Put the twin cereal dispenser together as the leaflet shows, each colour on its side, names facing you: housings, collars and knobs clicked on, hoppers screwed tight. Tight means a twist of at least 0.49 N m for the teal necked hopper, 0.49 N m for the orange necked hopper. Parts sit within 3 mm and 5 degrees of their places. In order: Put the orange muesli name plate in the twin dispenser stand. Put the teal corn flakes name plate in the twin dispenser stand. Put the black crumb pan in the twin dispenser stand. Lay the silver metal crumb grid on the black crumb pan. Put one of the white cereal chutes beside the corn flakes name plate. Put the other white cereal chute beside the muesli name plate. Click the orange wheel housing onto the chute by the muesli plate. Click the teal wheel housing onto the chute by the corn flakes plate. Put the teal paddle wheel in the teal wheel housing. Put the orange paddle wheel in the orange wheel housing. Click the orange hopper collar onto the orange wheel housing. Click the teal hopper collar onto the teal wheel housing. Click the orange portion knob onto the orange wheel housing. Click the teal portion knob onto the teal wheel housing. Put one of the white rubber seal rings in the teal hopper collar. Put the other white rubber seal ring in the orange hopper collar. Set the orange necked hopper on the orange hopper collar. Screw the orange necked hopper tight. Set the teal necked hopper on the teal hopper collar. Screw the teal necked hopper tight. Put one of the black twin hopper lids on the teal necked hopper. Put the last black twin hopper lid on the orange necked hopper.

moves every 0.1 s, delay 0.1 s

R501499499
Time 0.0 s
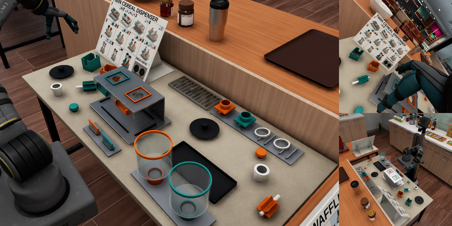C541 R400629509500600500581500559081t513490603i518589604m503590605e376607417

B495501504
B482502512
R499499499 B466503522
B456504529
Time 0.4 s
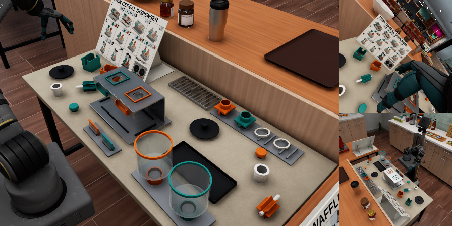C541 R390629505500600500579500562081t513490603i518589604m503590605e368607412

B454505531
B461504527
B474502518
hold
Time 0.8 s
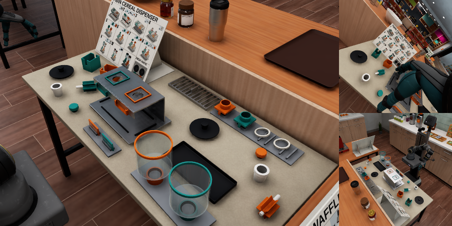C541 R364628495501600500574499567081t513490603i518589604m503590605e351607401

hold
hold
hold
hold
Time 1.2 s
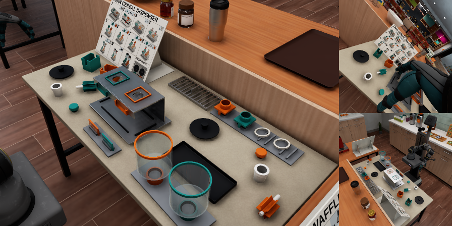C541 R364629495500600500574500568081t513490603i518589604m503590605e351607401

hold
hold
Re504496499
Re508491498
Re512487497
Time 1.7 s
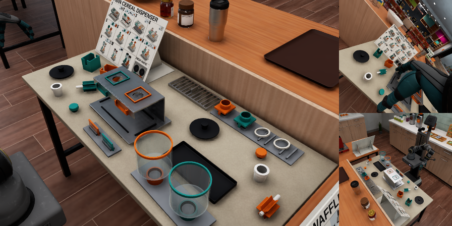C541 R364629495500600500574500568081t513490603i518589604m503590605e352606401

Re514485497
Rt500501500i500499500m500499500e515486497
R510503495t500506501i500494501m500493500
R522510490t500511501i500489501m500488500e509482483
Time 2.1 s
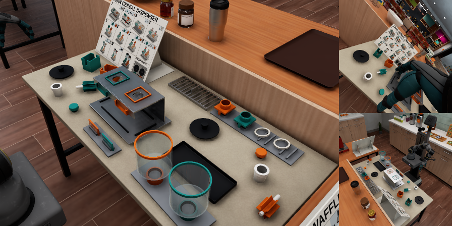C541 R364629495500600500574500567081t513490603i518588605m503589605e356601399

R536520482t500515501i500486501m500488500
R546529477t500513500i500488500m500488500
R553537473t500511500i500489500m500488500
R557543470500501500500t500512500i500489500m500488500
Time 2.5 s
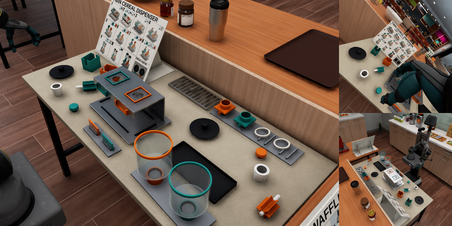C541 R376635490500600500574500568055t513506605i518572606m503574605e359594391

R560546469t500513500i500488500m500488500
R561548468t500511500i500488500m500488500
R560549468499501500500t500509500i500494500m500495500
R559550468499501500500t500503500i500496500m500495500
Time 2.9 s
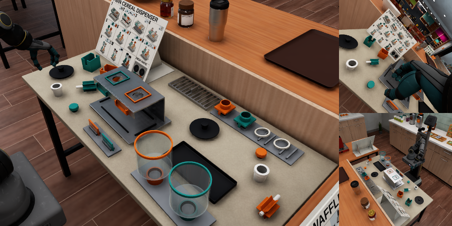C541 R395650481500600500574500567027t513519605i518558606m503559605e363589385

R558551468t500499500m500499500
R557552468500502500500t500505498i500494498m500496499
R553553468t500501500i500499500m500499500
R548553470500502500500t500506499i500496499m500498499
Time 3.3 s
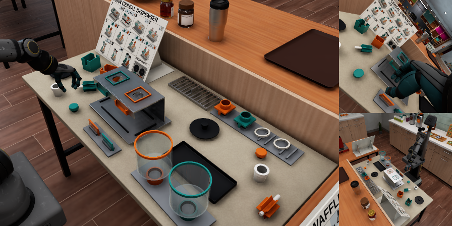C541 R414667471500600500575500566019t513523604i518554605m504556605e368588386

R539550474501502500500t501509498i500495499m500497499
R529546479t500499500i500502500m500500501
R518534486i500504501m500501501
R510519492500501500500
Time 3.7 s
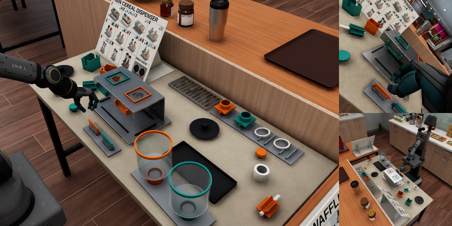C541 R426683463500600500576500565014t513527603i518553605m503555605e372589393

hold
hold
hold
hold
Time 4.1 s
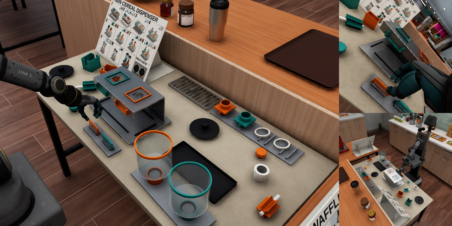C541 R427687462500600500577500564020t513523604i518556605m503556606e373590394

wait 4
R501509501
R501519502
R501525502
R501525501
R501518500
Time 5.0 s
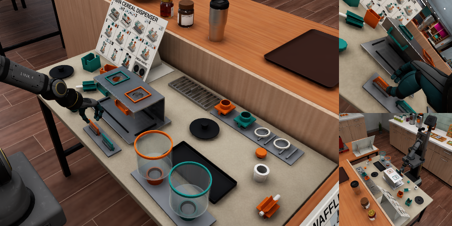C541 R427692463500600500577500564020t513523604i518556605m503556606e373593399

hold
hold
Rt500502501i500497500m500497500
Rt500504501i500494500m500494500
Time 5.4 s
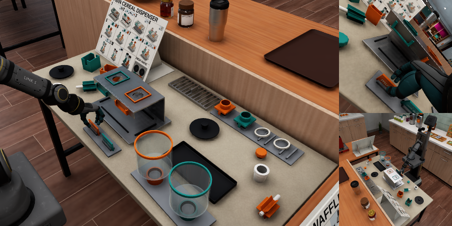C541 R427696463500600500577500564020t513523604i518555606m503555606e373594401

Rt500505500
Rt500506500i500494500m500494500
Rt500506500i500494500m500494500
Rt500505500i500494500m500494500
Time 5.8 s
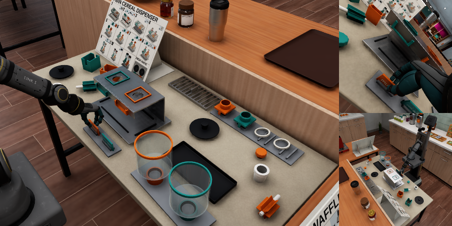C541 R427696463500600500577500564008t513528605i518549606m503549606e373594401

Rt500506500i500494500m500494500
Rt500503499i500498499m500499499
Rt501507497i500496498m500498498
Rt501511495i499494497m500497497
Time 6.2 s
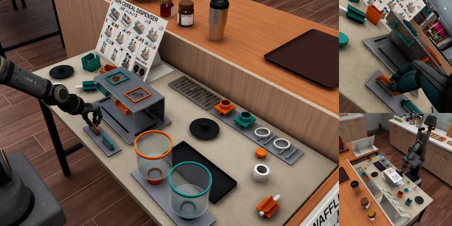C541 R427696463500600500577500564002t513530605i518545606m503545606e373594401

Rt501512495i499493497
Rt501511496
hold
hold
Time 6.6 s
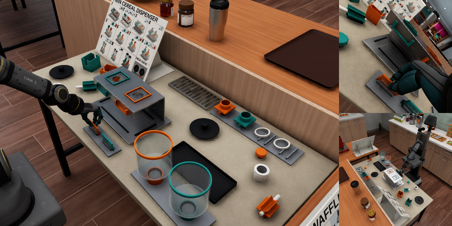C541 R427696463500600500577500564001t513532604i518545605m503546605e373594401

R502484500501500499500
R504468500501500498500
R512452501503499496500
R520444503504499494500
R529440504506499493500
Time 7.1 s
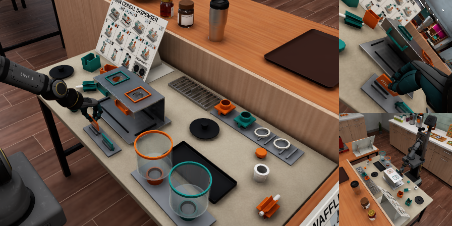C541 R429685463503600502576496565001t513532604i518545605m503545605e372590394

R535439504506499492500
R542443502507500491500
R546451499507500491500
R545470497507500492500
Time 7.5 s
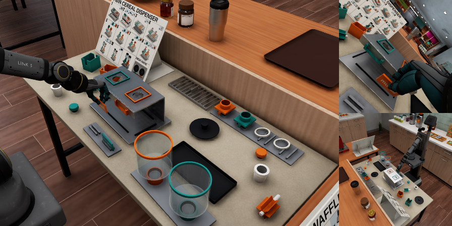C541 R441666465511599510575485565001t513532604i518545605m503545605e375586387

R539489496506500494500
R526501496504501496500
hold
hold
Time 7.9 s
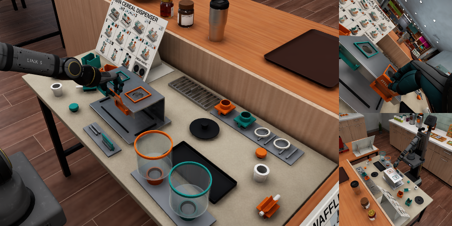C541 R453662464518597516574476563001t513532604i518545605m503545605e380585388

hold
hold
R502506497504498505500
R503510496508497509500
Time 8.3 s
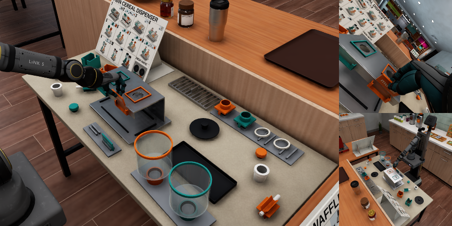C541 R453662464518597516574476563001t513532604i518545605m503545605e381585387

R506508498509497509500
R507503502
R506501503
R504502502
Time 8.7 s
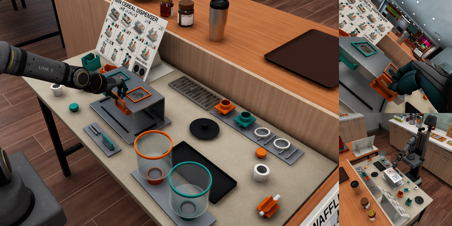C541 R454665464509597524574477563001t513532604i518545605m503545605e390584384

R502504501500500501500
R502505500499500502500
R503504498
R505503496498500502500
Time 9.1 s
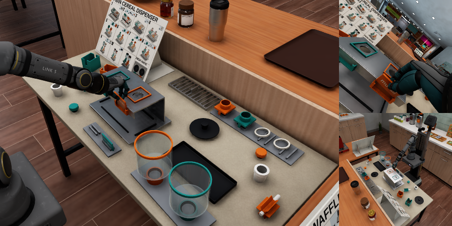C541 R455666464508597524575478563001t513532604i518545605m503545605e392584384

R504501498495500501500
R502501500492500501500
R500503503490500500500
R500505504489500500500
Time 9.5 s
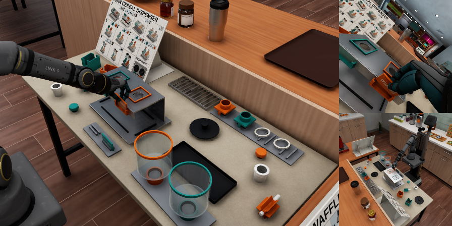C541 R456667464507598518575483564001t513532604i518545605m503545605e392584386

R500508504490500502500
R500510504491500505500
R501508502
hold
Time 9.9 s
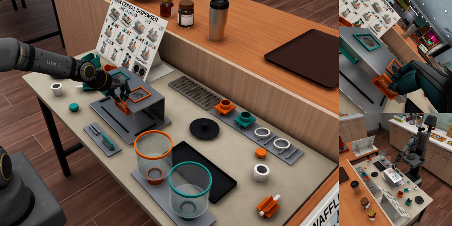C541 R455669465504600507575492566001t513532604i518545605m503545605e392586391

R500502500
hold
R500500500
Rt500510497i500492497
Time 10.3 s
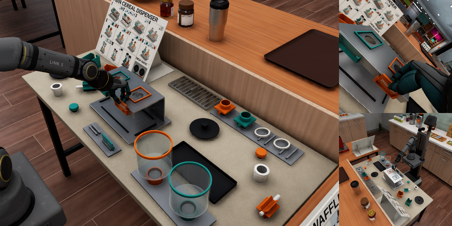C541 R455670465503600506575494566001t513532604i518545605m503545605e392586391

hold
Rt500508498i499494498m500497499
Rt500503499i499498499m500499500
Rt500500499i499501500m500501500
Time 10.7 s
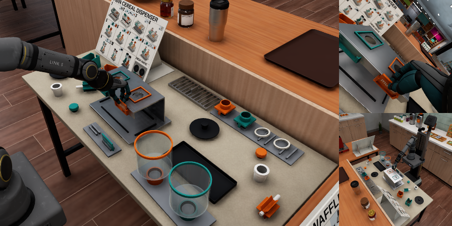C541 R455670465503600506575494566001t513532604i518545606m503546605e392586391

Rt500499500i500501500m500501500
Rt500498500i500502500m500502500
Rt500498500i500502500m500503500
Rt500494500i500507500m500507500
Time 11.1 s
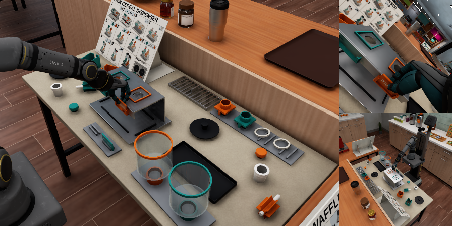C541 R455670465503600506575494566005t512530604i517547606m503547605e392586391

Rt500494500i500508500m500508500
hold
hold
hold
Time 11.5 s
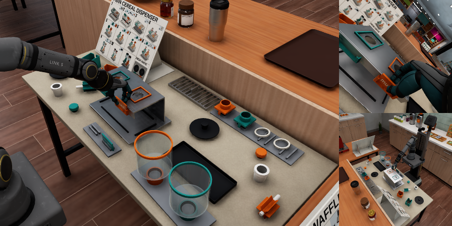C541 R455670465503600506575494566018t512524604i518555606m503555605e392586391

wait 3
R501498500
R501493500e502493499
R501485500e502485499
R501476499e502477499
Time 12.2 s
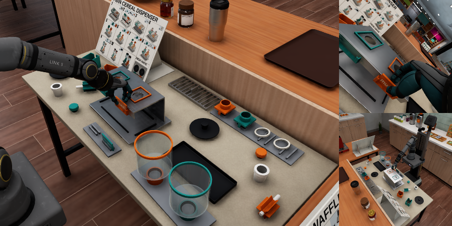C541 R455669465503600506575494566019t512524604i518555606m503556605e393584391

R500469499e500472498
R500466499e500470497
R500468500e500471499
R501469500e500472499
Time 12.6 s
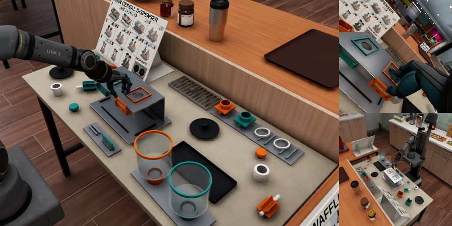C541 R455659465503600506575494566019t512524604i518555606m503556605e393575390

R501473500e500473501
R501472500e500473500
R501473500e500473500
R501473500e500473500
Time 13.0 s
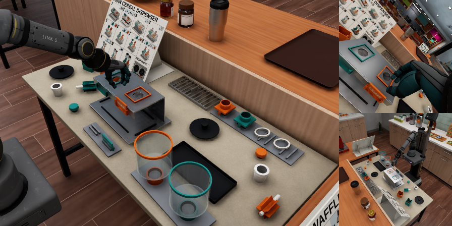C541 R455650465503600506575494566019t512524604i518555606m503556605e393566390

R501473500e500473500
R500475499e500473501
R500479499e501474503
Re501482503
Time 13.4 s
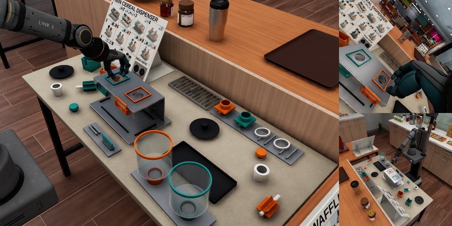C541 R455641465503600506575494566019t512524604i518555606m503556605e393557390

R501494500
hold
hold
hold
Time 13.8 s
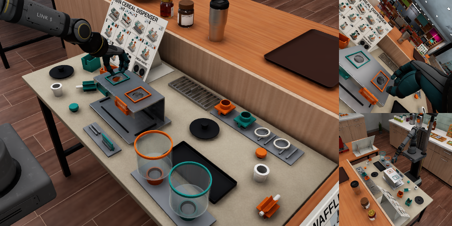C541 R455639465503600506575494566019t512524604i518555606m503556605e393555391

hold
Re495501504
Re491502507
Re488503509
Re487504510
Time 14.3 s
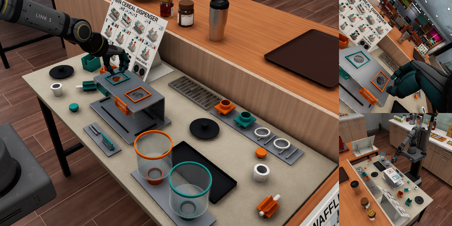C541 R455639465503600506575494566019t512524604i518555606m503556605e391555392

Re486505510
Re485506511
Re484507512
Re483508513
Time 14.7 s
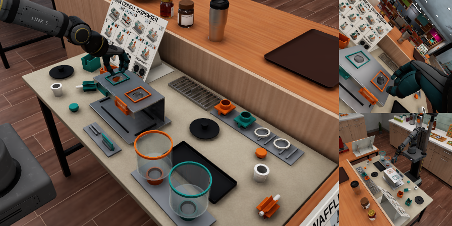C541 R455639465503600506575494566019t512524604i518555606m503556605e386557395

Re482509514
Re480511516
Re478514518
Re476518520
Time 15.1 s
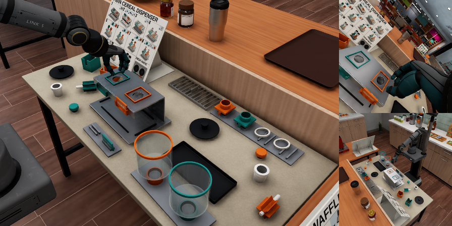C541 R455639465503600506575494566019t512524604i518555606m503556605e380561400

Re475522523
R501499499500500500500e473527525
Re473533527
R501499500e473539528
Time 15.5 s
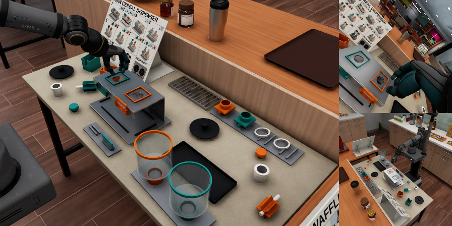C541 R455639465503600505575495566019t512524604i518555606m503556605e371569408

R496494497504498498500e473529516
R486485490509494495500e473505491
R477488478513493498500e480483471
R471505466515494508500e494472465
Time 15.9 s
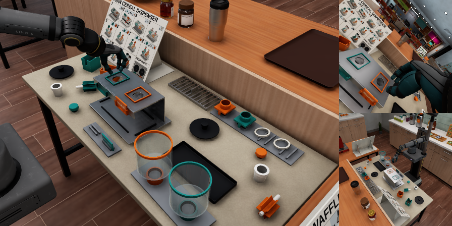C541 R452636463505599513572487569019t512524604i518555606m503556605e362573408

R473531461512498516500e509476477
R480554463506502520500e521487497
R488568469500505517500e524503518
R494576474495507512500e521520533
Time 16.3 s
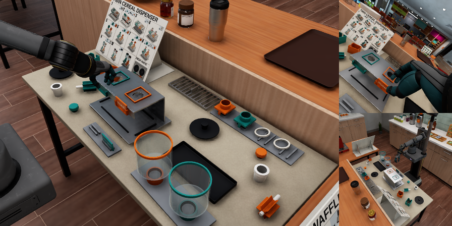C541 R444650451488597523574494567019t512524604i518555606m503556605e367568405

R498577480491507504500
R500577484487505497500
R501571488485503491500
R501563491484500487500
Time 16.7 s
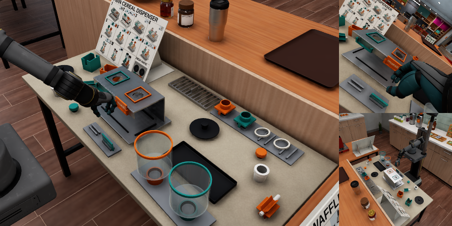C541 R443675446489599512578501563019t512524604i518555606m503556605e368581418

R500547494487499488500
R500527497
hold
hold
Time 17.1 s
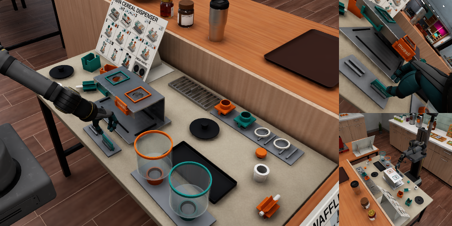C541 R444687444499600501577500563019t512524604i518555606m503556605e363594422

hold
R501500500
R501501500
R500509500499499499500
R500518499e499517506
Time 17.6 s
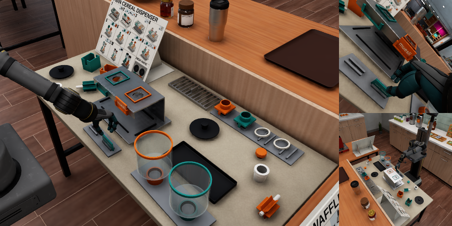C541 R444688444500600500577500564019t512524604i518555606m503556605e362595422

R500524499e499523507
R500525499e501523507
R501518499
hold
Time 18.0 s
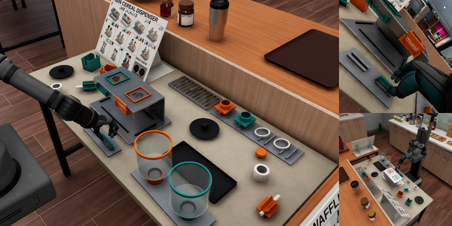C541 R443695444500600499577500564019t512524604i518555606m503556605e362602424

hold
Rt500503500i500496500m501497500
Rt500505500i500494500m501495500
Rt500505500i500494500m500495500
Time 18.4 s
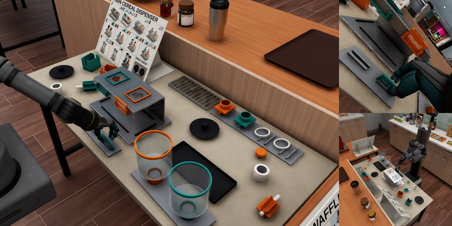C541 R443696444500600499577500564015t512526604i518552606m504553605e362603424

Rt500505500i500494500m500495500
Rt500504500i500494500m500495500
Rt500504500i500493500m500494500
Rt500504500i500494499m500494500
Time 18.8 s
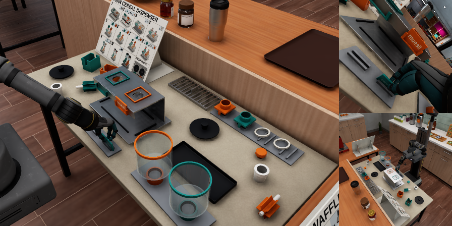C541 R443696444500600499577500564004t512530605i518546606m504547606e362603424

Rt500501500i500497499
Rt501505498i500496498m500500499
Rt501510496i499494497m500499498
Rt501513495i499492497
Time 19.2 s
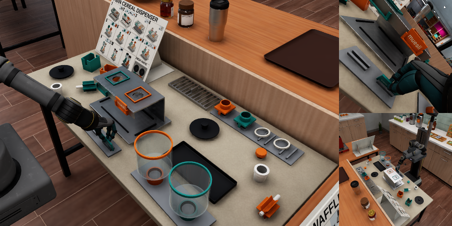C541 R443696444500600499577500564002t513531604i518544606m503546605e362603424

Rt501511496m500497498
hold
Ri500491497
hold
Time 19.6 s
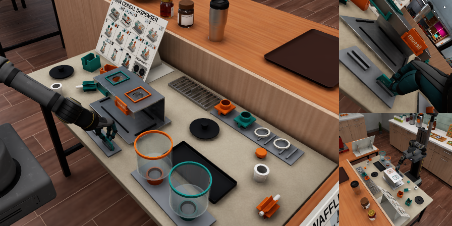C541 R443696444500600499577500564001t513532604i518545606m503546605e362603424

hold
R500486500
R500471502
R498457507
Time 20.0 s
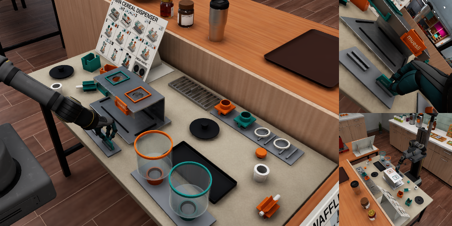C541 R443692444500600499577500564001t513532604i519544606m503546605e362599423

R496449515e503443477
R491447528e508434469
R488448538501500500500e518433464
R487454546502501498500e523442465
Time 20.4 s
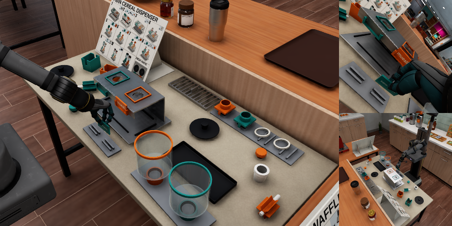C541 R440676451500600499577500564001t513532604i519544606m503546605e364580415

R487460549503501497500e521458472
R487464553505501495500e501485486
R486468558507500493500
R485473561508500492500
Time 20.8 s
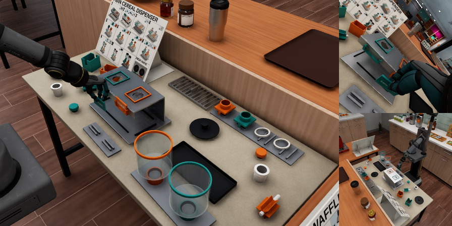C541 R436664468504600504577494563001t513532604i519544606m503546605e366572409

R484480561508500490500
R486490554508499490500
R490503544507498490500
R495510530505498492500
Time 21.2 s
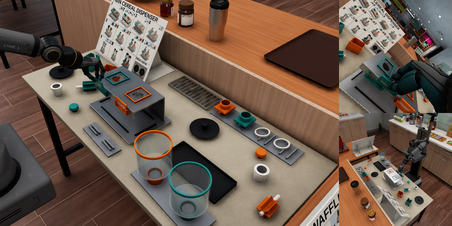C541 R431660486515598512575481563001t512532604i519544606m503546605e355586413

hold
R500505507
hold
R500500500501500500500
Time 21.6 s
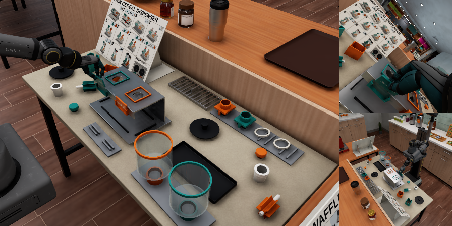C541 R431662491519597515574476563001t512532604i519544606m503546605e354590415

hold
hold
hold
hold
R500500501 B500498500
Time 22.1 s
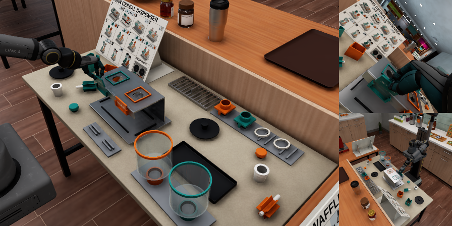C541 R430662491519597515574476563001t512532604i519544606m503546605e354590415

R498500504 B500495500
R495499506 B500492500
R492499509 B500489499
R489500511 B500487499
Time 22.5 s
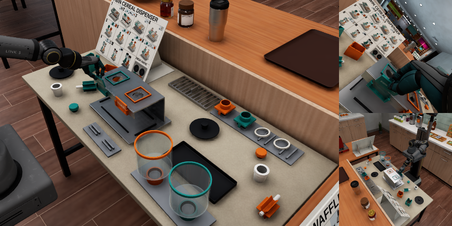C541 R431662490519597515574476563001t512532604i519544606m503546605e354593413

R489499512t502511496i498491496 B500487499
R488500513 B500487499
R489500513 B500487499
R490500511 B500488500
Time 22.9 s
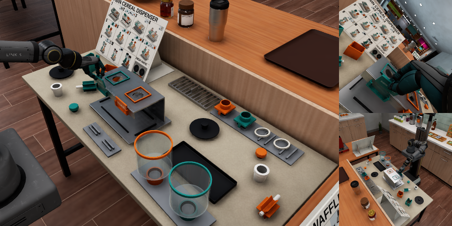C541 R431662490519597515574476562001t512532604i517544606m503546605e355599409

R492499509 B500491500
R494499507 B500495500
R497500504500499500500
hold
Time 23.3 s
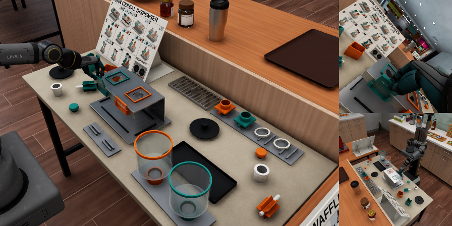C541 R430662491519597515574476563001t512532604i517544606m503546605e356602407

hold
hold
hold
hold
R501501498503501502500e504490500
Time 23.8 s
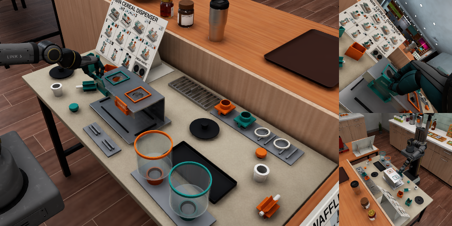C541 R430662491519597515574476563001t512532604i517544606m503546605e356601407

R502503496507502505500
R502504495509503507500
R502505496510503507500e519467500
R504504499e519474502
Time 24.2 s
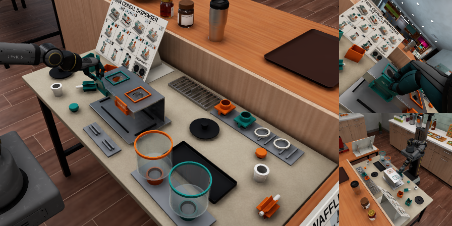C541 R430663490514596523577475559001t512532604i517544606m503546605e359594407

R506503502504501503500e515485504
R506502503
R504502502
R502503501499500501500
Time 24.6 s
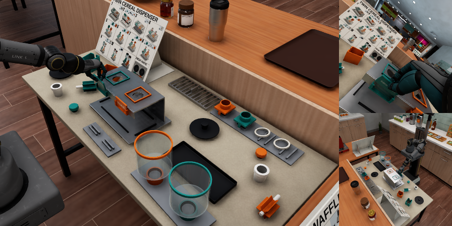C541 R432665491511596526578475558001t512532604i517544606m503546605e363590408

R503504500
R504504498498500502500
R505503496498499503500m501498500
R504502497496499502500
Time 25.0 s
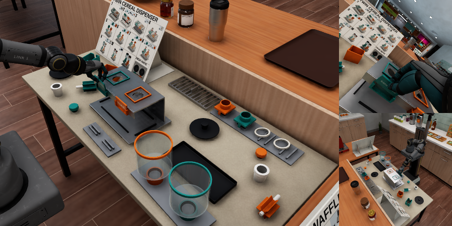C541 R432666491510597524578477558001t512532604i517544606m503546605e364590409

R502501500493500501500
R500503503490500499500
R499504505489501499500
R500508504490500502500
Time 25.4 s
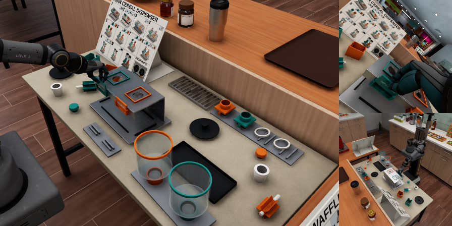C541 R432667491510598515578483560001t512532604i517544606m504546606e362597410

R501510503491500505500
R501509502
R500505502497500503500t502510497i500492497m500497498
hold
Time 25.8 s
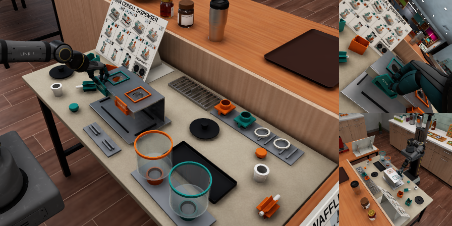C541 R432669492506600507579491561000t512532604i517544606m504546606e364600412

hold
hold
R500497500
R500492499
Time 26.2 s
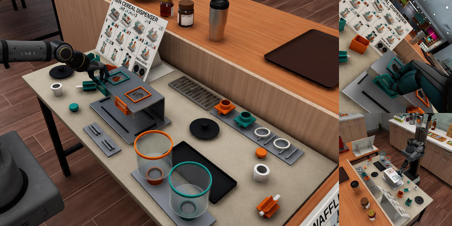C541 R432669492505600507579492561001t512532604i518544606m504546606e364600412

R499487499
R500485498500500499500
R498488499498502495500e492504496
R497492500495503489500e487516496
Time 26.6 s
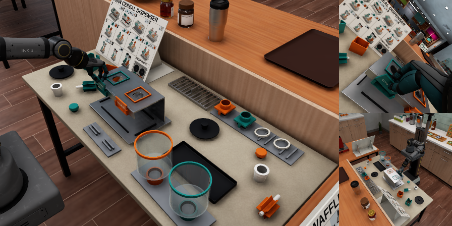C541 R432665491507600507579491561001t512532604i518544606m504547606e363599411

R495494500494504484500e484524496
R495495500493504482500e484530496
R495496500493504481500e486528495
R496496500493504482500t503510496m499496498e491523497
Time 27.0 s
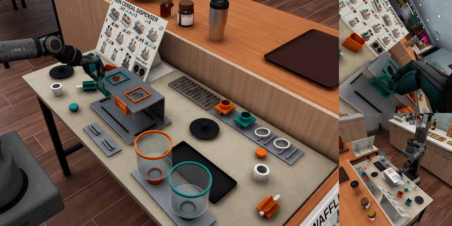C541 R431664491525597499579480558001t512532604i518544606m504547606e358607410

R497497500495503487500e494515497
R499498500498502492500
hold
hold
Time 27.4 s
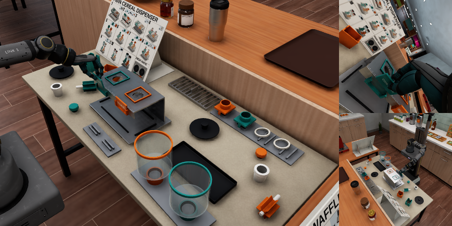C541 R430663491536593494578473557001t513532604i518544606m503546605e357611409

R501500500500500500500
hold
R501501499502500501500e500493499
R502502497505499503500e499488498
R502504496509497504500e498481496
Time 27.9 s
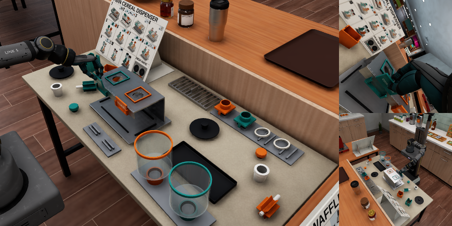C541 R430663491536593495578473557001t513532604i518544606m503546605e356609409

R502506496511497505500e498480495
R502506498509497505500e501482497
R505504501506498503500
R507503503
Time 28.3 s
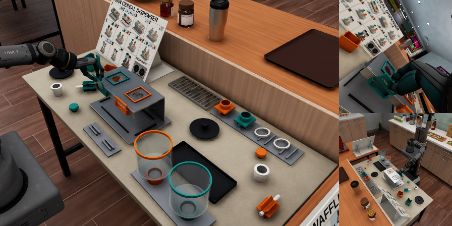C541 R430665491531595506577471556001t513532604i518544606m503546605e357604408

R506502503
R503503502500500501500
R502505500499500502500
R503505498t502510497i498491496m501496498
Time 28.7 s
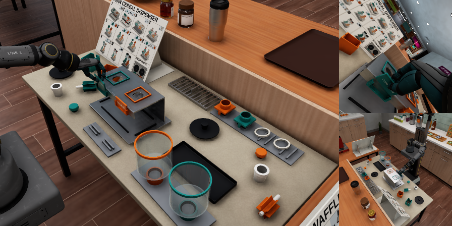C541 R432666492530595508577471556001t513532604i518544606m503546605e358604409

R504503496498500502500
R504501497497500502500
R503501499494500501500
R501503502491500500500
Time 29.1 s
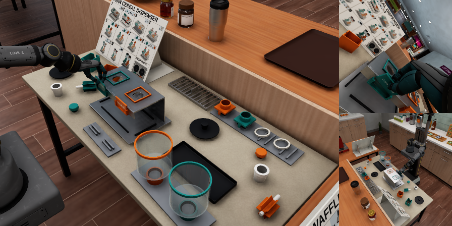C541 R433667491528596505578474557001t513531604i517544605m504545605e359603410

R500505503489500499500t502511497i500492497m500498499
R500506503489500501500e513502509
R500506503491500504500e517494509
R501505503493500506500e518490508
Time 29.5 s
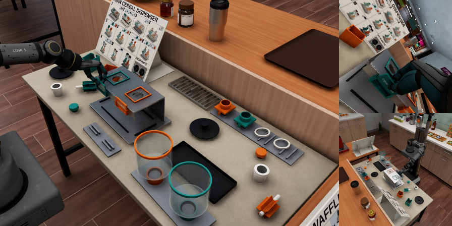C541 R432669492528596494578481560001t513532604i517544606m504546605e363603413

Re513492505
hold
hold
hold
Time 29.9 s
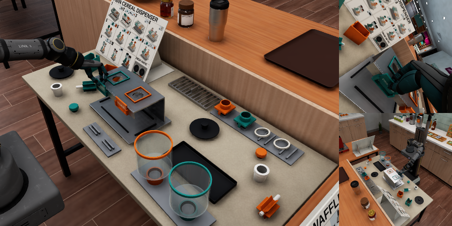C541 R432670492524596489579487560001t513532604i517544606m504546605e366601414

hold
Rt501505498i500495498m500498499
Rt499500500i500499500m500499500
Rt500499500i500501500m500501500
Rt500499500i500502500m500502500
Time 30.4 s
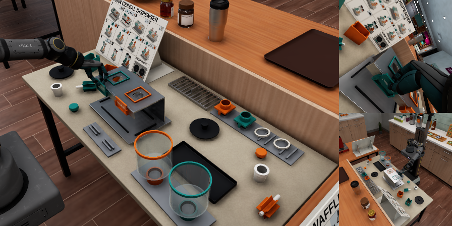C541 R432670492524596489579487560003t512531605i517545606m504546605e366601414

Rt501498500i500502500m500503500
Rt501497500i500503500m500503500
Rt500492500i500510500m500508500
Rt500494500
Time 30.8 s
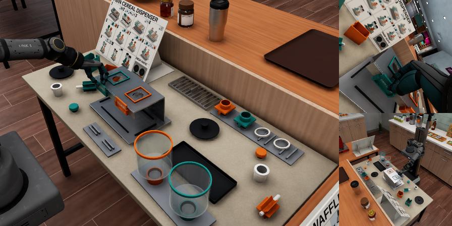C541 R432670492524596489579487560011t513527605i517549606m504551605e366601414

Ri501506500m500505500
Rt500499500
hold
Ri500500499
hold
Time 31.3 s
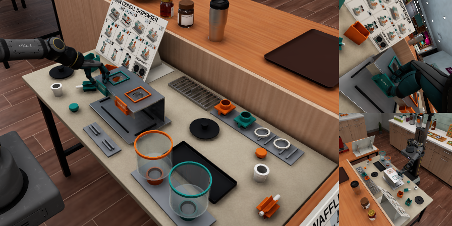C541 R432670492524596489579487560020t513523605i518555605m504556605e366601414

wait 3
Re505493501
Re511484501
Re516478501
R500499499500500500500e519477501
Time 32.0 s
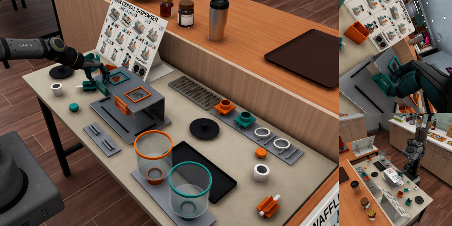C541 R432670492524596489579487560020t513523605i518555605m504556605e369598414

Re520479501
Re522480501
R501499500e523481501
Re525483502
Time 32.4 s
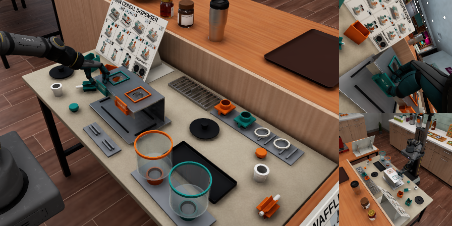C541 R432670492524596489579487560020t513523605i518555605m504556605e376591415

Re522486501
hold
R500499500
hold
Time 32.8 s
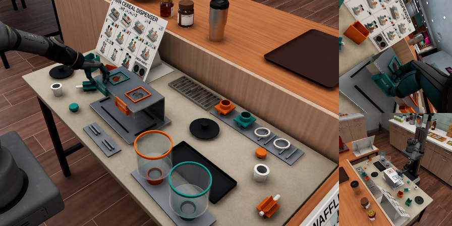C541 R432670492524596489579487560020t513523605i518555605m504556605e381587415

hold
hold
R494483496e491491493
R485467492e481483484
R470461484e468479476
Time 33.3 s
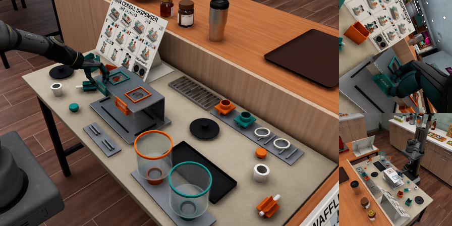C541 R431668492524596489579487560020t513523605i518555605m504556605e379585413

R458467478e459482470
R449475474e455487467
R448481474e460489467
R462487480e473493476
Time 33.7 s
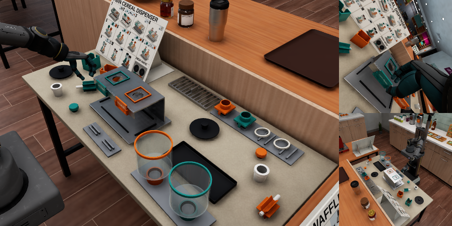C541 R418657485524597490578487561020t513523605i518555605m504556605e366580403

R479493488
hold
hold
hold
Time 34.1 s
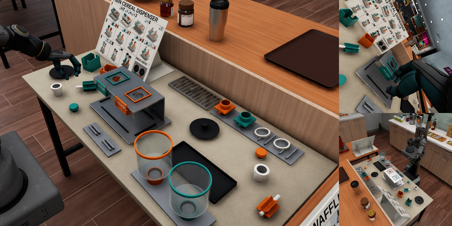C541 R410655481524596489579487560020t513523605i518555605m504556605e362578399

hold
B502501500
B509505500
B519510500
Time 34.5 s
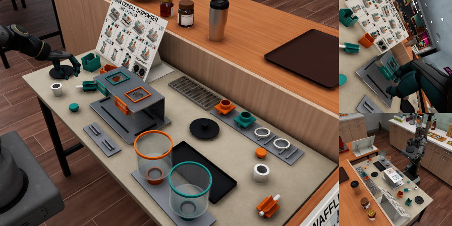C541 R410655482524596489579487560020t513523605i518555605m504556605e363578401

B528515500
B537520501
B544525501
B551528501
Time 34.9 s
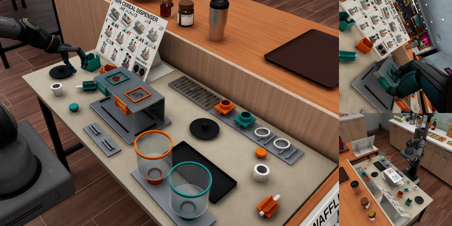C541 R416655498524596489579487560020t513523605i518555605m504556605e368579417

B555530500
B558531500
B559532501
B559532501
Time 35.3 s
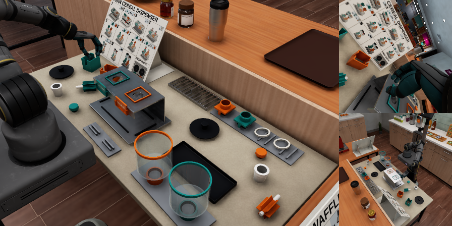C541 R426655528524596489578487561020t513523605i518555605m504556605e377579443

B556531500
B552529500
B546525501
B539521501
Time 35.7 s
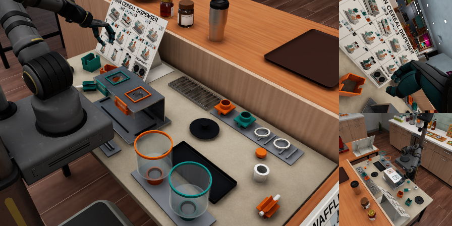C541 R433655550524596489578487561020t513523605i518555605m504556605e385578467

B531517500
B521512500
B511506500
hold
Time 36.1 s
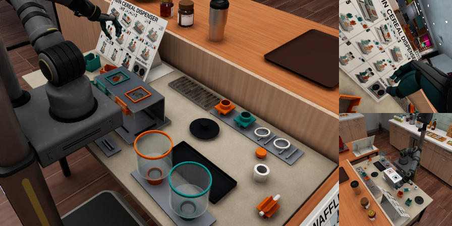C541 R437655560524596489578487561020t513523605i518555605m504556605e389578478

hold
hold
hold
hold
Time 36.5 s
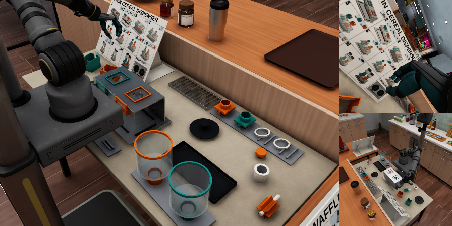C541 R436655560524596489578487561020t513523605i518555605m504556605e389578478

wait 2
Re504497501
Re508494501
R501495498501502501500t500501500m500499500
R502481495505508502500i500499500
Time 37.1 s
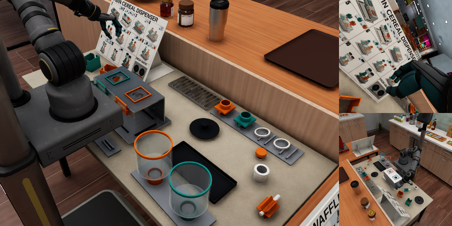C541 R436655560524596489578487561020t513523605i518555605m504556605e391577478

R503466488510516504500
R505455476513525506500
R507451462515533507500
R512455447516538505500e502472462
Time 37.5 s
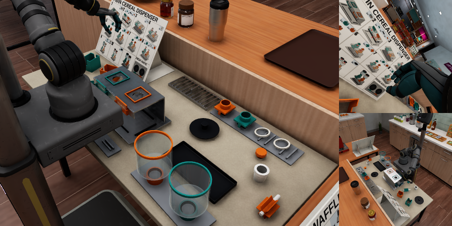C541 R437644555518598496589486543018t513524605i518555605m504555605e391571471

R517462436516542504500e512467458
R524472428516543504500e521466456
R529481424515543506500e523470456
R534490422514542510500e527474456
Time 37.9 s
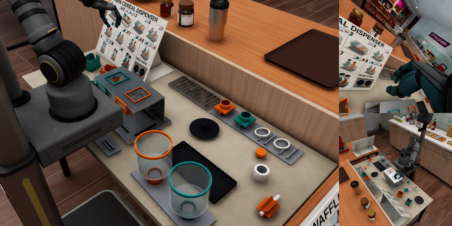C541 R443632536513599508599488497018t513524605i518554605m504555605e396560456

R537498422512541515500e528478458
R541505423512540519500
R543510424511539523500
R544514426512538526500
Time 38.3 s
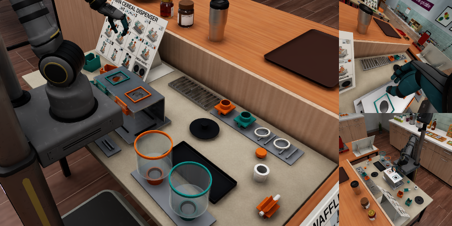C541 R455631512502598520588507453018t513524605i518554605m504555605e404554443

R546516428513537528500
R547519430514536528500
R548521431514536527500
R548524433513536525500
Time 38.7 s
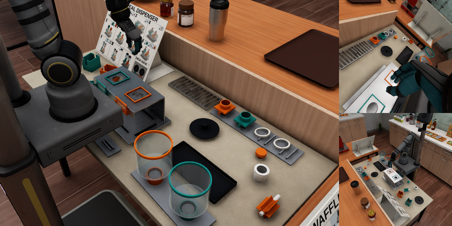C541 R469636489483592537555539426018t513524605i518554605m504555605e410552441

R549526434512536524500
R549529436509535523500
R550531438505535522500
R551533440500533522500
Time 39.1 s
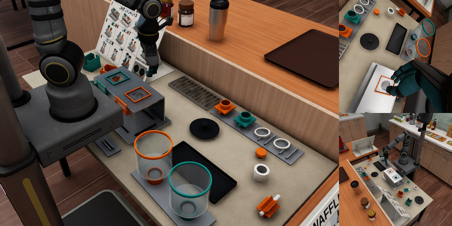C541 R485644469477580556509559420018t513524605i518554605m504555605e431551440

R551535442495532521500
R551537444489529520500
R551539447483527518500
R551542450479525514500
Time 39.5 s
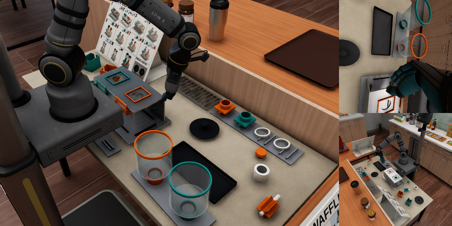C541 R502655451479578559466551421018t513524605i518554605m504555605e459560434

R551545453475523511500
R549548457470521507500e557561505
R547551462465518505500e552568513
R543554469461515502500e545575521
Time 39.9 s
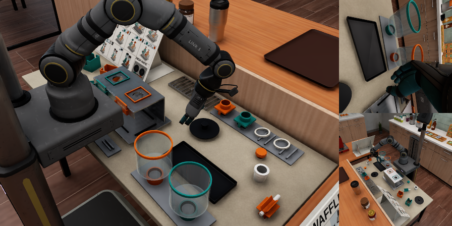C541 R518670435481589541441523423018t513524605i518554605m504555605e479579434

R537555476458513501500
R527553485458510499500
R518546493462507499500
R510530498474503498500
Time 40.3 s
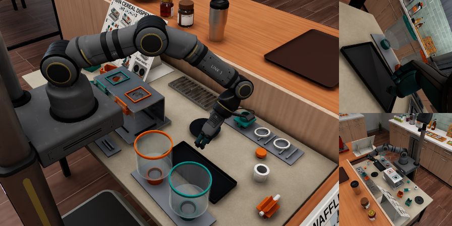C541 R529688425482598501430488430018t513524605i518554605m504555605e489606443

R505515501
hold
hold
hold
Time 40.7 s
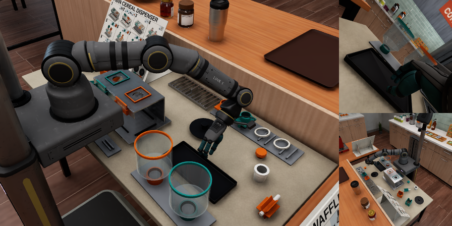C541 R531694425483597485428478434018t513524605i518554605m504555605e489614446

hold
hold
R504503502
R507506503
R507511502
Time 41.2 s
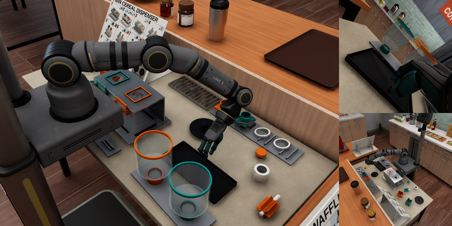C541 R532694425484598485428478434018t513524605i518554605m504555605e489616446

R504515501
R501516500
R500515500
R500513500500500500500
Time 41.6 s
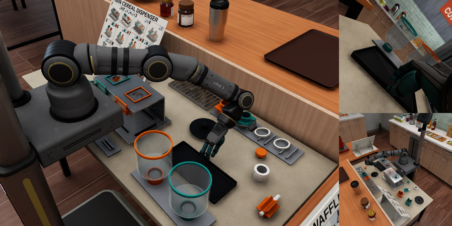C541 R533699425484597485428478434018t513524605i518554605m504555605e489623446

R500511501
R500508501
hold
hold
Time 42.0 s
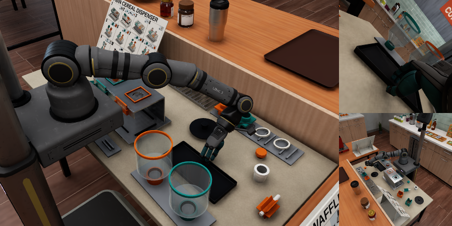C541 R533702426484597485428478434018t513524605i518554605m504555605e488628445

Rt500503500i500498500m500497500
Rt500505500i500496500m500495500
Rt500505500m500495500
Rt500505500i500496500m500495500
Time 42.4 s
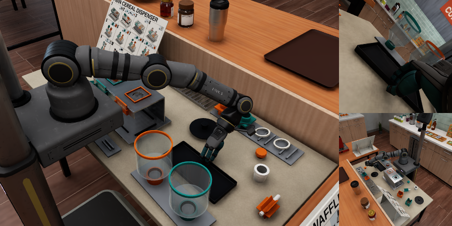C541 R533703426484597485428478434012t513527605i518552605m504551605e488628445

Rt500505500i500496500m500495500
Rt500505500i500496500m500495500
Rt500505500i500496500
Rt500505499i500496500m500500499
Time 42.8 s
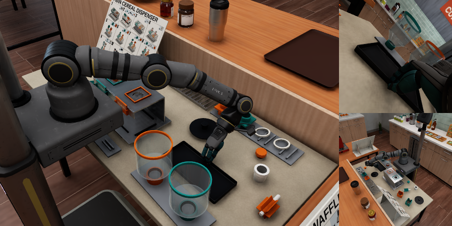C541 R533703426484597485428478434002t513532605i518548605m504546606e488628445

Rt500500499i500495500m500501499
Rt500507498i500497499m500496499
Rt502518493i499490495m500492497
Rt503528486i499484491m500489495
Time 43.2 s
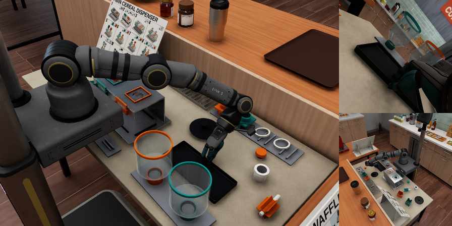C541 R533703426484597485428478434000t513533605i518545606m504546605e488628445

Rt504529484i499483490m501489494
Rt504528485
Ri501482491
Rt504526486i500482491
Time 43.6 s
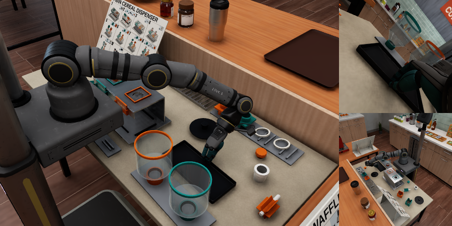C541 R533703426484597485428478434000t513536604i516545605m505545605e488628445

hold
hold
R500480500
R499460501
R496443505
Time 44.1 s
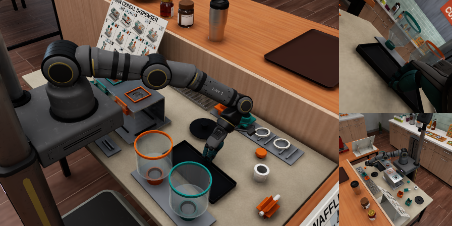C541 R533700426484597485428478434000t514536604i518546605m506545605e489621446

R491437509
R486436514m498487493
R482436518e485437507
R479437521e482442506
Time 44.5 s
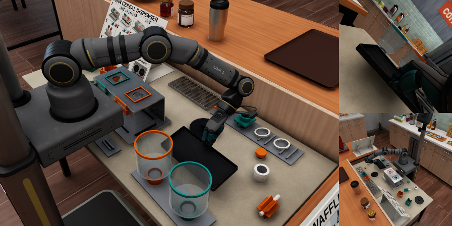C541 R530680429484598485428478434000t514536604i518546605m507546606e487599449

R477438523
R476438525
R476439525
R476439525
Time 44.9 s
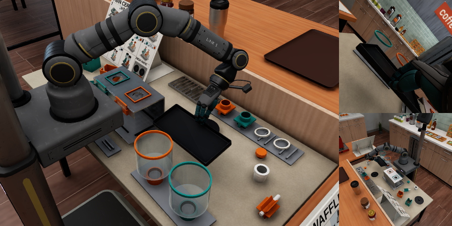C541 R523660436485598485428479434000t514536604i518546605m507546606e478581451

R477442523
R483458517
R491476510m497486492
hold
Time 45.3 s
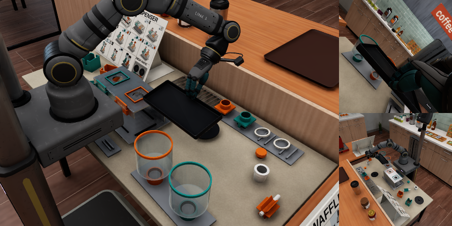C541 R516644443485598485428478434000t514536604i518546605m507545606e471572452

hold
hold
hold
B498501500
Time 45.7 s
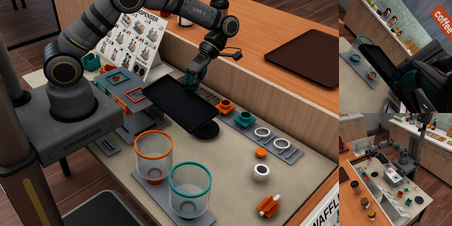C541 R516643443484598485428478434000t514536604i518546605m506545606e471572452

B492504500
B482507500
B472511500
B464515500
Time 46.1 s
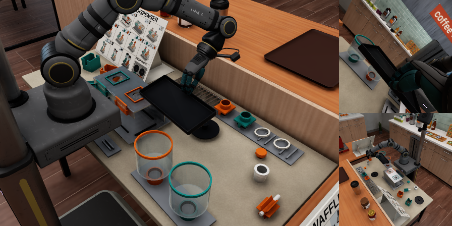C541 R511643441484597485428478434000t514536604i518546605m506545606e464572449

B456519500
B449521500
Rt503525487 B444523500
B440525500
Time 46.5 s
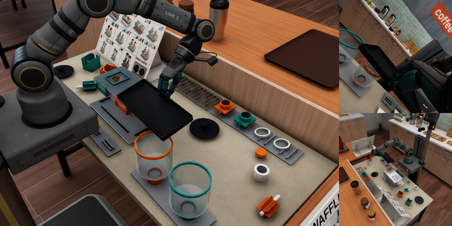C541 R491643434484597485428478434000t514536604i518546605m506545606e442572442

B438526501
R499499500 B437526501
B437526500
B439526500
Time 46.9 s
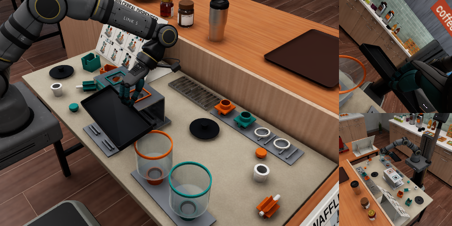C541 R463643424484598485428478434000t514536604i518546605m506545606e415572432

B443524500
B448522500
B454519500
B462516500
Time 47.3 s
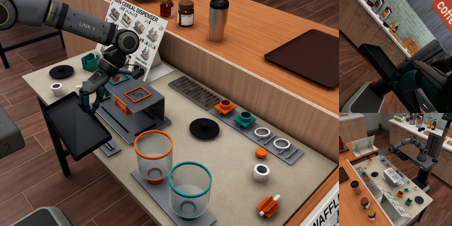C541 R439643415484598485428478434000t514536604i518546605m506545606e392572423

Rt502525487i498482491m499486491 B470512500
B479508500
B489505500
Rm501488492
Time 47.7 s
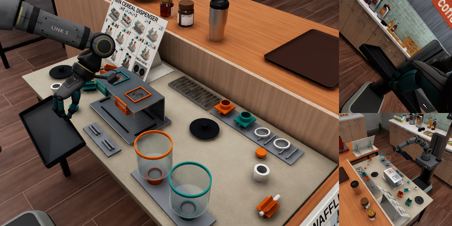C541 R427642411484598485428478434000t514536604i519546605m503544605e382572420

hold
hold
Rm502489494
hold
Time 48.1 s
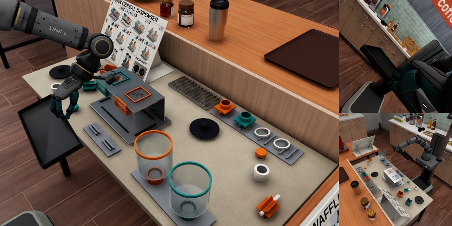C541 R427643411484598485428478434000t514536604i519546605m502544605e382572420

hold
R499496503501490502500t501524488m501488493
R498492506503479504500
R497490510505471505500m500487492
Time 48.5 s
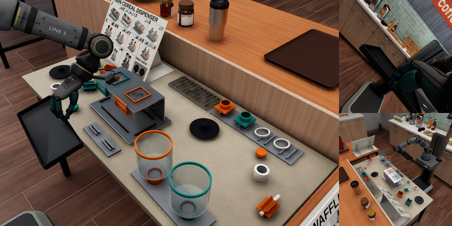C541 R427642411484597485432478430000t514536604i519546605m506545605e381571420

R496489512505468505500m498485491
R496489514505467504500
R496490514505467504500m500487492
R496491514506467503500
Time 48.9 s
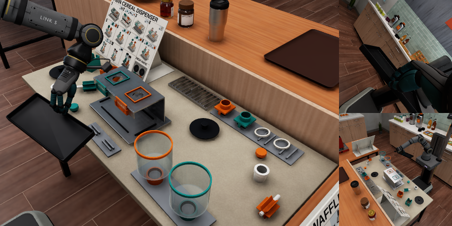C541 R426639415484598484462479410000t514536604i519546605m502544605e374565421

R497492514506467503500
R497493514506467502500
R497494514506467502500
R496496514506467501500
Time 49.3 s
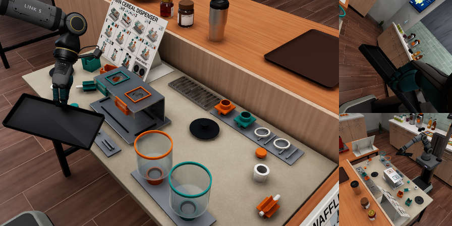C541 R425637420487598486498485401000t514536604i519546605m505545605e365559419

R496497514506467501500m499486491
R496498514506467501500
R497500514506467501500
R497501513506467500500
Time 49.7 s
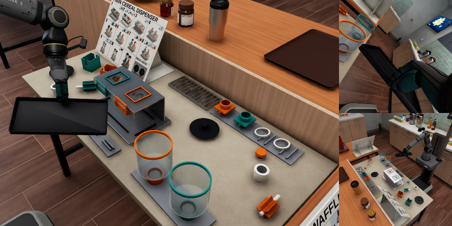C541 R423636424490599488535493407000t514536604i519546605m504544605e356555416

R497503513506467500500m501487492
R497505513506467500500
R497506513505467501500
R497508513505467501500
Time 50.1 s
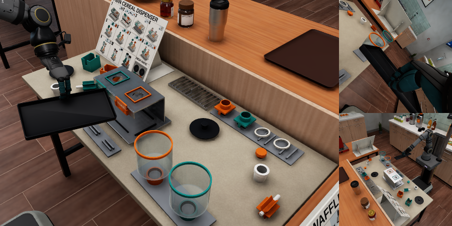C541 R422637429494599492567498426000t514536604i519546605m502544605e348552412

R497510514505467501500
R496513514505467501500
R496516514505467502500
R497518514504467502500
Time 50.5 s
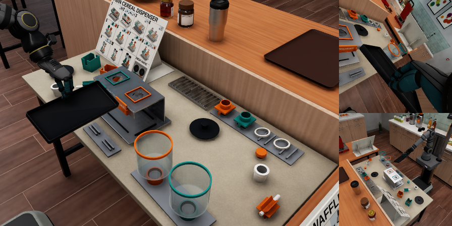C541 R421641434494600495590503456000t514536604i519546605m502544605e343551409

R497521515504467503500
R498524516504467503500
R498527516504467504500
R498531517504467504500
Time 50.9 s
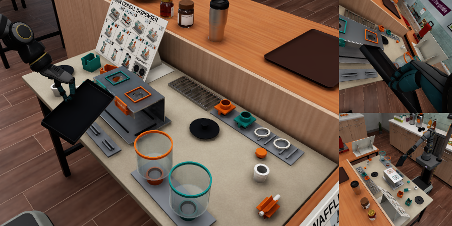C541 R420648439492600497599508492000t514536604i519546605m502544605e344551409

R498535518504467504500
R499539519504467504500t500524488i497481490
R500542521504467502500
R502545526506469498500
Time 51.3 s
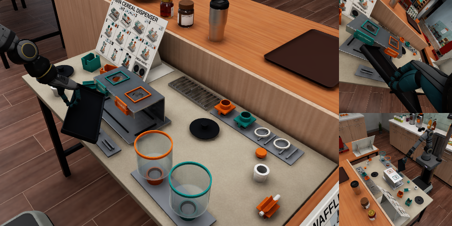C541 R419660444488599497595513530000t514536604i519546605m502544605e355553411

R504548531508472492500
R509548536510477486500
R515545538510483480500
R522539535508489480500
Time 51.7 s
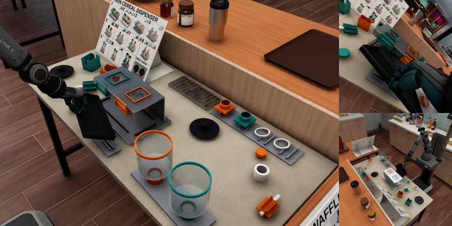C541 R420675455497600503582501558000t513536604i518546605m502544605e369562421

R524533529506493484500
R519522519
hold
R504504503501500498500
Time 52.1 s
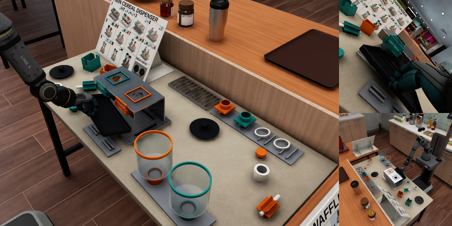C541 R427685464512599510575484564000t513536604i518546605m502544605e376571431

R501501501
Rt500523489m502486491
hold
R501500500501499500500
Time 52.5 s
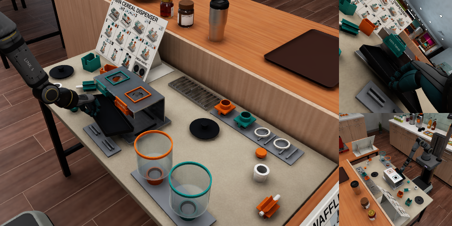C541 R428686465513599511575483564000t513535604i518546605m503544605e376572431

R501501500500496501500
R502501499500494502500
R502502499499492502500
R502501499500492502500
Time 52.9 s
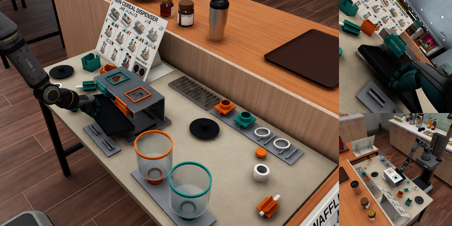C541 R428687465511599511573484567000t513535604i518546605m504544605e378572429

R501502499500491502500
R501501499500493502500
hold
hold
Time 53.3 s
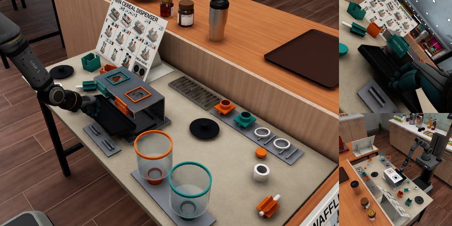C541 R428687465508599511567486573000t513535604i518546605m504544605e380573426

hold
hold
R502502500498502498500
R503505500496504496500
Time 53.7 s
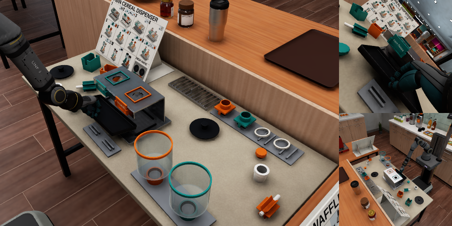C541 R428687465508599511566487574000t513535604i518546605m504544605e380573427

R504507501
R503508502
R501506503499501499500
R498503505
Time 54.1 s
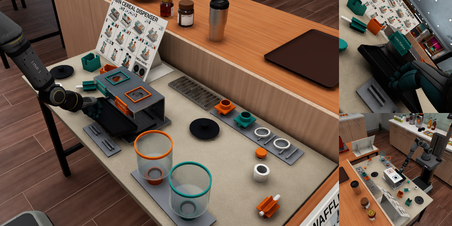C541 R430690465511599508568487572000t513535604i518546605m504544605e380575430

R499503504501500501500
R502504503502501501500
R509507505504503499500
R514508509506506496500
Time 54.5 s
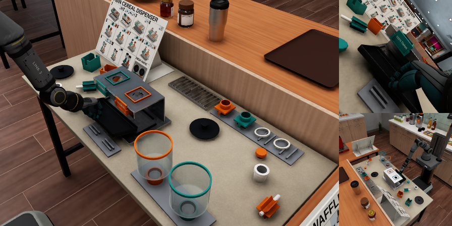C541 R430691466510599508569487571000t513535604i518545605m504544605e381577431

R518509513507507494500
R519509514508507493500
R520508514507505492500
R519508514507503492500
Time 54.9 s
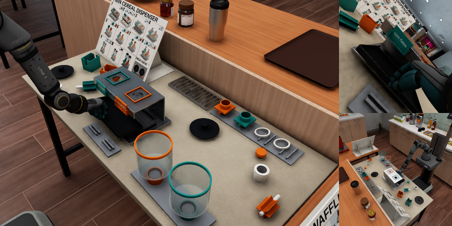C541 R435694471517597515573478565000t513535604i518545605m505544605e383583435

R519508514507501492500
R517508514506501492500
R512505509
R506502505
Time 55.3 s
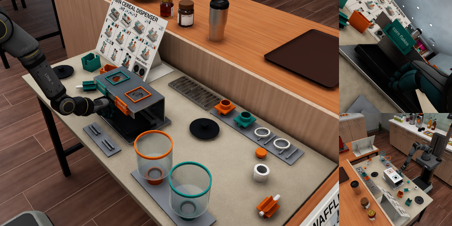C541 R441697476525594521572467562000t513535604i518545605m505544605e386589438

Rt502524488m500486490
R501499500501500499500
hold
hold
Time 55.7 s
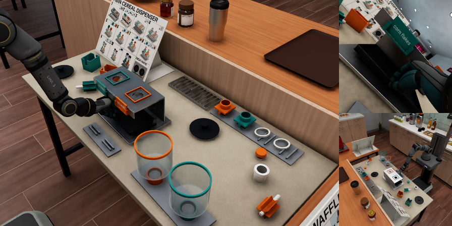C541 R442698476527594522571465561000t513535604i518545605m503545605e386590438

hold
R500500500500500500500t501513495i499491496m501492496
Rt500500501i500499500m500499500
Rt500499500i500501500m500501500
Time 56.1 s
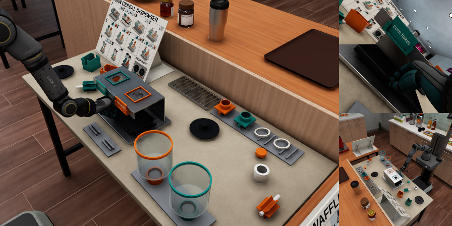C541 R442698476527594523571465561000t513534605i519545605m504545606e386590438

Rt500499500i500502500m500502500
Rt500499499i500502499m500502499
Rt500498499i500502499m500502499
Rt500495499i500504500m500504499
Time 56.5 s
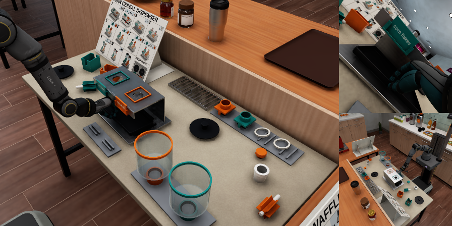C541 R442698477527594523571465561004t513531605i519548604m503548605e386590438

Ri499504501m500503500
Rt500497500i499502501
hold
R501500500502500497500
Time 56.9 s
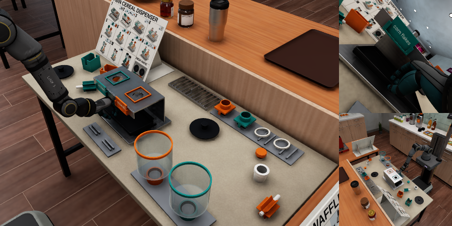C541 R442698477527594523571465561011t513527604i518551605m503551605e386590438

R501499500507500492500
R501500500510500488500
R501500500513500485500
R502500501512500485500
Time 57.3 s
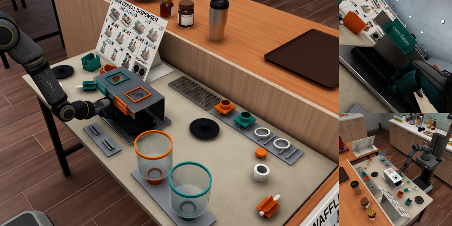C541 R443697477537588531567452557011t513527604i518551605m503551605e388594438

R503500502510500488500
R504501503507500491500
R505501504
R505501503503500497500
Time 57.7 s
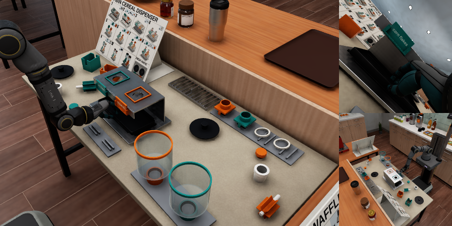C541 R444697478546580539560440552011t513527604i518551605m503551605e389600439

hold
hold
R501500500500500500500
hold
hold
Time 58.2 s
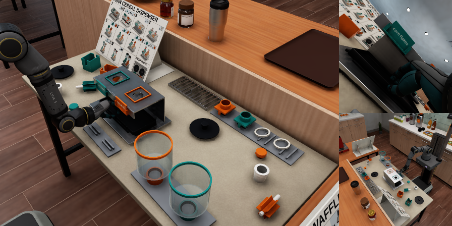C541 R445698479547579540560438551011t513527604i518551605m503551605e390601439

R495492496t500501500
R489486491
R483485486
R479488483
R477492481
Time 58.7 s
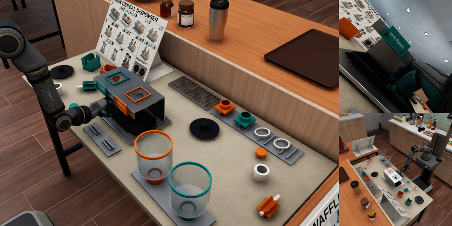C541 R442694476547579540560438551010t513528604i518551605m503551605e389596438

R478494481
R484496486
hold
hold
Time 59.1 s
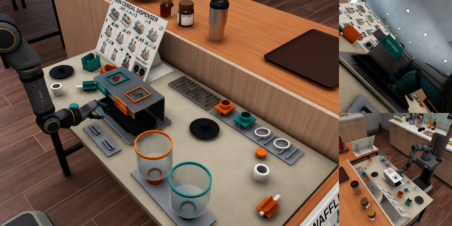C541 R435692470547579540560438551010t513528604i518551605m503551605e388594437

hold
R500500500
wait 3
R500500500
hold
hold
R500483500
R500466500
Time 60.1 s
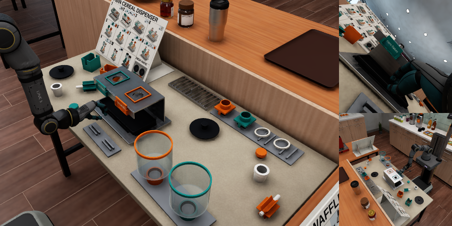C541 R435692470547579540560438551010t513528604i518551605m503551605e388593437

R500452500
R500448499
R500447499
R500447500
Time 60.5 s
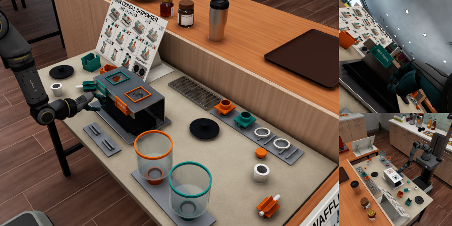C541 R435677470547579540560438551010t513528604i518551605m503551605e381578433

R500447500
R500449500
R500463500
hold
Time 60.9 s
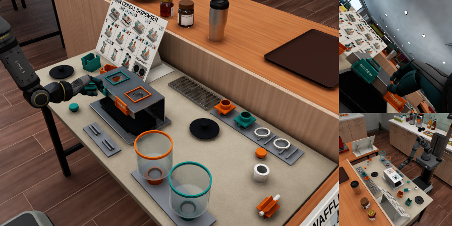C541 R434660470547579540560438551010t513528604i518551605m503551605e371566427

hold
hold
hold
hold
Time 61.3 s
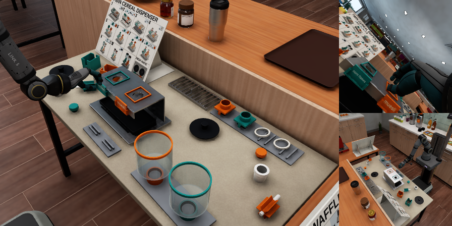C541 R434657470547579540560438551010t513528604i518551605m503551605e370564426

B505501500
B515502500
B526503500
B536504500
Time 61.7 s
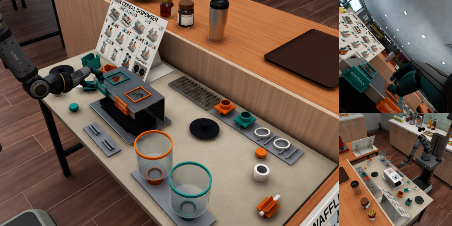C541 R438657474547579540560438551010t513528604i518551605m503551605e374564431

B545505499
R501500500 B553506499
B559506499
B564507499
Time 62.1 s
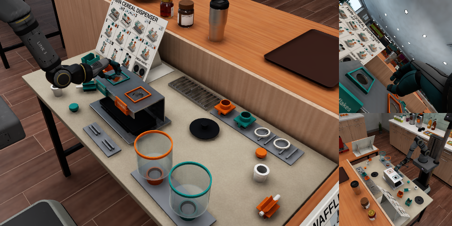C541 R453657491547579540560438551010t513528604i518551605m503551605e388564447

B567507500
B568507500
B567507499
B564507499
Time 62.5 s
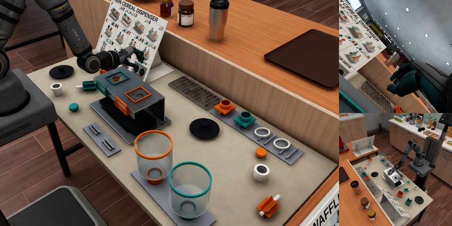C541 R472657512547579540560438551010t513528604i518551605m503551605e408564469

B560507499
B554506499
B546505500
B537504500
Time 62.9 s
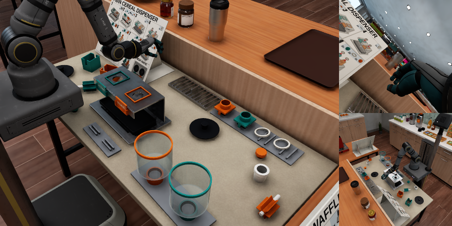C541 R488657530547579539560439551010t513528604i518551605m503551605e423564486

B528503500
B517502500
hold
hold
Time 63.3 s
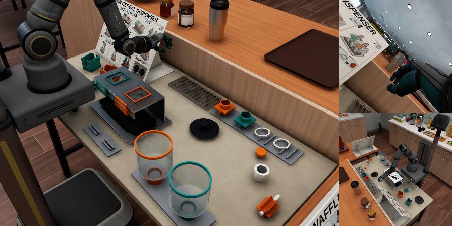C541 R494657536547579539560439551010t513528604i518551605m503551605e429564492

hold
hold
R502500499501501502500
R508496494505504512500
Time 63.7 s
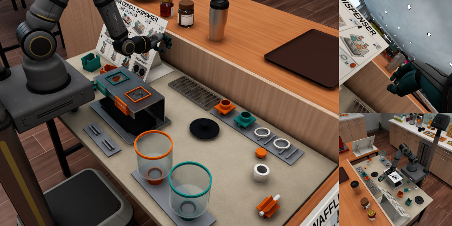C541 R493657536547579540560439551010t513528604i518551605m503551605e429564492

R516493488510508523500t500497500i500503500m500503500
R527492479513514531500t500493500i500507500m500507500
R535494473512518535500
R542498469509523535500
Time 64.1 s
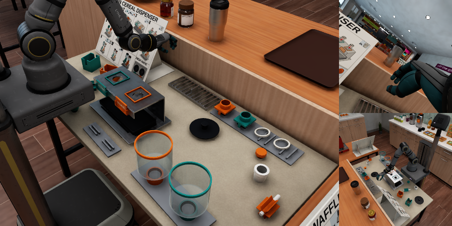C541 R499656531527585545582455536021t513523604i518556605m503556605e428562486

R545503468506526534500
R545509471503528533500
R543515476501530532500
R540522483499533529500
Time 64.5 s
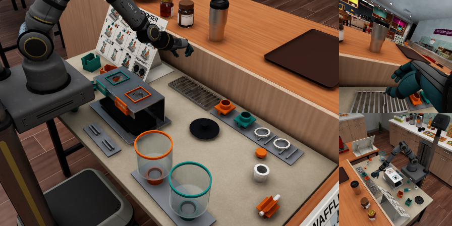C541 R515659521504590543600494503024t513521604i518558605m503558605e433564480

R535528490496535526500
R526536499493537521500
R517544508490538516500e520535550
R509550514487538509500
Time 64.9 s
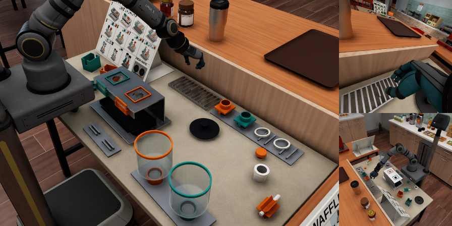C541 R523670520498593538593515467024t513521604i518558605m503558605e442574484

R504552517484538502500
R500550515483535495500
R498544513484530492500
R498529508489519492500
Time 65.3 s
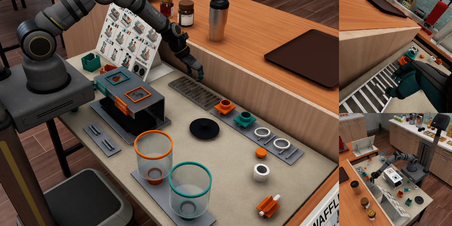C541 R524686524510597520572507431024t513521604i518558605m503558605e444589505

R499515504494510495500
R499505502
hold
hold
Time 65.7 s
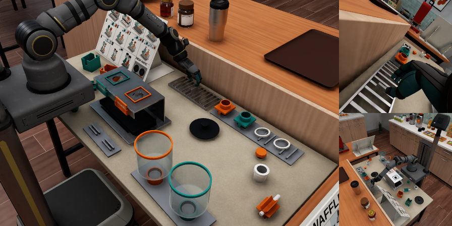C541 R524690525516598514566500425024t513521604i518558605m503558605e442595510

hold
R502509504
R504518507
R504521507
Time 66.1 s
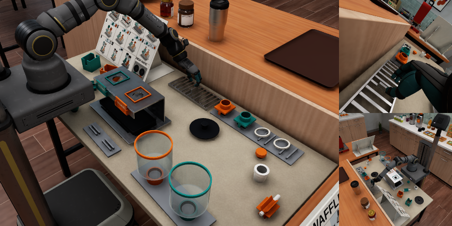C541 R524692526516598514566500425024t513521604i518558605m503558605e443597510

R502519504
R501516501
R500515500
hold
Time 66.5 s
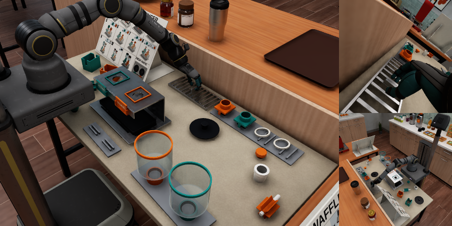C541 R525698527516598514566500425024t513521604i518558605m503558605e444603511

R500506500
hold
Rt500503500i500497500m500498500
Rt500505500i500494500m500495500
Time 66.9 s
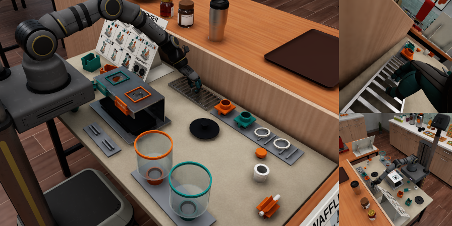C541 R525700527516598514566500425023t513521604i518557605m503557605e444604511

hold
Rt500504500i500494500m500495500
Rt500504500i500494500m500495500
Rt500504500i500494500m500495500
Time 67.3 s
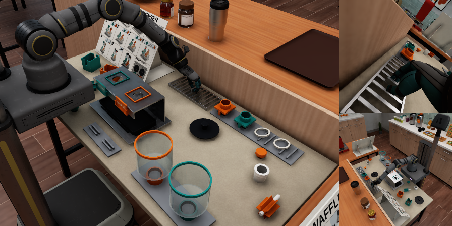C541 R525700527516598514566500425012t513527604i518551606m503551605e444604511

Rt500504500i500499499m500495500
Rt500504500m500495500
Rt500504500m500495500
Rt500501500i500499500m500499500
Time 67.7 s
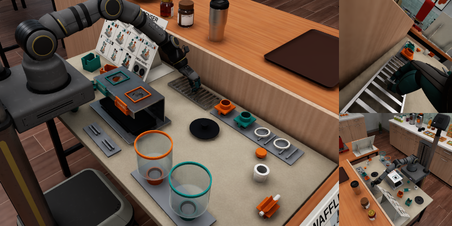C541 R525700527516598514566500425005t513530605i518549605m503547606e444604511

Rt500507498i500495499m500497498
Rt501513495i499491497m500495497
Rt501517493i499489496m500493496
Ri499491496
Ri499490496m501492496
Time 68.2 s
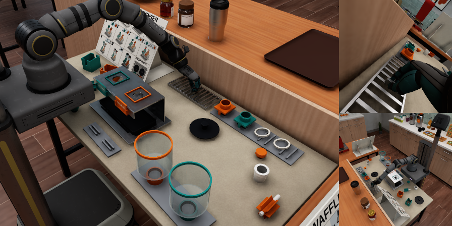C541 R525700527516598514566500425002t513532604i517546604m503547605e444604511

hold
Rm501493497
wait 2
R500480499
R500461499
R500444500
R500438500e491457488
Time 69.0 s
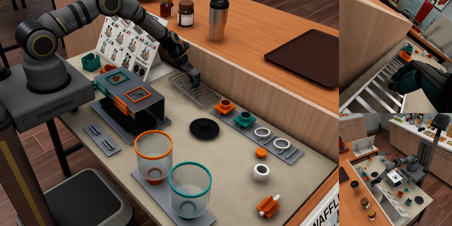C541 R525691527516598514566500425002t513532604i517547605m503546605e443597511

R500437500e490459486
R500437499e489462485
R500437499e488465485
R500438499
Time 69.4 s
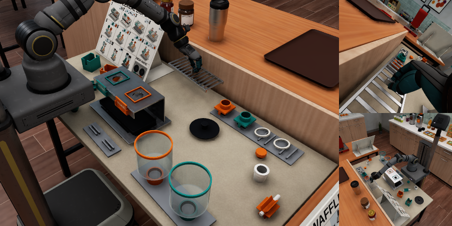C541 R525671527516598514566500425002t513532604i517547605m503546605e439584506

R500438499
R500438500
R500438500
R500441499
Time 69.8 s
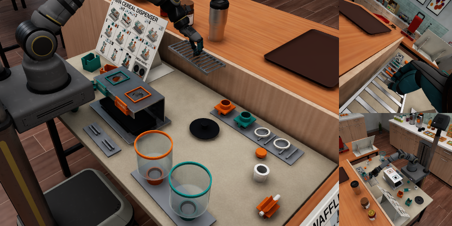C541 R525650527516598514566500425002t513532604i517547605m503546605e435575502

R500457499
R500476499
hold
hold
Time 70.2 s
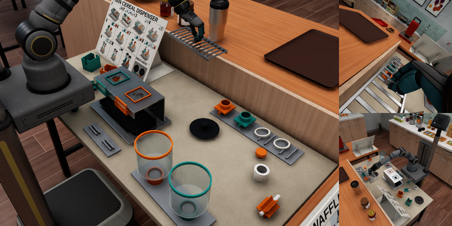C541 R525640527516598514566500425002t513532604i517547605m503546605e433572500

hold
R500499500
B498501500
B490502500
B478504500
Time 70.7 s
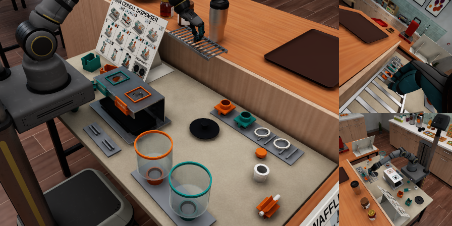C541 R524640527515598514566500425002t513532604i517547605m503546605e432572499

B466506500
B456507500
B448509500
B441510501
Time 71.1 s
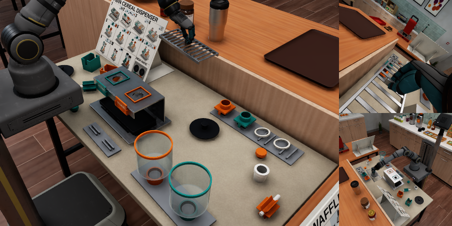C541 R511640518516598514566500425002t513532604i517547605m503546605e417572489

B437511501
B435511500
B435511500
B438511500
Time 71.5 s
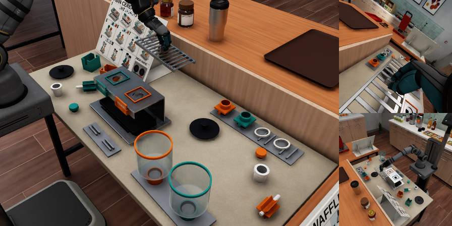C541 R487640503516598514566500425002t513532604i517547605m503546605e393572474

B443510500
B450509501
B458507501
B468506500
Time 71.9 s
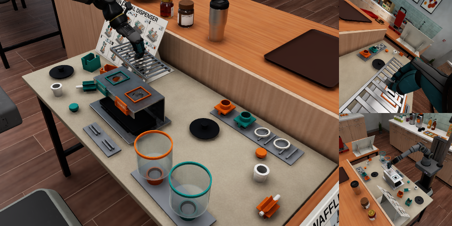C541 R467640491516598514567500425002t513532604i517547605m503546605e374572462

B480504500
hold
hold
hold
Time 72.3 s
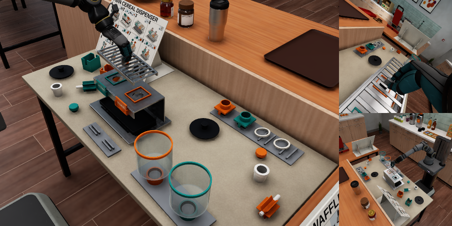C541 R461640487516598514567500425002t513532604i517547605m503546605e370572460

hold
hold
hold
hold
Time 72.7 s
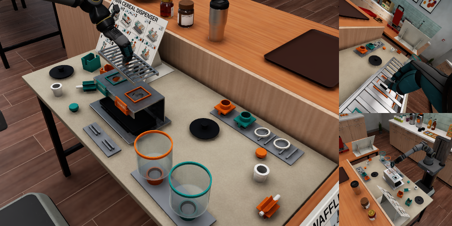C541 R461640487516598514567500425002t513532604i517547605m503546605e370572460

R494502504500501500500
R488508507500503500500
R487524508
R491540505
R495548502500501500500
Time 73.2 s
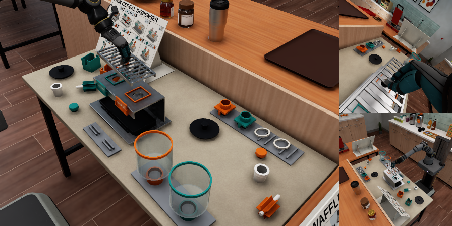C541 R458644489516598514565500424002t513532604i517547605m503546605e369573462

R498545500t500515493
R499531500
hold
R500506499
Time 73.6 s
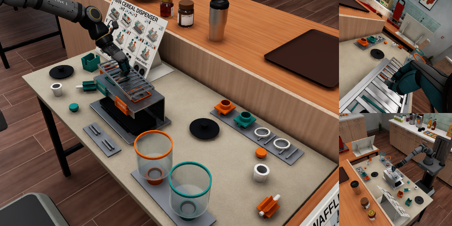C541 R457658490516598513564500423002t512532604i517547605m503546605e371577465

hold
hold
hold
R501503501499499499500
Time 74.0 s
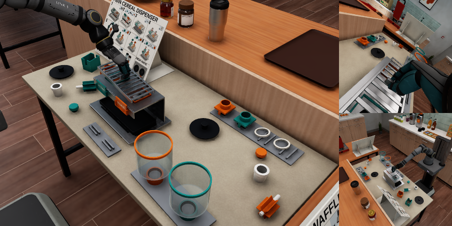C541 R457659489516598513564500423002t512532603i517547605m503546605e371577465

R502508502497498498500
R503512502496497497500
R503513502495497497500
R502513501
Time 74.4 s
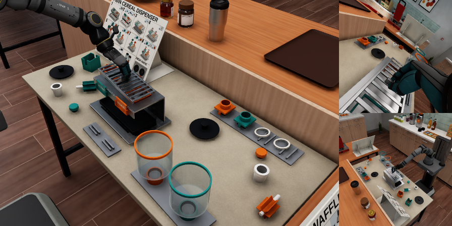C541 R458662490518598511566496425002t512532603i517547605m503546605e371580467

R502514500t500511496i501493497m500494497
R501510500t500504499i500497499m500498499
Rt500499500i500501500m500501500
Rt500499500i499502500m500502500
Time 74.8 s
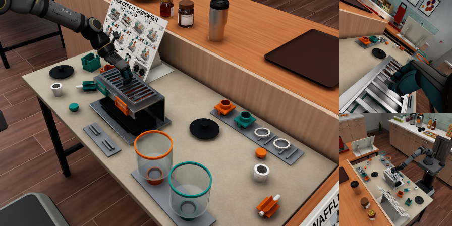C541 R459666490519598509567493426003t512531604i517547605m503547605e372582469

Rt500499500i499502500m500502500
Rt500498500i500503500m500502500
Rt500494500i500506500m500507500
Rt500494500
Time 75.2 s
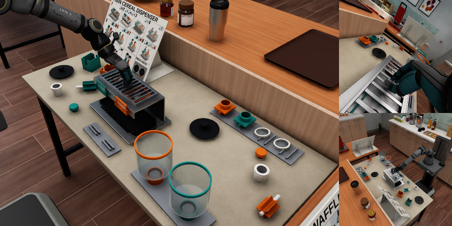C541 R459666490519598509567493426010t512528604i517551605m503550606e372582469

Ri501504501
hold
hold
Ri500501500
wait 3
R500487500502499500500
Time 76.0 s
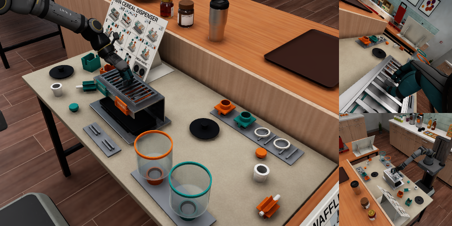C541 R459666490519598509567493426019t512523604i517556605m503555606e372582469

R500475499505499501500
R499471497517497503500
R499476494529494505500
R499483492538492505500
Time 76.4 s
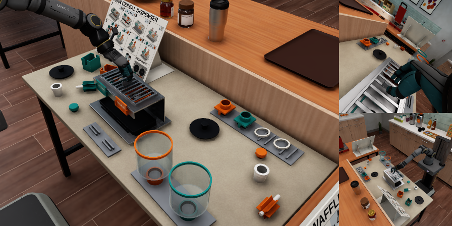C541 R458660490517597519568502427020t512523604i517556605m503555606e371575462

R498489492542492503500
R498493493543494498500
R498497494542498491500
R497499495537504482500
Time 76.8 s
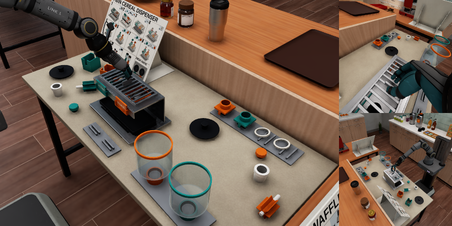C541 R457656489511579561573535442020t512523604i517556605m503555606e373567445

R495502497529510474500t501498501i500502500m500502500
R493502499518515468500
R493502499508520464500
R495501498498523462500t500499500e485524568
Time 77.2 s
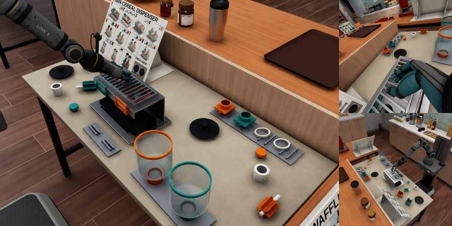C541 R456656490535550579577532445023t513522605i517557605m503557606e369568453

R496503497492525463500
R497504497492520474500
R498503498495512485500
hold
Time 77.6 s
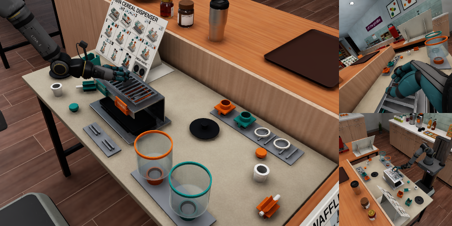C541 R456657489568534565569502427024t513521605i517558605m503557606e366576469

hold
hold
R500500500
Rt500499500i501501500
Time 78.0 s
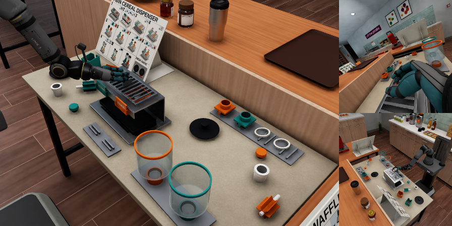C541 R456657489571533563567499425024t513521605i517558605m503557606e366577470

Rt500493501i500509502m501492494
Rt500482501i498520501m501484481
Rt500475500i496526499m501482469
Rt500476498i496522497m502489467
Rt500484497
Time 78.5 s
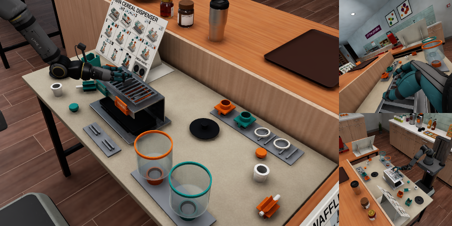C541 R456657489571533563567500425046t513501606i515581606m504539581e366577470

Rm501498491
Ri499502499m500499495
Rm500499496
Rt500507501i500497501
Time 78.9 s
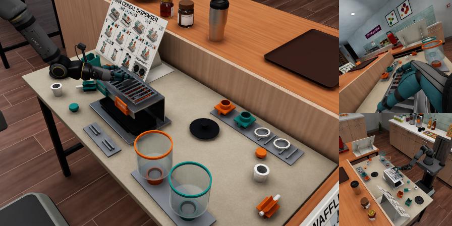C541 R456657489571533563567500425059t513490603i513587605m505537564e366577470

Rt500513501i500492500
Rt500515501i500488500
Rt500513500i500490499
Rt500512500i500489500
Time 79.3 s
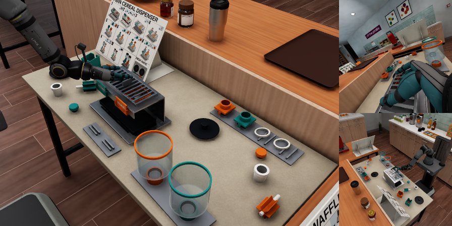C541 R456657489571533563567500425040t513503605i513576605m505537562e366577470

Rt500514500i500487500
Rt500513500i500487500
Rt500499500i500497500
Rt500504499i500495499m500500499
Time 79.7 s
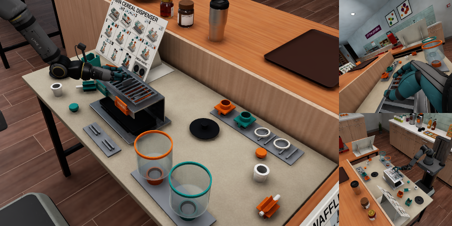C541 R456657489571533563567500425019t513518605i513562605m505536562e366577470

Rt499500500i500498500m500500501
Rt500504500i500496500m500500501
Rt500503500
Rt501506499i501494499m500500499
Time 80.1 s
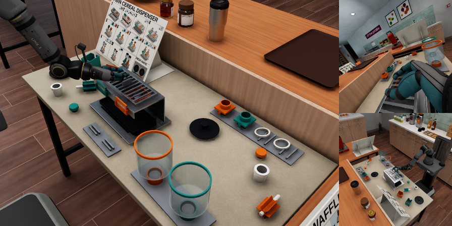C541 R456657489571533563567500425016t513519604i513559605m505536563e366577470

Rt500502500i500499500m500500499
Rt500505499i500496499
Rt501510498i501491498m500500498
Rt500501500i500499500m500500501
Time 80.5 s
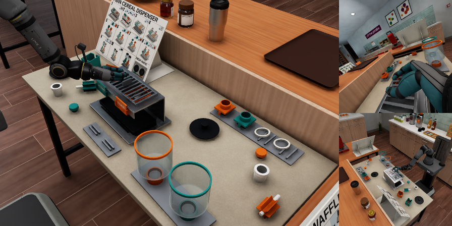C541 R456657489571533563567500425010t513523604i513555604m505536562e366577470

Rt499496501i499504501m500500501
hold
hold
R499511499t500498500
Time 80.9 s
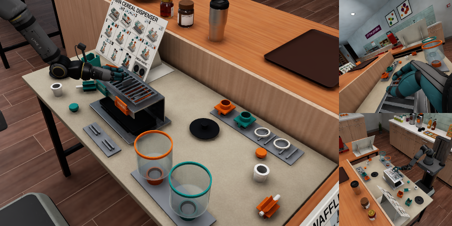C541 R456657489571533563567500425012t513522604i513557605m505536562e366577470

R498521498500500501500
R498524498
R499521498
R500516499
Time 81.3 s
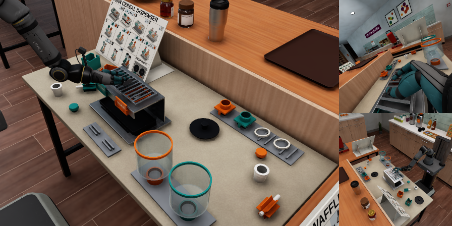C541 R455662488570533563567500425013t512521604i513557605m505536562e368581472

R500514499
hold
R500505500
hold
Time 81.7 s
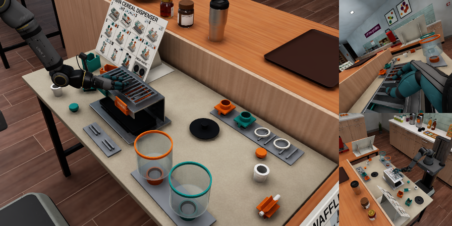C541 R455667488570533563567500425013t512521604i513557605m505536562e370584473

Rt500503500i500498500
Rt500505500i500496500
hold
Rt500504500i500496500
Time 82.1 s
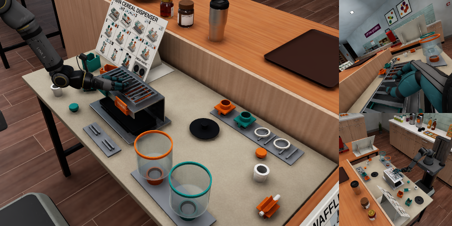C541 R455667488570533563567500425009t513524604i513555605m505536562e370584473

Rt500503500i500496500
Rt500503500i500496500
Rt500504500i500496500
Ri501495500
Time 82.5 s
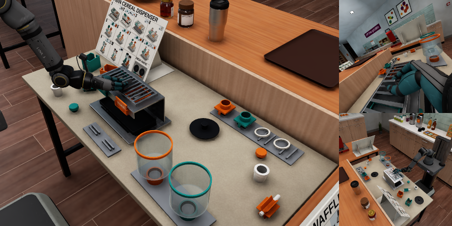C541 R455667488570533563567500425003t513528604i513551605m505536562e370584473

Rt500504500i500501500
Rt500504500i500501500
Rt500504500
Rt500500499i500498500
Rt500504498i501493498m500500499
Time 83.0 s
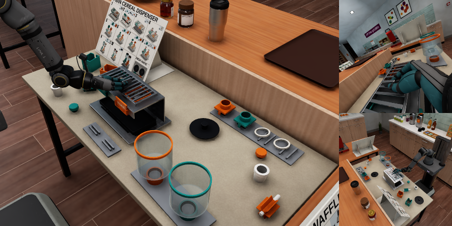C541 R455667488570533563567500425000t513532604i513550606m505536562e370584473

Rt501508497i502489497m500500497
Rt501511496i502488495
Ri502490496m500500497
Rt501511496i501490496m500500497
hold
Rm500500497
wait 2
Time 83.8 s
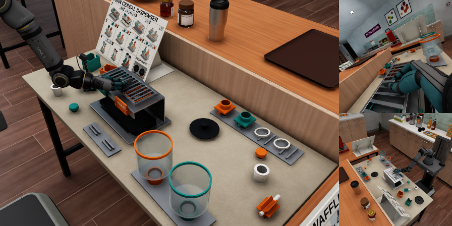C541 R455667488570533563567500425000t513533604i513548605m506537556e370584473

R498485498m500500498
R494472494
R480470482500501500500
R465479468500502500500m500501498
R456489456
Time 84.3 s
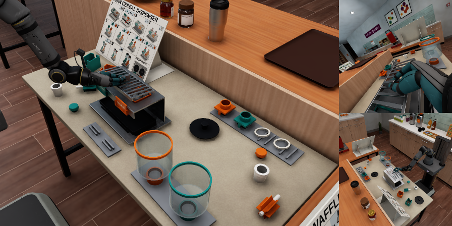C541 R452660485571533563566500425000t512533604i513548605m506537554e366576469

R455495448501503500500
R462500443501504501500
R469506442500505502500
R477522451498505504500e512510500
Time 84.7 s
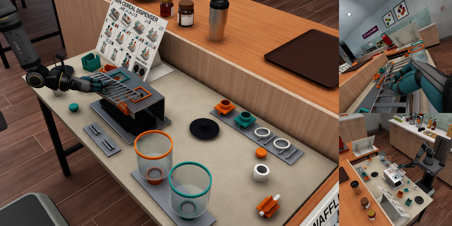C541 R438658468572534560564501423000t512533604i513548605m506538553e364571464

R483538463496505506500e519526511
R489552485495504506500t504510496
R494558504496503505500
R501555524499501501500
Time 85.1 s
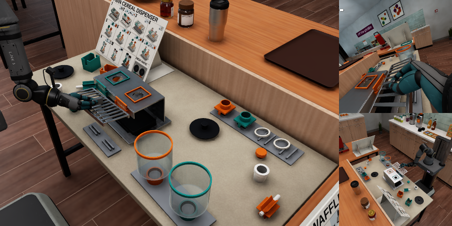C541 R433671458573540555560501420000t512533603i513548605m506538553e371581469

R509547538502500497500
R517535544504499495500
R521524541505499495500
R516513528
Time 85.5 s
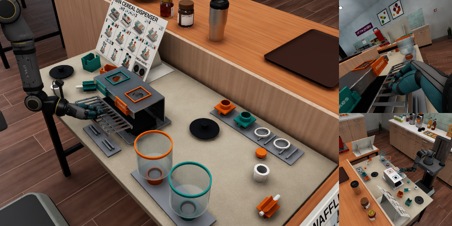C541 R436686469574537556560501420000t513533603i513548605m506538553e374596475

R509505515
R503501505
hold
hold
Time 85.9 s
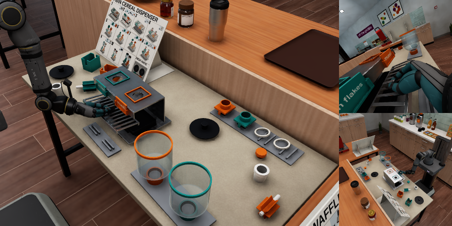C541 R439688475575534557560502420000t513533603i513548605m506538553e375598476

R508502506502500497500
R515505513504501495500
R521508518506501493500
R523508520506502493500
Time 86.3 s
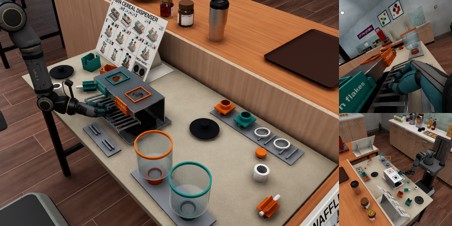C541 R442689477576530558560502420000t513533603i513548605m506538553e375602477

R524508520
R523508519
R517508514500500500500
R510508507
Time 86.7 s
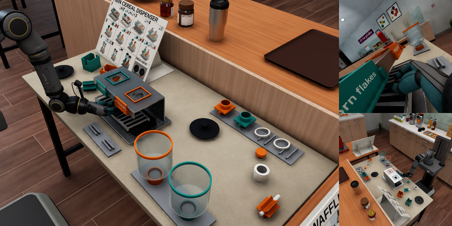C541 R450691484578524557559502419000t513533603i513548605m506538553e377608477

R505506501
R503504497
R502503498
R501503500
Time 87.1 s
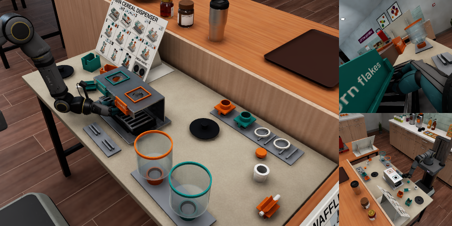C541 R452694485578524557559502419000t513533603i513548605m506538553e378610476

R504502504
R506502506
R506503505501500499500
R503505502
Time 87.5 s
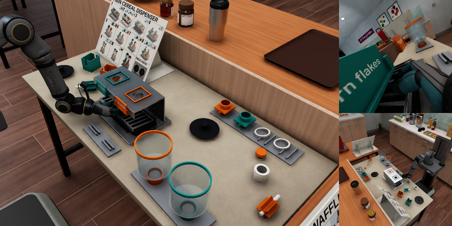C541 R453695486578524558559502419000t513533603i513548605m506538553e378611476

R500505499
R499505499
hold
hold
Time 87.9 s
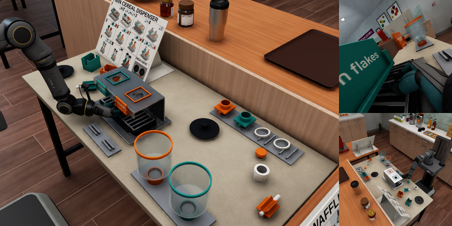C541 R453696486578523558559502419000t513533603i513548605m506538553e378613476

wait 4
R500499499
hold
hold
Rt501505498i501495498
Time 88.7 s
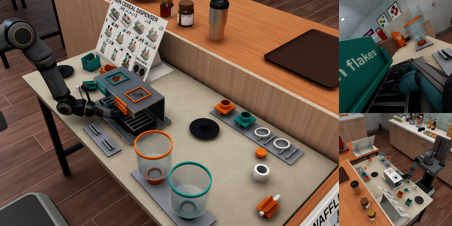C541 R453697486578523558559502419000t513533603i513548605m506538553e378613476

Rt501500500i500499500
Rt500499500i500501500
Rt500498500i500501500
Rt500498500i500502500
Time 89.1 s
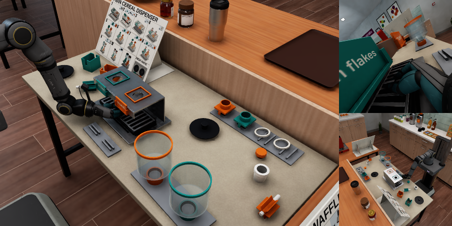C541 R453696486578523558559502419000t513531604i513550605m506538553e378613476

Rt501497500i500503500
Rt500494501i499505500m500499503
Rt500494501m500498504
Rm500499506
Rt500497500
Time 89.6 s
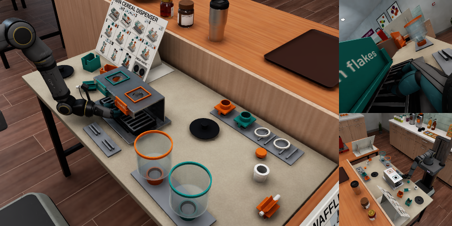C541 R453696486578523558559502419007t513526604i513554605m506536556e378613476

Ri500501500
Rm500500502
R496497496
R488491489m500500502
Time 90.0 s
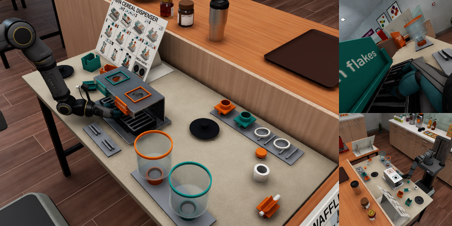C541 R453696486578523558559502419010t513524604i513556605m506536560e378613476

R480487483
R474486478m499500502e494482504
R471488476
R469489475
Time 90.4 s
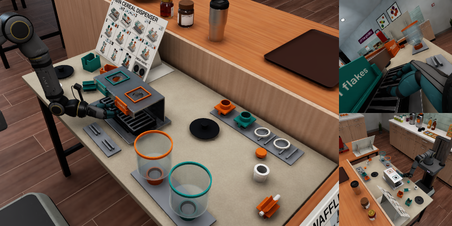C541 R445692479578523558559502419010t513524604i513556605m505536562e376607477

R474491479
R484495486
hold
hold
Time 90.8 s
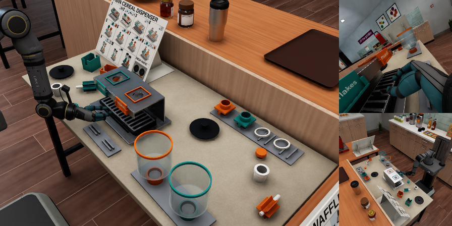C541 R439690474578523558559502419010t513524604i513556605m505536562e376605477

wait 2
Rt500498501i500502501m500501501
Rt500492502i500510502m500501507
Rt500480502i500521501m499511528
Rt500473500i503525499m498535540
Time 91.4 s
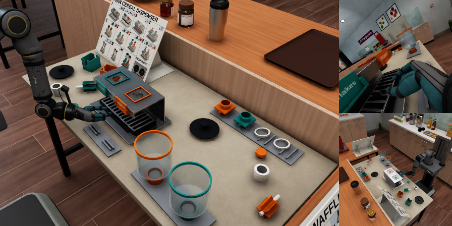C541 R439690474578523558559502419018t512519606i513562607m505536567e376605477

Rt500474497i502523497m499546534
Ri505514497m500539515
Rm500522502
Rm500512500
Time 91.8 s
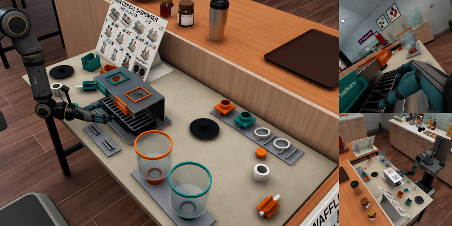C541 R439690474578523558559502419080t513492604i516588604m504581606e376605477

Rm500507500
hold
hold
hold
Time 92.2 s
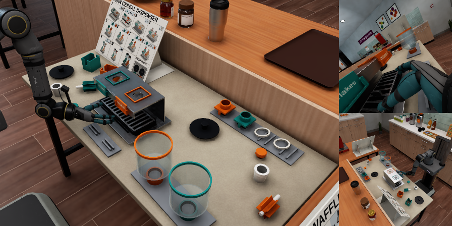C541 R439690474578523558559502419081t512490603i518589604m503590605e376605477

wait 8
R494492501486500504500
R487485505471499509500t500507501i500493501m500497500
R475477513461495513500t500509501i500487501m500492500
R465474522458491515500t500508501i500492501m500488500
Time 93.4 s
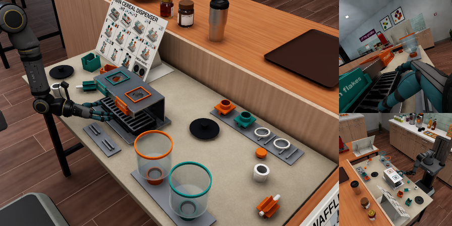C541 R435687475575542551560487421076t513495604i518582605m503586605e371597479

R455475532459485517500t500506500i500494500m500488500
R448477539461481517500t500506500i500496500m500495500
R444482545462477517500t500501500i500499500m499500500
R442487548464474517500t500506500i500496500m500498500
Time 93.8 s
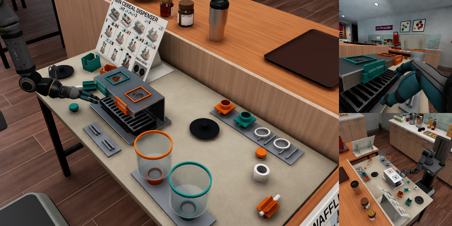C541 R419680486556574537577468445062t513502604i518576605m503577605e356579479

R442492551466471518500t500502500i500499500m500498500
R441496553469468518500t500505500i500497500m500499500
R441500554472465518500t500499500i500501500m500499500
R442504554476462518500t500499500
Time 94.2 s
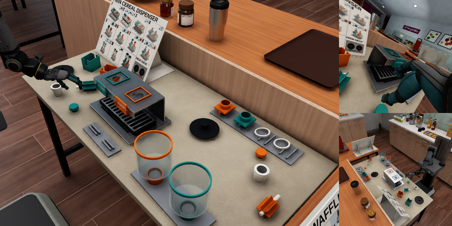C541 R398679502530593520595472487057t513505604i518574605m503575605e345569475

R446507552480460517500t500499500i500501500
R451509548483458515500
R461511539485457513500
R471511530487458511500
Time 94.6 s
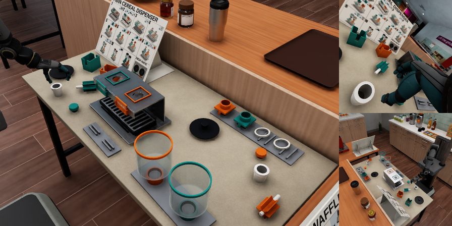C541 R380683517507599507593490535058t513504604i518575605m503575605e342567473

R484508517491470508500
R493504507
hold
R501500500500498501500
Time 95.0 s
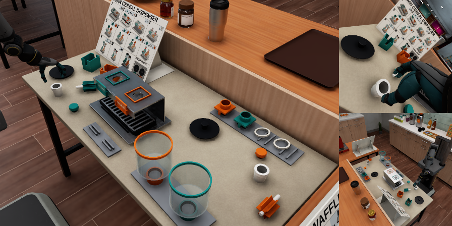C541 R375685521500600500581500558058t513504604i518575605m503575605e343567473

hold
hold
hold
hold
hold
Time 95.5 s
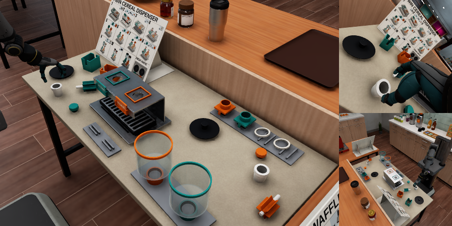C541 R376685521499600500581500559058t513504604i518575605m503575605e343567473

hold
R501500500
R501500501
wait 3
R500510498
R499520498
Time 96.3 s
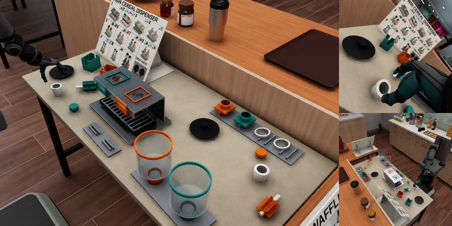C541 R376685522499600500581500559058t513504604i518575605m503575605e344567473

R499528498
R499527499
R500519499
hold
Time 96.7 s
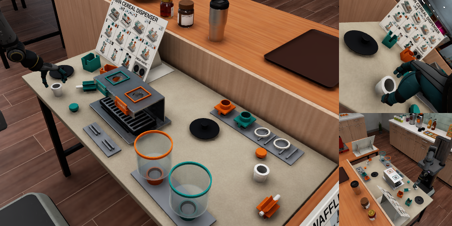C541 R375693521499600500581500559058t513504604i518575605m503575605e347573478

hold
R501501499t500503500i500497500m500497500
Rt500509500i500491500m500492500
Rt500512500i500488500m500488500
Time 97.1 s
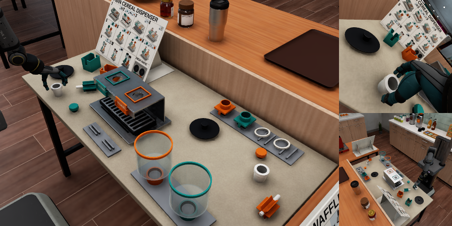C541 R375695521499600500581500559055t513505604i518573605m503573605e348574479

Rt500512500i500488500m500488500
Rt500502500i500499500m500499500
Rt501512498i499495499m500499499
Rt502523495i499489498m500496498
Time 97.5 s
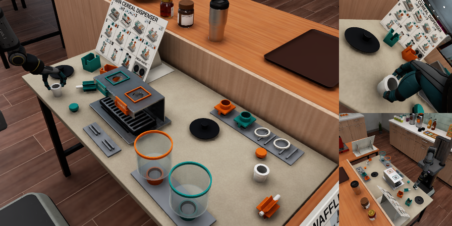C541 R375695521499600500581500559042t513511605i518566606m503566606e348574479

Rt502527493i499484496m501492497
Rt502524494i500483497
Rt501526493i500480496m501488498
Ri499481496
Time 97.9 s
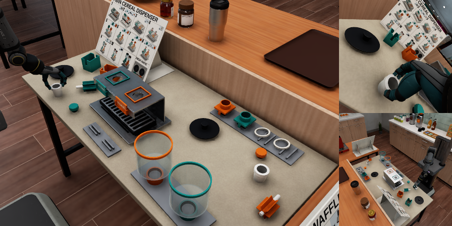C541 R375695521499600500581500559039t513514604i518565605m504566605e348574479

Rm500489498
hold
hold
R505487498
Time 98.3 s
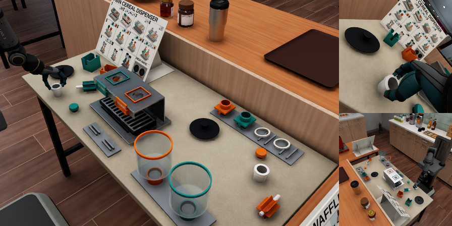C541 R375695521499600500581500559039t512514604i518565605m503566605e348574479

R510473496500499500500
R520460492
R530453488501498500500
R540449485501498501500
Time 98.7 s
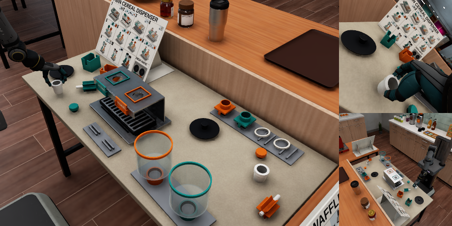C541 R379686520500600501580500559039t512514604i518565605m503566605e346566471

R547447483501497501500
R552448481
R556451481500498500500
R558455481500498500500
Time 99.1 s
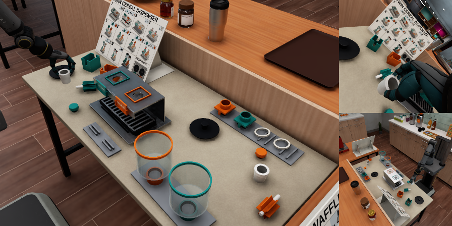C541 R394669515499600502579500562039t512514604i518565605m503566605e346559459

R559460482500498500500
R558467483500498500500
R557473484
R559480485499499499500
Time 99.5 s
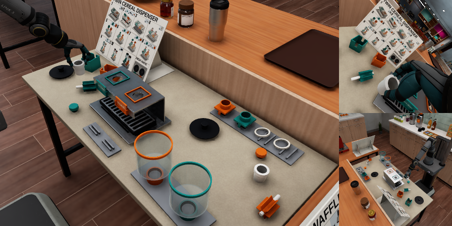C541 R413657509499600502577500563039t512514604i518565605m503566605e350557454

R562486485499499499500
R564494486e532518505
R562502487500499499500
R553512490500499499500
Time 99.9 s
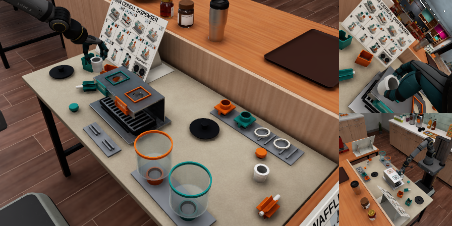C541 R433653505499600500577501564039t512514604i518565605m503566605e360562455

R540518493
R524516496
R512510498
hold
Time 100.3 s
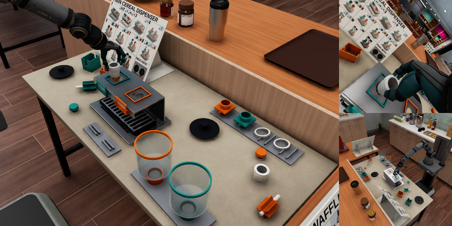C541 R446658503499600500576500565039t512514604i518565605m503566605e368568456

hold
Rt503527492
hold
hold
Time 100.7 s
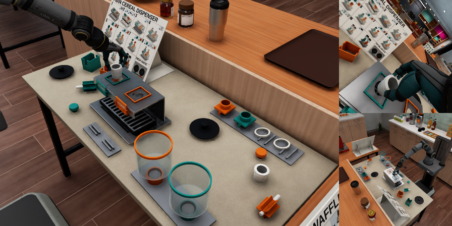C541 R446658503500600500576500565038t513514604i518565605m503566605e369569456

hold
R499499500
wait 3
R500503501
R500507502500500501500
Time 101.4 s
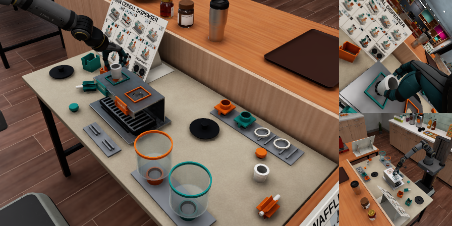C541 R446658503500600500576500565038t513514604i518565605m503566605e369569456

R500511501
R500513501
R501515500
R501515499
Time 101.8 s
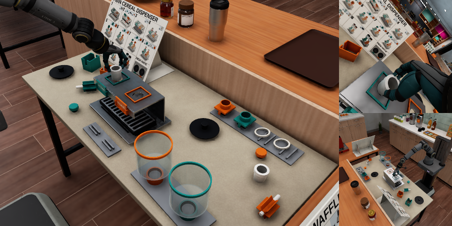C541 R446662504499600500576501565038t513514604i518565605m503566605e370570456

R500516500
R500515500
R500512499
hold
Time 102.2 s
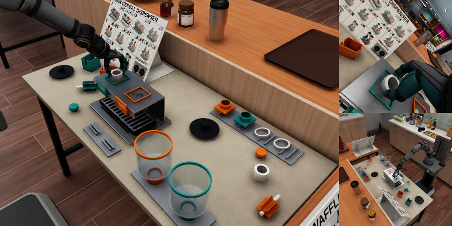C541 R446667504499600500576500565038t513514604i518565605m503566605e373573456

hold
Rt501527493
hold
hold
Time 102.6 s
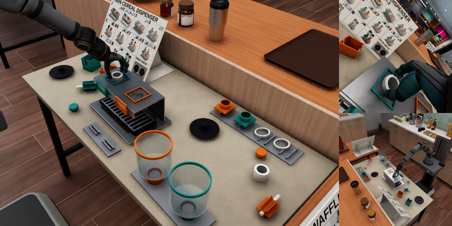C541 R446668504499600501576500565038t513514604i518565605m503566605e373573456

Rt501514498i500491499m500494499
Rt501500500i500500501m500499500
Rt501499500i500501500m500501500
Rt500499500i500501500m500502500
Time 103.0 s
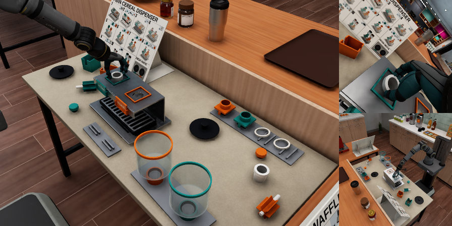C541 R446668504499600501576500565041t513513604i518566606m503567606e373573456

Rt500498500i500501500m500502500
Rt500498500i500502500m500502500
R500499500t500493500i500507500m500506500
Rt500495500i500504500m500504500
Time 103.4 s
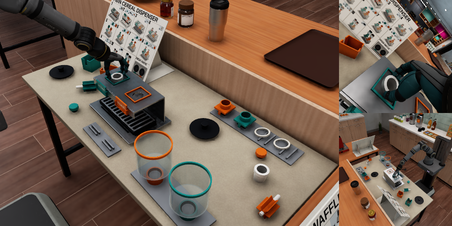C541 R446668503499600500576500565046t513510605i518568606m503569606e373573456

Rt500497500m501502500
hold
hold
hold
R500481500
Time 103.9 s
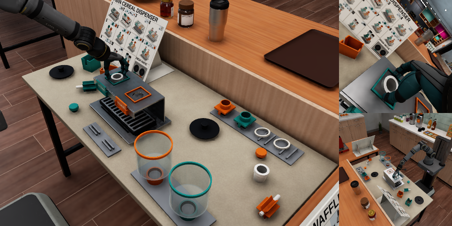C541 R446668503499600500576500565053t513507605i518572606m504572606e373573456

R500464500
R500464500
hold
hold
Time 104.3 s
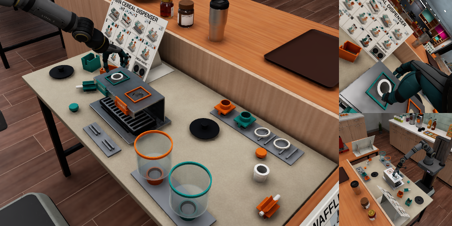C541 R446658503499600501576500565053t513506605i518572606m504572606e369569456

hold
hold
hold
B503496500
B507488500
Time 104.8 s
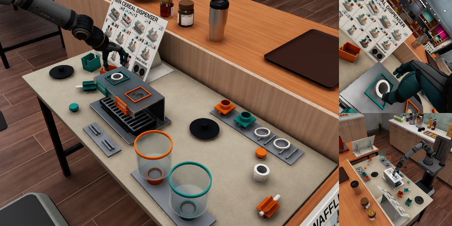C541 R446658503499600500576500565053t513506605i518572606m504572606e369569456

B513479500
B518470499
B523463499
B527457499
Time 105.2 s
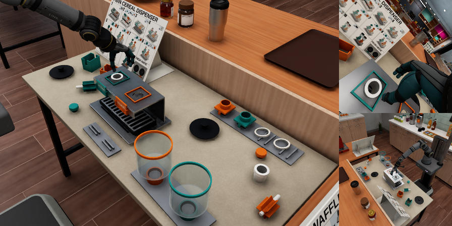C541 R457658500499600500576500565053t513506605i518572606m504572606e383569452

B530451499
B533446499
B535443499
B536441498
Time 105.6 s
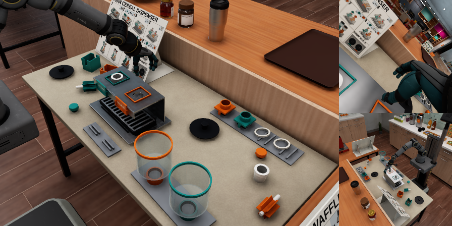C541 R482658493499600500576500565053t513506605i518572606m504572606e408569445

B536441498
B535442499
B534444499
B532448499
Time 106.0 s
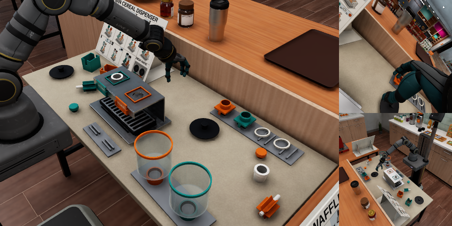C541 R511658484499600500577500564053t513506605i518572606m504572606e436569436

B529453499
B526459499
B521466499
B516473499
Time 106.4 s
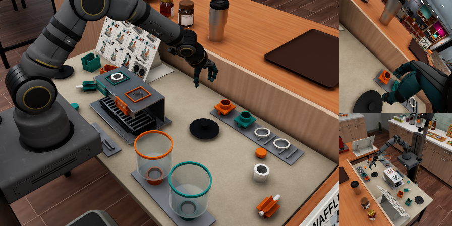C541 R533658477499600501577500564053t513506605i518572606m504572606e457569430

B511482500
B506491500
hold
hold
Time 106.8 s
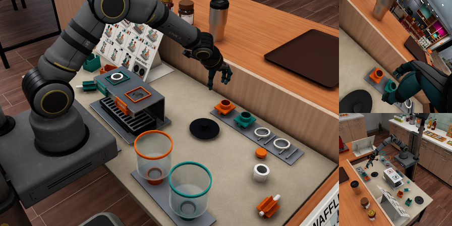C541 R541658475499600500577501564053t513506605i518572606m504572606e462569428

hold
hold
R502500498t500499500i500501499m500501499
R506501486t500497500i500503499m500502499
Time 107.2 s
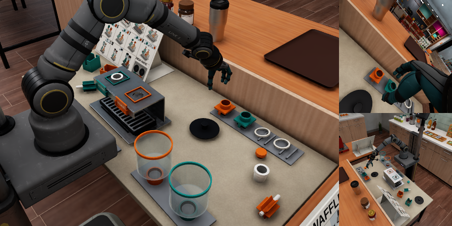C541 R540658475499600500577500564053t513506605i518572606m504572606e462569428

R513503472
R520507457t500498500
R525512446
R529517437
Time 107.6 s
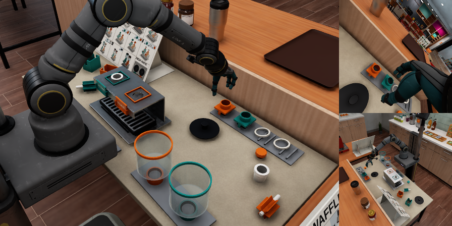C541 R546660463499600500577500564058t513504605i518575605m504574605e467570422

R531520432
R533523430500501500500
R533524429
R533526430
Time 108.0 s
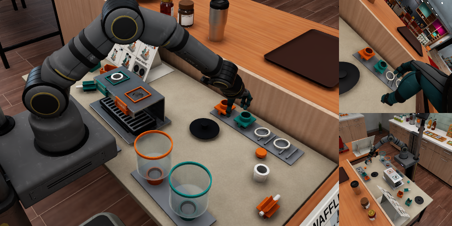C541 R558668439499600500577501563058t513504605i518575605m504574605e475576411

R532527430500502499500
R530529434
R528530438500503499500
R523531450500504499500
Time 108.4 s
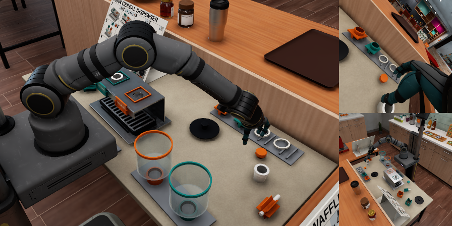C541 R568678417499600501579500562058t513504605i518575605m504574605e483587401

R518530462500505499500
R510522477
R505512489
hold
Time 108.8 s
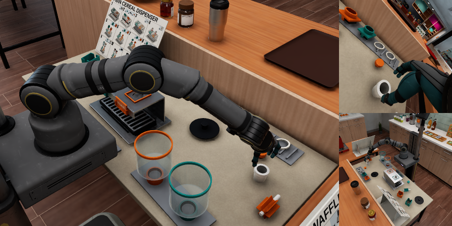C541 R572684410500600501581500559058t513504605i518575605m504574605e486596396

hold
hold
R501511501
R501521501499500500500
R501529501
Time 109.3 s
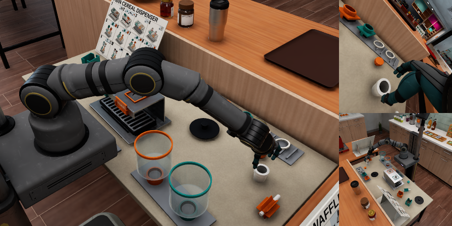C541 R572686410500600501581500559058t513504605i518575605m504574605e487598396

R501528501e504520503
R500520501
hold
hold
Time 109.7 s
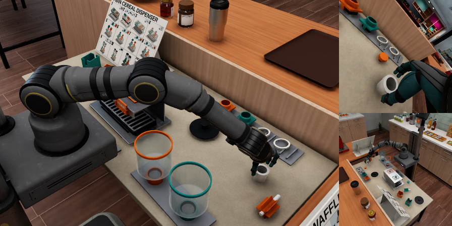C541 R572694410500600500581500559058t513504605i518575605m504574605e488604397

Rt500503500i500496500m500497500
Rt500508500i500490500m500492500
Rt500512500i500486500m500488500
Rt500511500i500488500m500488500
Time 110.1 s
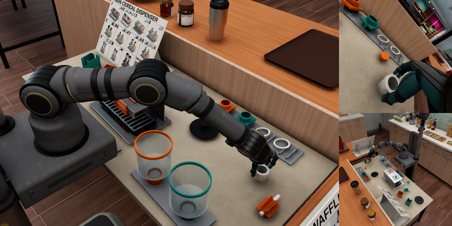C541 R572695410500600500581500559048t513508605i518568605m504569605e488604397

Rt500506500i500499500m500495500
Ri499498500m500501500
Rt501516498i499492499m500498499
Rt502526494i499484497m500493498
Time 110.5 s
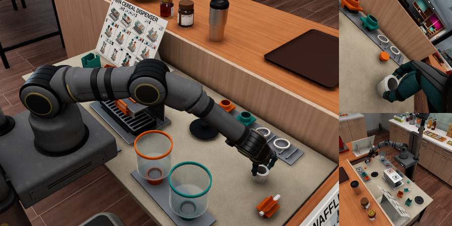C541 R572695410500600500581500559041t513512605i518565605m504566605e488604397

Rt502526493i499482496m500491497
Rt502528492i499480495m500488497
hold
hold
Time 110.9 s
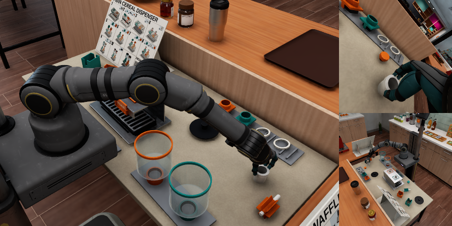C541 R572695410500600500581500559038t513513605i517564605m503565605e488604397

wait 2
R500480500
R500461500
R500445500
R499443500
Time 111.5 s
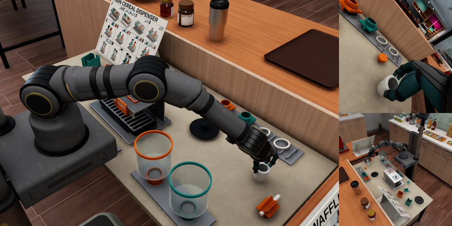C541 R572688410500600500581500559038t513513605i517564605m503565605e486597398

R500458500
R500476501
hold
hold
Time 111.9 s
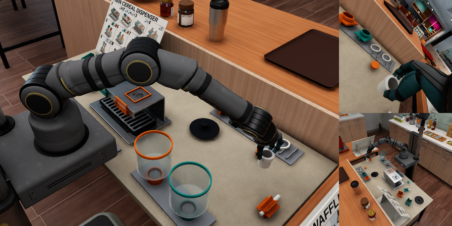C541 R572675410500600500581500559038t513513605i517564605m503565605e484591399

Rt500527492
hold
B500503500
B499511500
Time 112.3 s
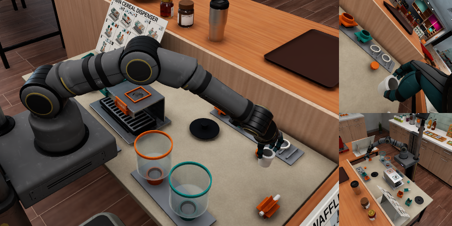C541 R572675410500600500581500559038t511513604i517563605m503565605e484591399

B497522501
B495534501
B494544501
Rt503528493 B493553501
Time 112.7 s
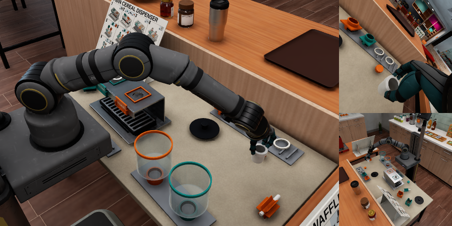C541 R564675417500600500581500559038t511513604i517563605m503565605e474590408

B491559502
B491564502
B491566502
B491565502
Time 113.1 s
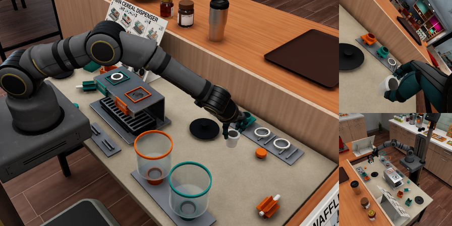C541 R544675435500600500581500559038t511513604i517563605m503565605e453591426

B491562501
B492557501
B493549501
B495540501
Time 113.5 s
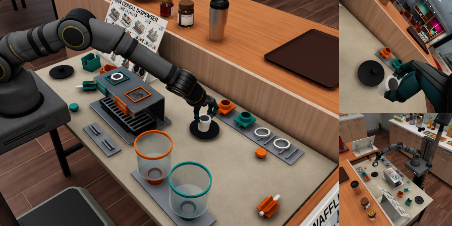C541 R523675453500600500580500560038t511513604i517563605m503565605e434591442

B496529501
R501501499 B498518501
hold
hold
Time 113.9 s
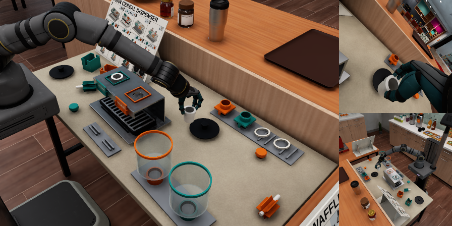C541 R515675460500600500580500560038t511513604i517563605m503565605e427591448

hold
hold
Rt504528493
hold
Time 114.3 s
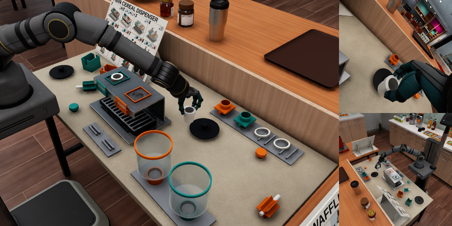C541 R515675460500600500580500560038t511513604i517563605m503565605e427591447

hold
R492487502500499500500
R483474505
R470461509500498500500
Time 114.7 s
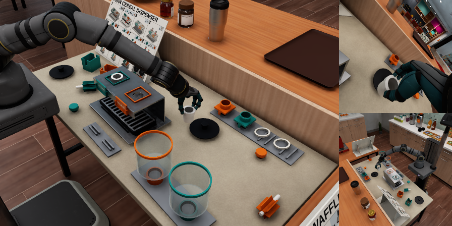C541 R514673460500600500580500560038t513513604i517563605m503564605e426587447

R459456513500497500500
R451457517500497500500
R445462519501497501500
R442470521501497501500
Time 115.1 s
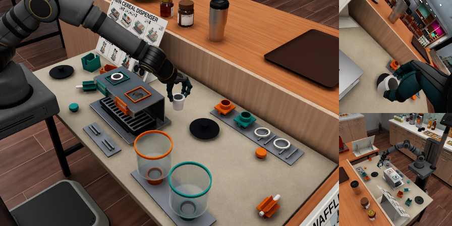C541 R501660464501600500578499562038t513513604i517563605m503564605e414570448

R441478523
R439488524500498501500
R439497525
R447509522
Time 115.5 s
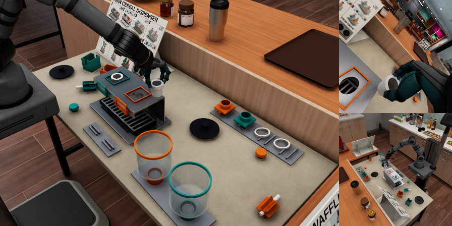C541 R482653471501600501577499564038t513513604i517563605m503564605e399559449

R459518518
R475517511
hold
Rt501528493
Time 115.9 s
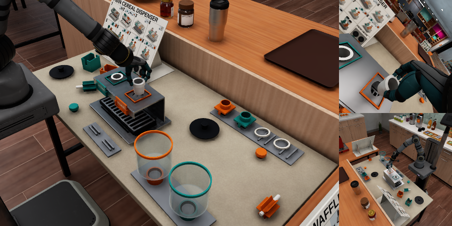C541 R469657476500600500577499564038t513513604i517563605m503564605e395556449

hold
hold
R500500500
hold
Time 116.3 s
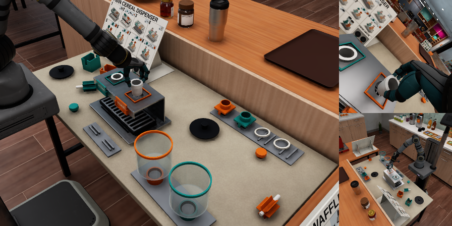C541 R469658477500600500576500564038t512512604i517563605m503564605e395556449

R500502501500500501500
R500506502499500502500
R501510503
R501513502
R500514502
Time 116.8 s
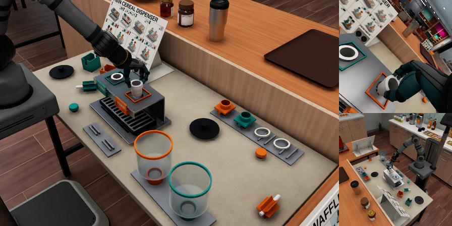C541 R468660477498600500576501565038t512512604i517563605m503564605e397558449

R500515500
R499517500
R499521500
R499520498
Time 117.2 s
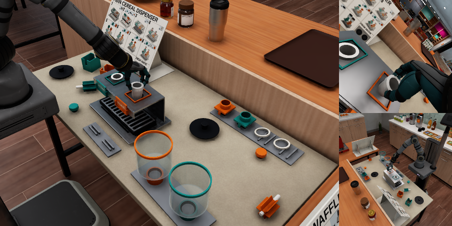C541 R469663478499600500576501564038t512514604i517564605m503566605e400559448

hold
R499508498t503526493i500481495m501487497
hold
hold
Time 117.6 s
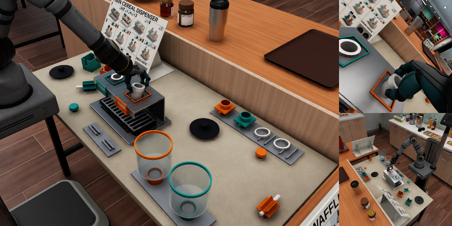C541 R469666478499600499576501565035t512517604i518563605m503566605e401560447

hold
R500500498
R500493498
R500487498
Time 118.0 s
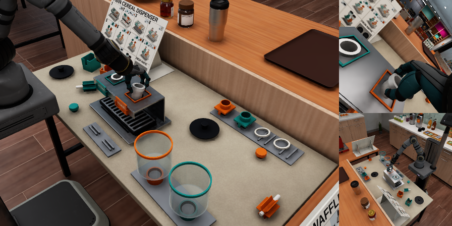C541 R469666478498600499576502564035t513517604i519562605m503566605e401560447

R500482499
R500478500
R500479500t502528491i498483495m501489497
R500485500
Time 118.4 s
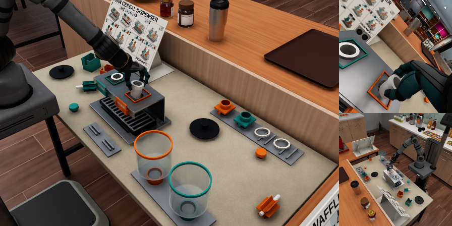C541 R468660477498600500576501564035t513515604i519561605m503564605e396557449

hold
hold
hold
Rt502527492
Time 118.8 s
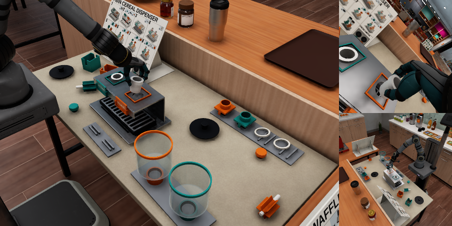C541 R468658477498600500576502564035t513515604i518561605m503564605e395556450

hold
R500500500501496499500
R500501500503490498500i500484496m500490498
R500501500505484497500
R500501500506480496500t502526493
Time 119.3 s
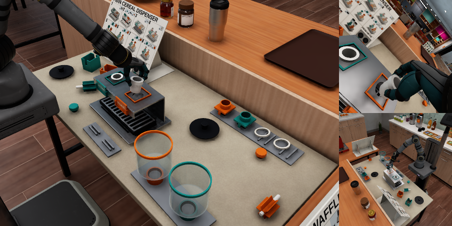C541 R468658477500600502571499571035t513515604i519561605m503565606e396557448

R499501500507479495500
R499501500507478495500
R499502500507479495500t502524493i498485496
R499502499507479496500
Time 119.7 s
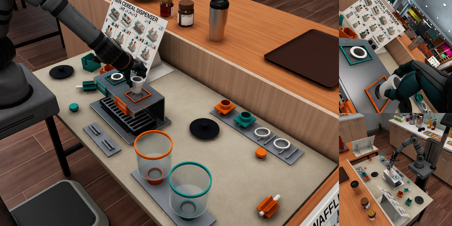C541 R468658477504599510551489585035t513515604i519561605m503564606e400560444

R499502499507479496500t502524494
R499502499506478496500t502526493
R499502499506478495500
R500502499506479495500
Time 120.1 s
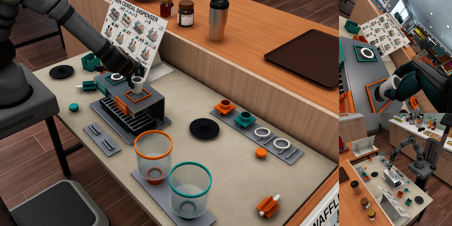C541 R468659477505598518528481594035t513515604i518561605m503564606e405563441

R500503499506483496500
R500505500504489498500
R500507501
R500509501
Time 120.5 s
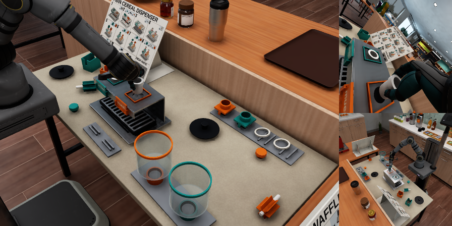C541 R468661477505597524513475596035t513515604i518561605m503564606e409567438

R500508501
hold
hold
hold
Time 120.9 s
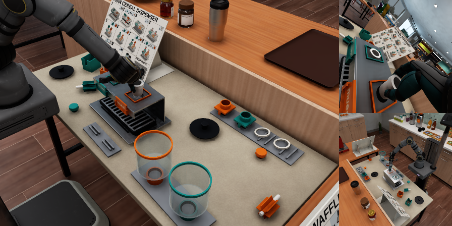C541 R467662477505597524513475596035t513515604i518561605m503564606e410568438

hold
R500501499499500499500
R501502498
R501504498499500499500
R500507498499500499500
R500509499
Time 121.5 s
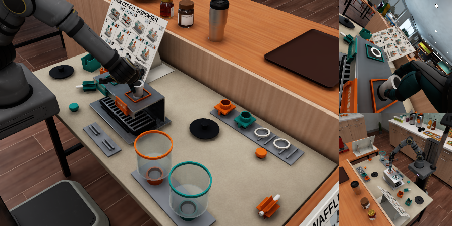C541 R468664477506597523512476596035t513515604i518561605m503564606e410568437

R500511500
R500511500
R500511500
R500508500
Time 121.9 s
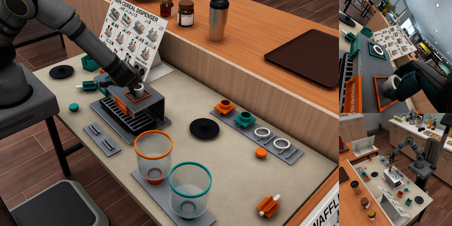C541 R468667477506597523512476596035t513515604i518561605m503564606e412570437

hold
hold
hold
hold
Rt500513498i500492499m500495499
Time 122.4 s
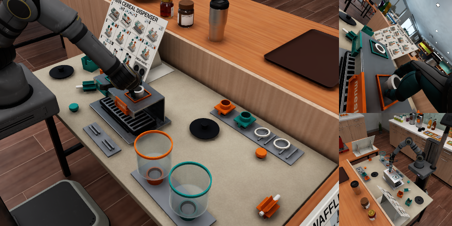C541 R468668477507597523512476596035t513515604i518561605m503564606e412571436

Rt501500500i500499500m500499500
Rt500499500i500501500m500501500
Rt500499500i500502500m500502500
Rt500499500i500502500m500502500
Rt500498500i500502500m500503500
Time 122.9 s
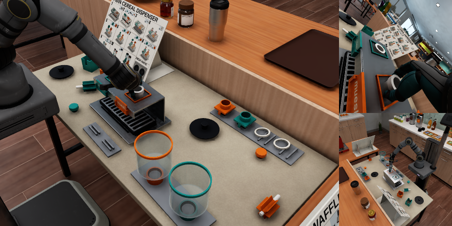C541 R468668477507597523512476596040t513513605i518563606m502566606e412571436

Rt500492500i500508500m501507500
Ri500509500m501508500
hold
Rm500501500
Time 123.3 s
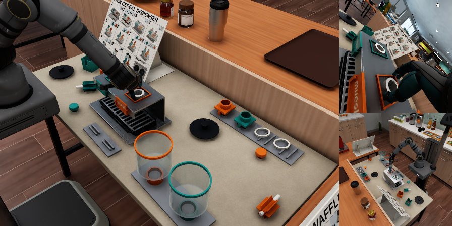C541 R468668477507597523512476596052t512508605i518571606m503574606e412571437

hold
Rt501496500
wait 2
R499489506499502501500t502496500
R497478514497504502500t502492499i500503499m500502499
R491474530495507503500t502487499i500508500m500507499
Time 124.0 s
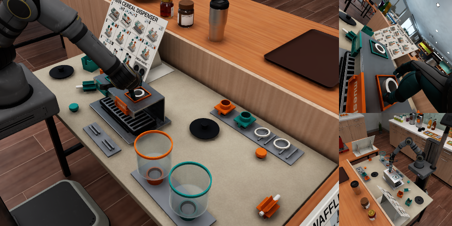C541 R468667477506597522513477596055t513505605i518573606m503574606e411569438

R486478545493509504500t500493500
R480484558492510504500t499498500
R476488566492510504500
R472491570492510503500
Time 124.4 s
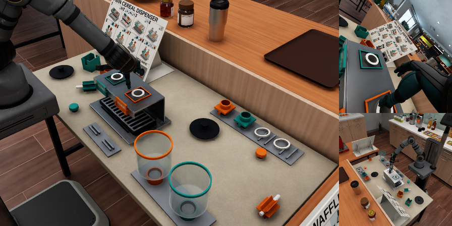C541 R463660492504599514524485596071t513497604i518581606m503580605e403561447

R469494572493510503500
R466497573494509503500
R464501572494508502500
R462506571495507502500
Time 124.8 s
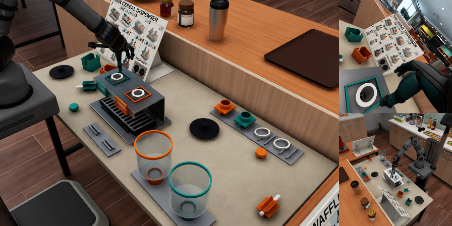C541 R452658515502600506534494594070t513498604i518581606m503580605e398558457

R461511569496507501500
R461519566497505501500
R461528561
R465539552
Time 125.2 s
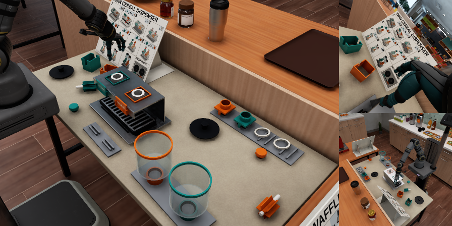C541 R439663536500600500541500591070t513498604i518581606m503580605e399561469

R470545541500501500500
R480547528
R488543518
R495530509
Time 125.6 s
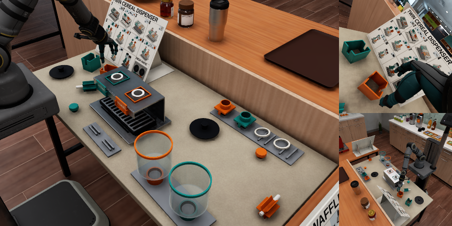C541 R429679550500600499542501591070t513498604i518581606m503580605e412574473

R498516504
R499505501501500500500
hold
hold
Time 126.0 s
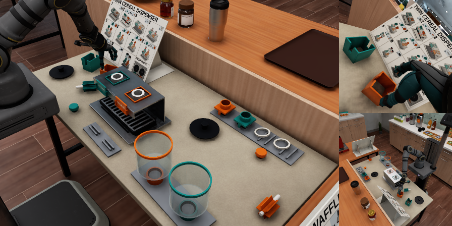C541 R428683551500600500542500591070t513498604i518581606m503580605e416578474

hold
R500512499e511514497
R500523499500499500500
R501527500
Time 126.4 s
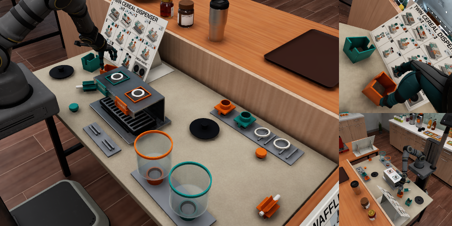C541 R428685551500600500542500591070t513498604i518581606m503580605e419581473

R501523500
R500518500
R500515499
R500510500
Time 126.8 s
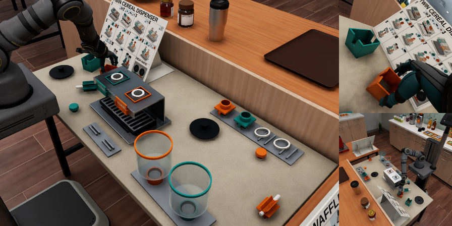C541 R428693551500600500541500591070t513498604i518581606m503580605e422588473

hold
R500502500
Rt500504500i500498500m500497500
Rt500510500i500492500m500491500
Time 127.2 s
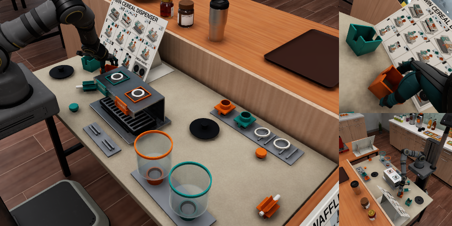C541 R428695551500600500541500591070t513498604i518581606m503580605e423589474

Rt500513500i500489500m500488500
Rt500513500i500489500m500488500
Rt500501500i500498500m501500500
Rt500512500i500496500m501498500
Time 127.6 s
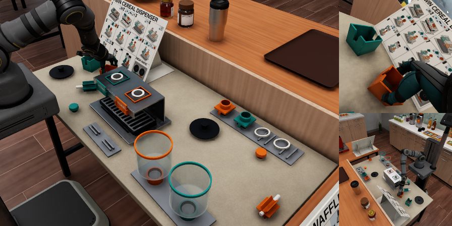C541 R428695551500600500541500591054t513506604i518572606m503572605e423589474

Rt501524497i499488499m500494499
Rt502533494i499482498m500489498
Rt502531494i499481498
Rt502531493i500480497m500487498
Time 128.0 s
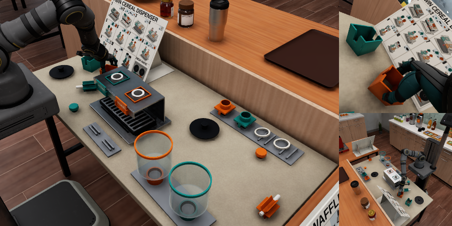C541 R428695551500600500541500591052t513508605i518572605m503573605e423589474

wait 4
R501484499500499500500
R502467498500498500500
R504449495500496500500
R507440491500493501500
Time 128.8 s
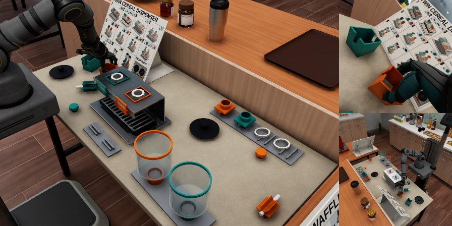C541 R428689550500600500540500592052t513508605i518572605m503573605e419581473

R513434483500489501500
R518431476500486500500
R524434468500484500500
R527442460500482500500e462470483
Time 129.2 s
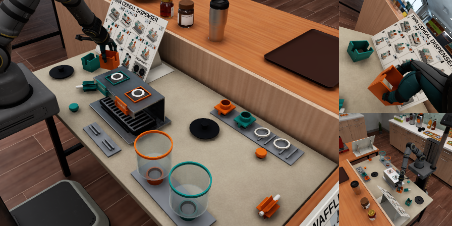C541 R433669545500600500528500596052t513508605i518572605m503573605e402563470

R531454453500480501500e479482480
R533463448500479501500
R536472441499477501500
R538478435499475500500
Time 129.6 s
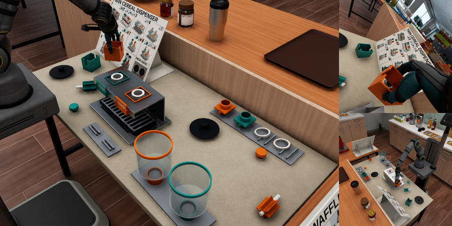C541 R443653531500600501507499600052t513508605i518572605m503573605e397559463

R539486430499473500500
R539492427499472500500
R537499425500472501500
R535504425500471501500
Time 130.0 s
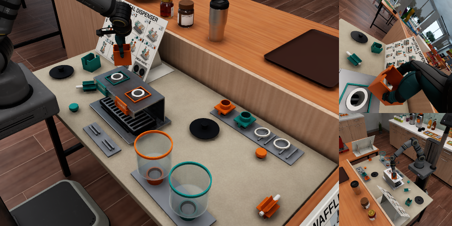C541 R455649509500600500477500597052t513508605i518572605m503572605e404562457

R532509427500472501500
R528513431499473500500
R522517440499475500500
R516519451499479500500
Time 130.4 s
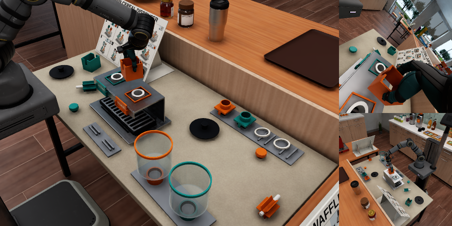C541 R466651486500600501448500585052t513508605i518572605m503572605e414571452

R510515468499486501500
hold
R502503494500497500500
hold
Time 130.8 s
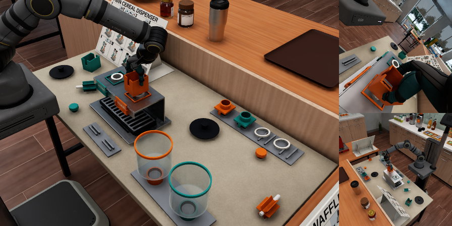C541 R469656476499600500435499576052t513508605i518572605m503572605e419576450

hold
hold
R503504500501500505500
R505508500501499509500
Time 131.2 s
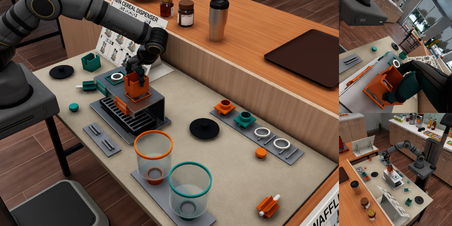C541 R469656476499600500435499576052t513508605i518572605m503572605e419576450

R505510501501499509500
R503508501
R501505501
hold
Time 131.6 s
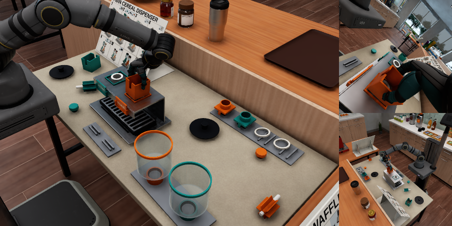C541 R470659476491600501435493575052t513508605i518572605m503572605e423582450

R502501501
R504500500500500499500
R502501500500500496500
R498503500500500492500
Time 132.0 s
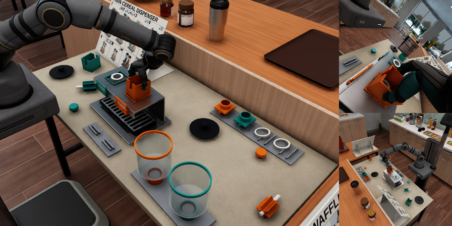C541 R471659476492600501434494575052t513508604i518572605m503573605e424583450

R496503500500500490500
R495504499500500490500
hold
R498502500
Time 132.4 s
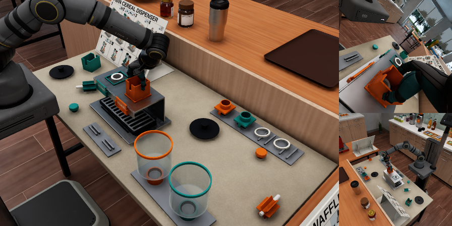C541 R470660476502600502434500575052t513508604i518573605m503573605e420577449

R499504500
R499506501499500501500
R499506501
hold
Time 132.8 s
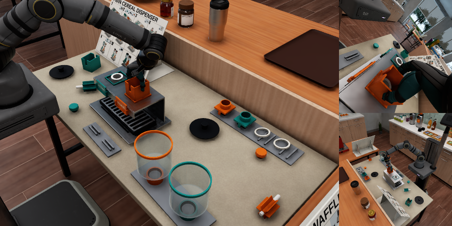C541 R469661476502600501434501575052t513508604i518572605m503572605e420577449

hold
hold
R500500500
R500497500
R500496500
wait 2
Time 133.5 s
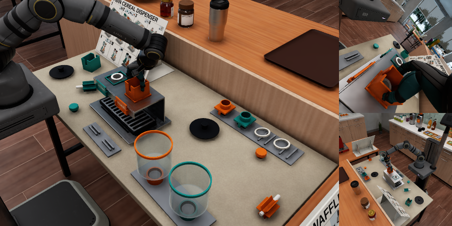C541 R469661476502600501434500575052t513508604i518572605m503572605e420577450

hold
R500499500t501517498i499490500m500494499
R500500500t500501500i500499500m500499500
Rt500499500i500501500m500501500
Rt500498500i500501500m500501500
Rt500499500i500502500m500502500
Rt500498500i500503500m500503500
Rt500493500i500506500m500507500
Rt500495500i500504500m500505500
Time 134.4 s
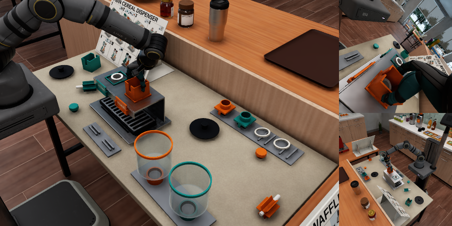C541 R469661476502600501434501575060t513504604i518576605m503576605e420577450

Rt500498500i500501500m500501500
hold
R500492501
R499477502500499500500i500499500
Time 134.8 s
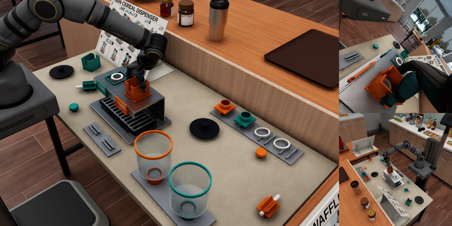C541 R469661476502600501434501575066t513500604i518578605m503579605e420577450

R492467511500498500500t500498500i500502500m500502500
R482467526500495500500
R471476541501493501500
R464487551501493501500
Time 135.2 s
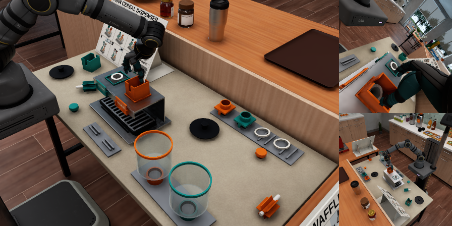C541 R465651483502600501431501572069t513498604i518580605m503580605e415571452

R460498557500493501500
R456506562500493501500
R454511566500494500500
R453515568500494500500
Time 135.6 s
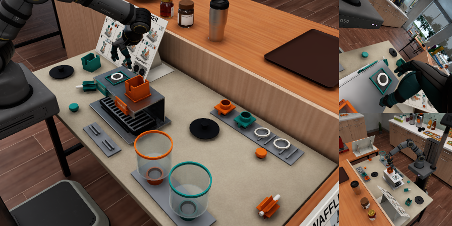C541 R451652502501600501426500567069t513498604i518580605m503580605e410567458

R453517569500494500500
R454519569501494501500
R454521568501495501500
R455523568501495500500
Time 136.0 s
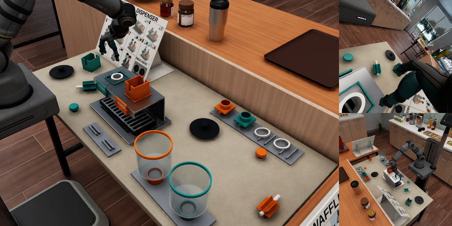C541 R435658524500600501421500562069t513498604i518580605m503580605e409568467

R455525568500496500500e501517538
R455527568500496500500e501521542
R456529567500496500500
R457530567500496500500
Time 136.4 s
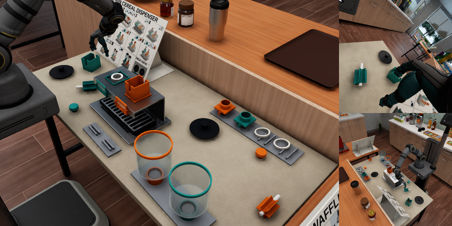C541 R420667546500600500419500558069t513498604i518580605m503580605e410574480

R459532565500496500500
R462533563500496500500
R466533556
R472531547
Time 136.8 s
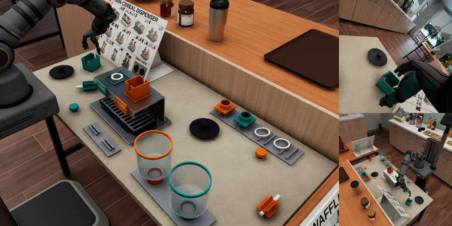C541 R407677567500600499416500554069t513498604i518580605m503580605e408587495

R480525534501499500500
R489515519
R496507508
hold
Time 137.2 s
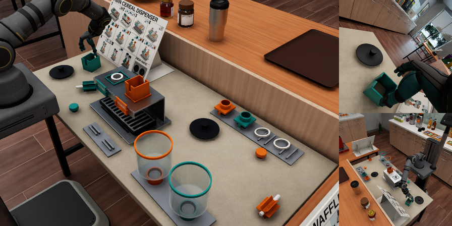C541 R401684575500600500415500553069t513498604i518580605m503580605e405595501

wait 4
R501499499
R502499499
hold
hold
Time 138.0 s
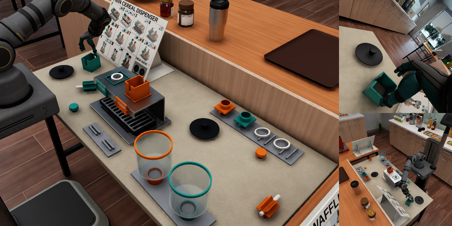C541 R402684576500600500415500553069t513498604i518580605m503580605e405595501

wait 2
R501511500
R501522500
R501526500
R500522500
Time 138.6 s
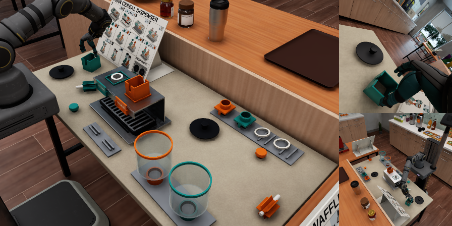C541 R402688576500600500415500553069t513498604i518580605m503580605e406599502

R500518500
R500515499
hold
R500505499
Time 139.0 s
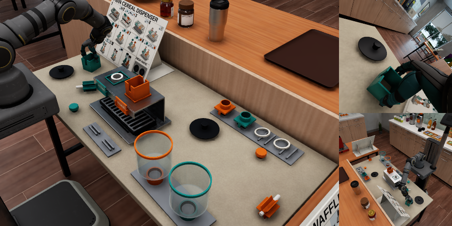C541 R402694576500600500415500553069t513498604i518580605m503580605e406603503

R501501500500500499500
Rt500503500i500497500m501497500
Rt500509500i500491500m501492500
Rt500512500i500488500m500488500
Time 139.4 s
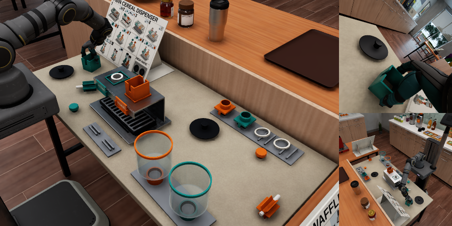C541 R402695576500600500415500553066t513500605i518579605m503579605e406603503

Rt500512500i500488500m500488500
Rt500504500i500498500m500499500
Rt500516499i499492500m500498499
Rt501528496i499485498m500494498
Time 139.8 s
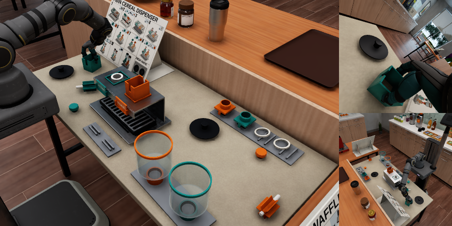C541 R402695576501600500415501553055t513505604i518572605m504572606e406603503

Rt502531495i499481498m500491499
Rt502531494i500478497m500488498
hold
hold
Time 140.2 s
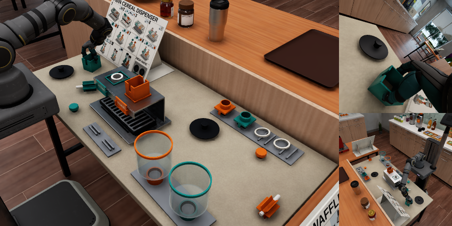C541 R402695576501600500415501553052t512507605i518571605m503572605e406603503

R502486494t503532493
R505472486
R511459474500502501500
R517453462500504501500
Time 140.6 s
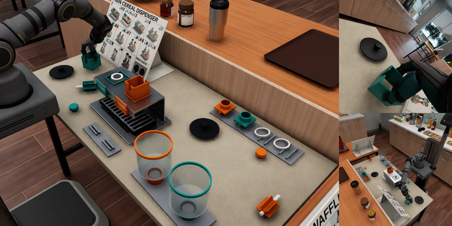C541 R403688573501600500416500554052t513507605i518571605m503572605e407596500

R523450452500505501500e504445461
R527449444499506500500e500445456
R530451440499506500500e496449454
R532454437499506500500
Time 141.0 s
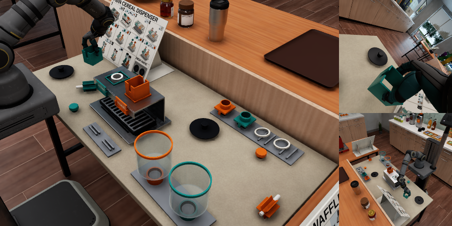C541 R412672556501600500419500559052t513507605i518571605m503572605e408578486

R535459435499507501500
R536463434499507501500
R538468435499507501500
R538473437499507501500
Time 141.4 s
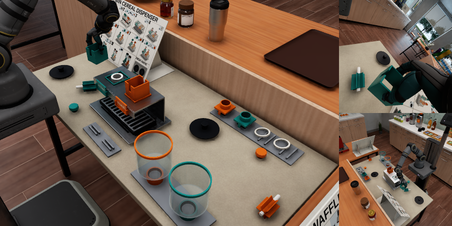C541 R423659536500600500424500565052t513507605i518571605m503572605e406567471

R538479440499507500500
R537484443499507500500
R536490445500507500500
R536495448500507500500
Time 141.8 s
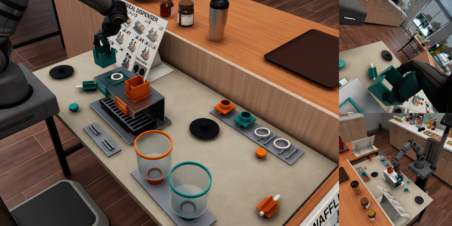C541 R436654517500600500430500571052t513507605i518571605m503572605e404563462

R534503453500506500500
R530508460499505500500
R520509474
R511505486500502500500
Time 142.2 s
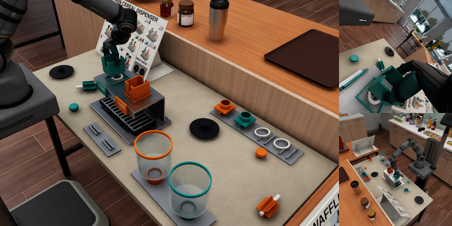C541 R446655504500600500434500575052t513507605i518571605m503572605e407564458

R504502495500501500500
hold
R500500500
hold
hold
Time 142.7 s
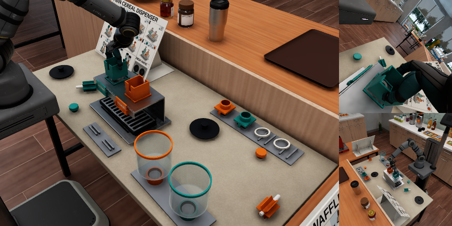C541 R447656503500600500435500576052t513507605i518571605m503572605e408565457

hold
R499500501
hold
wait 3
R503503500500501506500
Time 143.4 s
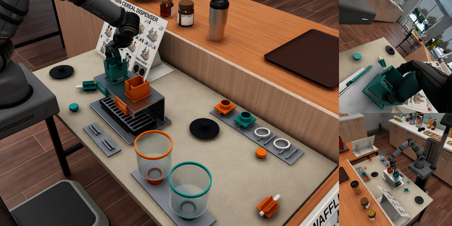C541 R446656503500600500435500576052t513507605i518571605m503572605e408565458

R506507499501501511500
R505509500501501511500
R503508500
hold
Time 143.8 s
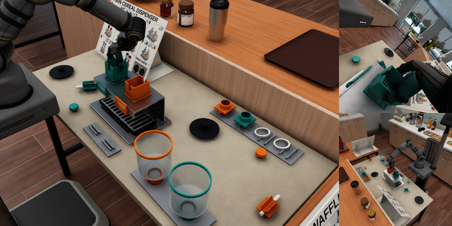C541 R447658503490599501436493577052t513507605i518571605m503572605e413569458

hold
R503500500
R505500500500500499500
R503502500499500495500
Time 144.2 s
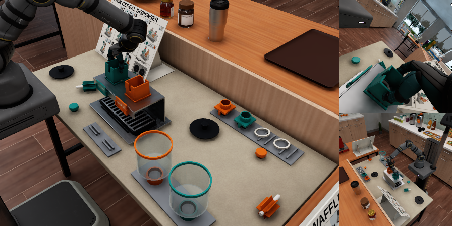C541 R448659503490599501436493577052t513507605i518571605m503572605e413570458

R498503500499500492500
R495504500500500490500
R495504499500500491500
R497503499501500493500
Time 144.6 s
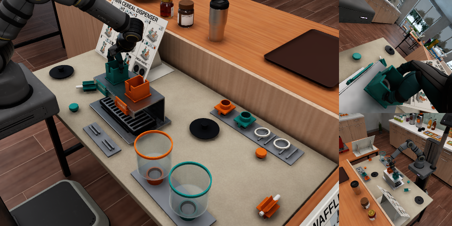C541 R447660503499600500436499577052t513507605i518572605m503572605e410567458

R498502500
R499504500500500499500
R499506501499500501500
hold
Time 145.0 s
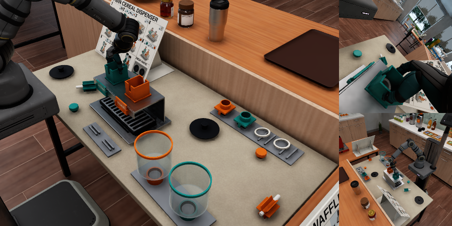C541 R447661503502600501436501577052t513507605i518572605m503572605e410566457

R500505501499500501500
R500504500
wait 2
R500500500
R500497500
R500497500
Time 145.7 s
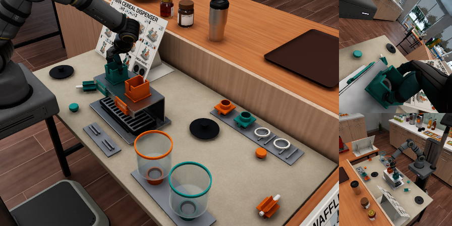C541 R447661503501600500436501577052t513507605i518571605m503572605e410566458

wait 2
R500499500t502524496i499484498m501491499
R500500500t500508500i499494500m500497500
R500501500t500499500i500501500m500501500
Rt500499500i500501500
Rt500499500i500502500m500502500
Rt500499500i500502500m500502500
R500500500t500494500i500506500m500506500
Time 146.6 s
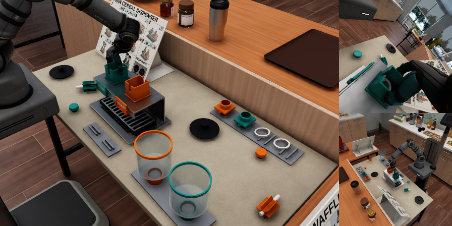C541 R446661503501600500436501577058t513504605i518574605m504574605e410566458

hold
Rt500497500i500503500m500502500
Ri500499500
R500492500t500501500
R500480501t500501500
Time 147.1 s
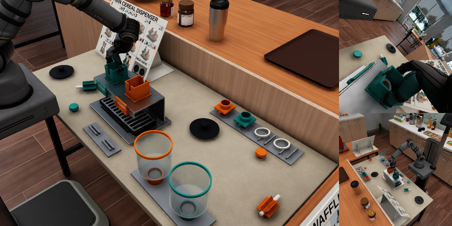C541 R446661503501600500436501577066t513500605i518578605m504578605e410566458

R493471508497504499500t500505500i500496500m500495500
R482470520491509498500t500511500i500490500m500489500
R471479532487514496500t500512500i500489500m500488500
R463490539485516495500t500511500i500489500m500488500
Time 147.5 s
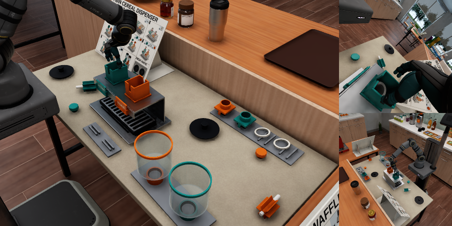C541 R443653506502600494440506580052t513506605i518571606m504571605e402561460

R459504541485516494500t500510500i500488500m500488500
R457515542485516494500t500510500i500488500m500488500
R456526542485516494500t500510500i500487500m500488500
R456536541486516494500t500510500i500494500m500494500
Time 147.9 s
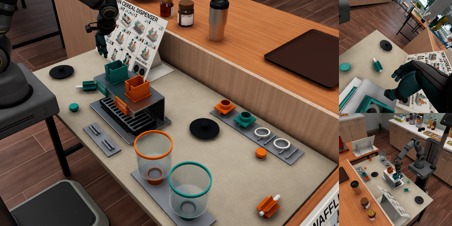C541 R428655521507596474459526587022t513520605i518555606m504555606e394558466

R457544538487515493500t500503499i500498499m500499499
R459551535488514493500t500508498i499493498m500496499
R463554531489513494500t500501500i500498500m500498500
R468555526490511495500t500502500
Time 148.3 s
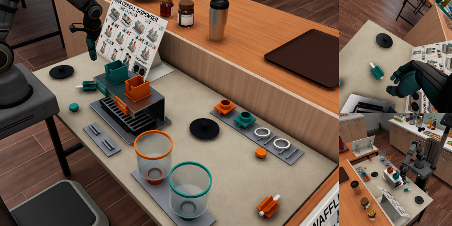C541 R416669530508591460474541588011t513527604i517549605m504551605e393563480

R475553520492509495500t500501500i500499500m500499500
R482549513495507496500t501512496i499492497m500496498
R489538508t500500501i500499500m500499500
R495522503499502499500t500505499i500497499m500498499
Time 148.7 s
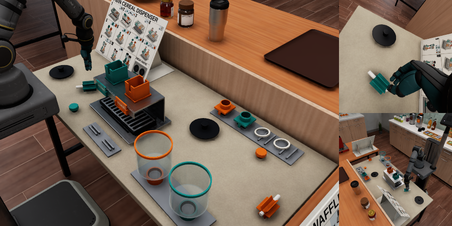C541 R408686537508587451485549586002t513532603i517545604m504548604e392572493

Rt499495502i501505502m500502501
R500502500
Rt500497501
hold
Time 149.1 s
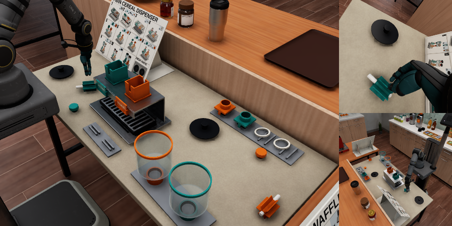C541 R407689537508587451486550585007t513529604i518549605m504549605e392573495

R501501499
R501508495
R502515491500499500500
R502517490
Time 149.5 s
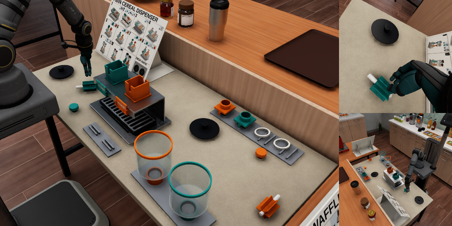C541 R407692536508587451486550585008t513529604i518550606m504550605e392574495

R502515491
R501512493
R501510494
R501506496
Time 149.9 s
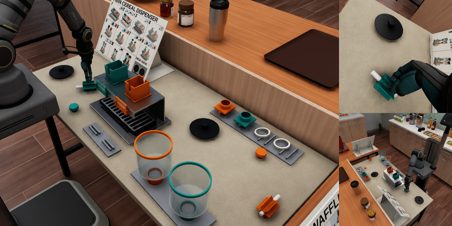C541 R407696534508587451485550585008t513529604i518550606m504550605e394576496

R501503497
hold
Rt500503500i500496500m500497500
Rt500505500i500494500m500495500
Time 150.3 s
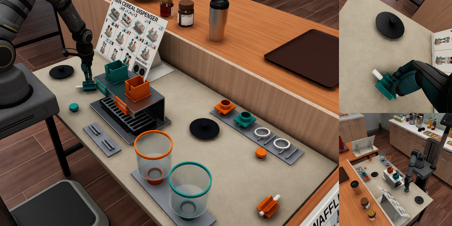C541 R407697533508587451485550585008t513529604i518549606m504549605e395577496

Ri500494500m500495500
Rt500505500i500494499m500495500
Rt500503499m500499499
Rt501511496i499492497m500497498
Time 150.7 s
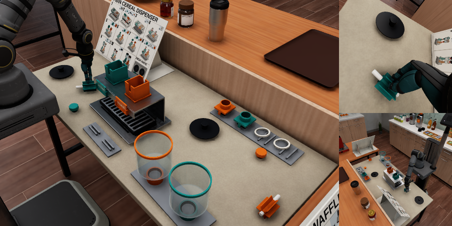C541 R407697533508587451485550585000t513532605i518544606m503545606e395576496

Rt502518492i498488495m500496497
Rt502520491i498487494m500494497
Ri498486494m501493497
hold
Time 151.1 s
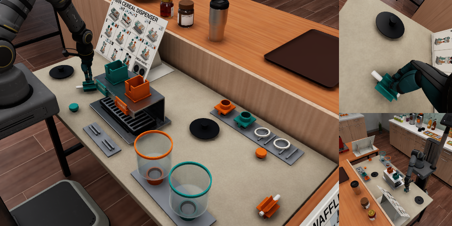C541 R407697533508587451485550585000t513534604i518544606m503545605e395577496

hold
hold
hold
hold
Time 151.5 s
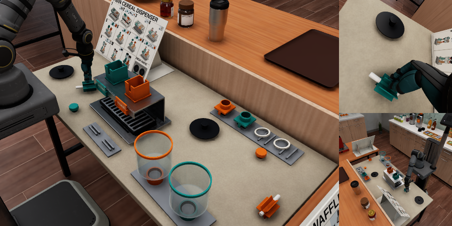C541 R407697533509587451485550585000t513533604i522542605m504545605e395576496

R501500499
hold
Rt503520491
hold
hold
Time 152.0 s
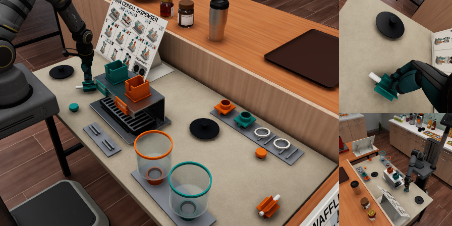C541 R408697533509587451485550585000t513533604i522542605m505545605e395576496

R501486499
R502470497501499500500t503520491i494487493
R505453494502498501500
R508443489503497501500e489464464
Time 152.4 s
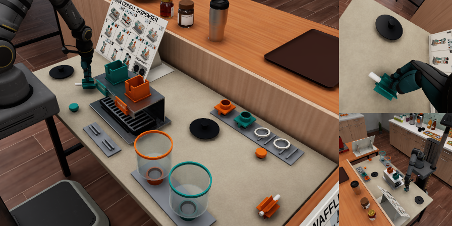C541 R408690532509587452484549586000t513533604i520542605m505545606e393571492

R513436483505495503500e489462454
R518432477507493503500
R524431472508491504500t504520492i497487494m499492496
R528432469509489505500
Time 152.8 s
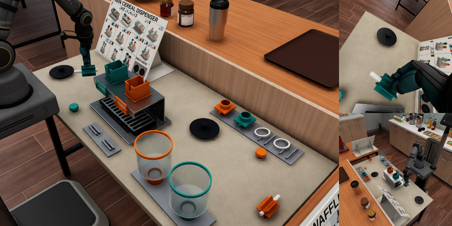C541 R413668526509591459477542588000t513534604i518543605m504545605e390559476

R533436466511488506500
R537441465512486507500
R541449464514485507500
R543458465515484507500t504520491m501496498
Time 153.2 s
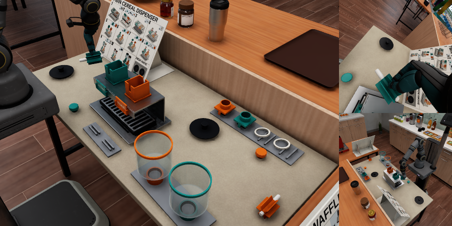C541 R424649516508596472462529588000t513534604i514544606m503542604e386554463

R546470466516483507500
R548482467516482507500
R546497471516482507500
R540508476515484507500t502519491
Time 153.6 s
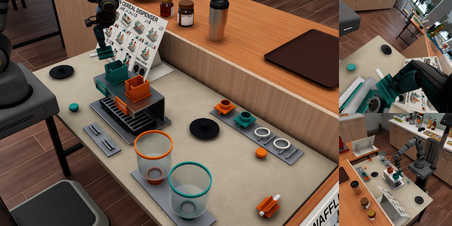C541 R439642506504600491443510582000t514534604i514544606m503542604e393556460

R526510485511489505500
R514507492
hold
hold
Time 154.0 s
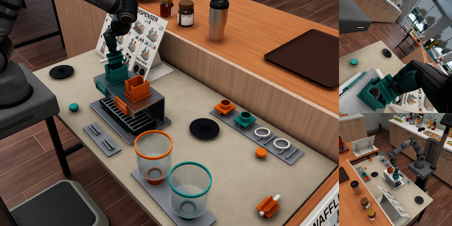C541 R446644503499600501435499576000t513534604i514544606m503542604e402561459

hold
hold
R501503499501493503500t501519491i502484493m500497498
R501506498503486506500
R502508498504481508500
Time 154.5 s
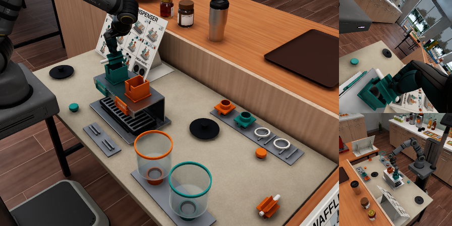C541 R446645502497600501431497572000t513534604i518544606m503544605e404562459

R502509498505481509500i498486494m501494497
R501509498503486507500
R500509499i496489495
R500508499i494493497m501492496
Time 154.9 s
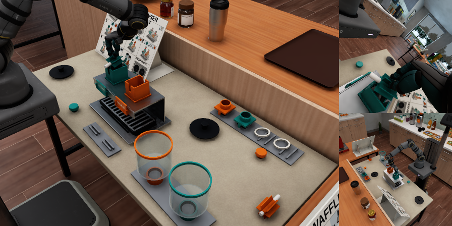C541 R446647502489599504420488560000t512533604i522540605m503546606e411568460

R500510499
Rt505519492i499489495m501491495
R499507499500500500500
hold
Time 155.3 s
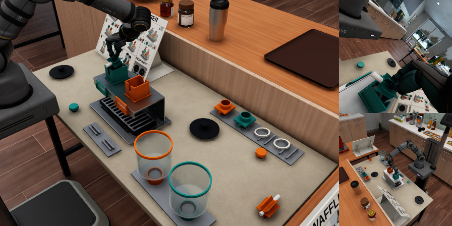C541 R446649502488599504420488558000t510534603i519542605m504546606e412569460

R498506498
hold
Rt506519492i496491496
R499508497
R499512497
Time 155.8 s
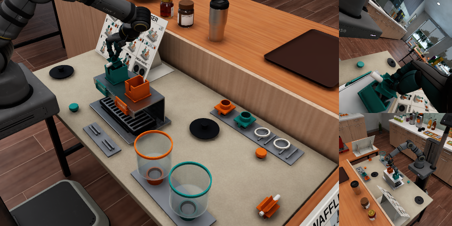C541 R446649503488599505419488558000t510534603i519542605m505546606e412569460

R499517498t505519492i497488494m499492496
R498523498
R497528498
R501500500500500500500
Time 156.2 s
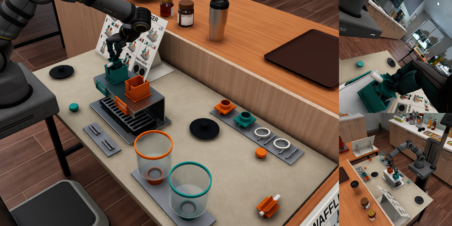C541 R446649503488599505420487558000t509531604i519539604m503544605e413569461

hold
R501500499500500500500
hold
R501500500
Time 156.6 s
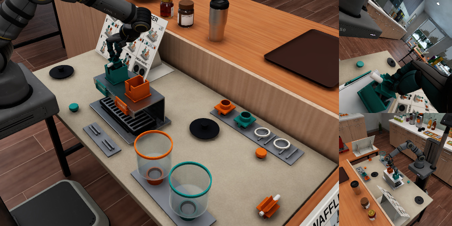C541 R447649503488599505420487558000t510532604i519540604m503545605e412569461

R500499500t503514495i497493497m501496498
R499495499t501503499i499498499m500498499
R499491499t500499500i501500500m500500499
R498487499t500498500i501501499m500501499
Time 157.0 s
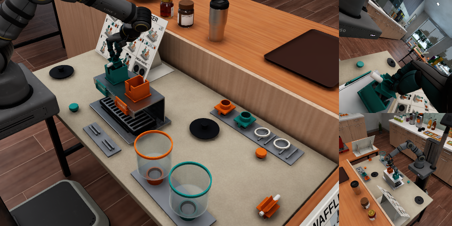C541 R447648503488599505420487558000t509531604i519541605m503546605e412569460

R498487499t500498500i501501500m500502500
Rt500497500i500502500m500502500
Rt500497500i501503500m500502500
Rt501499500i500505500m500502500
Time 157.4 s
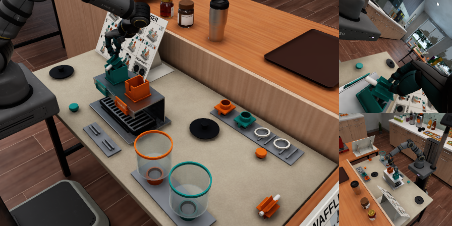C541 R446645502488599505420487558005t509528604i520543605m503548605e410567460

Rt502501500i499506500m500502500
Rt503501500i499505501
Ri499504501m500502500
R500499499500498498500t502497500i499505500m500504500
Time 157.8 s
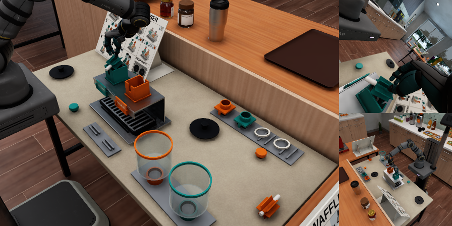C541 R446645502488599505420487558009t512528604i519549605m503550605e410567460

R499499499499494496500i499504500
R498498499499490493500i499503500
R498498500499488492500
R499498499499488492500
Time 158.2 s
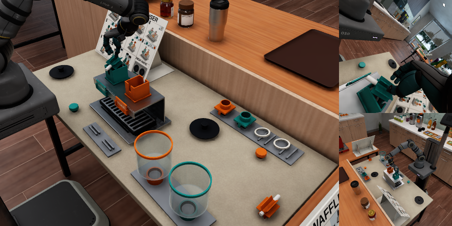C541 R446644502494600503414493551015t513525604i518553605m503553605e409566460

R499499499499488492500
R499499499500490494500
R499499499500494496500
hold
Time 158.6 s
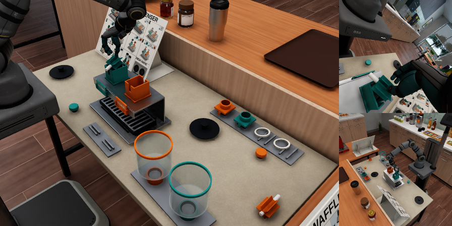C541 R445644502501600503409500541015t513525604i518553605m503554605e407565461

Rt500501500
R501500500
Rt501507498i500496499m501498499
Rt500503500i500497500m501497500
Rt500504499i500497499m500499500
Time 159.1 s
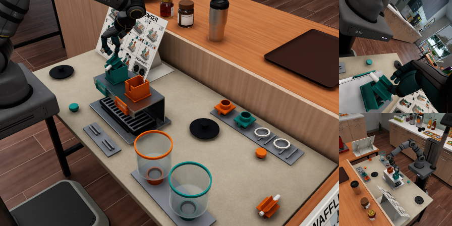C541 R446644502501600503409500541009t513529603i518551605m504552604e407564461

Rt499497501i500502501m500501501
Rt500499500i500501500m500501500
Rt501507498i500496499m500498499
Rt500500501i500499500m500498500
Rt500504499i500497499m500499500
Rt499496501i500502501m500501501
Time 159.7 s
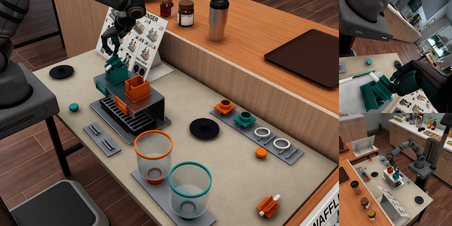C541 R446644502501600503409500541007t513531604i518549605m504551605e407564461

Rm500500501
hold
Rm500499500
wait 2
R500503500499499500500
R500506501
R500508501499499501500
R501509501499499501500
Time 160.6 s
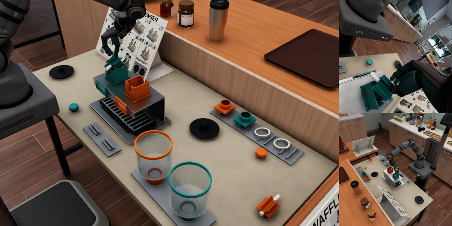C541 R446645502501600502408500540009t512528604i518550605m504551605e408565462

R501510501
R501511500499499500500
R500509500
hold
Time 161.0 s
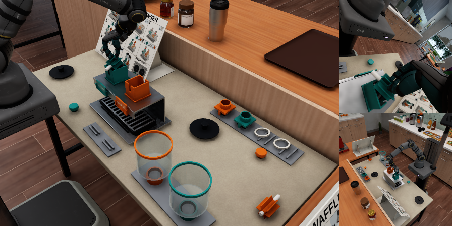C541 R446649502501600501408500539009t512528604i518550605m504551605e409567462

hold
Rt500502500i500497500m500497500
Rt500504500i500495500m500495500
Ri500495500m500495500
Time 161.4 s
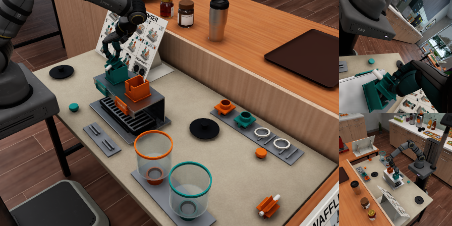C541 R446649502501600501408500539007t513529604i518549605m504549605e409567462

Rt500504500i500494500m500495500
Rt500504500i500495500m500495500
Rt500502499i500497499m500499499
Rt501510496i499493496m500497497
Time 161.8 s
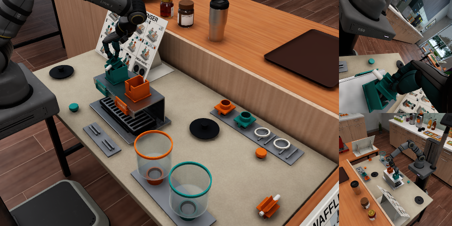C541 R446649502501600501408500539000t512532605i518545606m503544606e409567462

Rt502518492i499489494m500495496
Rt503520491i499489494m500494497
hold
Rm501493497
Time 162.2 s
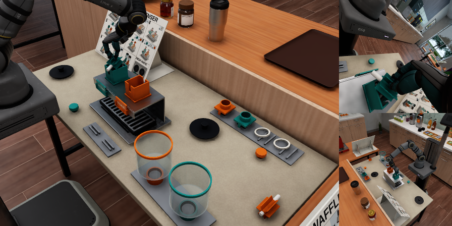C541 R446649502501600501408500539000t513533604i520543605m503545605e409567462

hold
Ri497489495
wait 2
R500496500
R500493500
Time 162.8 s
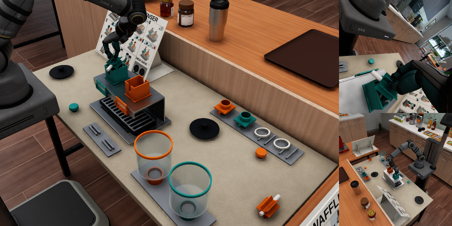C541 R446649502501600501408500539000t513534604i520543605m504545605e409567462

R501490500
R501490500500501500500
R501492500500507500500t502518492i496488494
R501495500500513500500
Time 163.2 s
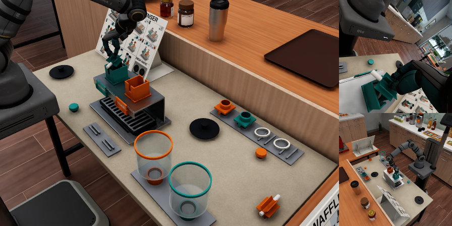C541 R446646502501600501409500540000t513534604i519543605m504545605e408566462

R501497500500517500500
R501498500500519501500
R501499501500520501500
R501499501500521501500
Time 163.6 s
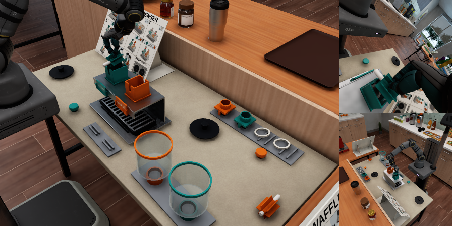C541 R446646502500600500419500558000t512534603i514544605m504543605e406563460

R501499500500520500500
R502498500500519500500
R502499500500514500500
R501499500
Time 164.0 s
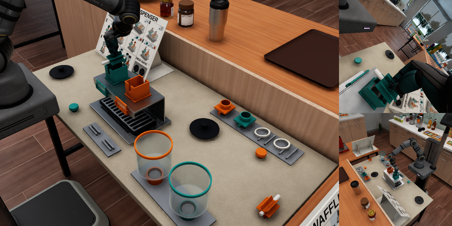C541 R446645502500600500433500574000t512534603i514544605m504543605e403561459

hold
hold
hold
R500500500501497502500
R500501499502495504500
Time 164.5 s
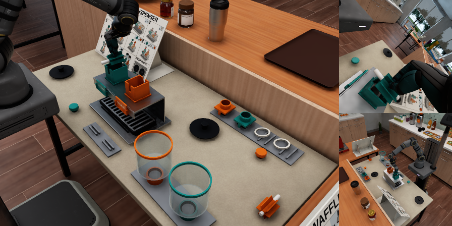C541 R446645502500600500435500576000t512534603i514544605m504543605e403561458

R500501499503493506500
R500501499504492507500
R500502499504492507500t502517493i502486494m500495498
R501502499504492506500
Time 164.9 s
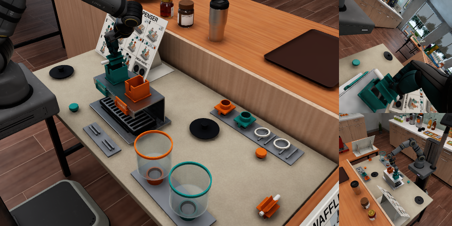C541 R446646502494600503429493570000t512534603i514544605m504543605e407564459

R501501499503494505500
Rt501518492i497490495m500493496
Ri496492496
R500500500500500500500
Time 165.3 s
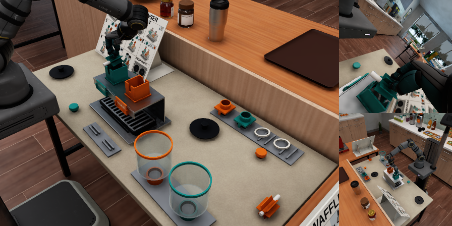C541 R446646502488599506425487565000t512533604i519543605m503544606e409566459

Rt502518492i498489495
hold
hold
R500500499502504500500
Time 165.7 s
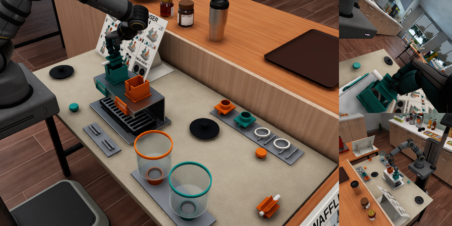C541 R446646502488599506426487566000t512534603i516544605m502544605e409566459

R500500499503508499500
R500500499505512499500
R500500500505512499500t502517493i500487494m502494497
R500502500504509499500
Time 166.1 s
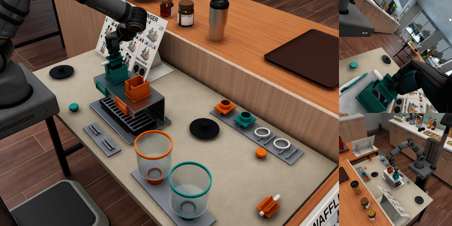C541 R446646502490599510431485571000t512534603i516544605m502544605e407564457

R500505500
R500507500
R501507500
hold
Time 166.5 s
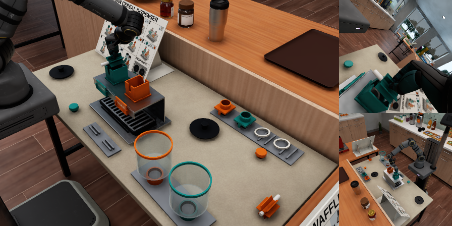C541 R446648502491599513436484575000t512534604i514544605m504544605e407564456

hold
R500501500
hold
Ri502486494
hold
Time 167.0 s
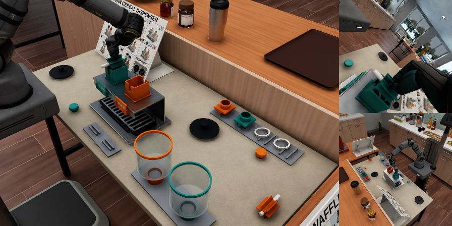C541 R446649502491599513436484575000t512534604i514544605m504544605e408564456

R500500500499499500500
R500500500498495501500i498490495m500493496
R500502500497494501500t502518492i498492496
R500504500
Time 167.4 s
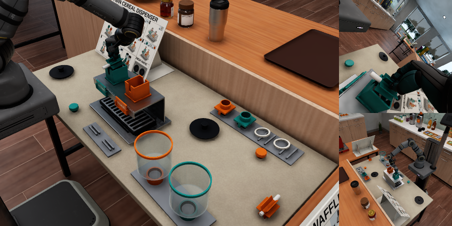C541 R446649502490599512434485573000t512533604i518543605m504545605e409565457

R500505500i499489495
hold
hold
hold
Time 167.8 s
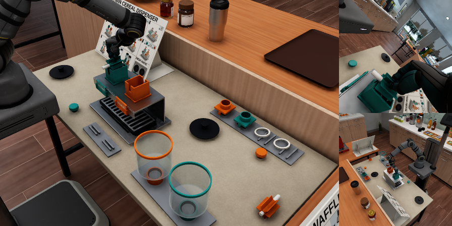C541 R446650502490599510432485572000t511534603i516543605m504545605e409566457

hold
R500500501500502500500
R501500501500504500500
R502499501500506500500
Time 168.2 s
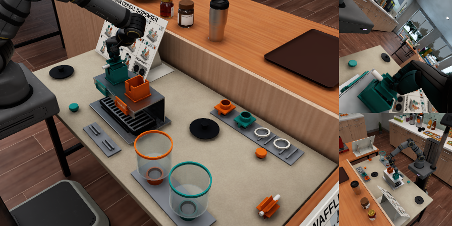C541 R446650502490599510433486573000t511534603i516543605m504545605e409566457

R502500501500506500500
R501501501500505500500
R501502501
R500502501t504517493i501488495m499492496
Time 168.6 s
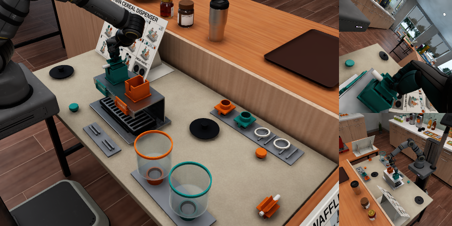C541 R446651502490599511437486577000t511534603i516543605m504545605e409565457

hold
R500501500
Ri498492496m501493496
Ri498493497
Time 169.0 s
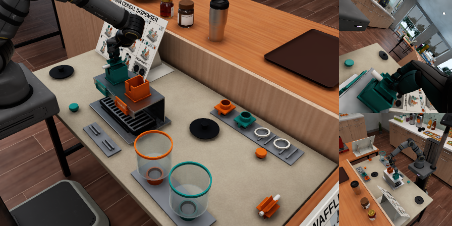C541 R446651502490599511438486577000t512533604i519542605m502544605e409565457

hold
R500500500500501500500i499492496
R501499501500504500500
R501498501500508500500
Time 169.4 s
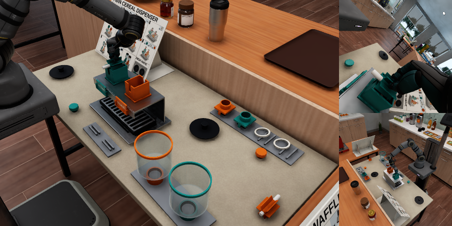C541 R446651502490599511439486578000t512533604i519543605m503545605e408565457

R502499501500511500500
R501499500500510499500
R500500500500507496500
R499500500500503494500
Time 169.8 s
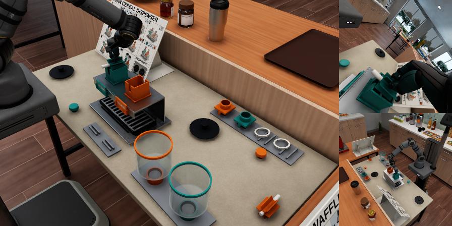C541 R447651503493599512447486584000t512533604i519543605m503545605e406563456

R498501500500501493500
R498501500499499493500
R498501500499498492500
R499501500498498494500
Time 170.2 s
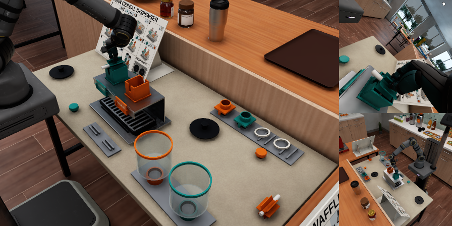C541 R446651503501599511446491584000t512533604i519543605m503545605e403561456

R499500500499499496500
R500500500
hold
hold
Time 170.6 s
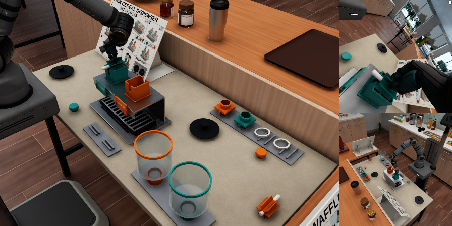C541 R446651503504599510445494583000t512533604i519543605m503545605e402560456

R500500499499497501500
R500501499499494501500
R500503499t504518492i498490496
R500505500
R500506500
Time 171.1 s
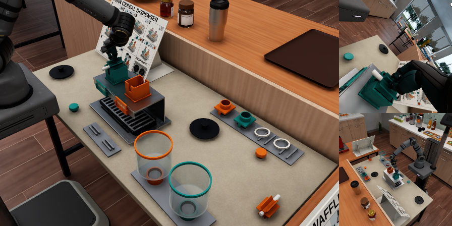C541 R446652502503599510441494580000t513534604i519544605m503545605e403561456

R500507500
hold
hold
R501501500499500500500
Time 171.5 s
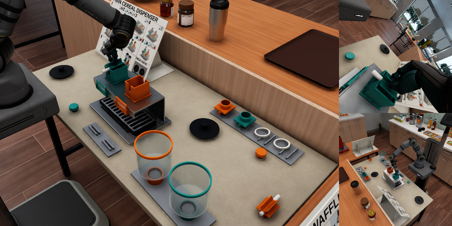C541 R446654502503599510440494580000t513534604i520544605m503544605e404562456

hold
hold
hold
R501501500498499504500
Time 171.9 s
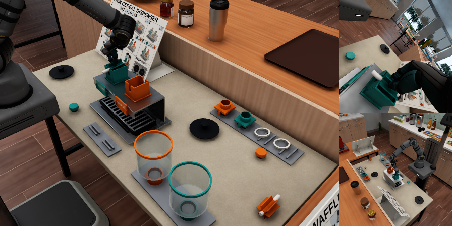C541 R446654502503600509440494580000t513534604i520544605m503545605e404562456

R502503501496498508500
R502506501496498508500
R501509501
R500511500
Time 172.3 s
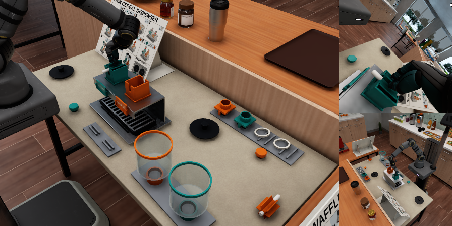C541 R446656502496600505439493579000t513534604i520544605m503545605e408565458

R500511500i497489495
R500508500
hold
hold
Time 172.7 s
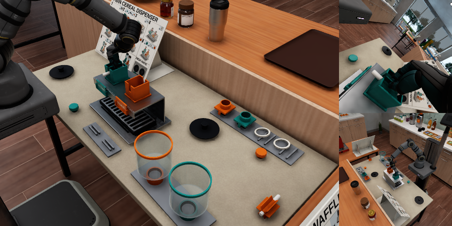C541 R446658503495600505439493579000t513534604i518544605m503545605e409566458

hold
Rt503513495i499491496m501494497
Rt501505499i500497499m500498499
Rt500499500i500501500m500501500
Rt500499500i500502500
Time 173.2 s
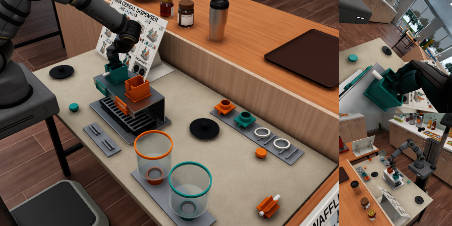C541 R446659503495600505439493579000t512533604i518544605m503545605e409566458

Rt500499500i500502500m500502500
Rt500498500i500502500m500503500
Ri500502500
Rm500503500
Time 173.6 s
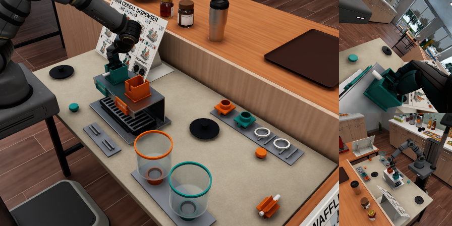C541 R446659502495600505439493579003t512531604i518547605m503547605e409566458

R500500500t500500499
hold
R500500500m499503501
hold
Rm499503501
Rm500503501
Rm500504501
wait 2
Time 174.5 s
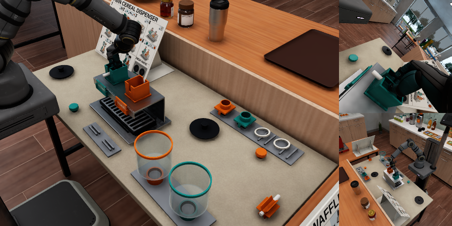C541 R446659502495600505439493579005t512530603i518548605m503548604e409566458

R500485501
R500471501
R500459500i500501500m500503501
R500458499t500499501i500502500m501500500
R500469500m501499500
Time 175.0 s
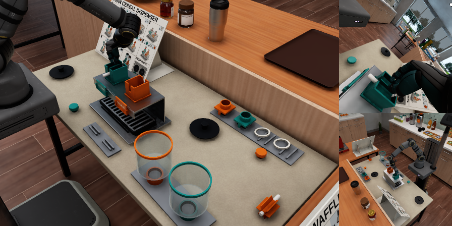C541 R446650502495600505439493579007t512530603i518548605m503552605e404562457

R500483500
Rt501499501m500499500
R501498500
hold
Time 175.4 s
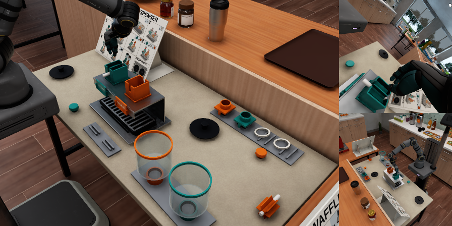C541 R446644502495600505439493579009t512529605i518550605m503551605e403561457

hold
B501497500
B503489500
B506477500
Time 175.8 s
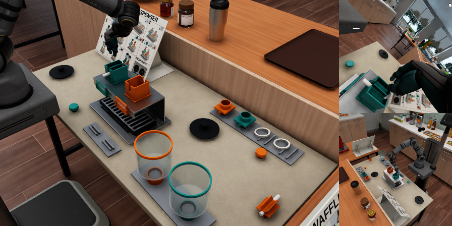C541 R447643502496600505439493579009t513529605i518550605m503551605e404561456

B509465500
B512455499
B515448499
B516442500
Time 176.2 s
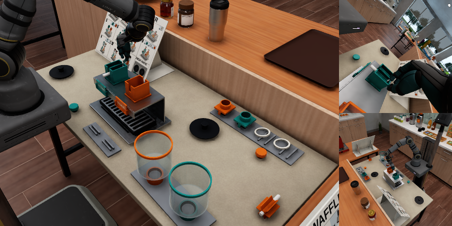C541 R463644491495600505440493579009t513529605i518550605m503551605e420561446

B517438500
B517437499
B516439499
B515444500
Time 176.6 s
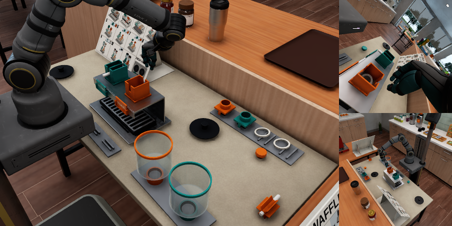C541 R487644476495600505440493579009t513529605i518550605m503551605e443561431

B514451500
B511459499
B508470499
B505482500
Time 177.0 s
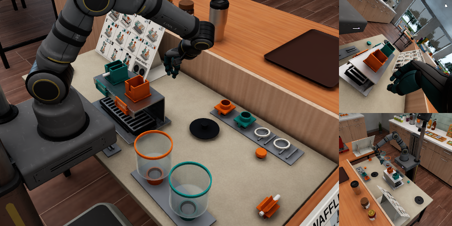C541 R503644466495600505440493579009t513529605i518550605m503551605e459561421

hold
hold
hold
hold
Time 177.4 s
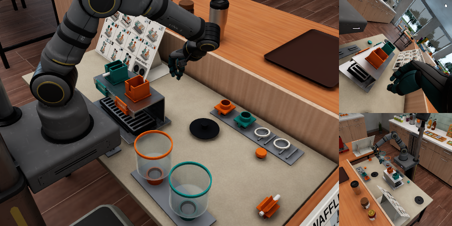C541 R504644466495600505440493579009t513529605i518550605m503551605e461561420

hold
hold
R507500494497514501500
R516501487493529503500
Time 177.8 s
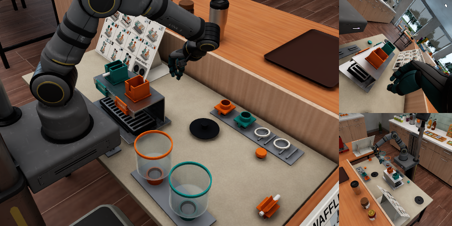C541 R504644465495600505442494581009t513529605i518550605m503551605e460561420

R527503477491540503500
R534507469491544502500
R541510462492546500500
R545513458493546498500
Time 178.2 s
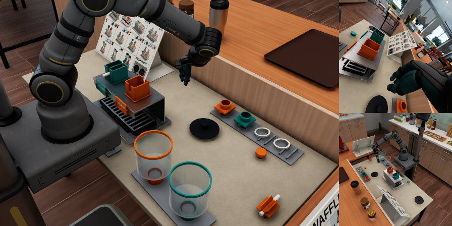C541 R514646456493600497485502599009t513529605i518550605m503551605e459560418

R549515453493547497500
R551517450494547496500
R552518447494546495500
R552519445494546493500
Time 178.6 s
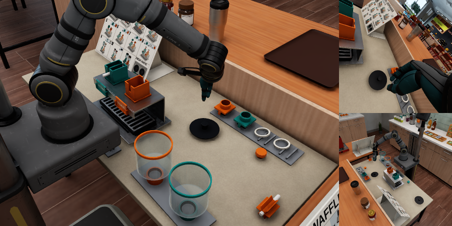C541 R531651441494600494537508593009t513529605i518550605m503551605e461561416

R551520443494546492500
R551521442495546491500
R549522441495546490500
R547523441496546489500
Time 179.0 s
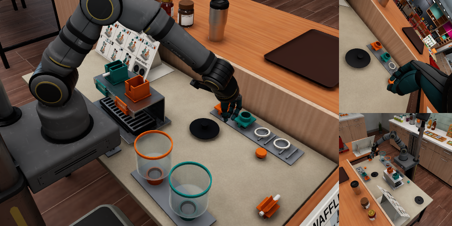C541 R548658423498600491579508561009t513529605i518550605m503551605e466565415

R544523442496546488500
R540525443496545487500
R535526445496544485500
R528528448496544483500
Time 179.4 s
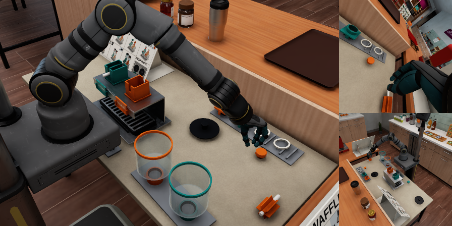C541 R562666404505599486599497515009t513529605i518550605m503550605e473571415

R520530454496543481500
R513531460496543479500
R506534469497541477500
R501536478497540474500
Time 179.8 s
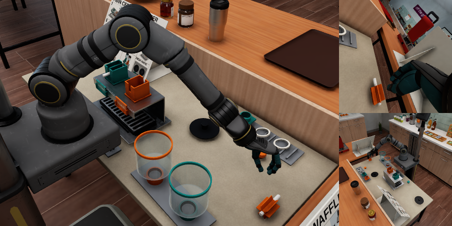C541 R568676389518596478591476468009t513529605i518550605m503550605e480581410

R498540487496537473500
R497541493496533474500
R497531498497523482500
R497518500498512490500
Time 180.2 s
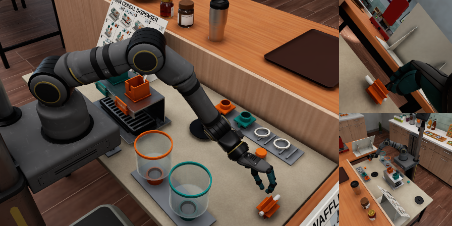C541 R568689385533588465561452437009t513529605i518550605m503550605e487596413

hold
hold
hold
hold
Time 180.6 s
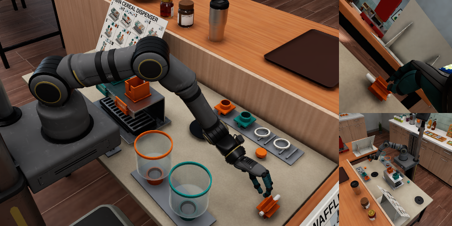C541 R567689385534587463559450437009t513529605i518550605m503550605e488598414

R504508498
R507516497
R508519495
R507516495
R505512495
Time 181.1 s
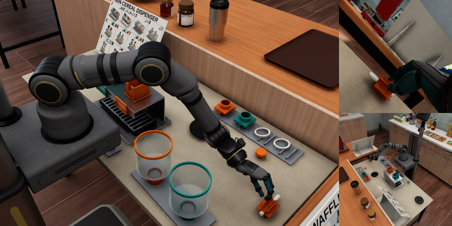C541 R569694384534587463559450437009t513529605i518550605m503550605e489604413

R504510496
R503507497
hold
hold
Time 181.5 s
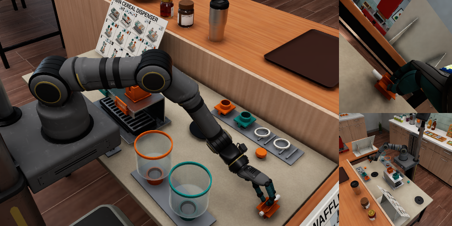C541 R571697383534587463559450437009t513529605i518550605m503550605e490607413

Rt500504500i500497500m500497500
Rt500506500i500495500m500495500
Rt500506500i500495500m500495500
Rt500506500i500494500m500495500
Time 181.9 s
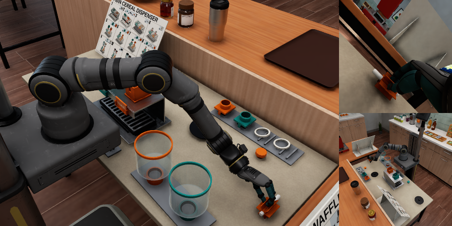C541 R571697383534587463559450437002t513532605i518547606m503547605e490607413

Rt500504499i499497499m500499499
Rt500509496i499494497m500498498
Rt501514493i499491495m501496497
Rt502517493i499491495m501495498
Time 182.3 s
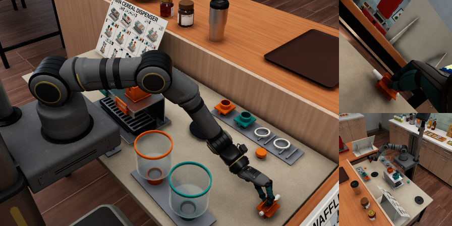C541 R571697383534587463559450437000t513533605i518544606m503546605e490607413

Rt502518493i499490495m500495498
Rt502516494
Rm500494498
R500491501499499500500
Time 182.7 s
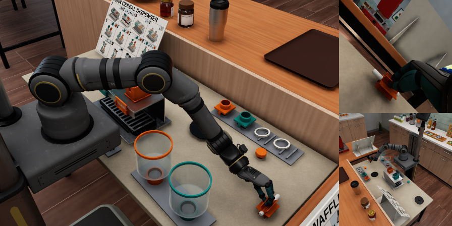C541 R571697383534587463559450437000t513535604i518545606m503546605e490607413

R501476503498495502500
R503459510496489505500
R505445520494481508500
R505439534492474511500e480442504
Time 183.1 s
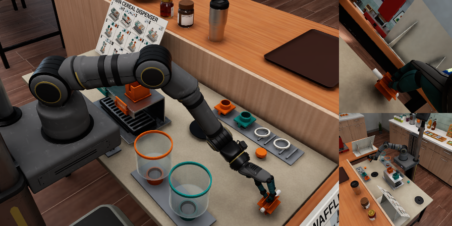C541 R571689384534587464565450443000t513535604i518545606m503545605e488597414

R504438547491468514500
R500442557491463516500
R495447565492460517500
R487452568493459517500
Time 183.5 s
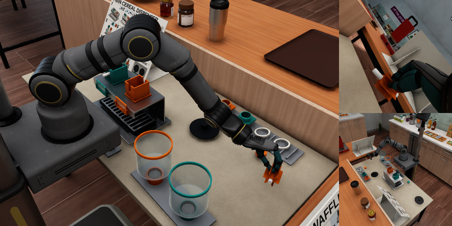C541 R572670399533588467587458475000t513535604i518545606m503545605e479579416

R480457570494458517500
R472462570495457517500
R464466569496456517500
R457469566497456517500
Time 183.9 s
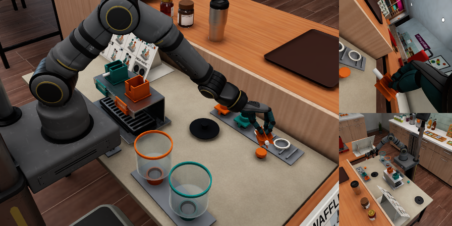C541 R565656422530592475594475521000t513535604i518545606m503545605e467566417

R451472563498456517500
R445475559499456516500
R441478555499457514500e473485482
R436480552500457513500e474487488
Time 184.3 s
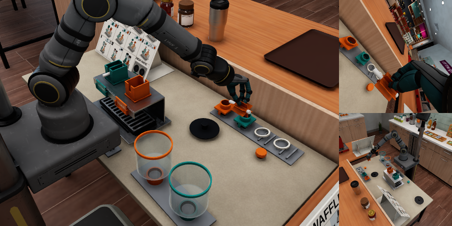C541 R548648442523596486576492565000t513535604i518545606m503545605e457559411

R433483549500458512500
R430485546501458512500
R428488542501459511500
R425490538501459510500
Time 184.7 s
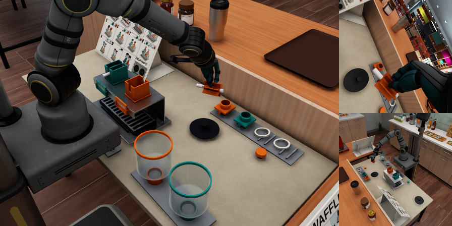C541 R526642458515599493539500592000t513535604i518545606m503545605e449555410

R423492535501460509500
R422494532501460509500
R421497529501460508500
R422500526501460507500
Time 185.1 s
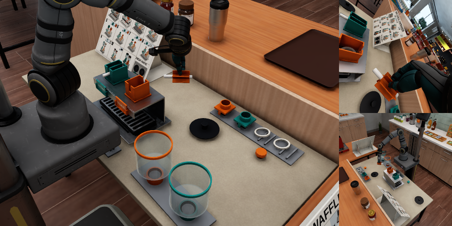C541 R501640469508600498495502600000t513535604i518545606m503545605e441552414

R425503522500461506500
R433507518500463505500
R443513513500464504500
R458514509500470504500
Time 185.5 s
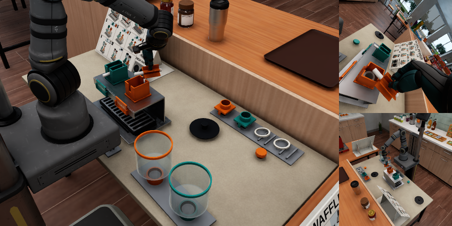C541 R477642475503600500453501589000t513535604i518545606m503545605e437551418

R476510505500481503500
hold
hold
hold
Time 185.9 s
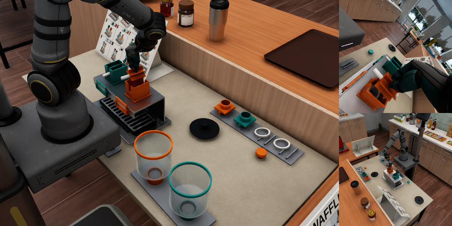C541 R468645477500600500436500577000t513535604i518545606m503545605e440552417

hold
R502499497506497501500
R503499495510494503500
R505500495507495506500
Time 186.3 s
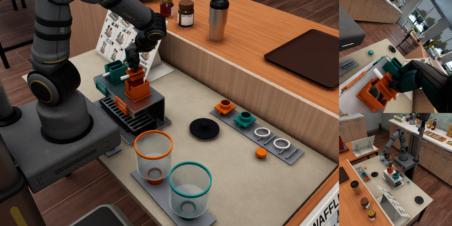C541 R468645476499600505434496575000t513535604i518545606m503545605e441552416

R505503498501497509500
R504507501497499507500
R502509501
R501509501498500502500
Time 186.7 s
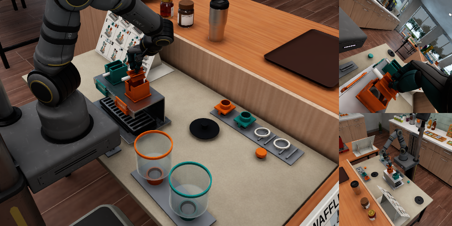C541 R469646476491599505432490573000t513535604i518545606m503545605e449555413

R501508500498500502500
R501507500
R501506500t501515494i499488495
R502504501
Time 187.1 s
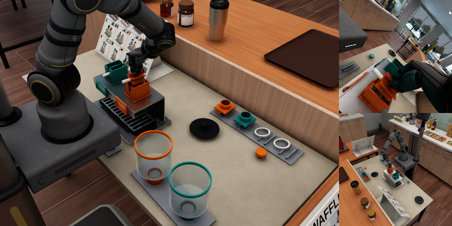C541 R469649476489599503432490573000t513535604i518545606m503545605e453556413

R503502502
R502502502501500499500
R501503500502500498500
R498504498505500495500e494498495
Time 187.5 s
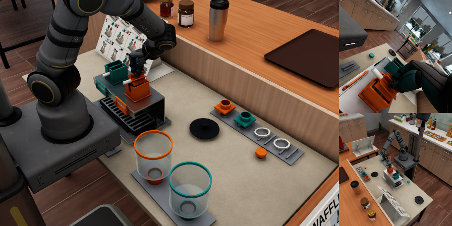C541 R470650477490599504432490573000t513535604i518545606m503545605e454557413

R496504496506500493500e488495494
R497502496505500493500
R498501498
hold
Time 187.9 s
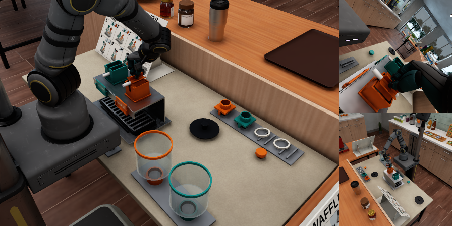C541 R469651476497600509432491572000t513535604i518545606m503545605e450555412

hold
hold
R500500500500501500500
R501502500500502500500
R501505500
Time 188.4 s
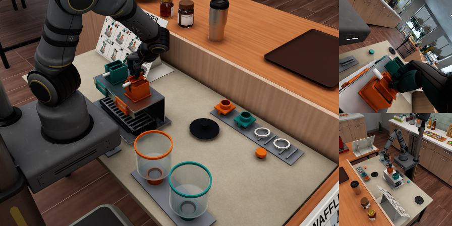C541 R469651476497599510432491573000t513535604i518545606m503545605e450555412

R500509500
R500511500
R500511500m501494496
R501508499
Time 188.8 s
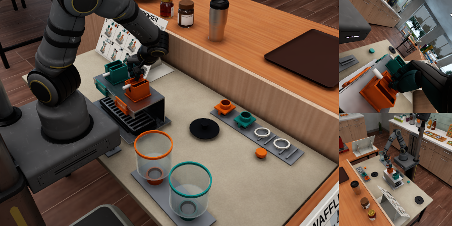C541 R469655476497599510433491573000t513535604i518545606m503545605e453557411

hold
hold
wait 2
R501500500499501500500
R501501500
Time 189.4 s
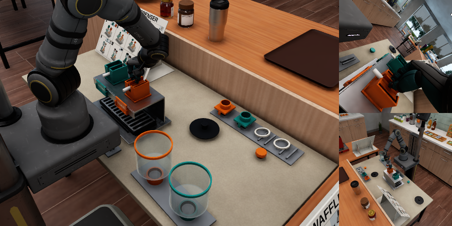C541 R469656476497600510433491574000t513535604i518545606m504545605e454557411

R501505500
R500508500
R500508500
hold
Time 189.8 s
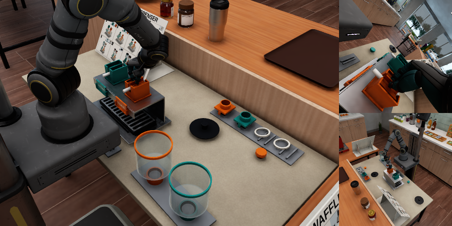C541 R469657476498600509433492574000t513535604i518545606m504545605e455558411

hold
hold
hold
Rt501508498i499494498m500497499
Rt500501500i500499500m500499500
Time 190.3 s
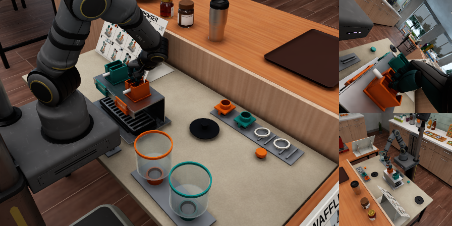C541 R469658476498600509433492574000t513535605i518545606m504545605e456558411

Rt500499500i500501500m500501500
Rt500499500i500502500m500502500
Rt500498499i500502499m500502499
Rt500498500i500503500m500503500
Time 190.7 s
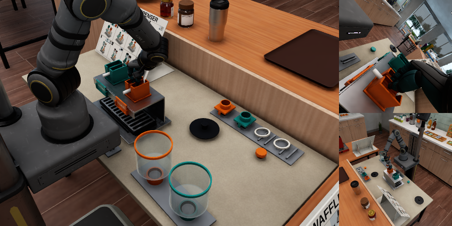C541 R469658476498600509433492574002t513532605i518547606m504547605e456558411

Rt500497500i500503500
Rt500497500
hold
hold
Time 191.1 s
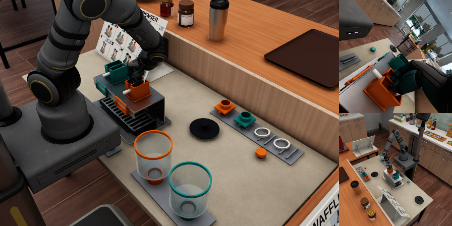C541 R469658476498600509433492574007t513529605i518550606m504549605e456558411

hold
hold
R502485501499503501500
R504470501498507502500t500498500i500502500m500503500
R512458504496518503500t500493500i500508500m500508500
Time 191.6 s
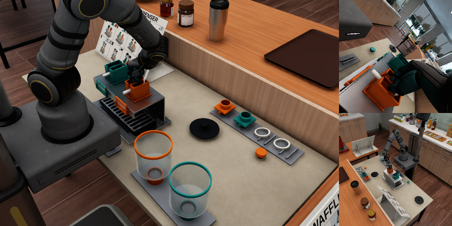C541 R469654476497600508436492576009t513528605i518550606m504550605e452556411

R521454507493529504500t500487500i500513500m499513500
R532458511491538505500t500483500i500516500m499516501
R541464513490543505500t500483500i500516500m500515501
R548472514490544504500m500511500
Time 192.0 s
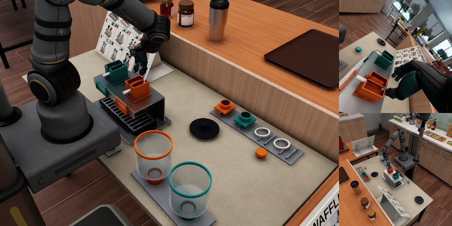C541 R480640479494600499474499596046t513510605i518569606m504568606e439552416

R553479514490545502500
R557487515491545500500
R559494515492545499500
R561501515492545497500
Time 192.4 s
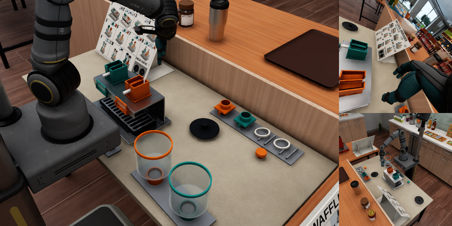C541 R495636483490599492517509598054t513506605i518573606m504572605e443553417

R562508514493545496500
R563515513494545494500
R563521512494545493500
R563529512495545492500
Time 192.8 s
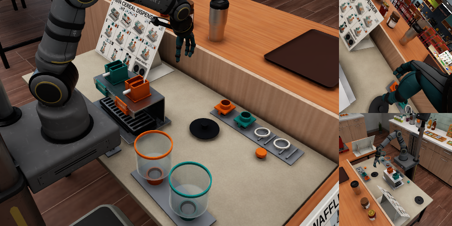C541 R515639487489599489563515576054t513506605i518573606m504572605e452557423

R563535511496545492500
R562542509497545491500
R560548507499545491500
R555555506500544491500
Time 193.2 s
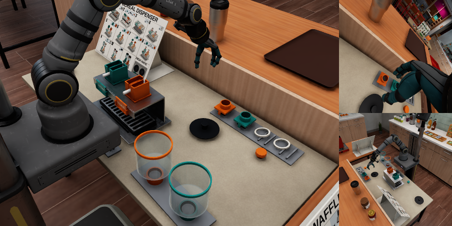C541 R535652491491599491593512535054t513506605i518573606m504572605e461567439

R550560505501542491500
R542562503502538491500
R534562502503533492500
R524558500503528493500
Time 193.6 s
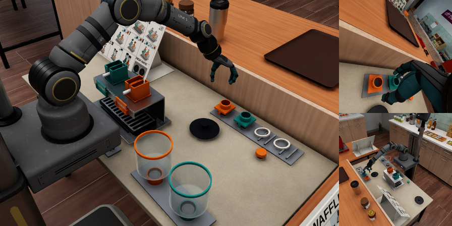C541 R550671493496600496600504491054t513506605i518573606m504572605e468586455

R515551500503522495500
R507536499502514496500
hold
R501508499
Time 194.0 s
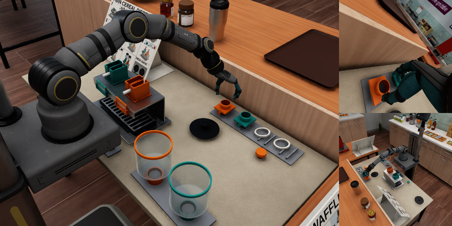C541 R554684493500600500596500472054t513506605i518573606m504572605e470600460

hold
hold
hold
R500511499501501501500
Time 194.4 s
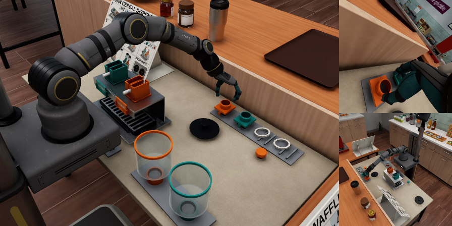C541 R554685493501600500596499471054t513506605i518573606m504572605e470601461

R500521498
R500528498
R500527499
R500520500500501500500
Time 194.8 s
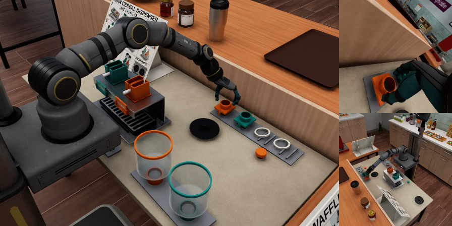C541 R554693493500600500596500470054t513506605i518573606m504572605e471606461

hold
hold
Rt500502500i500499500m500497500
R500500499t500507500i500493500m500492500
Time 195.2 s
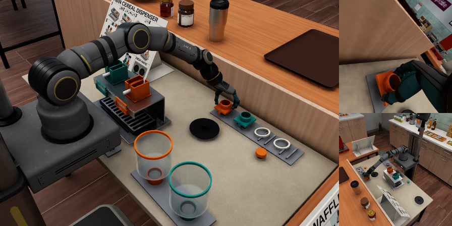C541 R554695493500600500595500470054t513506605i518573606m504572605e471609461

Rt500511500i500490500m500488500
Rt500511500i500490500m500488500
Rt500510500i500488500m500495500
Rt500505499i499496499m500499499
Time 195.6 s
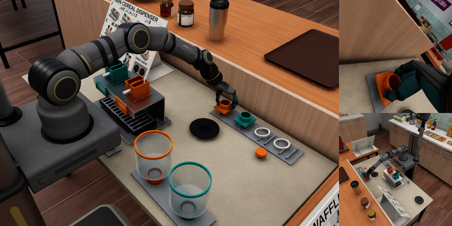C541 R554695493500600500595500470038t513512605i518563606m503563606e471609461

Rt501517496i499490497m500496497
Rt502528492i499484495m500492497
Rt503530491i499482495m500491497
Rt503530491i499479494m500488497
hold
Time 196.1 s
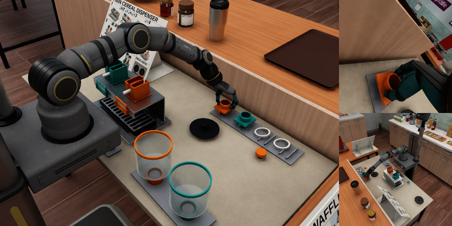C541 R554695493500600500595500470036t513515604i518564605m503563605e471609461

Rm501488497
Rt502530491m501489497
hold
hold
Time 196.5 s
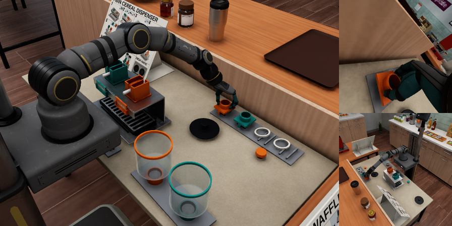C541 R554695493500600500595500470036t513514605i517563605m503562605e471609461

R500485500
R498471499
R486458497
R471453493e477441500
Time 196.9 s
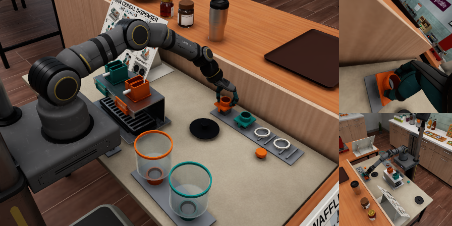C541 R553688492500600500595500470036t513514605i517563605m503562605e469602461

R457451491500501500500e466433498
R448450488
R442451488t501530491
R439452487
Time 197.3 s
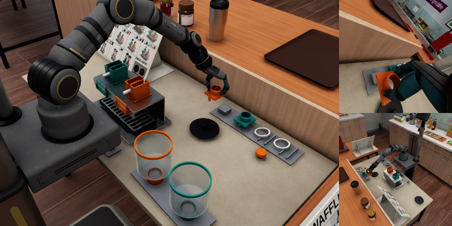C541 R538672489501600501595500469036t513514605i517563605m503562605e457580460

R437454487500502500500
R436455486
R435458487
R434460487499501501500
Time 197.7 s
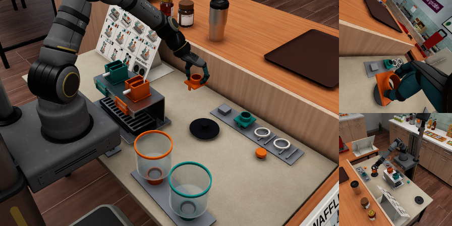C541 R517658485501600501595499468036t512514605i517563605m503562605e441564452

R434464487
R434468487
R437473488499501501500
R439478489
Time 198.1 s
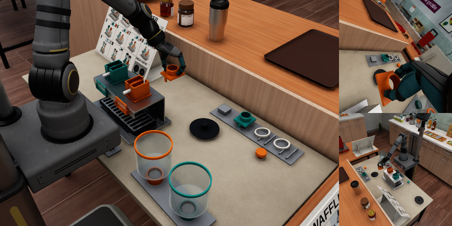C541 R496647481501600501595499468036t512514605i517563605m503562605e431554436

R440484490
R441490491
R447500493
R457508494t501530491
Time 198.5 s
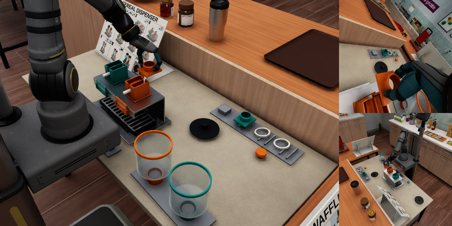C541 R477643478501600501594499467036t512514605i517563605m503562605e428551423

R472509497
R486506498
hold
R500500500500500501500
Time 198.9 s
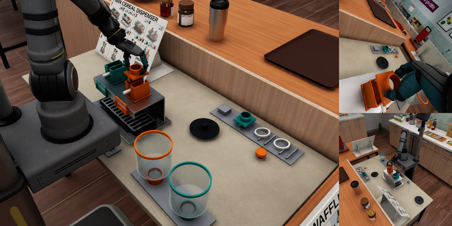C541 R469645477501600501594499467036t512514605i517563605m503562605e427550423

R501500500
R501500500500500501500
hold
hold
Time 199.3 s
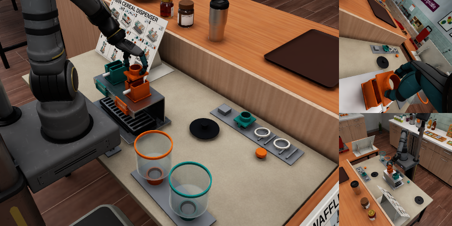C541 R469645477500600500594500467036t512514605i517563605m503562605e427550423

R501505500499499500500
R501510500499497501500
R502511500
R502508499
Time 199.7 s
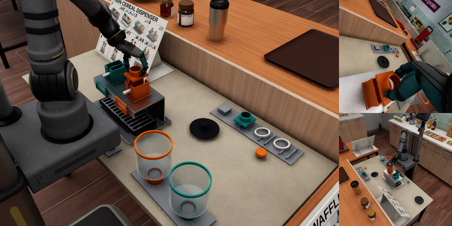C541 R469648477499600500595501469036t512514605i517563605m503562605e427551424

R501505500500499500500
R500503501
hold
R502501501
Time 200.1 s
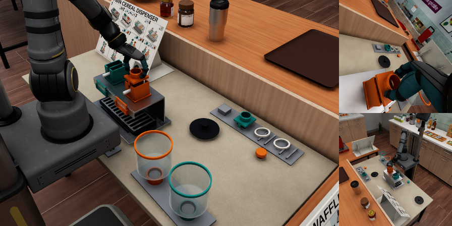C541 R469649477499600499595500470036t512514605i517563605m503562605e427551426

R501501499
R500501498
R500502499
R501502500
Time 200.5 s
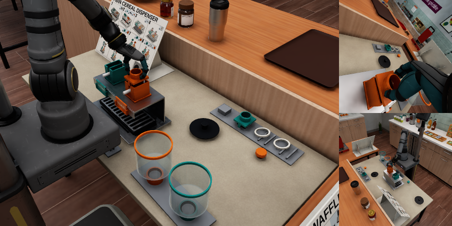C541 R469650477499600500595500470036t512514605i517563605m503562605e427551426

R501505500
R501508500
R501510500
R501510500
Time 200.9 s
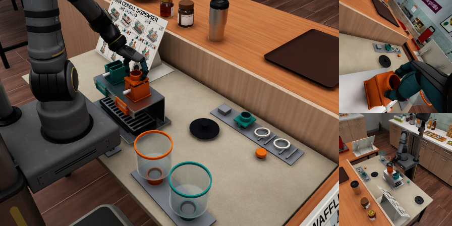C541 R469652477499600499595500470036t511514605i517563605m503562605e427551428

R501507500
hold
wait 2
R500500500
R500497500
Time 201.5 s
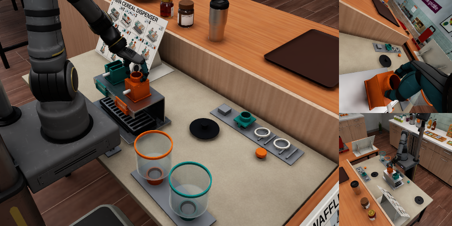C541 R470653477500600500595500470036t511514605i517563605m503562605e427551428

hold
R500497500
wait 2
R500499500t501516497i500490498m501494498
R500500500t501500500i500499500m500499500
Rt500499500i500501500m500501500
Rt500498500i500501500m500501500
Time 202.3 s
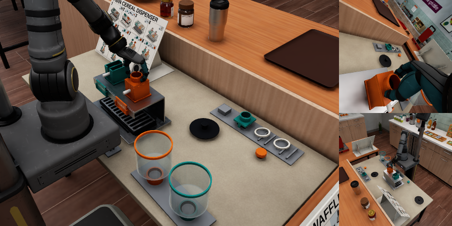C541 R469653477499600500595500470038t512513605i518565605m503564606e427551428

Rt500498500i500501500m500502500
Rt500498500i500502500m500502500
Rt500494500i500507500m500507500
R501500500t501495500i500508500m501508500
Rt501497500i500504500
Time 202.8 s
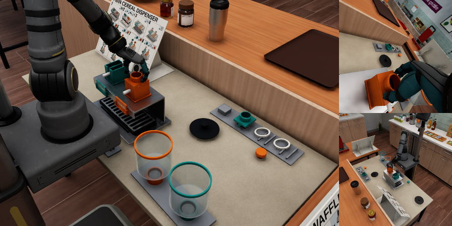C541 R469653477499600500595500470050t512508605i518572605m503570606e427551428

Rt501500500i500499500m501504499
Rm500500499
Rm500498500
R502500500
hold
Rm500499500
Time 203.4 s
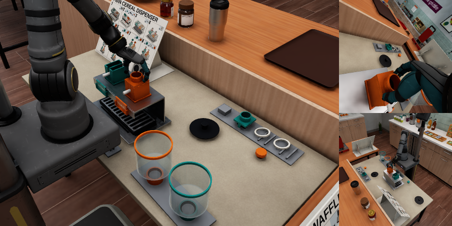C541 R469653477499600500595500470051t513508605i518571605m504571605e427551428

hold
hold
R504487500500498500500
R509475501500496500500t500498500i500502500m500502500
R525470502500492500500
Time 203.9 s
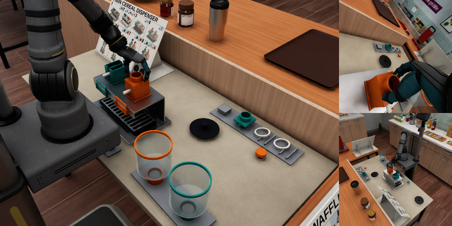C541 R470650477499600500596500471051t513508605i518571605m504571605e427551426

R542475503500489500500
R557483503500487499500
R565490503500486499500
R571496502501485499500
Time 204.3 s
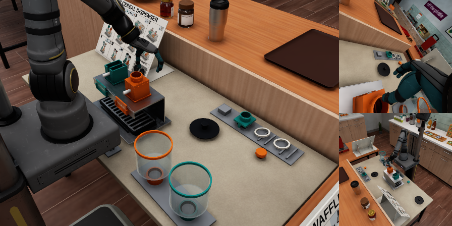C541 R486643478499600499599501484054t513506605i518573605m504573605e429551424

R576502500501485499500
R579507499501485499500
R580511498500486499500
R579515497500487499500
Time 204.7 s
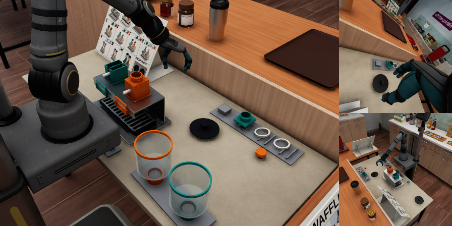C541 R510645479499600500600501501054t513506605i518573605m504573605e435554434

R579519495501488499500
R577524494501488499500
R576528494501489499500
R573533494501490499500
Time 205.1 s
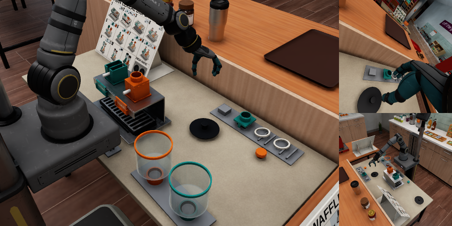C541 R535651478499600499599501514054t513506605i518573605m504573605e451562442

R571537493501492500500
R568543493501494500500
R563547492
R555551493502498499500
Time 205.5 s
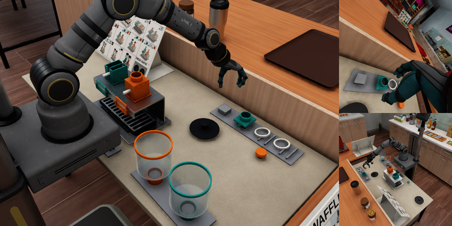C541 R557664477499600498598501522054t513506605i518573605m504573605e471577441

R545553494
R533552495
R521548497
R511534499
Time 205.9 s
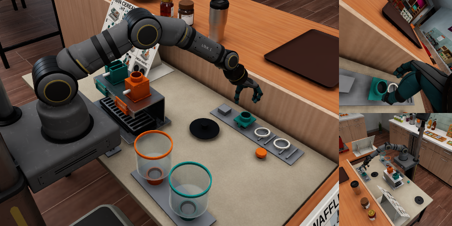C541 R570680475499600500597501523054t513506605i518573605m504573605e482595440

hold
hold
hold
hold
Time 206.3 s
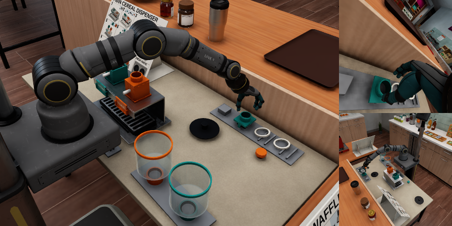C541 R571685475500600500597500523054t513506605i518573605m504573605e483599440

hold
hold
hold
R499500500
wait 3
R499510499
R499519497500501500500
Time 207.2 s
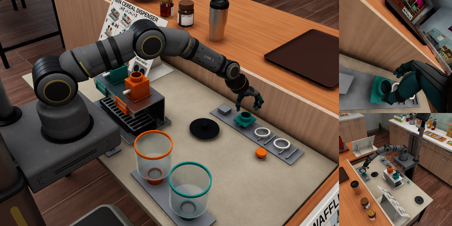C541 R571686475500600500597500523054t513506605i518573605m504573605e483599440

R499523497
R500519499
R500516500
R500513500
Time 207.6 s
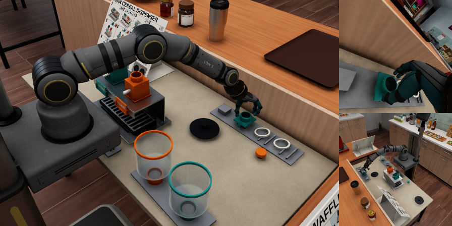C541 R570692474500600500598500522054t513506605i518573605m504573605e484604441

R500509500
hold
hold
Rt500502500i500498500m500497500
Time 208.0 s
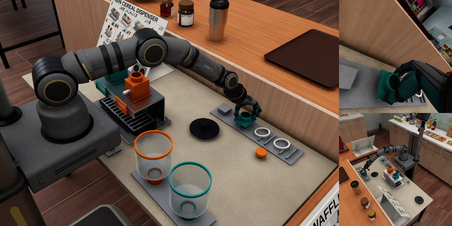C541 R570695474500600500598500522054t513506605i518573605m504573605e484606441

Rt500508500i500492500m500492500
Rt500511500i500488500m500488500
Rt500511500i500488500m500488500
Rt500510500i500490500m500490500
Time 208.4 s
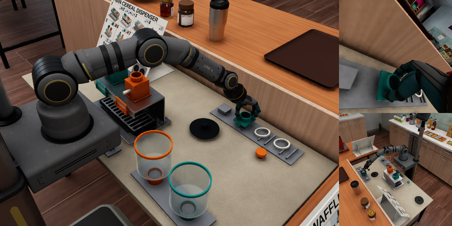C541 R570695474500600500598500522038t513513605i518564606m503564606e484606441

Rt501509498i500495499m500499499
Rt502522495i500489497m500496498
Rt503531491i499483495m500493497
Ri499482495m500491497
Rt502530491i499479494m501487497
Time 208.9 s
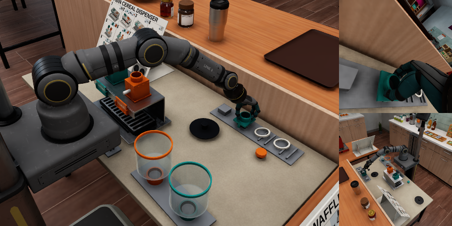C541 R570695474500600500598500522036t513515604i518563606m503564605e484606441

hold
hold
hold
R499484500
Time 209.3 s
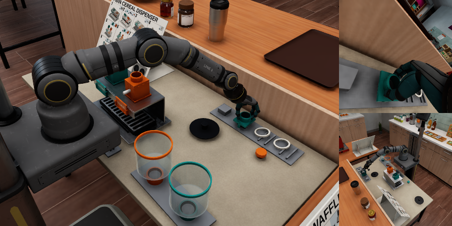C541 R570695474500600500598500522036t513514605i518562605m504563606e484606441

R496468501
R482454507
R467449512
R451448517
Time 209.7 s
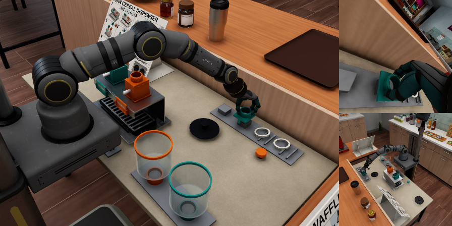C541 R568685476500600500598500522036t513514605i518562605m504563606e480593442

R441448519
R435451520
R431454520
R429458520500501501500
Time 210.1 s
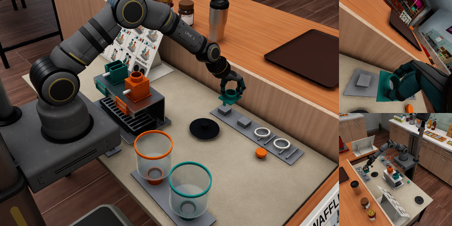C541 R549669482501600500598499522036t513514605i518562605m504563606e464574447

R427461520
R425464520501501500500
R423467520e438470490
R422471520
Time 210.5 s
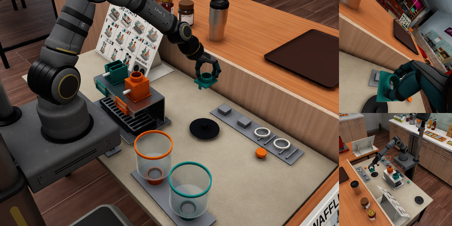C541 R525656488501600501598498521036t513514605i518562605m504563606e442561448

R421474519500501501500
R420477519499501501500
R420480518
R424484516499501501500t503531490m500488496
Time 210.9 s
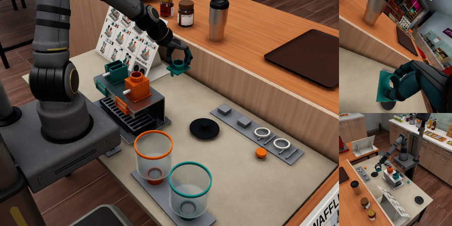C541 R499647494501600502598499521036t513514605i518562605m504563606e427555439

R427488515499501501500
R428491514499501501500
R428493514499502501500
R428496514
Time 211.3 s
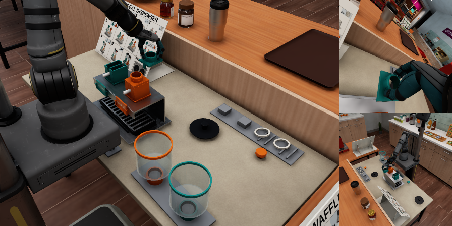C541 R475644499500600501598499520035t513514605i518562605m503563606e424552431

R431500513
R438504511
R447508509
R465507506
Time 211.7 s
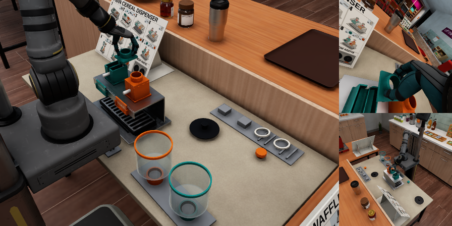C541 R453644503500600501598500518035t513514605i518562605m503563606e420552431

hold
hold
hold
hold
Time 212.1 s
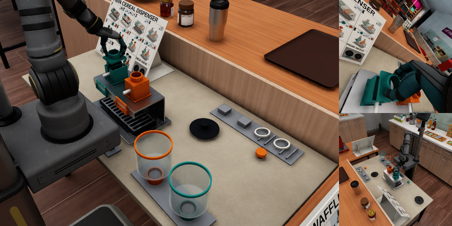C541 R446645504500600501598500518035t513514605i518562605m503563606e418553432

hold
hold
hold
R502499499
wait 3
R501500500
hold
R501501500499500500500
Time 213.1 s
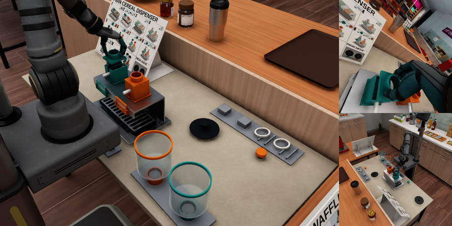C541 R446645504500600501598500518035t513514605i518562605m503563606e419553432

R502505500498502500500
R502510500498504499500
R502510500
R502508500
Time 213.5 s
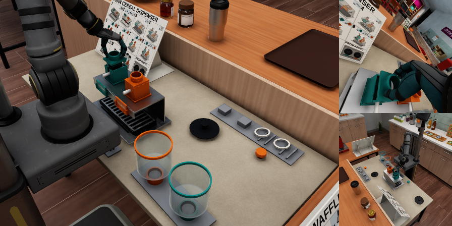C541 R447648504501600499599499516035t513514605i518562605m503563606e417554435

R501504500
R501503501
hold
R502501501
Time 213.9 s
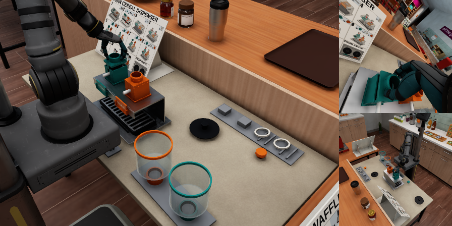C541 R447649504501600499599499515035t513514605i518562605m503563606e416554436

R501501499
R500501498
R500502498
R501502499
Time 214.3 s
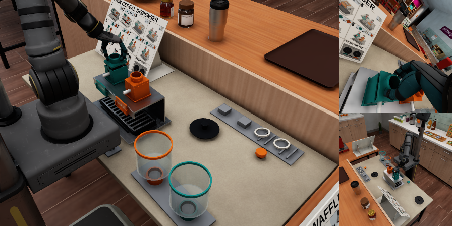C541 R447650504501600499599499515035t513514605i518562605m503563606e416554436

R502505500
R502507500
R501510500
R501510500
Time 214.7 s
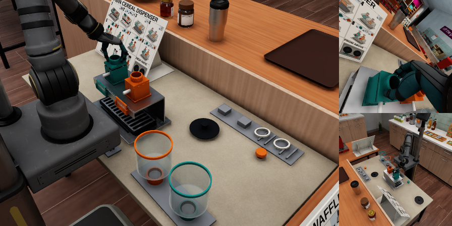C541 R447652504501600499599499515035t513514605i518562605m503563606e415555438

hold
R501505500
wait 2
R501500500
R501497500
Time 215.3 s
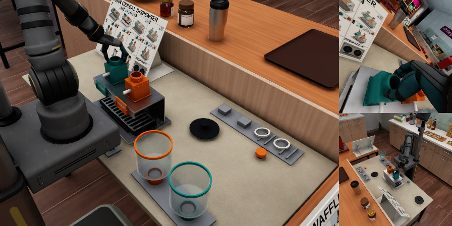C541 R447653504501600499599499515035t513514604i518562605m503563605e415555438

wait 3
R501499500t502524494i499485497m501491497
R501501500t501508499i500495499m500497499
Rt500499500i500501500m500501500
Rt500499500i500501500m500501500
Rt500499500i500502500m500502500
Rt500498500i500502500m500502500
Rt500495500i500505500m500505500
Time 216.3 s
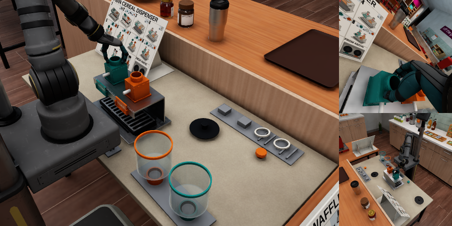C541 R447653504501600499599499515041t512511605i518565605m503565606e415555438

Rt500494500i500506500m500506500
Rt500497500m500504500
Ri500502500
R502492499t500501500
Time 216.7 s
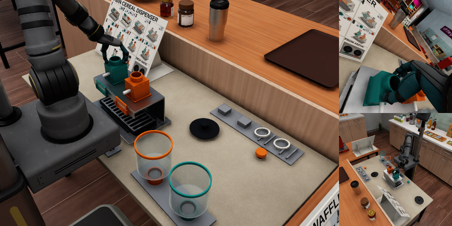C541 R447653504501600499599499515051t512507605i518570605m503570606e415555438

R504479497
R515472491
R532474482
R548482472500502500500
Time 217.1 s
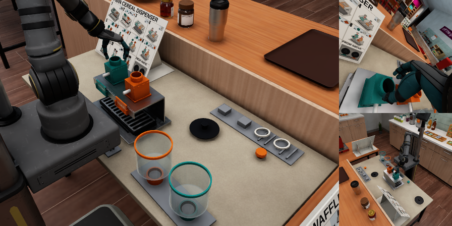C541 R451646502501600499599499515050t512508605i518570605m503570606e419553432

R560488466499504500500
R565493462499507500500
R567497462499509500500
R568500461500511500500
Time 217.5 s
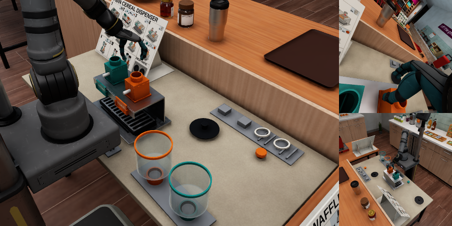C541 R471642491500600498600500509050t512508605i518570605m503570606e427551425

R570503461500513500500
R571506460500514499500
R572508460500514499500
R572511459500513499500e503509537
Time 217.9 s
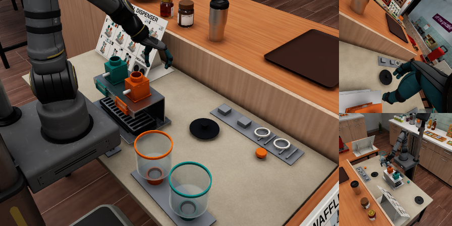C541 R494644478500600498600500494050t512508605i518570605m503570606e428551428

R572513460500513499500
R573515460500513499500
R573518461501512499500
R572521462501511499500
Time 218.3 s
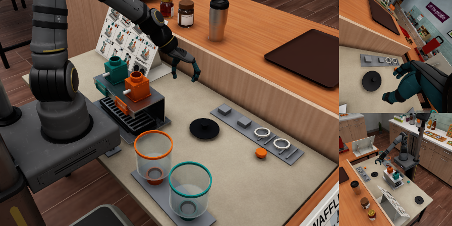C541 R517649466500600498598500480050t512508605i518570605m503570606e433556442

R571525462501511499500
R570528462501510499500
R569531463501510499500
R567534464501509500500
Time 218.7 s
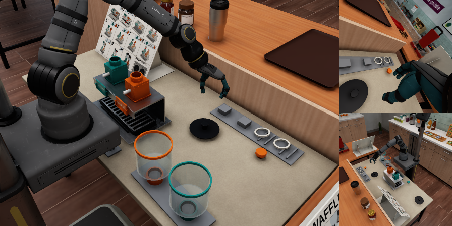C541 R540657454500600499595500468050t512508605i518570605m503570606e451566448

R566538465501508500500
R564542467501506500500
R562546468502504499500
R557550471502503499500
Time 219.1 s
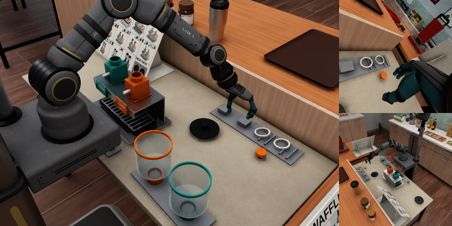C541 R561670443499600499592500461050t512508605i518570605m503570606e470580446

R551553474
R541553479
R530551485
R518541492
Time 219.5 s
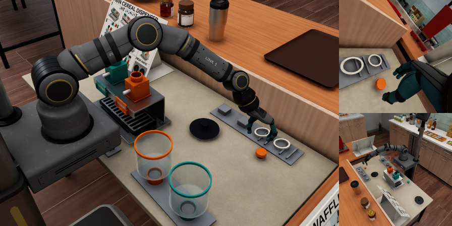C541 R576686435499600500591501459050t512508605i518570605m503570606e484600440

R509526497
hold
hold
hold
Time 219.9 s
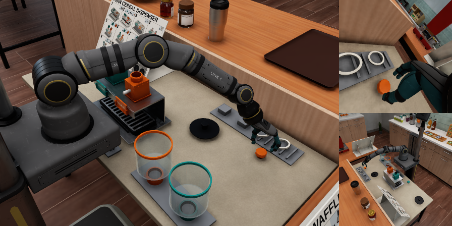C541 R579693434500600500591500459050t512508605i518570605m503570606e486606438

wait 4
R499500501
hold
hold
hold
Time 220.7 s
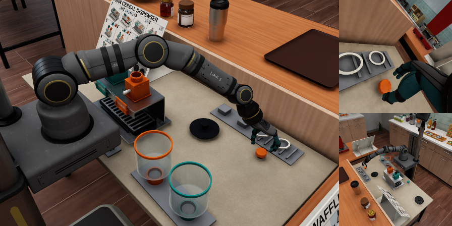C541 R578693435500600500591500459050t512508605i518570605m503570606e485606438

hold
R500508499
R500517499
R500524499
R501523499
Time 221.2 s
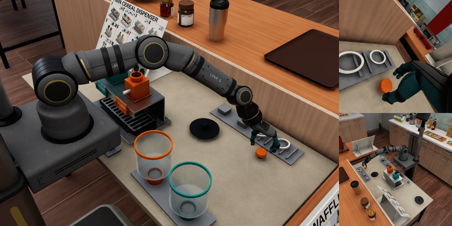C541 R578696435500600500591500459050t512508605i518570605m503570606e486610438

R500516499
R500509499
R500503500
Rt500502500i500498500m500497500
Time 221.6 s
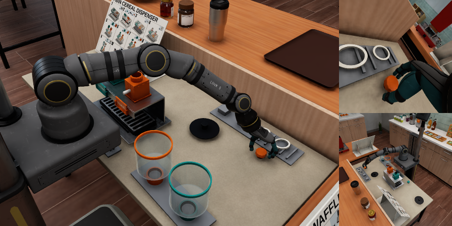C541 R578701435500600500591500459050t512508605i518570605m503570606e486613438

Rt500508500i500492500m500491500
Rt500512500i500488500m500488500
Rt500511500i500488500m500487500
Rt500511500i500489500m500494500
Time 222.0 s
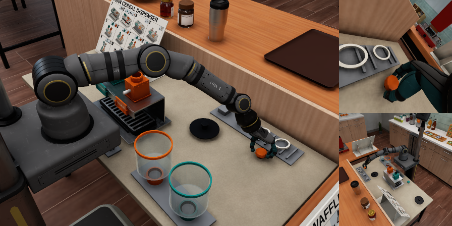C541 R578701435500600500591500459033t512515605i518562606m503561606e486613438

Rt501505499i500496499m500499499
Rt502517496i499491497m501496498
Rt503527491i499484494m501492496
Rt503530490i499481494m501490496
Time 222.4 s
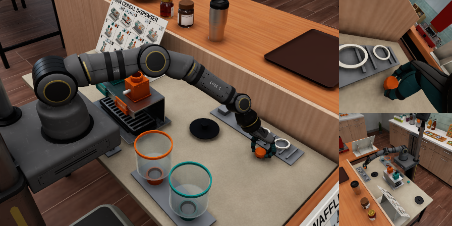C541 R578701435500600500591500459030t513517605i518560606m503560606e486613438

Rt503530489i499479493m500488496
hold
hold
R500480500i499479493m501488496
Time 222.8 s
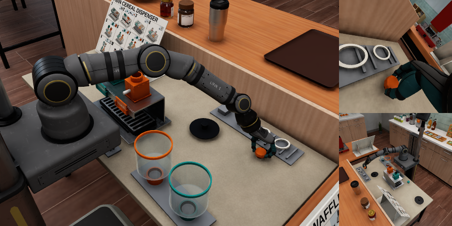C541 R578701435500600500591500459029t513518604i518560605m503559605e486613438

R500461500
R500445500
R499440500
R500438500
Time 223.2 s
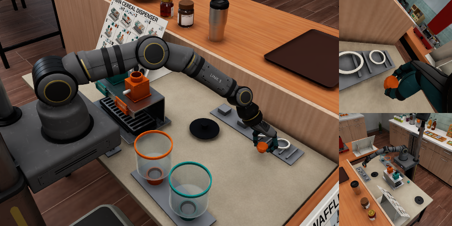C541 R578689434500600500591500459029t513518604i518560605m503559605e485602438

R500441500
R500458500
R499477500
hold
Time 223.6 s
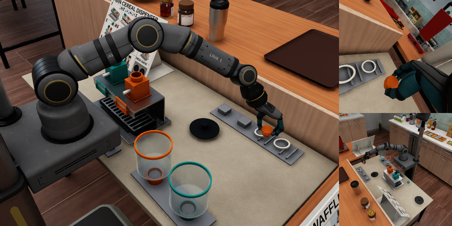C541 R578672435500600500591500459029t513518604i518560605m503559605e482592437

hold
hold
hold
B497501500
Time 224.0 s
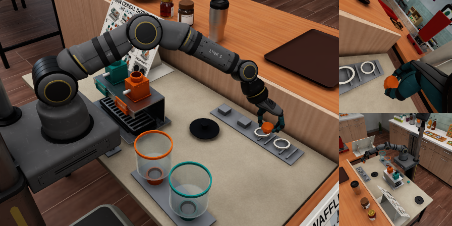C541 R578671435500600500591500459029t513518604i518560605m503559605e482592437

B489504500
B477509500
B466514501
B456518501
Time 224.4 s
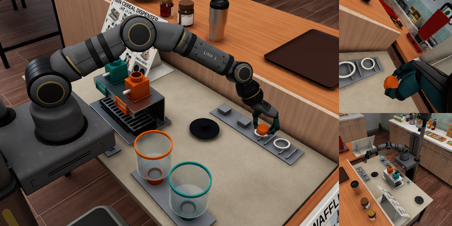C541 R570672431500600500591500459029t513518604i518560605m503559605e473592434

B448521501
B443522501
B441523501
B441523501
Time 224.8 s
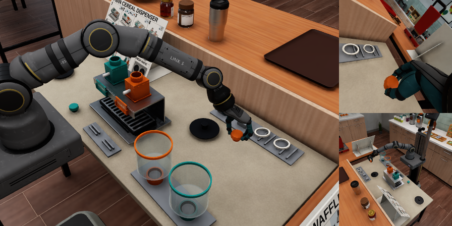C541 R542671422500600500592500460029t513518604i518560605m503559605e449592425

B445522501
Rt502530490 B451520501
B459517501
B468513501
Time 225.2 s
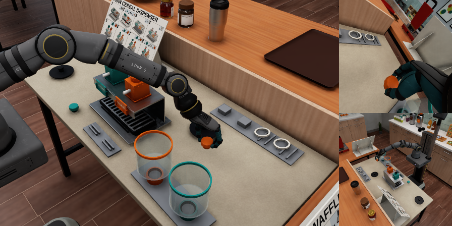C541 R524671415500600500592500460029t513518604i518559605m503559605e428592417

B480508500
hold
hold
hold
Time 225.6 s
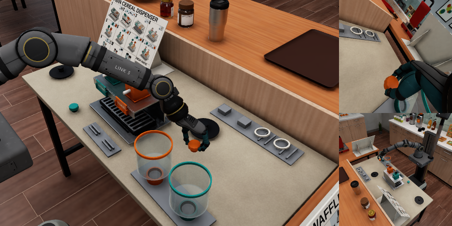C541 R519671413500600500592500460029t512517605i518559605m503559605e422592415

hold
hold
hold
R499498501502500499500
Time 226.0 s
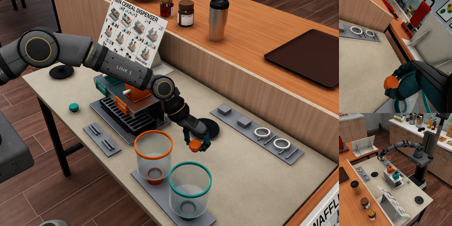C541 R519671413500600500592500460029t512517605i518559605m503559605e422592415

R492488505510503493500
R483478512519506486500
R470470521528509480500
R458469529533510477500
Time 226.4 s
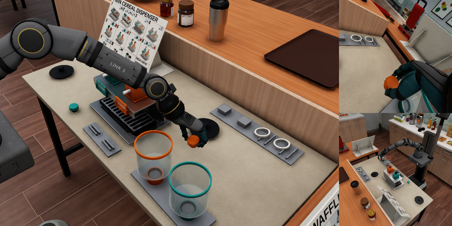C541 R515666417513598517589496455029t512517605i519559605m503559605e417582416

R447471535535511475500
R439476539536511474500
R433482540536511473500
R430488540536512473500
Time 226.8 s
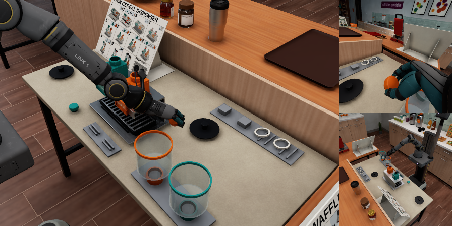C541 R498657431542576550582493443029t512517605i519559605m503559605e402568420

R428494540535511473500
R427500540534511473500
R427507539532510474500
R428513538530509475500
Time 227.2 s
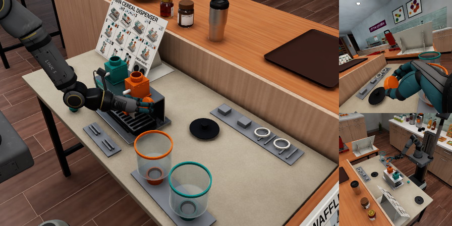C541 R475654444566536566572495430029t512517605i519559605m503559605e395569428

R432519537526508477500
R440524536521506481500
R457526535514504487500
R474526533
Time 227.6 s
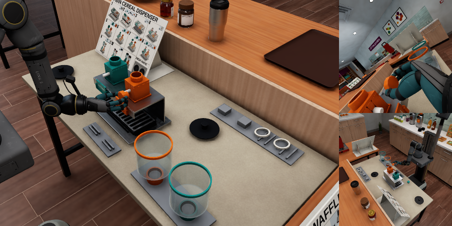C541 R455659456576503565565499424029t512517605i519559605m503559605e394584443

R488518524
hold
hold
hold
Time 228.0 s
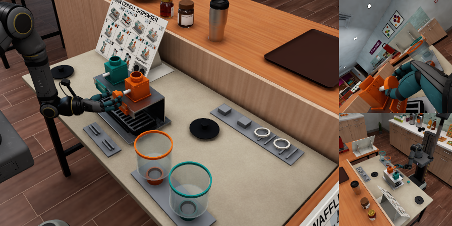C541 R452664461576500565565499424029t512517605i519559605m503559605e393590446

hold
hold
hold
R501500499
R502500499t504530489
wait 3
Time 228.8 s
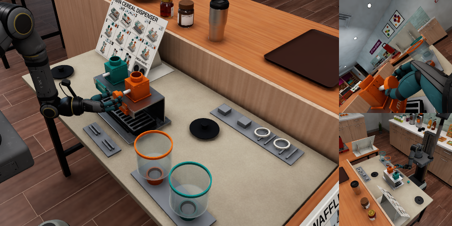C541 R452664461576500565565499424029t512517604i519559605m503559605e393590446

R503500502
R506500505500500501500
R509500507
R510499507
R509499506
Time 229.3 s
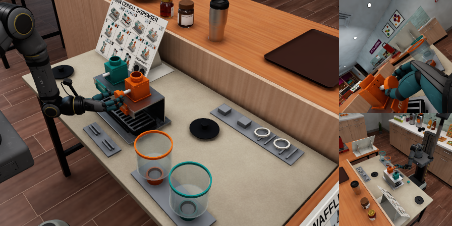C541 R454664463576500565565500424029t512517604i519559605m503559605e394590446

R508500506
R507500505
R507500505
hold
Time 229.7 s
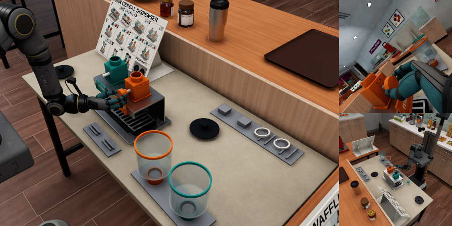C541 R456664465576500565565500424029t512517604i519559605m503559605e394590446

hold
hold
R502499501492500493500
R501499500483500486500
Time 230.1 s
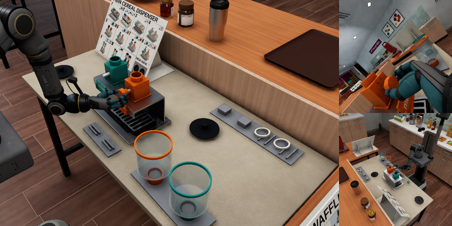C541 R457664465576500565565500424029t512517604i519559605m503559605e394591446

R499499499476500480500e490528516
R498499498474500478500
R497499498473500477500
R497499497475500478500
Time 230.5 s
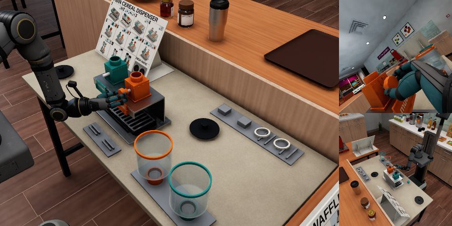C541 R456664465576500565561467428029t514517604i518559605m503558605e391599451

R497500497482500484500
hold
R499500498496500497500
R499499498
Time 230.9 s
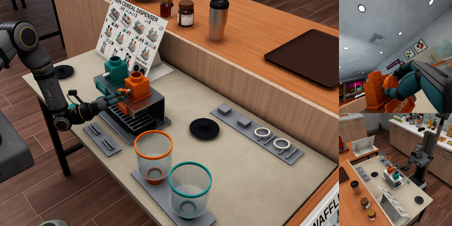C541 R456664465576500565554445437029t514517604i518559605m503558605e390605453

hold
hold
R500499499t501516496i499489497m500494498
R501500500t501500500i500500501m500499500
Rt500499500i500501500m500501500
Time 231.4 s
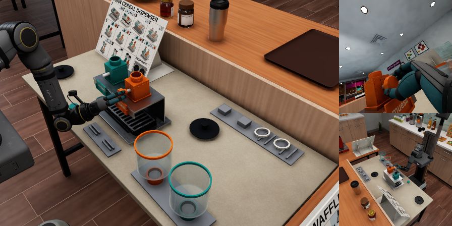C541 R456664465576500565554444437031t514516604i518560606m503559605e390605453

R500500499t500499500i500502500m500502500
R495500495t500499500i500502500m500502500
R489499490t500498500i500502500m500503500e490500504
R484499486t499494500i500507500m500507500e485501506
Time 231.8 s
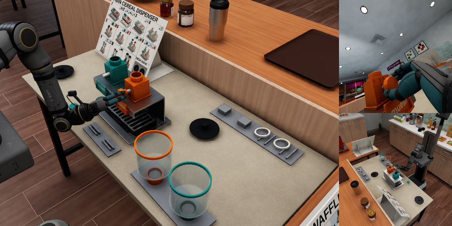C541 R454664464576500565554444437035t514514605i518562606m503561606e389605453

R484500486t499496500i500505500e480503508
R488500489e484502506
Rt499500500
hold
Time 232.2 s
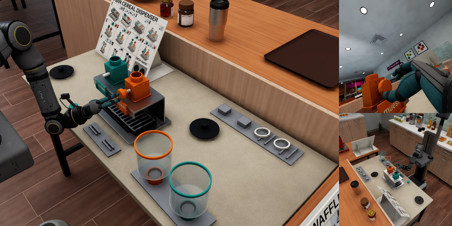C541 R450664460576500565554444437044t513510605i518567606m503567606e384606455

hold
Rt500501500
hold
R494499504495501503500t500498500i499504500m501503500
R483498511486502509500
R470498520478503515500
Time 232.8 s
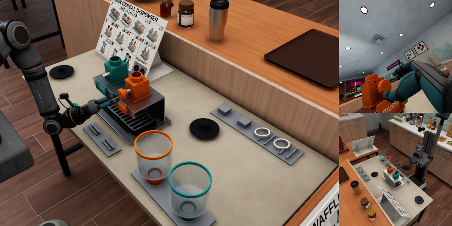C541 R448664461577506564555442439047t513509605i518570606m504569606e382603455

R459501529473503519500
R452506536471502523500t500499500
R447512541470501526500
R445516544469499528500
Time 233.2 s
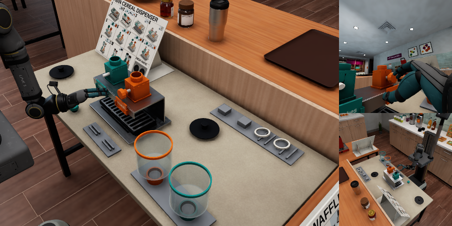C541 R434667471573542554567440456050t513508605i517571606m504570606e374587451

R444520545469497530500
R446523544469495532500
R450527541470493533500
R456529537471490534500
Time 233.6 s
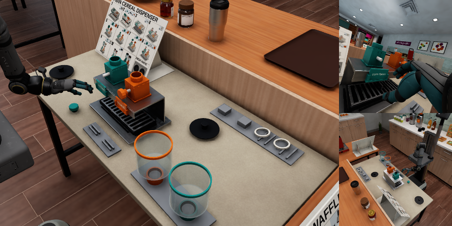C541 R415675484551579534586454477050t513508605i517571606m504570606e371578446

R462533533472487534500
R470534527474485534500
R478537520476483532500
R487531513481485525500
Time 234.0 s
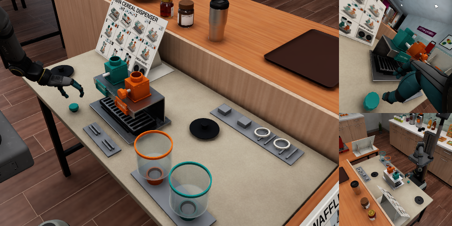C541 R402687493514598510599486501050t513508605i517571606m504570606e377578445

R494520506489490516500
hold
hold
hold
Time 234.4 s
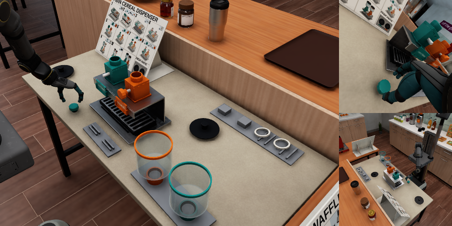C541 R400692494500600501599500510050t513508605i517571606m504570606e381580446

hold
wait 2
R500509500499500500500
R500518500
R500524500499499500500
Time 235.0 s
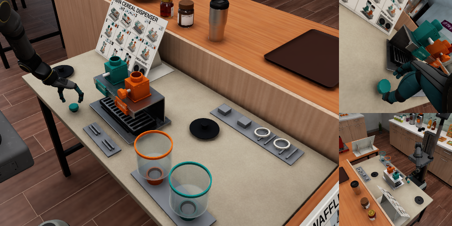C541 R400694494500600500599500510050t513508605i517571606m504570606e381582447

R501523500
R501516499
hold
hold
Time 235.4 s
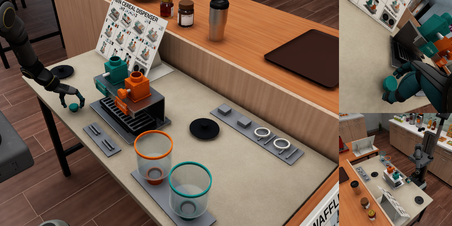C541 R400701494500600500599500511050t513508605i517571606m504570606e381586449

Rt500502500i500499500m500497500
Rt500508500i500493500m500491500
Rt500512500i500490500m500488500
Rt500511500i500489500m500487500
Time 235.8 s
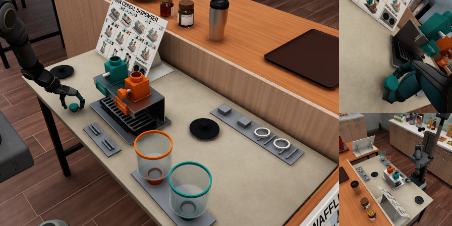C541 R400701494500600500599500511041t513512605i517567606m504565606e381587449

Rt500511500i500487500m500494500
R500500500t500501499i500497499m500499499
Rt501513497i500493498m500496498
Rt502524492i500486495m500492496
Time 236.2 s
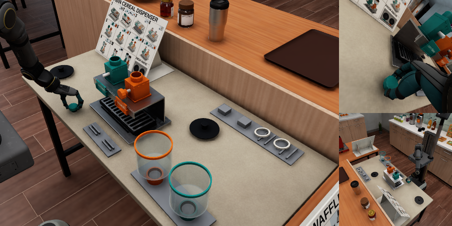C541 R400701494500600500599500511032t513515605i518561606m504560606e381587449

Rt503531489i499481494m500490496
hold
Rt503530490i499479494m500489497
hold
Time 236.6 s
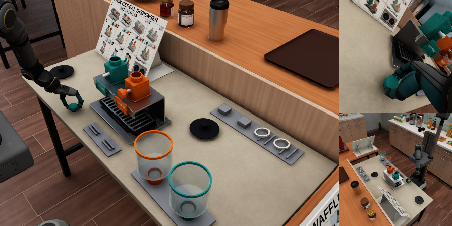C541 R400701494500600500599500511029t513518604i517561605m503559605e381587449

hold
hold
R502486498503503498500
R504472497508506495500
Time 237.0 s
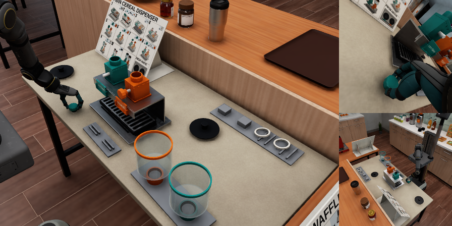C541 R400701494501600500599499511029t512518604i518560606m503558606e381586449

R509457494515512491500
R514451490522516486500
R519451488528519483500
R522454486531520481500
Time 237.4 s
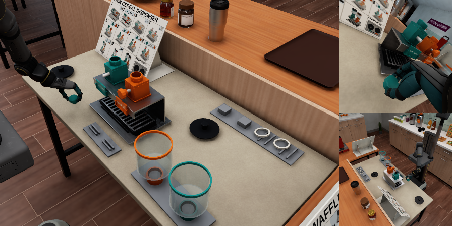C541 R404686492515597520599486494029t512518604i518560606m503558606e377576444

R523459486534520480500
R524464486535519480500
R524470487536518480500
R524475488537517481500
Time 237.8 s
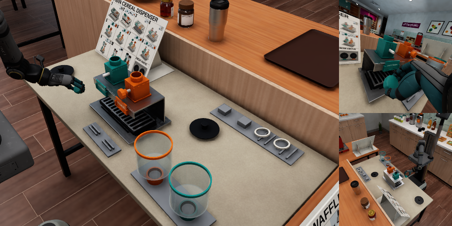C541 R414672489544573551588474461029t512518604i518560606m503558606e372573442

R524480489537516481500
R523483491538515482500
R522487493539514483500
R522491496540513484500
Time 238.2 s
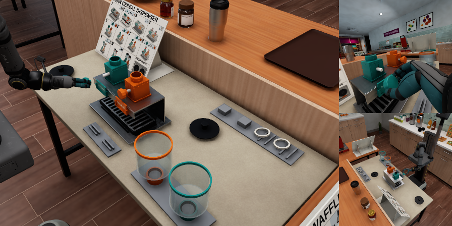C541 R421666487563542565577479439029t512518604i518560606m503558606e371580447

R523496500540512485500
R523500504537511487500
R517501504527508491500
hold
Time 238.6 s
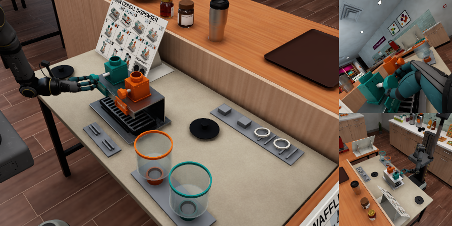C541 R428664488575505566566497425029t512518604i518560606m503558606e372591453

hold
hold
hold
hold
R505501502
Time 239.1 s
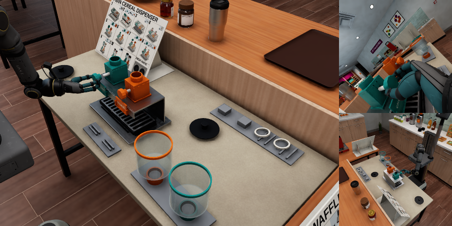C541 R429664488576500565565500424029t512518604i518560606m503558606e372593454

R508501505
R511501507
R511500508
R510500507
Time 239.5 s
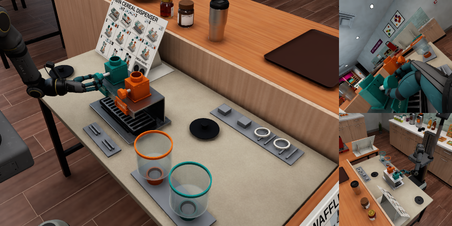C541 R431664490576500565565500424029t512518604i518560606m503558606e373594454

R509499506
R508499505
R507499504
R505500503
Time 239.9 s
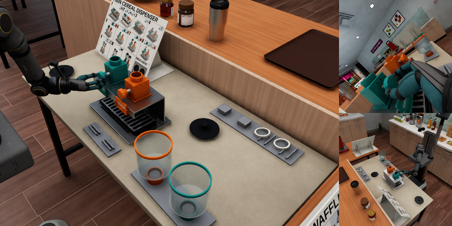C541 R434664492576500565565500424029t512518604i518560606m503558606e374594454

hold
hold
R503499501
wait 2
R502499500493500494500
R500499500486500488500
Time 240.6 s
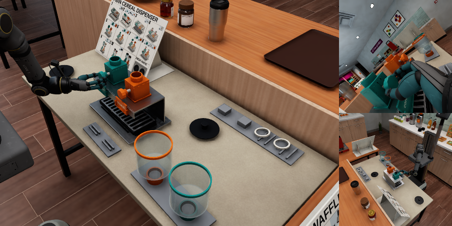C541 R434664492576500565565498424029t512518604i518560606m503558606e374595454

R499499499480500483500
R498499498477500481500t504530489i499479493m501489496
R497499497476500481500t504527491i499481494m501490496
R497499497478500481500t503522494i499485495m501492497
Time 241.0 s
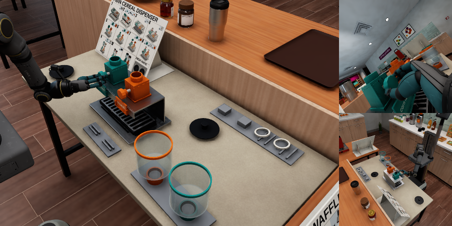C541 R433664492576500565561467428029t513518604i518560606m503558605e371601456

R498499497484499486500
Rt502524493i499484495
Rt502527492i499482495m501491497
Rt502529490i499480494m501490497
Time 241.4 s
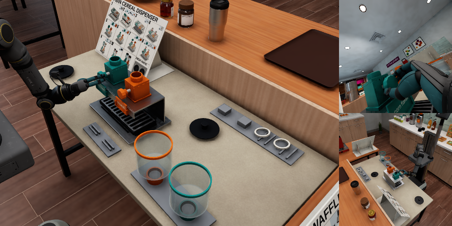C541 R433664491576500565557450434029t514517605i517560605m503558605e370605457

Rt502531489
hold
R499499499t500516496i500489497m501495498
R500499500t500499500i501500500m500500499
R501499500i500501500m500501500
Rt500499500i500502500m500501500
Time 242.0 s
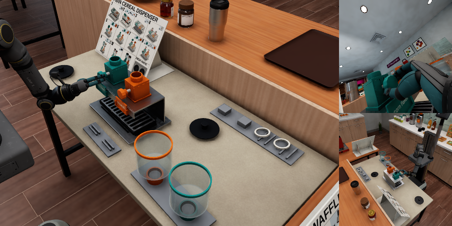C541 R433664491576500565556450434032t514516605i517561606m503559605e370605457

R498499498t500499500i500502500m500502500
R492499493t500498500i500502500m500503500
R486499488t500494500i500506500m500509500
R483500485t499496500i501505500m500507500
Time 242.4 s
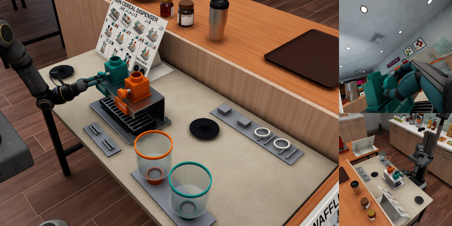C541 R432664490576500565557450434036t514514605i517564606m503562606e369605457

R486500486i501503500
R491500491500501500500
Rt499500500
hold
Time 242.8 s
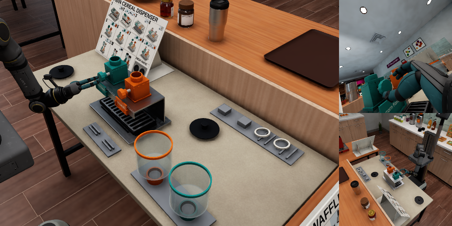C541 R427664486576500565556450434045t513510605i518568606m503568606e368604457

hold
Rt500501500
R501496499
R501480499
R501461499
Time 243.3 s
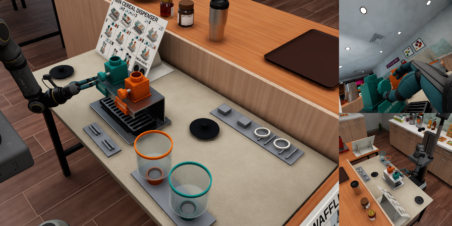C541 R427663486576500565556450434044t513511605i518568606m503568606e368602457

R501447500
R501441499
R501439499
R501439499
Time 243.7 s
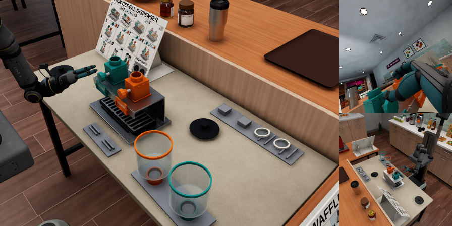C541 R427647486576500565556450434044t513511605i518568606m503568606e367586451

R501439499
R501439499
R501438499
R501441499
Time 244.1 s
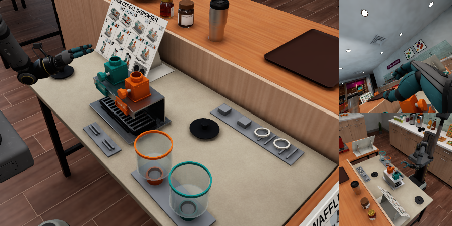C541 R427624486576500565556450434044t513511605i518568606m503568606e366570440

R501458499
R501477499
hold
hold
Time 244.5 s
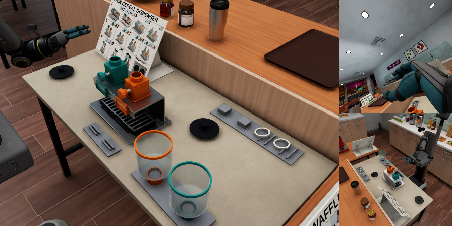C541 R427614486576500565556450434044t513511605i518568606m503568606e366563432

hold
hold
B502499500
B510498500
B522496500
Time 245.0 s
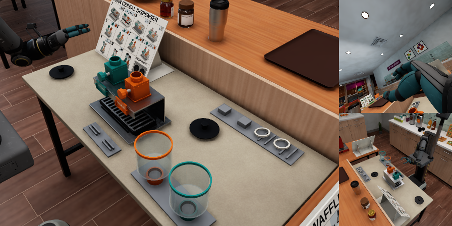C541 R427614486576500565556450434044t513511605i518568606m503568606e367563433

B533493500
B543490501
B551488501
R502500500 B557487500
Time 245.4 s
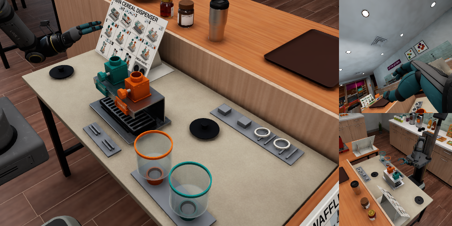C541 R441614494576500565556450434044t513511605i518568606m503568606e383564442

B562486500
B565486501
B565486501
B563486500
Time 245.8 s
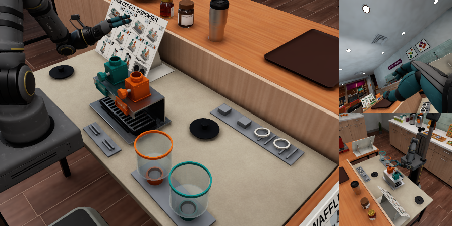C541 R465614509576500565556450434044t513511605i518568606m503568606e406563456

B559487500
B552488500
B544490500
B536492500
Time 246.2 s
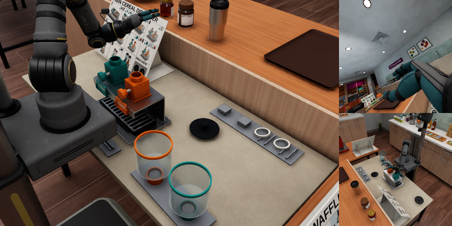C541 R486614521576500565556450434044t513511605i518568606m503568606e427564468

B525495501
B513497501
hold
hold
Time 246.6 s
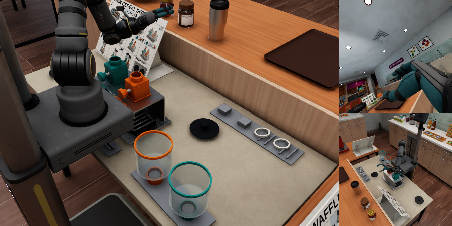C541 R494614526576500565556450434044t513511605i518568606m503568606e433564472

hold
hold
hold
hold
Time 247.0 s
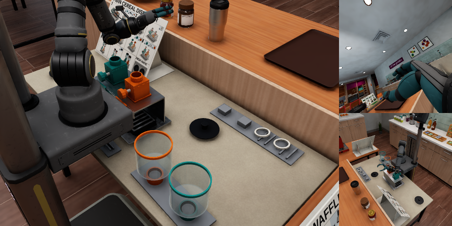C541 R494614526576500565556450434044t513511605i518568606m503568606e433564472

R512504493492502506500t500497500i500503500m500503500
R524509486484504511500t500491500i500509500m500508500
R537517477479505515500t500489500i500510500m500510500
R545524472479504516500
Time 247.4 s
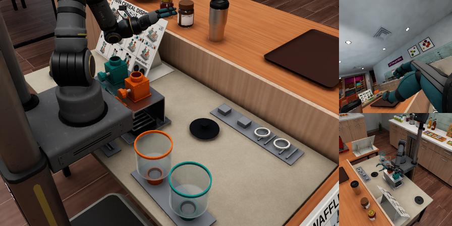C541 R500617522577515561559447439058t513504605i518575606m503575606e435561468

R552530468479503516500
R556534465479503516500
R558537462480502516500
R558539461481502517500
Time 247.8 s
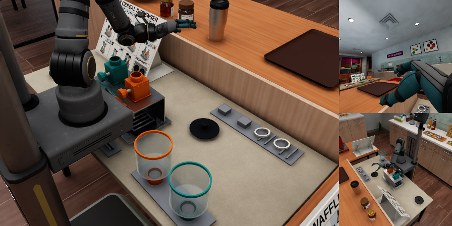C541 R517628512575542552566444450066t513500605i518578606m503578606e440560465

R559539460482501517500
R559539460482500516500
R559540459483499515500
R558540459483499515500
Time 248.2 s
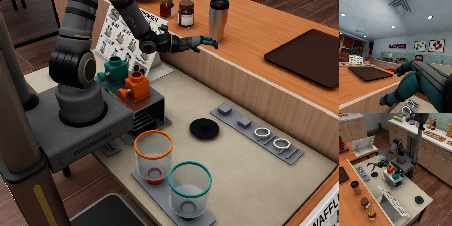C541 R536642499566563541575447461066t513500605i518578606m503578606e449562466

R558540458484498515500
R557540458484498515500
R557541458484497515500
R557541458484496515500
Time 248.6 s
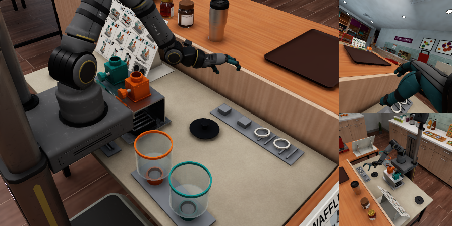C541 R555656486553580529584454472066t513500605i518578606m503578606e461569468

R556541457485495515500
R556541456485494514500
R555541455485493514500
R554542456484492514500
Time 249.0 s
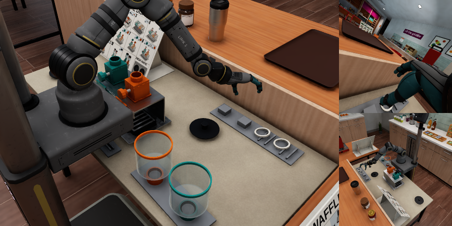C541 R572670472538591516592465485066t513500605i518578606m503578606e477580464

R551540457485490513500
R548539459485489512500
R545537460485488511500
R542536462484487510500
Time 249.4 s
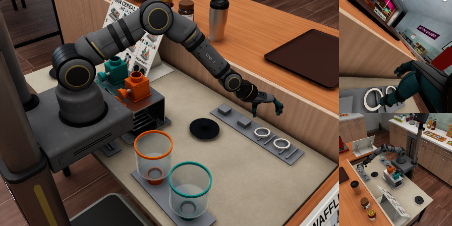C541 R588683459522597503597477501066t513500605i518578606m503578606e491594452

R537534466484485510500
R530530470484484508500
R520519478489488505500
R510509486
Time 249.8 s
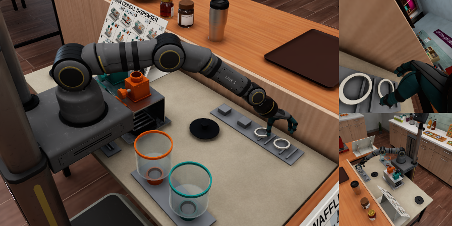C541 R598694448513598488597490520066t513500605i518578606m503578606e498613438

hold
hold
R501500500500500500500
hold
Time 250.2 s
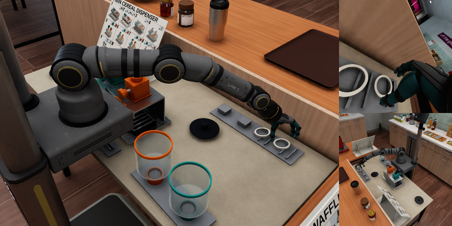C541 R599694447513598486597490522066t513500605i518578606m503578606e498616437

hold
hold
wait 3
R499499501
hold
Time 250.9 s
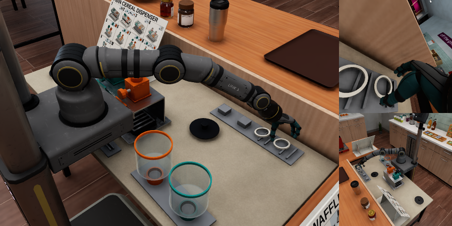C541 R599694447513598486597490522066t513500605i518578606m503578606e498616437

hold
hold
hold
R501508500
R502516499501500501500
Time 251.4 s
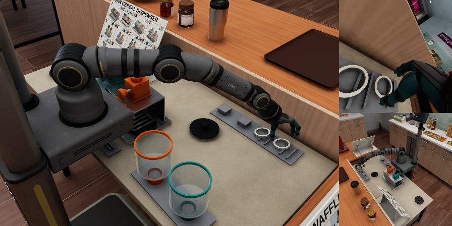C541 R599695447513598486597490522066t513500605i518578606m503578606e498616437

R501522499
R501521499
R500514500
R500507500
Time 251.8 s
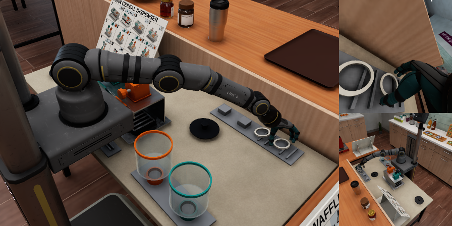C541 R599701447512598487597491522066t513500605i518578606m503578606e498626436

hold
Rt500501500i500498500m500498500
Rt500507500i500493500m500492500
Rt500511500i500489500m500488500
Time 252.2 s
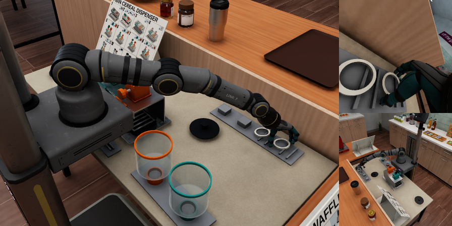C541 R599702447512598487597491522063t513500605i518576606m503576606e497626437

Ri500489500m500488500
Rt500510500i500491500m500500499
Rt500501500i500499500m500500499
hold
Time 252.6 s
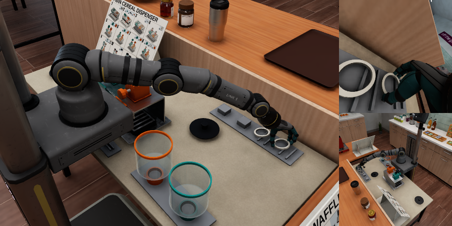C541 R599702447512598487597491522053t512506605i518571606m503572605e497626436

Rt501501500
Rt501502500i499497500m500498500
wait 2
R499485502501501501500
R496468504502502502500
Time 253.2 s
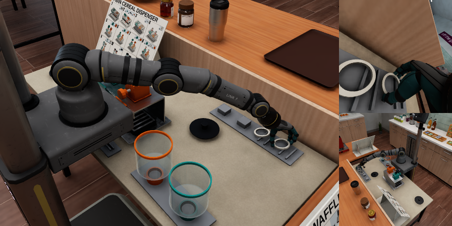C541 R599702447512598487597491522053t512506605i517571606m503571605e498625436

R489452509503504502500
R480444514503506503500
R469440520504509504500
R460439524505510504500
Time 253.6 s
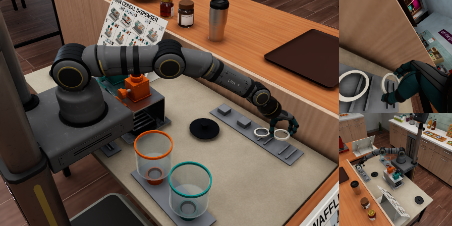C541 R596687450509599490598493518052t513505605i517570606m503570605e497602440

R451441528505511504500t500504500
R445444530504511504500
R440449532503512504500
R436453533503512504500
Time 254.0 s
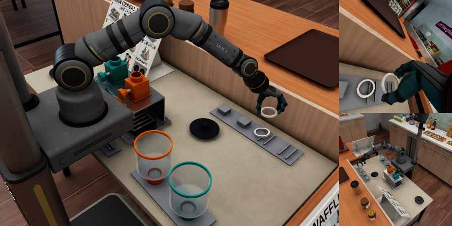C541 R580669459505600494600495506052t513506605i517570606m503570605e484578450

R433458533503512503500
R430462532503511503500
R428466532502511502500
R426470532502511502500
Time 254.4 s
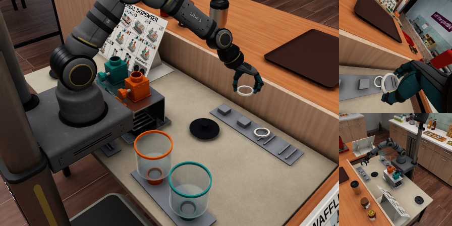C541 R558655469502600497600498493052t513506605i517570606m503570605e463564458

R424474531501510502500
R423477530501510502500e441476489
R422480529501510501500e449479477
R422483529501510501500
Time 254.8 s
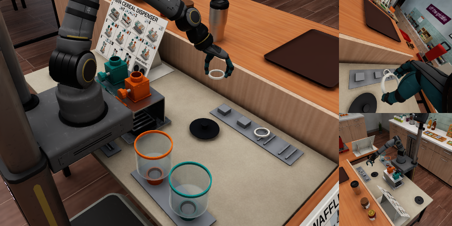C541 R533646479500600499598500482052t513506605i517570606m503570605e443556457

R421487528500509501500
R420489527500508501500
R420491526499507500500t499504500i501497500
R420493525499506500500
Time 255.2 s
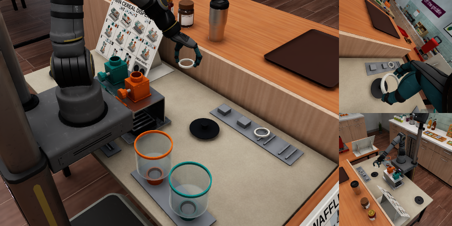C541 R507642488500600501596501472052t513506605i517570606m503570605e436551443

R419496524499505500500
R419498524
R420500523500502500500
R423502521
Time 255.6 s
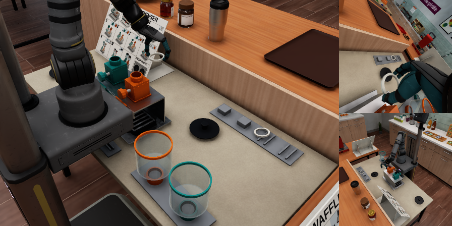C541 R480641495500600500595500467052t512506605i518570606m503571605e436551439

R429505518
R435508516
R442510514
R449512512
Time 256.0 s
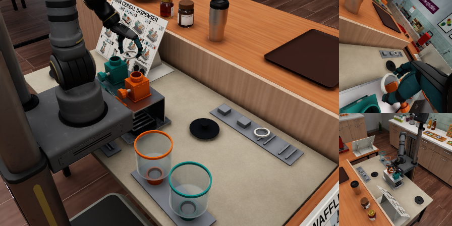C541 R457643501501600500594499467052t512506605i518570606m503571605e430551443

R465509508
hold
R494502501t501503500
hold
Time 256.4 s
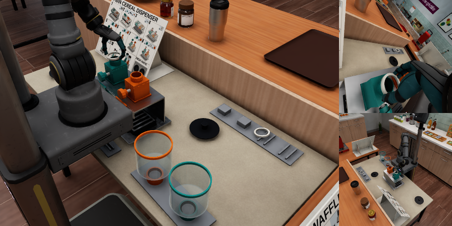C541 R446646503501600500594499467052t512506605i518570606m503571605e426552447

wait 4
R502499500
hold
hold
R504500500
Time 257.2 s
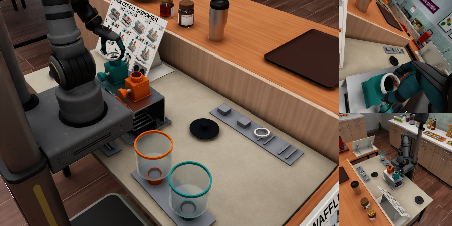C541 R446646503500600500594500467052t513506605i518570606m503571605e426552447

R506500501501500501500
R506504501
R505508500
R503511500t501504500i499497499m500498500
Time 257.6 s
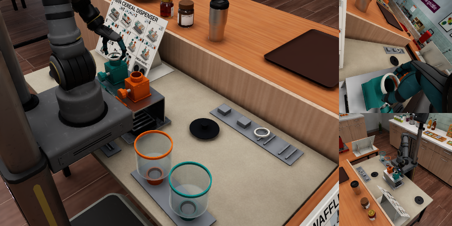C541 R447647504499600501594501467052t513506605i518570606m503571605e426552447

R502512500
R501514499
R501514499
R501511499
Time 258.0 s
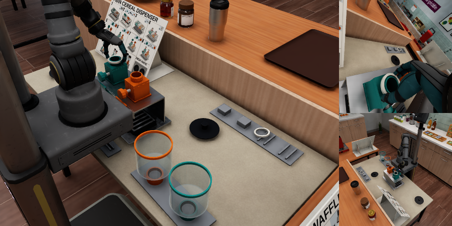C541 R448651503499600501594501467052t513505605i517570605m503570605e425553450

hold
hold
hold
hold
Rt500502500i500499500m500499500
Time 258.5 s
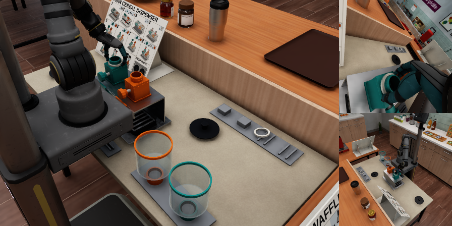C541 R447653503499600501594501467052t513505605i517570605m503570605e424553451

Rt499500500i500500501m500499500
Rt500499500i500501500m500501500
Rt500498500i500502500m500502500
Rt500498500i500503500m500503500
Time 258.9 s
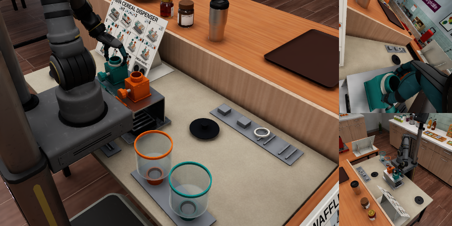C541 R447653503499600501594501467054t513504605i517571605m503570605e424553451

Rt500497500i500503500m500504500
Ri500504500
Rt500499500i500504499
Ri500502500m500501500
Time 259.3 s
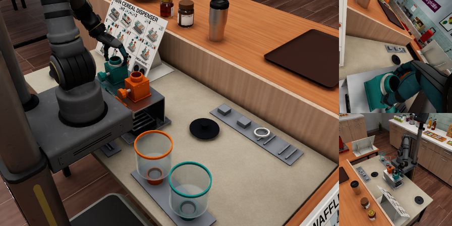C541 R447653503499600501594501467060t513502605i518574605m503574605e424553451

Ri500502500m500503500
hold
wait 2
R503485499499498501500t500498500i500502500m501502500
R508471498498496503500
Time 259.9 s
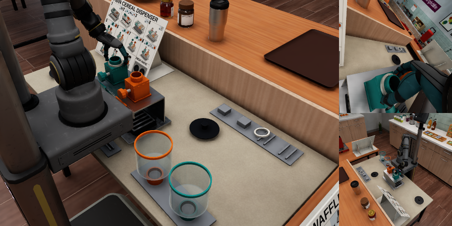C541 R447653503499600501594501467063t513501605i518577605m503577605e424553450

R524463493497493505500t500499500
R542465487495490507500
R560475481494487507500
R570486478494486507500
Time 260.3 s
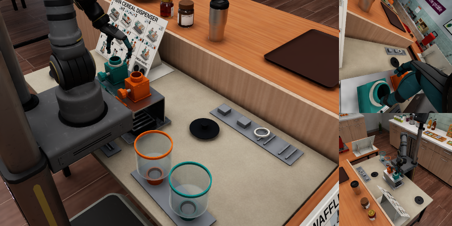C541 R458641500493600496597506477066t513500605i518579605m504579605e434551439

R576497476495486506500
R577504475496487505500
R578509475496487504500
R578513475497487504500
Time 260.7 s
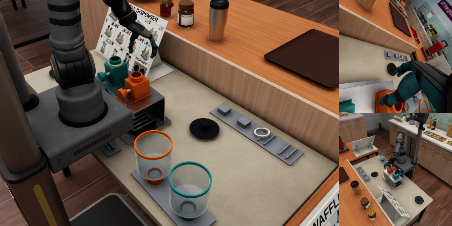C541 R479641494487599489599512489066t513500605i518579605m504579605e438550435

R578516475497488503500e495504537
R578518475498488501500
R578519476499488500500
R578521477500488499500
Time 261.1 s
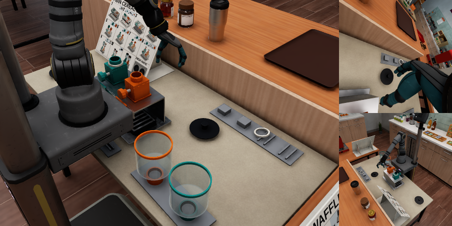C541 R504646486484597484599516503066t513500605i518579605m504579605e437553449

R578524476500489498500
R577526476500489498500
R576528476500489497500
R574530476500489497500
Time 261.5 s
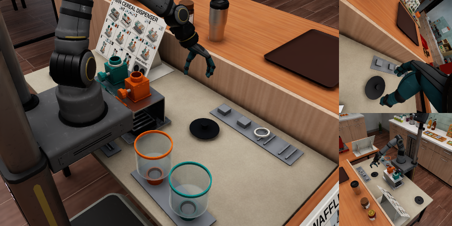C541 R529653479487597481598516515066t513500605i518579605m504579605e451559460

R573533477501489496500
R572535477502489495500
R570537478502489494500
R568539478502489494500
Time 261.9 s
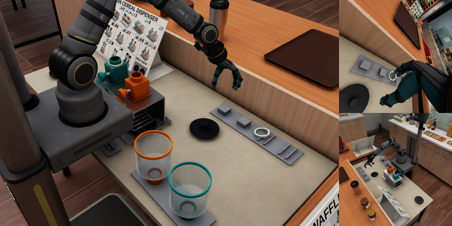C541 R556665471494598480595512529066t513500605i518579605m504579605e472570457

R565542480502489493500
R561545481503490492500
R554548483503490490500
R545550486503491490500
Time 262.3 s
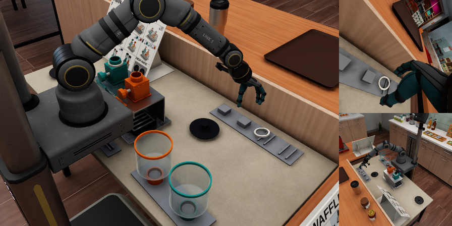C541 R574676465502598480592506539066t513500605i518579605m504579605e489585449

R533549490503493491500
R522546494503495493500
R511533497502497495500
R505519499
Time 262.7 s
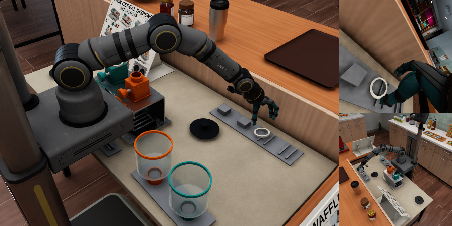C541 R585691462513598483588497547066t513500605i518579605m504579605e496601442

R501508501
R500503501
hold
hold
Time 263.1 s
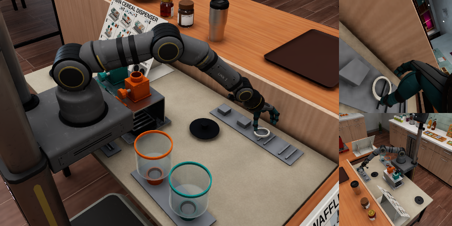C541 R586695462515598484588495547066t513500605i518579605m504579605e496602441

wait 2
R499500501
hold
R499500501
hold
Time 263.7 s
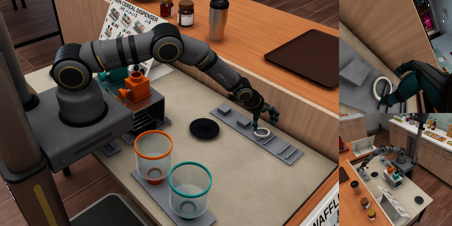C541 R586695462515598484588495547066t513500605i518579605m504579605e496602441

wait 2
R498502497
R496504495
R496509495
R497512497
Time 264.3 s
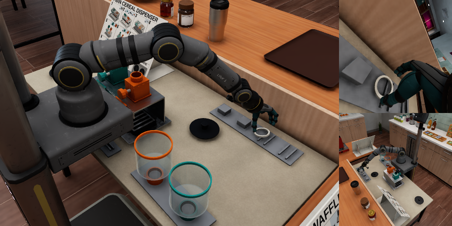C541 R585696461515598484588494547066t513500605i518579605m504579605e496602441

R498516499
R499517500
R500512500
R500507500
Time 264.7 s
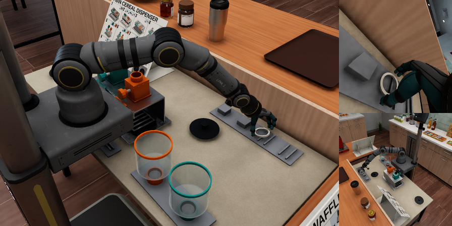C541 R584701461514598484588495547066t513500605i518579605m504579605e497606440

hold
Rt500503500i500497500m500497500
Rt500508500i500491500m500492500
Rt500512500i500487500m500488500
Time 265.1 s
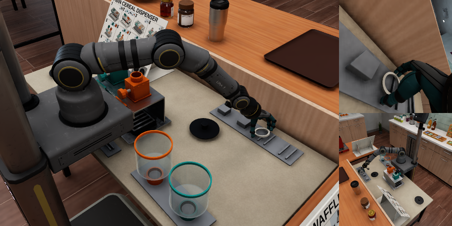C541 R584702461515598484588495547060t513503605i518575605m504576605e497606440

Rt500512500i500488500m500488500
Rt500501500i500499500m499500500
Rt500503500i500499500m500501499
hold
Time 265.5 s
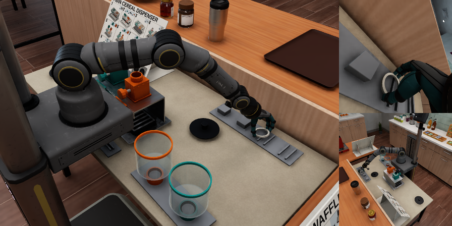C541 R584702461515598484588494547053t513506605i518571605m503571605e497606440

Rt500505500i500497500m500499500
Rt501504500
hold
hold
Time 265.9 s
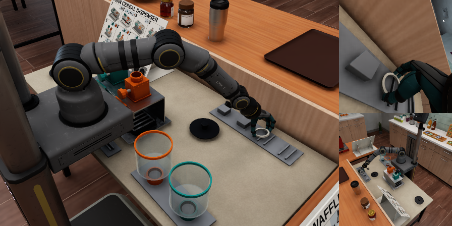C541 R584702461515598484588495547052t513507605i518571605m503572605e497606440

R501486496
R503472489
R505464478
R507466468
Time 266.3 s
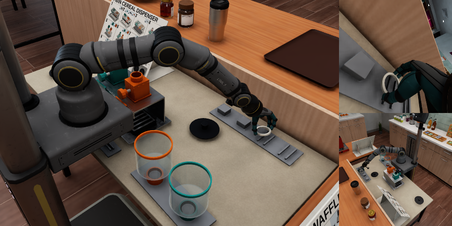C541 R585695458515598484588494547052t513507605i518571605m503571606e497602438

R509472460
R510478458
R507486468
hold
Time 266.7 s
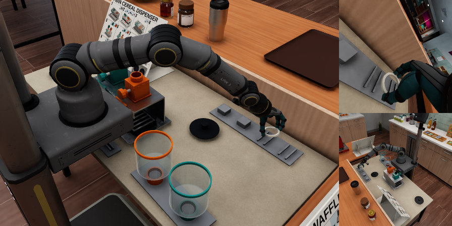C541 R588688446515598484588495547052t513507605i518571605m503571606e496598428

R501497494
hold
hold
hold
B497502500
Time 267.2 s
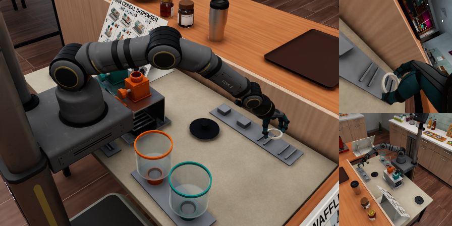C541 R589687444515598484588495547052t513507605i518571605m503571606e496598427

B487507500
B473514499
R497497499 B461520499
B453525499
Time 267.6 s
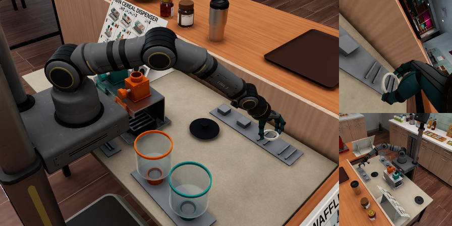C541 R581687441514598484588495547052t513507605i518571605m503571606e485598423

B450526498
B451525498
B457522499
B468517499
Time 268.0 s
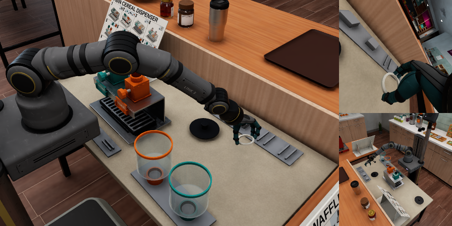C541 R557687434515598484588494547052t513507605i518571605m503571606e463598417

B481510499
hold
hold
hold
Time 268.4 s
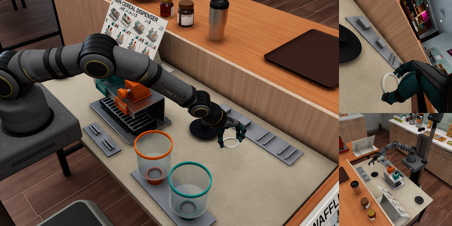C541 R550687432515598484588494546052t513507605i518571605m503571606e457598416

hold
hold
hold
R497486503502505502500
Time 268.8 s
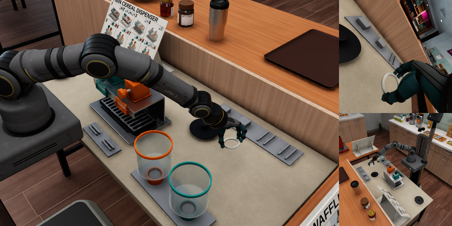C541 R550687432514598484588495546052t513507605i518571605m503571606e457598416

R493471506503509505500
R486456512504513507500
R479448517505515507500t499504500i499496500
R470444522505517507500
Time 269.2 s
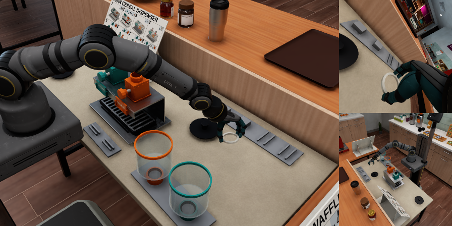C541 R547678434508599486593498538052t513507605i518571605m503571606e454588422

R462442525505518506500
R455445529504519506500
R450449531504519505500
R445455533503519504500
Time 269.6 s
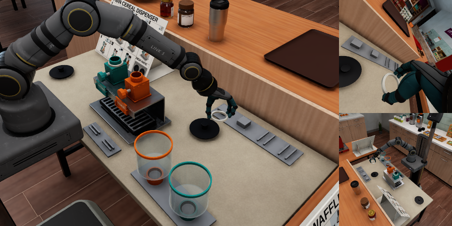C541 R533658444499600491599503516052t512507605i517571605m503571606e441571433

R441460534503518503500
R438466535502518501500
R435472535502517501500
R433479536502517500500
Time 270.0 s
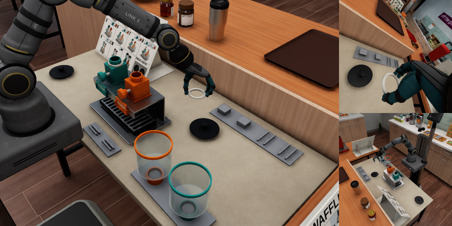C541 R515647454496600495600504499052t512507605i517571605m503571606e421560443

R432485536502516499500
R433491535502515499500
R434495533501514498500
R438500531501513498500
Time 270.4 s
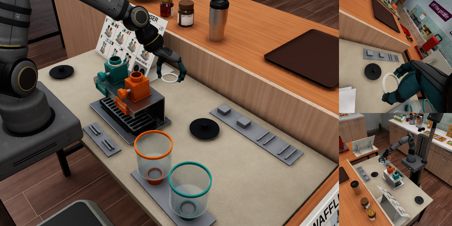C541 R493642465496600498598503481052t512507605i517571605m503571606e404554443

R443504529501512497500
R450508525501509497500
R458511521500507498500
R472509513
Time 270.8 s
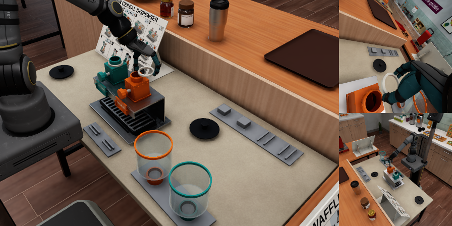C541 R475644474500600500595500469052t512507605i517571605m503571606e397553440

R485505507500502500500
R495502502
Rt501504500m500499499
hold
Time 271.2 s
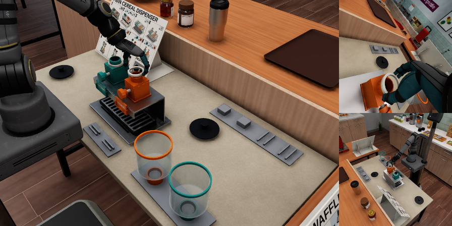C541 R469646476500600500594500466052t512507605i517571605m503571605e396553440

hold
hold
hold
hold
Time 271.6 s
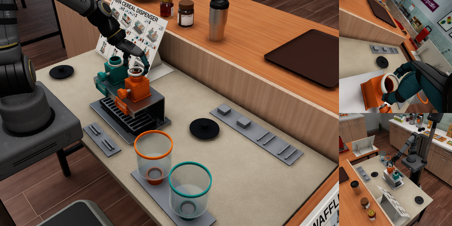C541 R470646476500600500594500467052t513506605i517571605m503571605e396553440

R501500499
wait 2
R501502500
R501504501501500500500
R501507501
R501508501502500500500
R501509501
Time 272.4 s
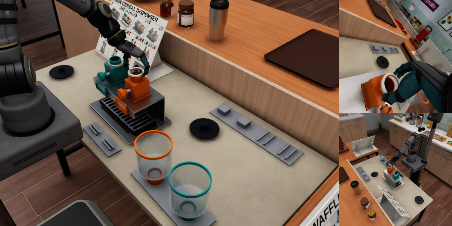C541 R470647476500600501594500467052t513506605i517571605m503571605e396553442

R501510500
R501513500
R501514499
R500511499
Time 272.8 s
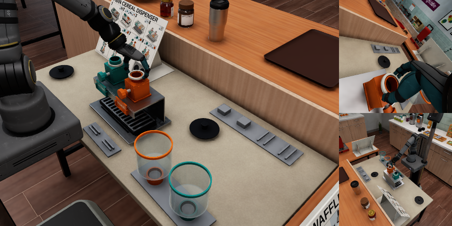C541 R470651477500600502594500467052t513506605i517571605m503571605e396555445

hold
hold
R501500500
hold
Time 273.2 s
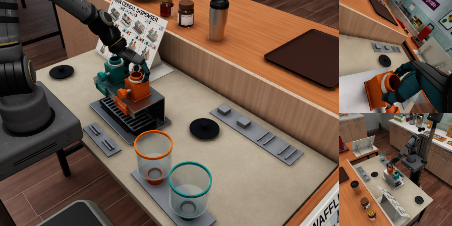C541 R470653477500600502594500467052t513506605i517571605m503571605e395555447

hold
Rt500502500i500498500
Rt499500500i500499500
Rt500499500i500501500m500501500
Rt500498500i500502500m500502500
Rt500498500i500503500m500503500
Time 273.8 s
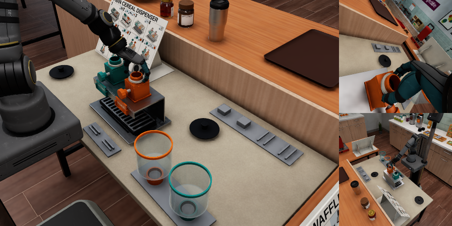C541 R470653477500600502594500467054t512505605i517572605m503572605e395555447

Rt500497500i500503500m500504500
Ri500504500m500504500
hold
hold
hold
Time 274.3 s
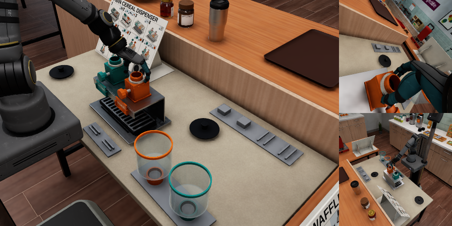C541 R470653477500600502594500467062t512502605i517577605m503577605e395555447

hold
Rm500500501
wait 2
R504487498500499500500
R510475496500497500500
R523470489500493501500t500504500i500497500m500499499
R535474480500487502500t500501500i501499500m500499500
R546482470501482503500t500504500i500498500m500499500
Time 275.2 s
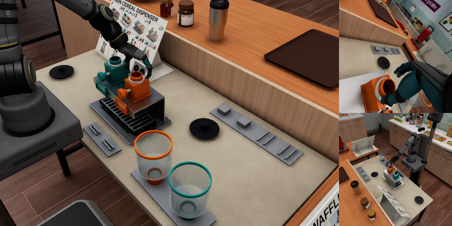C541 R474646475500600502596501471059t512503605i517575605m503576605e398553439

R551490463501478502500t500499500i500501500
R549496458501477501500
R544500457501477500500
R538502457501478500500
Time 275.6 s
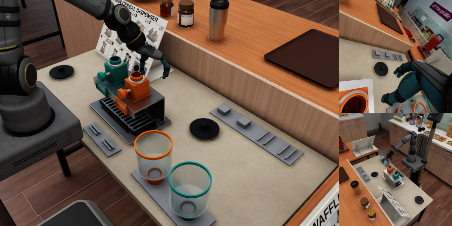C541 R489643464495600503600505494059t512504605i517576605m503575605e405552435

R532504455501477500500
R526506453501477499500
R521507451501476499500
R514509447501473499500
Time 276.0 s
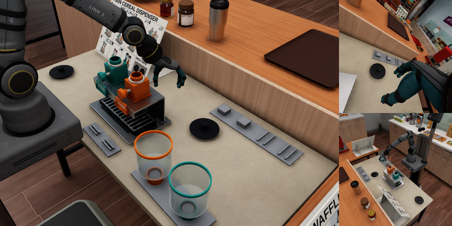C541 R499645450494600502598506520060t512503605i517576605m503575605e413553429

R508511442502470498500
R499513437502466497500
R489514433502463496500
R479515435501461496500
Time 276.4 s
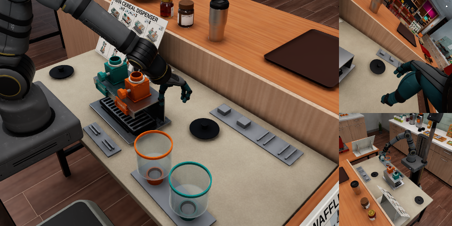C541 R501649431494600502586504551060t512503605i517576605m503575605e420556420

R471516439501462496500
R468516448500464496500
R468516458499466497500
R475512472499473498500
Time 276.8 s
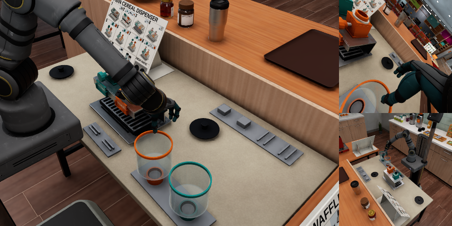C541 R492654412498600501557500582060t512503605i517576605m503575605e425559412

R485508485499483499500
hold
hold
hold
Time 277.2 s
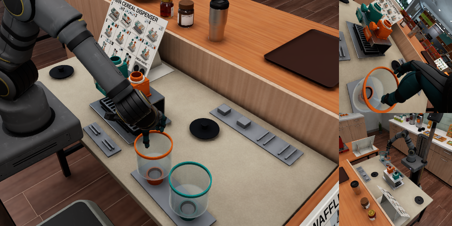C541 R488656406500600500540500592060t512503605i517576605m503575605e427560410

R500500500
R500501500
R499508500
R499515499
R499520499
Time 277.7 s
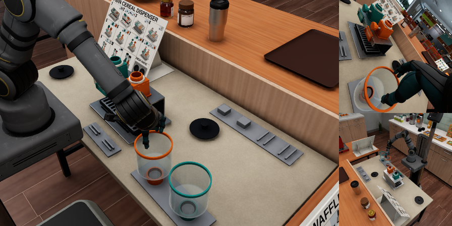C541 R487658406500600500540500592060t512503605i517576605m503575605e428560409

R499522499
R499525499
R499525500t500496500i500503500m500504500
R500521500t500491500i500509500m500510500
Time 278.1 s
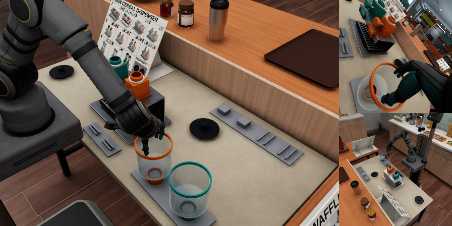C541 R487665406500600500540500592060t512503605i517576605m503575605e432564407

R500515500t501488499i500510500m500514500
Rt501490498i500507499
Rt501489497i500505499m500509499
R500503500t501487496m500508498
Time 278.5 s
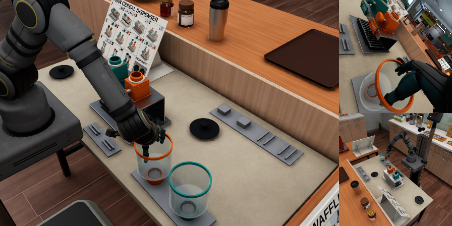C541 R487669406500600500540500592074t512499605i517586605m504585606e433565406

Rt501485496m500509498
Rt502483495m500510498
Rt502482494m499511497
Rt502480493m499512497
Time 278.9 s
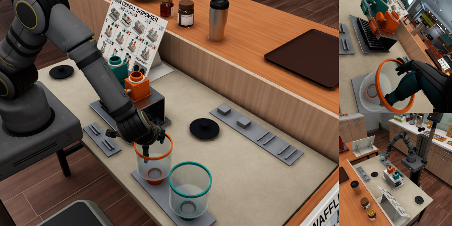C541 R487670406500600500540500592076t512499605i518589604m504585607e433565406

Rt503479492
Rt502478491m499514496
Rt503477491
Rt503476490m498515495
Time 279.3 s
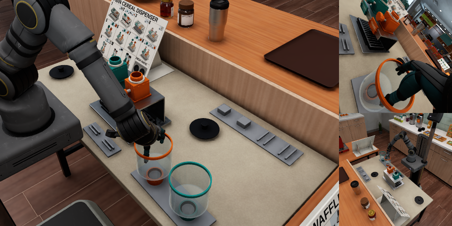C541 R487670406500600501540499592076t512498605i518589604m504585607e433565406

Rt504475490m498516495
Rt504474489m498517495
Rt503473488m498518494
Rt503471487
Rt503470486m497519493
Rt502469485m497520493
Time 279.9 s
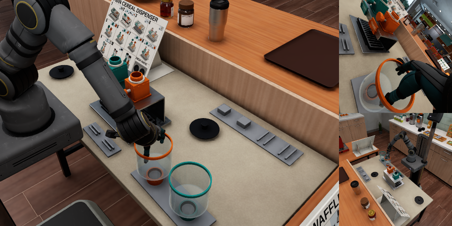C541 R487670406500600501540499592076t512498606i518589604m504585606e433565406

Rt502468483
Rt502467482m498522492
Rt503466482
Rt503464481m498523491
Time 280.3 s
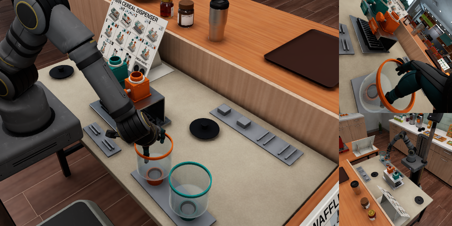C541 R487670406500600501540499592077t510498605i518589604m503585606e434565406

Rm498524491
Rt504464481m498525490
hold
Rt505464481m498526489
Rm498527489
Rt506464481
Rm498528488
Rt507464481m498529488
Rm498529487
Rm498530487
Rt507463481m498530486
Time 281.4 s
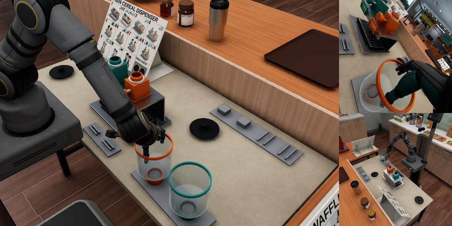C541 R487670406500600501540499592077t511498605i518589604m503586606e433565406

R500492500t508463481
R501478501m498531485
R502463511500496500500t508462481
R503454526500490500500t507462480
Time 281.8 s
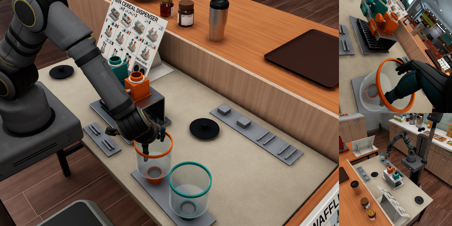C541 R487665406500600500540500592076t513499606i518589604m504587606e431563408

R503450540500482500500t507461479
R503446549499477500500t507460479
R501444554499474500500
R499443556499472500500
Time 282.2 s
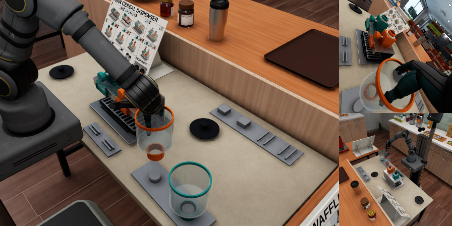C541 R488648420501600499518501598076t514499606i518589604m504587606e424557414

R497444556499471501500t506461480
R495444557500470501500
R492445558500469501500
R489446558500467501500t506462480m497530485
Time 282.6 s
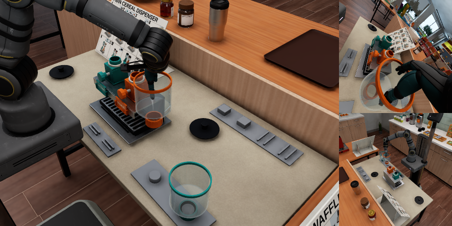C541 R486629439500600498484502599076t514499606i518589604m504587606e420555419

R485451558501467501500t506462481
R481456558501467501500
R477466557501470501500
R474476556501473501500
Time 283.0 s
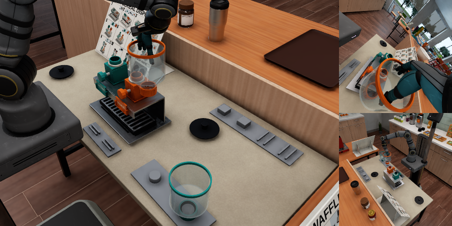C541 R480614458500600499450501586076t514500606i518589604m504587606e420555424

R473488551501481501500m496530486
R475498545501488501500
R480502533
Rm497531485
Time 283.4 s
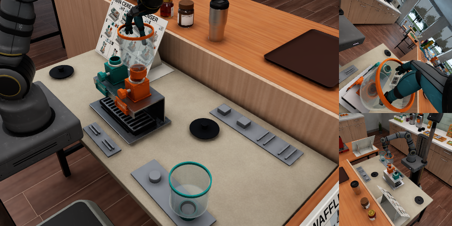C541 R471612473500600499435500576076t514500606i518589604m503587606e419555427

R495501508
Rt506461480
hold
hold
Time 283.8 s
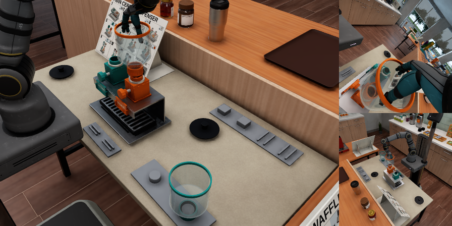C541 R470613475500600499435500576076t513500606i518589604m503587606e418555428

R501499500
R502500499501500500500
R505501495504500502500t507461480
R508503490507500504500
R510504487509500505500
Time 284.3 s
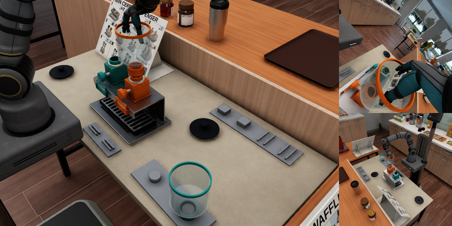C541 R471613474498600503435496576076t514500606i518589604m503587606e420555427

R510505487508500505500t506462480
R508506491
R504507496
R499505502501500501500
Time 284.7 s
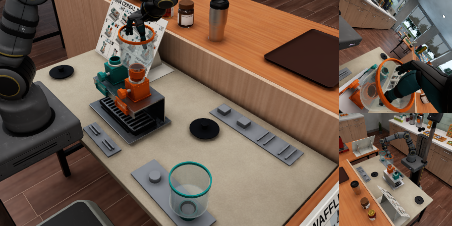C541 R474615471493599510435488575076t514499606i518589604m503587606e423557426

R496503506500500500500
R493501508497500498500t507463481
R492500509494500495500
R492499510492500494500t506463481m497532485
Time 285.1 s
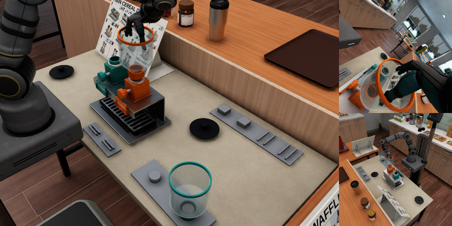C541 R472616473495600507435491576076t514500606i518589604m503587606e421556427

R493500509493500494500
R496502506t505464482m498531485
R498504502t504464482
hold
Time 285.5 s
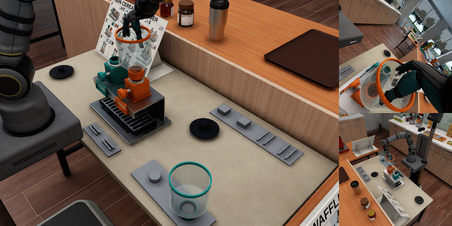C541 R470617475501600501435500576077t514499606i518589604m503589606e419555427

Rt504465483
R501500500t503465483
hold
Rm497528485
hold
R501501500500513500500t503466483m497529486
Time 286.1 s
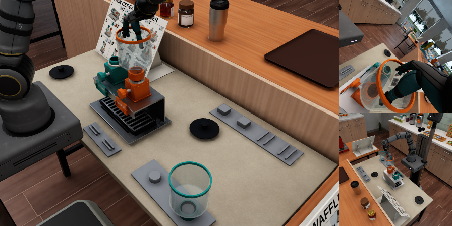C541 R470617475501600501435499576077t514499606i518589604m504588606e419555427

R500501500499531500500t502466483
R500502500499547500500
R499502500499556500500m496529486
R499502500500559500500
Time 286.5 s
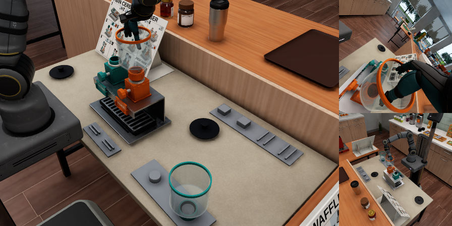C541 R470618475501600501464499593077t513499606i518589604m505589606e408552425

R499502501499560500500
R500502501499560500500m495528486
R500502501499559500500m494528486
R500502501499559500500
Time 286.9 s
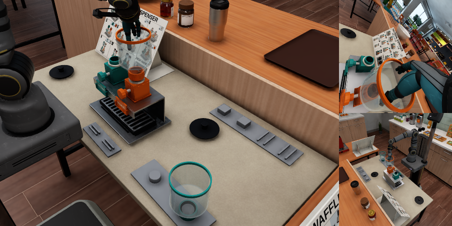C541 R468618475501600500530500595077t513500606i518589604m505589606e391550422

R501502501500559500500m494528486
R502501502500560500500m494528486e463508522
R502501502500560500500t503465483
R502501502499560500500
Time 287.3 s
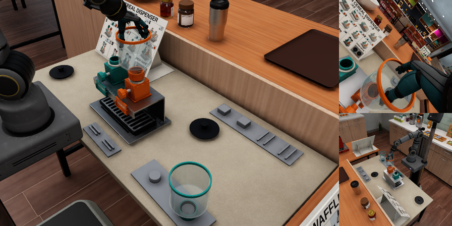C541 R468618476501600500583499556077t513500606i518589604m504590606e378552427

R503501501499560500500m493528486e476520558
R503501501499560500500
R504501500499560500500
R504501500499560501500m494528486e503532567
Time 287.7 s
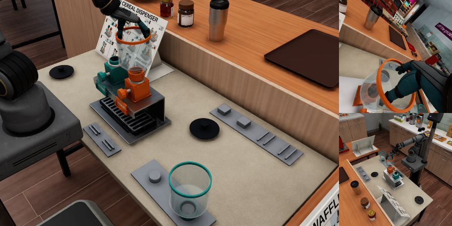C541 R468618477500600500600500493077t513499606i518589604m503589606e371560446

R504501499499560501500
R504501499500560501500
R503501498500559501500t501475489i500496501m496522490
R503502498500547501500t500495497i500491501m500501498
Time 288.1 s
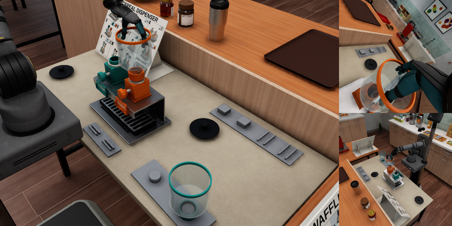C541 R469618478500600499574499433077t513499606i518589604m503588606e376571465

R501502498500529501500t500504499i500486501m500491500
Rt500505499i500488500m500488500
Rt500506499i500496500m500488500
Rt500504499i500497500m500495500
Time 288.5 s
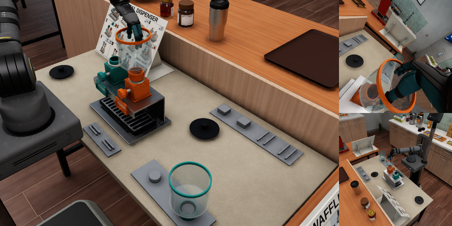C541 R469619477500600499548499412060t513503606i517574605m503578605e381575471

R500499500t500500499m500497500
Rt499500500
Rt500512500i500491500m500494500
Rt499500500i501500500m500499500
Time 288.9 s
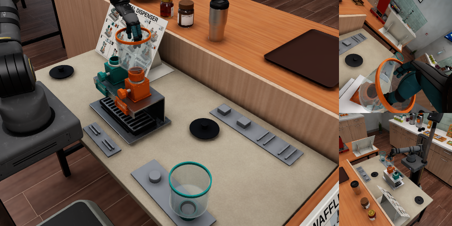C541 R469618477500600499548499412052t513507605i517571605m503572605e381574471

Rt500499500i500501500
Ri500504500
hold
hold
R501497498500481500500
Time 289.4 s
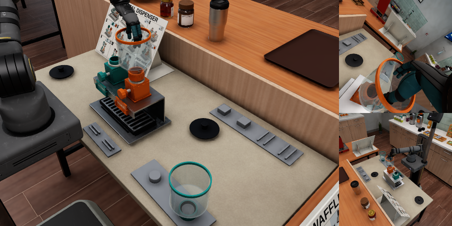C541 R469618477500600499548500412053t512506605i518572606m503572605e381574471

R501494497500463500500
R500494496500448500500
R500497497500443500500
R500499498500441500500
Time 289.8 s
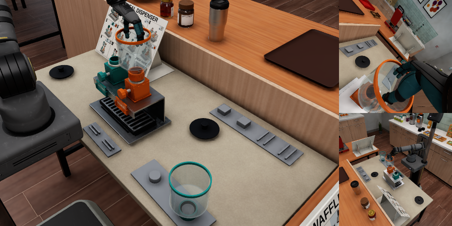C541 R469617477500600500578500438053t512506605i518572606m503572605e374566459

R500500499500441500500
R500501499500441500500
R501502498500441500500
R501503498500441500500
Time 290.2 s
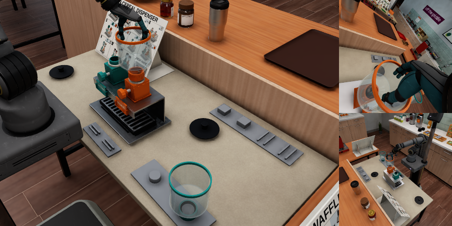C541 R469616477500600500600500500054t512506605i518572606m503572605e374555437

R501503498500441500500e526485451
R502503498500441500500
R503501498500441499500
R503501498500441499500
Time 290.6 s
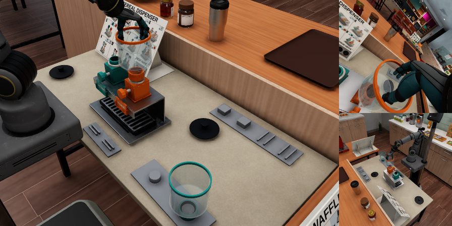C541 R468617476499600500579501561054t512506605i518572606m503572605e383551423

R503500499501441499500
R503499499501440499500
R503499500501440500500
R503499499501440500500
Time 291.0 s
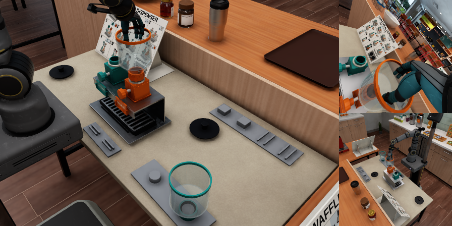C541 R469617476500600500524500597054t512506605i518572606m503572605e397550423

R503500500501440500500
R503500499501440500500
R503500499500444500500t500496500i500504500m500504500
R503501498500459500500t500490500i500510500m500510500
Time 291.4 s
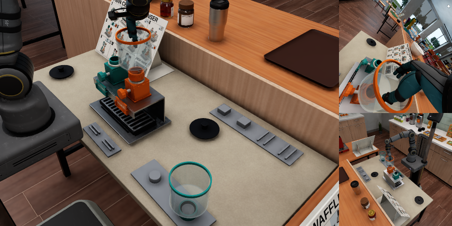C541 R470617476501600500458500591054t512506605i518572606m503572605e414553427

R503503498t500486499i500512500m500515500
R502503498t500487498i500510499m500513500
Rt500489497i500507498
R502503498t500486496m500508499
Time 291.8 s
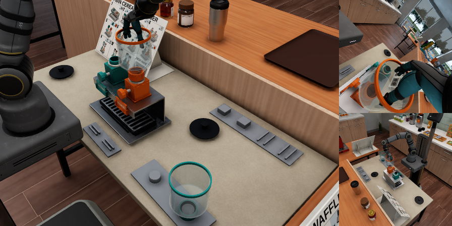C541 R470617475500600501435500576073t513499606i518586605m503584606e419555429

Rt500484495m500509498
Rt500482495m500510498
R501504498500504500500t501481494
R501504498500519500500t501479493m500511498
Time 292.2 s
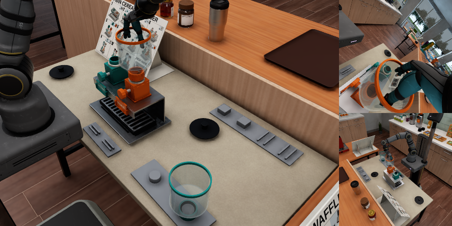C541 R470617475500600501435500576073t512499605i518585605m504585607e418555429

R500505498500537500500t502477492m500512497
R499505498500551500500t503476490m499513496
R499505498499558501500t504475490m499514496
R499504498499561501500t505474489m498515496
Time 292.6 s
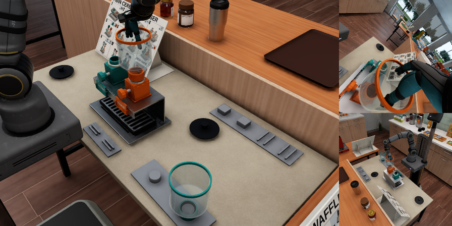C541 R470618475501600501468499595074t510499605i517585605m505585607e407551425

R498504498499561501500t504472488m498515495
R498504499499561500500t505470487m497516495
R498504500499561500500t504469486e451501495
R498504500499561500500t506467484m497517494e455504502
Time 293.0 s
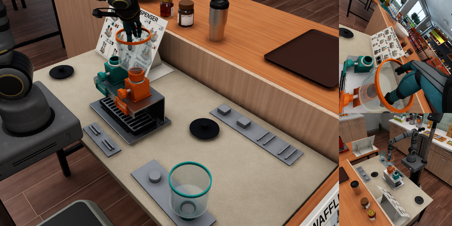C541 R469618475501600501534499594074t511499606i517586605m505585606e391550421

R499504501500561500500t506466483m497518494e459506513
R499504501500561500500t506464482m497519493
R499504502500560500500t505463481m496520493
R500503502500560501500t505462479m496521492
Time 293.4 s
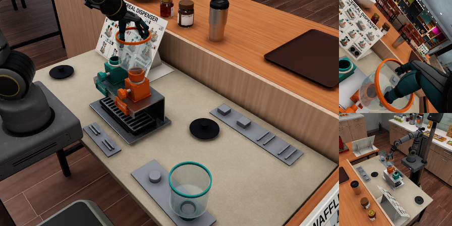C541 R468618476501600500585499553074t513499606i517586605m504584606e378552427

R500503502499561501500t505461478m496522492e479519557
R501503502499561501500m497523491
R501504502499562500500m497524491
R502504502500561501500t505460478m497525491
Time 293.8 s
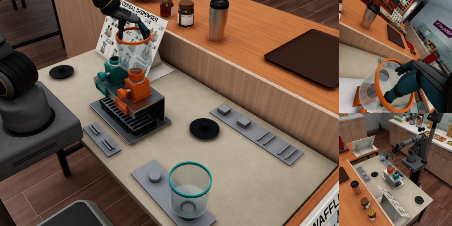C541 R468618477501600500599499489074t513499606i518586605m503585606e372559445

R503504502500561501500m497526490e516532564
R503504501500560501500t506460479m497527490
R503504501500557501500t503479493i500499500m499512496
R503504500500541501500t501497498i500493500m500498498
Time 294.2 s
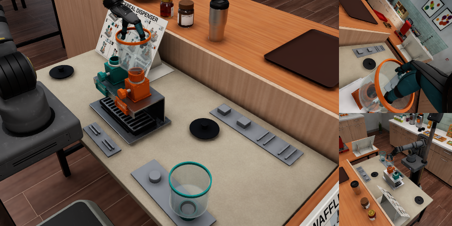C541 R469618477501600499571499429074t512499606i518586605m503585607e378569464

R502504500500524501500t501505499i500490500m500492499
Rt501506499m500490499
Rt501502499i500498499m500495500
Rt500503500i500497500m500495500
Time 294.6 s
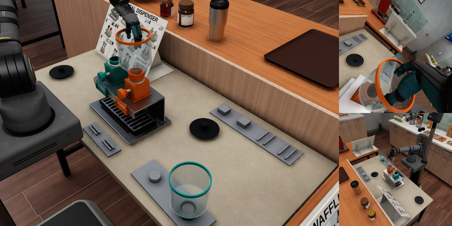C541 R469619478500600499548500412059t513504605i517576606m504576605e382573469

Rt500510500i500493500m500497500
Rt501522498i500486499m500493499
Rt501525496i500484498m500491499
Rt500493500i500504500m500501500
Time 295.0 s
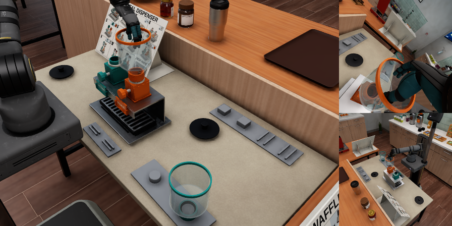C541 R469619478500600499547500412037t513518604i517566605m504570605e382573469

Rt499484501
hold
hold
hold
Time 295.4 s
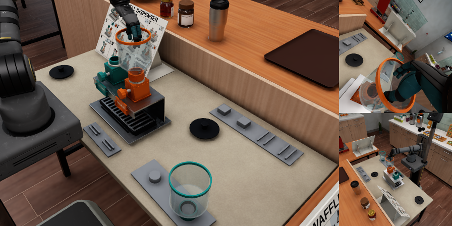C541 R469619478500600499548500412052t513508604i517572605m504572605e382573469

hold
R502497498500481500500
R502494496500462500500
R501494496500448500500
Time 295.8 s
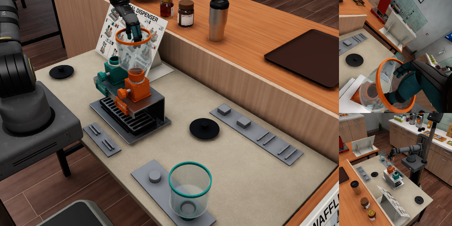C541 R469619478500600499556500417053t513506604i517572605m504573605e379570466

R500496496500443500500
R500499498500441500500
R500501498500441500500
R500502499500441500500
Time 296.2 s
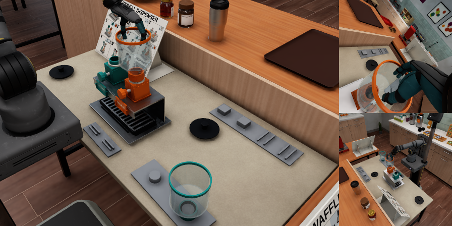C541 R469617477500600500594500467054t513506604i517572605m504573605e373559446

R500502498500441500500
R501502499500441500500
R501502498500441500500
R502502498500441499500
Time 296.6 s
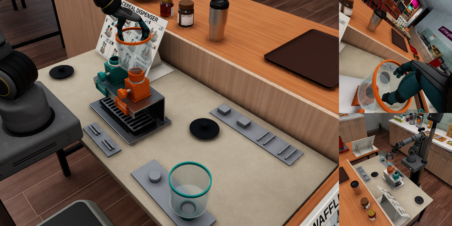C541 R469617476500600500595500532054t513506604i517572605m504573605e379552427

R503502498500441499500
R503501498500441499500
R503500499500441499500
R503499499501440499500
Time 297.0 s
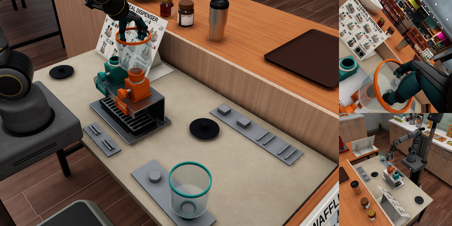C541 R469618476500600499555500584054t513506604i517572605m504573605e390550421

R503499499501440500500
R503499499501440500500
R503500500501440500500
R503500500501440500500
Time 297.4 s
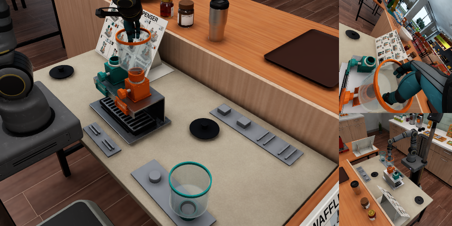C541 R469617476500600500491500600054t513506604i517572605m504573605e406551425

R503501499500444500500t500498500i500502500m500502500e548515513
R503502498500459500500t500492500i500508500m500508500
R503502497t500487500i500513500m500513500
R502502497t500486499i500512499m500515500
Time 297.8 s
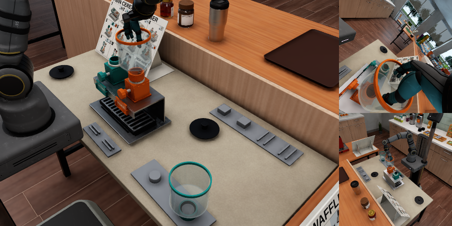C541 R470618475500600501438500579063t513502605i517577606m504577605e418555429

R502502498t500487498i500507499m500510500
Rt500487497i500504499m500508500
R502503499t500485495m500508499
Rt500483494m500509498
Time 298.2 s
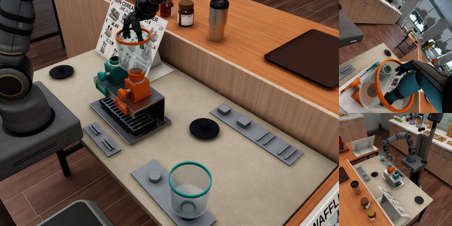C541 R470618475500600501435500576075t513499606i518588604m504585607e419555429

R501504499500503500500t500481494m500509498
R501504498500519500500t501479493m499510497
R500504498499537500500t501478492m499512497
R499504498499551500500t503477491
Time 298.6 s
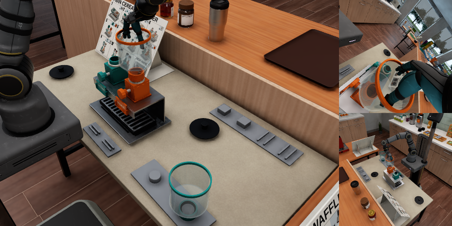C541 R470618475500600501442499582075t511499605i518589604m505585607e415554428

R499504498499557501500t503476490m498513496
R499504498499560501500t502475490m498514496
R499503499499560500500t500474489
R499503499499561500500t504472488m497515495
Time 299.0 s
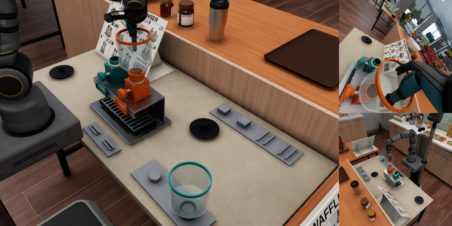C541 R469618475500600501500499600076t511499605i517589604m505585606e399550423

R499503500499561500500t501471488m497516495
R499503500499561500500t506470487
R499503500499560500500t505469485m496518494
R500503501500560500500t506467484e465506522
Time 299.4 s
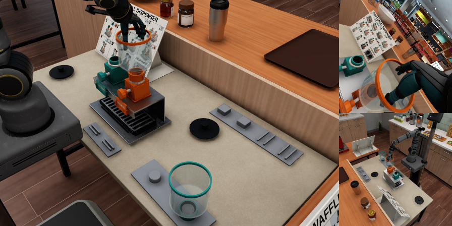C541 R468618475501600500563500578075t512499606i517589604m505585606e385551421

R500503502500560500500t505466483m496519493
R500503502500560500500t505464482
R501503502500560501500m496520493e481515553
R502503502500560501500m496521492
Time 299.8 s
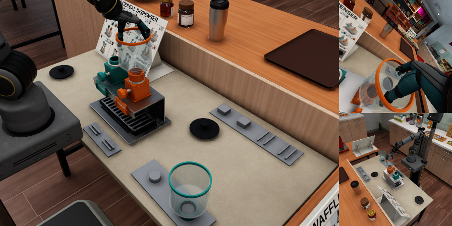C541 R468619476501600500597499523075t513499606i517589604m503585606e375554433

R502503502499561501500t505464482m496522492
R503503502499560501500t505463481m497523491e506526562
R503503501499560501500m497524491
R503503501500559500500m497525491
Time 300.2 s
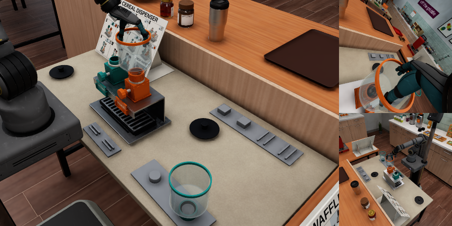C541 R468619477501600499590499457075t513499606i517589604m503584606e375562453

R503503501500556500500t506462480m497526490
R503503500500541501500m496527489
Rm496528489
R501503499t509462480m494528488
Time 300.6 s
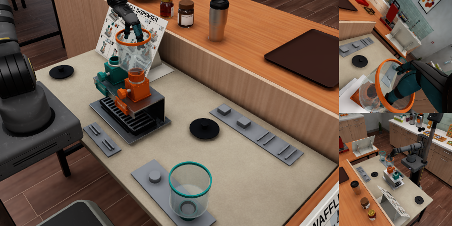C541 R469619478500600498554499416076t508498605i518589604m506585607e382570466

Rt512462480m494529488
Rt514461479m493529487
Rt515461479m492529486
R500503499502506499500t516461478m492530486
R501503499502511499500t517461478m491531485
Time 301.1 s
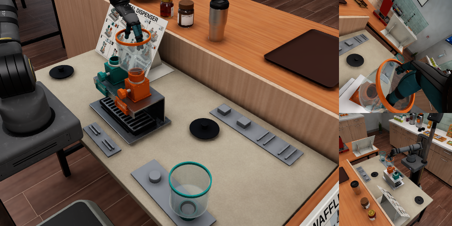C541 R469619478499600498551498414077t507498605i518589604m507585606e383570467

R501503499502513500500t518460478m490531485
R501502499502511500500t520460478m489530486
Rt522460478m488530485
Rt523460478m487530485
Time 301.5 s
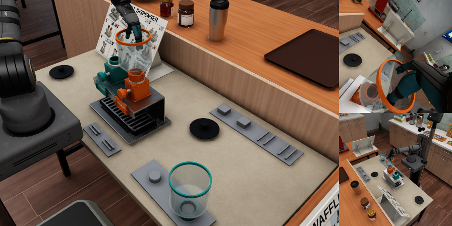C541 R469619478499600498544498410076t505499605i518589604m507586606e384572469

Rt524460478
Rt525460478m486530485
Rt517479493i500497501m490514494
Rt509497499i500492501m495498498
Rt508505500i500489501m496491499
Rt505505499i500488500m497489500
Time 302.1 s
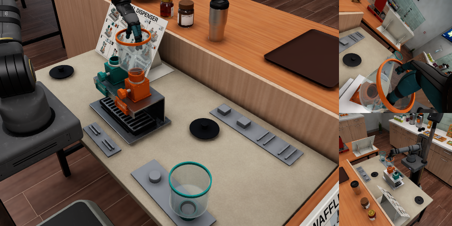C541 R469619478499600498543499410071t509500605i518583606m505583605e384572469

Rt501505499i500496500m499494501
Rt500503499i500496500m500495501
Ri500497500m500497500
Rt500508500i500493500m500496499
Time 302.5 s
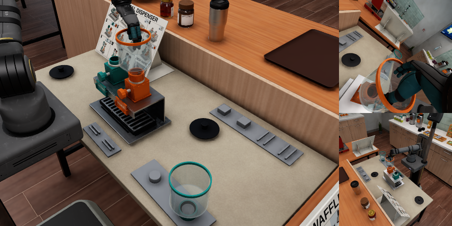C541 R469620478500600499540500409056t513505605i518574606m503574606e385572469

Rt500500499i500499500m500499500
Rt500505500i500496500m500497500
Rt500497500i500502500m500501500
hold
Rm500501500
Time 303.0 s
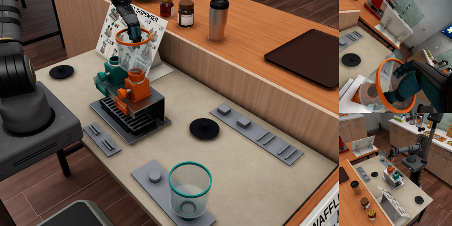C541 R469619478500600500540500408053t513507605i518572606m503573605e385572469

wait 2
R501483499
R502468497500498500500t500497500i500503500m500503500
R506462487500487500500
R511467473500475501500
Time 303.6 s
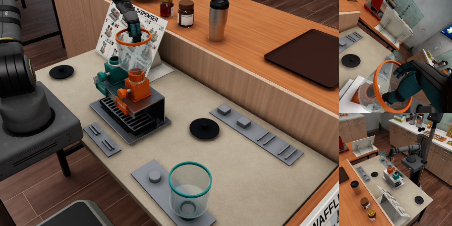C541 R469614477500600500542500409056t513505605i518574606m503574605e385570467

R517476457500466501500
R523484445500463501500
R527491436500461501500
R530496429500460501500
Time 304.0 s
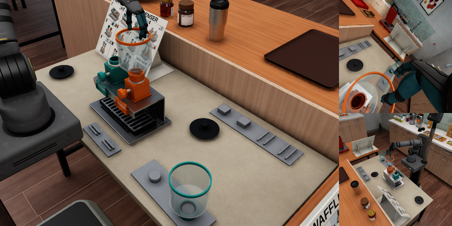C541 R475605464499600500571501430059t513504605i518575606m503575605e381559452

R531501425500459501500
R532505422500458500500
R533509421500458500500
R533513421500458499500
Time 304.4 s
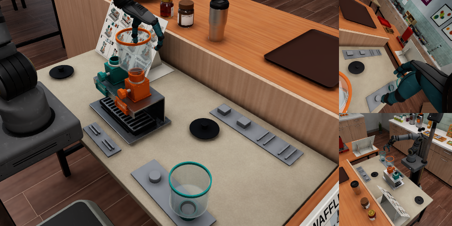C541 R485605440498600501595502470059t513504605i518575606m503575605e384553434

R532519421500458499500
R532523421500458499500
R531529423500458499500
R530534425500458498500
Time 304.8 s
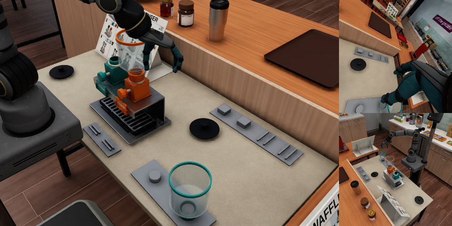C541 R496611416497600501599503517059t513504605i518575606m503575605e399551421

R529540429500457497500e568519450
R527546433500457497500
R525553439500458498500
R522560446500460498500
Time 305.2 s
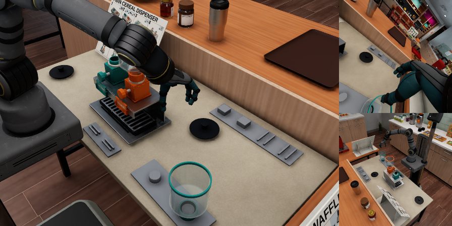C541 R506624393498600500580502561059t513504605i518575606m503575605e422559404

R518565455500463498500
R514567464500468498500
R509563476500476499500
R506555485500485499500
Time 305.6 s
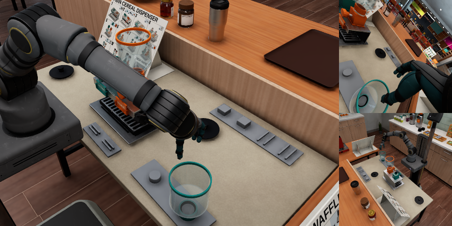C541 R512644378499600500549500587059t513504605i518575606m503575605e438578390

R503537493
hold
hold
R500501501499500500500
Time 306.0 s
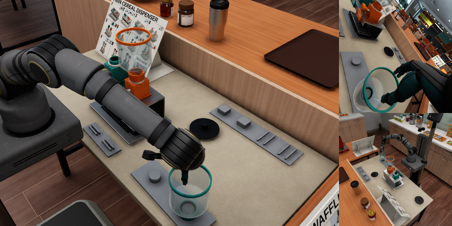C541 R513656375500600501541499591059t513504605i518575606m503575605e441585387

hold
R500500501
R500504500
R499510500
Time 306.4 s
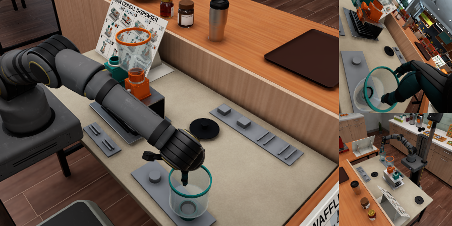C541 R513657375500600500540500591059t513504605i518575606m503575605e441585387

R499517500
R498521500
R499523500
R499525500
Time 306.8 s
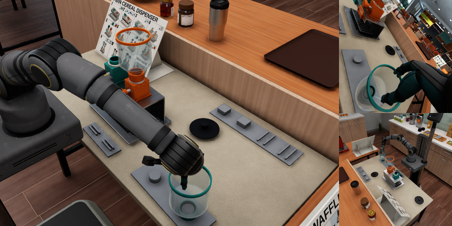C541 R513662375500600500540500591059t513504605i518575606m503575605e442587386

R500523500t500493500i500507500m500507500
R500518500t500488499i500512499m500512500
R500512501t500487499i500512499m500513500
Rt500490498
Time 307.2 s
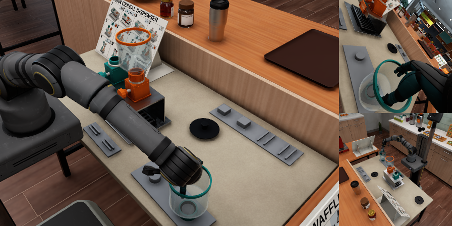C541 R513669375500600500540500591072t512498605i518585605m503582606e443590385

Rt501489497m500509499
Rt501487496m500509498
Rt501485496m499509498
Rt501483495m499510498
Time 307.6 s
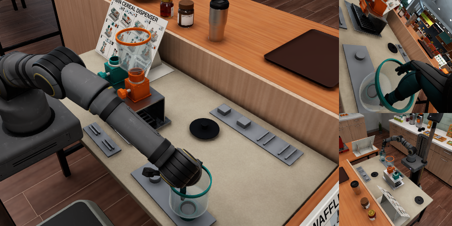C541 R512669375500600500541500591074t512499605i518587605m504585606e443590385

Rt502481494m499511497
Rt503480493m499512497
Rt503479491m499513496
Rt503478491m499514496
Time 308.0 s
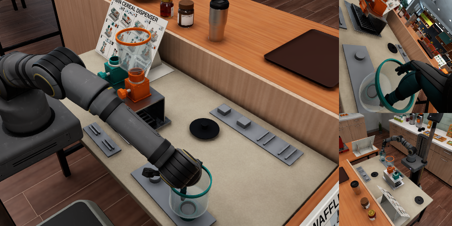C541 R512669375500600501540499591075t512498605i518587605m504585607e443590385

Rt502477490m499515495
Rt503476490m498515495
Rt504475490m498516495
Rt504474489m498517495
Rt504473488m498518494
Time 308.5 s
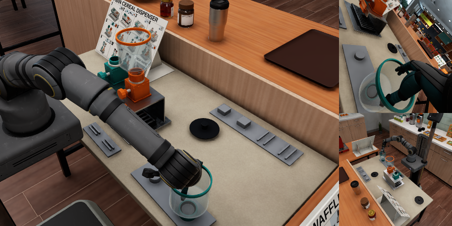C541 R513670375501600501540499591075t512498605i518587605m504585606e443591385

Rt502472487m498519494
Rt501471487m498520494
Rt502469485m498520493
Rt502468484m498521492
R500499500t503467482m498522492
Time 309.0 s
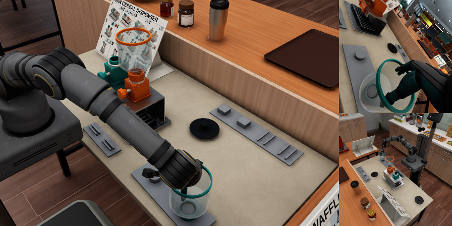C541 R512670375500600501540499591076t510498605i518587605m503586606e443591385

R501486501t503465482
R502471504t503464481m498523492
R509457516t503464480m499524491
R515452531m499525490
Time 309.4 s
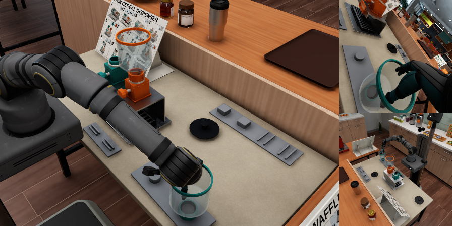C541 R513665376500600500541500591076t509497605i518587605m503584607e442587386

R522453548m499527490
R525457561t505465481m499528489
R525461569
R523464572500499500500t506465482m499529488
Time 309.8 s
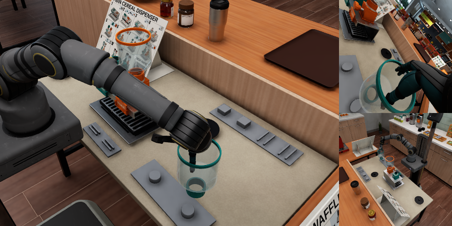C541 R519650391500600500541500591076t509497605i518587605m503585607e443580395

R520465574500498500500m499530487
R517465574501497499500t506465482
R513464575501495499500t506465482m499531486
R508464575502492499500t507465482
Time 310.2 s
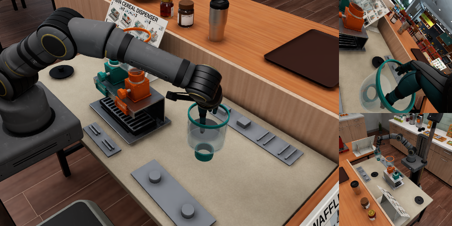C541 R526639415500600500539500592076t510497605i518587605m504585607e443575405

R503463575501490499500m499532485
R499463575502488499500
R494462574502487499500t507464482
R489463574502486499500m498532485
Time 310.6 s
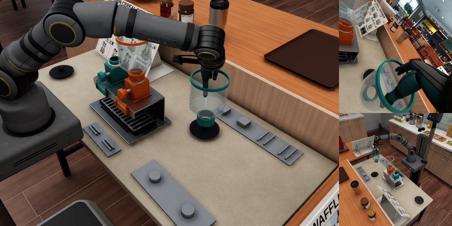C541 R526627439501600501528499596076t511498605i518587605m504585607e444573414

R484464574501484499500t508464481
R480465573501482499500
R475466572501480500500t507462481m497530485
R470469571501478500500t507462481
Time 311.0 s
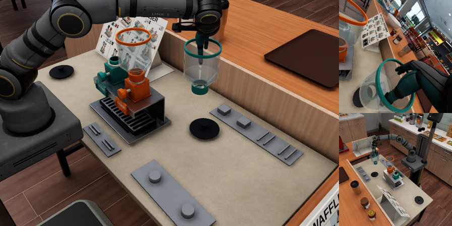C541 R521616463501600502510497599075t513499606i518587605m504587606e444573423

R465473570501476500500
R460477569501473500500t507462481
R455482567500471501500
R450487564500468501500m497531486
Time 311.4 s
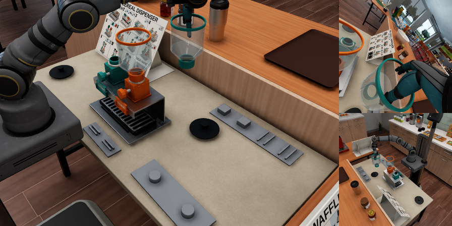C541 R509607486501600503482497598075t514500606i518587605m504587606e445575433

R444493559500466501500t507461480
R438499553500463502500m496531485
R433504542499462502500m496530485
R430509531499462502500t506460480
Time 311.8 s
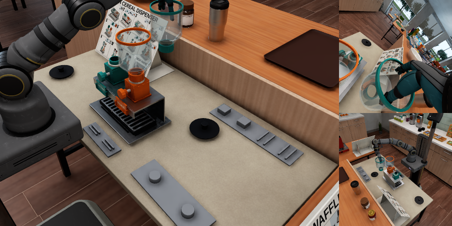C541 R490605505498600502446497584075t514500606i518587605m504588606e443578444

R430511517499465501500
R432512505500468501500
R435511493500471500500t506460479
R438510484500474499500
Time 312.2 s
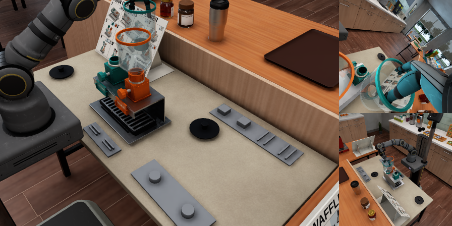C541 R468609510497600500418498557075t514500606i518587605m503588606e436570443

R445509479500479498500
R453508477500484498500t506460479
R469505483500490498500
Rm497531485
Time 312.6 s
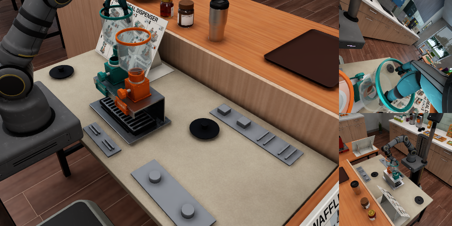C541 R450612504500600500407499536075t514500606i518587605m503587606e426560437

hold
R500500498t506461480
hold
hold
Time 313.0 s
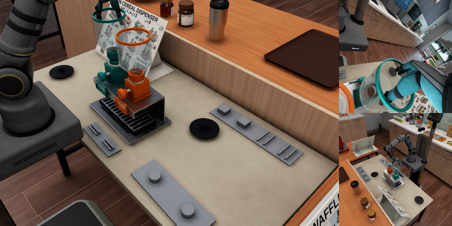C541 R448613502500600500406500533075t514500606i518587605m503587606e425559436

hold
hold
hold
Rm498531485
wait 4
Rt506461479m497532485
hold
hold
R497500501499500498500t505461479
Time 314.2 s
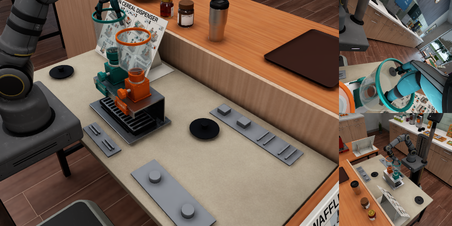C541 R448613502500600500406500533075t514500606i518587605m504588606e425559436

R492501503498500495500
R487502504498500492500t504461479m496531485
R485502505498500491500m496530485
R488503504498500493500t503461479
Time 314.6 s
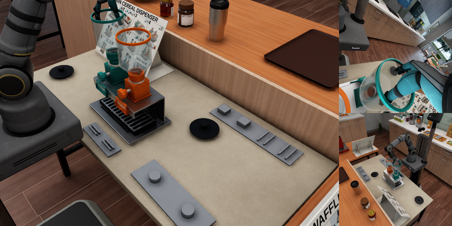C541 R445614503506600498406506533075t513500606i518587605m504588606e421558436

R493505503
R500505500m497530485
R505503498t504461479
R509501496501500503500m498530485
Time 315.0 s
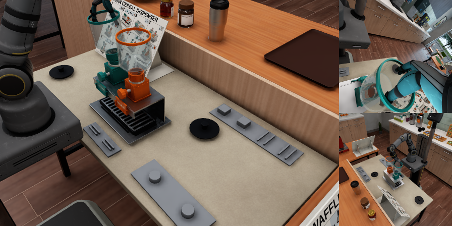C541 R443615504511599497406511533075t512500606i518587605m503588606e420557436

R512500495503500506500
R513501495504500508500t504462479
R513502496504500509500
R509503497502500507500
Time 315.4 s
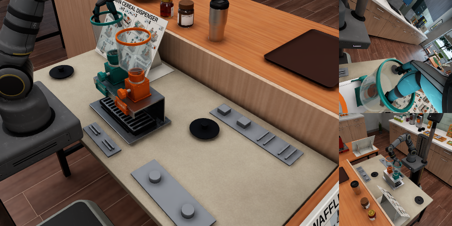C541 R446616503505600500406504533076t511499606i518587605m503588606e424559436

R506504498t504462480
R502504499
Rm498530485
Rt506463481
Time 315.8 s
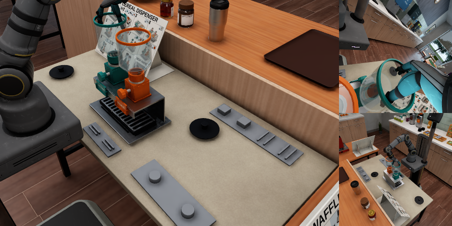C541 R448617502499600501406499533076t510499606i518587605m503588606e426560436

hold
Rm498529486
Rt505464482
hold
Rt506465482e495498505
Rt506465483m498530486e492497508
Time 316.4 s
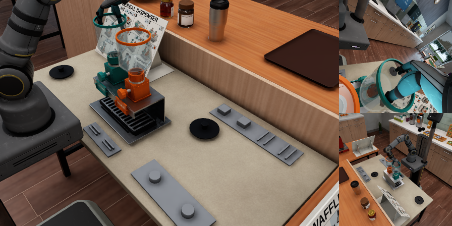C541 R448617502499600501406499533076t512499606i518587605m504588606e425560436

Re489497510
R500500500500502500500
R500500499500516500500e482491499
R499501499500535500500
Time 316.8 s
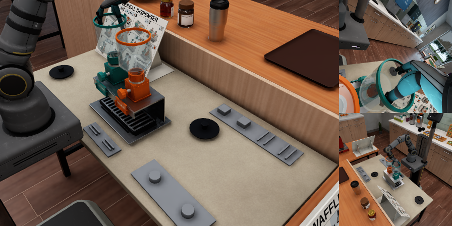C541 R448617502499600501406499534076t512499606i518587605m504588606e422558438

R499502498500550500500m496530485
R499502498500557500500t506466483
R498501498500559500500
R498502499500559500500
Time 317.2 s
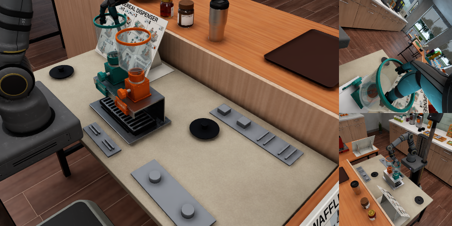C541 R447617502500600501436499577076t512499606i518587605m504588606e408552431

R498502499500559500500
R499501500499559500500
R499501500499559500500m496529486
R499501501500559500500
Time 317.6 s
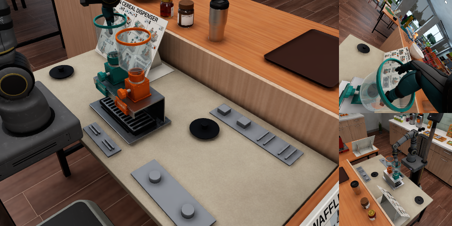C541 R446618501501600500498500600075t513501606i518587605m504589605e393550423

R499501501500559500500t506464483
R499501502500559500500e459507508
R500501502500559500500
R500500503500560500500
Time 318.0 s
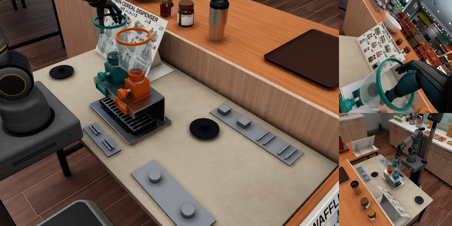C541 R445618502500600500560500580075t514501606i518587605m504589605e380552423

R501500503500560500500e460518544
R502500502500561499500t504464482
R502500502500561499500t502464482
R502501502500561500500t502464483
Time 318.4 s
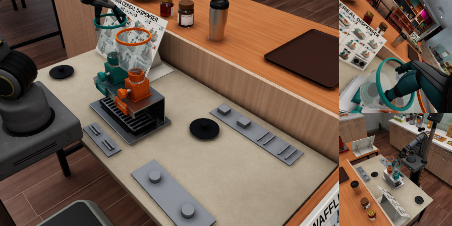C541 R445618503501600499599499517075t514500606i518587605m504589606e367559438

R503501501500560500500t502465483m495529486
R503501501500558500500t500479492i500498500m497516493
R503501500500543500500t499496498i500492501m499498499
Rt499504498i500489500m499490499
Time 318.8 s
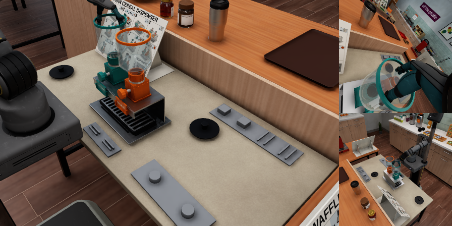C541 R445618504501600499592499461074t513500606i518585606m504587605e366569457

Rt500505499m499488500
Rt500506499m499489500
Ri500501499m500495500
Rt500503500i500498500m500499500
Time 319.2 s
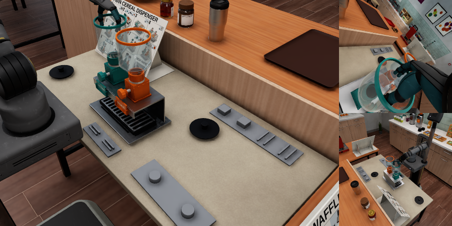C541 R446618503501600499586499448057t513505605i518575605m503574605e366571460

Rt500514499i500489500m500495500
Rt500502500i500499500m500499500
R501500499t500498500i500501500
hold
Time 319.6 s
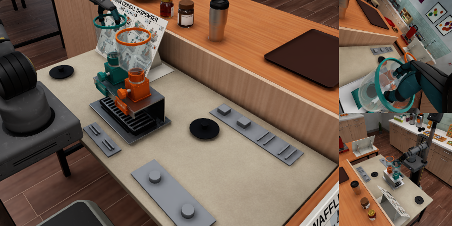C541 R446618504500600499586499448047t513512604i518571605m503572605e366570459

Rt500496500i500501500
hold
hold
R502496499501482500500
R503494498501463500500
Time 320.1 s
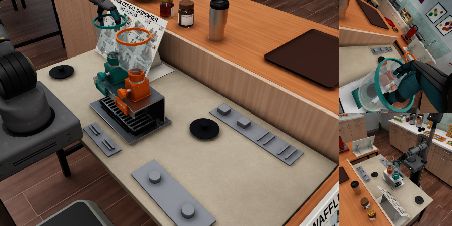C541 R446618504500600499586499449054t513506604i518573605m503573605e366570458

R502494497501448501500
R502497497500443500500
R501500498500441500500
R501501499500441500500
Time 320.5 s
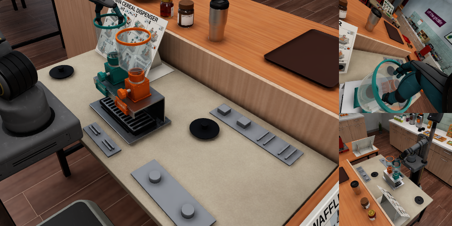C541 R446616503500600500600500502054t513506604i518573605m503573605e368559440

R501502498500441500500
R501503498500441500500
R502503498499441500500
R503503499500441500500
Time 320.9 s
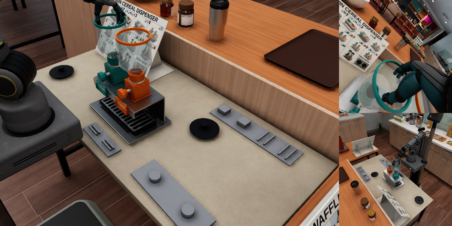C541 R446616503500600500577500564054t513506604i518573605m503573605e380552424

R503502499500441499500
R503500499501441499500
R503499499501440499500
R503499500501440500500
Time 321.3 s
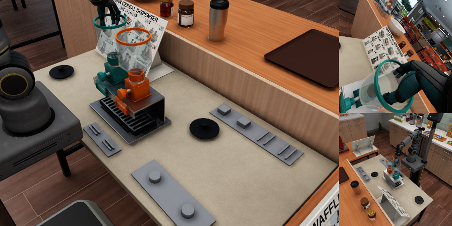C541 R446617502500600499522501598054t513506604i518573605m503573605e392550422

R503499500501440500500
R503499500501440500500
R503499500501440500500
R503499500500440501500
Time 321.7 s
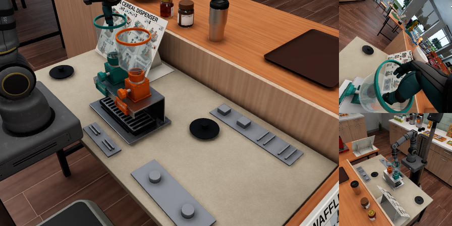C541 R447617502501600500456500590054t513506604i518573605m503573605e406552430

R503500500500440501500e547519527
R503500500500444501500t500497500i500502500m500503500
R504501499500460501500t500491500i500508500m500508500
R504502499500478500500t500487500i500513500m500514500
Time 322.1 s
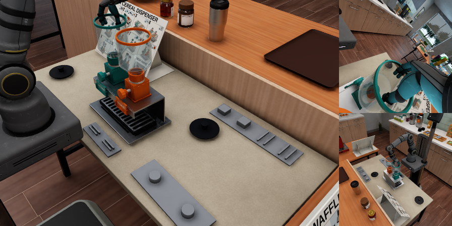C541 R447617502500600500410500544056t513505605i518574606m503574605e420558439

R503503499t500486499m500514500
Rt500488498i500508499
R502503499t500487496m500509499
Rt500485495m500509498
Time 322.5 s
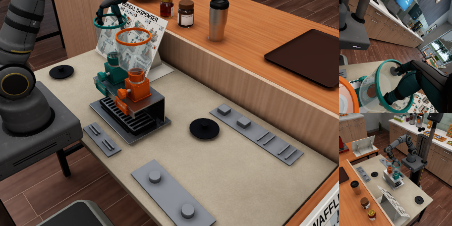C541 R448617502500600500405500533074t513499606i518587605m503584606e421559440

Rt500483494m500510498
R501504499500503500500t501481494i500501500m500510498
R501504499500519500500t500479493m500511498
R500504498500537500500t501478492m500512497
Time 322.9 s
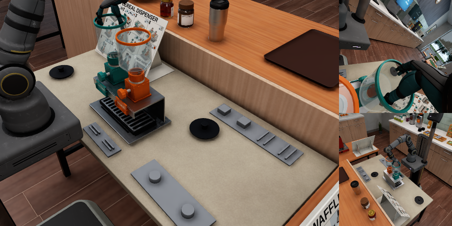C541 R448617502500600501406500534075t512499606i518589604m504585607e420558439

R500504497499551500500t502476491m499513496
R500504497499558500500t503475490m498514496
R500504497499560500500t504473489
R500504498499561500500t505472488m497516495
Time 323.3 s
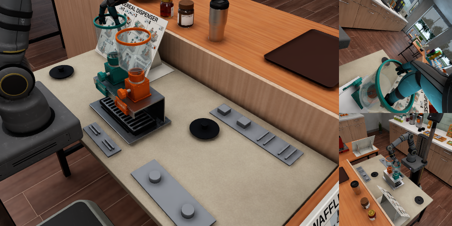C541 R447617502500600501436499577076t510499606i518589604m505585607e408552431

R499504498499561500500t505470487m497516495
R499504498499561500500t505469485m497517494
R499504498499561500500t505467485m497518494
R499504498500561500500t505466484m497519494
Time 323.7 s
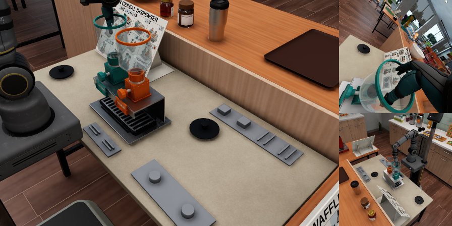C541 R446618502500600500498500600076t511499606i518589604m504585606e393550423

R499504499500561500500t505464482m496519493
R499504500500561500500t504463481m496520493e461506507
R499504500500561500500t504462481e461508520
R499504500500561500500t504462480m496521492e461511532
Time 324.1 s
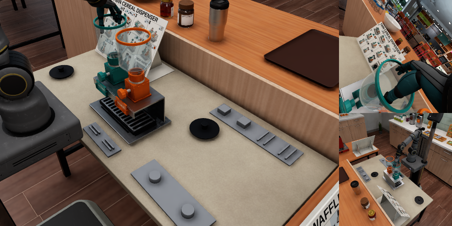C541 R446618502500600500561500580075t513499606i518589604m504585606e381552423

R500503501500561500500t505461480m496522492e465515541
R500503501500561500500
R501503501500561500500t504461479m495523491
R501503501500561501500t504460478m495524491e481528561
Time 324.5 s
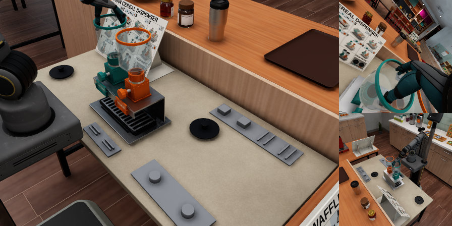C541 R445618503500600501597499525076t514499606i518589604m504586606e370557436

R502503501500561501500m495524490
R501504501500558501500t501479493i500497501m497511496
R501504500500542501500t499497498i500492501m499498498
Rt499505499i500489501m499491499
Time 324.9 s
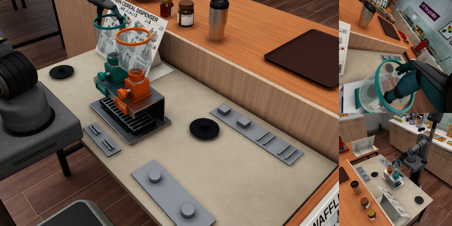C541 R446618504501600500592499460074t514499606i518588605m504584606e367567455

Rt499506499i500488500m499489500
R500503499500503500500t499502500i500497500m500498500
Rt500516499i500490500m500494499
Rt501528496i500482499m501490499
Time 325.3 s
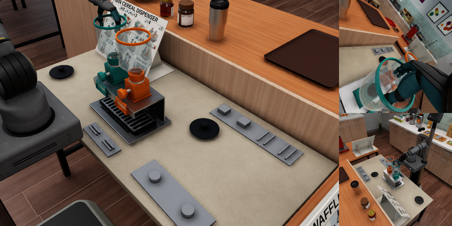C541 R445619504500600500586500449059t513504605i518576606m503576605e368568458

Rt502529495i499480499m500489499
Rt500490500i500504500m500501501
Rt499479502m500505501
hold
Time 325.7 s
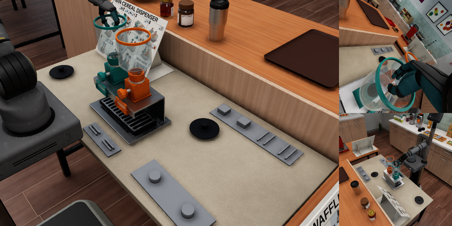C541 R445619504501600500586500449033t513521604i517564606m503569605e367568458

hold
hold
Ri500501500
hold
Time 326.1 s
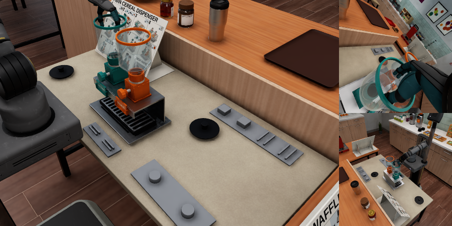C541 R445619504501600500586499449054t513506605i518572606m504572605e367568458

hold
hold
R502499499
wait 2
R503496498500482500500
R503493497500463500500
R503493496500448501500
R502496496500443500500
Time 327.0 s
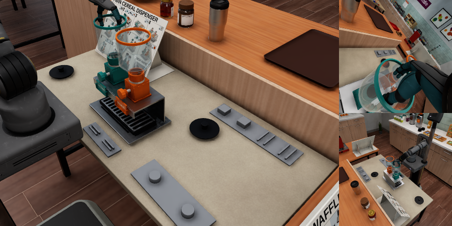C541 R446617503501600500595500470054t513506605i518572606m504572605e367562448

R501500498500441500500
R501502498500441500500
R501503498499441500500
R501503498499441500500
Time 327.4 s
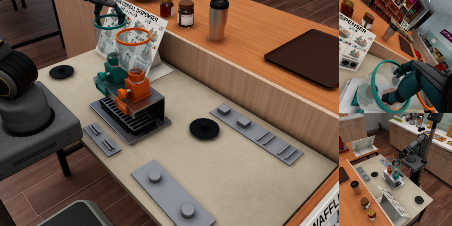C541 R446616503500600501594500535054t513506605i518572606m504572605e375554429

R502503499500441500500
R502502499500441500500
R503501499500441500500
R503500499501441499500
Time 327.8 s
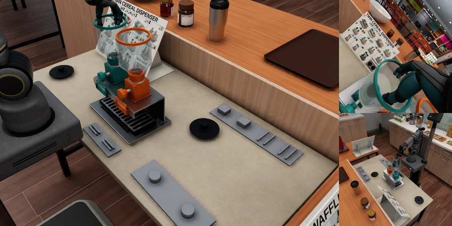C541 R446617502499600499545501589054t513506605i518572606m504572605e387551421

R504499499501440500500
R503499500502440500500
R503498500501440500500
R503499500501440500500
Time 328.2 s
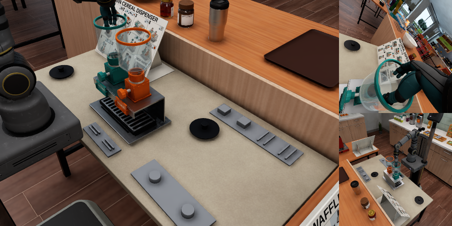C541 R446617502500600499488501599054t513506605i518572606m504572605e399550426

R503499500501440500500
R503500500501440501500
R502500500500441501500
R502500500500444501500t500497500i500503500m500503500
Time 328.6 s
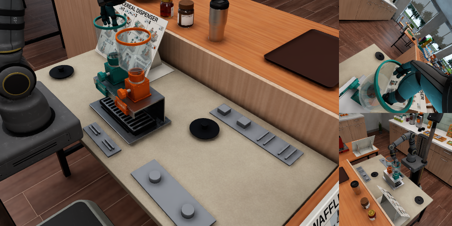C541 R447617502500600500429500570054t513506605i518572606m504572605e413555436

R503501500500460500500t500491500i500509500m500509500e530516519
R504503499500477500500t500487500i500514500m500514500
Rt500487498m500514499
R503502498t500489498i500507499
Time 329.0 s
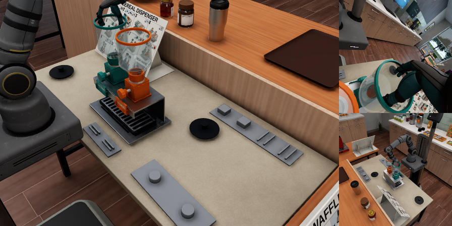C541 R448618502500600500406500533071t513499605i518584605m503582606e421559441

R502502499t500487497i500504499m500509499
R502503499t501485496m500510499
Rt501483495m500511499
R502503499500504500500t501481494m500511498
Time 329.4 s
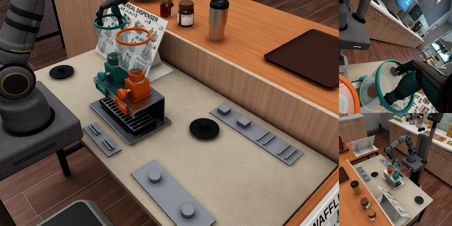C541 R448618502500600500405500532075t512500606i518589604m503585607e421559441

R501504498500519500500t502480493m500511497
R501504498500537500500t502478492m500512496
R500504497500551500500t504476491m499513496
R500504497500558500500t504475490m499514496
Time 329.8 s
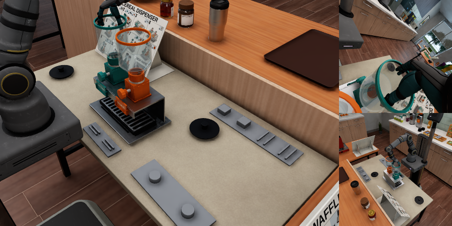C541 R447618502500600501419500559075t511499605i518589604m505585607e415555436

R500504497499560500500t504474489m498515495
R500504497499561501500t505473488
R500504497499561501500t503471487m497516494
R499504498500561500500t505470486m497517494
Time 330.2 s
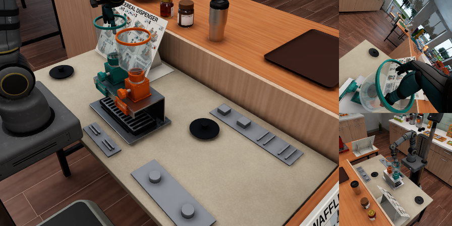C541 R447618502500600500473499596075t511499606i518589604m505585606e401551427

R499504498499560500500t502468485m497518494
R500503498500560500500t506466484m496519494
R500503499500560500500t506464482
R500503500500560500500t506462481m496519493
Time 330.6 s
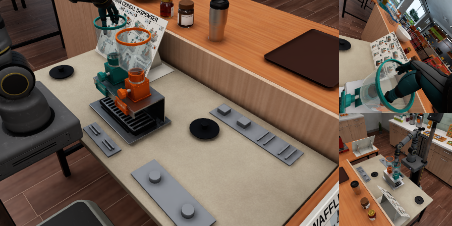C541 R446618502500600500538500592075t513500606i518589604m504586606e388550421

R499503500500560500500t504460479m496520493e463507516
R500503500500561500500t504460479
R500503500500561499500m495521492
R501503501500561499500m495522492e473514544
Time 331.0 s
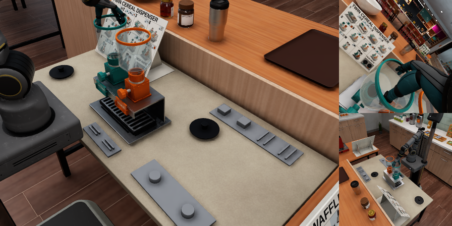C541 R445618503500600500587500549075t514500606i518589604m504586606e377553427

R501503501500561499500
R502503501500561500500m494523491
R502503500500561500500m494524490
R502503500500557500500t503461479m494526490
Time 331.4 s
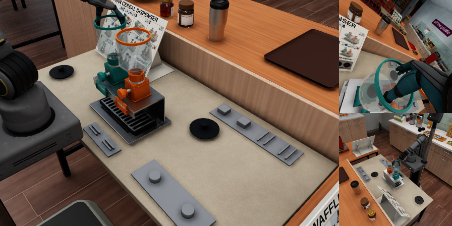C541 R445618504501600500599499485075t515499606i518589604m504585607e370559444

R501504499500542500500t503461478m494527489
hold
Rt507461479m492528488
R499503497501506501500t509461479m492528488
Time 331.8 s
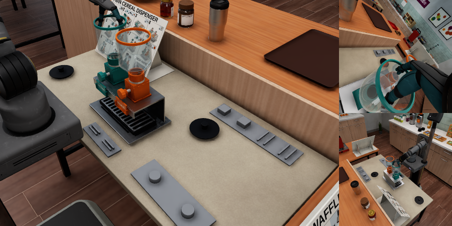C541 R446619504501600499588499453076t508498605i518589604m507586606e370565455

Rt511461479m491528487
Rt512461479m489529487
Rt513461479m488529486
Rt507490497i500495501m494505497
Rt505503499i500489501m495494499
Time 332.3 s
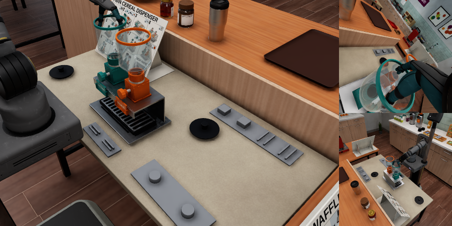C541 R446619504500600499588499453075t508499605i518588605m508586606e370565455

Rt505505499i500488500m496490499
Rt503505499i500491499m498489500
Rt501501499i500498499m500495500
R502500499i500499500
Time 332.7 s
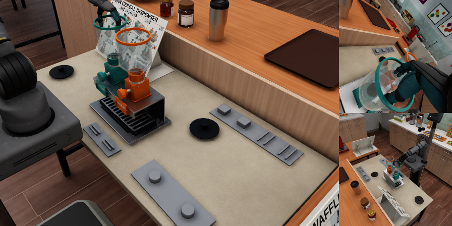C541 R445619504500600500587500450058t513504605i518575605m503575605e370565455

Rt500511500i500491500m500497500
Rt501522498i499484499m500493499
Rt501526496i499482498m500490499
Rt500493500i500505500m500500501
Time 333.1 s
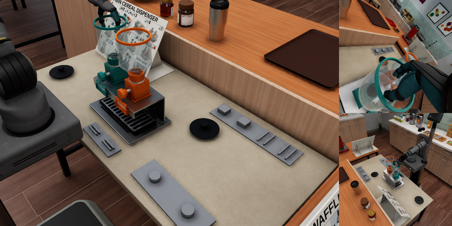C541 R445619503500600500586500450031t514522603i517561604m504569604e370565455

Rt499484501m500504501
hold
Rm500502500
hold
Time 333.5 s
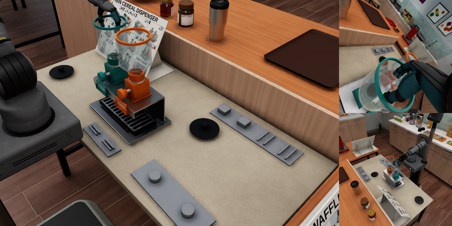C541 R445619504500600500586500450053t513507605i518572605m503573605e370565455

hold
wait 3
R501484500
R501468500500498500500
R500456500501489500500
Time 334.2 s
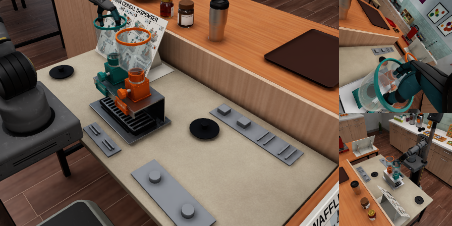C541 R445615504500600500587500450054t512506604i518572605m503573605e371565455

R499455499502477500500t500504500i500497500m500497500
R496464500503466500500t500506500i500494500m500495500
R494475501503459499500m500495500
R491485504503456499500t500505500i500495500m500495500
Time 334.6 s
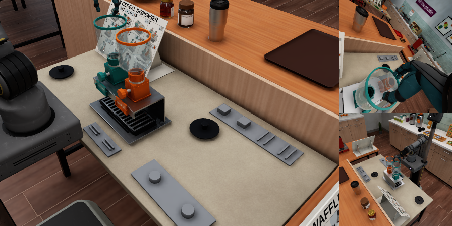C541 R444602504500600503598500480045t513511604i518567605m503569605e372558442

R489492507503454498500t500504500i500496500m500495500
R485498509503454498500m500498500
R482503512503454498500t501513498i500492499m500496499
R478508515502454498500t500502500i500499500m500499500
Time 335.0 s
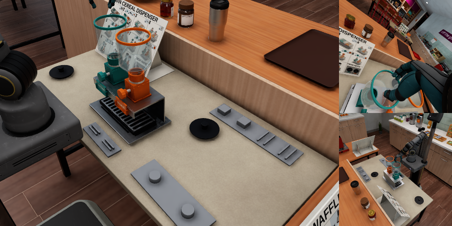C541 R439601507500600506595498531035t513516604i518562605m504564605e372554427

R475513518502453497500t500499500
R471519522501453497500
R466525525501454497500
R460533531500455497500i500501500
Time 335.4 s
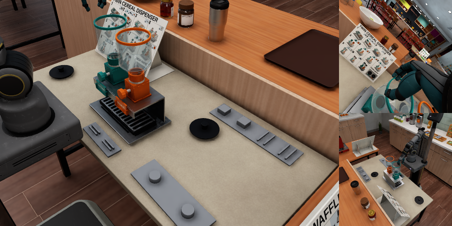C541 R430606513499600507566495575035t513516604i518563605m503564605e378552420

R456539535499456497500
R453545538498460497500
R452549539498465498500
R451551540498470499500
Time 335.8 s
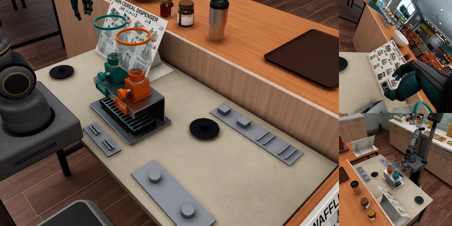C541 R415620525500600505526495597036t513515604i518563605m503564605e390550425

R451552540498475500500
R451552540498479500500
R452554540498482500500
R453556539498485501500
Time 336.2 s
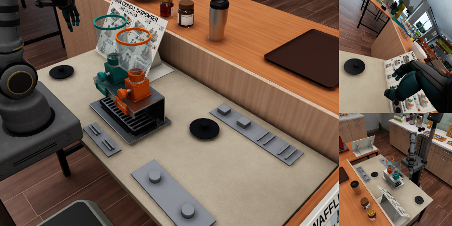C541 R397639539500600502498498600036t513515604i518564605m503564605e404554441

R454557538498489501500
R456558537499493501500
R457559536500496500500
R459561535
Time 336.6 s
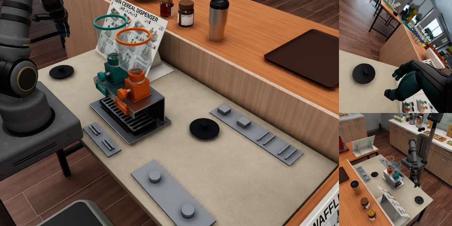C541 R384656549499600499489501599036t513515604i518564605m503564605e402564461

R461561534
R465561531
R470560527501500500500
R478556521
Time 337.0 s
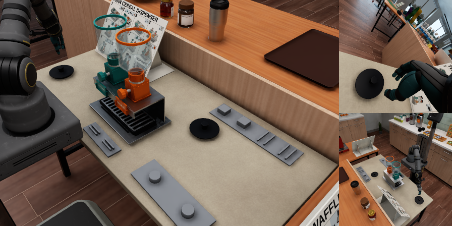C541 R372676559500600499488501599036t513515604i518564605m503564605e391578475

R485549515
R492533508
hold
hold
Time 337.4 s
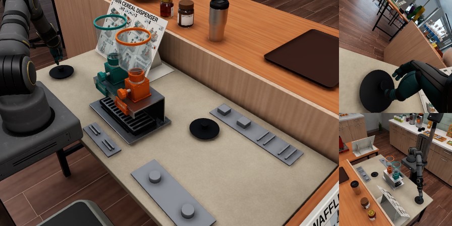C541 R368689563500600500488500599036t513515604i518564605m503564605e385589480

hold
R501500501
hold
hold
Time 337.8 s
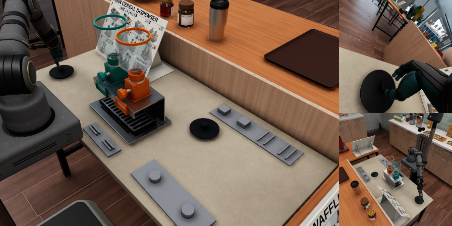C541 R368690563500600500489500599036t513515604i518564605m503564605e385589481

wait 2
R501508500
R501516500
R501523499
R501523499
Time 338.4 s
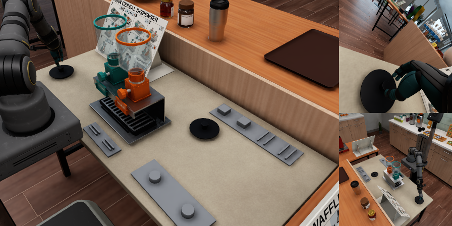C541 R368693563500600500489500599036t513515604i518564605m503564605e384592482

R501516499
hold
hold
Rt500502500i500498500m500497500
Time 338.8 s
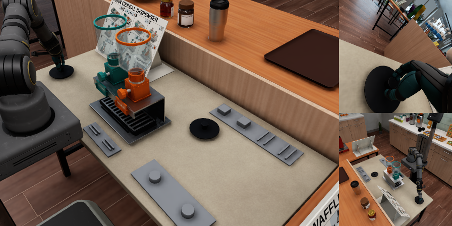C541 R368698563500600500489500599036t513515604i518564605m503564605e383595483

Rt500508500i500492500m500491500
Rt500511500i500489500m500488500
Rt500511500i500489500m500488500
Rt500501500i500499500m500499499
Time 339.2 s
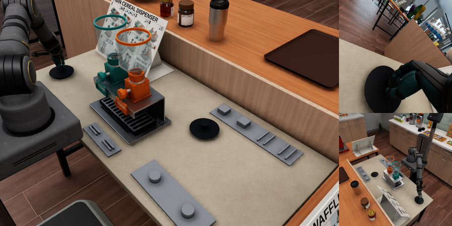C541 R368698563500600500489500599022t513521605i518557606m503556606e383595483

Rt501511497i500494498m500497498
Rt502522492i499488495m500494496
Rt503529488i499482493m500490496
hold
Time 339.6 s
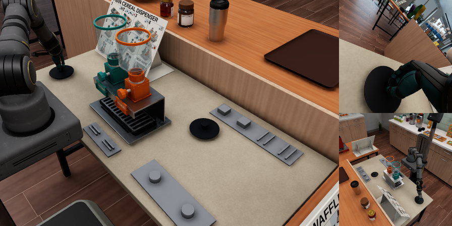C541 R368698563500600500489500599020t513523604i518556605m503555605e383595483

Rt503528489i499480493m501489496
hold
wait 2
R502484498
R504468496
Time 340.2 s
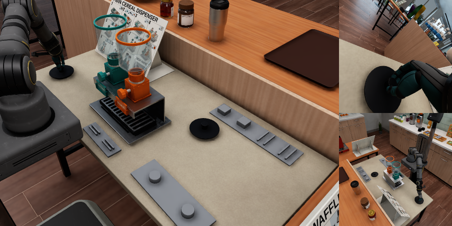C541 R368697563500600500489500599019t513523604i517556605m503554605e383595482

R508450492
R513439488
R518431483
R523426480
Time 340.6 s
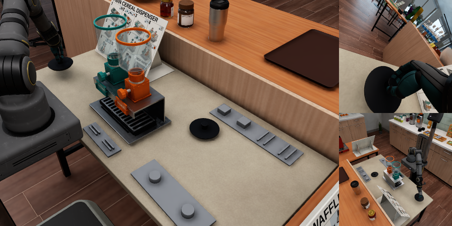C541 R371680560499600500489500599019t513523604i517556605m503554605e388581476

R526425476
R528425475
R530427473
R532428472
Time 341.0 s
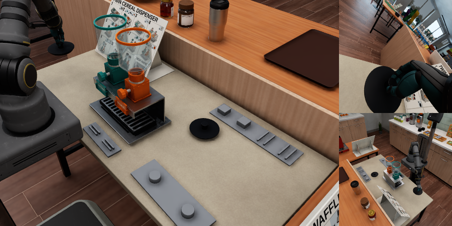C541 R381653551499600501489499599019t513523604i517556605m503554605e400565463

R535429470
R536431469498499500500
R538433467
R540435466
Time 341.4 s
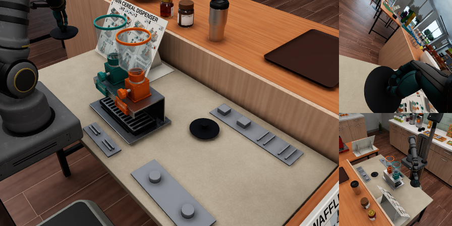C541 R392633543500600500489500599019t513523604i517556605m503554605e406556446

R542437464499499500500
R544440463499498500500
R546444462
R548448462
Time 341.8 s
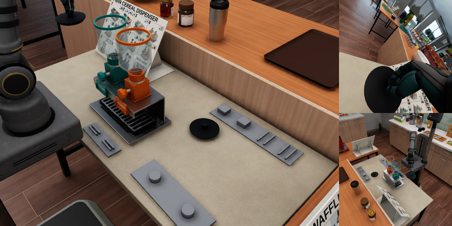C541 R406614532500600499488501599019t513523604i517556605m503554605e398551431

R548454462500498501500
R548460463500497501500
R550466462501497500500
R554473460500497500500
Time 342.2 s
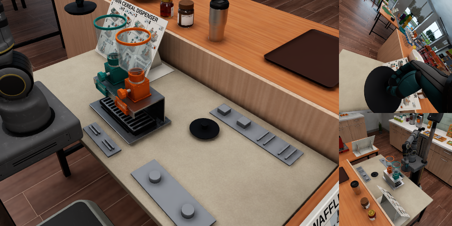C541 R421601520500600499485501599019t513523604i517556605m503554605e391550426

R557483458500497500500
R558493459500497500500
R552505464
R543513471
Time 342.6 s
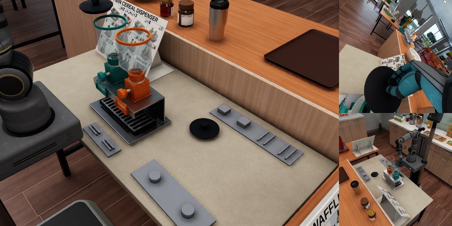C541 R439597507500600500482500598019t513523604i517556605m503554605e393550425

R527513481500499500500t502528488
R515508490
hold
hold
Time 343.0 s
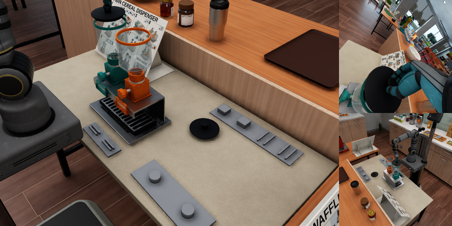C541 R446600503500600500481500598019t512523604i517556605m503555605e396550426

hold
hold
R501504502493500500500
R502507503488500499500
R502510503489500499500
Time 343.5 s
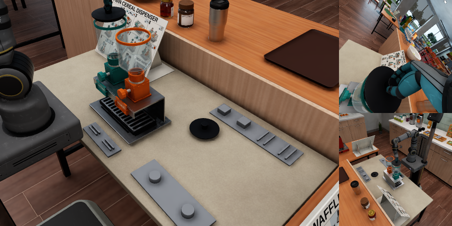C541 R446601503500600496481503598019t512523604i517556605m503555605e398550426

R502509502
R501506503
R500504504
R500504502504500501500
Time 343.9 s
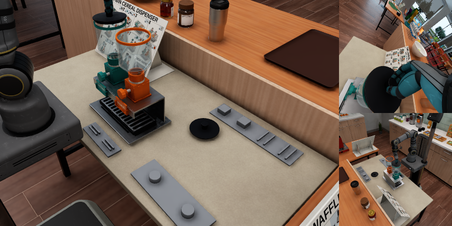C541 R446604504501599489482511598019t512523604i517556605m503555605e400551427

R501505498508500501500
R502506495509501502500
R502506495508501501500
R502505496
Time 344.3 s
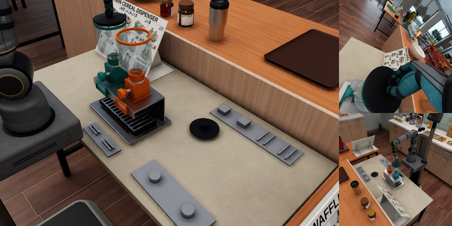C541 R446606503499600496482504598019t512523604i517556605m503555605e398550426

R501503498503500500500
R501501499
hold
hold
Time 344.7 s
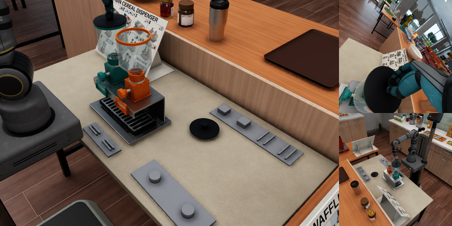C541 R447607503499600500482500598019t512523604i517556605m503555605e397550426

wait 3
R500500500
hold
hold
Rt501522492i500485495m501492497
Rt500508498i500495499m500497499
Rt500499500i500501500m500501500
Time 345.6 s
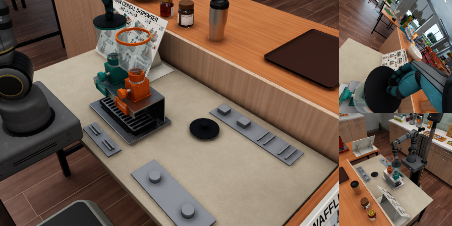C541 R446607503499600500482500598020t512523604i518556605m503555606e397550426

Rt500499500m500501500
Rt500499500i499502500m500502500
Rt500498500i499502500m500502500
Rt500495500i500505500m500506500
Rt500496500
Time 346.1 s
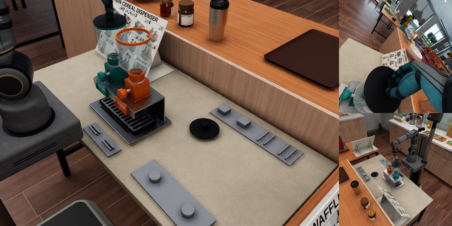C541 R446607503499600500482500598027t512519604i517560606m503559606e397550426

Rt500498500i501502500m500503500
hold
Ri500499500
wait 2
R506489498500500501500
R514479494500501501500t501498500i500502500m501502500
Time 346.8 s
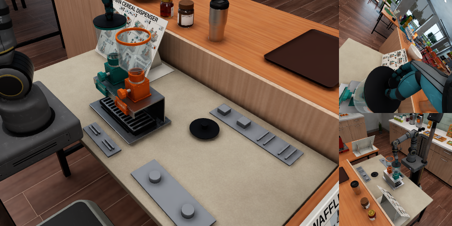C541 R446607503499600500482500598032t512517604i518561606m503562606e397550426

R528475488501504501500
R541480482502506501500
R553489477503508501500t500499500
R560497473503509501500m500500499
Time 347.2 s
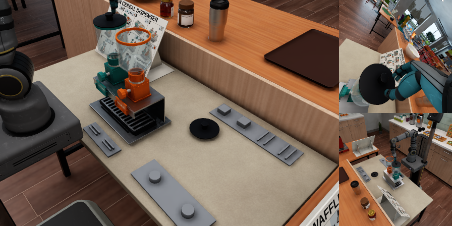C541 R455600499498600501486499599035t513515604i518563606m504564606e402551426

R565506471503510500500
R566514470502510500500
R563521472502509500500e540511496
R559527474501509501500
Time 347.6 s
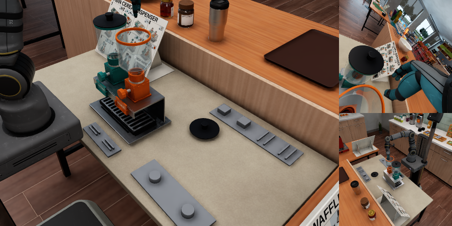C541 R476602491497600504497496600036t513515605i518563606m504563605e414553427

R556533475501509500500
R556540475501510500500
R555548475500510500500
R553554476500510500500
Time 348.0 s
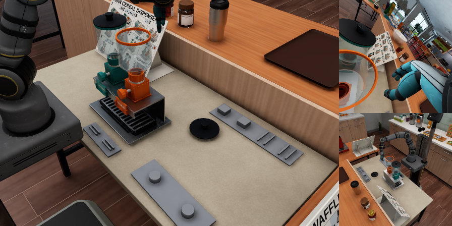C541 R495613483497600506507494600036t513515605i518563606m504563605e427559425

R549559477499510500500
R545562479499510499500
R541566481499509499500
R538568483499509499500
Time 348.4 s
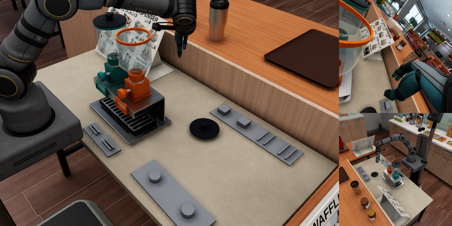C541 R511632476497600506518495598036t513515605i518563606m504563605e440568424

R535570484499509499500
R532572486498509499500
R529573487498508499500
R526574489498508498500
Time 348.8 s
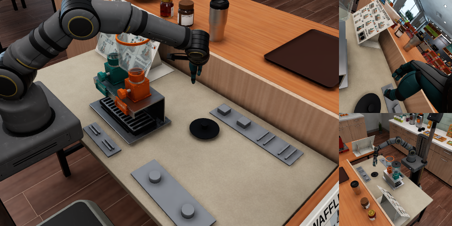C541 R523655471498600504528496596036t513515605i518563606m504563605e451582424

R522573490497508498500
R518570492497508498500
R513563495497507498500
R510552497498507498500
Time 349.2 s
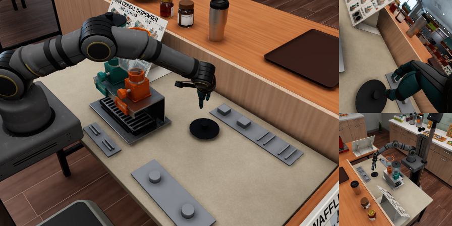C541 R530678467499600502536499593036t513515605i518563606m504563605e457597425

R506534498
R503518499
hold
hold
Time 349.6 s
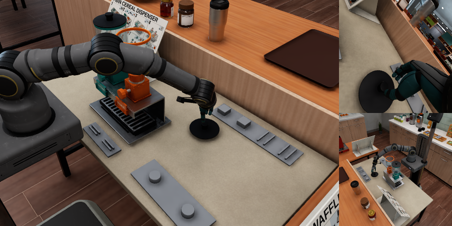C541 R532690467500600500540499592036t513515605i518563606m504563605e459603425

hold
hold
R499508500500500501500
R498517500
R498523500
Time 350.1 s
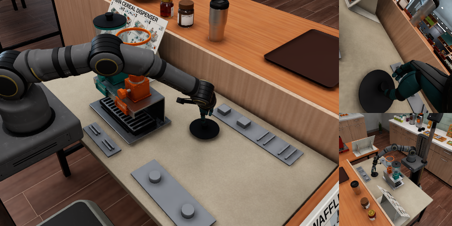C541 R532691467500600500540500591036t513515605i518563606m504563605e459604425

R499523500
R500516500
hold
hold
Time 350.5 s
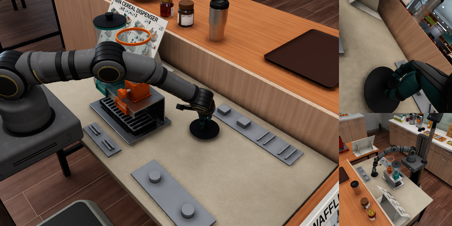C541 R531698467500600500540500591036t513515605i518563606m504563605e460609425

Rt500503500i500496500m500498500
Rt500509500i500491500m500492500
Rt500512500i500487500m500489500
Rt500512500i500491500m500489500
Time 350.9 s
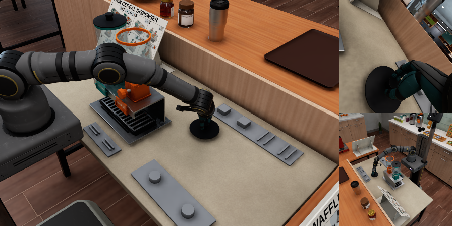C541 R531698467500600500540500591026t513520605i518558606m504559605e460609425

Rt500504499i500496499m500501500
Rt501516494i499489495m500499498
Rt503525490i499484493m500495497
Rm500494497
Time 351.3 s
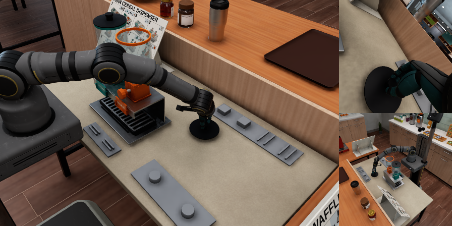C541 R531698467500600500540500591021t512522604i518556606m504557605e460609425

Rt503525490i499481493m500492497
Rm500491497
Ri499480493
hold
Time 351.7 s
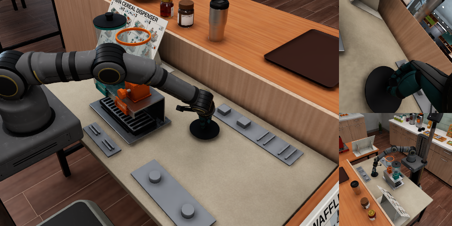C541 R531698467500600500540500591020t513523604i518556605m503556605e460609425

hold
R500484500
R499468500t503526490
R498450500t503527489
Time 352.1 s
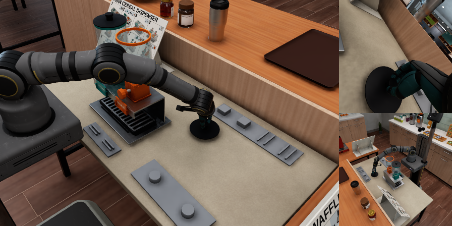C541 R532694467500600500540500591020t512523604i518555605m503556605e459606425

R496439500i498480492
R495430500t504528489m501491497
R492424501i499479492
R490421501500499501500
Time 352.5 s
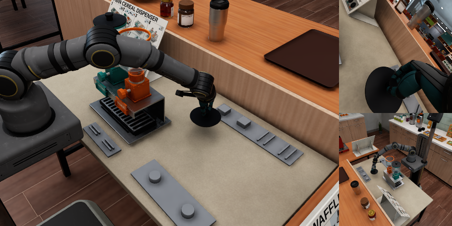C541 R530676466500600500540500591020t513523604i515555605m503555605e455590424

R487420502
R484420502
R482420503500499501500
R479421503
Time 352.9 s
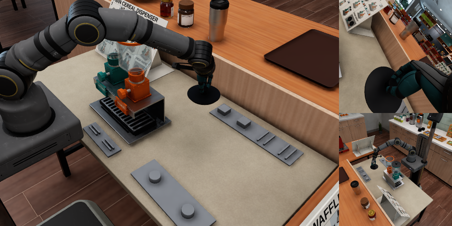C541 R526651467500600500540500592020t513523604i516555605m503555605e446575424

R476422504501498501500
R471424505
R467426506
R461430507500499501500t502529488
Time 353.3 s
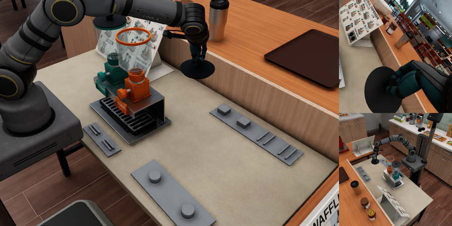C541 R517623468499600501538499592020t513523604i516555606m503555605e435564424

R457434508500498501500
R453443508
R450451509500498500500
R444462511500498500500
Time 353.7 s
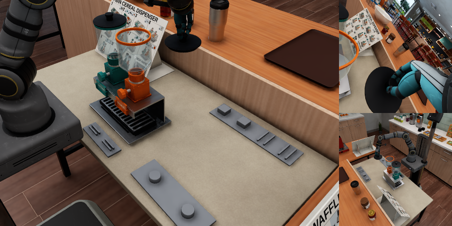C541 R504605470499600501537499593020t512523604i516555606m503555605e420555424

R438471513
R434484514500498501500
R434496514499498501500
R441509512499498500500
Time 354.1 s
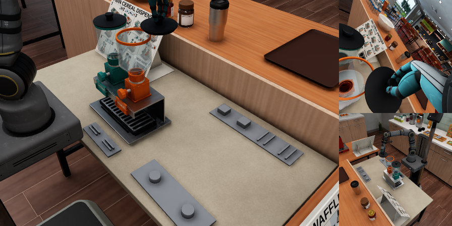C541 R484596474500600501535499594020t512523604i516555606m503555605e401551424

R453516510499498500500
R470514506
R485508503
hold
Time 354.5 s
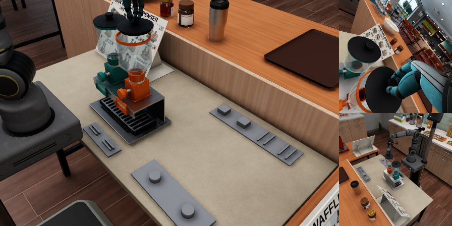C541 R469600477500600500534500594020t512523604i516555606m503555605e390550423

hold
hold
R501500500
R501502500503499500500
R501506499509499498500
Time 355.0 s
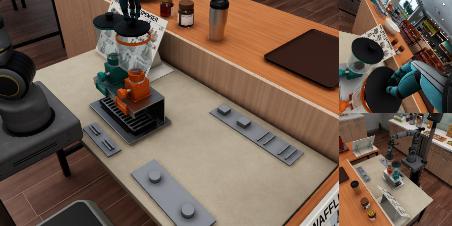C541 R469601477500600501533499594020t512523604i516555606m503555605e390550423

R501509498512500497500
R501510498
R501508497
R500505496
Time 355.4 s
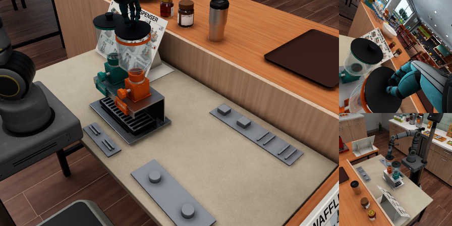C541 R469603477502599511533489594020t512523604i516555606m503555605e388550422

R500504497499500501500
R501504500494500502500
R502506503492500503500
R503507504491500503500
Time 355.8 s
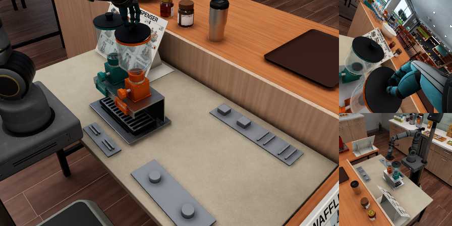C541 R469605476501600508533492594020t512523604i516555606m503555605e389550423

R502506504494500503500
hold
R501502501
R501500500499500500500
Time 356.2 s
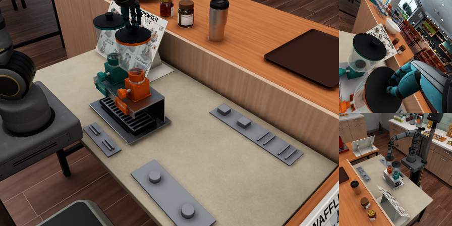C541 R469607477498600501533499594020t512523604i516555606m503555605e391550423

R501500500t502528489
hold
hold
Rt502522492i500484494m500493497
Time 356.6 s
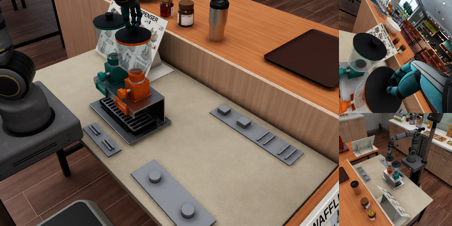C541 R469607477499600501533500594020t512523604i516555605m503555605e391550423

Rt501508498i500495498m500498499
Rt500499500i500501500m500501500
Rt500499500i500501500m500501500
Rt500499500i500502500m500502500
Rt500498500i500502500m500502500
Rt500495500i500505500m500505500
Rt501496500
Rt501498500i501502500m501502500
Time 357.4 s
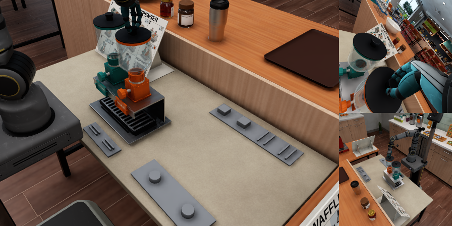C541 R469607477499600501533500594030t512518604i517560606m503560605e391550423

Rt501500500
hold
Rt500501500
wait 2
R500485500
R499471499
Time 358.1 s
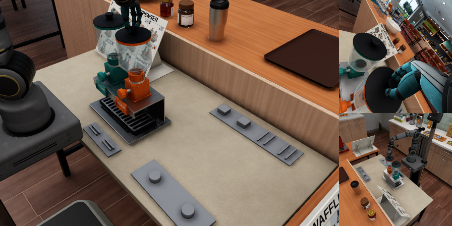C541 R469606477499600501533500594031t512517604i518561606m504561605e391550423

R493461494
R485460488
R476464481
R469469476
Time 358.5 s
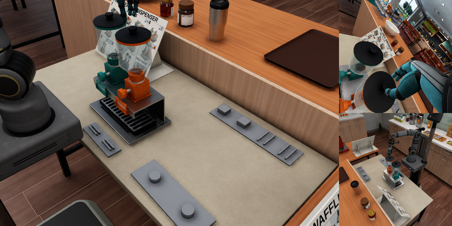C541 R464592473499600501533500594031t512517604i518561606m504561605e386551422

R466472474
R466475474
R476482482
R487491490
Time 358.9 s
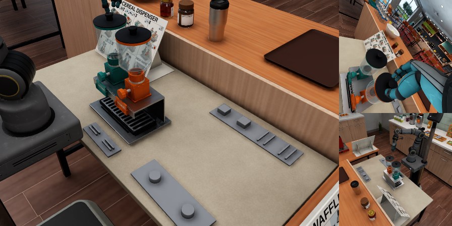C541 R454585465499600501533499594031t512517604i518561606m504561605e375553420

hold
hold
hold
hold
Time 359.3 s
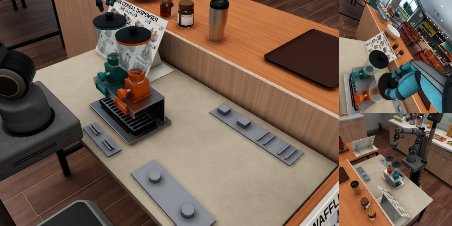C541 R453585465499600501533500594031t512517604i518561606m504561605e374554420

hold
hold
R502500500
hold
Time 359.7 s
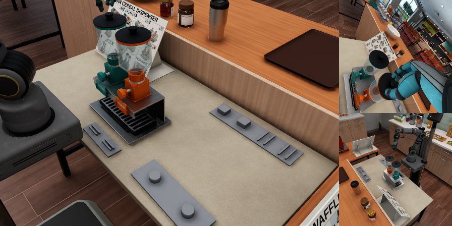C541 R453585465499600501533500594031t512517604i518561606m504561605e374554420

hold
hold
hold
hold
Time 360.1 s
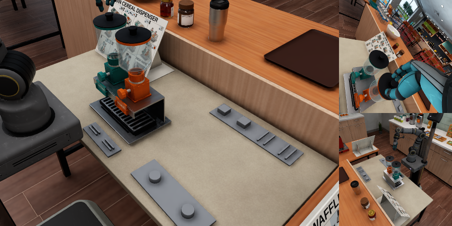C541 R453585465499600501533500594031t512517604i518561606m504561605e374553420

done
